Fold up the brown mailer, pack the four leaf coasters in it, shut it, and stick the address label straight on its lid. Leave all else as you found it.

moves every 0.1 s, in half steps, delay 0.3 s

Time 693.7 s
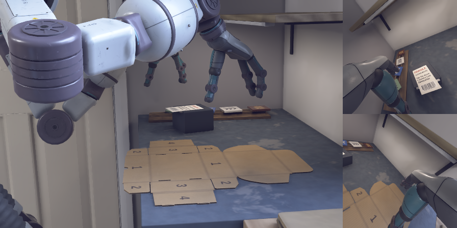C512 R540551545500600499588500547119t521486652i530630654m506630655e451518440 L494560663499600500412499452119t521514652i530370654m506370654e403590624

hold
B496500495
B486499483
B473497467
B460497453
B450497442
B444497434
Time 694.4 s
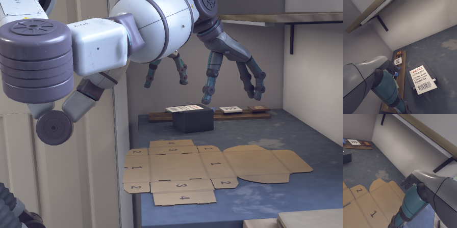C512 R534552534499600498591501542119t521486652i530630654m506630655e439518433 L494561654499600499410498457119t521514652i530370654m506370654e401590619

B443497431
B445497434
B450497441
B459497451
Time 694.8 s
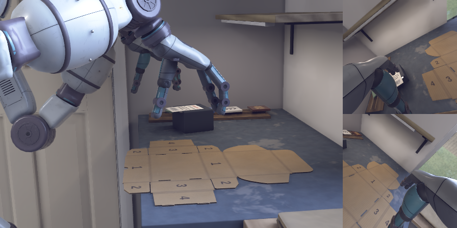C512 R504551495500600499596500527119t521486652i530630654m506630655e402518416 L485560621499600500404499472119t521514652i530370654m506370654e390590605

B471498464
B484499479
hold
hold
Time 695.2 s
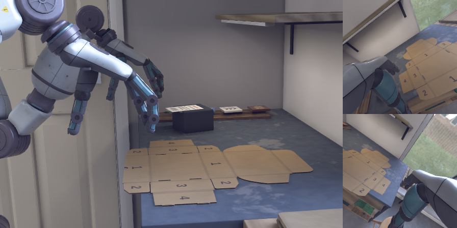C512 R469551463501600500599499510119t521486652i530630654m506630655e351519401 L471559590500600501401500489119t521514652i530370654m506370654e374590589

hold
hold
hold
hold
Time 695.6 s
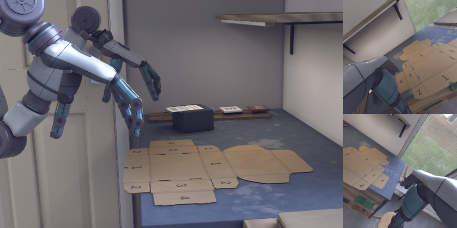C512 R466551460500600499600500508119t521486652i530630654m506630655e342518400 L471561587499600500400499491119t521514652i530370654m506370654e371590587

hold
hold
hold
hold
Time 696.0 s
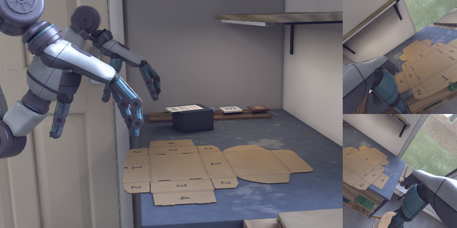C512 R465551460500600499600500508119t521486652i530630654m506630655e342518400 L470560586499600500400499491119t521514652i530370654m506370654e371590587

R498502499 L498502499
Re497494501 Le490494502
R500504500e496484500 L500504500e480486504
Re495476502 Le472478507
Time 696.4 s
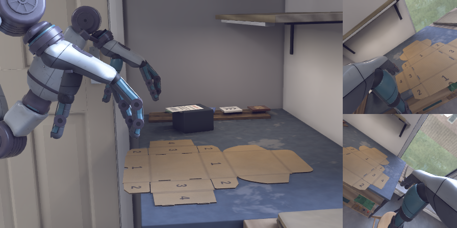C512 R465551460500600499600500508119t521486652i530630654m506630655e342518400 L470560586499600500400499491119t521514652i530370654m506370654e371590587

Re495472502 Le465474508
Re495468502 Le463468509
Re495468502 Le463466509
R499502502e495472502 L500502500e467468509
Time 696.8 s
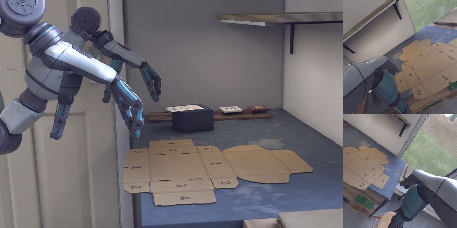C512 R465551460500600499600500508119t521486652i530630654m506630655e341514400 L470560586499600500400499491119t521514652i530370654m506370654e366586588

Re495476502 Le472472509
R499498502e496482503 L500500500e480476506
Re496490503 L500496500e488484503
L500498500
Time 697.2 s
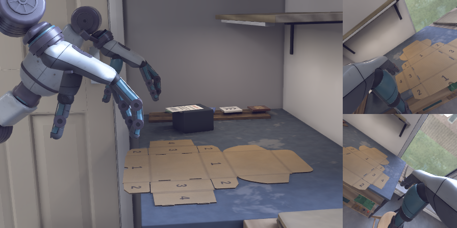C512 R465551460500600499600500508119t521486652i530630654m506630655e340507400 L470560586499600500400499491119t521514652i530370654m506370654e359579590

hold
hold
hold
hold
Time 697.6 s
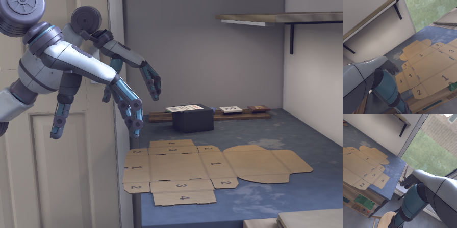C512 R465552460500600499600501508119t521486652i530630654m506630655e339506401 L470561586499600500400499491119t521514652i530370654m506370654e357577590

R517506517500498500500e527470490
R532514530500496500500e549462490
R539518534500496500500e550504506
R542520537501496498500e543570531
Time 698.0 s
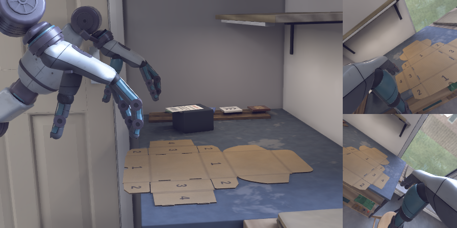C512 R465551460500600499600500508119t521486652i530630654m506630655e339506400 L470560586499600500400499491119t521514652i530370654m506370654e358577590

R549524547501494498500e549600547
R557526553501494498500
R564528561501492498500
R567532564501492498500
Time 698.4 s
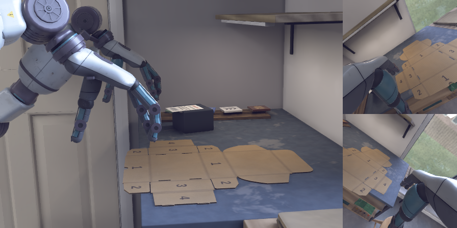C512 R475557470500600499599500512119t521486652i530630654m506630655e353514405 L470560586499600500400499491119t521514652i530370654m506370654e358577590

R569534565501492498500
R569532565499492497500
R568532567499492497500
R569532565502492496500
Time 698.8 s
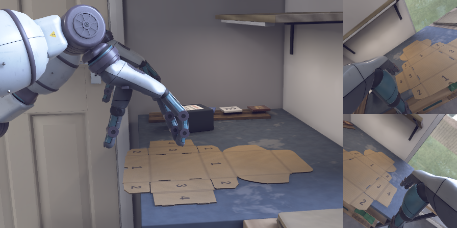C512 R490564483500600500598500517119t521486652i530630654m506630655e368529418 L470560586499600500400499491119t521514652i530370654m506370654e358577590

R567534564502494496500
R568534563499494497500
R568534563499492497500
R564532561502492496500
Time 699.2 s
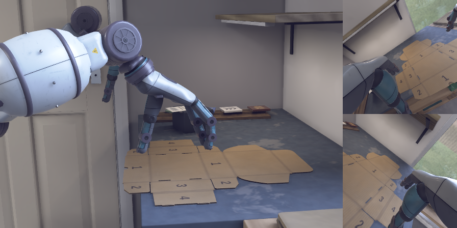C512 R505571497501600500597499523119t521486652i530630654m506630655e383539433 L470560586499600500400499491119t521514652i530370654m506370654e358577590

R541522539
hold
R499500497
hold
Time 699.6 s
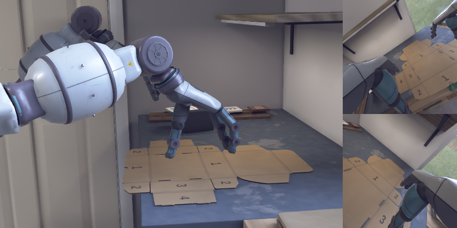C512 R518577510501600501596499528119t521486652i530630654m506630655e395543446 L470560587499600500400499491119t521514652i530370654m506370654e358577590

R499500497500500500500
hold
R502500501e498508510
Re491530529
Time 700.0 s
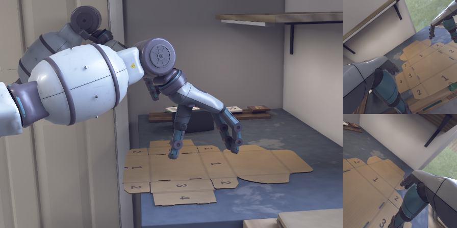C512 R518577509502600501596498528119t521486652i530630654m506630655e395543445 L470560586499600500400499491119t521514652i530370654m506370654e358577590

Re488544545
Re488550554
Re488546558
Re489544561
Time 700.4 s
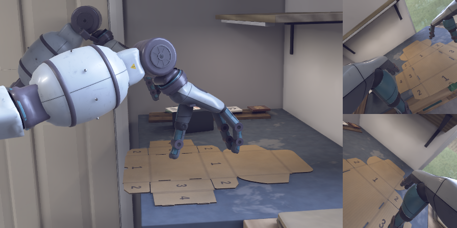C512 R518577509501600501596498528119t521486652i530630654m506630655e393549451 L470560586499600500400499491119t521514652i530370654m506370654e358577590

Re492542565
Re493540567
R500500500e494536570 L500500500
Re497532573
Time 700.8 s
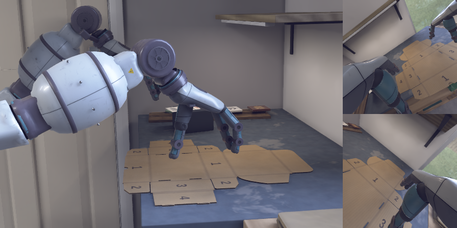C512 R518577509502600502596498528119t521486652i530630654m506630655e391559464 L470560586499600500400499491119t521514652i530370654m506370654e358577590

Re498528574
R502500501e500524575
Re501520578
Re501518578
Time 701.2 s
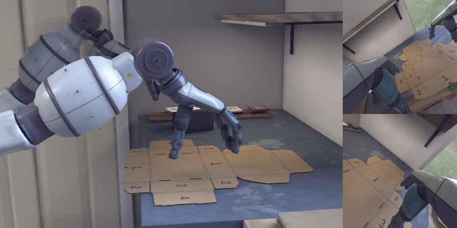C512 R518577509502600502596498528119t521486652i530630654m506630655e390566480 L470560586499600500400499491119t521514652i530370654m506370654e358577590

Re501512569
hold
hold
hold
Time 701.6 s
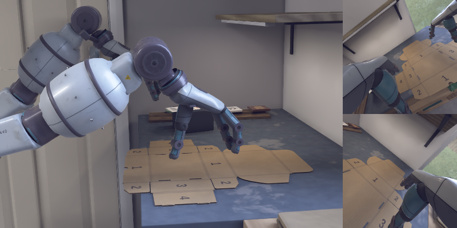C512 R518577509502600502596498528119t521486652i530630654m506630655e390569493 L470560586499600500400499491119t521514652i530370654m506370654e358577590

R500500500498500499500
hold
hold
L504500497500502500500
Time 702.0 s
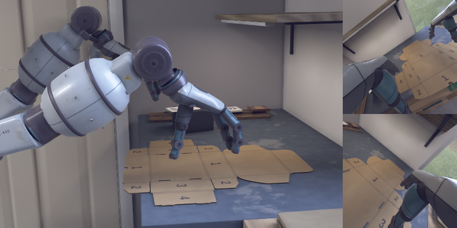C512 R518577509502600501596498528119t521486652i530630654m506630655e390570497 L470560586499600500400499491119t521514652i530370654m506370654e358577590

L510502487500508500500
L521506474502516501500
L533510462504522500500
L543512451504530500500
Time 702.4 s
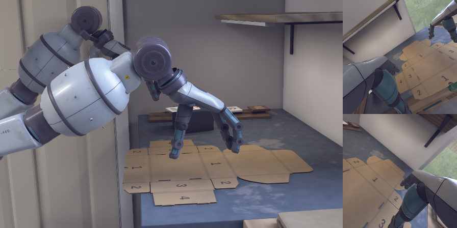C512 R518577509502600501596498528119t521486652i530630654m506630655e390570497 L471560585499600500400499494119t521514652i530370654m506370654e358577590

L549516441504536502500e544490523
L555520435504542500500e553488529
L557524430504548500500e556484526
L559526426504552502500e562478527
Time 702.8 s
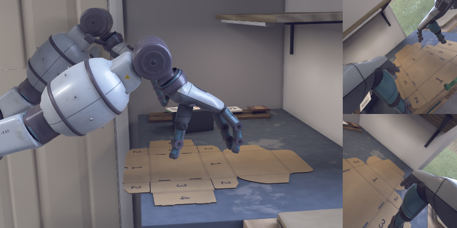C512 R518577509502600501596498528119t521486652i530630654m506630655e390570497 L480563575499600504401498515119t521514652i530370654m506370654e366575593

L559528426504552502500e567472531
L559534430502552501500e566470533
L557536438499552502500e568466534
L555536448499550502500e570462535
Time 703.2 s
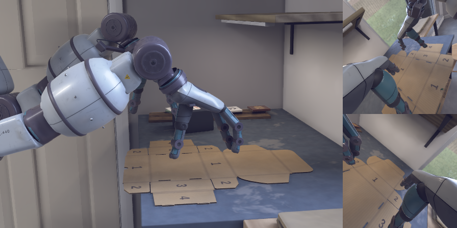C512 R519577509502600501596498528119t521486652i530630654m506630655e390570497 L492568559500600509414495551119t521514652i530370654m506370654e380570599

R500500500 L553534458496548503500e570458535
L550534473496544503500e567454536
L550530483495538502500e565452537
L551526495492534503500e561450535
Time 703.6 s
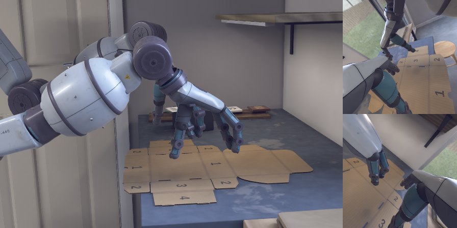C512 R518577509502600500596498528119t521486652i530630654m506630655e390570497 L504576548501599510439492579119t521514652i530370654m506370654e396561607

L548524507492528503500e555450532
L548518516492522503500e551450533
L545512521491518500500e546452530
L541510526491514500500e538458527
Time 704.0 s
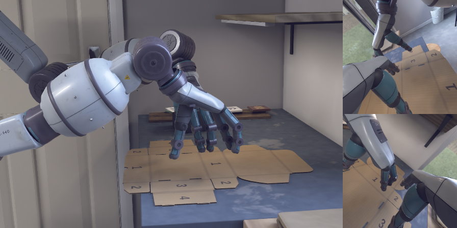C512 R518577509502600501596498528119t521486652i530630654m506630655e390570497 L515583546500600507462494592119t521514652i530370654m506370654e410550614

L538504527491510500500e534460522
L533502524494508499500e527466517
L527500523496506500500e522474515
L520498518496502500500e515482511
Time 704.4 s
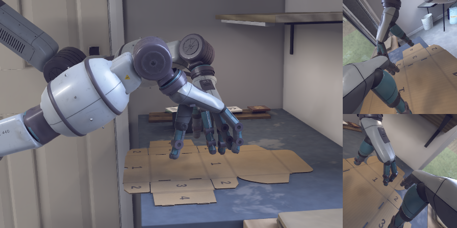C512 R518577509502600501596498528119t521486652i530630654m506630655e390570497 L524585550500600501472499596119t521514652i530370654m506370654e419540619

L514498513e507488508
Le503494504
hold
hold
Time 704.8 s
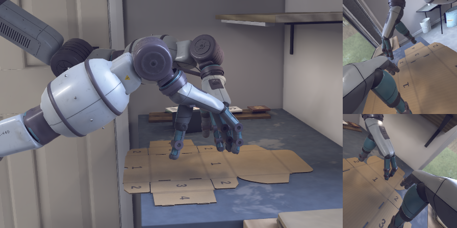C512 R519577509502600501596498528119t521486652i530630654m506630655e390570497 L529584554500600498475502597119t521514652i530370654m506370654e423535621

hold
R500504500 L500502500
R498530499e488502474 L498518499500502500500
R498558499e477506465 L498536499
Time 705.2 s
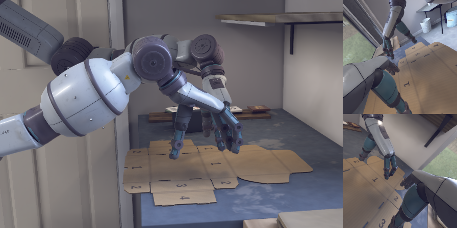C512 R518577509502600501596498528119t521486652i530630654m506630655e390570497 L529584554500600498475502597119t521514652i530370654m506370654e423535622

R497572496500502500500e474508470 L497544496
R498568499e476508480 L499542497501500498500
R498552499 L500534500
R499534502 L499528502
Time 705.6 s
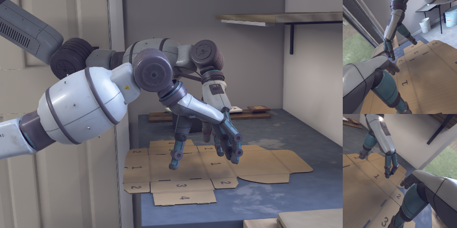C512 R518588509502600500596498528119t521486652i530630654m506630654e386571492 L528591554500600498476502597119t521514652i530370654m506370654e422536620

R499524502498500499500 L500522500
R497526501 L500522500
R498526499
L500520500
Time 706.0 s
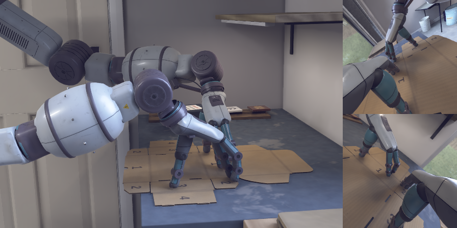C512 R518595509502600500596498528119t521486652i530630654m506630654e384572491 L528596554501600498476502597119t521514652i530370654m506370654e421537619

hold
hold
R481524484t502501500 L480518486t502500500m501500501
R459522470m501499501 L458518472
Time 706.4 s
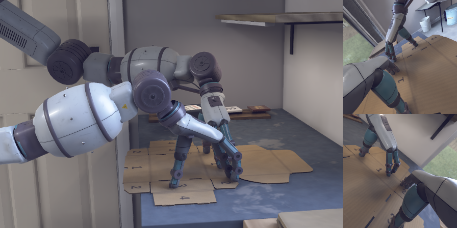C512 R518595509503600499596497527119t521486652i530630654m505631654e384571491 L528597554502600497476503597119t520514652i530370654m505370654e421537619

R445520461502498501500 L444516463
R444518459t501498500m500496502 L443516460503500504500t506498501m503500502
R448516460t500497500m500495502 L446514459t507497502
R453516463t500496499 L451514464
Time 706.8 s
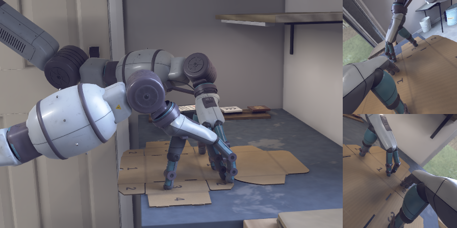C512 R511595505502600499596498528119t522488652i530630654m506633654e378573487 L521597550503600497475503597119t518516651i530370654m504369654e415544621

R470514475m499494502 L467514476t507496502m503499501
Rt501495498m499494501 Lt506496502
Rm499494501 Lt506496502
R499516497t501495499m499494501
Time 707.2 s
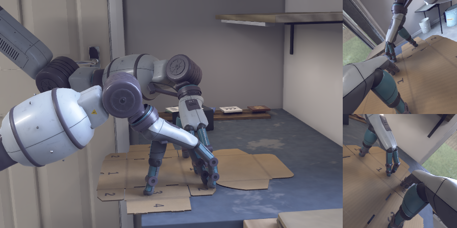C512 R502595498502600500596498528119t522488652i530630654m506632655e369575481 L512596543503600497475504597119t520515651i530370654m506370655e409551622

R497512496t500502501i500499501
R497498496t500507501i500495501m500494500 Lt504496502m501500500
R497484496t500511501i500492501m500490500
R499472497t500512500i500491500m500490499
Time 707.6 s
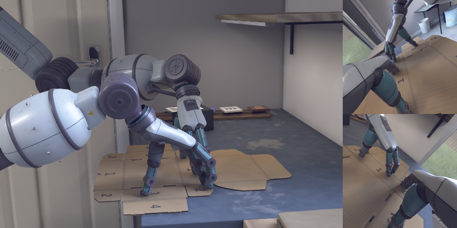C512 R502595498503600500596497529119t521488652i530629654m506631655e369575481 L512596543502600497475503597119t522514652i530370654m507370655e409550621

R495466497501498498500i500495499m500490500 Lt504495502m500499500
R474470499503494493500i500497498m500490500e474504494 Lt503494502
R453478498506488487500t500493499i500496499m500489500e443512489
R439482498508486484500t500487498i500493500m500489500 Lt502494502
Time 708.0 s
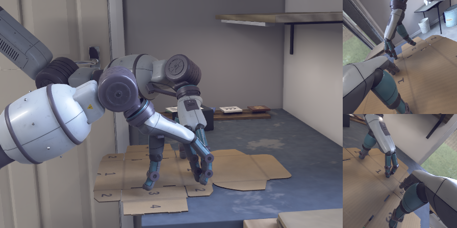C512 R501590498502600500596498528100t521498653i530617657m506620654e369575481 L512596543502600497475503597119t523515651i530370654m507370655e410551622

R435484496510486483500i500491500m500489500 Lm499499501
R435486498510484483500i500490500m500489500
R435488498508484482500i500490500m500489500
R434490500508486482500i500490500m500489500e410504489 Lt502495502
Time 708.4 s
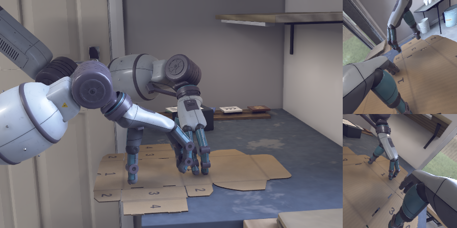C512 R489584498515599506591484538095t521491653i530609655m506604655e354578477 L512596543502600498475503597119t522514652i530370654m506370654e410550621

R435494503511484481500i500489500m500494500e410502494
R436496505515482483500i500489500m500495500e413496488 Lm500499500
R438500506517480482500t500506501i500497499m500498499e415492484
R438504511518476480500t500521503i500491498m500493498e418488486
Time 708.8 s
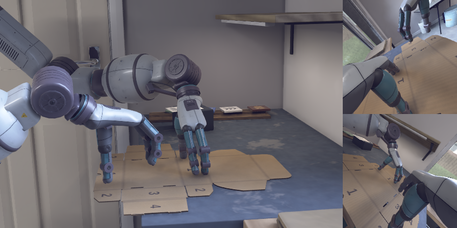C512 R475581499528595515583469547083t521490653i530596655m506591654e335578473 L512596543502600497475503597119t522514652i530370654m506370655e410550621

R437510512520476481500t500501500i500497500m500498500e424488489
R440510514520476481500t500499499e433488497 Lt501495502
R440512514520476481500t500497498e442492506
R442510515520476481500t500506499e449494514
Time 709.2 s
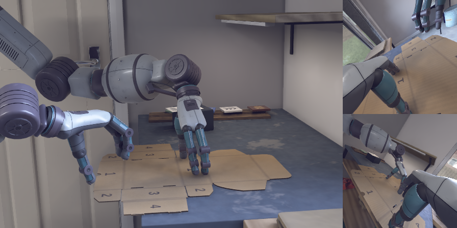C512 R461580503538587532568451554063t521503655i530587654m506586653e317576471 L512596543502600498475503597119t522514652i530370654m506370654e410550621

R443516518519476482500t500509499e459498523 Lm499499500
R453522520518478484500t500510500
R465534523515482487500t500510500
R486554529510488493500t500511500
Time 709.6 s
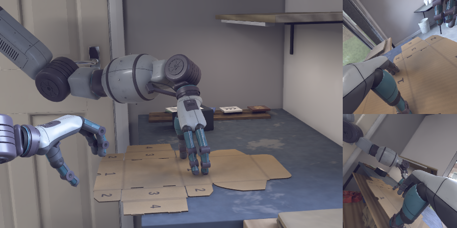C512 R448581507543575550549434557064t522504653i530588655m506588654e305575474 L511596543502600498475503597119t522513652i530370654m506370654e409550621

R509570533t500511500
R523570531t500511500
R532560526t500511500 Lm500500501
R545534517t500506500
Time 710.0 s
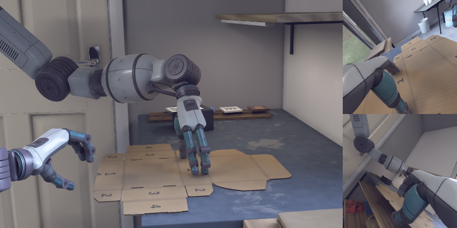C512 R444589513543568560539427556053t522515653i530588655m506588654e303576479 L511596543502600498475503597119t521514652i530370654m505369654e409550621

R558508509t500505500
R558486503t500510498i500493498m500496499 Lm501500501
R547468502497500501500t499502500i500499500m500500501
R530438503496500503500t499500500i500501500m500501500
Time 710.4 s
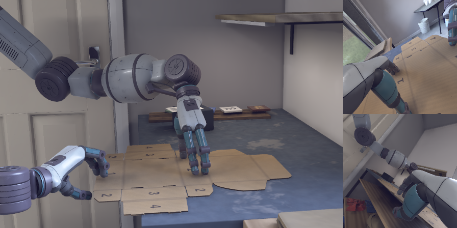C512 R454599518542568560539427555042t522526654i530588655m506588654e314579483 L511596543502600498475503597119t521514652i530370654m505370654e409550621

R519412502496502503500 L496516498
R522402501495500502500
R528404502495500502500
R540408503496500503500e557494467
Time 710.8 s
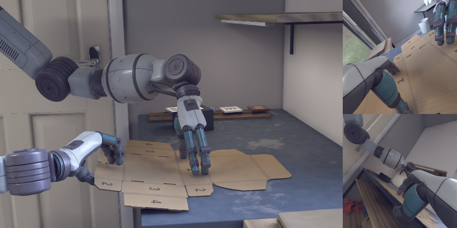C512 R461586518542570558541429557039t522528653i530587654m506588654e320579478 L512596543502600497475503597119t522514652i530370654m506370655e409550621

R550414506496500503500e573494470
R561418506496498503500e587490470 Lm501500500
R570426506496500505500e594484473
R576434507494500504500t500503500e601482478
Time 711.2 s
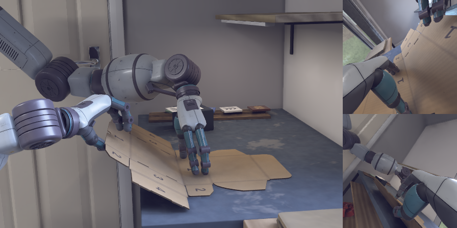C512 R467568519540573556542431559040t521527653i530587654m506588654e328578472 L511596543502600498475503597119t521514652i530370654m506369655e409550621

R574444508495500502500
R548466505
Rt499505499
Rt499506499 Lm500501501
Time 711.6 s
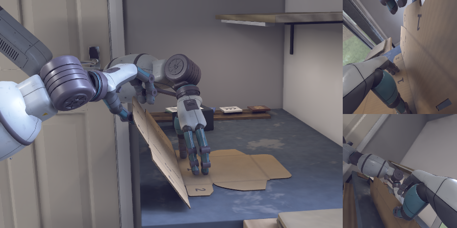C512 R484552521537577552544436563042t521526654i530587654m506588654e354573465 L512596543502600498475503597119t522514652i530370654m506369654e410550622

R495504497
R465528495503500499500t499505499
R434554491505500498500t500504499
R421572490506500496500
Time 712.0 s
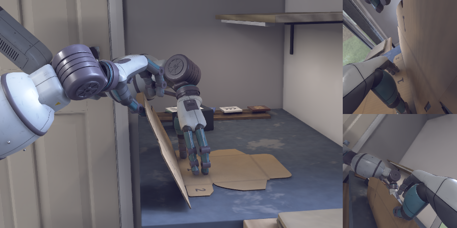C512 R486550521538577552544436563039t521528653i530587654m506588654e356573465 L511596543502600498475503597119t521514652i530370654m506369654e409551622

R427580490504500495500e394518532
R438590491506500496500
R448598493505500498500t499499500 L498510499
R460606495505500498500t500498500 L490484498
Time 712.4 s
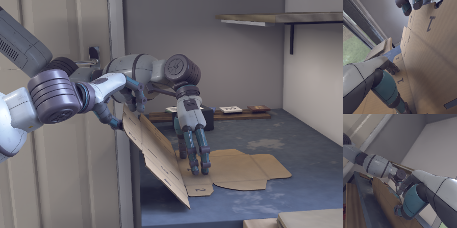C512 R470563519540573555542432560036t521532653i530587654m506588654e335577469 L511596543502600498475503597119t521514652i530370654m505369654e409550621

R471606495505500498500t500497500 L477456498503500499500m500502500
R482606496504500497500 L448458498503502495500t501500500m500501500
R487600499503500499500 L420486500504504491500t499503499m500500499e457534555
R491566500 L412512499505504494500t499504499m500499500e458530566
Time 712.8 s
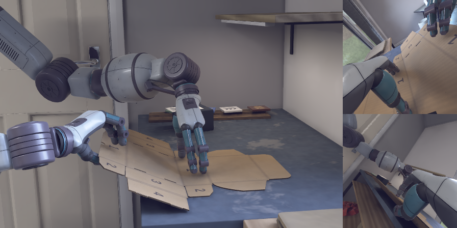C512 R462585518542570558540428557037t521530653i530587654m506588654e321579477 L509592542502600499475502597119t523510653i530370654m506370655e409551623

R497522501500500500500 L428518499504504495500e464524549
L459530498
L486540498500502500500
L498536499
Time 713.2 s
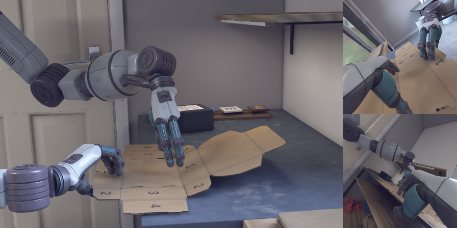C512 R460598518543567560539426555039t521529653i530587654m506588654e319580482 L493591543509600502478500597119t522513652i530370654m506370655e400558635

L500526500
Rt500500501 L499522502
hold
hold
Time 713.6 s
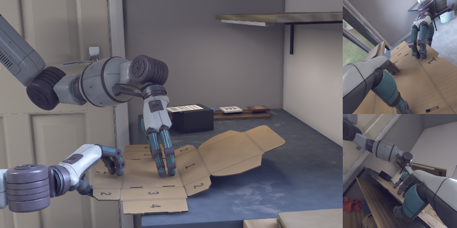C512 R460598518543568560539426555039t521528653i530587654m506588654e319580482 L491596542510599501479501598119t522514652i530370654m506370654e397560635

hold
R499480497493506506500t501502500 Lm500499501
R496460494487510509500e479492484 Lm500498501
R499452493486514511500e480490482
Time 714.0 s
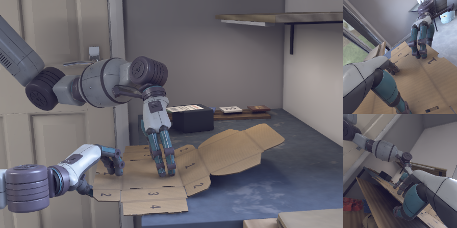C512 R460599518543568560539426555040t521527654i530587654m506588654e319580482 L491596542510599500478502598119t521514652i530370654m506371654e397560635

R507456494486516511500t500503499
R514462498486518511500t499503499
R521466499485518513500
R524470500487516514500t498503499 Lm500497500
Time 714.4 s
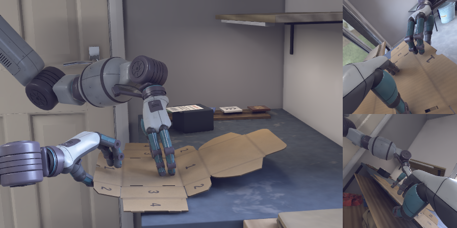C512 R459590517542577548551436558040t523527654i530587654m506588654e315578478 L491596542510599501478501598119t521515651i530370653m506371655e397559635

R527474499488514512500 Lt502498501
R528478497490516511500t498504499
R529480498491516509500t497504500 Lm500497500
R529484500491516509500 Lt503498501m500497500
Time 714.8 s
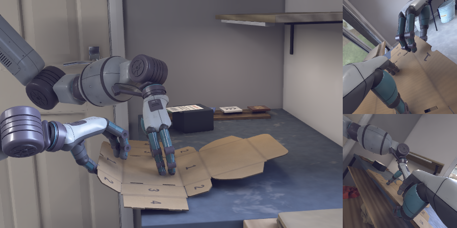C512 R464585516540585535564447556040t523527653i530587654m506588654e318578477 L491595542510599501478501598119t520515651i530370653m506371655e397559635

R530486501491518509500t497506499
R531490499493518510500t497508499 Li502501501
R531492499494518508500t497509498e532508517 Lm502498501
R534494498494520508500t497510498e530504503
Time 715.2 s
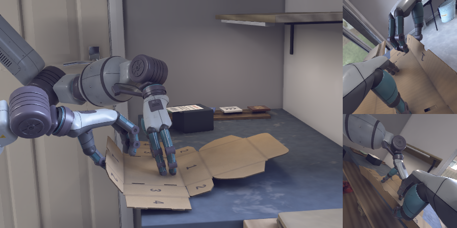C512 R469582515538589525574455549043t522524654i530587654m506588654e324580482 L492596542510599502478500597119t521514652i529369653m504369654e397559635

R534498498494520508500t496511498e531504510 Li503502501
R534500498494520508500e533502511 Lt503499500m502499500
R531504499496520509500t496511498e530500501 Lm503500500
R532506497497520507500t496511498e533498491
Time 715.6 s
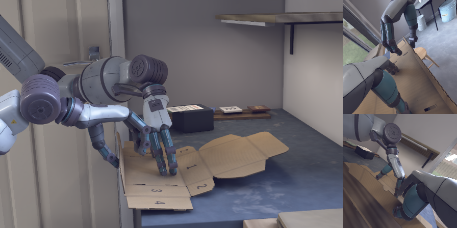C512 R475581515535592516584462539042t522526654i530587654m506588654e331582486 L492595542510599502477501597119t521513652i529370653m505368655e397559635

R532510497496520509500t497511498e534498494 Lm503502501
R530512496496520509500e534502512 Lm503502501
R529510498497518507500t499509498e532502513 Lm503503501
R518512500497510505500t500507499e518500504 Lt501500500i500501500
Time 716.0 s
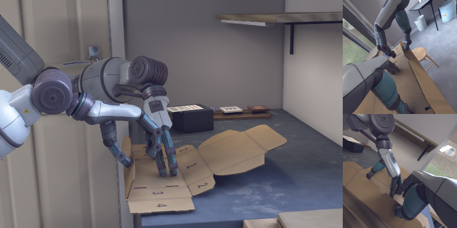C512 R480582514531595510591468527039t520528653i530587654m506588654e335582485 L492597542510599501477501597119t522513652i531370654m505367654e397560635

Re507500499 Lm503504500
Rt501505499 Li499500500m503504501
Rt501504499 Lt500499500m503504501
Lm502504501
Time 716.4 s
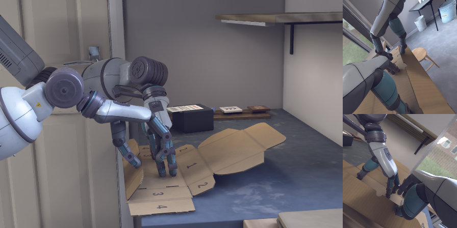C512 R485583513527596505595472517036t519532653i530587654m506588654e342582487 L492597542510599501478502597119t523514651i531373654m506368654e397560635

R500502500500498500500t501501500i500501500m500501500 Lt501498500i500499499m502505501
R492488498502488496500t501496500i500505500m500504500 Lt501497501
R483472494507478494500t501492500i500508500m500507500 Lt501496501i500498499m501505502
R484462477519482502500t501491500 Lt501495501m501505502
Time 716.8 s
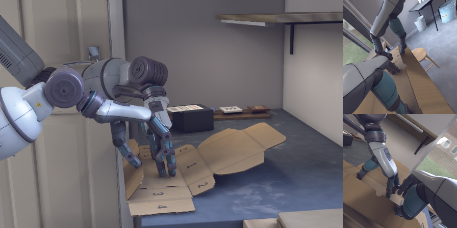C512 R484583513527596505594472517036t520531653i530587654m506588654e342582487 L492597542510599500478502597119t522514651i530372654m507368654e397560635

R494458462528492515500t501494500m500504500 Lt501494502i500496499m501505502
R514466456529498522500t500496500
R530482454530502525500t500498500 Lt501495501i500495498
R545494450528504526500t499500500
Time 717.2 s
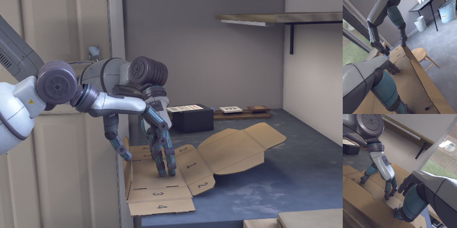C512 R481574509525595519593471524054t522521653i530595654m506595654e343578475 L492596542510599500478502598119t522512651i530373654m506369654e397560635

R557500449528504526500t500501500 Lt501496500i500498499m500506501
R561502449526504525500e582478490 Li500499500
R560506451525506527500e579476495 Lt501496501
R562506452525506527500 Li500498499m500507502
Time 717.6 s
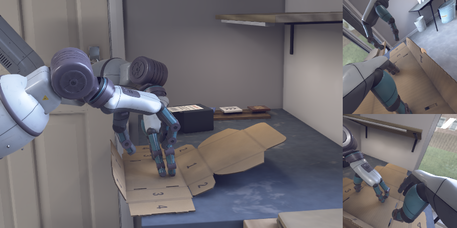C512 R489571500507592539597485517055t521520653i530595654m506596654e358574469 L492596542510599500478502598119t522511652i530372654m506368654e397560635

R563506450524506524500
R561506449524506524500 Lm500507502
R560508453523506526500 Lt500495501
R558512461523506526500
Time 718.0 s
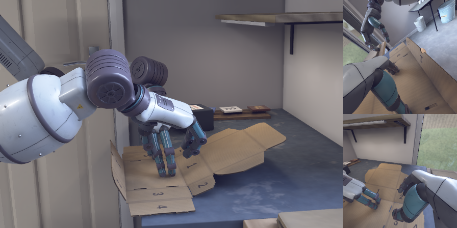C512 R502571490492582556599502512055t522520653i530595654m506596654e375568467 L492596542510599500478502598119t522513651i530371653m506369654e397560635

R558520470524508524500 Lm501507501
R556530484521516521500
R554540499518522517500
R550552512518524517500 Lm501508502
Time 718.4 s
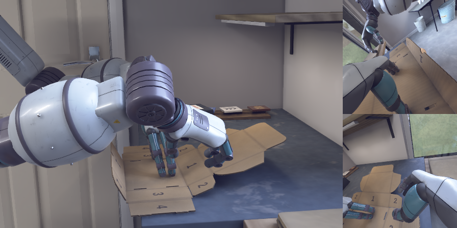C512 R514573482479567572598520510055t522520653i530595654m506596654e392559466 L491596542510599500478502598119t522512651i530370653m506369654e397560635

R550556521518526517500
R550558525518528517500
R546554524515526516500 Lm501509502
R528536515508516511500
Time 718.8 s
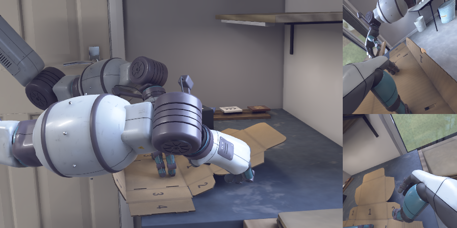C512 R525582484484551584594533498055t522520653i530595654m506596654e401556472 L491597542510599500478502598119t522513651i530370653m506369654e397560635

R511514505
hold
Lm500509502
hold
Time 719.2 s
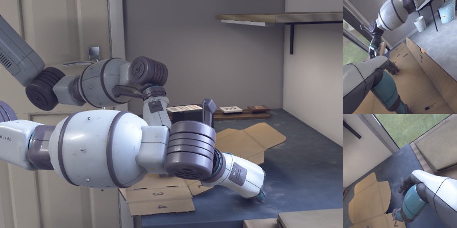C512 R532588488490543590591541490055t522520653i530595654m506596654e404555476 L492596542510599500478502598119t522513651i530370653m506369654e397560635

hold
R503504499 Lm501510502
R505506498
hold
hold
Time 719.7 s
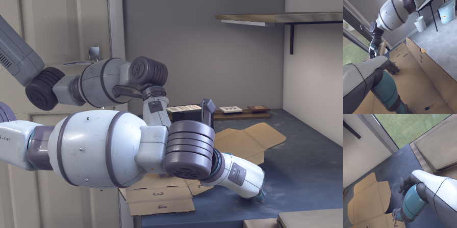C512 R531588488491544590591541490055t522520653i530595654m506596654e404555476 L491596542510599500478502598119t522513651i530370653m506369654e397560635

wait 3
Rm499501501
hold
Lm501511502
R500502513
R500502542501494503500m500501500
R498498561502492505500
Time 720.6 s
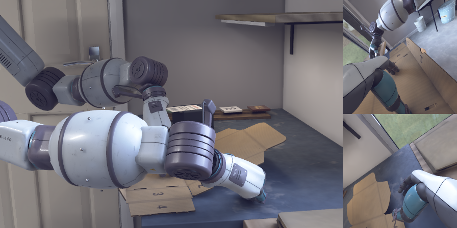C512 R532589488491544589591540490055t522520653i530595654m506595655e404555476 L491596542510599500478502598119t522513651i530370653m506369654e397560635

R494490561500492504500
R481480546500490500500
R468472527501486494500
R456476515501482489500
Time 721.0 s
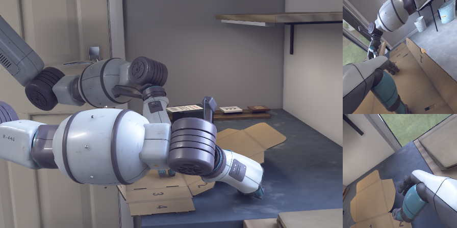C512 R531588497486543589590542493055t522520653i530595654m506596655e404557481 L491597542510599500478502598119t522513651i530370653m506369654e397560635

R448492513502480486500
R447506515504480482500
R452516517505482480500
R458520518504484482500i501499500
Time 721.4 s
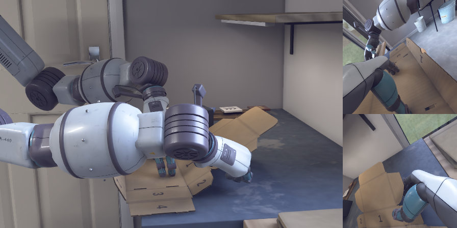C512 R522583503479545587593537503055t522520653i530596654m506596655e397562481 L492596542510599500478502598119t522513651i530370653m506369654e397560635

R465520514504482482500 Lm500511502
R471518511505482480500i501498500
R479516508507482475500e491508514
R481514509507484470500i500497500
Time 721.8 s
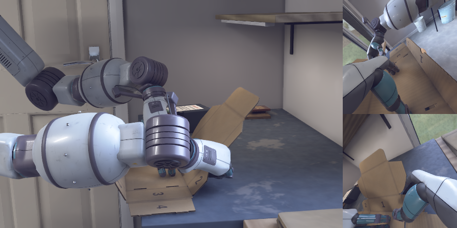C512 R512586506475547585596523516056t522520653i530597654m506596655e390566482 L491596542510599500478502598119t522513651i530370653m506369654e397560635

R483512508505486469500i500496500
R484510506504486469500
R486508507502488468500i500495500
R488508507501490465500i500494500 Lm501511502
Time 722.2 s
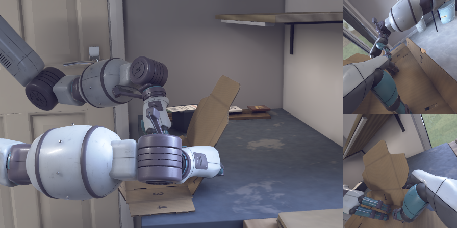C512 R508588507474547584596505527056t522521653i530598655m506596655e388568484 L491596542510599500479502598119t522513651i530370653m506370654e397560635

R489508508501490465500
R489510508501490470500
R490514507500490476500i500495500
R493522506499494484500
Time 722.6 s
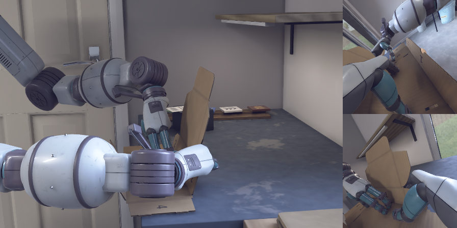C512 R505590508481552583591477535055t522521653i530596655m506596655e386570486 L491596542510599500479502598119t522513651i530370653m506370654e397560635

R496530503499496493500m500499500 Lt500494501
R497534501
R498528504t494496501
Rt490493501
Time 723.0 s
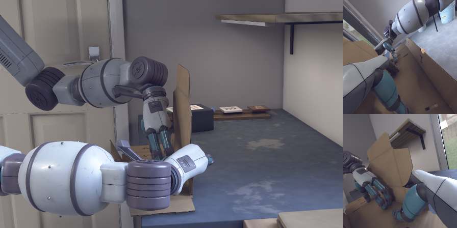C512 R503592509486555583584463539053t525523653i530596655m506596655e386570487 L491596542510599500478502598119t522513651i530370653m506370655e397560635

Rt487491501
Rt485489501
Rt484488501i499493499
Rt482487501
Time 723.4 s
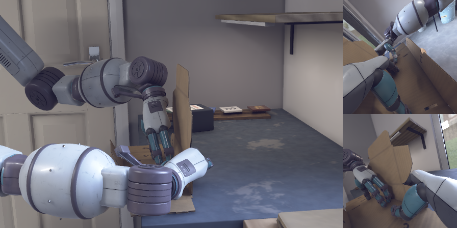C512 R503593509485554583584463540048t530527652i530597655m506595655e386570487 L491596542510599500478502598119t521513651i530370653m505370655e397560635

Rt480485500
Rt479484500
R498522504t478483499
Rt477482499i501493499 Lm502511502
R497524505499502497500t475481498 L501516503t502495502
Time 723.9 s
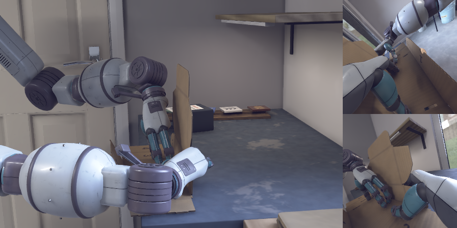C512 R503593509484554582584464540049t528527653i529596655m506595655e386570487 L491596542510599500478502598119t521513651i530370653m505370655e396560635

R490524511499508497500t474480498 L500516513505506504500
R481522518499512497500t473479497i501494499e449526514 L501514522505512503500
R483524518500508496500t473478497e457522511 L500514520
Rt475476497 L503516512503504504500m501507501
Rt476474497 Lm501506500
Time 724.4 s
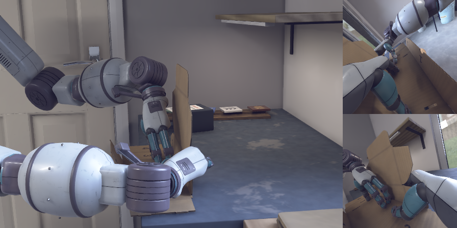C512 R503593509486554583585464538048t526526653i529595655m506595655e384571487 L491596543510599500480502598119t522511652i530370653m506371655e397560636

Rt476472496 Lt498502499m501505500
Rt476471496i502496499 Lm501504500
Rt476470496 Lt498501500m500503501
Rt487478499i501498500 Lt497502500m500503501
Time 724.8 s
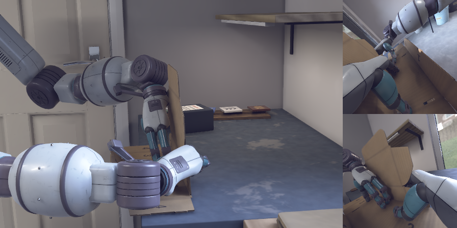C512 R502592509489555583587464535047t522528652i529594654m506595655e380573487 L491596544510600500483501599113t524505653i530370653m507374655e398559637

Rt496488501i500500501 Lm500502501
Rt498491501i500501500 Lt497502499
Rt498493501 Lt497503499m500501501
Rt496493501i500497499m500498499 Lt497503498m500500501
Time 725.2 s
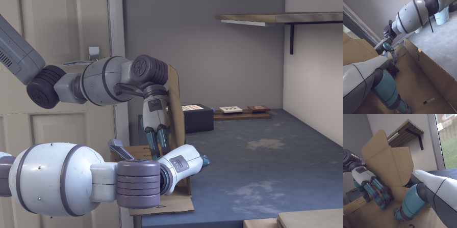C512 R502592510489555583587464535050t522525652i530594654m506595655e380573487 L491596544510600501483501599112t524504654i530370653m506373655e398559637

Rt495499501i500493500m500496499 Lt496502499
R506520507499496497500t494501501i500491500m500496499 L503518504m500499500
R513520500498490499500t494498501i500494500m500498500 L500516500t496503499m499499500
R513520500500490500500t492495501i500496500m500501500 L498502499m499498500
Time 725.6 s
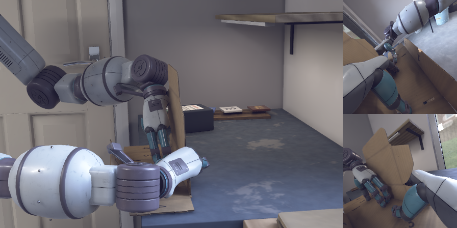C512 R501593510490555583586463535048t528528652i530598654m506594654e380573488 L491596544509600500483501599113t524505653i530370653m507373655e398559637

R507518499t491493501i500498500 L496484503t497504499
R500516500498500499500t490493501 L494468504t498504500m500498500
Rt489492501i500499500 L491460505t500498502i500505502m500500499
L489468510498490504500t501489501i500509501m500504499e500494524
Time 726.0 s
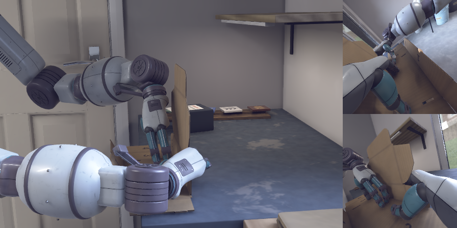C512 R503594510485554583584463540045t532529652i530596655m506592654e385570486 L490596545509600501483501599115t521506652i530370653m506371655e398559638

Rt489491501m500501501 L489480519494476508500t502485501i500512501m500507500e492494540
L486488526490468513500t501490500i500511500m500509500e479504541
Ri500499500m500501500 L485488528490466513500t500492500i500510500m500510500
L483492527490468513500t500492500i500510500m500511500
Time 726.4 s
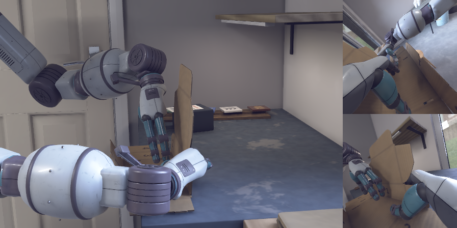C512 R503594510485554583584463539046t532528653i530596655m506593654e385570486 L488587546508600501478501598106t520501654i530378655m506373654e398557643

L484490526490468511500t500490500i500511500m500511500
L485490528490466511500t500490500i500511500m500511500
Rt489490501 L483490527490466513500t500491500i500511500m500511500
L483490527490466513500t500492500i500511500m500511500
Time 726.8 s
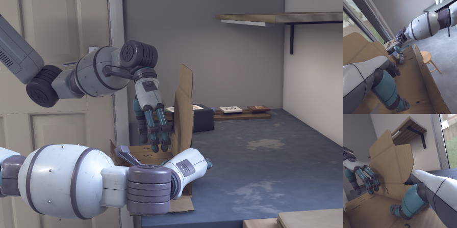C512 R503594510485554583584463539047t532528653i530596655m506594654e385570486 L484584552499600493454506589081t521490654i530391655m506386654e390561648

L485490528490466511500t500494500i500505500m500511500
L486492529490466511500t500499500i500505500m500510500
L488494530490468511500t500498500m500505500
L491494533489468510500t500500499i500502500m501500500
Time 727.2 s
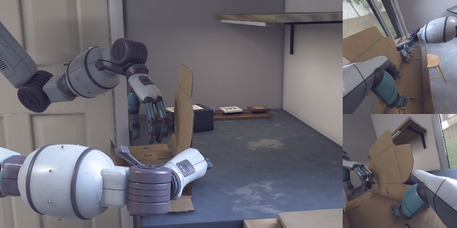C512 R503594510485554583584463539047t532528653i530596655m506594654e385570486 L480580558494599484432507573056t521479654i530405655m506400654e381566651

Ri500499500 L493494534489466508500t501492498i500506499m500501499
L496498533489466506500t500499500i500501500m500502500
L500500533487468505500t500496500i500503500
L503500537485468504500t500503501i500497501
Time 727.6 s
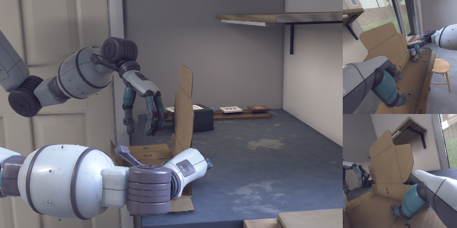C512 R503594510485554583584463539047t533528653i530597655m506594654e385570486 L478578565491596474415507553049t521477653i529408655m506406654e372570652

L503500537485466504500t500502500i500498500
L504504535488466503500e451524477
L509504533488466503500
L529506527486468502500
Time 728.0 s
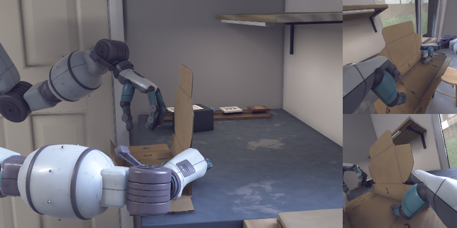C512 R503594510485554583584463539047t533528653i530597655m506594654e385570486 L478577573496592462405508529045t522474653i529410655m506408654e361575650

L556510517487470500500e504504478
L580516509487472499500e529492494
L591518498488476497500e547484509
L566536482493484497500e531490504
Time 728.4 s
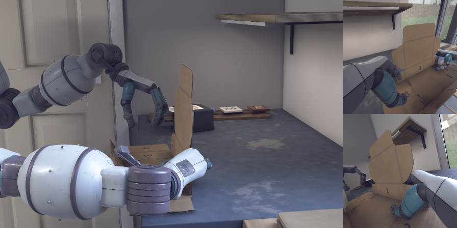C512 R503594510485554583584463539047t532529653i530597655m506594654e385570486 L480577579504588453401508506047t521476653i530408655m506408654e356578645

L525554470e502502486
R498514499 L481548474504502497500e473510492
L451530486509508495500e458510514
L439514489517514492500
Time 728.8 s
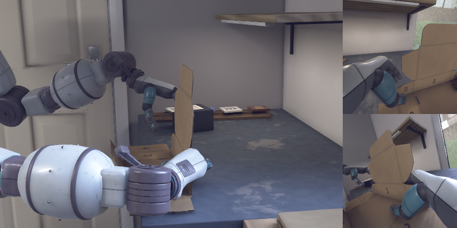C512 R503594510485554582584463540047t533528653i530597655m506594654e385570486 L497583577513584447401508488047t521476653i530408655m506408654e362576644

L441508479522522490500
Rt488493501i500498500m500501500 L455506459525522489500
L471506440525516489500i501503500
L487506434523502489500
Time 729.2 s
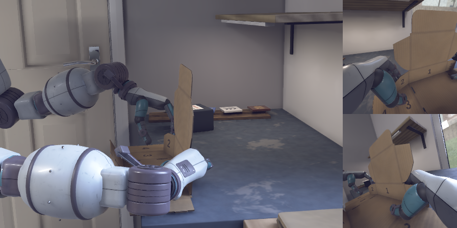C512 R503594510485555582584463540047t533528653i530596655m506594654e385570486 L487588574514588454401514497048t521476653i529406655m506408654e355577649

Ri500497500m500496500 L500504438519486487500i501503500e500514438
L510504445515474487500e510508445
Rm500497500 L517504453515470487500e521502455
L523504460515468487500i500499500e529498456
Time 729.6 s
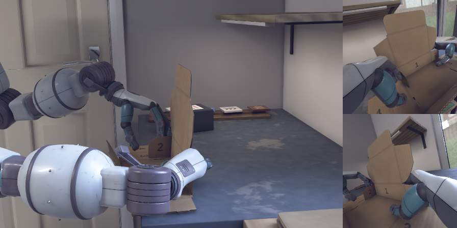C512 R503594510485555582584463540047t533528653i530596655m506595654e385570486 L482589563519593469403522506047t521476653i530409655m506408654e354579641

L525504465512468488500e534496456
L523502475508478493500e533492471
L519500487i500499500m500498500e531490499
L500502509496510503500e516490541
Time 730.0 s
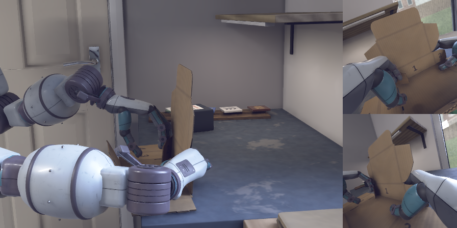C512 R503594510485555582584464540045t533528653i530595655m506591654e385570486 L485590555532593483405531490046t521476653i530410655m506409654e358580634

L480502528491526509500
L474500541487532514500m500498501
L480500544484532515500
L488500550484530515500
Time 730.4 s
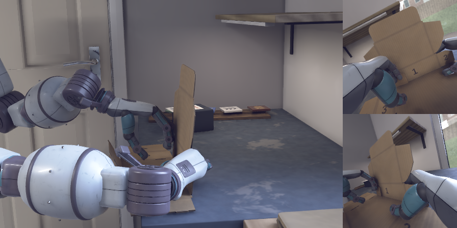C512 R503594510485554583584464539045t534528653i529596655m506591654e385570486 L487590553534593486406533486047t521476653i530409655m506409654e363577638

L494496559482528514500m500501500
L491470553485516504500
L480440537493502490500e478486552
L463430518500496480500
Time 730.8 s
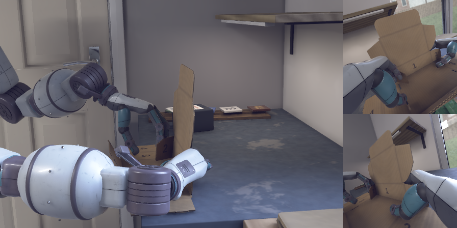C512 R503594510485554583584463539045t533528653i529595655m506591654e385570486 L482590561522594472403524503048t521476653i530409655m506407655e363573654

L447436504505494476500
L426460494507496479500
L409484486508498484500
L424516484505500489500e425514500
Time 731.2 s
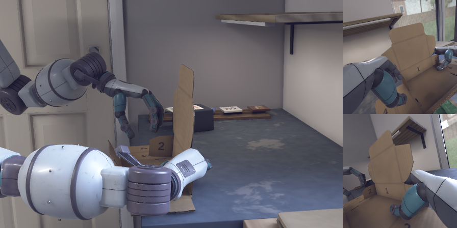C512 R503594510485554583584463539045t533528653i529595655m506591654e385570486 L476577569528590467405532507047t521476653i530409655m506408655e355571667

L453542483503502495500
L486562482
L507574485500500500500
L529548498502502501500
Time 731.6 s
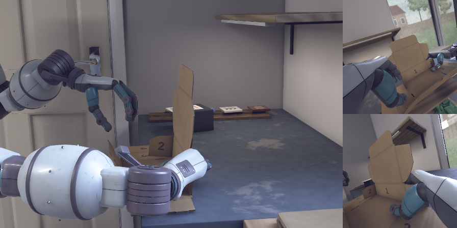C512 R503594510485554583584463539044t533528653i529595655m506591654e385570486 L461574567538588471409542507047t521476653i530409655m506408655e342574666

L551510513503506499500
L568486514504512500500e580470537
L574486508507518499500e597460543
L572488487510526498500
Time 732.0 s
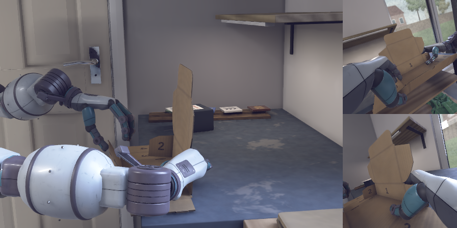C512 R503594510485554583584463539044t533529653i529595655m506591654e385570486 L462586565539588472410543509047t522476653i530409655m506408655e341574665

L565494464512530497500t499497500
L549494448513518500500t499496500
L527498438514500504500
L509500442513488515500t500496500m500499500
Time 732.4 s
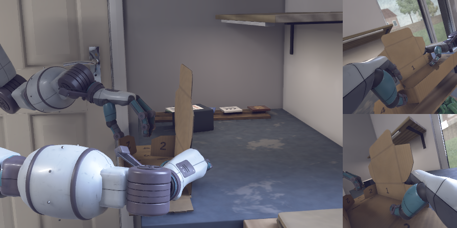C512 R503594510485554583584463539044t533528653i529595655m506591654e385570486 L477584564536589472413543526050t522479653i530409655m506408655e363566672

L497500454512484526500m500499500
L490504464512486530500t501497500
L481510469512486532500
L478510472511486534500t501499500e539498445
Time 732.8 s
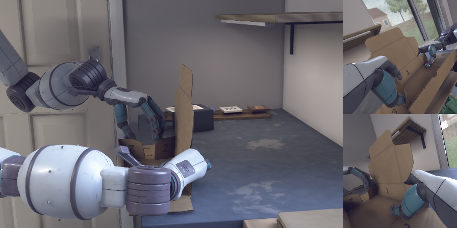C512 R503594510485554583584463539044t533529653i529595655m506591654e385570486 L482583553529594481410534529046t520476653i530409655m506409654e374567658

L476512476508488535500
L501504503t502501500
L528494535502500501500t502502500
L533486548498504486500
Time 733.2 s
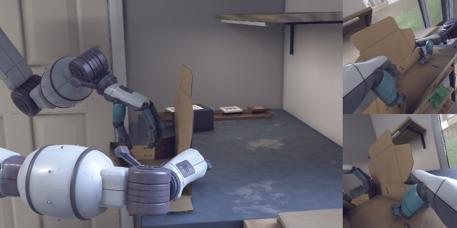C512 R503594510485554583584463539044t533529653i529595655m506591654e385570486 L477585548510599489403512522044t520473653i530409655m506408654e380568648

L517482539494504475500t500502500
L503488521496502480500
L499496506
hold
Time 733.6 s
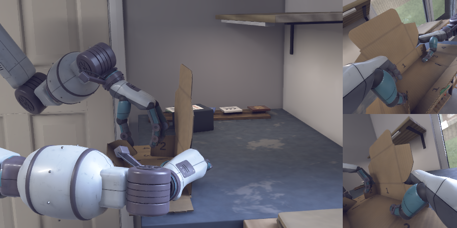C512 R503594510485554583584463539044t534528653i529595655m506591654e385570486 L480584553506599490403508521046t522475653i530409655m506408655e382566650

hold
hold
Lt499500500
hold
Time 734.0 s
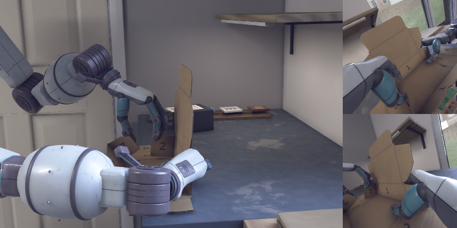C512 R503594510485554583584463539044t533529653i529595655m506591654e385570486 L481582555515598488404517522047t522476653i530409655m506408655e378566654

L504502497
hold
Lt501500500
hold
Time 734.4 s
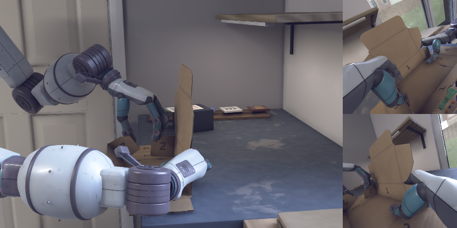C512 R503594510485554583584463539044t533529653i529595655m506591654e385570486 L481582555515598488404517522047t521476653i530409655m506408655e379566654

hold
hold
L497486512497498488500
L493468523494496475500
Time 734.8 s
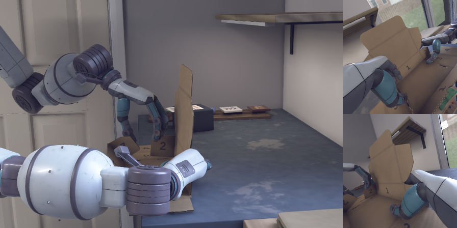C512 R503594510485554583584463539044t533529653i529595655m506591654e385570486 L481582555515598488404517522047t521476653i530409655m506408655e379566654

L488456525491494472500
L485454522491494472500e454510527
L490472511495496482500
hold
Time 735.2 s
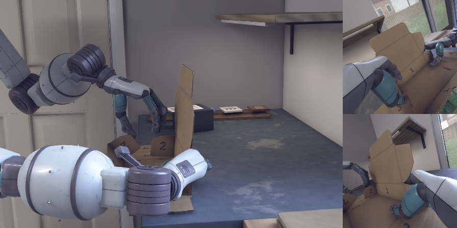C512 R503594510485554583584463539044t534529653i529595655m506591654e385570486 L480577558527595486406529519047t521476653i530409655m506408655e374568657

L503502499
hold
hold
hold
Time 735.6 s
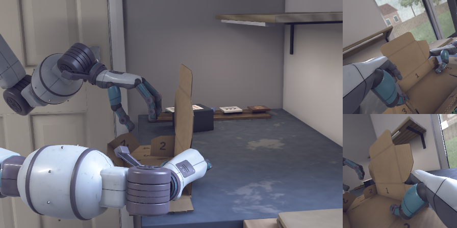C512 R503594510485554583584463539044t534529653i529595655m506591654e385570486 L479572560537591483409539516047t522476653i530409655m506408655e368569660

hold
Le489510486
Le471526462
Le459534446
Le454536437
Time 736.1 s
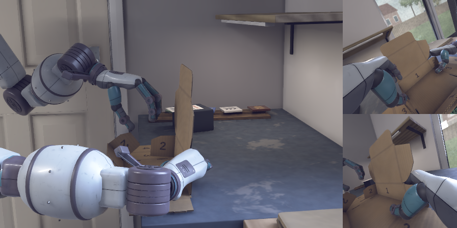C512 R503594510485554583584463539044t533529653i529595655m506591654e385570486 L479572560537592484409539516047t522476653i530409655m506408655e367570659

L503500499e454532432
Le456530429
Le457526427
Le462522436
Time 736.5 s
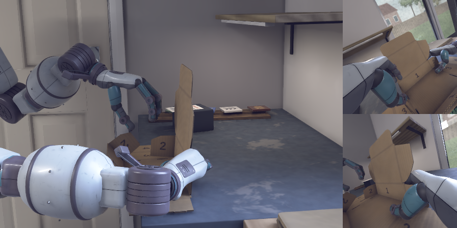C512 R503594510485554583584463539044t534529653i529595655m506591654e385570486 L479572560536592483409539516047t522476653i530409655m506408655e358577646

hold
hold
hold
R497518501 L483506541497496492500t500503500i500496500m500497500e462500544
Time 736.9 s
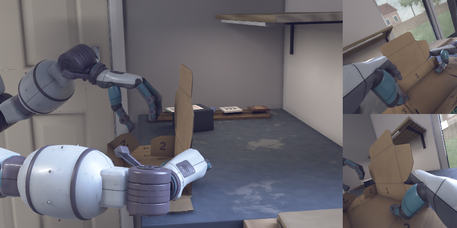C512 R503594510485554583584463539044t533529653i529595655m506591654e385570486 L479572560536592483409539516047t522476653i530409655m506408655e352581635

R496520500 L463510580492492483500t500507500i500493500m500493500e416502576
R493520501 L453514597490490480500t500510500i500490500m500490500e390502575
R495518502 L455516592491490481500t500511500i500489500m500489500e387498558
L465530576492492483500t500511500i500489500m500489500e391492540
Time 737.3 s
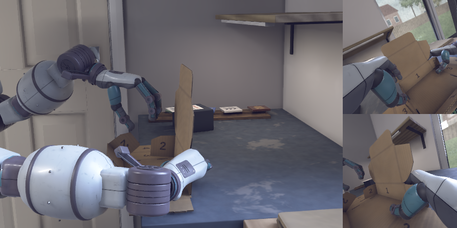C512 R503595510485554583584463539044t535529653i530596655m506591654e385570486 L477572566541590483411543514051t522477653i530406655m506406655e343581643

L472550560494494484500t500511500i500489500m500489500e399492519
L480576537497496483500t500511500i500490500m500490500e408498494
L491594520499498484500e425502472
L507582508499500488500
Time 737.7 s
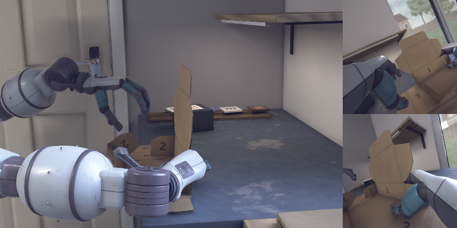C512 R503595509485554583584463539043t534531652i530597655m506591654e384570486 L468576584554582480417556505077t521490653i530393655m506393655e320580652

L525558507499500493500
L544530505
L555504506
L538464504500496500500
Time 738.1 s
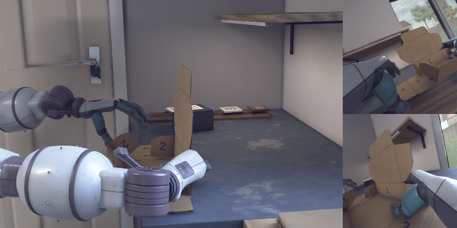C512 R503595509485554583584463539043t534531652i530597655m506591654e384570486 L468593589562576479423564503094t521500653i530385655m506385655e311581647

L515434500499490502500t500499500
L504420491499486502500e513508468
L505422480497484501500t500497500e518510457
L507432470497482501500e525510452
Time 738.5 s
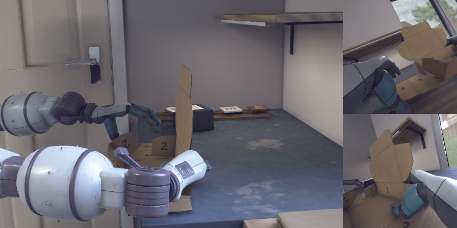C512 R503595510485554583584463539043t535531652i530597655m506591654e384570486 L476592590563575480424565502096t521501653i530385655m506385655e317581646

L508442460496480503500e534510452
L508456451496480503500t499497501e538508452
L511472443496480503500e540506452
L511494439496480500500e536504455
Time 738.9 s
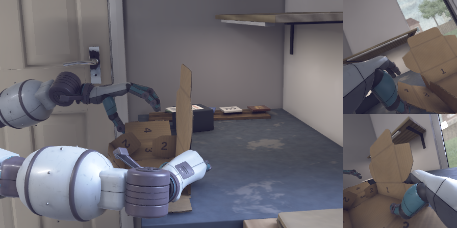C512 R503595510485554583584463539043t535531652i529597655m506591654e384570486 L477574585564575487423564490095t522501653i530385655m506385655e323584635

L509514438495482502500e536502470
L506540450496492509500t502499500e541498510
L505550465496502514500e548492544
L503538484498504510500e530494540
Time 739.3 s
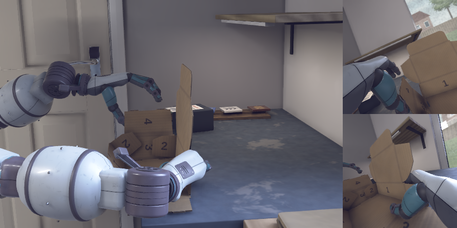C512 R503595509485554583584463539043t535531652i529597655m506591654e384571486 L478570574565576494425562477093t520498654i530385655m506385655e331585627

L501514494t502502500
L500504496499502502500t503503500
hold
Lt503504499
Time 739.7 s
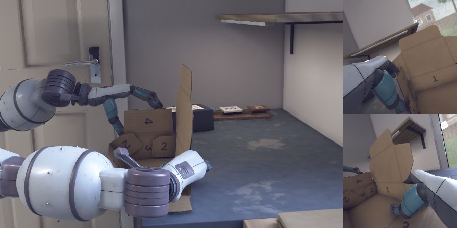C512 R503595510485554583584463539043t535531652i529597655m506591654e384571486 L479577568560580492422557475091t520496654i530385655m506385655e338583633

hold
L495502497501502498500t502504499e497498512
R495518502 L468512494502510490500t502504500e475494550
R493518501 L441520490504518482500t502504500e445492571
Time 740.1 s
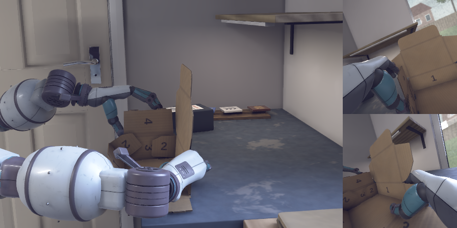C512 R503595510485554583584463539043t535531652i529597655m506591654e384571486 L479577567559580492421556475092t521497653i530385655m506385655e338583633

L426524488503524479500
L432522486502520481500t500501500
L458516481501502487500t499498500i500501500
L485508475500482496500t498498500e468514432
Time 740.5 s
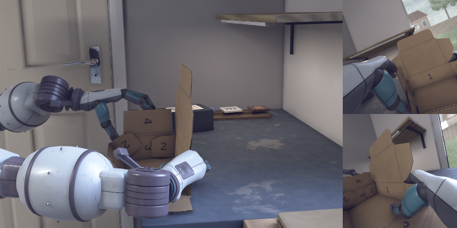C512 R502595509485554583584463539042t535532652i530598655m506591654e384570486 L470580566566575488425564484096t523501653i530384655m506385655e328582645

L500502471500468500500e505514423
L506498472501466503500t499497500i500502500m500502500e535510439
L512496479500478504500t500494500i500505500m500505500e543506465
L514496489499492506500t500494500i500505500e538502489
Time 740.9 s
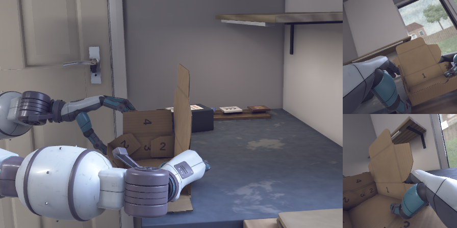C512 R502595510485554583584463539042t534532652i529598655m506591654e384571486 L462582562571570491430569482095t522500653i530384655m506385655e321584636

L516496494499502506500t500494500i501505500m500505500e540498514
L517496497499508506500t500493501m500502500e539494529
L519496498499510506500t501481500i500510500m500505499e533494529
L517496497499512506500t502470498i500517500m500508499
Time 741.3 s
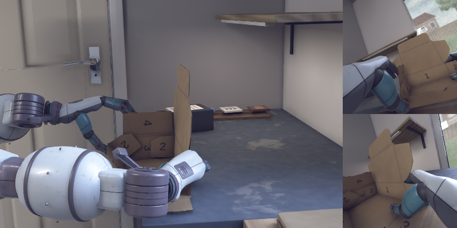C512 R502595510485554583584463539042t534532652i529598655m506591654e384571486 L464581559570571499431567472086t521495653i529389655m506389655e329584633

L517498497499514506500t502469496i500517499m500509499
L517500497499518506500t502473494i500520497m500514498
L515498496500520504500t501483496m500513499
L515498496501520503500t501491498i501511498
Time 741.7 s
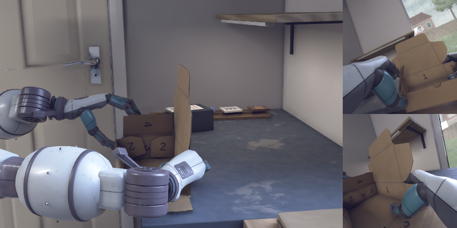C512 R502595510485554583584463539042t534532652i529598655m506591654e384571486 L467580558567574494427564478057t522476653i529400655m506396654e335583639

L513500495501522503500t501500500i501501500m500501501
L514500493502526505500t501511502i501491502m500493502
L511504490504532511500t502517502i501486502m500490502e560466574
L511506490506534511500t502517502i501487502m500492501e572456582
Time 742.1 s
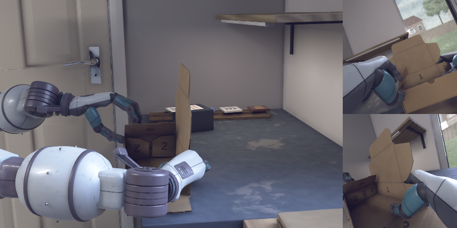C512 R502595510486554583584463539042t534532652i529598655m506591654e384571486 L469579557564576485423563488033t520466651i529414653m506410653e340580649

L509508491507536512500i501491500
L506506492507534514500t500504500
L504504495502520510500
L504502497500508504500t500499500
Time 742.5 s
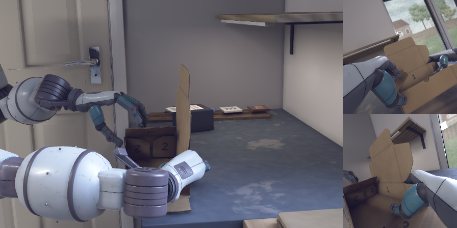C512 R502595510486554583584463539042t534532652i529597655m506591654e384571486 L471580555554580474419558509063t521483653i530399655m506400655e354572665

Li500501500
Li500503500
Li500500501
Lt500496500i500503501m500501500e494506493
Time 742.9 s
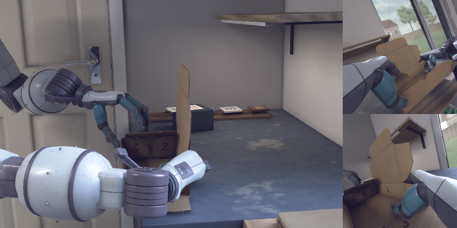C512 R502595510486554583584463539042t534532652i529598655m506591654e384571486 L471580554547583470418553520067t521485653i530396654m506399655e359568670

Lt500493499i500505500m500502499e472522474
Lt501489499i500507499m500504499e455534455
Le447538444
Lt500493499m500503500e446536440
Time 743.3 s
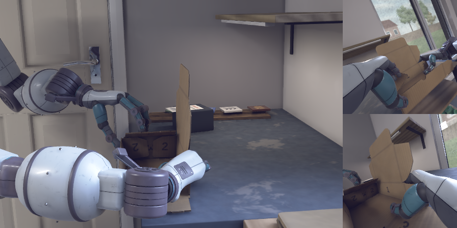C512 R502595510486554583584463539042t535532652i529598655m506591654e384571486 L471580554546583470418553520066t521484654i530396655m506400655e357570668

Lm500502500e448534436
L504500497t500498500e450530432
Lt500499500e452528429
Le452524427
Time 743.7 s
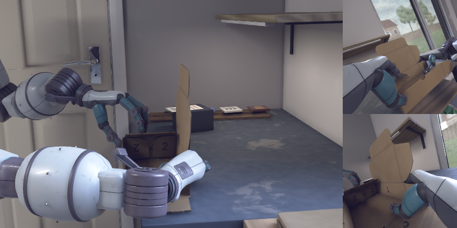C512 R502595510486554583584463539042t534532652i529598655m506591654e384571486 L471580554546583469418553520055t522478653i530401654m506404654e345577655

Lt500499500e453520425
Le460516430
Li500500501
Lt500499500m500500501
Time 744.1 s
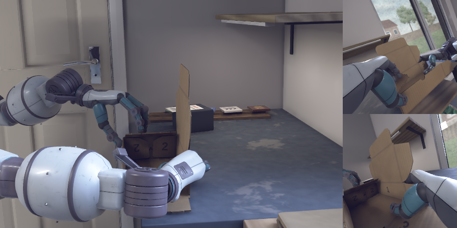C512 R502595510486554583584463539042t534532652i529598655m506591654e384571486 L471580554546583470418553520055t522479653i530402654m506405654e338582644

hold
hold
L505506494507512508500e549488547
L510510489514524518500e593474579
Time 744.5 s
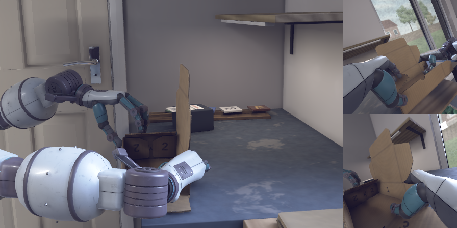C512 R502595510486554583584463539042t534532652i529598655m506591654e384571486 L471580554546583470418553520056t521479653i530402655m506405654e333584635

L514512493518528522500t500503500i500501500m500498500e608466577
L512514493518528522500m500497500e603464563
L506514496514532518500t499507500i500497499m500493500
L501510503509534513500t498509500i500494499m500490500
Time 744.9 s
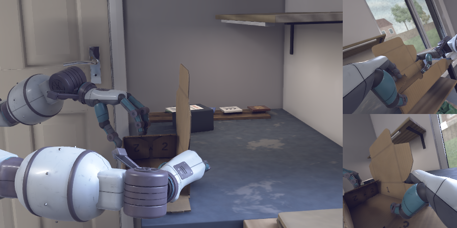C512 R502595510486554583584463539042t534532652i529598655m506591654e384571486 L471581553537588471417545533056t522479653i530402655m506405654e348579647

L497508512507536510500i500495500m501491500
L496504514506536507500t499502500i500499500m501496500
L501504516506538507500t500501500i500498500m501497500
L504504515506538507500t500497500i500501500m500500501
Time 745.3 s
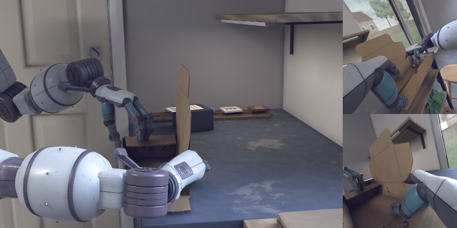C512 R502595510486554583584463539042t534532652i529598655m506591654e384571486 L471583553521594474423533555070t521487653i530398654m506396654e364570661

L511506514504536506500i500501500m500504500
L515506509502534505500t500495500i500503500m499507500
L517506506501532503500t500495500i500505500m500510500
L517506501502526501500i500504500m500505500
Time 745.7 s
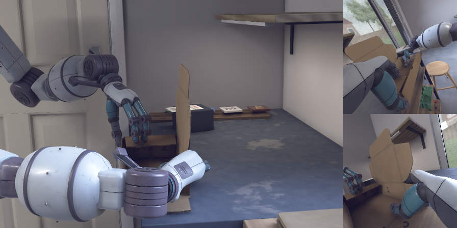C512 R502595510486554583584463539042t535532652i529598655m506591654e384571486 L470583556511596474440528575073t521488653i530397654m506391655e376559672

L515508496507508503500m500505500
L513510491515490505500t500498500i500502500m500501500
L510512489519484507500t501490499i500507499m500503499
L509510491520484505500t501492500i500506500m500502500
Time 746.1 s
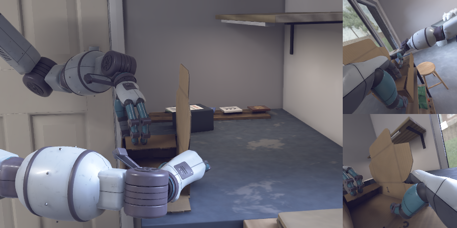C512 R502595510486554583584463539042t534532652i529598655m506591654e384571486 L473584556505596474457526586063t521483653i530402654m506398654e384554673

L509510495522486506500t500497500i500502500m500501500
L506512496523488507500t500502501m499499501
L506514496523488508500t500502500i500503500
L506514496521490507500t500494499m499502500
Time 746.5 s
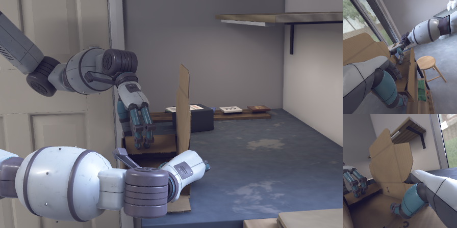C512 R502595510486554583584463539042t534532652i529598655m506591654e384571486 L475586555503599487447513584055t522479653i530408654m507400654e389554668

L503512499515498505500
L501512503511506505500
L501512503510510507500t501493500i500502500m500503500
L499514502510510507500t500496500i500501500
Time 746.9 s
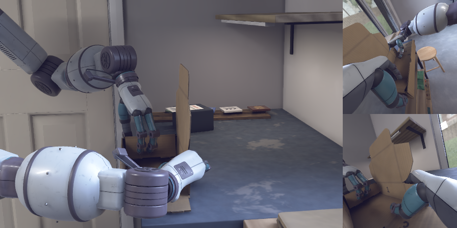C512 R502595510486554583584463539042t534532652i529598655m506591654e384571486 L475588555499600503441497581054t521480653i530410654m506399654e394552663

L497512501508510506500
L497512501509512504500
L497510501511516501500
L495510502512518499500
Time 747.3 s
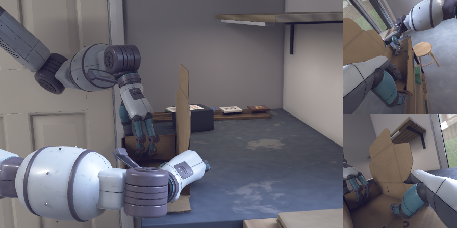C512 R502595510486554583584463539042t535532652i529597655m506591654e384571486 L475590556495599510447489584047t521474653i530411654m505401654e398550662

L496508503512520499500
L496508503510518498500
L496506503505508498500t500497500i500503500m500504500
L498506504502498496500
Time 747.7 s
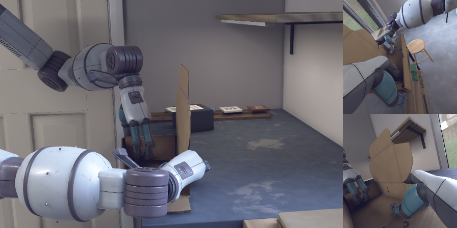C512 R502595510486554583584463539042t534532652i529598655m506591654e384571486 L474592557497598518458482589047t521473653i530411654m505401654e401547661

L499504502499492497500t500497500
L501502503499490497500t500496499i500505499m500504499
L501502503500492496500t500495499i500505499m500505499
L501500503498492495500t500495499i500505499
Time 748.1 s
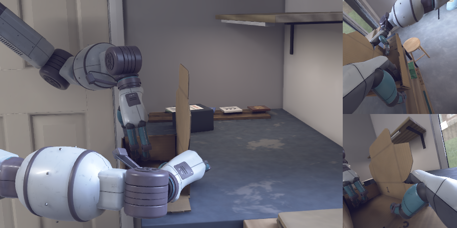C512 R502595510486554583584463539042t535532652i529598655m506591654e384571486 L473593558501598522461480590043t522471653i530412654m506403655e401548662

L500500504492494494500t500499500i500502500
L502502505487496494500
L500502504485498493500
L500500504485498491500t500500501i500502500m500503500
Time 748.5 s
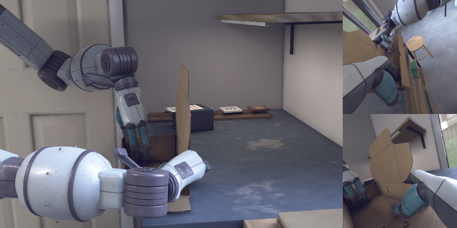C512 R502595510486554583584463539042t534532652i529598655m506591654e384571486 L473593558502598520455483588035t522466652i530416654m506406654e398549663

L501500503483498490500
L501502503485498493500t500499500i500503500m500503500
L502502501504500502500t500498500i500504500m500504500
L504504497521502512500t500497499
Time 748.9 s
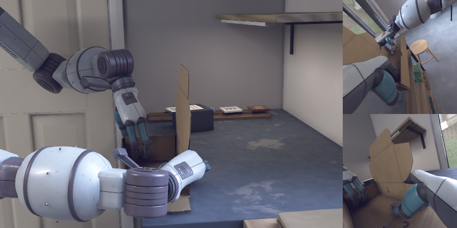C512 R502595510486554583584463539042t534532652i529597655m506591654e384571486 L473593559508599509453496588035t522467653i530416654m506407654e391552668

L504504491528504515500m500504499
L503506493528504515500i500503499m500504499
L501506498519504511500t500499500
hold
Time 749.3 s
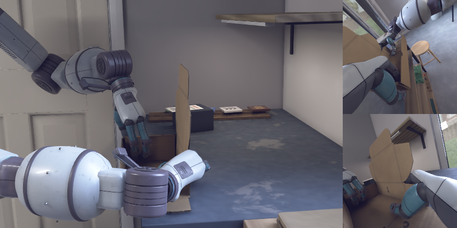C512 R502595510486554583584463539042t535532652i529597655m506591654e384571486 L473593559505599515454489588030t522465652i530419654m506409655e397550664

hold
L499504506491498496500
L498502508482496492500
L498500508478496490500
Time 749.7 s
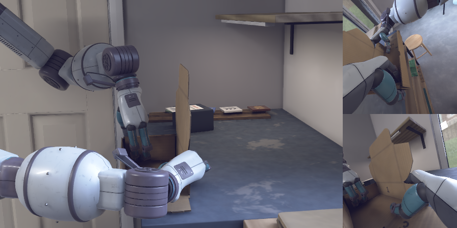C512 R502595510486554583584463539042t535532652i529598655m506591654e384571486 L473593558500597525457477588030t521465652i530419654m506409654e402547660

L499500506477498487500
L499500506477498487500t500499500i500503500
L499500506476498489500
L499498506476498489500t500497500i500503500m500503500
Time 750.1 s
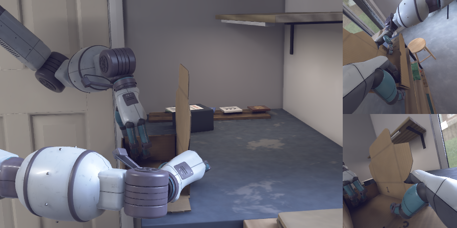C512 R502595510486554583584463539042t535532652i529598655m506591654e384571486 L473593558505599515455489589029t522464652i530419654m506410655e396550665

L499500506477498487500t500496499i500504499m500503499
Lt501495499i500505499m500504499
L502500501495498497500t501494499i500506499m500505499
Li500506498
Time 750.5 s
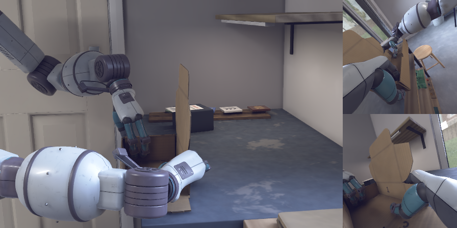C512 R502595510486554583584463539042t535532652i529597655m506591654e384571486 L473593559514599496454510588026t522462652i530420654m506411655e384555673

L502500501498500499500t501493498i500506498
Lt501491498i499507498m500505499
Lt501490497
L503500499502500501500t501489497i499508498m500506498
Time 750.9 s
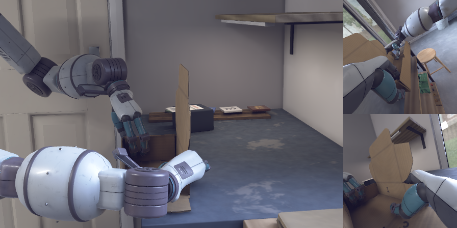C512 R502595510486554583584463539042t535532652i529597655m506591654e384571486 L473593559517598492453515587024t522462652i530423654m506413654e382555674

L504502497513500506500t501488497
L504502495524502511500t501487497i500509497m500507498
L504504495526504514500t502486496i500510497
L504506495528504515500
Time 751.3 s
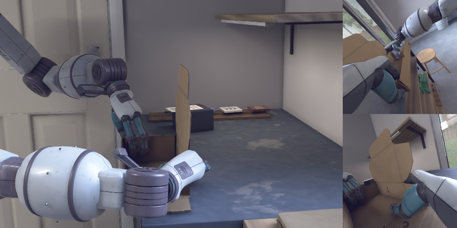C512 R502595510486554583584463539042t535532652i529597655m506591654e384571486 L473593559516598493454513588022t521461652i529423654m506413654e384554672

L504508497530502516500t502483495
L504508497530502516500
L503510499530502516500t501480493i500510497m500507498
L502510501530502516500
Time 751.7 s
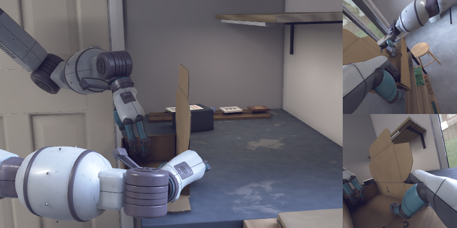C512 R502595510486554583584463539042t535532652i529598655m506591654e384571486 L473592558507599512457493590023t522462653i530424654m506414654e396550665

L501512503521500512500t502477492m500508498
L501512507513498506500
Lt502474491i500510497
hold
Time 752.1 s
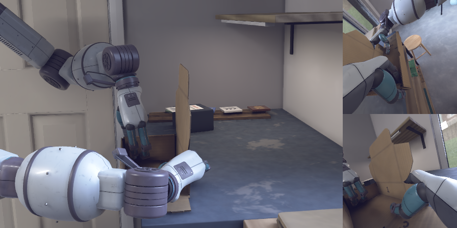C512 R502595510486554583584463539042t535532652i529598655m506591654e384571486 L473592557500596529460474588025t522464653i530425653m506414653e404546658

Lt502473491i500512497m500509499
L499510506506496505500
L498510508499496502500t502472490i500513496
L499510511492494498500t502471490m501510498
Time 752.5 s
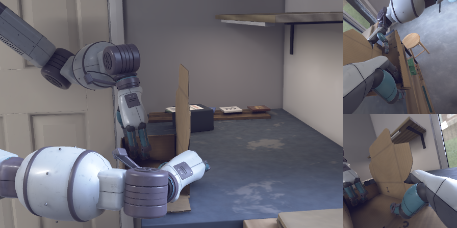C512 R502595510486554583584463539042t535532652i529598655m506591654e384571486 L473592558500596529460473588024t522463653i530425653m506414653e404546658

L499508511486492496500t502471489i500513495e477510527
L499506506485494493500t502471489i500514495m500510497
L499506502484494492500t501473489i499515495m500510497
L501504498482494492500t501474490
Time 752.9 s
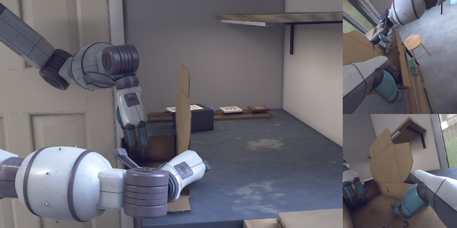C512 R502595510486554583584463539042t535532652i529598655m506591654e384571486 L473592559502597523458480588018t523459652i530427653m506416654e400548663

L502502496480496491500t501474490i499512496m500507498
L502502496482496492500i500513496m500507498
L503504495487496494500t502473489i500513495m500508497
hold
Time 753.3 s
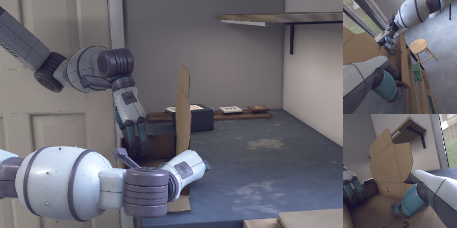C512 R502595510486554583584463539042t534532652i529598655m506591654e384571486 L473593560507599510453495588008t522455651i529431652m506421653e392551669

hold
L505506489513502506500
L507506485525504512500
L508508484530504516500
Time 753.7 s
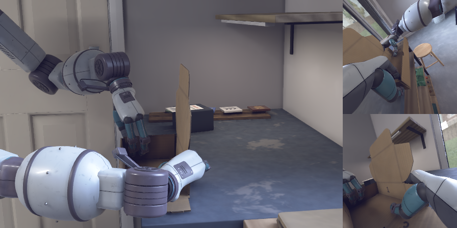C512 R502595510486554583584463539042t534532652i529598655m506591654e384571486 L473592560510599503452502588008t522454651i529432653m506421654e389552671

L507508485528504515500t502479492i500510496m500506498
Lt500492498i500503499m500501500
Lt500499499i500499500m500499500
L502506496498498499500i500498500m500498501
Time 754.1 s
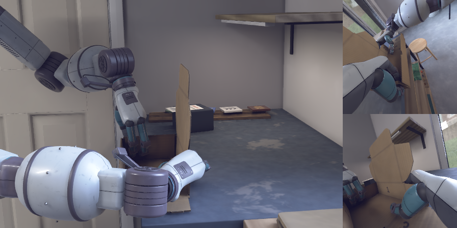C512 R502595510486554583584463539042t534532652i529597655m506591654e384571486 L473592560503598518455485588008t522455651i529432653m506422653e398549665

L502506496496498498500t500498499i500498500m500497501
L502504496496500498500t500498499i500498500
L501500498496500498500t500500499i500496500m500496500
L501478498t500505500i500491501m500495500
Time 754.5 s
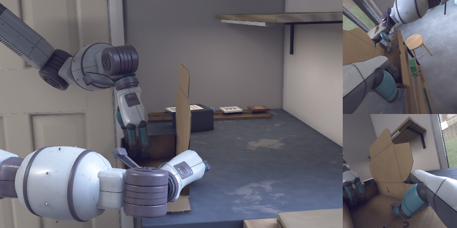C512 R502595510486554583584463539042t534532652i529597655m506591654e384571486 L473593559500597524455479587012t521459652i530431652m506421653e401548662

L501450498497498501500t500507501i500490502
L504434502495498502500t500508502i500492502m500498501
L505440509491496505500t500504501m500500501
L508458517487494509500i500498501m500502501
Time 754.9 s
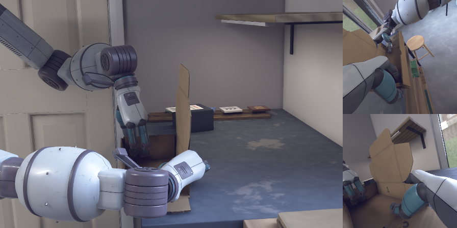C512 R502595510486554583584463539042t535532652i529597655m506591654e384571486 L473589559501598522455481587021t521461651i530424653m506416654e401547663

L509482524486492511500i500498500m500502500
L506508516490494507500i500499500
L502524505
L500532504
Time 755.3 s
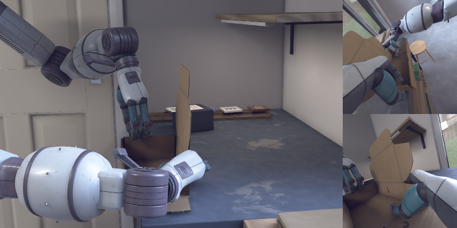C512 R502595510486554583584463539042t535532652i529597655m506591654e384571486 L474577561497599514452486587029t521467653i530418655m506416655e401545667

L499538506
L498538508m500497504
Lm500496505
Lm500493507
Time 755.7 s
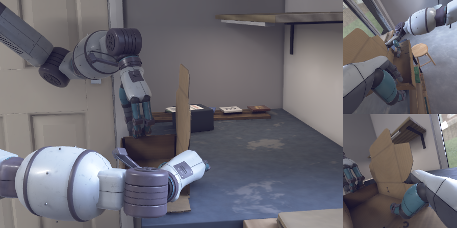C512 R502595510486554583584463539042t534532652i529598655m506591654e384571486 L474579562496599509451490587028t521467653i530417655m506419651e399546668

Lm500491508
Lm500488509
Lm499487508
L501524507504500506500t500502501i500498500m499482509
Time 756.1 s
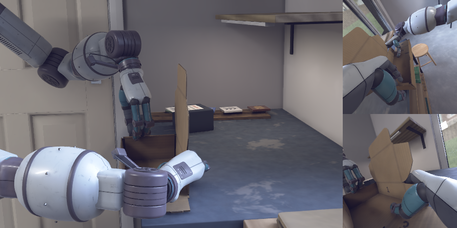C512 R502595509486554583584463539041t535532652i529597655m506591654e384571486 L474580562497600509451491587026t521467653i530417655m506424649e398546668

L505494504504502506500t500506501i500494500m499476509
L510462498504508506500t500509500i500491500m499472508
L525462483505520504500t500511500i500490500m499468504
L538484471507530503500t500510500i500490500m500489498
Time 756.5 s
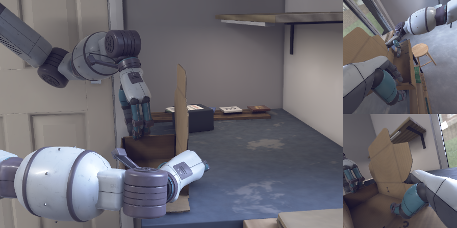C512 R502595509486554583584463539041t535533652i529597655m506591654e384571486 L474579563496599510451490587028t521468653i530416655m506423652e399546668

L531528471505524503500m500503496
L520562476504514502500i500497500m501510497
L509580480
L507576481500502500500
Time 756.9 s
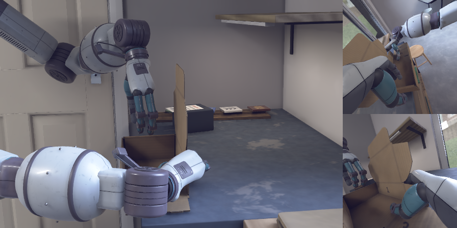C512 R502595510485554583584463539042t535532652i530596655m506591654e384571486 L479574559496599514466486593061t521480653i530404655m505392657e408541661

L502566486
L500552491
L500538496
L502530496
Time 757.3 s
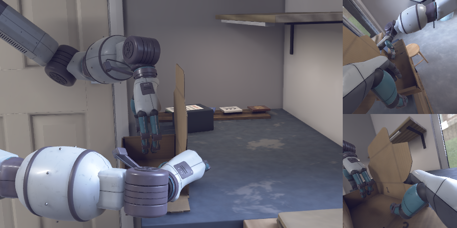C512 R502595510485554583584463539042t535531652i530596655m506591654e384571486 L481589555495599515470484594060t521482654i530402655m506401655e407545656

L500526500
Lm499499500
Li500496501
Lt501497500
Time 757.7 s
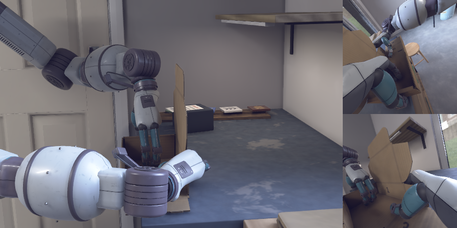C512 R502595510486554583584463539042t534532652i529596655m506591654e384571486 L481594554496599514470486594060t521484653i530405654m506403655e405546655

R501516498498500499500t490489501 Li500495501m500498500
R509496491495506502500i500498499m500502500 Li500494501
R514476480490514507500t490487501i500500499m500505500 Lt501496499
R516472466487522509500t490489501i500503500m500506500 Li501493501
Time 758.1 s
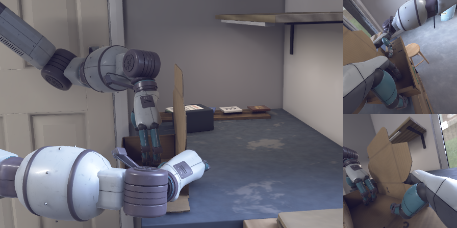C512 R502595510486554583584463539041t534532652i529596655m506591654e384571486 L481594554496599513470487595059t521484653i530405654m506403654e405547656

R516480457483528512500t494494500m500505500 Lt501496499
R512486455482530514500 Lt501495500i500492501
R510488459484530515500t498504500i500498500m500498500 Li500491501
R511490463482528514500t500506500i500495500m500495500
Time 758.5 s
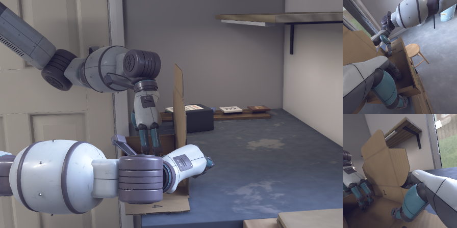C512 R504591504492560580591471531057t524520653i529597654m506596654e378573483 L481594554496599512470487595060t521484653i530405654m506402654e405547656

R509494471479526512500 Lt501495500i500490501m500499500
R508494484472518509500i500498500m500499500
R502496496467508504500t501511499i500494499m500497500 Lt501495500i500489501
R483498494471498502500t500499500i500499500m500500501
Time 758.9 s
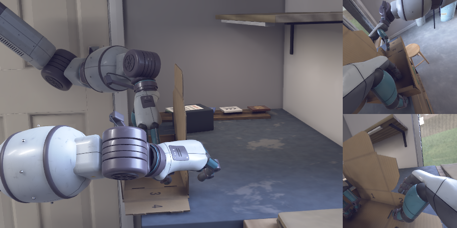C512 R507588496502570571598485513052t521523653i529595655m506594654e373574480 L481594554496599512470487595059t521483653i530405654m506402654e405547656

R460500486477492498500t500505499i500494499m500497499 Lt501495500i500489501m500501500
R447500491479486493500t499495500i500501500m500499500 Li500489501
R442502506480478486500e449506483 Li500488501
R447502528479478484500i500502501m500501501
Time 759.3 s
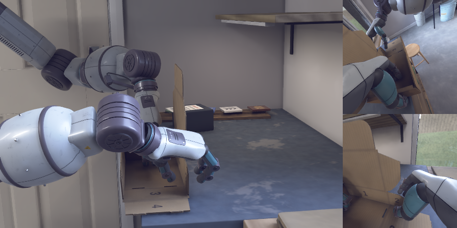C512 R504587493503584554599490511044t522528653i529591654m506592655e368574475 L481594554496599512470487595059t522482653i530404654m506401654e405547656

R458502547479484484500 Li500487501
R473506558483500485500i501498500
R488506558485514484500
R499506555488524483500i501498499 Li499486500
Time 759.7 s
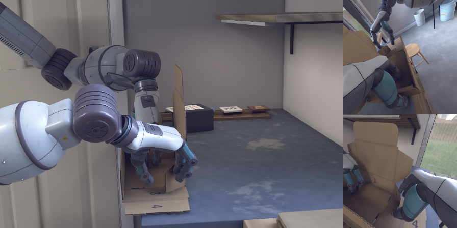C512 R492586496506592540595482527048t521525653i529594655m506592655e356576473 L481594554496599512470487595059t522482653i530404654m506402654e405546656

R508506548490530484500e457526573
R513506543490532484500e463518551
R517506534492530485500e474510532 Lt500496500i500486501
R519504525495520491500i500501501e490502511
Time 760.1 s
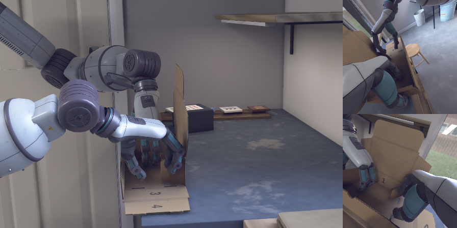C512 R490587507521594528595473517047t521524653i530590654m506592655e346581486 L481594554496599512470487595059t522482653i530403654m506402654e405547656

R516504512499504497500m500501500e506496483 Li500486501
R502504486504486506500e511482430
R485506460509474513500m500502500
R487502448512468517500 Lt501497499
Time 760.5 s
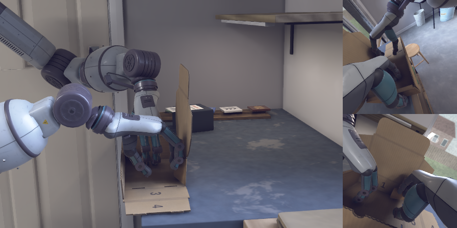C512 R493587514533593518594466502046t521524653i530591655m505590655e344582489 L481594554496599512470487595059t521481653i529402654m506402654e405547656

R494502446513466519500
R506500441515468520500 L501524498t501498499
R509492434517474517500e540446404 Li501485500
R496456443512490499500
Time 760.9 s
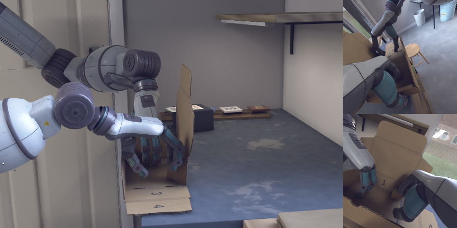C512 R490587507521594528595474518047t521524653i530591655m505592655e348574465 L481594554496599512470487595058t521481653i529403655m506402654e405547656

R477426460507504481500 Lt500497500
R447430477502508472500
R425454485498506475500
R420488491498502481500 Li500484501
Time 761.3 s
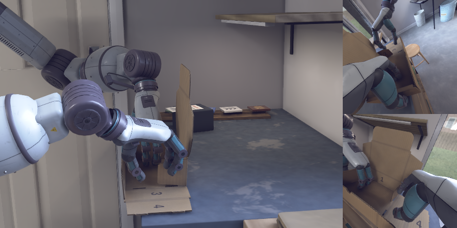C512 R489581496513592538592475529047t521524653i530591655m505592655e348567451 L482594554496599512470488595059t522483653i530404654m506402654e405547656

R431518497498500486500e400504515
R464550507e437510526
R502566514501498498500e483512523
R543548507498494499500e535506501 Lt500498500
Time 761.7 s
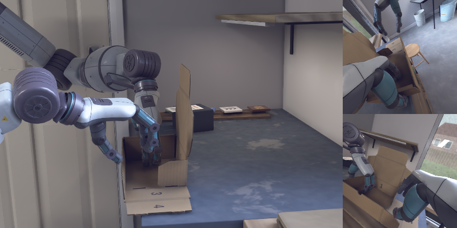C512 R474573493530588536588460527047t521524653i530591655m505592655e325568452 L481594554496599512470487595059t522481653i530402654m506402654e405547656

R570518497495488497500e574494479
R575502510490476498500e593484471 Li500484500
R565500537488470497500e594482478
R546500561487478494500t499501501
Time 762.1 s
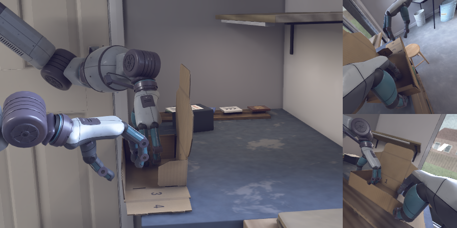C512 R476582496532588536585457530047t521524653i530591655m505592655e330569452 L481594554496599512470488595059t521481653i530402655m506402654e405547656

R527502574487490494500t499503501 Lt499499500
R511504562483502508500
R505506542481510522500t501504500
R502506529482512529500 Lt500499501i501484500
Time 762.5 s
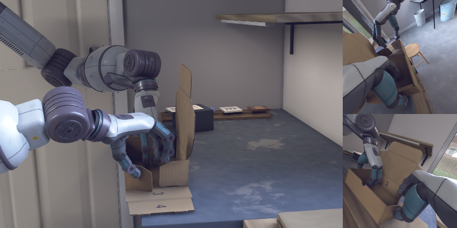C512 R488582505528590533577458548050t521521653i530591655m506592654e346567452 L482594554496599512470487595059t522481653i529403655m506402654e405546656

R496510527481512531500
R493512523481512531500t503501500
R492514518482512534500
R491514515484510534500
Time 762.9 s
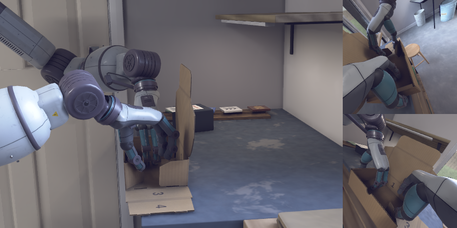C512 R487583513515597518585478547046t520525654i530591655m506592655e356568456 L482594554496599512470487595059t521481654i530402655m506402654e405546656

R492512512486508529500t502499499 Lt500500499
R505504494497504507500
R517494473508500484500t502496500e470506493
R515484458514498471500t500497500
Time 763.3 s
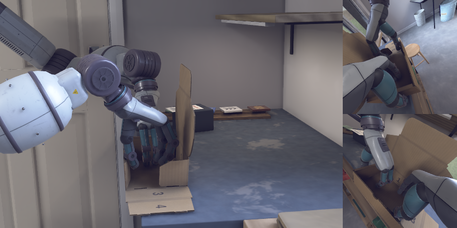C512 R484585517492600505591505541044t521527653i530591655m506592655e368567459 L482594554496599512470487595059t521481654i530402654m506402654e405546656

R509476458515498467500t500497500 Lt500501500
R503468461516498466500t499498500
R497462463517500468500t499498500
R493452464516506470500
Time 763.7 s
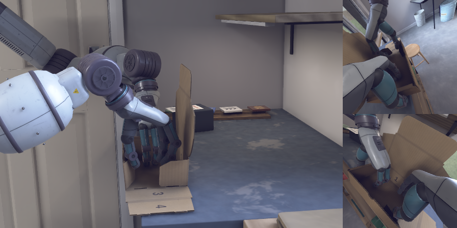C512 R486583511504599510591492541046t523525653i530591655m506592655e359567456 L482594554496599512470488595059t521481653i530402654m506402654e405547656

R491448467515508472500t499500501
R496468480511506481500
R502492492
Rt500501500 Li501485501
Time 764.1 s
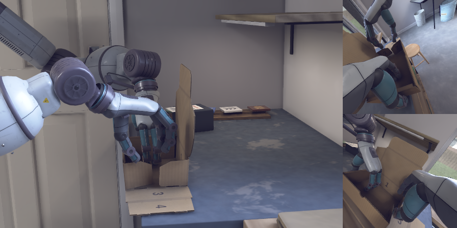C512 R486573505527594521587467537048t522523653i530591655m506592655e345568453 L482594554496599512470487595060t521482653i530402654m506402654e405547656

hold
hold
hold
R493510457505504494500t500498500i500503500m500502500e466500493
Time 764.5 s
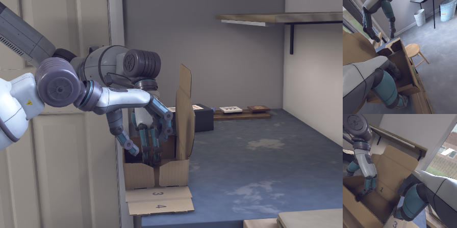C512 R486570503532592524585461534048t522524654i530591655m506592655e343569454 L482594554496599512470487595060t521482653i530402655m506402654e405546656

R485516414510506487500t500494500i500507500m500506500e432494479
R480522396512508484500t500491500i500510500m500509500
R482522397512510484500t500489500i500511500m500511500
R485536414511508485500t500491500 Li501485499
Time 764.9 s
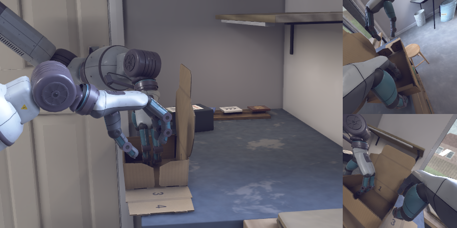C512 R484571495537589526584456531052t522522654i530594655m505594655e336568452 L482594554496599512470488595060t521482653i530402655m506402654e405547656

R487554432509506486500e448490493
R490578456507504485500e458504514
R496592476504502486500e473516529
R506588487502502490500
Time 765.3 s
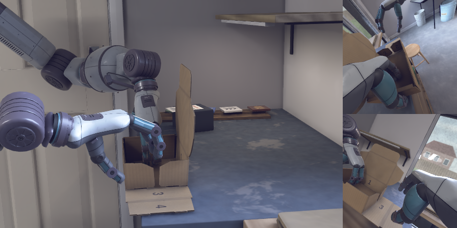C512 R481578477549581531579444523073t521511654i530605655m505605655e323565447 L482594554496599512470487595060t521482653i530402654m506402654e405547656

R520566494502502492500
R539538501 Li501485501
R550508506
R538464504499504502500
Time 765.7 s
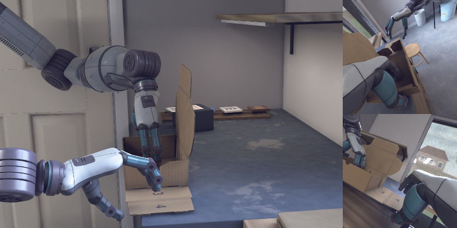C512 R482594474557575534574436520074t521510654i530605655m505605655e321569455 L482594554496599512470487595060t521482653i530402654m506402654e405547656

R516432503501508503500
R506418511502512501500e494496495
R504422524504516502500t499502500e497522540
R505430537504520502500
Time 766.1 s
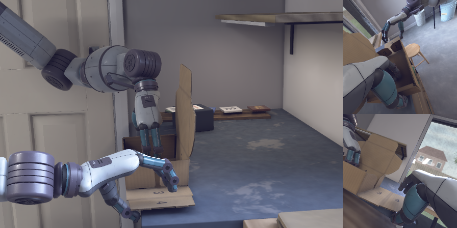C512 R489588475557576532575436518076t522509654i530605655m505605655e326568452 L482594554496599512470487595060t521482653i530402654m506402654e405547656

R502442547504522502500t499503500
R501460555505522504500t500504500
R502480563505520504500e509542623
R501504564504520502500e495526595
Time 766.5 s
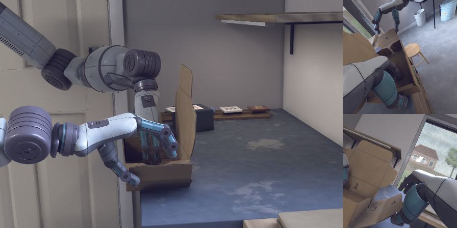C512 R489574480560576526577437507076t521508653i530605655m505605655e326573461 L482594554496599512470487595060t521482653i530401655m506402654e405547656

R498524561504516502500t502503500e483516569 Li500486500
R495536548503504504500e481502513
R494538532500490504500t502500500e485488457
R497530516499478506500e500472401 Li501487501
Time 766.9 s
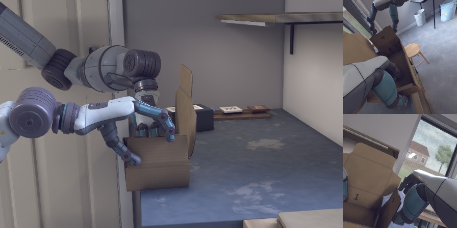C512 R488571494562576519578438492072t520512653i530605655m505605655e326582489 L482594554496599512470487595060t521482653i530401655m506402654e405547656

R503518508500468509500t502497500e518456358
R504510506502462510500e531440343
R503508508503462508500t502495500e537426345 Li501487500
R500508509502462505500e541414351
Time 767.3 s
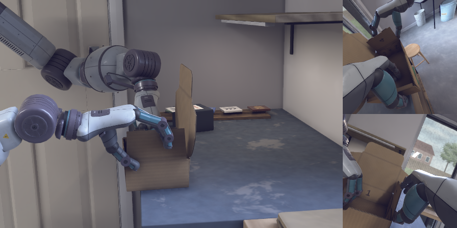C512 R487576500555579527581442504070t520515653i530605655m505605655e326577470 L482594554497599512470488595060t521482653i529402655m506402654e405547656

R498508508501462503500t503495500i500499499e545406365
R498508508500462500500t503495500e552412389
R500508509497462501500e553434425
R501508512494464504500i501498500
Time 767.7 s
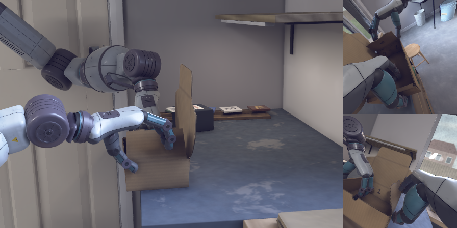C512 R486577502544581539580445524073t521512653i529607655m505605655e333564446 L482594554496599512470487595060t521482653i530402655m506402654e405547656

R502506514491464505500
R501506516488464507500
R502508514485466508500t501500500i501498501
R501512516481470509500t501500500i501498501
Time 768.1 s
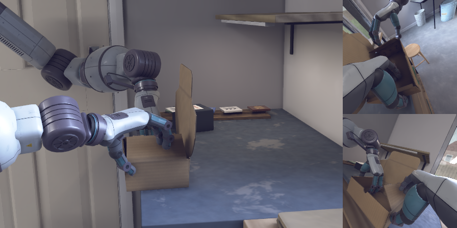C512 R485578505530583546569447550077t522509653i529606654m505605655e346549429 L482594554496599512470487595060t521482653i530402655m506402654e405547656

R500514518475474511500
R501514516472478513500t501501500
R504516515470482512500i500501500 Li502486500
R505516513467488513500t501502501m501500500
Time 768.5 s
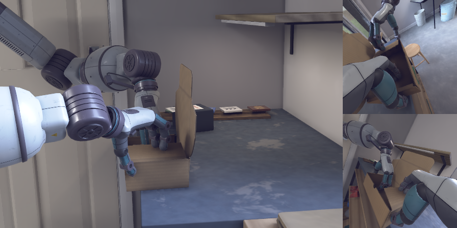C512 R484580507517590541559458569076t522509653i530604655m505606654e355546427 L482594554496599512470487595060t521482653i530402655m506402654e405547656

R503518512467494513500i500499500m501498500
R503514508474494508500t500501500i500496499m500495500 Li501487501
R501514503480492504500t501500500i500496500
R500516500483490503500i500495500m500495500
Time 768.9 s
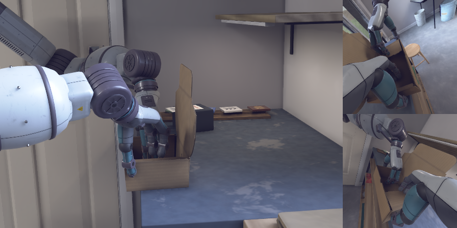C512 R484583509503599516553485583076t521509653i530605655m506606654e371539426 L482594554496599512470487595060t521482653i530401654m506402654e405547656

R500516500483490503500t500499500i500494500m500494500
R498514499485490504500i500492500m500491500
R499512497488490503500i500495500m500501500
R500514496488490503500i500495500m500502500
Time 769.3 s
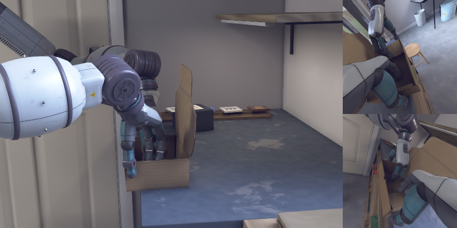C512 R483586509500600502547498588071t522509653i530598655m506602654e377537427 L482594554496599512470488595060t521482653i530401655m506402654e405547656

R500514496489490504500t500502500i500499500m500499500 Li501488500
R502512496490490507500t500507500i500497499m500495499
R502512496490490507500t500507500
R500512496490490502500m500496500 Li501488501
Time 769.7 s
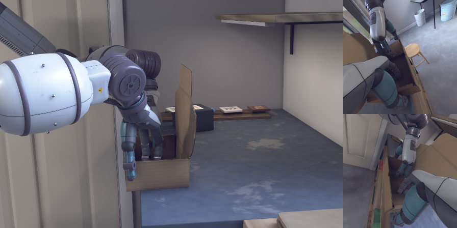C512 R482588508499600493540507591068t521508653i530592655m506602654e381536429 L482594554496599512470487595060t521482653i530401655m506402654e405547656

R498512495491488500500m500497500
R496510494489484499500
R498512495488480497500
R498512495491480496500
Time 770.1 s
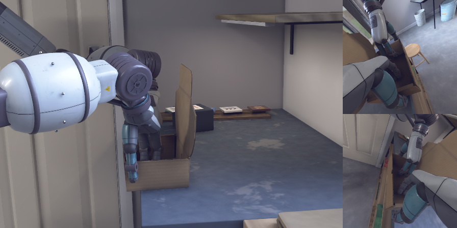C512 R481589508498599486532514594059t521515653i530590654m506598654e384536430 L482594554496599512470488595060t521482653i530402655m506402654e405547656

R497510496493484497500
R500506496495494497500
R500504496497504496500t500504500i500496500m500495500
R503506495499508497500 Li500488500
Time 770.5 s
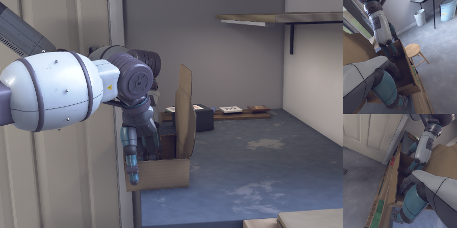C512 R481591507503598479519520596058t521515653i530590654m506598654e385535430 L482594554496599512470488595060t521482653i530402655m506402654e405547656

R503504495501508498500t500504500i500496500m500495500
R503502495501508498500t500504500i500495500m500494500
R503502495502508496500t500505500i500495500m500493499 Li501489501
R503502493506506496500t500506499i500494499m500492498
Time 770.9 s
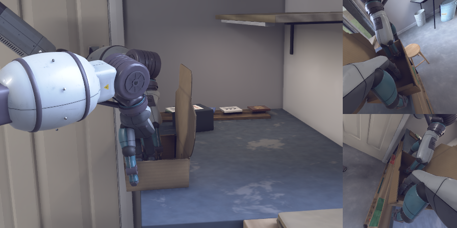C512 R480591506505597478523521595053t522519653i530587654m506596655e384535429 L482594554496599512470488595060t521482653i530402655m506402654e405547656

R503500493513504495500t500505499i500494499
R503498493516502494500t500507499i500493499m500491498
R504498491518502495500t500506499i500493499m500491498
R504498491518504495500t500505499i499493499m500491498 Li500491500
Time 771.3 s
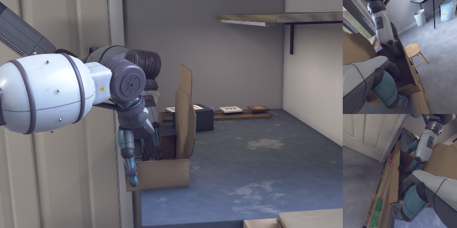C512 R480592506506598482527516595044t522525653i530584654m506594655e381535428 L482594554496599512470488595060t521482653i530401655m506402654e405547656

R504496491517504492500t501505500
R503496493517504492500t501508499i499491498m500488497 Li500493500
R504496491517504492500t502510499i500489498 Li500494500
Rt502512498m500487496 Li500496500
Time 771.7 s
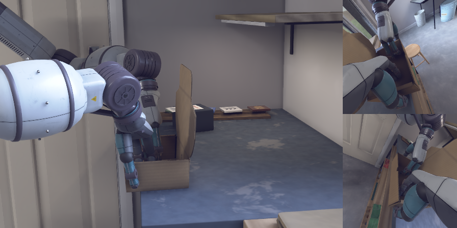C512 R480592505508599492529505596039t521528652i530581654m506593656e377535426 L482594553496599512470488595061t521482653i530399655m506402654e405547656

Rt502512498i500489497m500487496
Rt502513498i500488497m500487496 Li500497500
R504494500504500497500t501514498m500487496 Li500497501
Rt501515497i499489497m500487496 Li500498501
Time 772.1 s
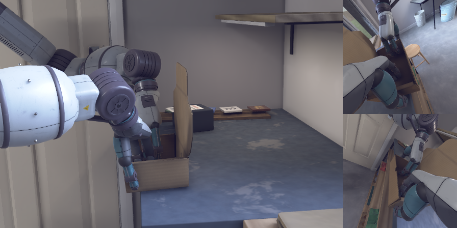C512 R480592505511599500530497595033t522530652i530578654m506590656e373536424 L482594553497599511470488595061t521482653i530398654m506402654e405547656

Rt501517496i499494499
R500500504500500500500t501519495i500493499m500494499 Li500498501
R501502507488498503500t501520494i500492498m500493498 Li500499501
R503502508475496506500t502522494i500491497m500492498
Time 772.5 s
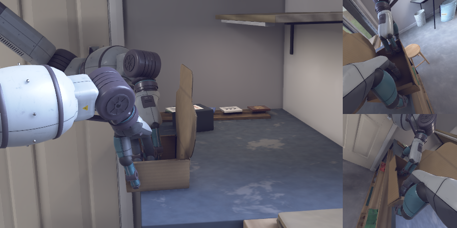C512 R481591504512599501530495595021t522533652i529569652m506580654e372535424 L482594553497599512470488595061t521482653i530400654m506402654e405547656

R503504508469494510500t502524493i499490497m500491498 Li501499501
R503504508468494512500t502526492 Li501500501
R502506505468496512500t502528492i500490497m500491498
R503504504470496508500t502529490i500490496
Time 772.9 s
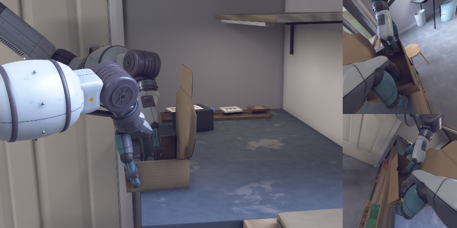C512 R481591504509599487527510596020t522533653i530567653m506579654e378534426 L482594553497599512470488595061t521482653i529400655m506402654e405547656

R503502499488500503500t502531490 Li501501500
R503502495506506501500 Li501502500
R503500495516506499500t501530490i500490496m500491497
R501498498520506496500t501529490i500487496m500490497
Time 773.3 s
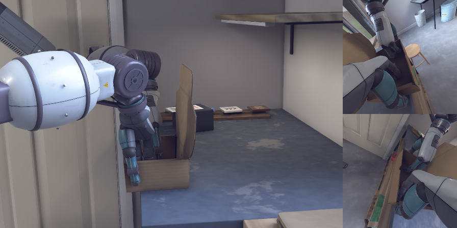C512 R481592505506596472523526594019t523533653i529566652m506577654e385534429 L482594553497599511470488595061t521482653i530400655m506402654e405547656

R502498501522506495500t500528490i500486495m500490497
R504498502522506495500t501529489i499486494m500490496
R502498501522506495500t501531488i499485494m501489496
R502500501523504493500t502532488i499485494m501488496
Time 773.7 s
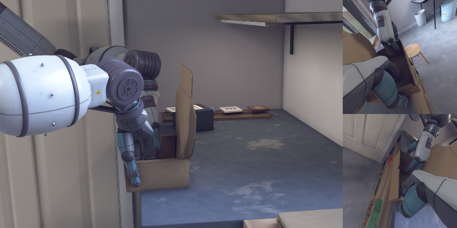C512 R481592503508599487527510596008t523540652i530563653m506574655e378534425 L482594553497599511470488595060t521482653i530402655m506402654e405547655

R504500502i500484493m501488495 Li500501500
R505500504505502498500
hold
Ri503482492 Li501501501
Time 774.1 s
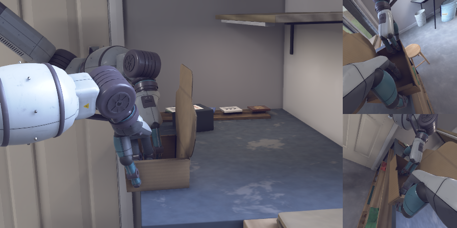C512 R480591503511599500530496595008t521541652i528563653m506574656e373535424 L482594553497599512470488594060t521482653i530402655m506402654e405547656

R505502504498502499500
R504502506486500502500 Li501501501
R504504511472496507500i497488494m500487494 Li501501501
R504504511466496511500
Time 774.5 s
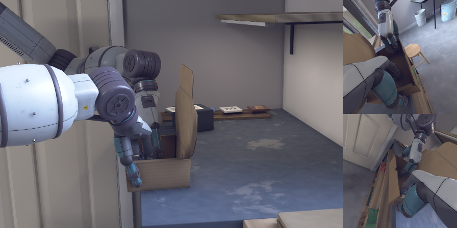C512 R481591503511599500530497595006t520541652i532561653m506574656e373535423 L482594553497599512470488594060t521482653i529402654m506402654e405547655

R505504509466496511500t503524492i496491496m500491496
Rt501509498i500497499m501497499
Rt500501500i502500500m501500501
R503502499502504501500m501501501
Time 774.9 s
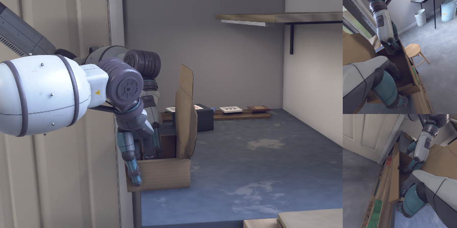C512 R481592504506597478526520595008t520539652i531561653m505573655e382534427 L482594553497599512470488594060t521482653i530402655m506402654e405547655

R503502499t500501499i501500499m500502500 Li501502500
R503502499503502499500t500501499i501501500m500502500
R503498499503502499500t500499499i502503500m500504500
R503474499503500499500t501495500i502511501m500508500 Li501502501
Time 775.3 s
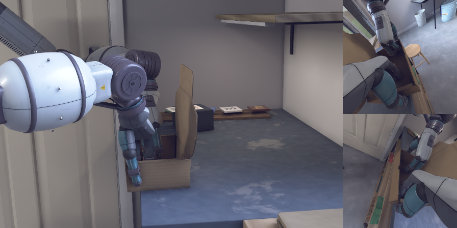C512 R481591504505597477527520594010t520537653i533562653m506574656e383534428 L482594553497599511470488594060t521482653i530402655m506402654e405547656

R503448499502500501500t501491500i499519501m500511499
R504434495505502504500m500506499
R509438491507506508500t501497501i497510501m500501500
R512460484512508512500t500502501i497503501
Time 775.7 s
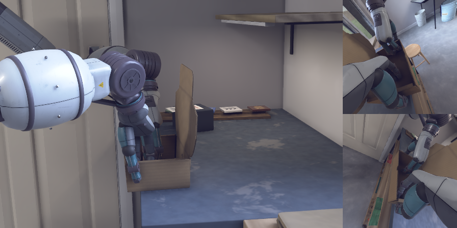C512 R481586503506598479528518594025t521533652i535573654m506582655e382532426 L482594553497599511470488594060t521482653i530402655m506402654e405547655

R515484478514508513500i497501500m500499500
R510506483t500504500
R504522491t500502500
R500532496
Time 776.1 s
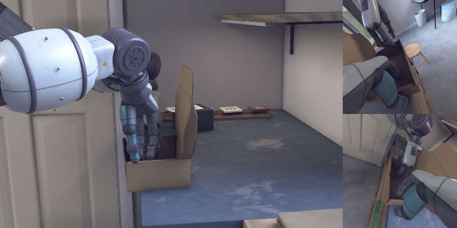C512 R482576501498599487531513594032t521531653i531583655m506583655e384529425 L482594553497599511469488594060t521482653i530402655m506402654e405547655

R501538494499500502500 Li501502500
R500536491
R500532491
Rm499504505 Li501504500
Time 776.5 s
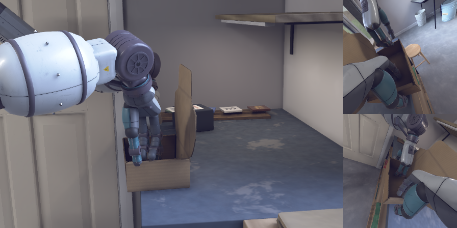C512 R483578501498599489531511594028t521532653i530583654m506580651e383530425 L482594553497599511469488594061t521482653i530400655m506402654e405547655

Rm499505506
Rm499506506 Li502504500
Rm499507507 Li502505500
R501524487t500498500i500503500m499511508
R502494486497504505500t500494500i500506500m499517509
R506466483499510506500t500491500i500509500m499523508
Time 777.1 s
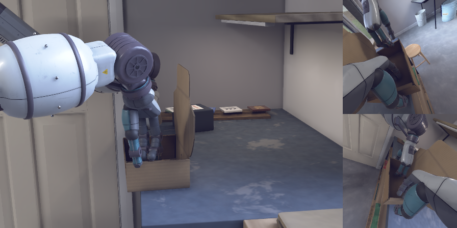C512 R483578501499600490531510595028t521532653i530583654m506579650e383530425 L482594553497599511469488594060t521482653i530401654m506402654e405547655

R514468484504520506500t500489500i500510500m500524504 Li502505501
R516484485507530508500t500489500i500511500m500512498
R513500482509534509500t500489500i500511500m501504496 Li501503501
R515504478510536507500t500490500i500510500m500501496
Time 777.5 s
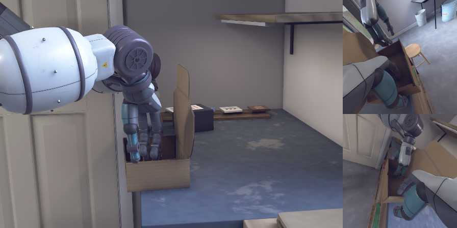C512 R483573498496600491536510593048t521526653i530590654m505598659e383528423 L482594553497599511469488594059t521482653i530403654m506402654e405547655

R515506478512536508500
R515506478512536508500 Li500504500
R515508478511536505500
R515506478511534505500 Li500503500
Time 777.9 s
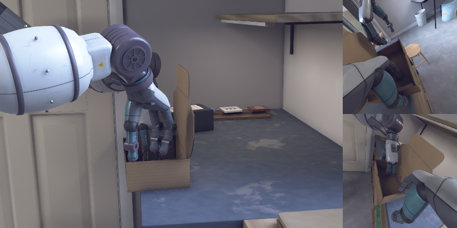C512 R486572494488599502561505579073t521512654i530604654m505606655e379528421 L482594553497599512469488594060t521483653i531402655m506402654e405547655

R513506477512534508500
R515506478510536507500
R515508478511536505500e478498490
R514506480513534506500
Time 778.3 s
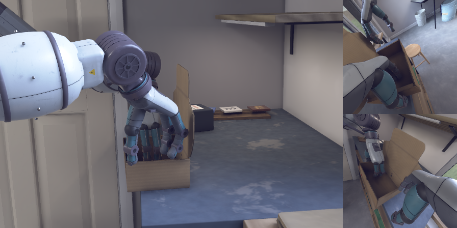C512 R489573490486598515580503560074t521511653i530605654m505606654e375528420 L482594553497599512469488594060t521483653i530402655m506402654e405547655

R513508482512534508500
R520508485511534505500
R545508494516532503500
R573506505519528502500
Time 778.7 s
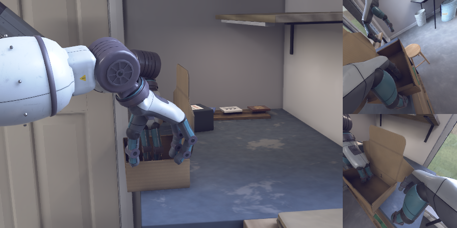C512 R492574486486595527593503537074t521511653i530605654m505606654e371529418 L482594553497599512469488594060t521483653i530402654m506402654e405547655

R579500519520522500500
R564492532516518499500
R530478545
R497466549 Li500502501
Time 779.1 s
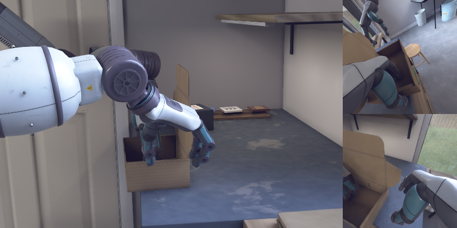C512 R503574486491591540598502519074t521511653i530605654m505606654e373533422 L482594553497599512469488594060t521483653i530402654m506402654e405547655

R465474523498500495500
R445492494495500491500
R433506488489498486500
R429510505483494479500
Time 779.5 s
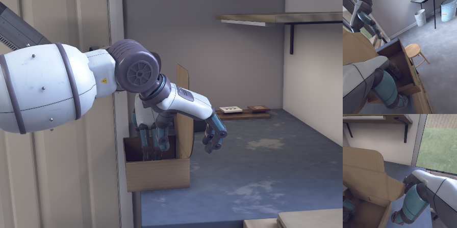C512 R506568495495589545599499512075t521511653i530605654m505606654e376536426 L482594553497599511470488595060t521483653i530402655m506402654e405547655

R441510532481492474500
R456508557481492474500
R477508573482500476500i501496501
R499506579484510477500 Lt500498500i501499500
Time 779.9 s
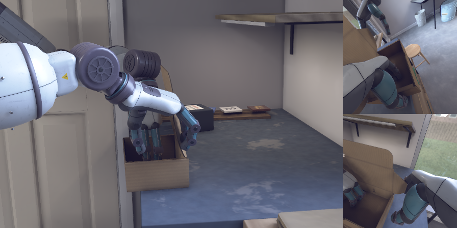C512 R492569496509593535598485516076t521511653i529608654m505606654e361534419 L482594553497599512470488595059t521483653i530404655m506402654e405547655

R516506574485520480500i502496500
R527506561486522482500 Lt500497500i501498500
R523506540492514489500i502501500 Lt500497500i500498500
R514504518495506496500i502503500 Li500498501
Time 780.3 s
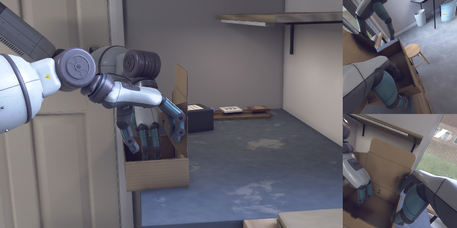C512 R491570509527594521595470511074t521510653i529603655m505606654e358550431 L482594553496599512470488594060t521484653i530404654m506402654e405547655

R509504504i501504500m501500500 Li500498501
R507504503 Lt500497500i500497501
R507504503i500504500
R507506503i500504500
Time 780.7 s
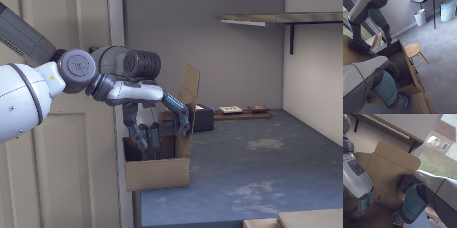C512 R494570514533593515594466505073t521510653i531602655m505606654e359557440 L482594553496599512470487595059t521483653i530404654m506402654e405547655

R507506503 Li500496501
R504504500501498503500i500503500
R489502477506488507500
R474500451511478514500 Li501496501
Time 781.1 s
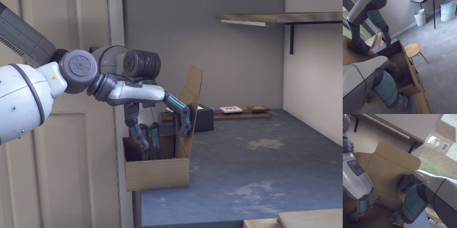C512 R495570515533593515594466505075t521510653i531605655m506605654e360557441 L482594553496599512470487595059t521482653i530403654m506402654e405547656

R476498434513474519500i499501500 Li500496501
R485498429512474521500
R489500429501474516500 Li500495501
R488504435492476512500i500499500
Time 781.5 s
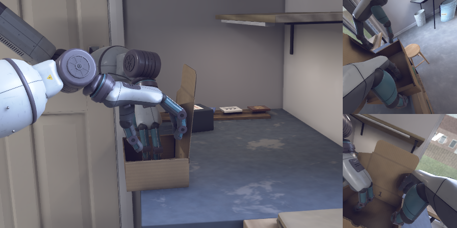C512 R491570509525594523595471514075t521510653i531606655m506606654e358550432 L482594553496599512470488595059t521482653i530403654m506402654e405547656

R493504459492484507500
Li501494501
Ri500499500
R503502499 Li501493501
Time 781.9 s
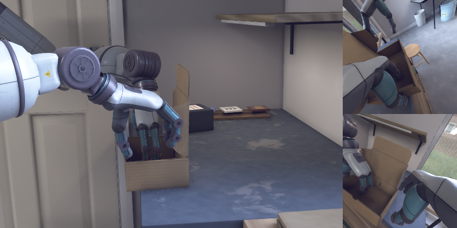C512 R486570495510596525593482532075t521510653i530606655m506606654e359526413 L482594553496599512470488595059t521482653i530403654m506402654e405547656

hold
R494504499497500501500 Lt500497499i500493501
R461506504485500504500
R432510517474500508500
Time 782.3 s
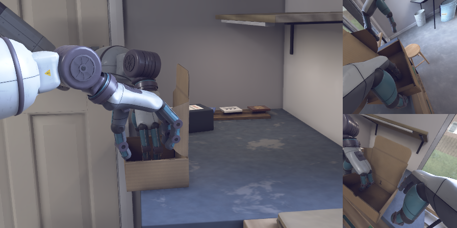C512 R486570495510596525593483532075t521510653i530605655m506606654e360526413 L482594553496599512470488595059t521482653i530403655m506402654e405547656

R448510555473502510500 Li500492501
R482512586477504511500
R506514591479506517500 Lt500498500
R520520576482504520500 Li501492501
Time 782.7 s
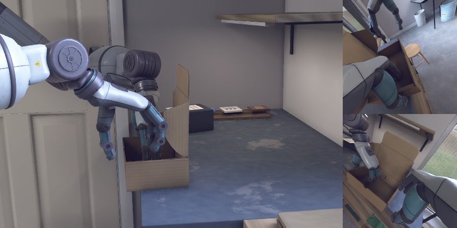C512 R476571497506599512594490534075t521510653i530605655m506606654e357524411 L482594553496599512470488595059t521482653i530403655m506402654e405547656

R533528548485500524500
R537542526488500525500
R526568510494500517500
R510586502 Lt500499501
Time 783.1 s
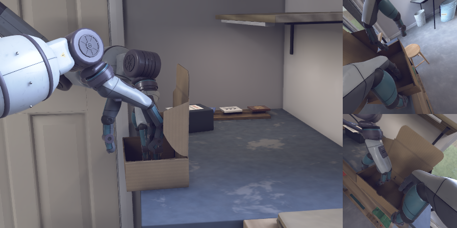C512 R478576514491600496595509531075t521510653i530605655m506606654e376539429 L482594554496599512470488595059t521481653i530403655m506402654e405547656

R501570498 Li500491501
R501542498 L497512501
R503530499 L499472502508498502500
R502528501 L501428498506496501500t500501500i500490500m500498500
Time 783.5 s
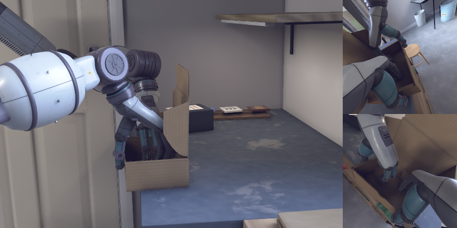C512 R480590515483598494594518530075t521510653i530605655m506606654e380544435 L482594554496599512470488595059t521482654i530403655m506402654e405547656

R498524499 L503398493504494500500t500506499i500497499m500495500e533462504
Ri500504500 L501410489502490501500t500509499m500493500e530466503
Rt501502500 L499448488500478500500i500501499m500494500e510490498
Rt501502500i500505501m499501501 L500482487498468499500t500504500i500501500
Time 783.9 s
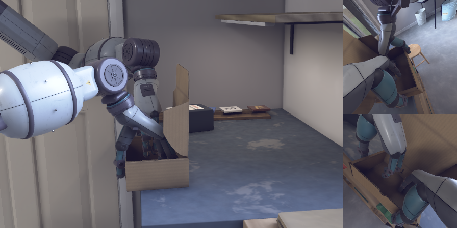C512 R481593516486599495594515530074t521509653i530602654m506605654e378545435 L481580553496599514467485593066t521483654i530393655m506400654e409542656

Rt501503500 L499500484498464499500i500501500
Ri501506501 L500500482497462496500
Ri501507501 L499502479497462496500
Rt500502500i501508500 L499504479497462496500
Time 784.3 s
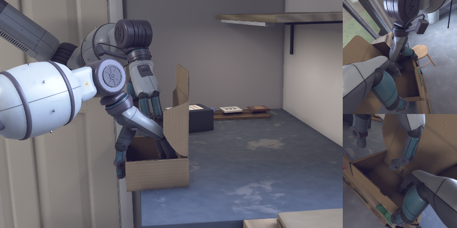C512 R481593516487599495594514530073t521510653i529602655m506605654e378545435 L481573550494599512448486584075t521490653i530394655m506395654e409543655

L500504482497462496500
Ri501509500m500502500 L498504481497464496500
L497504479497464496500
Ri501510500 L498504481499464497500
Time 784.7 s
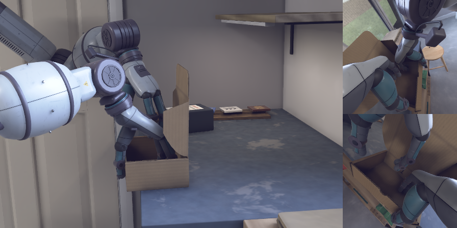C512 R481593516487599495594514531073t522511653i529602655m506605655e377545435 L480573546493599508425490566075t521490653i530394655m506395654e405548651

L499504484499464497500
Ri502511500 L499504488497462496500
L499504497495464496500
Ri502512500 L499504513492468498500
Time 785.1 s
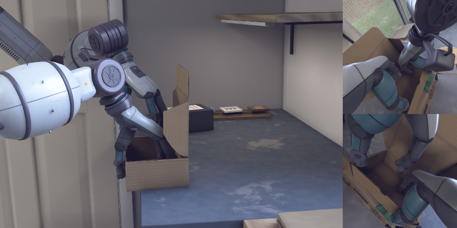C512 R481593516487599495594514530073t522511653i530603655m506605654e377545435 L479573542494600504410493543075t521490653i530394655m506395654e403553645

L501506555484474501500e460520539
Ri501513499 L504510595477478502500e441520579
Rt499501500 L506510615474480503500
Ri501513499m500501501 L505510617472482503500
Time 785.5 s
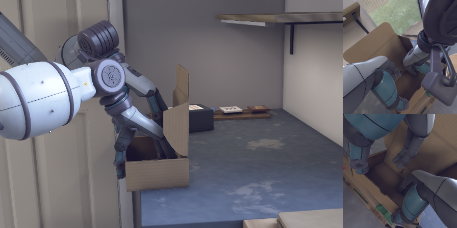C512 R481593515487599496594514530073t522511653i530603655m506606654e377545435 L478573546495600495402496519075t521490653i530394655m506395654e396558645

Ri501513499 L507510613473482501500
L515510604475480502500
Ri500510500 L548508573474478499500e461506532
Ri500508500 L576506535476476495500e491506496
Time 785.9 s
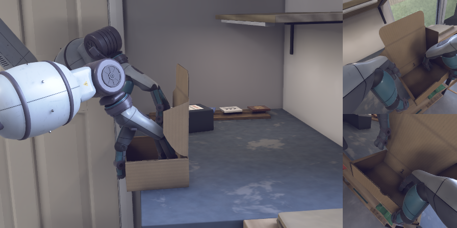C512 R481593515487599495594514530075t521511653i530606654m505605654e377545435 L478574567496597476400497507075t521490653i530394655m506395654e384561660

L582502503480480495500
Ri500505500 L568490481486484496500
Rt500501500i499504500 L538476460493490497500
L506470450499496497500
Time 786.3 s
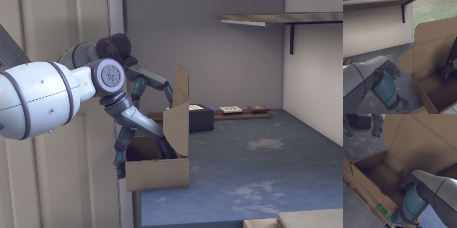C512 R481593516487599495594514530076t521511653i531610654m505605655e377545435 L492575580504590457401499490075t521490653i530394655m506395654e376563666

Rt500501500i499503500m501502500 L471478469504500495500
Ri499502501 L445494490510500493500
Ri499501501 L434506489517504488500
L437510470523506484500
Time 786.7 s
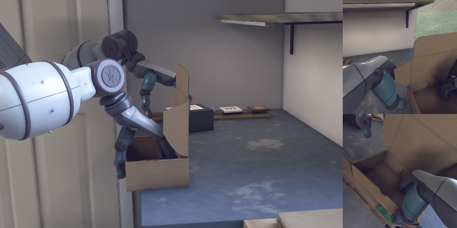C512 R481593516487599496594513531076t521510653i530609654m506605655e377545435 L493569572508589455401501486075t521490653i530394655m506395654e378564659

Rt501502500 L456508448525508479500i500503500e488512488
Rt501506500i500498500m500498500 L477506430525508479500i501505500e508510468
Rt501511500i500494500m500496500 L502506426525498481500i501506500e522512438
Rt501514500i500492500m500495499 L520504428524486482500i502505500e528512416
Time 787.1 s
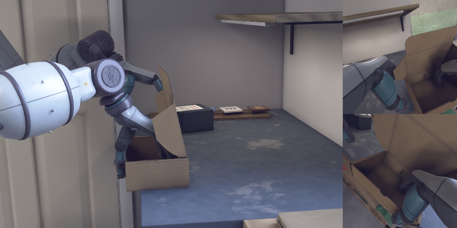C512 R481593516488599496594513531078t520509653i529608655m506607655e377545435 L481570567518593469402515490077t521490653i529391654m506394654e372568659

R497522496t501512500i500493500 L534508436520478485500i502504500e532510407
Rt501508500i500495500m499500500 L542508449517478488500i502501500
Rt501505500i500496500m499502500 L530506470511486492500i501499500
Rt501503500i500497500 L517502488i501497500
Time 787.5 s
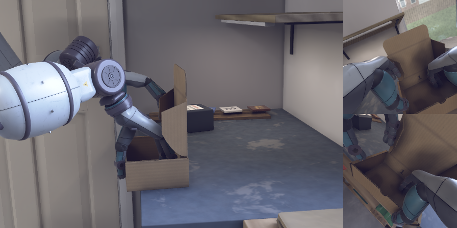C512 R481593516488599496594513531073t521512653i530609654m506602654e377545435 L484571554532594487406530485073t521490653i530398654m506394654e377570643

Rt500503500m500502500 L510504498
Rt500502500i500498501 L509504500i500496500
L508504497i500496500
Rt500501500i500499501 L508504497i500495500
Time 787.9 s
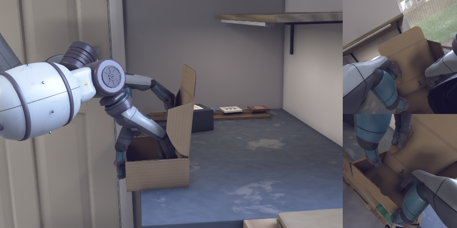C512 R481593516487599496594513531075t521511653i530609654m505604654e377545435 L488571551536593493408534480073t521490653i531398654m506395654e379571636

Rm500501500 L508504497i500496501
L504502502499502502500i500496501m500500501
L482500520493512506500
Rt500503500i500499500 L462498540486522511500
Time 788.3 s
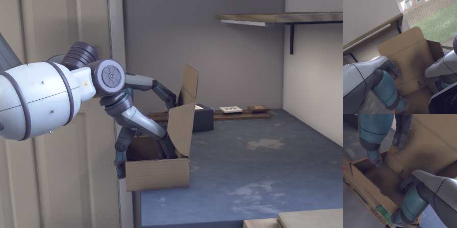C512 R481593516487599496594513531076t521510653i530609654m506605654e377545435 L489572550536593494408534480075t521490653i530395655m506395654e380570636

Ri500498500 L460498557482526516500e469492596
Rt500504500m500499500 L468498560483526517500i499499499m500500499e478480600
Rt500504500 L469504561497526516500i499500499
L470506555507524514500i500502499
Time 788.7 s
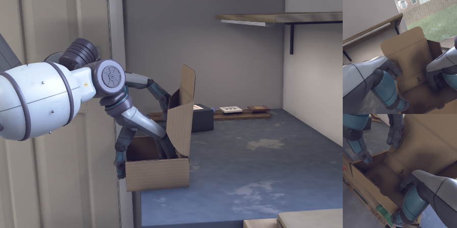C512 R481593516487599496594513531076t521510653i530609654m506605654e377545435 L482571557528594481404527490076t521490653i530393655m506394655e375570649

Rt500503500 L483506532507516510500i500502500
hold
Ri500498501 L503502499
Rt500502500
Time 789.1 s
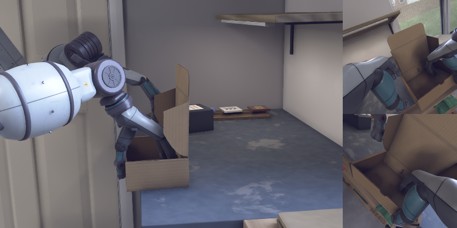C512 R481593516487599496594513530076t521510653i530609654m506605654e377545435 L475571568517596478402518506075t521490653i530394654m506395654e373565665

hold
hold
hold
Ri500499500 L504504500
hold
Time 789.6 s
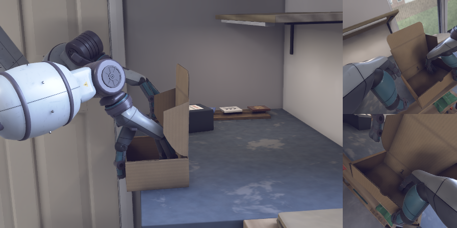C512 R481593516488599496594513530076t521510653i530608654m506605654e377545435 L475571567516596479402518507075t521490653i530395655m506395654e373565665

hold
L496502498502500501500
L467504491512498508500
L440508481520498509500
L455508464519496498500e505510471
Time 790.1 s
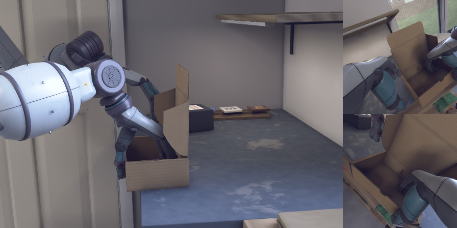C512 R481593516487599496594513530076t521510653i530609654m506604654e377545435 L475572568516596479402517507075t521490653i530395655m506394654e373565665

R497516496 L483510450513496482500
R496486498497500507500 L501510445510498474500
R495456497498500504500 L506512443506498472500
R497450496503500488500t500499500i500497500m500501500 L506510443505498469500
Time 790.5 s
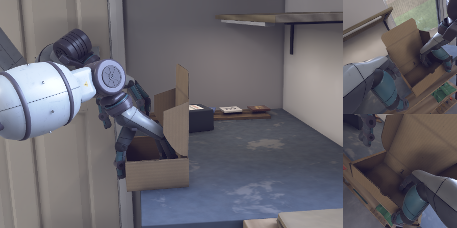C512 R481593516487599496594513530076t521510653i530609654m506604654e377545435 L466573563517598490402517506075t521490653i530395655m506394654e373567659

R491474496507498477500 L505516447507498470500e488514468
R485492495508498473500 L513538467505498480500e491510481
R489492495511498472500 L525554485501500489500e492506494
R491496496512498470500 L520544496
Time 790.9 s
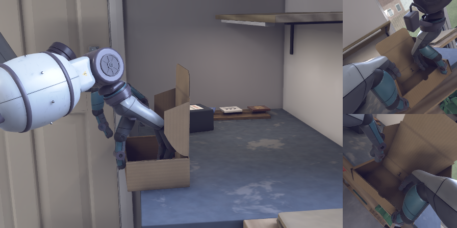C512 R481585515493600497595508531074t521511653i530606654m506605654e374543431 L469575551537593496408538506075t521490653i530395655m506394654e371571651

R491496496512498470500
R487496494512498470500
R485496495513498468500
R487498494511500467500e428514499 L497504501
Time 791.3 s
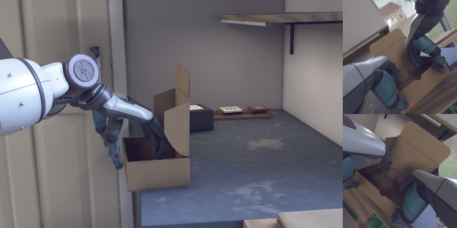C512 R480583515515599504593485532074t521511653i530605654m506605654e361543426 L473582548544590497411544506075t521490653i530395655m506394654e370572650

R495498496509500471500e437520508 L504504502
R522500501506500483500 L522502504
R548504507503502495500 L544504505500502500500
R563502507501504498500 L557502506500504500500
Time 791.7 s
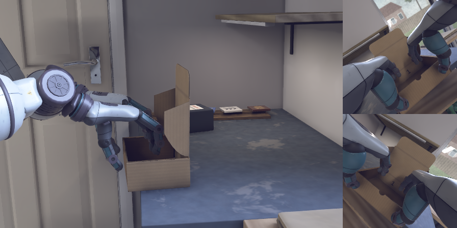C512 R478581514537592512587461531075t521511653i530605654m506605654e346545425 L473582548544590497411544506075t521490653i530395655m506394654e370571650

R563506507500504500500 L557502506
R560504508500504500500 L552502507500502500500e534484503
R560500508500504500500 L550500506500504500500
R561500506500504500500 L552500507
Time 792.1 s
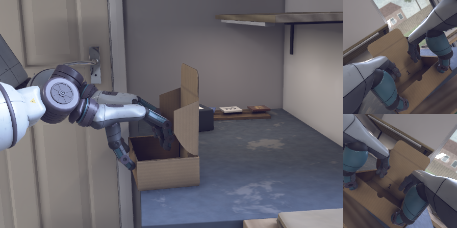C512 R489581515542590514585456529075t521510653i530605654m506605654e354550431 L482583549544590497411544508075t521490653i530395655m506394654e376569649

R552498507500504500500 L552500507500504500500
R497490496498502504500 L552502507
R439480489498502508500t500503500i500497500m500499500 L543496507e525484498
R417480488507508512500 L490480513498488504500t500499500e503500495
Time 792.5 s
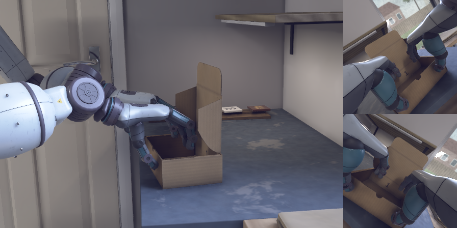C512 R502581516542590512586456526075t521510653i530605654m506605654e364553437 L494583550544590496411544510075t521490653i530395655m506394654e383566649

R423484495516514518500t501510500i500494500m500497500 L442462526498474508500e478516490
R428490504520516523500t500502500i500499500 L432468552497470516500e468520498
R433490506520516523500 L448474577493470521500t500502500i500498500m500498500e472512513
R433494506520516523500e463498489 L460486591492470523500t500505500i500495500m500495500e472508522
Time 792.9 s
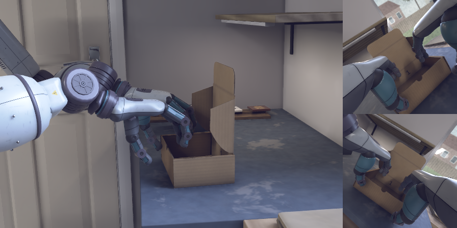C512 R491578515536592514590462521071t521513653i530603654m506605654e355551432 L497580553542591498409542505075t521490653i530395655m506394654e383566648

R436494505518516522500 L462490597494470522500t500508500i500492500m500492500e474506523
R460494501511510514500 L462488597497470516500i500494500e469504528
L461494599499468513500e466506530
R499502502 L464496600498468508500e466506530
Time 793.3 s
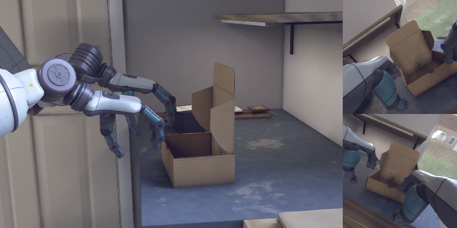C512 R476576517523594525597475504067t521514653i530602654m506602654e347551430 L485575569529596500406528482081t521492653i530391655m506391654e377568653

L465498603500468509500e465504532
L465496603500468509500e468502531
L465494603499468506500e468500531
L463496602501468507500e466500530
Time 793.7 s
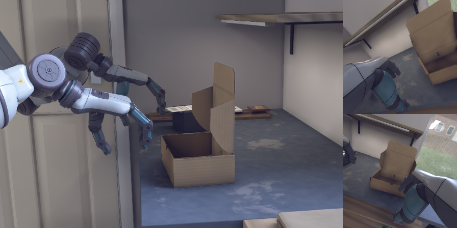C512 R472576517520594527598479501068t521514653i530602654m506602654e346551430 L477573591521598502410520461090t521497653i530387655m506386654e369569660

L465494603500468509500e469496529
L466494601498468508500e470494530
L465498603498468508500e470496532
L465496603500468509500e470496530
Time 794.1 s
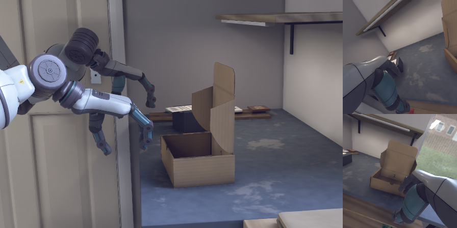C512 R472575517520594527598479501068t521514653i530602654m506602654e346551430 L469572613515599505421515441090t521497653i530387655m506386654e362569667

L465496603500468509500e471494529
L465494603501468507500e471492529
L466496597501470507500e471500515
L478496561500482504500e482504500
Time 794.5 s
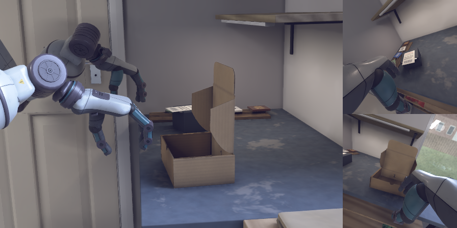C512 R472576517520594527598479501068t521514653i530602654m506602654e346551430 L463571632509599506434510426090t521497653i530387655m506386654e356568672

hold
hold
R501500498 L500500500502498501500
hold
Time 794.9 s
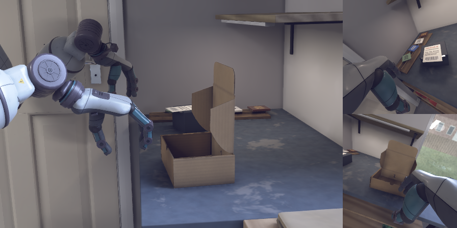C512 R472575517520594527598479501068t521514653i530602654m506602654e346551430 L456570651504600505449506414090t521497653i530387655m506386654e350568675

hold
hold
R497498501 L497500501
L497498501e495506491
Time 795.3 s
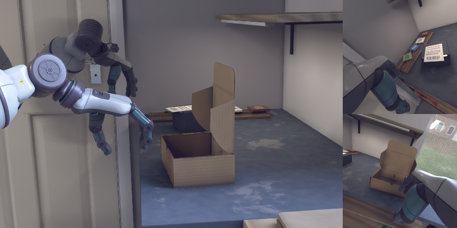C512 R472575517520594527598479501068t521514653i530602654m506602654e346551430 L456570651503600506450507414090t521497653i530387655m506386654e351568675

L497498501
hold
R500500500
hold
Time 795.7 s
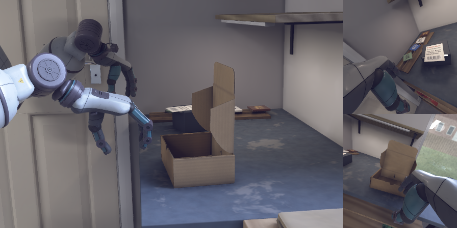C512 R472575517520594527598479501068t521514653i530602654m506602654e346551430 L456570651503600506450507414090t521497653i530387655m506386654e350569674

B501499500
B505495500
B511490500
B518484500
B523478500
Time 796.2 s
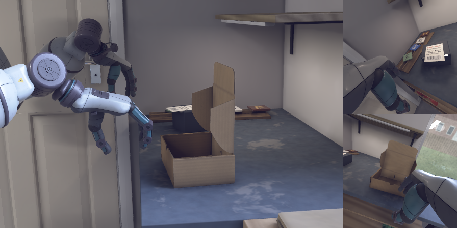C512 R472575517520594527598479501068t521514653i530602654m506602654e347551429 L456570651503600506450507414090t521497653i530387655m506386654e351569673

B528473500
B532470500
B535467500
B537466500
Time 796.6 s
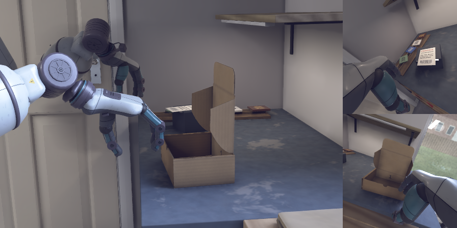C512 R483575508520594527598479501068t521514653i530602654m506602654e357551421 L467570643503600506450507414090t521497653i530387655m506386654e361569665

B537465500
B537465500
B536466500
B534468500
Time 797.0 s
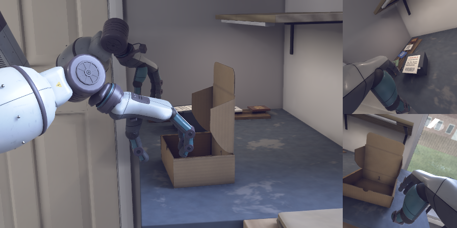C512 R497575496520594527598479501068t521514653i530602654m506602654e370551411 L482570631503600506450507414090t521497653i530387655m506386654e374569655

B531471500
B527474500
B522479500
B516485500
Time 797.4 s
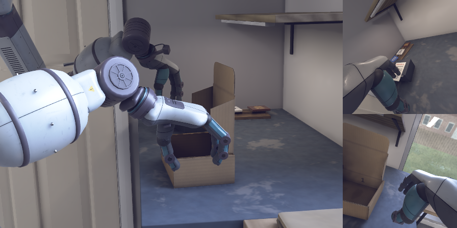C512 R516575481520594527598479501068t521514653i530602654m506602654e391551395 L500570616503600506450507414090t521497653i530387655m506386654e394569639

B510490500
B505496500
hold
hold
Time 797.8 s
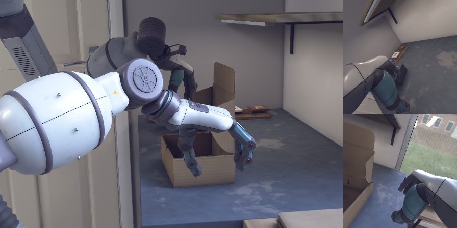C512 R525575475520594527598479501068t521514653i530602654m506602654e399551388 L509570609503600506450507414090t521497653i530387655m506386654e403568632

hold
hold
hold
L499500546500486500500e489516473
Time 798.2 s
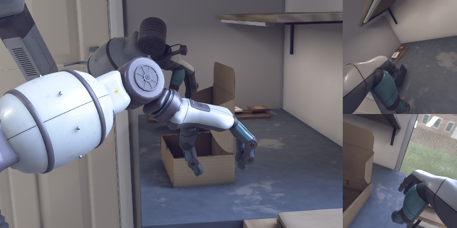C512 R524575475520594527598479501068t521514653i530602654m506602654e399551388 L508570610503600506450507414090t521497653i530387655m506386654e403569632

L494500594497472501500e482530450
L490502612495468502500e486528449
L491502613497466501500e498518457
L492502611499466502500e509512467
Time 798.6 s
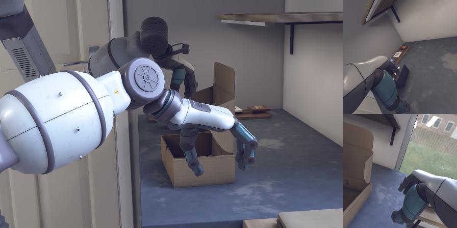C512 R524575475520594527598479501068t521514653i530602654m506602654e399551388 L508570619502600505459506409090t521497653i530387655m506386654e401572627

L492502611499466502500e516506474
L492502611502466501500e524502482
L494498612502466501500e531496490
L491500613499466502500e535492501
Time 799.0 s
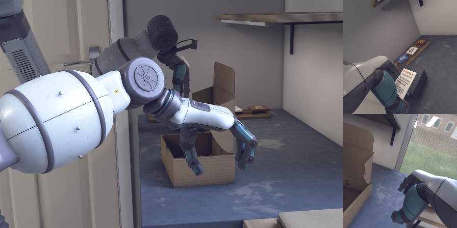C512 R524575475520594527598479501068t521514653i530602654m506602654e399551388 L506570643500600502483502401090t521497653i530387655m506386654e402575619

L494500612499466502500e539488503
L497508607499466502500e552492478
L498516598500466500500e567494452
L500528580502464501500e570494440
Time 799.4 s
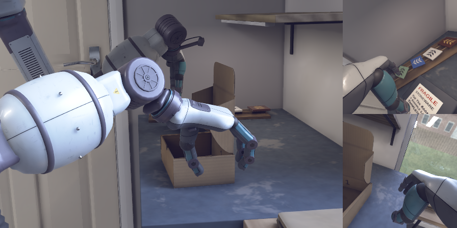C512 R524575475520594527598479501068t521514653i530602654m506602654e399551388 L504571667499600500508500400090t521497653i530387655m506386654e410573618

L504538563504462502500e561488458
L505546555504462502500e547484484
L505548551504464502500
L503530532504478500500
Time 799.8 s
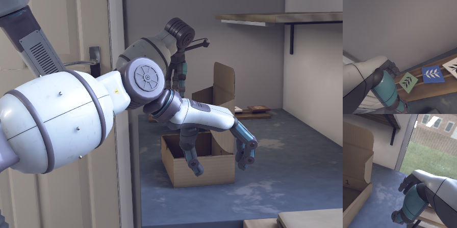C512 R524575475520594527598479501068t521514653i530602654m506602654e399551388 L504575684499600498531498405091t521497653i530387655m506386654e422572610

L501510512
hold
L501498498
L502500501500500500500
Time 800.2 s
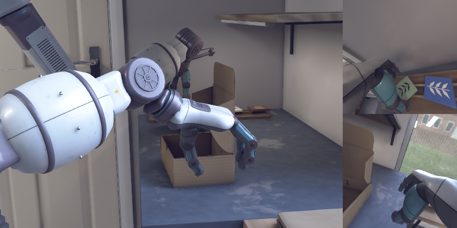C512 R525575475520594527598479501068t521514653i530602654m506602654e399551388 L505583692498600499550500413091t521497653i530387655m506386654e430569608

hold
L498510504t500497500i500503500m500503500
L493526506t500494500m500502500
L493540506t500498500i500501500
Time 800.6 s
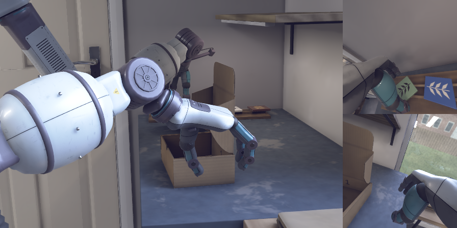C512 R524575475520594527598479501068t521514653i530602654m506602654e399551388 L505583692498600499550500413091t521497653i530387655m506386654e430568608

L496540503t500497500i500502500m500501500
L500528500t500501500i500501500
L500512500
hold
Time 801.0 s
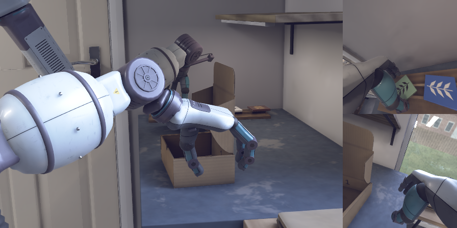C512 R524575475520594527598479501068t521514653i530602654m506602654e399551388 L503590693498600499550500413085t521494653i530389655m506388654e428570607

L500500500
Lt500496500i500503500m500504500
Lt500493500i500507500m500507500
Lt500490500i500510500m500510500
Lt500490500i500511500m500511500
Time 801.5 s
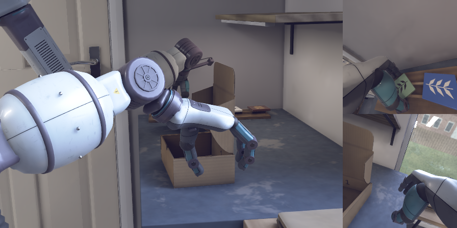C512 R524575475520594527598479501068t521514653i530602654m506602654e399551388 L503592694498600499550500413083t521494653i530391655m506390654e427570607

Lt500497500i500501500m500499500
Lt501491500i500505500m500498500
Lt501483499i500509500m500500499
Li500511500
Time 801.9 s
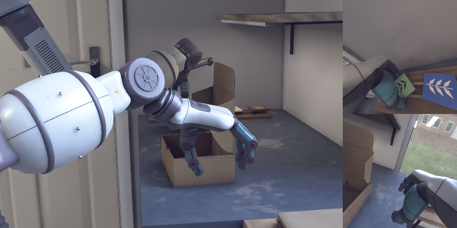C512 R524575475520594527598479501068t521514653i530602654m506602654e399551388 L504592693498600499550500413070t521488653i530397655m506399654e427570607

Lt502482499i500515499m500506500
Lm500506500
Lt502483498
hold
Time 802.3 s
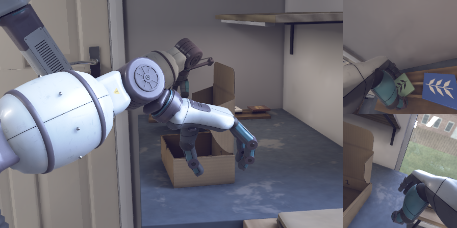C512 R524575475520594527598479501068t521514653i530602654m506602654e399551388 L504592693498600499550500413068t521485653i530396655m506398654e427570607

hold
L501472498
L499446493498502499500
L499434478498514499500
L498440462500528500500e476510504
L496446452500536500500
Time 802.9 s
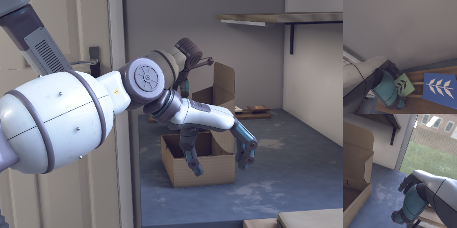C512 R524575475520594527598479501068t521514653i530602654m506602654e399551388 L504588693499600499550500413067t521486653i530397655m506399654e428569607

L494452446500538500500
L495462431501534498500
L494474413500530496500
L493488402501528494500t503482498m500504499
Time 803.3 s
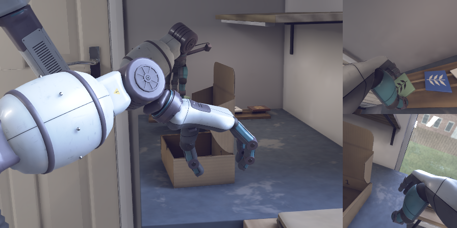C512 R524575475520594527598479501068t521514653i530602654m506602654e399551388 L503575685499600499530500405067t521486653i530397655m506399654e422572607

L491496396501526494500e449526454
L491502392499526493500e447524453
L490502394499526493500e448522451
L491502392499524493500e447520449
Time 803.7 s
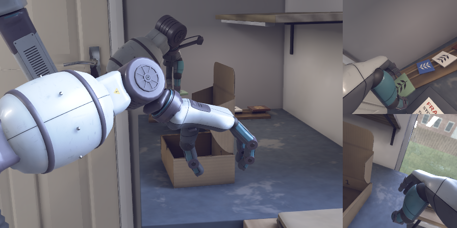C512 R525575475520594527598479501068t521514653i530602654m506602654e399551388 L502570668502600501510501400067t521486653i530397655m506399654e415577600

L491500392500524491500e448518451
L491500392500526491500e444514454
L488504393499526493500e445512457
L490500394499526493500e446508459
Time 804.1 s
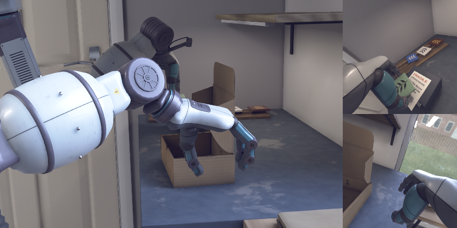C512 R524575475520594527598479501068t521514653i530602654m506602654e399551388 L500571642508600501488502401067t522486653i530397655m506399654e400582587

L490504394499526493500e444508463
L492500395500526491500e447506475
L493500393500526491500e447502524
L493500393500526491500e454498567
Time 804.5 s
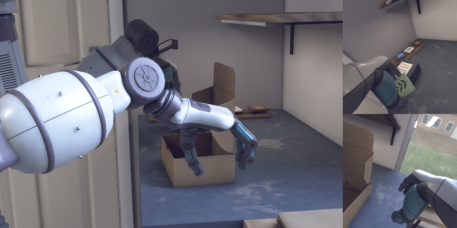C512 R524575475520594527598479501068t521514653i530602654m506602654e399551388 L498571618514599499469504405067t522486653i530397655m506399654e387585579

L491502396499526493500e466494577
L491506396499526493500e477494558
L494504394499526493500e491494547
L502506393499516497500e516498523
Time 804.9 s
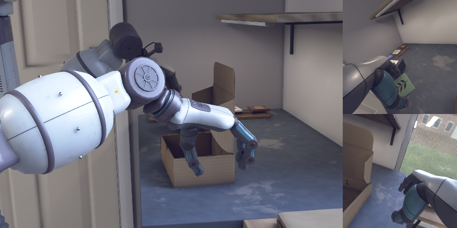C512 R524575475520594527598479501068t521514653i530602654m506602654e399551388 L497571594521598498451508413067t522486653i530397655m506399654e377584588

L508506393498506499500e532502478
L512508393e532506445
L515510392e530506430
L515508392e531502428
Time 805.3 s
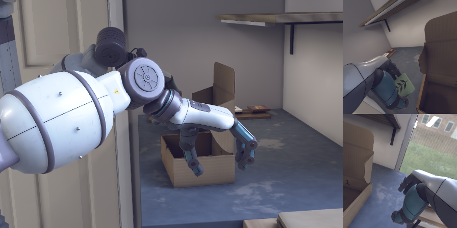C512 R524575475520594527598479501068t521514653i530602654m506602654e399551388 L496571571524597495440511421067t522486653i530397655m506399654e379584592

L519508398e532500431
L542512418495500502500e547496438
L565516442491500505500e566492462
L548510472e553494491
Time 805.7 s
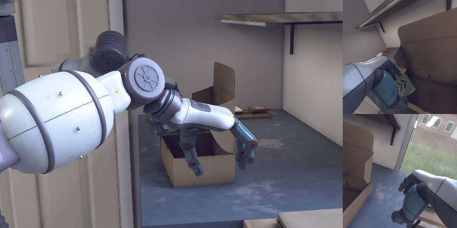C512 R524575475520594527598479501068t521514653i530602654m506602654e399551388 L499574547524597495439511421067t522486653i530397655m506399654e386585576

L517504492
hold
hold
L499498502
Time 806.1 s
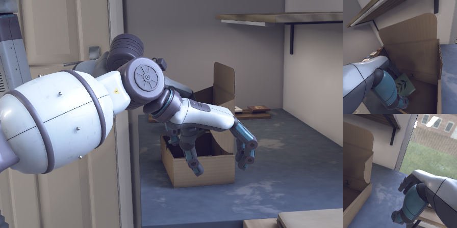C512 R525575475520594527598479501068t521514653i530602654m506602654e399551388 L509577536521597492439506421067t522486653i530397655m506399654e396584571

hold
L504500502
hold
hold
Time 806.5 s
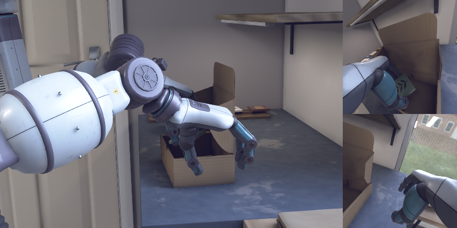C512 R524575475520594527598479501068t521514653i530602654m506602654e399551388 L509576536522597491439506421067t522486653i530397655m506399654e396584572

hold
L524524505496500505500
L544552510489500508500i498514499m501504500
L536570508492500507500
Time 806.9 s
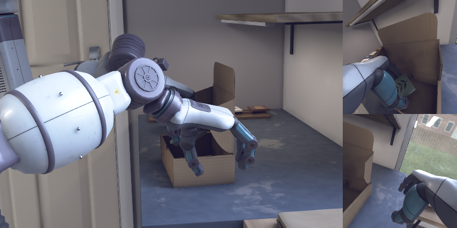C512 R524575475520594527598479501068t521514653i530602654m506602654e399551388 L509576537522597491439506421067t522486653i530397655m506399654e396584572

L516576503e481502513
L504560502e479502517
L499536502e484502510
L500518500
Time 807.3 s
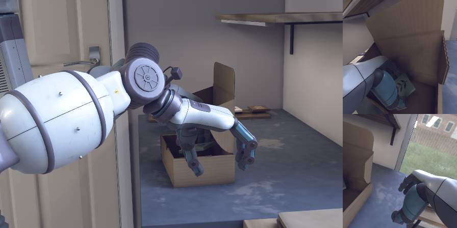C512 R525575475520594527598479501068t521514653i530602654m506602654e399551388 L515586538517598486439500421067t522486653i529397655m506399654e397583571

hold
hold
hold
hold
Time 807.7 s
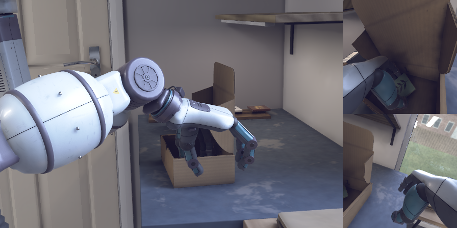C512 R524575475520594527598479501068t521514653i530602654m506602654e399551388 L516595538517598487439500421067t522486653i529397655m506399654e394584573

Lt500487499i500510499m500503499
Lt500496500i500503500m500501500
Lt500501500i500499500m500499500
hold
Li500499500m500498500
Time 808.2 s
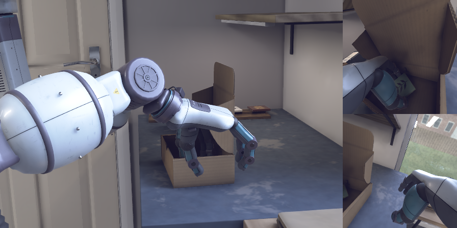C512 R524575475520594527598479501068t521514653i530602654m506602654e399551388 L516595538517598487439500421068t522486653i529396655m506399654e394584573

Lt501500500i500499500
Lt500503500i500496500m500496501
Lt500504500m500494501
Lt500503500i500499500m500494501
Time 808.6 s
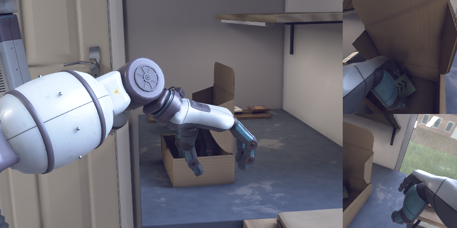C512 R524575475520594527598479501068t521514653i530602654m506602654e399551388 L516595538517598487439500421071t522488653i529395655m506398654e394584573

L500502500m500494500
L498492499t500502500i500501500m500494500
L493454497503500499500m500494500
L484416492507500499500t499502500i500498500m500498500e527496489
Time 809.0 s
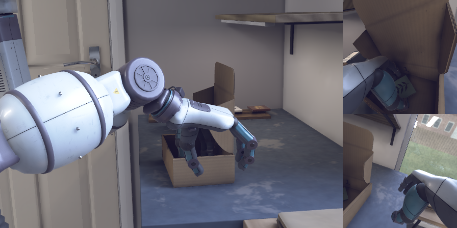C512 R524575475520594527598479501068t521514653i530602654m506602654e399551388 L516595538517598487439500421077t522491653i529392655m506395654e394584573

L466410493510500498500m500501500e520496494
L450428503512500499500t499503500i500497500m499500500e500500504
L437454526510500498500t500504500i500496500m499498500e473506525
L435476549506500496500t500504500m500497500e455508545
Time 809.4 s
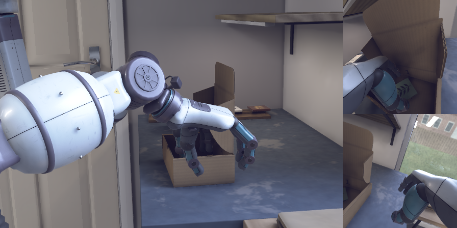C512 R525575475520594527598479501068t521514653i530602654m506602654e399551388 L513583537518598490439503421082t522493653i529392655m506389654e397583571

L452488575504500497500e454506560
L473490596e464500567
L484492605e468496569
L484494605e467494571
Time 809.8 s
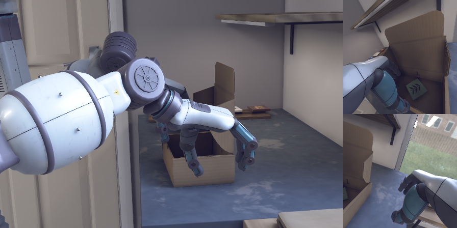C512 R524575475520594527598479501068t521514653i530602654m506602654e399551388 L502574542521598495439509421088t521496653i529388655m506388654e391584577

L487494604e470492570
L491494604e474490565
L505494604500496500500e485490555
L518498603499492502500e499490546
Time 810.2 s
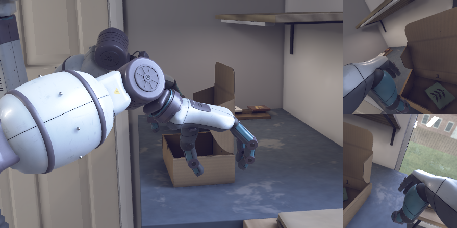C512 R525575475520594527598479501068t521514653i530602654m506602654e399551388 L496572567521598496439510421089t521497653i529387655m506387654e382583596

L528500601499490502500e510490540
L530500600499490502500e514490537
L530500600499490502500e516488536
L531498603497488501500e518488537
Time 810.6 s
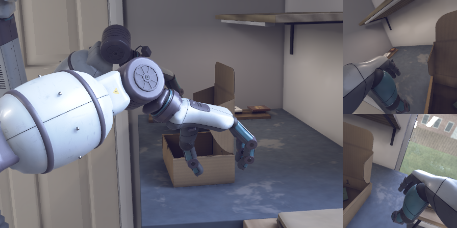C512 R524575475520594527598479501068t521514653i530602654m506602654e399551388 L498571590520598495442508419089t521497653i529387655m506387654e381581606

L531498603498488499500e519488535
L530500600500490500500e519488535
L530500600499490502500e522486534
L532498601497490501500e524484533
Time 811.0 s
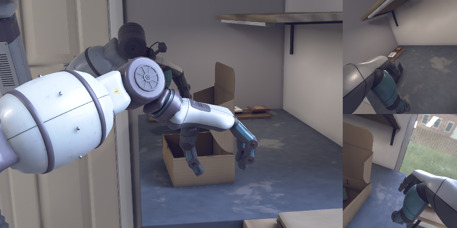C512 R524575475520594527598479501068t521514653i530602654m506602654e399551388 L505571612519598494449505414089t521497653i529387655m506387654e385579614

L532498601498490499500e524484533
L530500600500490500500e526484534
L530500602499490502500e528482535
L530498600497490501500e530480534
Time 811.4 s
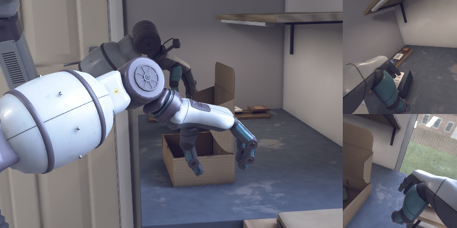C512 R524575475520594527598479501068t521514653i530602654m506602654e399551388 L512571634519598494455503411089t521497653i529387655m506387654e390575622

L530498602498490499500
L530500600500490500500
L530502600499490502500
L531506598499490502500
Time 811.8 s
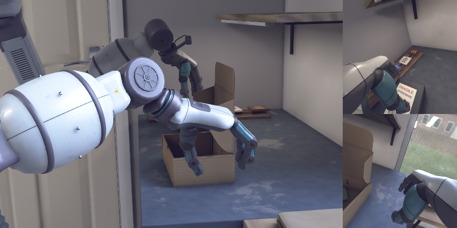C512 R524575475520594527598479501068t521514653i530602654m506602654e399551388 L518571657518598493461500408089t521497653i529387655m506387654e397571629

L532522592500486500500
L532538583501484498500e528484515
L531558576503480499500
L527560565503480499500
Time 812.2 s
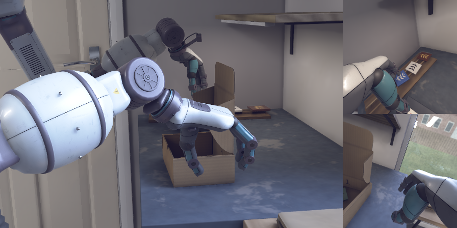C512 R524575475520594527598479501068t521514653i530602654m506602654e399551388 L525572679517598492469498405089t521497653i529387655m506387654e406566635

L517540534503488499500
hold
hold
hold
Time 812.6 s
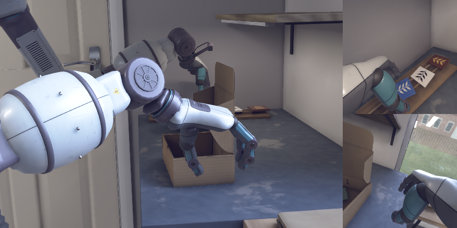C512 R524575475520594527598479501068t521514653i530602654m506602654e399551388 L531582693518598494481498402090t521497653i529387655m506387654e411564636

hold
hold
L500504500
hold
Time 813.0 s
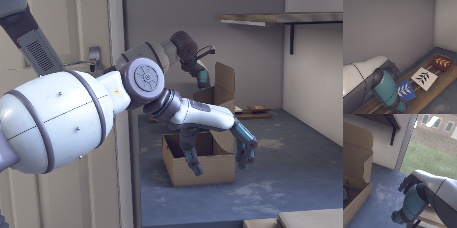C512 R524575475520594527598479501068t521514653i530602654m506602654e399551388 L531583694518598496482499402090t521497653i529387655m506387654e411564636

hold
L499502497i500499500m500501500
L499518497t500497500i500503500m500503500
L501532498501500498500t500496500i500502500m500502500
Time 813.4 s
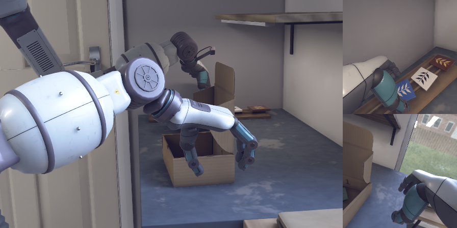C512 R524575475520594527598479501068t521514653i530602654m506602654e399551388 L531584694518598496482499402090t521497653i529387655m506387654e411564635

L501536498t500499500i501500500
L500530500t500499500i500499500
L500518500t500494500i500504500m500503500
L500508500t500499500i500501500m500501500
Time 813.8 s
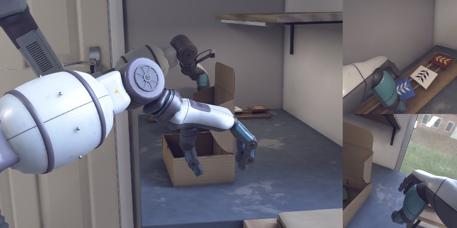C512 R524575475520594527598479501068t521514653i530602654m506602654e399551388 L531589694519598496482499402085t522494653i529389655m506389654e410566634

Lt500498500m500501500
Lt500499500i500501500m500502500
Lt500495500i500505500m500505500
Lt500492500i500508500m500508500
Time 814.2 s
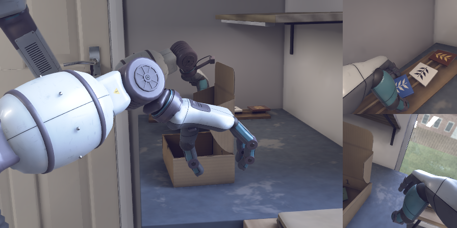C512 R524575475520594527598479501068t521514653i530602654m506602654e399551388 L531592694519598496482500402081t522492653i530390655m506390654e409566633

Lt500490500i500510500m500510500
Lt500496500i500509500m500505500
Lt500498500i500501500m499500500
Lt500490499i500503499m500501499
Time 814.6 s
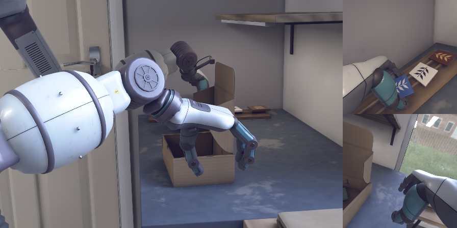C512 R524575475520594527598479501068t521514653i530602654m506602654e399551388 L531592694519598496482500402070t522487653i530396655m506396654e409566633

Lt501482498i500507499m500503499
Lt501482498i500510499m500505499
Lt501482498i500513499m500508499
Lm500509499
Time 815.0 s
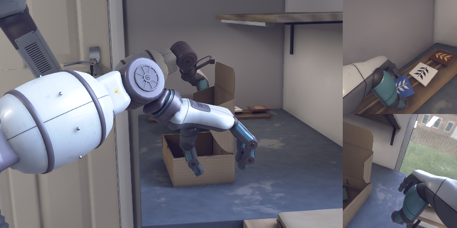C512 R524575475520594527598479501068t521514653i530602654m506602654e399551388 L531592694519598496482500402068t522486653i530397655m506397654e409566633

hold
Lm500508499
hold
hold
L500498500
L500496500
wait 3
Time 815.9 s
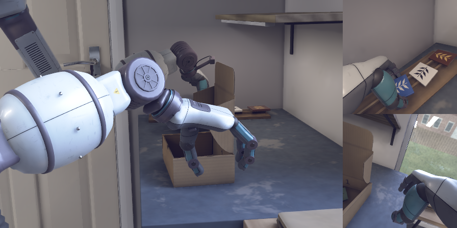C512 R524575475520594527598479501068t521514653i530602654m506602654e399551388 L531592694519598496482500402067t522485653i530398654m506398654e409566633

L498472499
L494444493
L487428472500508500500e491494515
L476428447500516500500
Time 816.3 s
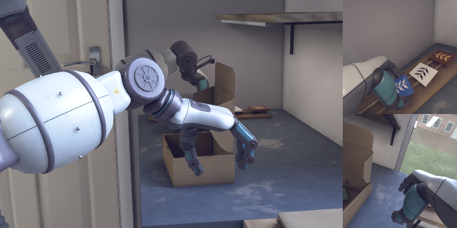C512 R524575475520594527598479501068t521514653i530602654m506602654e399551388 L531590694519598496482500402067t522485653i530398654m506398654e410566633

L469434430500520500500
L466448420500520500500
L469470410500516500500
L469488402502512501500e467520476
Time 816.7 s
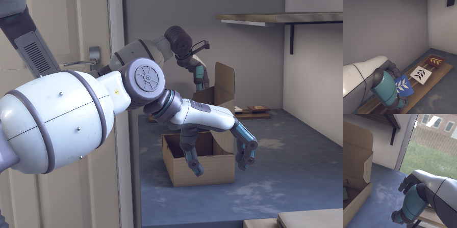C512 R524575475520594527598479501068t521514653i530602654m506602654e399551388 L527574684519598495473501404067t522485653i530398654m506398654e405566635

L469498397502510501500e464522472
L469500397500510500500e466522469
L469504395500510500500e468522465
L469502395502510501500e470520466
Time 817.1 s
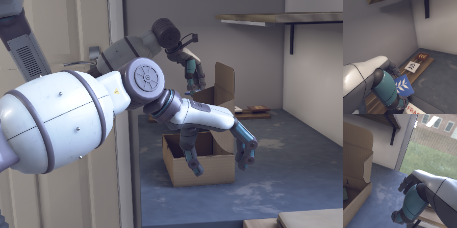C512 R525575475520594527598479501068t521514653i530602654m506602654e399551388 L520570663519598495464503407067t522485653i530398654m506398654e397571630

L468502394500510500500e470520464
L468502394500510500500e470518464
L469502395503510499500e472516465
L469502395503510499500e477514465
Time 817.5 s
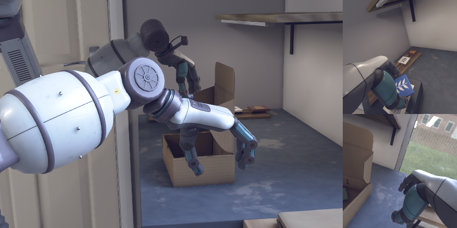C512 R524575475520594527598479501068t521514653i530602654m506602654e399551388 L513570641520598495457504410067t522485653i530398654m506398654e390575623

L467504396500510500500e477516465
L469502397500510500500e481514465
L470500398502510501500e484512464
L469500397502510501500e485510462
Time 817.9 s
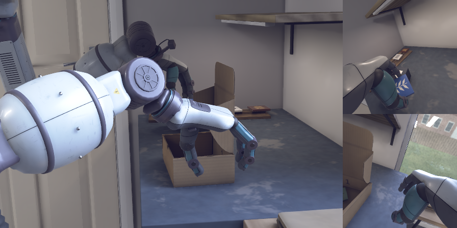C512 R524575475520594527598479501068t521514653i530602654m506602654e399551388 L506570618521598496451507413067t522485653i530398654m506398654e384579615

L469500397501510498500e485512462
L469502395501510498500t500482498m501508499e487512461
L473502397500510500500e493510459
L479500398500510500500e501508456
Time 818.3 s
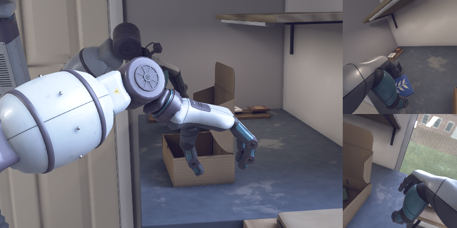C512 R524575475520594527598479501068t521514653i530602654m506602654e399551388 L499570596521598496445509417067t522485653i530398654m506398654e380581607

L491506396e512510446
L504508396500502500500e526510435
L514506394e535508430
L517508393e536506428
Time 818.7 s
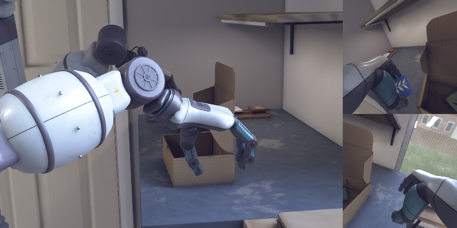C512 R524575475520594527598479501068t521514653i530602654m506602654e399551388 L495571573522598496440510421067t521485653i530398654m506398654e380583597

L518508396e536502428
L522510400497502501500e536500428
L547512418494502504500e548496434
L565516442493500506500e557492445
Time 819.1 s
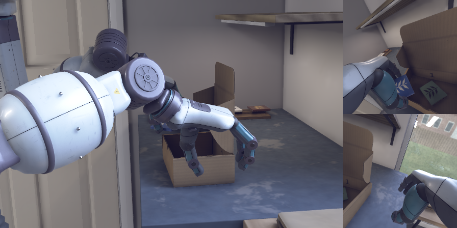C512 R525575475520594527598479501068t521514653i530602654m506602654e399551388 L498573550522598497440511421067t521485653i530398654m506398654e388585582

L548508472
L517504492
hold
hold
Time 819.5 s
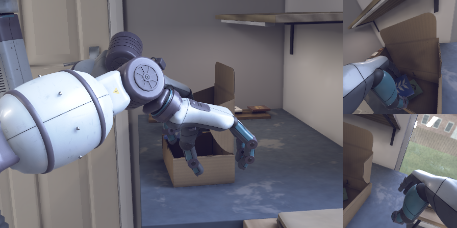C512 R525575475520594527598479501068t521514653i530602654m506602654e399551388 L509576536519598494440507421067t521485653i530398654m506398654e398583570

hold
hold
hold
L502502501
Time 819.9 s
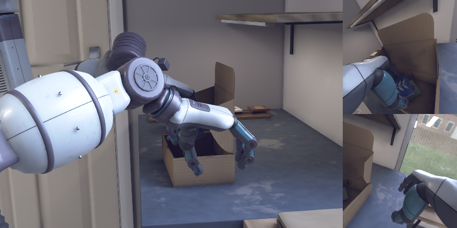C512 R524575475520594527598479501068t521514653i530602654m506602654e399551388 L508575536519598493439506421067t521485653i530398654m506398654e398583570

hold
hold
L500498500
hold
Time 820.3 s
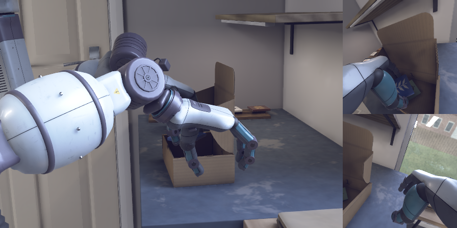C512 R524575475520594527598479501068t521514653i530602654m506602654e399551388 L509576536519598493439506421067t521485653i530398654m506398654e397583570

L511508501496494503500e516496508
L529526505490486507500e537492511
L537550506490486507500e526496506
L527576504496492505500e496502505
L514574502t502481498i499512499e479504508
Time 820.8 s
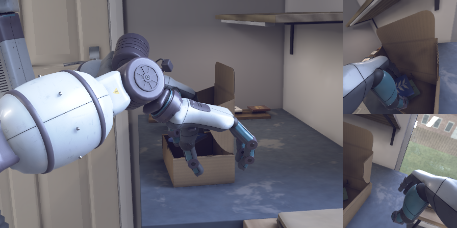C512 R524575475520594527598479501068t521514653i530602654m506602654e399551388 L512578536518598491443503418067t521485653i530398654m506398654e401582572

L506554501e481504509
L500532500e487504505
L500514500e494502504
hold
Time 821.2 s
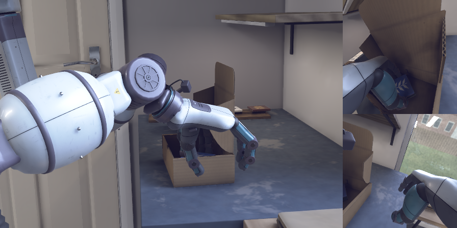C512 R524575475520594527598479501068t521514653i530602654m506602654e399551388 L516593537516598490446500416067t522485653i530398654m506398654e400583573

hold
hold
Lt500491500i500506500m500504500
Lt500501500i500501500m500501500
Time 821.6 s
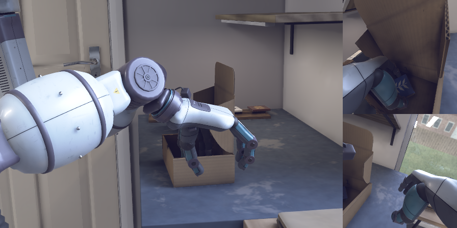C512 R524575475520594527598479501068t521514653i530602654m506602654e399551388 L516595537516598490446500416067t522485653i529398654m506398654e399583573

Li500499500m500499500
hold
Lt501500500i500499500m500499500
Li500499500m500499500
Lt500504500i500495500m500495500
Lt500505500m500495500
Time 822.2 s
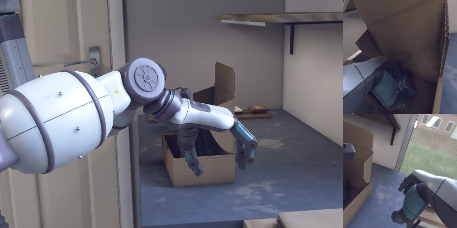C512 R524575475520594527598479501068t521514653i530602654m506602654e399551388 L516595537516598490446500416070t522487653i530396654m506396654e399583573

Lt500504500i500497500
Lt499502500i500501500m499500500
L496476498501500498500i500501500m499500500
L487434494504500497500i501500500
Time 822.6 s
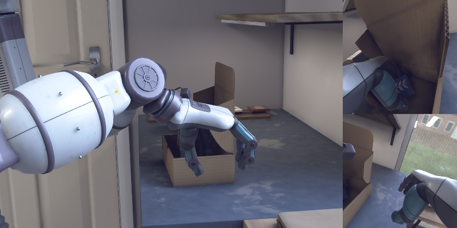C512 R524575475520594527598479501068t521514653i530602654m506602654e399551388 L516595537516598490446500416079t522491653i530392654m506392654e399583573

L472410494506500496500t500501500i500498500m500499500e519496493
L455418501509500495500t500501500e506498505
L442442519509500495500t500503500i500497500m500497500e485504522
L435464540509500495500t500505500i500496500m500496500e464506539
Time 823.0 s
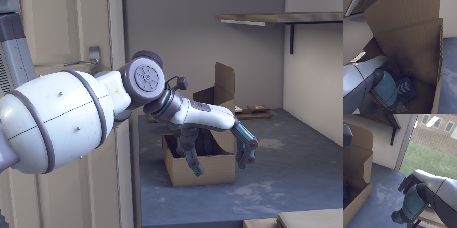C512 R525575475520594527598479501068t521514653i530602654m506602654e399551388 L513583536518598492446503416080t522492653i530392654m505392654e401583572

L444482564t500504500e457506555
L465490590e462502566
L480494605e467500571
L485492608502500501500e467496571
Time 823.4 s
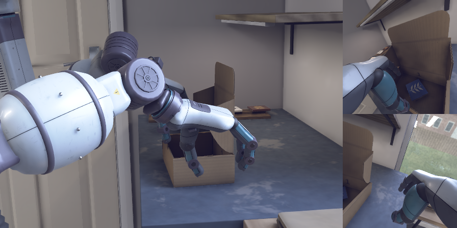C512 R524575475520594527598479501068t521514653i530602654m506602654e399551388 L501573544522597497446510416088t522496653i530388655m506388654e394584580

L488492607e467492571
L491492604e467492562
L498496603500494500500e468496531
L512496603500488500500e482500505
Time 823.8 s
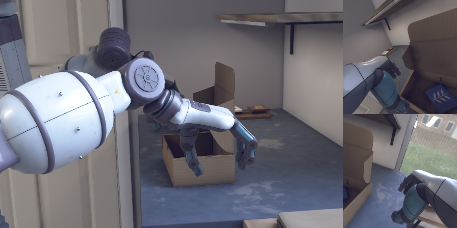C512 R525575475520594527598479501068t521514653i530602654m506602654e399551388 L497572567522598497446510416089t521497653i530387655m506387654e387583596

L523498601499484502500
L530500600499482502500
L534500602500482500500
L531500603498484499500e523490531
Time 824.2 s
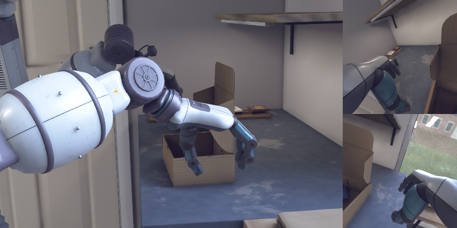C512 R524575475520594527598479501068t521514653i530602654m506602654e399551388 L498571587521598497451509413089t521497653i530387655m506387654e382583600

L530500602498484499500e526490534
L532498601500482500500e529490531
L532500601500482500500e533488529
L532496601498484499500e533486529
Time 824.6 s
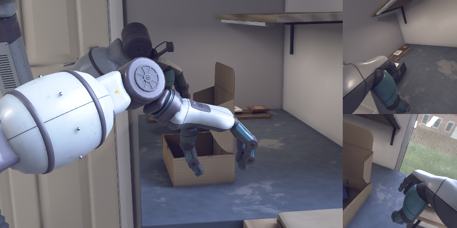C512 R524575475520594527598479501068t521514653i530602654m506602654e399551388 L506571613521598498463506407089t522497653i530387655m506387654e388581606

L530500600497484501500e533486529
L532498601500482500500e537484528
L532500601500482500500e537484528
L532500601500484500500e539482529
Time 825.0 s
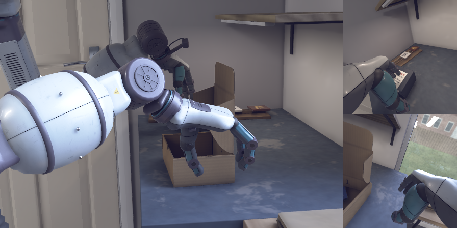C512 R524575475520594527598479501068t521514653i530602654m506602654e399551388 L512570635520598498475504403089t522497653i530387655m506387654e396578612

L531500603500484500500e541480530
L532500601498484499500e543478531
L534502597498484499500e546476530
L538504593500484500500e549474527
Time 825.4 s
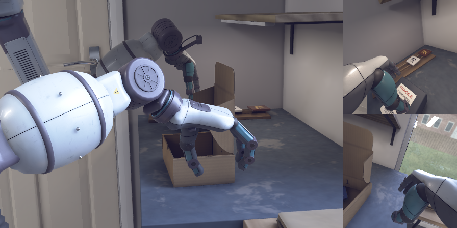C512 R524575475520594527598479501068t521514653i530602654m506602654e399551388 L519570657520598500488502401089t522497653i530387655m506387654e405574619

L549516580500484500500e553472518
L563532563500484500500e560472508
L576542551503484499500
L582546542503486499500
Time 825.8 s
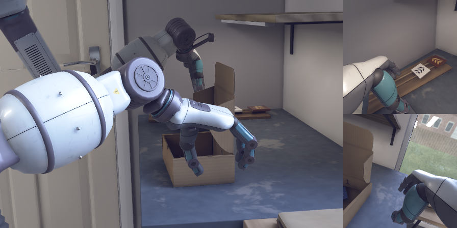C512 R524575475520594527598479501068t521514653i530602654m506602654e399551388 L528572678519598500500500400089t522497653i530387655m506387654e416568625

L587538541503484499500
L592528543503478499500
L575516533503482499500
L538506513503492499500
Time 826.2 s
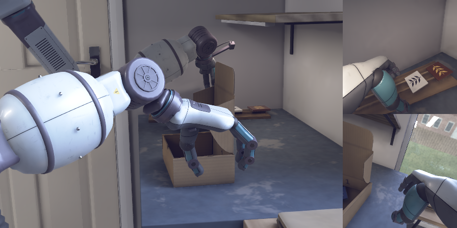C512 R524575475520594527598479501068t521514653i530602654m506602654e399551388 L545581688519598502512499401089t522497653i530387655m506387654e433561624

hold
hold
hold
hold
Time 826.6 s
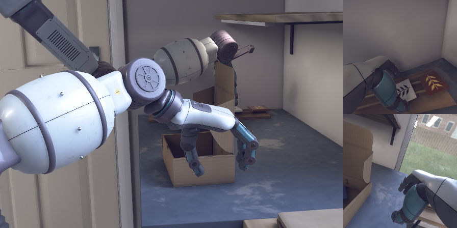C512 R525575475520594527598479501068t521514653i530602654m506602654e399551388 L555584693518598504520500402089t522497653i530387655m506387654e444554624

hold
L503502499
hold
hold
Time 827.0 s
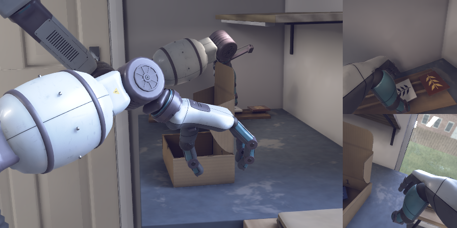C512 R525575475520594527598479501068t521514653i530602654m506602654e399551388 L555583693519598504520500402089t522497653i530387655m506387654e444554624

hold
hold
L503518499t500498500i500502500m500502500
L504534500t500497500m500501500
L503540499t500491500i500506500m500503500
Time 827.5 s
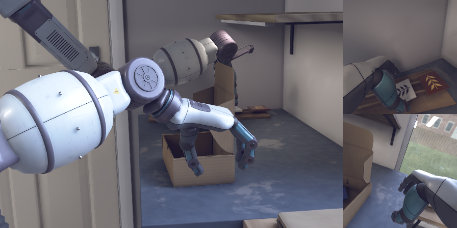C512 R524575475520594527598479501068t521514653i530602654m506602654e399551388 L555583693519598504520500402089t522497653i530387655m506387654e444554623

L500532500t500499500i500501500m500501500
L499520502
L499506502498500499500
Lt500501500
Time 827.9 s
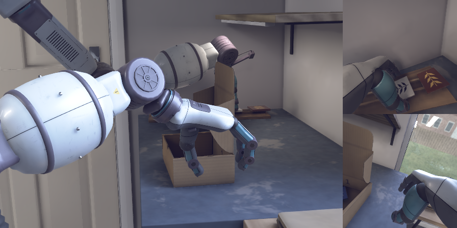C512 R524575475520594527598479501068t521514653i530602654m506602654e399551388 L556590693519598504520500402081t522492653i530391654m506389654e443555622

Lt500498500i500502500m500502500
Lt500495500i500506500m500505500
Lt500492500i500509500m500509500
Lt500490500i500511500m500510500
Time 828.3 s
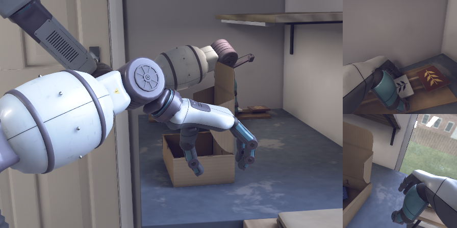C512 R524575475520594527598479501068t521514653i530602654m506602654e399551388 L555592693519598503520499402084t521494653i530390655m506390654e443555622

Lt500491500i500505500m500505500
Lt499500500i500501500m500499500
Lt500493500i500504500m500501500
Lt501487499i500509499m500504499
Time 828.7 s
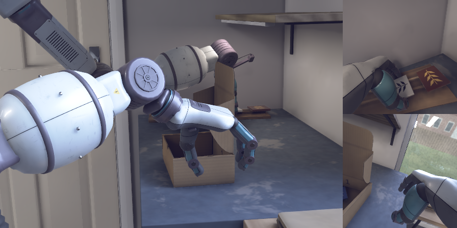C512 R524575475520594527598479501068t521514653i530602654m506602654e399551388 L555592693519598503520499402069t522488653i530399655m506398654e443555622

Lt501482498i500511499m500506499
hold
Lt501481498i500513499m500508499
hold
hold
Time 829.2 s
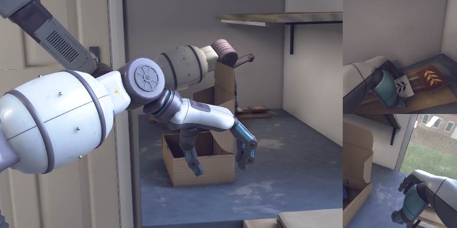C512 R524575475520594527598479501068t521514653i530602654m506602654e399551388 L555592693519598503520499402067t521486653i530399654m505398654e443555622

hold
hold
L497500501e494500508
hold
L497498501
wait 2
L497474496
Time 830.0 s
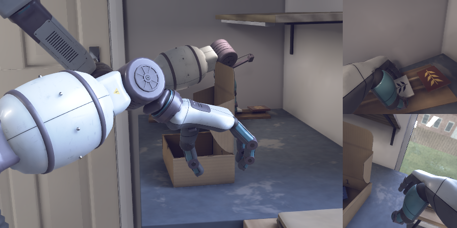C512 R524575475520594527598479501068t521514653i530602654m506602654e399551388 L555592693519598503520500402067t521486653i530400654m505398654e443555623

L490452493500502500500
L460450481500510500500
L428464464499518502500
L414464458500520500500
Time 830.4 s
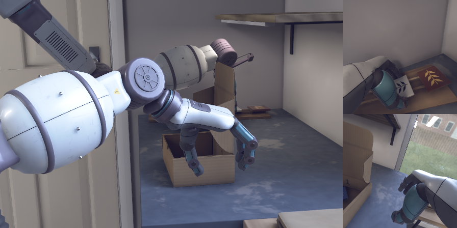C512 R525575475520594527598479501068t521514653i530602654m506602654e399551388 L555590693519598503520499402067t521486653i530400655m505399654e442555623

L415456456500518500500
L417456455499516502500e424532507
L424458449499514502500e431526505
L436470435499514502500e439526494
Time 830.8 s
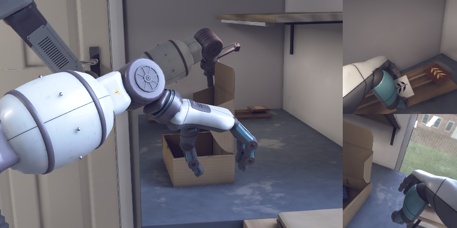C512 R524575475520594527598479501068t521514653i530602654m506602654e399551388 L542580686520598502509500400067t521486653i530400655m505399654e429563624

L450482417499516502500e447526482
L461494404502518501500e453526474
L466498398502518501500e454526470
L468502394502516501500e457524469
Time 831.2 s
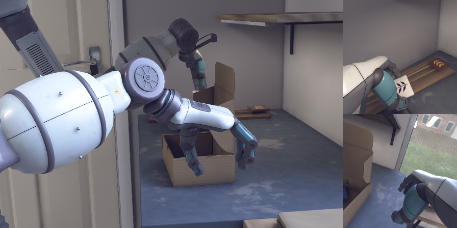C512 R524575475520594527598479501068t521514653i530602654m506602654e399551388 L526571675520598500498501400067t521486653i530400655m505399654e413570624

L469500395502516501500e460520468
L469502395502516501500e462518469
L469502395500518500500e462516469
L469502397500518500500e463516470
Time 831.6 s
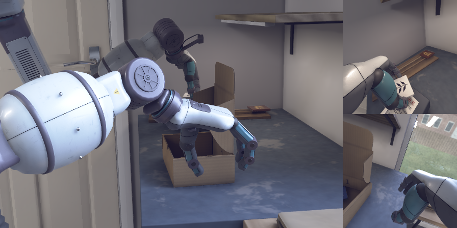C512 R524575475520594527598479501068t521514653i530602654m506602654e399551388 L517570650521598500484504401067t521486653i530400655m505399654e401576616

L469500395502516501500e465514471
L468502394502516501500e467512471
L469500395503518499500e469512472
L469504397502518501500e470512470
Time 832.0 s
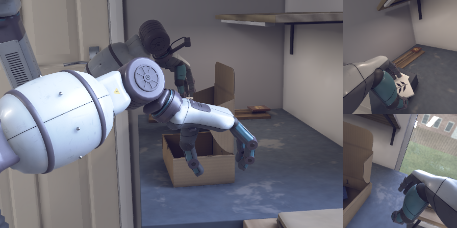C512 R524575475520594527598479501068t521514653i530602654m506602654e399551388 L510570628521598499472506404067t521486653i530400655m505399654e392580609

L469502397500516500500e474510470
L469498397500516500500e476508471
L469502397502516501500e479508470
L473502397503516499500e483506470
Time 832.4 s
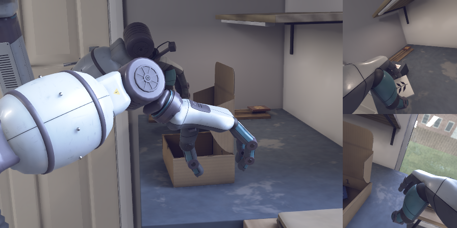C512 R524575475520594527598479501068t521514653i530602654m506602654e399551388 L503570605521598499460508409067t521486653i530400655m505399654e385582603

L478502395501516498500e491506467
L491504396500510500500e507508452
L502506395499504502500e522508438
L512508393e529506432
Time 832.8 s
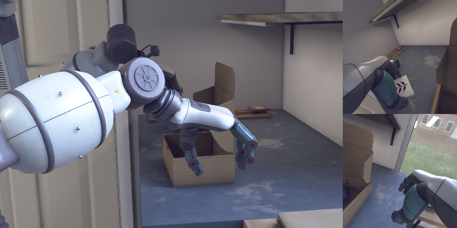C512 R524575475520594527598479501068t521514653i530602654m506602654e399551388 L497571582522597499449511414067t521486653i530400655m505399654e382583597

L514508394t502481498i499512499m501507499e532504431
L516508395e530502430
L520508399497500501500e532498431
L543512416495500502500e549492443
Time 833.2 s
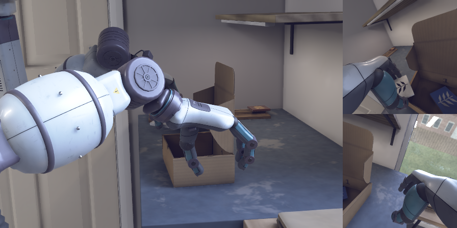C512 R524575475520594527598479501068t521514653i530602654m506602654e399551388 L497572562522598499447511416067t521486653i530400655m505399654e386584586

L564516439492502503500e564490466
L549512470494502504500e547492484
hold
hold
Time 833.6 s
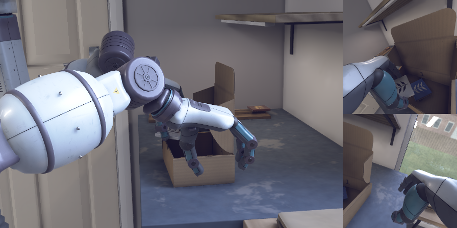C512 R524575475520594527598479501068t521514653i530602654m506602654e399551388 L505575539521598497447509416067t522486653i530399655m506399654e398583570

hold
hold
hold
hold
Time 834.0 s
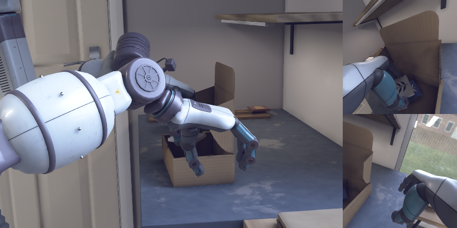C512 R524575475520594527598479501068t521514653i530602654m506602654e399551388 L509576537519598495446506416067t522486653i530399655m506399654e400583570

L502500501
hold
hold
hold
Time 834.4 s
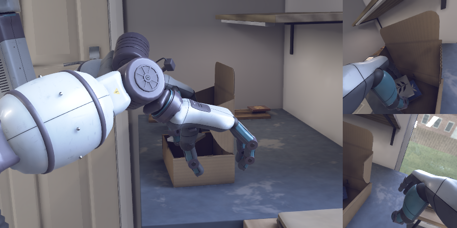C512 R525575475520594527598479501068t521514653i530602654m506602654e399551388 L509576537519598495446506416067t522486653i530399655m506399654e400583570

L520524500494500504500e512498508
L539550501488500507500e527496528
L534566503e514498531
L521568503e491502520
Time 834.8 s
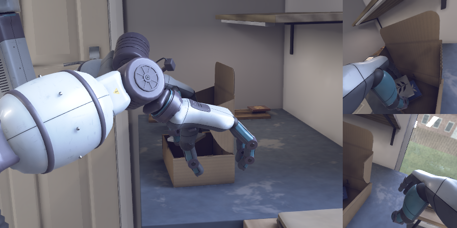C512 R524575475520594527598479501068t521514653i530602654m506602654e399551388 L510576537519598494446506416067t522486653i530399655m506399654e401583571

L508554502e482504509
L502530501e489502506
L500512500e494502504
hold
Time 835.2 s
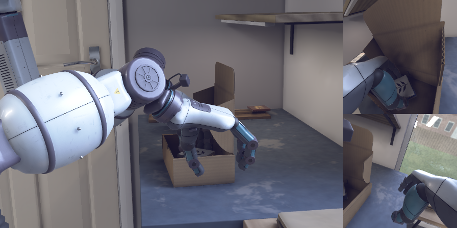C512 R525575475520594527598479501068t521514653i530602654m506602654e399551388 L516591537516598490446500416067t522486653i530399655m506399654e401583575

hold
Lt500481498
L500506500t500486499i500510499m500505499
Lt500495500i500503500m500502500
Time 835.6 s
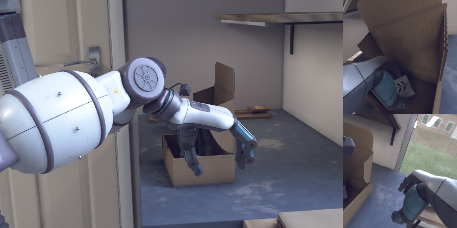C512 R524575475520594527598479501068t521514653i530602654m506602654e399551388 L516592537517598489446500416067t522486653i530399655m506399654e401583575

Lt500501500i500499500m500499500
hold
Li500499500m500499500
Lt500501500i500499500m500499500
Lt500503500i500497500m500497500
Lt500505500i500495500m500495500
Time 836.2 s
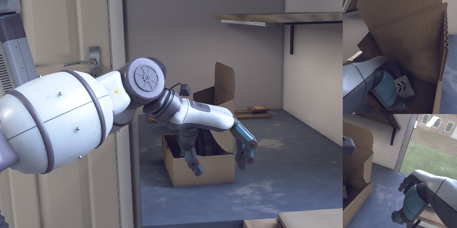C512 R524575475520594527598479501068t521514653i530602654m506602654e399551388 L516593537517598489446500416070t522488653i530398655m506397654e401583575

Lt499503500i500496500
Lt499501500i500498500m500498500
L498492499t499500500i500499500m500499500
L491456496503500499500
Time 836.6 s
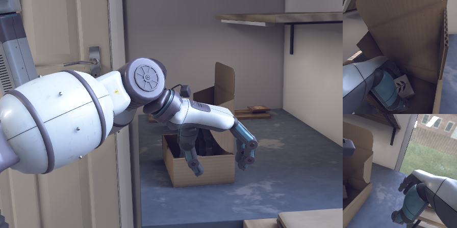C512 R524575475520594527598479501068t521514653i530602654m506602654e399551388 L516593537516598490446500416079t522492653i530393655m506393654e401583575

L479418493506500496500t500501500i500498500m500499500e520496494
L459416498509500495500m500499500e509498504
L439436512509500495500t500501500m500498500e488502516
L435460536509500495500t500505500i500496500m500495500e468506536
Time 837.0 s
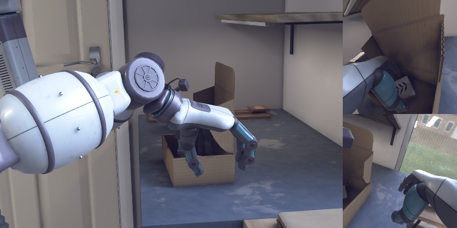C512 R525575475520594527598479501068t521514653i530602654m506602654e399551388 L514584536518598492446503416080t521492653i530392655m506392654e403583574

L443476562506500496500i500496500e459506554
L460488585e460502567
L478492600t500501500e464498572
L484492605e466494573
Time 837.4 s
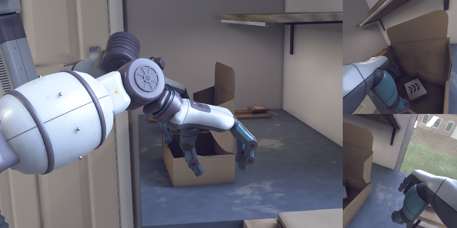C512 R524575475520594527598479501068t521514653i530602654m506602654e399551388 L503574542522598497446509416086t521495653i530389655m506389654e399583579

L486492606e466492573
L490492606502498501500e457496544
L498494605502496501500e458500518
L508496601500490500500
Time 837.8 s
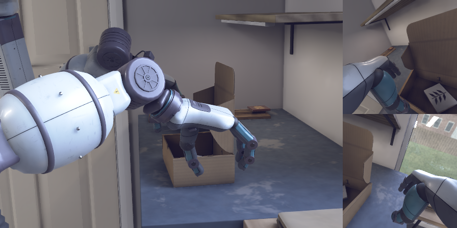C512 R525575475520594527598479501068t521514653i530602654m506602654e399551388 L497572563522598497446509416090t521497653i530387655m506387654e391583594

L521498602500486500500
L531500603497484501500e514492531
L533502604497484501500e521490532
L531500603500484500500e521490530
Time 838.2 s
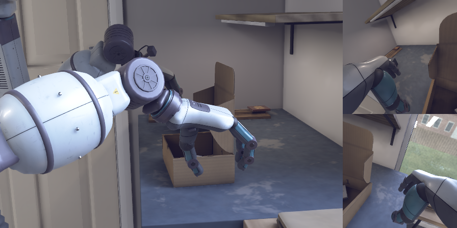C512 R524575475520594527598479501068t521514653i530602654m506602654e399551388 L498570589521598498451509413090t521497653i530387655m506387654e384582603

L530498600500484500500e524490529
L532498601497484501500e527490528
L532500601497484501500e529488527
L532500601498484499500e529488527
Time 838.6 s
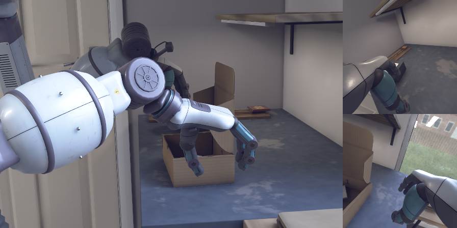C512 R524575475520594527598479501068t521514653i530602654m506602654e399551388 L505571609521598498460506408090t521497653i530387655m506387654e387581608

L531498603500484500500e531486528
L531498603500484500500e535484529
L532498601498484499500e537482530
L530500600497484501500e537482528
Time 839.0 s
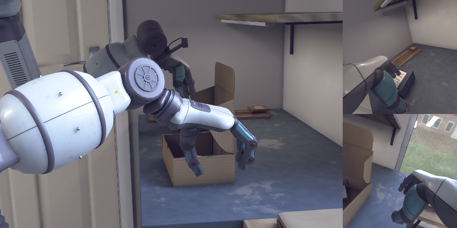C512 R524575475520594527598479501068t521514653i530602654m506602654e399551388 L512571634520598498473503404090t521497653i530387655m506387654e395577616

L531498603499484502500e539480529
L532500601500484500500e541478530
L533502599498484499500e541476530
L541506592498484499500
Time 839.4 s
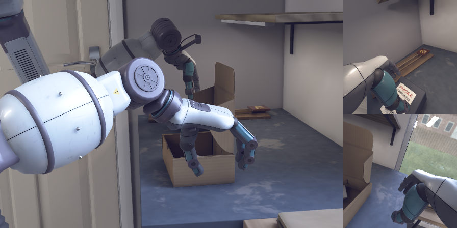C512 R524575475520594527598479501068t521514653i530602654m506602654e399551388 L518570654519598497483501401090t521497653i530387655m506387654e402574621

L551516581500484500500
L563534564502486501500
L577542549503486499500
L586542538503486499500
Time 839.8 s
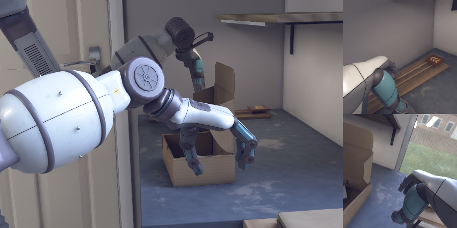C512 R524575475520594527598479501068t521514653i530602654m506602654e399551388 L528572677519598497497498400090t521497653i530387655m506387654e415567627

L593536532503488499500e580460498
L598524526503492499500
L603514521503492499500
L606508519504492497500
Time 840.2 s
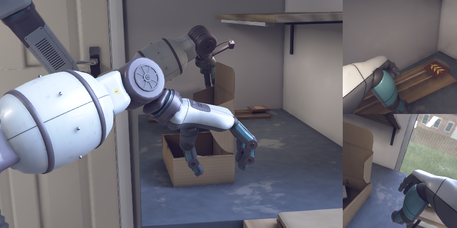C512 R524575475520594527598479501068t521514653i530602654m506602654e399551388 L546581687518598499507498400090t521497653i530387655m506387654e432560627

L606506519504494497500
L602504519503494499500
L594502517501494498500
L566502511502496496500
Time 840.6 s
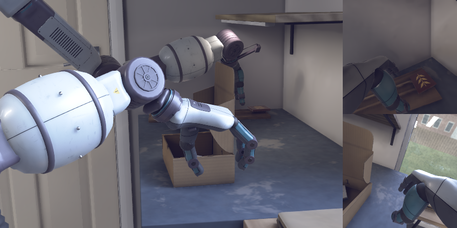C512 R524575475520594527598479501068t521514653i530602654m506602654e399551388 L568584692518598501512498401090t521497653i530387655m506387654e453545625

L530500503504498497500
hold
hold
hold
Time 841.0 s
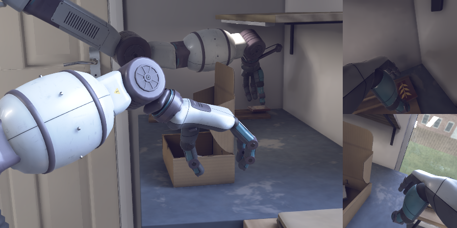C512 R525575475520594527598479501068t521514653i530602654m506602654e399551388 L582585695519598501516498401090t521497653i530387655m506387654e468529624

hold
L503516499502502501500t500498500i500502500m500502500
L505530498t500497500m500501500
L504536497500502500500t500491500i500506500m500503500
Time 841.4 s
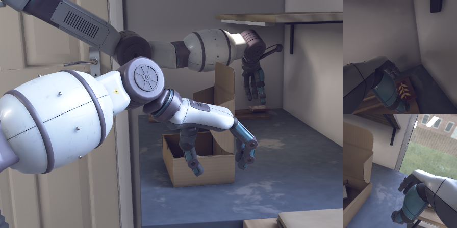C512 R524575475520594527598479501068t521514653i530602654m506602654e399551388 L582584695519598502516499401090t521497653i530387655m506387654e468529624

L503528499t500499500i500501500m500501500
L500518500m500502500
Lt500503500
hold
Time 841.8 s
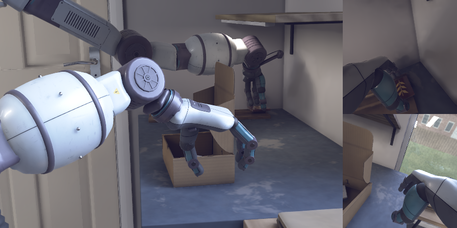C512 R524575475520594527598479501068t521514653i530602654m506602654e399551388 L583590694519598502514499401081t522492653i530391655m506389654e469529623

Lt500499500i500502500m500502500
Lt500495500i500506500m500505500
Lt500491500i500509500m500508500
Lt500489500i500510500m500510500
Lt500499500i500501500m500501500
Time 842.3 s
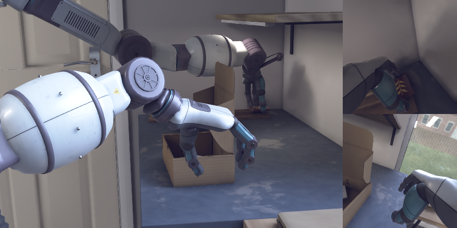C512 R524575475520594527598479501068t521514653i530602654m506602654e399551388 L583592694519598502514499401082t521494653i530391655m506391654e469528623

Lt500495500i500504500m500501500
Lt501487499i500507499m500502499
Lt501482498i500511499m500505499
hold
Lt501482498i500513499m500508499
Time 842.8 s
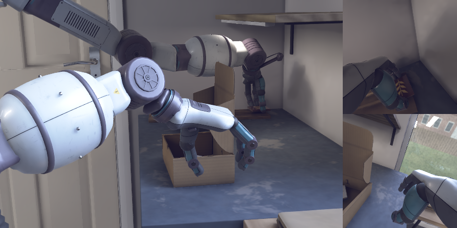C512 R524575475520594527598479501068t521514653i530602654m506602654e399551388 L583592694519598502514499401069t521487653i530398655m506397654e469528623

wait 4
L497500501
hold
hold
hold
L498474499
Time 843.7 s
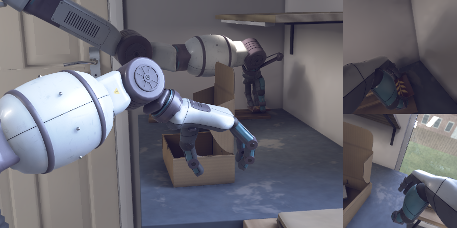C512 R524575475520594527598479501068t521514653i530602654m506602654e399551388 L583592695519598502514499401067t522486653i530399654m506398654e468529623

L488452497
L460456492500504500500
L426480483500506500500e417586512
L404492479500506500500
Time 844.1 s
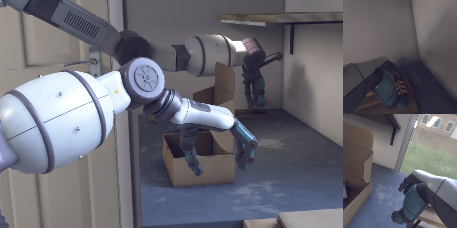C512 R525575475520594527598479501068t521514653i530602654m506602654e399551388 L582588694519598502514499401066t522486653i530399654m506398654e467531624

L397490479500508500500
L394494477499508502500
L394494477499508502500
L398486472499508502500
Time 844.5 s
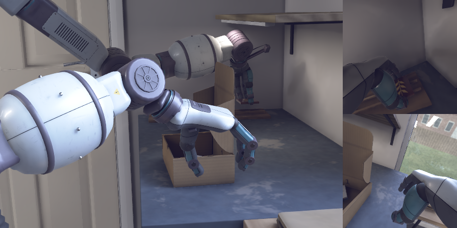C512 R524575475520594527598479501068t521514653i530602654m506602654e399551388 L569583692520598502511500401066t522486653i530399654m506398654e452546625

L402476468496510503500e411544511
L408464461496512503500e419534513
L414456458499512502500e426528507
L428460442499514502500
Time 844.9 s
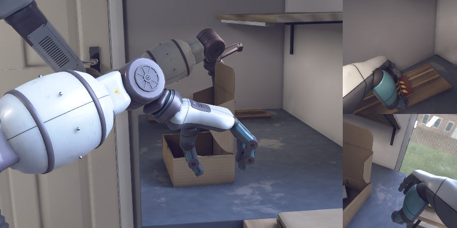C512 R524575475520594527598479501068t521514653i530602654m506602654e399551388 L543580685520598501504501400066t522486653i530399654m506398654e425563627

L441474428499516502500
L453490412501516503500
L464498402502516501500e456524475
L468502394502516501500e460522472
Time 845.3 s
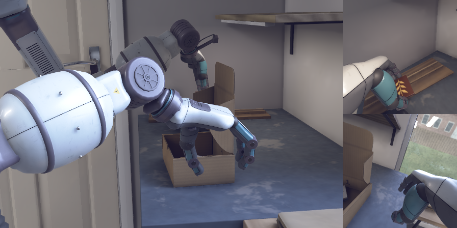C512 R524575475520594527598479501068t521514653i530602654m506602654e399551388 L526571674520598499494501400066t522486653i530399654m506398654e410569626

L468502394502516501500e462520469
L468502394500516500500e464518468
L468502393500516500500e466518469
L470502393502516501500e468516470
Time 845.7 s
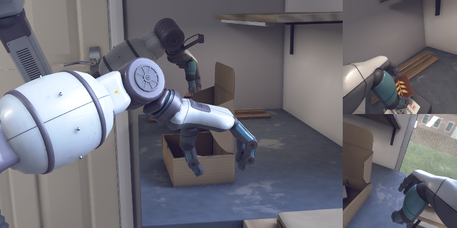C512 R524575475520594527598479501068t521514653i530602654m506602654e399551388 L518570653520598500482503402066t522486653i530399654m506398654e400575620

L469502395502516501500e470514470
L468502394500516500500e470514470
L468502394502516501500e472514469
L469500395503516499500e474510470
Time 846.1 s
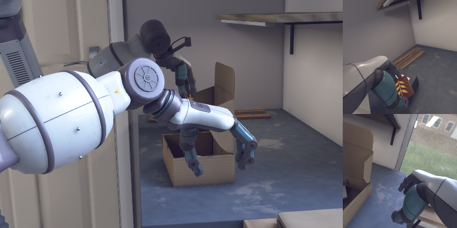C512 R524575475520594527598479501068t521514653i530602654m506602654e399551388 L511570630521598499471506405066t522486653i530399654m506398654e392578614

L469502395501516498500e477510469
L468504394500516500500e479510470
L468502394502516501500e483508470
L471500396502516501500e487506467
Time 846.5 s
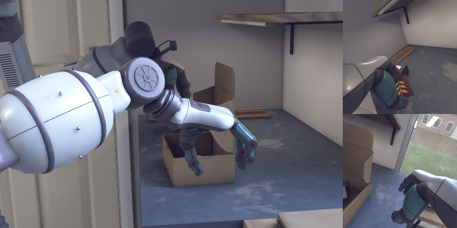C512 R525575475520594527598479501068t521514653i530602654m506602654e399551388 L504570607522598499460508409066t522486653i530399654m506398654e386581608

L476502396502516501500e491508463
L487504395500510500500e506510454
L499506394e521510441
L510506392e531508433
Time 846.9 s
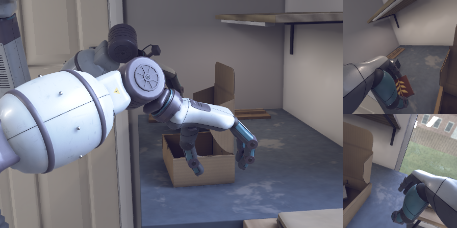C512 R524575475520594527598479501068t521514653i530602654m506602654e399551388 L497571584522598499449510414066t522486653i530399654m506398654e383582601

L515508392e534506427
L517508393e532504427
L519510394e531502428
L540510410497502501500e542496434
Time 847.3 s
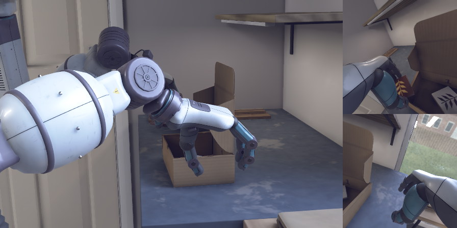C512 R524575475520594527598479501068t521514653i530602654m506602654e399551388 L497572561522598498447511416066t522486653i530399654m506398654e389584586

L562516434494502504500e551492442
L552510465494500504500e539492463
L523504489495500502500e515498487
hold
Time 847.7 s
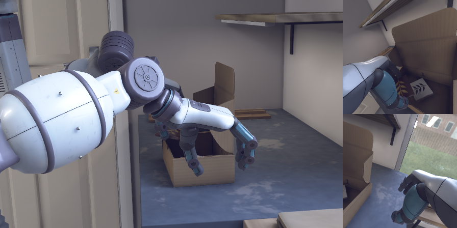C512 R524575475520594527598479501068t521514653i530602654m506602654e399551388 L504575540521598497447509416066t522486653i530399654m506398654e398583572

hold
hold
hold
hold
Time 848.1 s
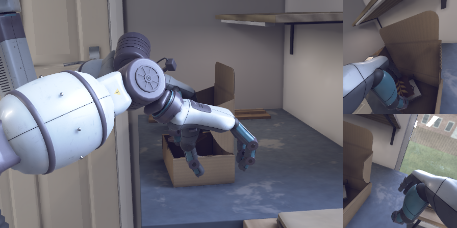C512 R524575475520594527598479501068t521514653i530602654m506602654e399551388 L509576537519598495446506416066t522486653i530399654m506398654e400583570

L500502500
hold
hold
hold
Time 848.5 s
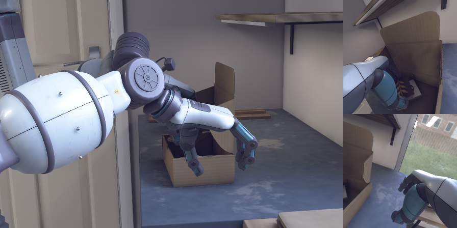C512 R525575475520594527598479501068t521514653i530602654m506602654e399551388 L509576537520598495446506416066t522486653i530399654m506398654e400583570

L524536500494500504500e505500504
L544570501490500507500e520498529
L536574503491500505500e514498535
L518554504e498500523
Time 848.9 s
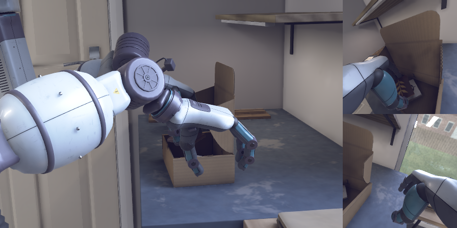C512 R524575475520594527598479501068t521514653i530602654m506602654e399551388 L510577537519598494446505416066t522486653i530399654m506398654e400583570

L504530500
hold
hold
hold
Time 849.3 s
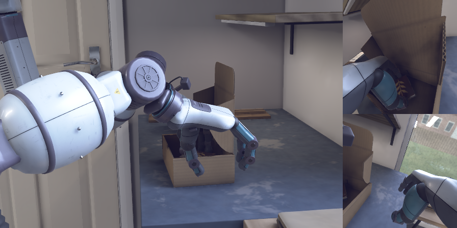C512 R525575475520594527598479501068t521514653i530602654m506602654e399551388 L516590537516598489447500415067t522486653i530399654m506399654e402583575

hold
Lt500487499i499509499m500505499
Lt500496500i500503500m500501500
Lt500501500i500499500m500499500
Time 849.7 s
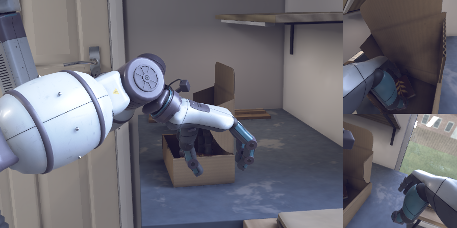C512 R524575475520594527598479501068t521514653i530602654m506602654e399551388 L516590537517598489446500416067t522486653i530399654m506399654e402583575

hold
Li500499500m500499500
Lt500501500i500499500m500499500
Lt500503500i500497500m500496500
Lt500505500i500495500m500494500
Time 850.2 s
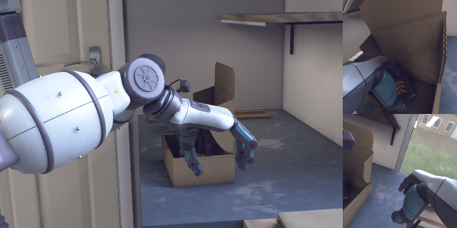C512 R524575475520594527598479501068t521514653i530602654m506602654e399551388 L516591537517598489446500416070t522488653i530398654m506397654e401583575

Lt500503500i500496500m500496500
Lt500501500m500499500
L498492499502500501500t500501500m500500501
L489458495504500500500
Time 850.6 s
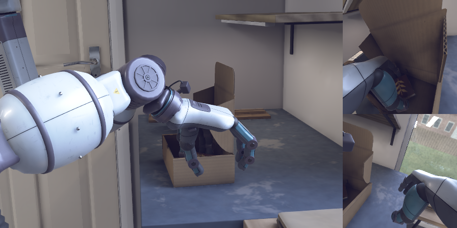C512 R524575475520594527598479501068t521514653i530602654m506602654e399551388 L516591537517598489446500416079t522492653i530393654m506392654e401583575

L478426494506500496500i500498500m500499500
L461426499507500494500m500499500e504500506
L444446511509502495500t500497500i500503500m500502500e485504522
L437466530507504494500t500493500i499508500m500506500e465506541
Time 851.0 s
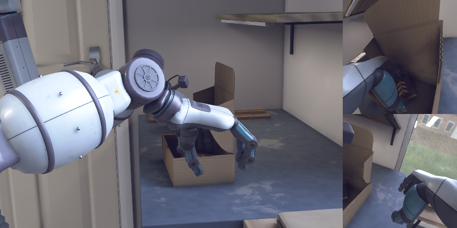C512 R525575475520594527598479501068t521514653i530602654m506602654e399551388 L514585536517598491446502416080t522493653i530393654m506392655e402583575

L441478550504508495500t500490500i499511500m500509500e454506560
L457486573501516498500t499489500i500511500m500511500e450502583
L474488589496522498500t499496500i500505500m500505500e453496597
L484486596494522499500t500497500i500504500m500505500e449490604
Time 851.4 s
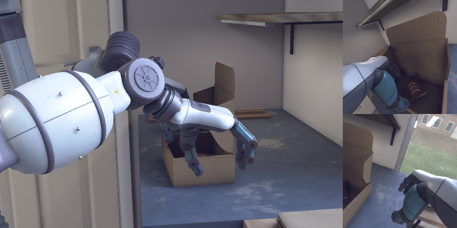C512 R524575475520594527598479501068t521514653i530602654m506602654e399551388 L501573542522597496444509418069t522487653i530399654m506397655e397583583

L484488596494522499500t500498500e447484605
L484486596495524497500t500497500e443476608
L483490585495522497500t500496500i500503500m500502500e445474598
L490490550t500499500i501500500m500501500
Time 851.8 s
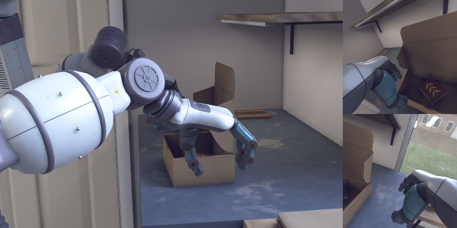C512 R525575475520594527598479501068t521514653i530602654m506602654e399550388 L497570562522597489431507428056t521481653i530406654m506405655e386581605

Lt500497500i500501500m500501500
L503502499502500501500t500501500i500499500m500499500
Lt500501500
Lt500501500i500499500
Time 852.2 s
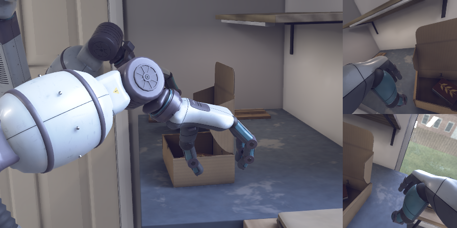C512 R524575475520594527598479501068t521514653i530602654m506602654e399551388 L494569574522596484424506435051t521478653i530407654m506406655e378578618

B498501500
B489501500
Lm500501500 B474500501
L492496498 B460499502
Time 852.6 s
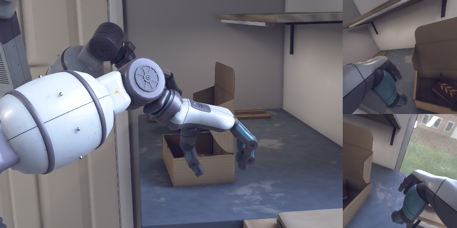C512 R524575475520594527598479501068t521514653i530602654m506602654e399551388 L494569574521596484424506435053t521479653i530406654m506405655e378578618

B452500502
B451500501
B459500501
B473500501
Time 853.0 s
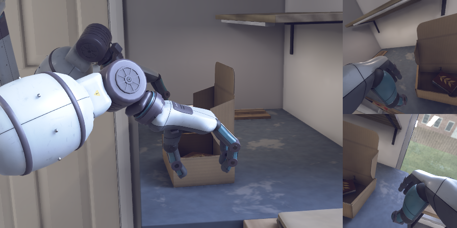C512 R509575474519594527598479501068t521514653i530602654m506602654e384551387 L479569573521596484424506435052t521479653i530406654m506406655e363578617

hold
hold
hold
hold
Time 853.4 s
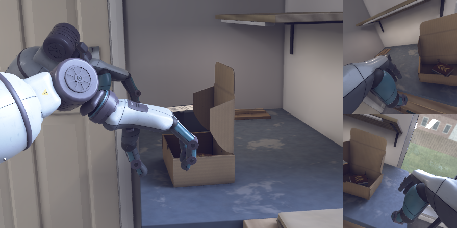C512 R495574474520594527598478502068t521514653i530602654m506602654e372551386 L465568572522596485425507435052t521479653i530406654m506406655e350578616

hold
hold
hold
hold
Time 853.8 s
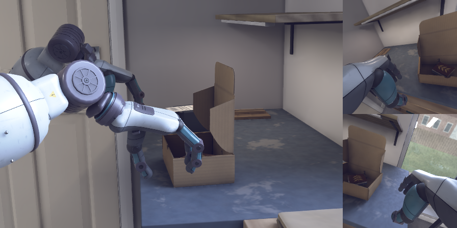C512 R498575474520594527598479502068t521514653i530602654m506602654e373551386 L467569572522596485424506435052t521479653i530406654m506406655e351578616

hold
hold
L522492506501514498500
L545488512502530496500
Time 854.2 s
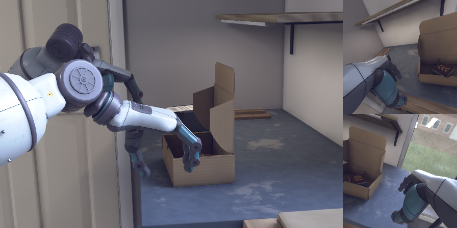C512 R497575474520594527598479502068t521514653i530602654m506602654e372551386 L467569572522596485424506435052t521479653i530406654m506406655e351578616

L556486517501536494500
L556486517501536494500
L555484515501536494500e531466565
L555482515501536494500e534462564
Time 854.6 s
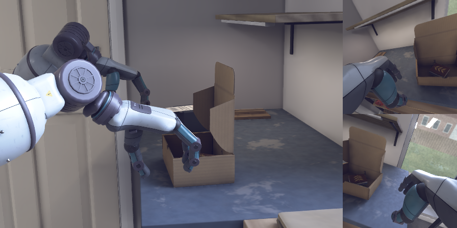C512 R497575474520594527598479502068t521514653i530602654m506602654e372551386 L473567574521596483416508446052t521479653i530406654m506406655e354576621

L555484515501536494500e532462559
L554484516501534494500e534462555
L556484517499534493500
L557484515499536493500
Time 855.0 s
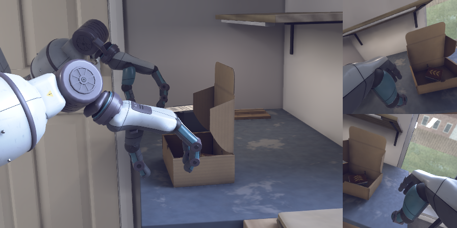C512 R497575474520594527598479502068t521514653i530602654m506602654e372551386 L486564577519596478404513474052t521479653i530406654m506406655e363567637

L557484515501536494500
R507500503502498501500 L555484515501536494500
R539500525511488501500 L555484515501536494500
R572500549522478501500 L557484515500536496500
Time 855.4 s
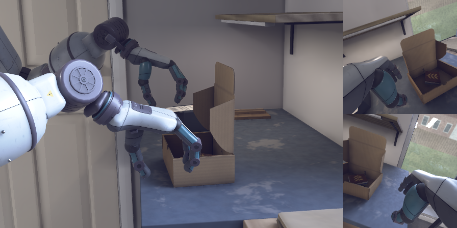C512 R497575474520594527598479502068t521514653i530602654m506602654e372551386 L498560580516595475401517500052t521479653i530406654m506406655e372558648

R588502561525472503500 L559486516498534495500
R587504565525474503500 L559486516499534493500
R561508573518482500500 L557484515501536494500
R530514582510490498500 L555482515501536494500
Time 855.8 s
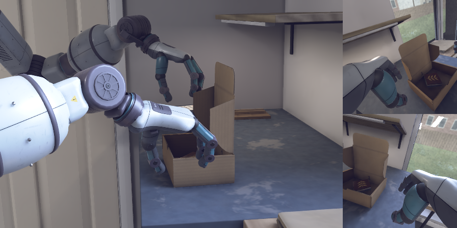C512 R510575483513590541597480513068t521514653i530602654m506602654e386550388 L510557583512595472406520526052t521479653i530406654m506406655e383549654

R507516576 L550484510501534494500
R497514558503500499500 L547486502500532496500
R495516535 L541488473500524496500
R497524516 L533492443501512498500
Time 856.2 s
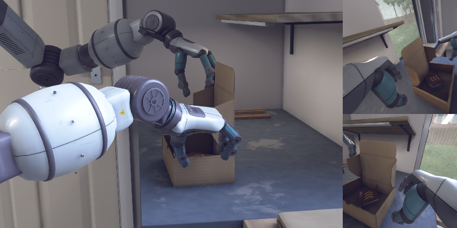C512 R518578500509587549596479520068t521514653i530602654m506602654e398555398 L522554586509595470417523550052t521479653i530406654m506406655e396542655

R499528506 L522496415500504500500
R499524502 L515496412
R497524501i499501501 L507500442
L504502482
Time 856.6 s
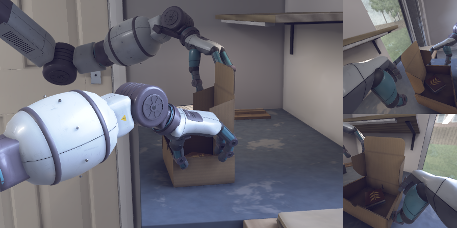C512 R518581505510586550595478520068t521514653i530602654m506602654e397558403 L529552575506595469424524560052t521479653i530406654m506406655e407541647

hold
Ri498498501
Ri498498501
hold
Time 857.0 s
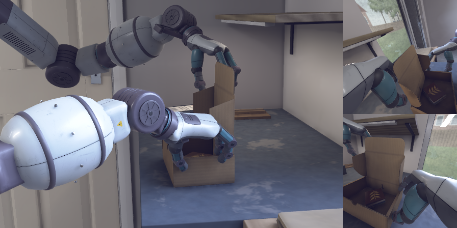C512 R517582505512585551595475519069t521514653i531604654m506602654e395559403 L529552567506595469424524560052t521479653i530406654m506406655e410543644

Ri497498500 L507500499
hold
hold
L506502501
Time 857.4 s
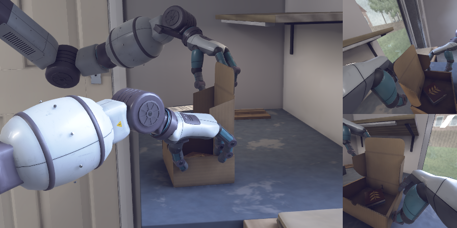C512 R517582505512585551595475519068t521514653i531603655m506602654e395559403 L530552567507595469424525560052t521479653i530406654m506406655e410543644

Ri497498500
hold
L500500491
L494500475501502498500
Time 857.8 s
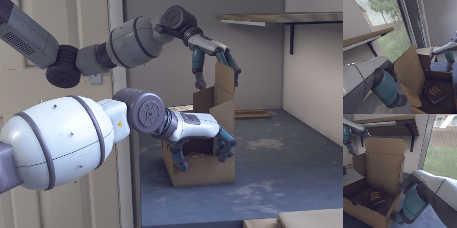C512 R517582505512585551595475520068t521514653i530603655m506602654e395559403 L530552567506595469424525560052t521479653i530406654m506406655e410543643

Rt501499501 L486504465502502496500
Ri497497501 L476506467502504492500
L466510478500506487500
L459512488501506483500
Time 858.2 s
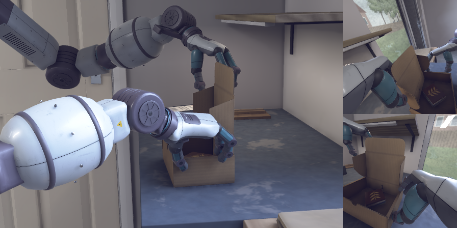C512 R517582505512585551595475520069t521514653i530603654m506602654e395559403 L528552563508595470425525561052t521479653i530406654m506406655e410544642

Rt502500500 L456518490502508481500
Rt503501500i499499500 L453528487502510481500t501499500
Rt504506500i499497499m500498500 L454534485501510483500i502502500
Rt504510499i499494499m500497500 L459536490499510484500
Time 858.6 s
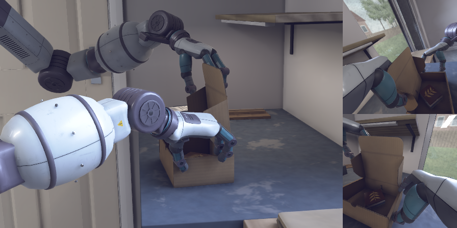C512 R517582505511585551594475521069t517513653i530602655m506602654e396558402 L520554560518594470431534564053t521479653i529404654m506406655e401548645

Rm500497500 L463544494499512488500i501502500
Rt503506500i498494500m500499500 L470548497499516493500
R497504492t503501501i498497501m500502501 L482544496503520499500
R485476471495502506500t503488502i498505501m500513501 L495538496510524507500
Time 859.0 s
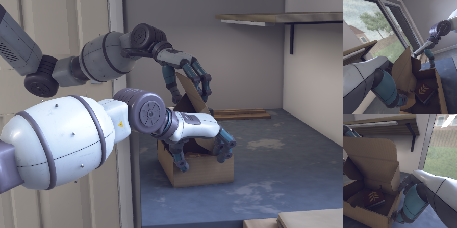C512 R517582505511585551595475521062t518519653i532603655m506600654e396558402 L510561558527591469440541569053t522479653i530405654m506406655e388552648

R470452466489502504500t502474501i498516501m500525501 L506528496516528512500
R455446488478500499500t501470498i499523499m500527499 L508522497518530513500t500498500i500503500
R442458511469500496500t500478497i499521497m500518499 L505526498521528512500t499498500
R442464521463500494500 L509530500523524513500
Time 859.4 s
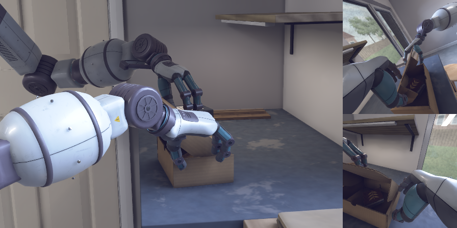C512 R514577500511587548595477520083t521508655i530609656m506613656e394556398 L508568557519593470452536580053t522479653i530405654m506406655e392549650

R458474533466502493500t500496499i500505499 L513532500527520513500
R485494557469506495500 L515538496530516512500t499498500i499503501
R508508579472512494500e556540597 L512532497526512510500
R522516594475516493500 L506518501t500501500i499501500
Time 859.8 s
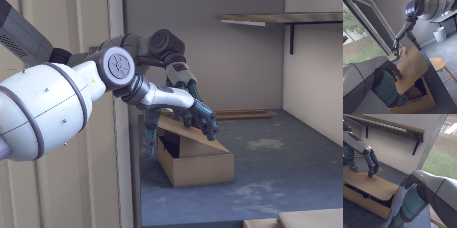C512 R502569503516595525594478525119t521486652i530630653m506630655e396556400 L509574557507598483466518592052t522478653i530406655m506406655e405544646

R523514583478514494500 Lt500501500
R511510547 Li500499499
hold
L500500496503500499500
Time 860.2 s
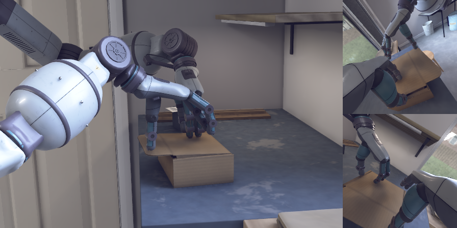C512 R506571518521597508596478519119t521486652i530630654m506630655e404563417 L511578557501600495470506595050t521478653i530407655m506406655e412541644

hold
hold
Li500499501
Li500498501
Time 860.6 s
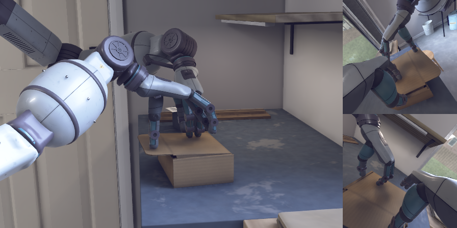C512 R506572521522597504596478518119t521486652i530630654m506630655e408565424 L511578557502600495470505595051t521478653i530407654m506406655e412541644

R500502500
R500504500 Li500499500
hold
hold
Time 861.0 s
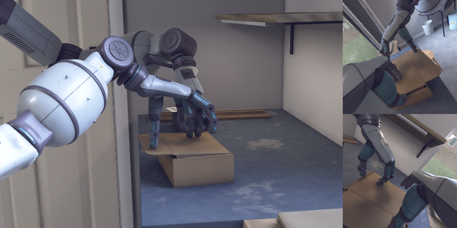C512 R506572521522597504596478519119t521486652i530630654m506630655e408565424 L511578557502600495470505595051t521478653i530406655m506406655e412541644

hold
R496500503501494498500 L500488500i500498500
R493502506501488498500 L508476497499500502500
R491502505501484498500 L541480484498502510500i500499500
R492504503501484498500 L574494468494506517500i500501500
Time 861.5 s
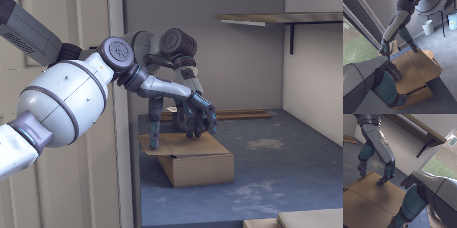C512 R506572521522597504596478519119t521486652i530630654m506630655e408566424 L511578557502600495470505595051t521478653i530406655m506406655e412541644

R495504502500484500500 L588504453495506520500
R494504504502484501500 L585510445494504522500
R491502505502482501500 L576510441494502522500
R489504508500480500500 L567512441495500520500
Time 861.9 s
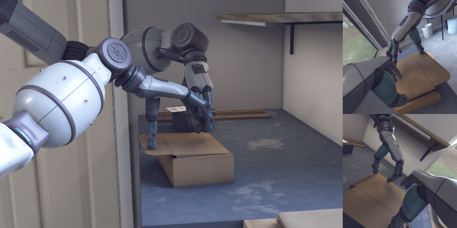C512 R505572522523597507593476529119t521486652i530630654m506630655e407564420 L519574554495600493472506596052t521478653i530405655m506406655e422539637

R488504516499472502500 L542528458498500514500
R485506522497466505500 L516544479499500506500
R486506525497464507500 L500548496
R487504527497464507500 L494538499
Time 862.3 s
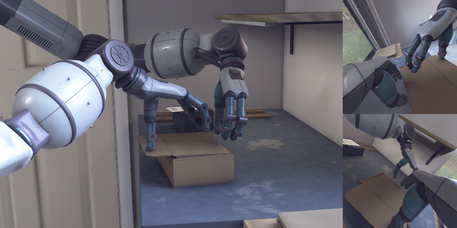C512 R503572524522597509588476541119t521486652i530630654m506630655e408561416 L535576541478597488473506596052t521478653i530406655m506406655e441533615

R486506526497464507500 L493522501
R486508525497464507500
R487518523490468511500
R488528521489472510500t501500500
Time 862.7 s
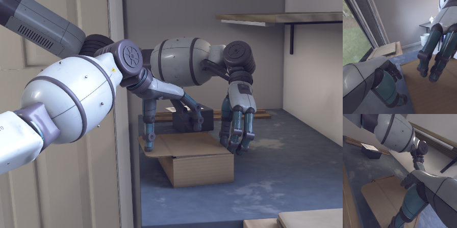C512 R500574529515598511575482564119t521486652i530630654m506630655e415554411 L536585538475596488473505596052t521478653i530406655m506406655e442534609

R488530507504484500500
R486526496524496487500t502501500
R484526486532500479500t503503501
R487528485532502478500 L499498497
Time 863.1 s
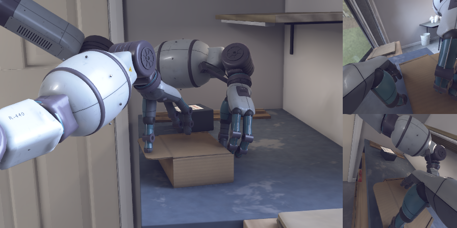C512 R496578535506600507557491582119t520484651i530630654m506630655e423549411 L536586538475596488473505596052t521478653i530406655m506406655e442534609

R493532486534502478500t504503501
R496534489532502479500t504503501m500499500
R502524492522502486500t503504501
R502516496m500498500
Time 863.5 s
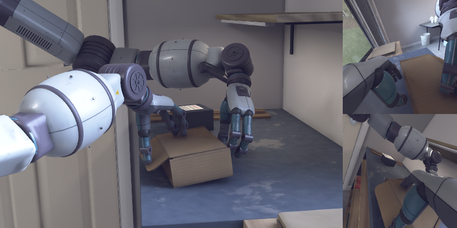C512 R494582533519594527553467578119t520485651i530630654m506631654e407553402 L535586538475596488473505596052t521478653i530406655m506406655e442534609

Rt500505501
Rt499504500
Rt498504500
Rm500501500
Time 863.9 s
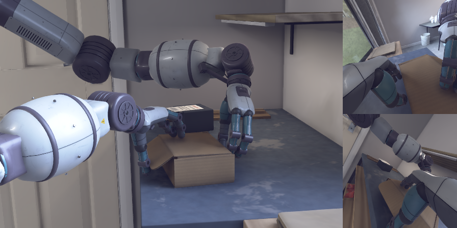C512 R494586532526589538550454573119t525487652i530630654m506630654e401554400 L536586538475596488473505596052t521478653i530406655m506406655e442534609

Rt497503501 L498502499
Rt497502501 L495502497
Rt497502501
Rt497503501
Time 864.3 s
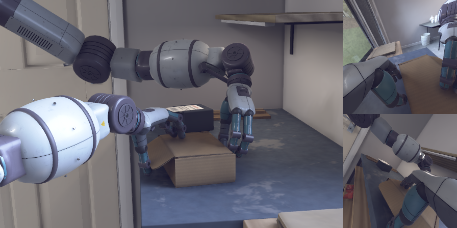C512 R494586532527588538550453573119t524491652i530630654m506630654e401554400 L536586538475596488473505596052t521478653i530406655m506406655e442534609

Rt497503500
Rt496504500 Li502500499
Rt496503500
R502500501
hold
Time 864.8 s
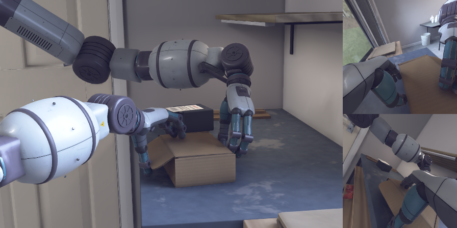C512 R494586532527588538551453572119t523491652i530630654m506631654e401554400 L536586538475596488473505596052t521478653i529406654m506406655e441535609

hold
Rt496503501 Li502500501
hold
R504498502t496503500 Li502501501
R512490503504494495500t496503500 Li501501500
R520478505508490493500
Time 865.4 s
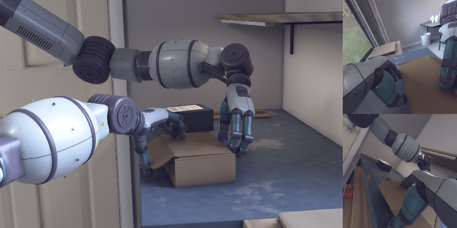C512 R494586532527588538551453572119t522490652i530630654m506631654e401554400 L536586538475596488473505596052t521478653i530405654m506406655e441535609

R527466508506486496500
R528460511500482500500
R524456511497482501500
R514454509496482503500
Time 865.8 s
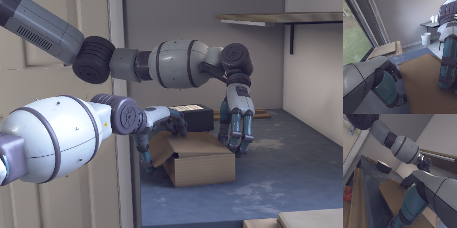C512 R496584533528587542547450572119t523489652i530630654m506631654e403552399 L536586538475596488472505596052t521478653i530405655m506406655e441535610

R509458509495482502500
R509464509495482502500
R515482509495484502500t498502500
R522494510492488503500
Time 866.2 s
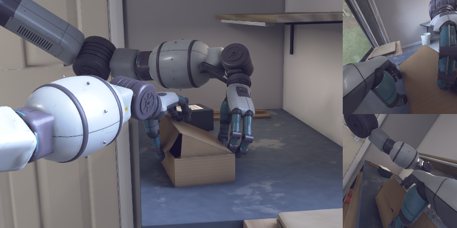C512 R500575535522587544539451578119t521490652i530630654m506631654e418540395 L536586538475596488473505596052t521478653i530406655m506406655e441535609

R515504509487488505500
R506510507480488506500t496501500i502498501
R499514506475488506500i502496502
R499518506472488507500t493501500
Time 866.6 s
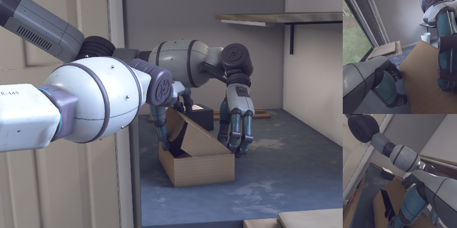C512 R503570537515590541532456584119t523491652i529632653m506631654e428532397 L535586538475596488473505596051t521478653i530406654m506406655e441535609

R500522504469486510500t490502499i504491503 Li501499501
R502522505467486509500t489503500i504489504 Li501498501
R503514504475490506500i502491503
Rt490504500i501492503
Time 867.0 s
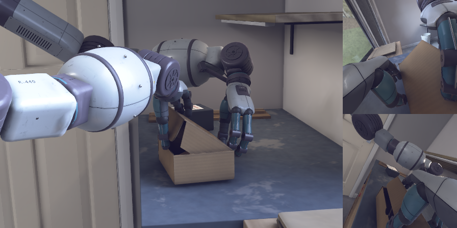C512 R502572537510595531528467590119t527489652i529636651m506631654e434530401 L535585538476596487473506596051t521478653i530408654m506406655e441535609

Li501498500
Ri502491503 L498500499
Rt490503500 Li501498500
Ri502490503
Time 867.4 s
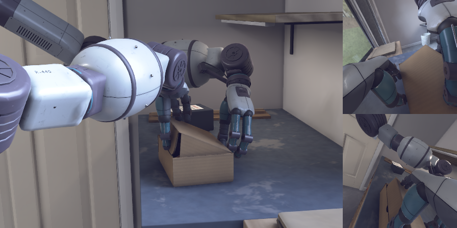C512 R502573537505597524526476594119t524490652i530632653m506631654e437528403 L535586538475596488473505596051t521478653i530406655m506406655e441535609

hold
R501514503
Rt490504499i502490503 Lt501501500
hold
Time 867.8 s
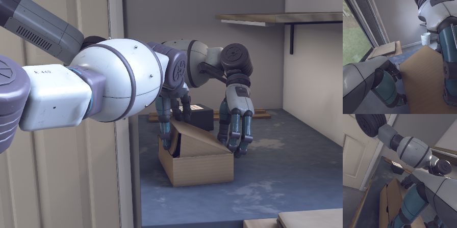C512 R502573537505597524526476593119t523489652i529631653m506631654e437528403 L535586538475596488473505596052t521478653i530405655m506406655e441535610

Rt490504500
R503510504494498499500t489505500i503489503 Li501500500
R504506506499500497500
R506502505504500495500
R506498505507502494500i501491502 Lt501501500
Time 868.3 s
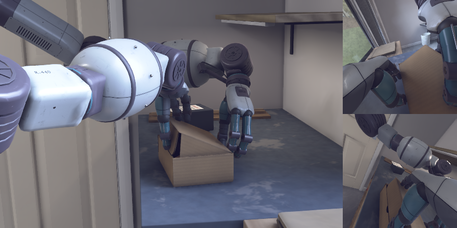C512 R502572537505597524527475593119t522489652i530631653m506631654e437528403 L535586539475596488473505596052t521478653i530405655m506406655e441535610

R503498504499500497500t496506501i499491502
R501502503491496500500i498491502
R502506505488496501500t499505501i498491502
R500510504488496503500t500505501i498491502
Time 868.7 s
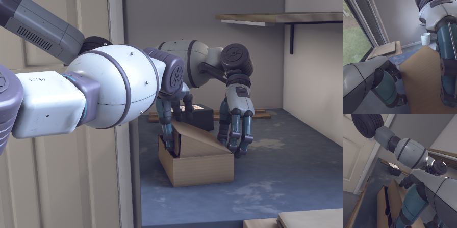C512 R503572538509595529529470591118t515488651i532622655m506631654e435531402 L535586538475596488473505596052t521478653i530406655m506406655e441535610

R499512502488494503500t500504500
R500510500486494502500t500503500i498494501
Ri498495501
Rt496503501i498495501
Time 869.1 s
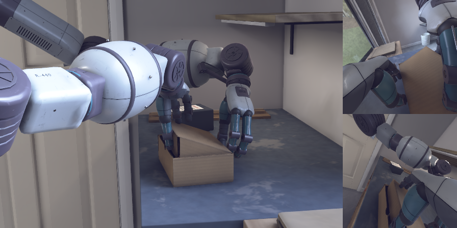C512 R503573538506597524527476593115t520490652i531619656m506631654e437529404 L535586539475596488473505596052t521478653i530406655m506406655e441535610

R503506499t496503501
Ri498496500
Rt495504500i499497500
Rt495503499
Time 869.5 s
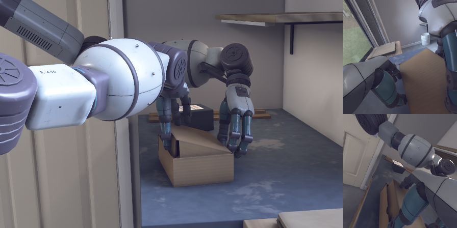C512 R502574538505598521526478594115t523489652i530619656m506631654e438529405 L535586539475596488473505596052t521478653i530406655m506406655e441535610

Ri499495501
Rt494503500i499494502 Li500500499
hold
Ri499496501
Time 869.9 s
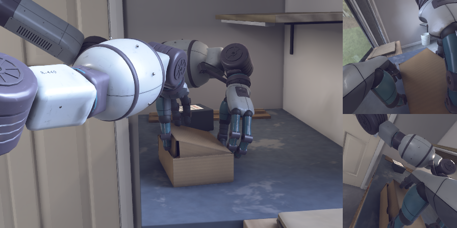C512 R502574538505598521526479594115t523490651i530620656m506631654e438529405 L535586539475596488473505596052t521478653i530406655m506406655e441535610

Ri499498500 Li501500500
R499506497493502501500i499500499
R491508496489508504500t495503500i499500499e507492499 Li501500501
R486508496488514503500i499499500
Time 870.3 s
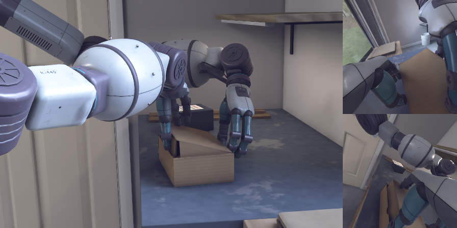C512 R502574538505598521526478594115t523489651i529619656m506631654e438529405 L535586539475596488473505596052t521478653i529406654m506406655e441535610

R483506494488516503500
R483508494488514503500t501497501 L506488511499498497500t500497500i500503500m500504500
R486512496485510504500t503495500i500496501 L516470532498492495500t500495500i500506500m500505500
R491516500481506507500i500495501 L512462554496484489500m500505500
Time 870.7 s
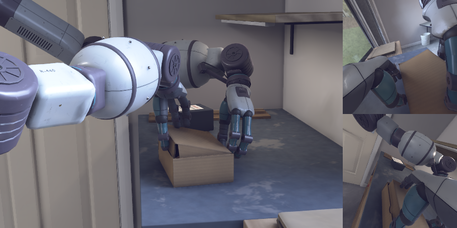C512 R500575537505599514535485592114t518492651i529622655m506631654e438529404 L535586538475596488473505596052t522478653i530406655m506406655e441535610

R496520503481502509500t502497500i501493502 L493472572493476481500t500496500i500505500m500504500
R500518504483500508500i501495501 L476484584492470479500t500501500i500501500m500501500e411536600
R499510502t501499500i501498500 L473482587492468479500t500489498i500508498m500504499e405530599
Ri501509498m500500501 L475478583492468479500t499499500i500501500m500501500
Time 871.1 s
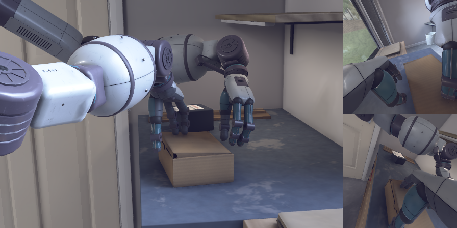C512 R498578536501600503541497591118t521487652i529620656m506631654e441529408 L537580548485597483463510592042t522474653i530412655m506412655e435537621

R498508499i500512498 L474486580492468479500t500498500i500501500m500501500
Ri500510498 L475486581492468479500t500503501i500497501
Ri500504499 L475486581494470480500m500499500
Rm500498501 L467488580493470481500t500498500i500503500m500503500
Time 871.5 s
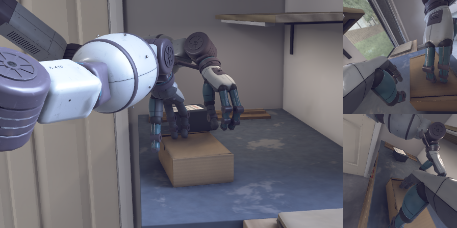C512 R498579536500600500541500591119t521486652i530623655m505631654e442528409 L533576565503597478446520582034t521469653i530415654m506414654e419541636

L460490576491468481500t500495500i500505500m500505500
R500508500 L452496575492468479500t500495500i500505500
Rm501499501 L445500571494468480500t500499500i500501500m499500500
L440504571493468481500t500494499i500504499m500502500
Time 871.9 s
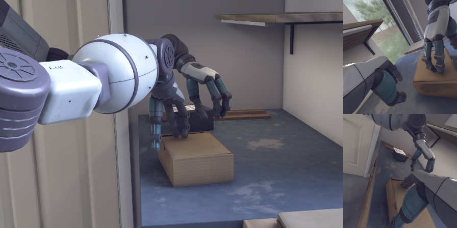C512 R498578536501600500541500591119t521486652i530629654m505630654e442528409 L527572582523594476433533566034t522470653i530415655m506415654e397545650

L438504571493466481500t500499500i500501500m500501500e373524507
L439506569494466480500t500498500i500502500e373536485
L440506567494468480500t501492498i500506499m500503499e374544463
L439506569494468480500t500500501i500499500m500501500
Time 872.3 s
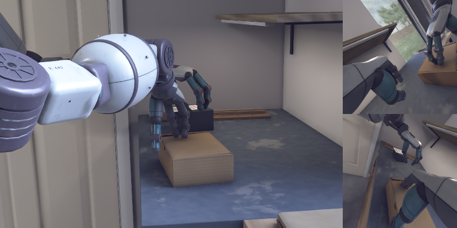C512 R498578536501600500541500591119t522486652i530629654m506630654e442529409 L516571598543588480425547547025t522465653i530420654m506418654e371547659

L438506571493466481500t500502500
L438508571493466481500i500496501m500499501
L441508570494466480500
L441508570494464480500
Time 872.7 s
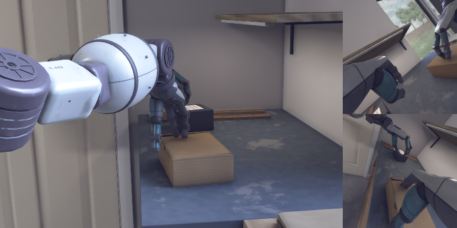C512 R498578536501600500541500591119t522486652i530629654m506630654e442528409 L501571615561578489425562522022t522463653i530421654m506420654e338558649

L442510568495464482500
L455518559496464485500
L478530543497464488500e488558346
L500542524500462491500e520560333
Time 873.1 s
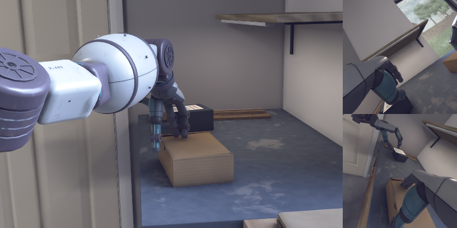C512 R498578536501600500541500591119t522486652i530629654m506631654e442528409 L488571630573568502432573501025t522465653i530419655m506419655e319568627

L515550511501462494500e548556322
L519546502502468496500e555542340
L512528497503482499500e536520404
L505510498e515506463
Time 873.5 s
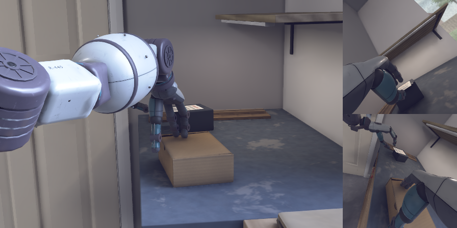C512 R498578536501600500541500591119t522486652i530629654m506630654e442528409 L486577638576563518439578485025t522465653i530419655m506419655e318577604

Rm500498501 Le505502489
hold
hold
hold
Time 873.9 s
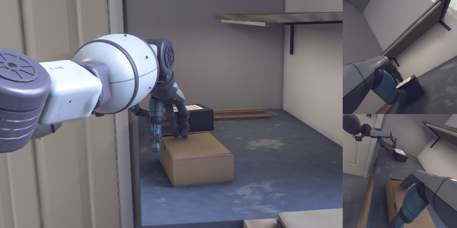C512 R498578536501600500541500591119t522486652i530629654m506631654e442528409 L488581638574561527442579480025t522465653i530419655m506419655e325582583

hold
hold
hold
hold
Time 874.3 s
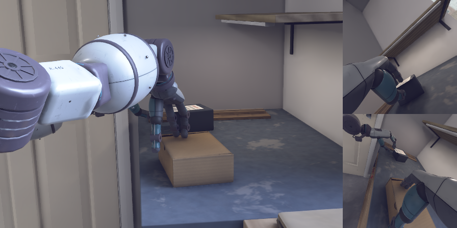C512 R498578536501600500541500591119t522486652i530629654m506630654e442529409 L488581638574561527442579479025t522465653i530419655m506419655e326582583

hold
hold
Rm500498500
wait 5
Rm501498501
hold
hold
hold
Rm501498502
hold
hold
hold
Rm500498501
hold
hold
Rm500499500
hold
L507502503t500499501i500503500m500503500
L528504515498498499500t500496501i500505500m500505500
L546506524497498501500
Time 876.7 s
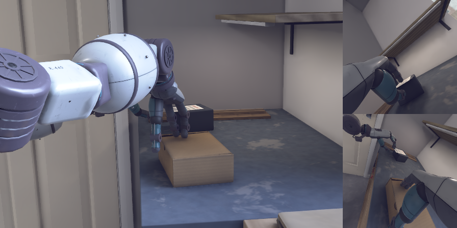C512 R498578536501600500541500591119t522486652i530629654m506630654e442529409 L488581638574561527442579479025t522465653i530419655m506419655e326582583

Rm501498501 L548504520t500498499m500502499
L535502514t500498500
L517500506
hold
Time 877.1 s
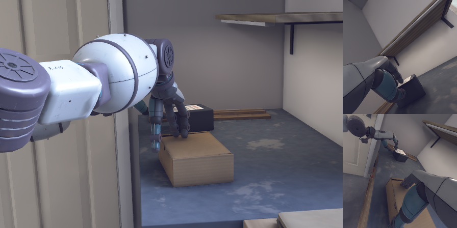C512 R498578537501600500541500591119t522486652i530629654m506630654e442528409 L495582641574562527442578478017t522461653i530424655m506424655e334583585

hold
L502500501t499497500i500503500m500501501
Lt499494500i500506500m500504501
Lt500494500
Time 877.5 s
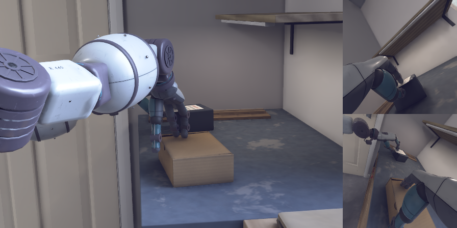C512 R498578536501600500541500591119t522486652i530629654m506630654e442529409 L497582642574562527442578478016t522460654i530424655m506424654e336584586

Lt500494500i500501500
Lt500494499m500500499
Lt500497499i500505499m500503499
Lt500497498i500507498m500505498
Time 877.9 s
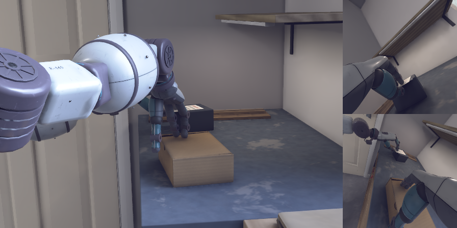C512 R498578536501600500541500591119t522486652i530629654m506630654e442528409 L498582642574562527442579478008t521455654i530428655m506426656e336584586

hold
hold
hold
hold
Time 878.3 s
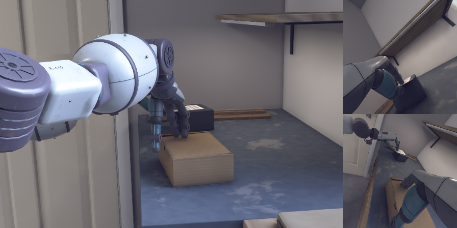C512 R498578536501600500541500591119t522486652i530629654m506630655e442528409 L498582642574562527442579478005t521453653i530429655m506427655e336584586

Lm500503499
Le492498516
Le487496527
Le487494527
Le488494525
Le487494527
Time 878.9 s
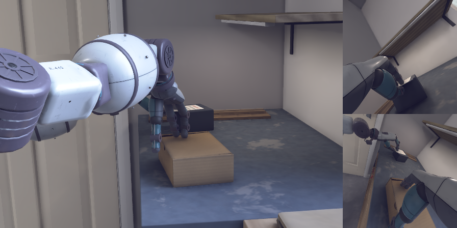C512 R498578536501600500541500591119t522486652i530629654m506630654e442529409 L498582642574562527442579478005t521453653i530429655m505427655e335583589

R500506500t500506501i500499500m500498500 Le489494528
R504482497496498503500t500510502i500496501m500495500 L500488500
R511450494496496503500t500512501i500493501m500492500 L502466501
R539444483497486501500t500511500i500491500m500490500 L507448503
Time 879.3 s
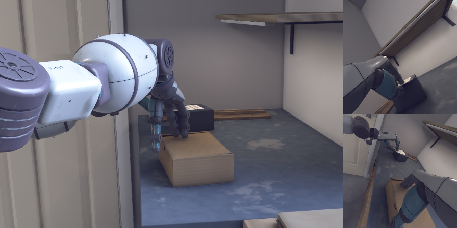C512 R498578536501600500541500591119t522486652i530629654m506630654e442528409 L498581642574561527442579478005t521453653i530429655m505427655e334582593

R564472468497474501500t500511500i500490500m500490500 L509446504t500498500i500501500
R576494460499468502500t499511500i500490500m500489500 L512448503
R581496458502468501500t499511500i500490500m500489500 L515446505
R583494459500468500500t500511500i500489500m500489500 L517440506
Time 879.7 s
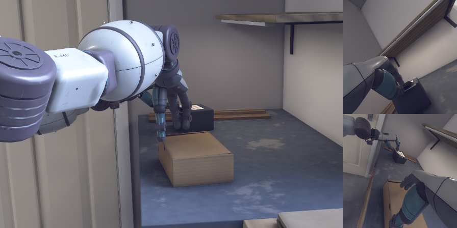C512 R503570533500600498533502594099t522501653i530619655m506621654e447522409 L499573643574562527442579478000t521451652i530433654m506430654e335581599

R581496458498468499500t500511500i500489500m500489500 L514440504
R580496460498468499500t500510500i500489500m500489500 L511450485500502500500
R578496461500468500500t500509500i500489500m500489500 L508462460498502499500
R550498473500478500500t500508500i500489500m500489500 L507478428496502498500e513512462
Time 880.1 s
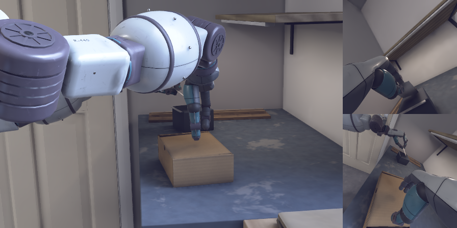C512 R521568525500600499509501600072t521514653i530606655m506607654e452517413 L502561644574562527442578478000t521451652i530433654m506430654e340580606

R519500487t500508500i500489500m500489500 L506492401495504497500e503512460
R502502496t500509500i500489500m500489500 L504498392495504497500e497506474
Rt500509500i500495500m500489500 L502496391494504499500e497502488
Rt500503500i500494500m500495500 L503500393496504500500e501500498
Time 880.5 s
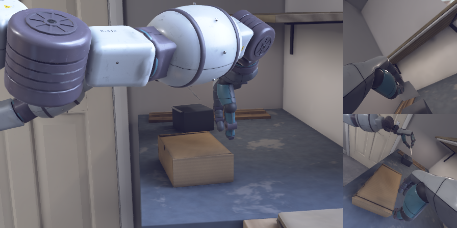C512 R534568518500600499489500599047t521525653i530592655m506593654e457515420 L504554633574562525442578477000t521451652i530433654m506430654e342582601

Rt500503500m500496500 L506504392496506500500i500501500e504498506
Rt501503499i500496499m500499499 L507502391494506499500t500499500m500501500e510498511
Rt500499500i500499500m500499500 L504498392494504499500t500498500i500502500e515500500
Rt500501500i500499500 L504502392494504499500i500502499e518504489
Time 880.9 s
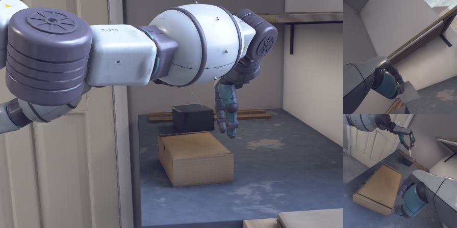C512 R534567518500600499490501599029t521533653i529583655m506582655e457515420 L505554608575562521442578476000t521451652i530433654m506430654e343582598

Rt500507499i500495499m500498500 L505498390494506499500t500497499m500501499e526502497
Rt500502500i500499500m500499500 L504500392494506499500i500502499m500502499e533498511
Ri500501500 L505500394494504499500e539498507
L506500392494504499500e541500497
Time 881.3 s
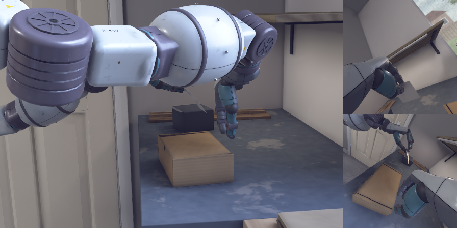C512 R534567518500600499490501599026t521534653i529581655m506581654e457515420 L507553584577562515442577474000t521450653i530433654m506430654e347583597

Rm500501500 L505500390494506499500e547500498
Rt500499500 L504502392496506500500m500501500e551500495
L507502395496506500500e563494503
L513512420496504500500e562490518
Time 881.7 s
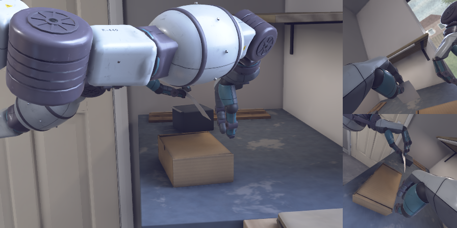C512 R534567518500600499490501599023t521536653i529580654m506580654e457515420 L508553560578562511442577472000t521450653i530433654m505431654e356583596

L519530454e541492512
L514546480497502501500e508500502
L503546493
L486544498
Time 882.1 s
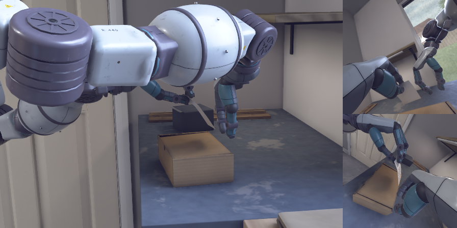C512 R534567517500600499490501599025t521536653i529580654m506581654e457515420 L510555540578562507442576472000t521450653i530433654m505431654e367582597

L473542496
L469544495
L469544495e466500506
L476544495
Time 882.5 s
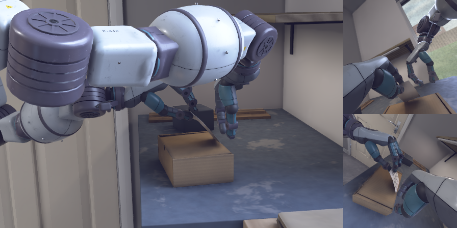C512 R534568518500600499490501599025t521536653i529580654m506581654e457515420 L510564538578562506442576471000t521450653i530433654m505431654e365582597

L482542496
L487528499
L496510500
hold
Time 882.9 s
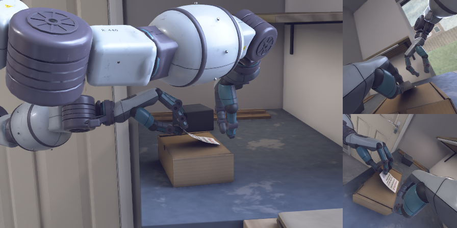C512 R534567518500600499490501599025t521536653i529580654m506581654e457515420 L504573537578562506442576471000t521450653i530433654m505431654e357583597

hold
hold
hold
hold
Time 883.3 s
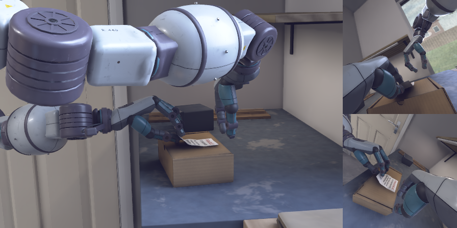C512 R534567518500600499490501599025t521536653i529580654m506581654e457515420 L502577537578562506442576472000t521450653i530433654m505431654e355583597

R499498497 L502500501
hold
R501500498
hold
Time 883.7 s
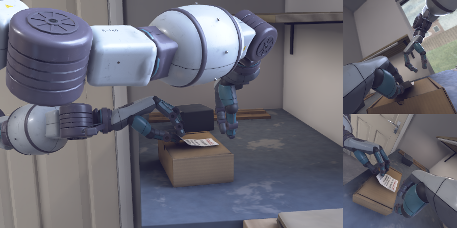C512 R534567518500600499490501599025t521536653i529580654m506581654e457515420 L502577537578562506442576471000t521450653i530433654m505431654e355583597

hold
R475504535e503500504
R449510567
R439514580
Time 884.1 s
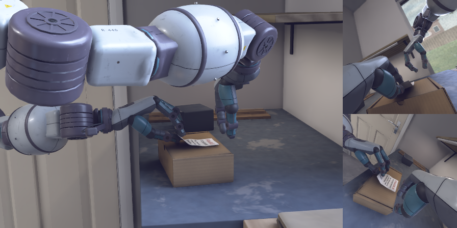C512 R534567517500600499490501599025t521536653i529580654m506581654e457515420 L502577537578562506442576471000t521450653i530433654m505431654e355583597

R443514575
R456524552
R471532529 L503504499
R482532514 L503506499
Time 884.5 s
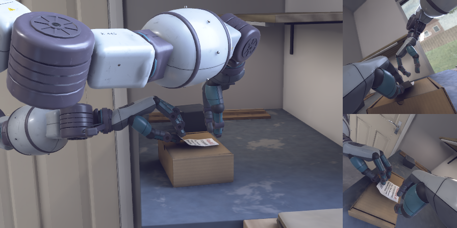C512 R524570531500600498490502599025t521535653i529580654m506581654e457518423 L502577537578562506442576471000t521450653i530433654m505431654e355583597

R489532508 L503504499
R496530505 L502502501i500503499
R497528501 Lt501496499
R498528499 Li500501500
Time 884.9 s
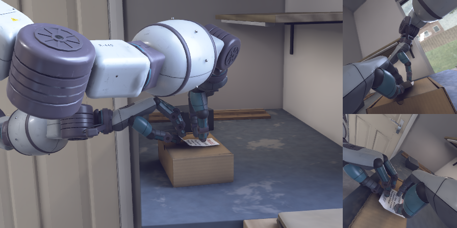C512 R518575537500600498490502599025t521535653i529580654m506581654e456521424 L503577537578562506442576472000t521450653i530433654m505431654e355583597

Lt500496499m500501500
Rt500505499i500499500 L500496500t500499500m500501500
Rt501509499i500497500m500499500 L502494501t500501500i500500499m500500499
Rt501511498i500496499m500498500 L504492502t500501500i500499500m500499500
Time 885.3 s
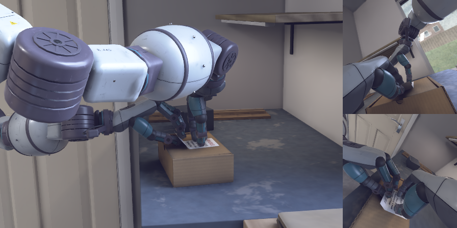C512 R518578537501600498490502599025t521534653i529579654m506580654e455522425 L503578537578562506442576472000t522452653i530434654m505430654e355583597

L504492502t500501500i500498500m500498500
Rt501510498 L504492502t500500499i500498500m500498500
Rt501507499i500500501 L502492501t500502499i500496500m500496500
Rt501506499i500502501 L494488499t500505499i500492501m500493500
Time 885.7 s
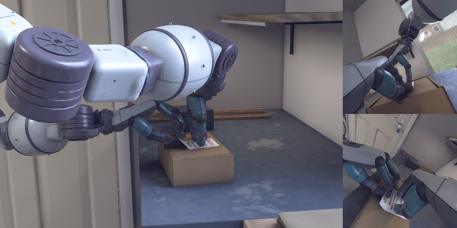C512 R518578537500600498490502599022t521535653i529577653m506579654e456522425 L503577537578562506442576472002t522455654i530434654m505430654e355583597

Rt501505500m500500501 L484484497t500506499i500491501
Rt500504500i500503501m500501501 L474482494t501503498
Rt498503500i500503501m500502501 L462480491i500496500e475500506
Rt496501500i500504501e495504496 L447480486t502496498e465498508
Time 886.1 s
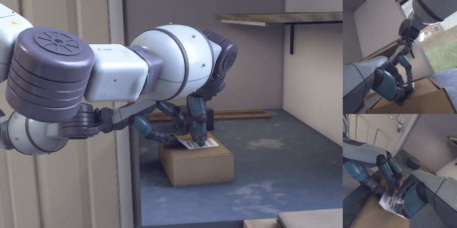C512 R518578537500600497490503599021t522535653i529575653m506578653e456522425 L502576537578562506442576471017t521463654i530427654m505424654e355583597

L437482484t502494498
Rt494497500 L451484486t502492498
Rm500502501 Lt502491497
Lt501493498
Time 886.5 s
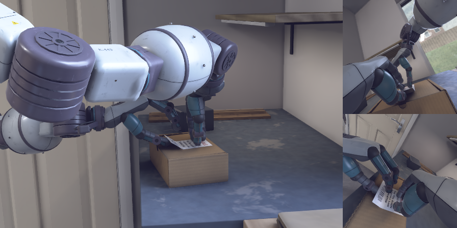C512 R517578538500600498490502599016t527540653i530575653m506577653e456521425 L495574536578562506442577472026t521469654i530422654m505422654e348583598

L502502501t499499501
Ri500504501 Lt499501502
hold
L506502501
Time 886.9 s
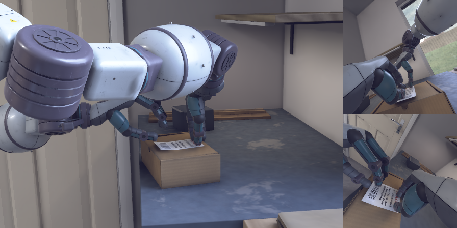C512 R517578538500600499490501600017t525540652i530576653m506579654e456522425 L490572534578562506442576472018t522461651i530422654m505422654e346583598

Rt497498501 L511504501
Ri500503501
hold
hold
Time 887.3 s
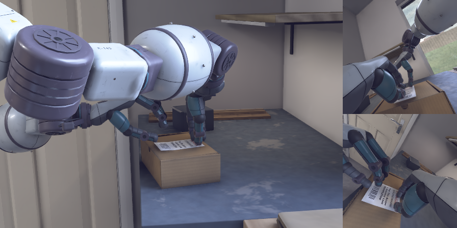C512 R517578538500600499490501599018t524539652i530576653m506579654e456522425 L490572535578562506442576472020t522462653i530422654m505422654e347583598

R503508495i500503501 L472494518502502501500t500503500i500497500m500497500
R496494494500498500500t497497501 L444486540503504504500t500506500i500494500m500493500
R474492494500494500500i500503501 L442484563506506507500t500508500i500492500m500492500e450474583
R451494497501488498500 L453488577509508509500e464462605
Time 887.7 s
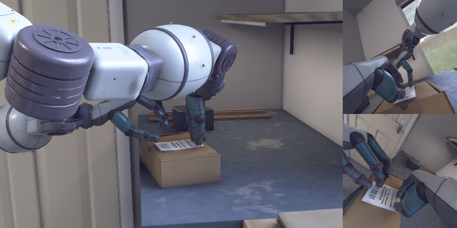C512 R517577538500600499490501599018t524540652i530576653m506579654e456522425 L490572535578562506442576472020t522462653i530422654m505422654e344582600

R449506496500488500500t500498500i500502500m500501500 L456494585511510510500t500504500e468452615
R460516495500492500500i500501500 L459496587510510511500e467444617
R473522496 L460498585509510513500e470436616
R478520494 L462496586510510511500e472426617
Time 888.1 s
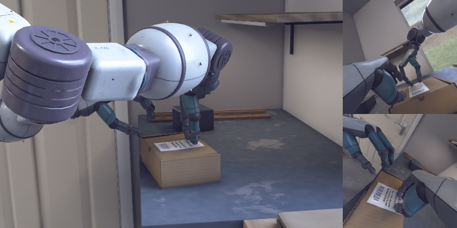C512 R510576537501600499484501599022t522537653i530580654m506580654e454522421 L478570549575566505436574479035t521470653i530414654m505414654e335575621

R467520489 L460498585510510511500e472414617
R453520487 L464496578510510511500e477410606
R448518484t503499501i501502501m499500501 L478498547e487442565
R452518484t503499501 L493502515e497482521
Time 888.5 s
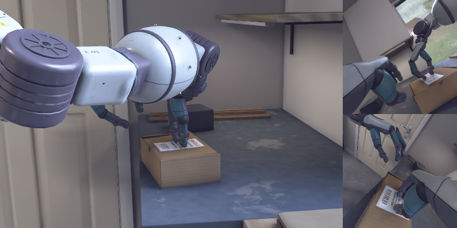C512 R505578536502600499482501598024t519536653i529580654m506580654e451523417 L469569568570572504429570490037t521471653i530413654m505414654e329558647

R471516486t504499501 L502502501502500501500e500502500
R488516492t504498501m500501500 Le502504496
Ri500502501
Rm501502500
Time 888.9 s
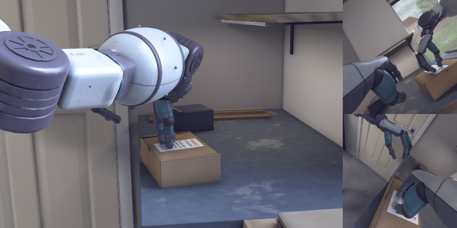C512 R496578534502600499482501598023t519536653i530580654m505580654e448523413 L465568577567574504426567495037t521471653i530413654m505414654e327550656

Rt504497501m500501500
Rt504497501 L501500498
L501500498
L496498498
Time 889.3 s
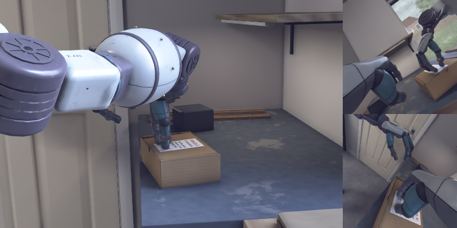C512 R495578533501600499482501598024t520536653i530580655m506581654e448524412 L465568577567574504426567496037t521471653i530413654m505414654e327551656

Rt503497501i501503501
hold
hold
R499498497i500503500
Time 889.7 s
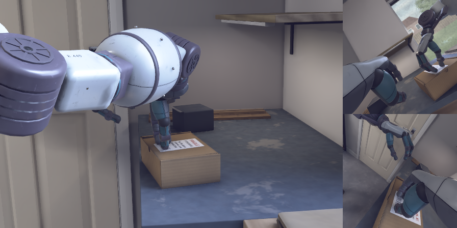C512 R495578533501600499482501598024t522536653i530580655m505581654e448524412 L464568576567574504426567496037t521471653i530413654m505414654e327550655

R499478497
R502460496t499499500
R502456490t498500499m500501500
R508460468504506502500t497497499i500503500m500504500
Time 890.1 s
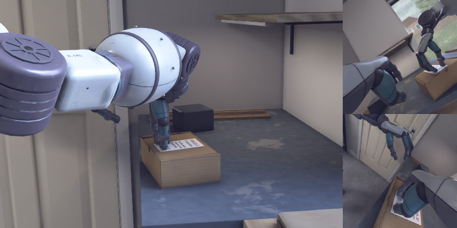C512 R494576533501600499482501598028t524534654i530582655m505581654e448523411 L464568576567574504426567496037t521471653i530413654m505414654e327551655

R517458444510514502500t498493499i500506500m500508500
R523462422514518502500
R526466411514520502500e450476424
R528466407514520502500e445472424
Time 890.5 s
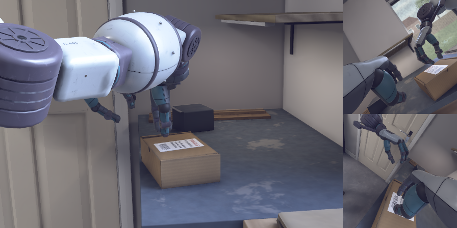C512 R496566526500600502487498599034t522531653i530586655m505585654e445519405 L464568577567574504426567496037t521471653i530413654m505414654e327550656

R527468413514520502500e447476433
R514484447508512502500
hold
hold
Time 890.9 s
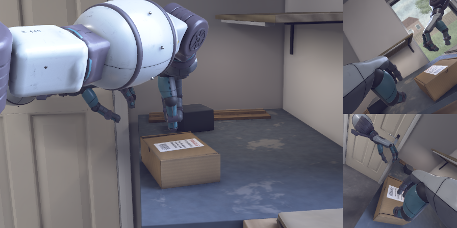C512 R501559510501599512500488599042t521527653i530589655m505589654e437515392 L464567576567574504426567496037t521471653i530413654m505414654e327550656

R501504503
hold
hold
R498502499
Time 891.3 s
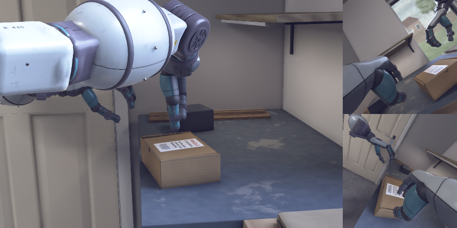C512 R502557506501599514503486599042t521527653i530589655m505589654e433513387 L464568577567574504426567496037t521471653i530413654m505414654e327550655

R498502499
hold
R500502500
hold
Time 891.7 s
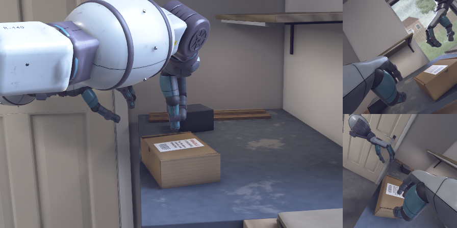C512 R502558505501599514503486599042t521527653i530589655m505589654e433513387 L464568576567574504426567496037t521471653i530413654m505414654e327550655

hold
hold
hold
hold
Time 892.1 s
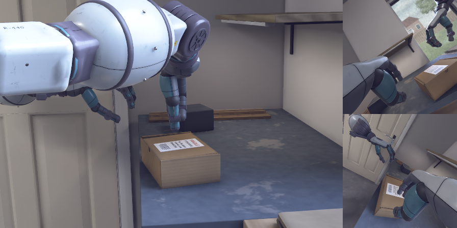C512 R502558505501599514503486599042t521527653i530589655m505589654e433513387 L464568576567574504426567496037t521471653i530413654m505414654e327550655

hold
hold
hold
hold
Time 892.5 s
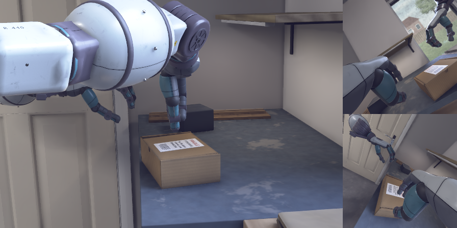C512 R502558505501599514503486599042t521527653i530589655m505589654e433513387 L464568576567574504426567496037t521471653i530413654m505414654e327550655

done
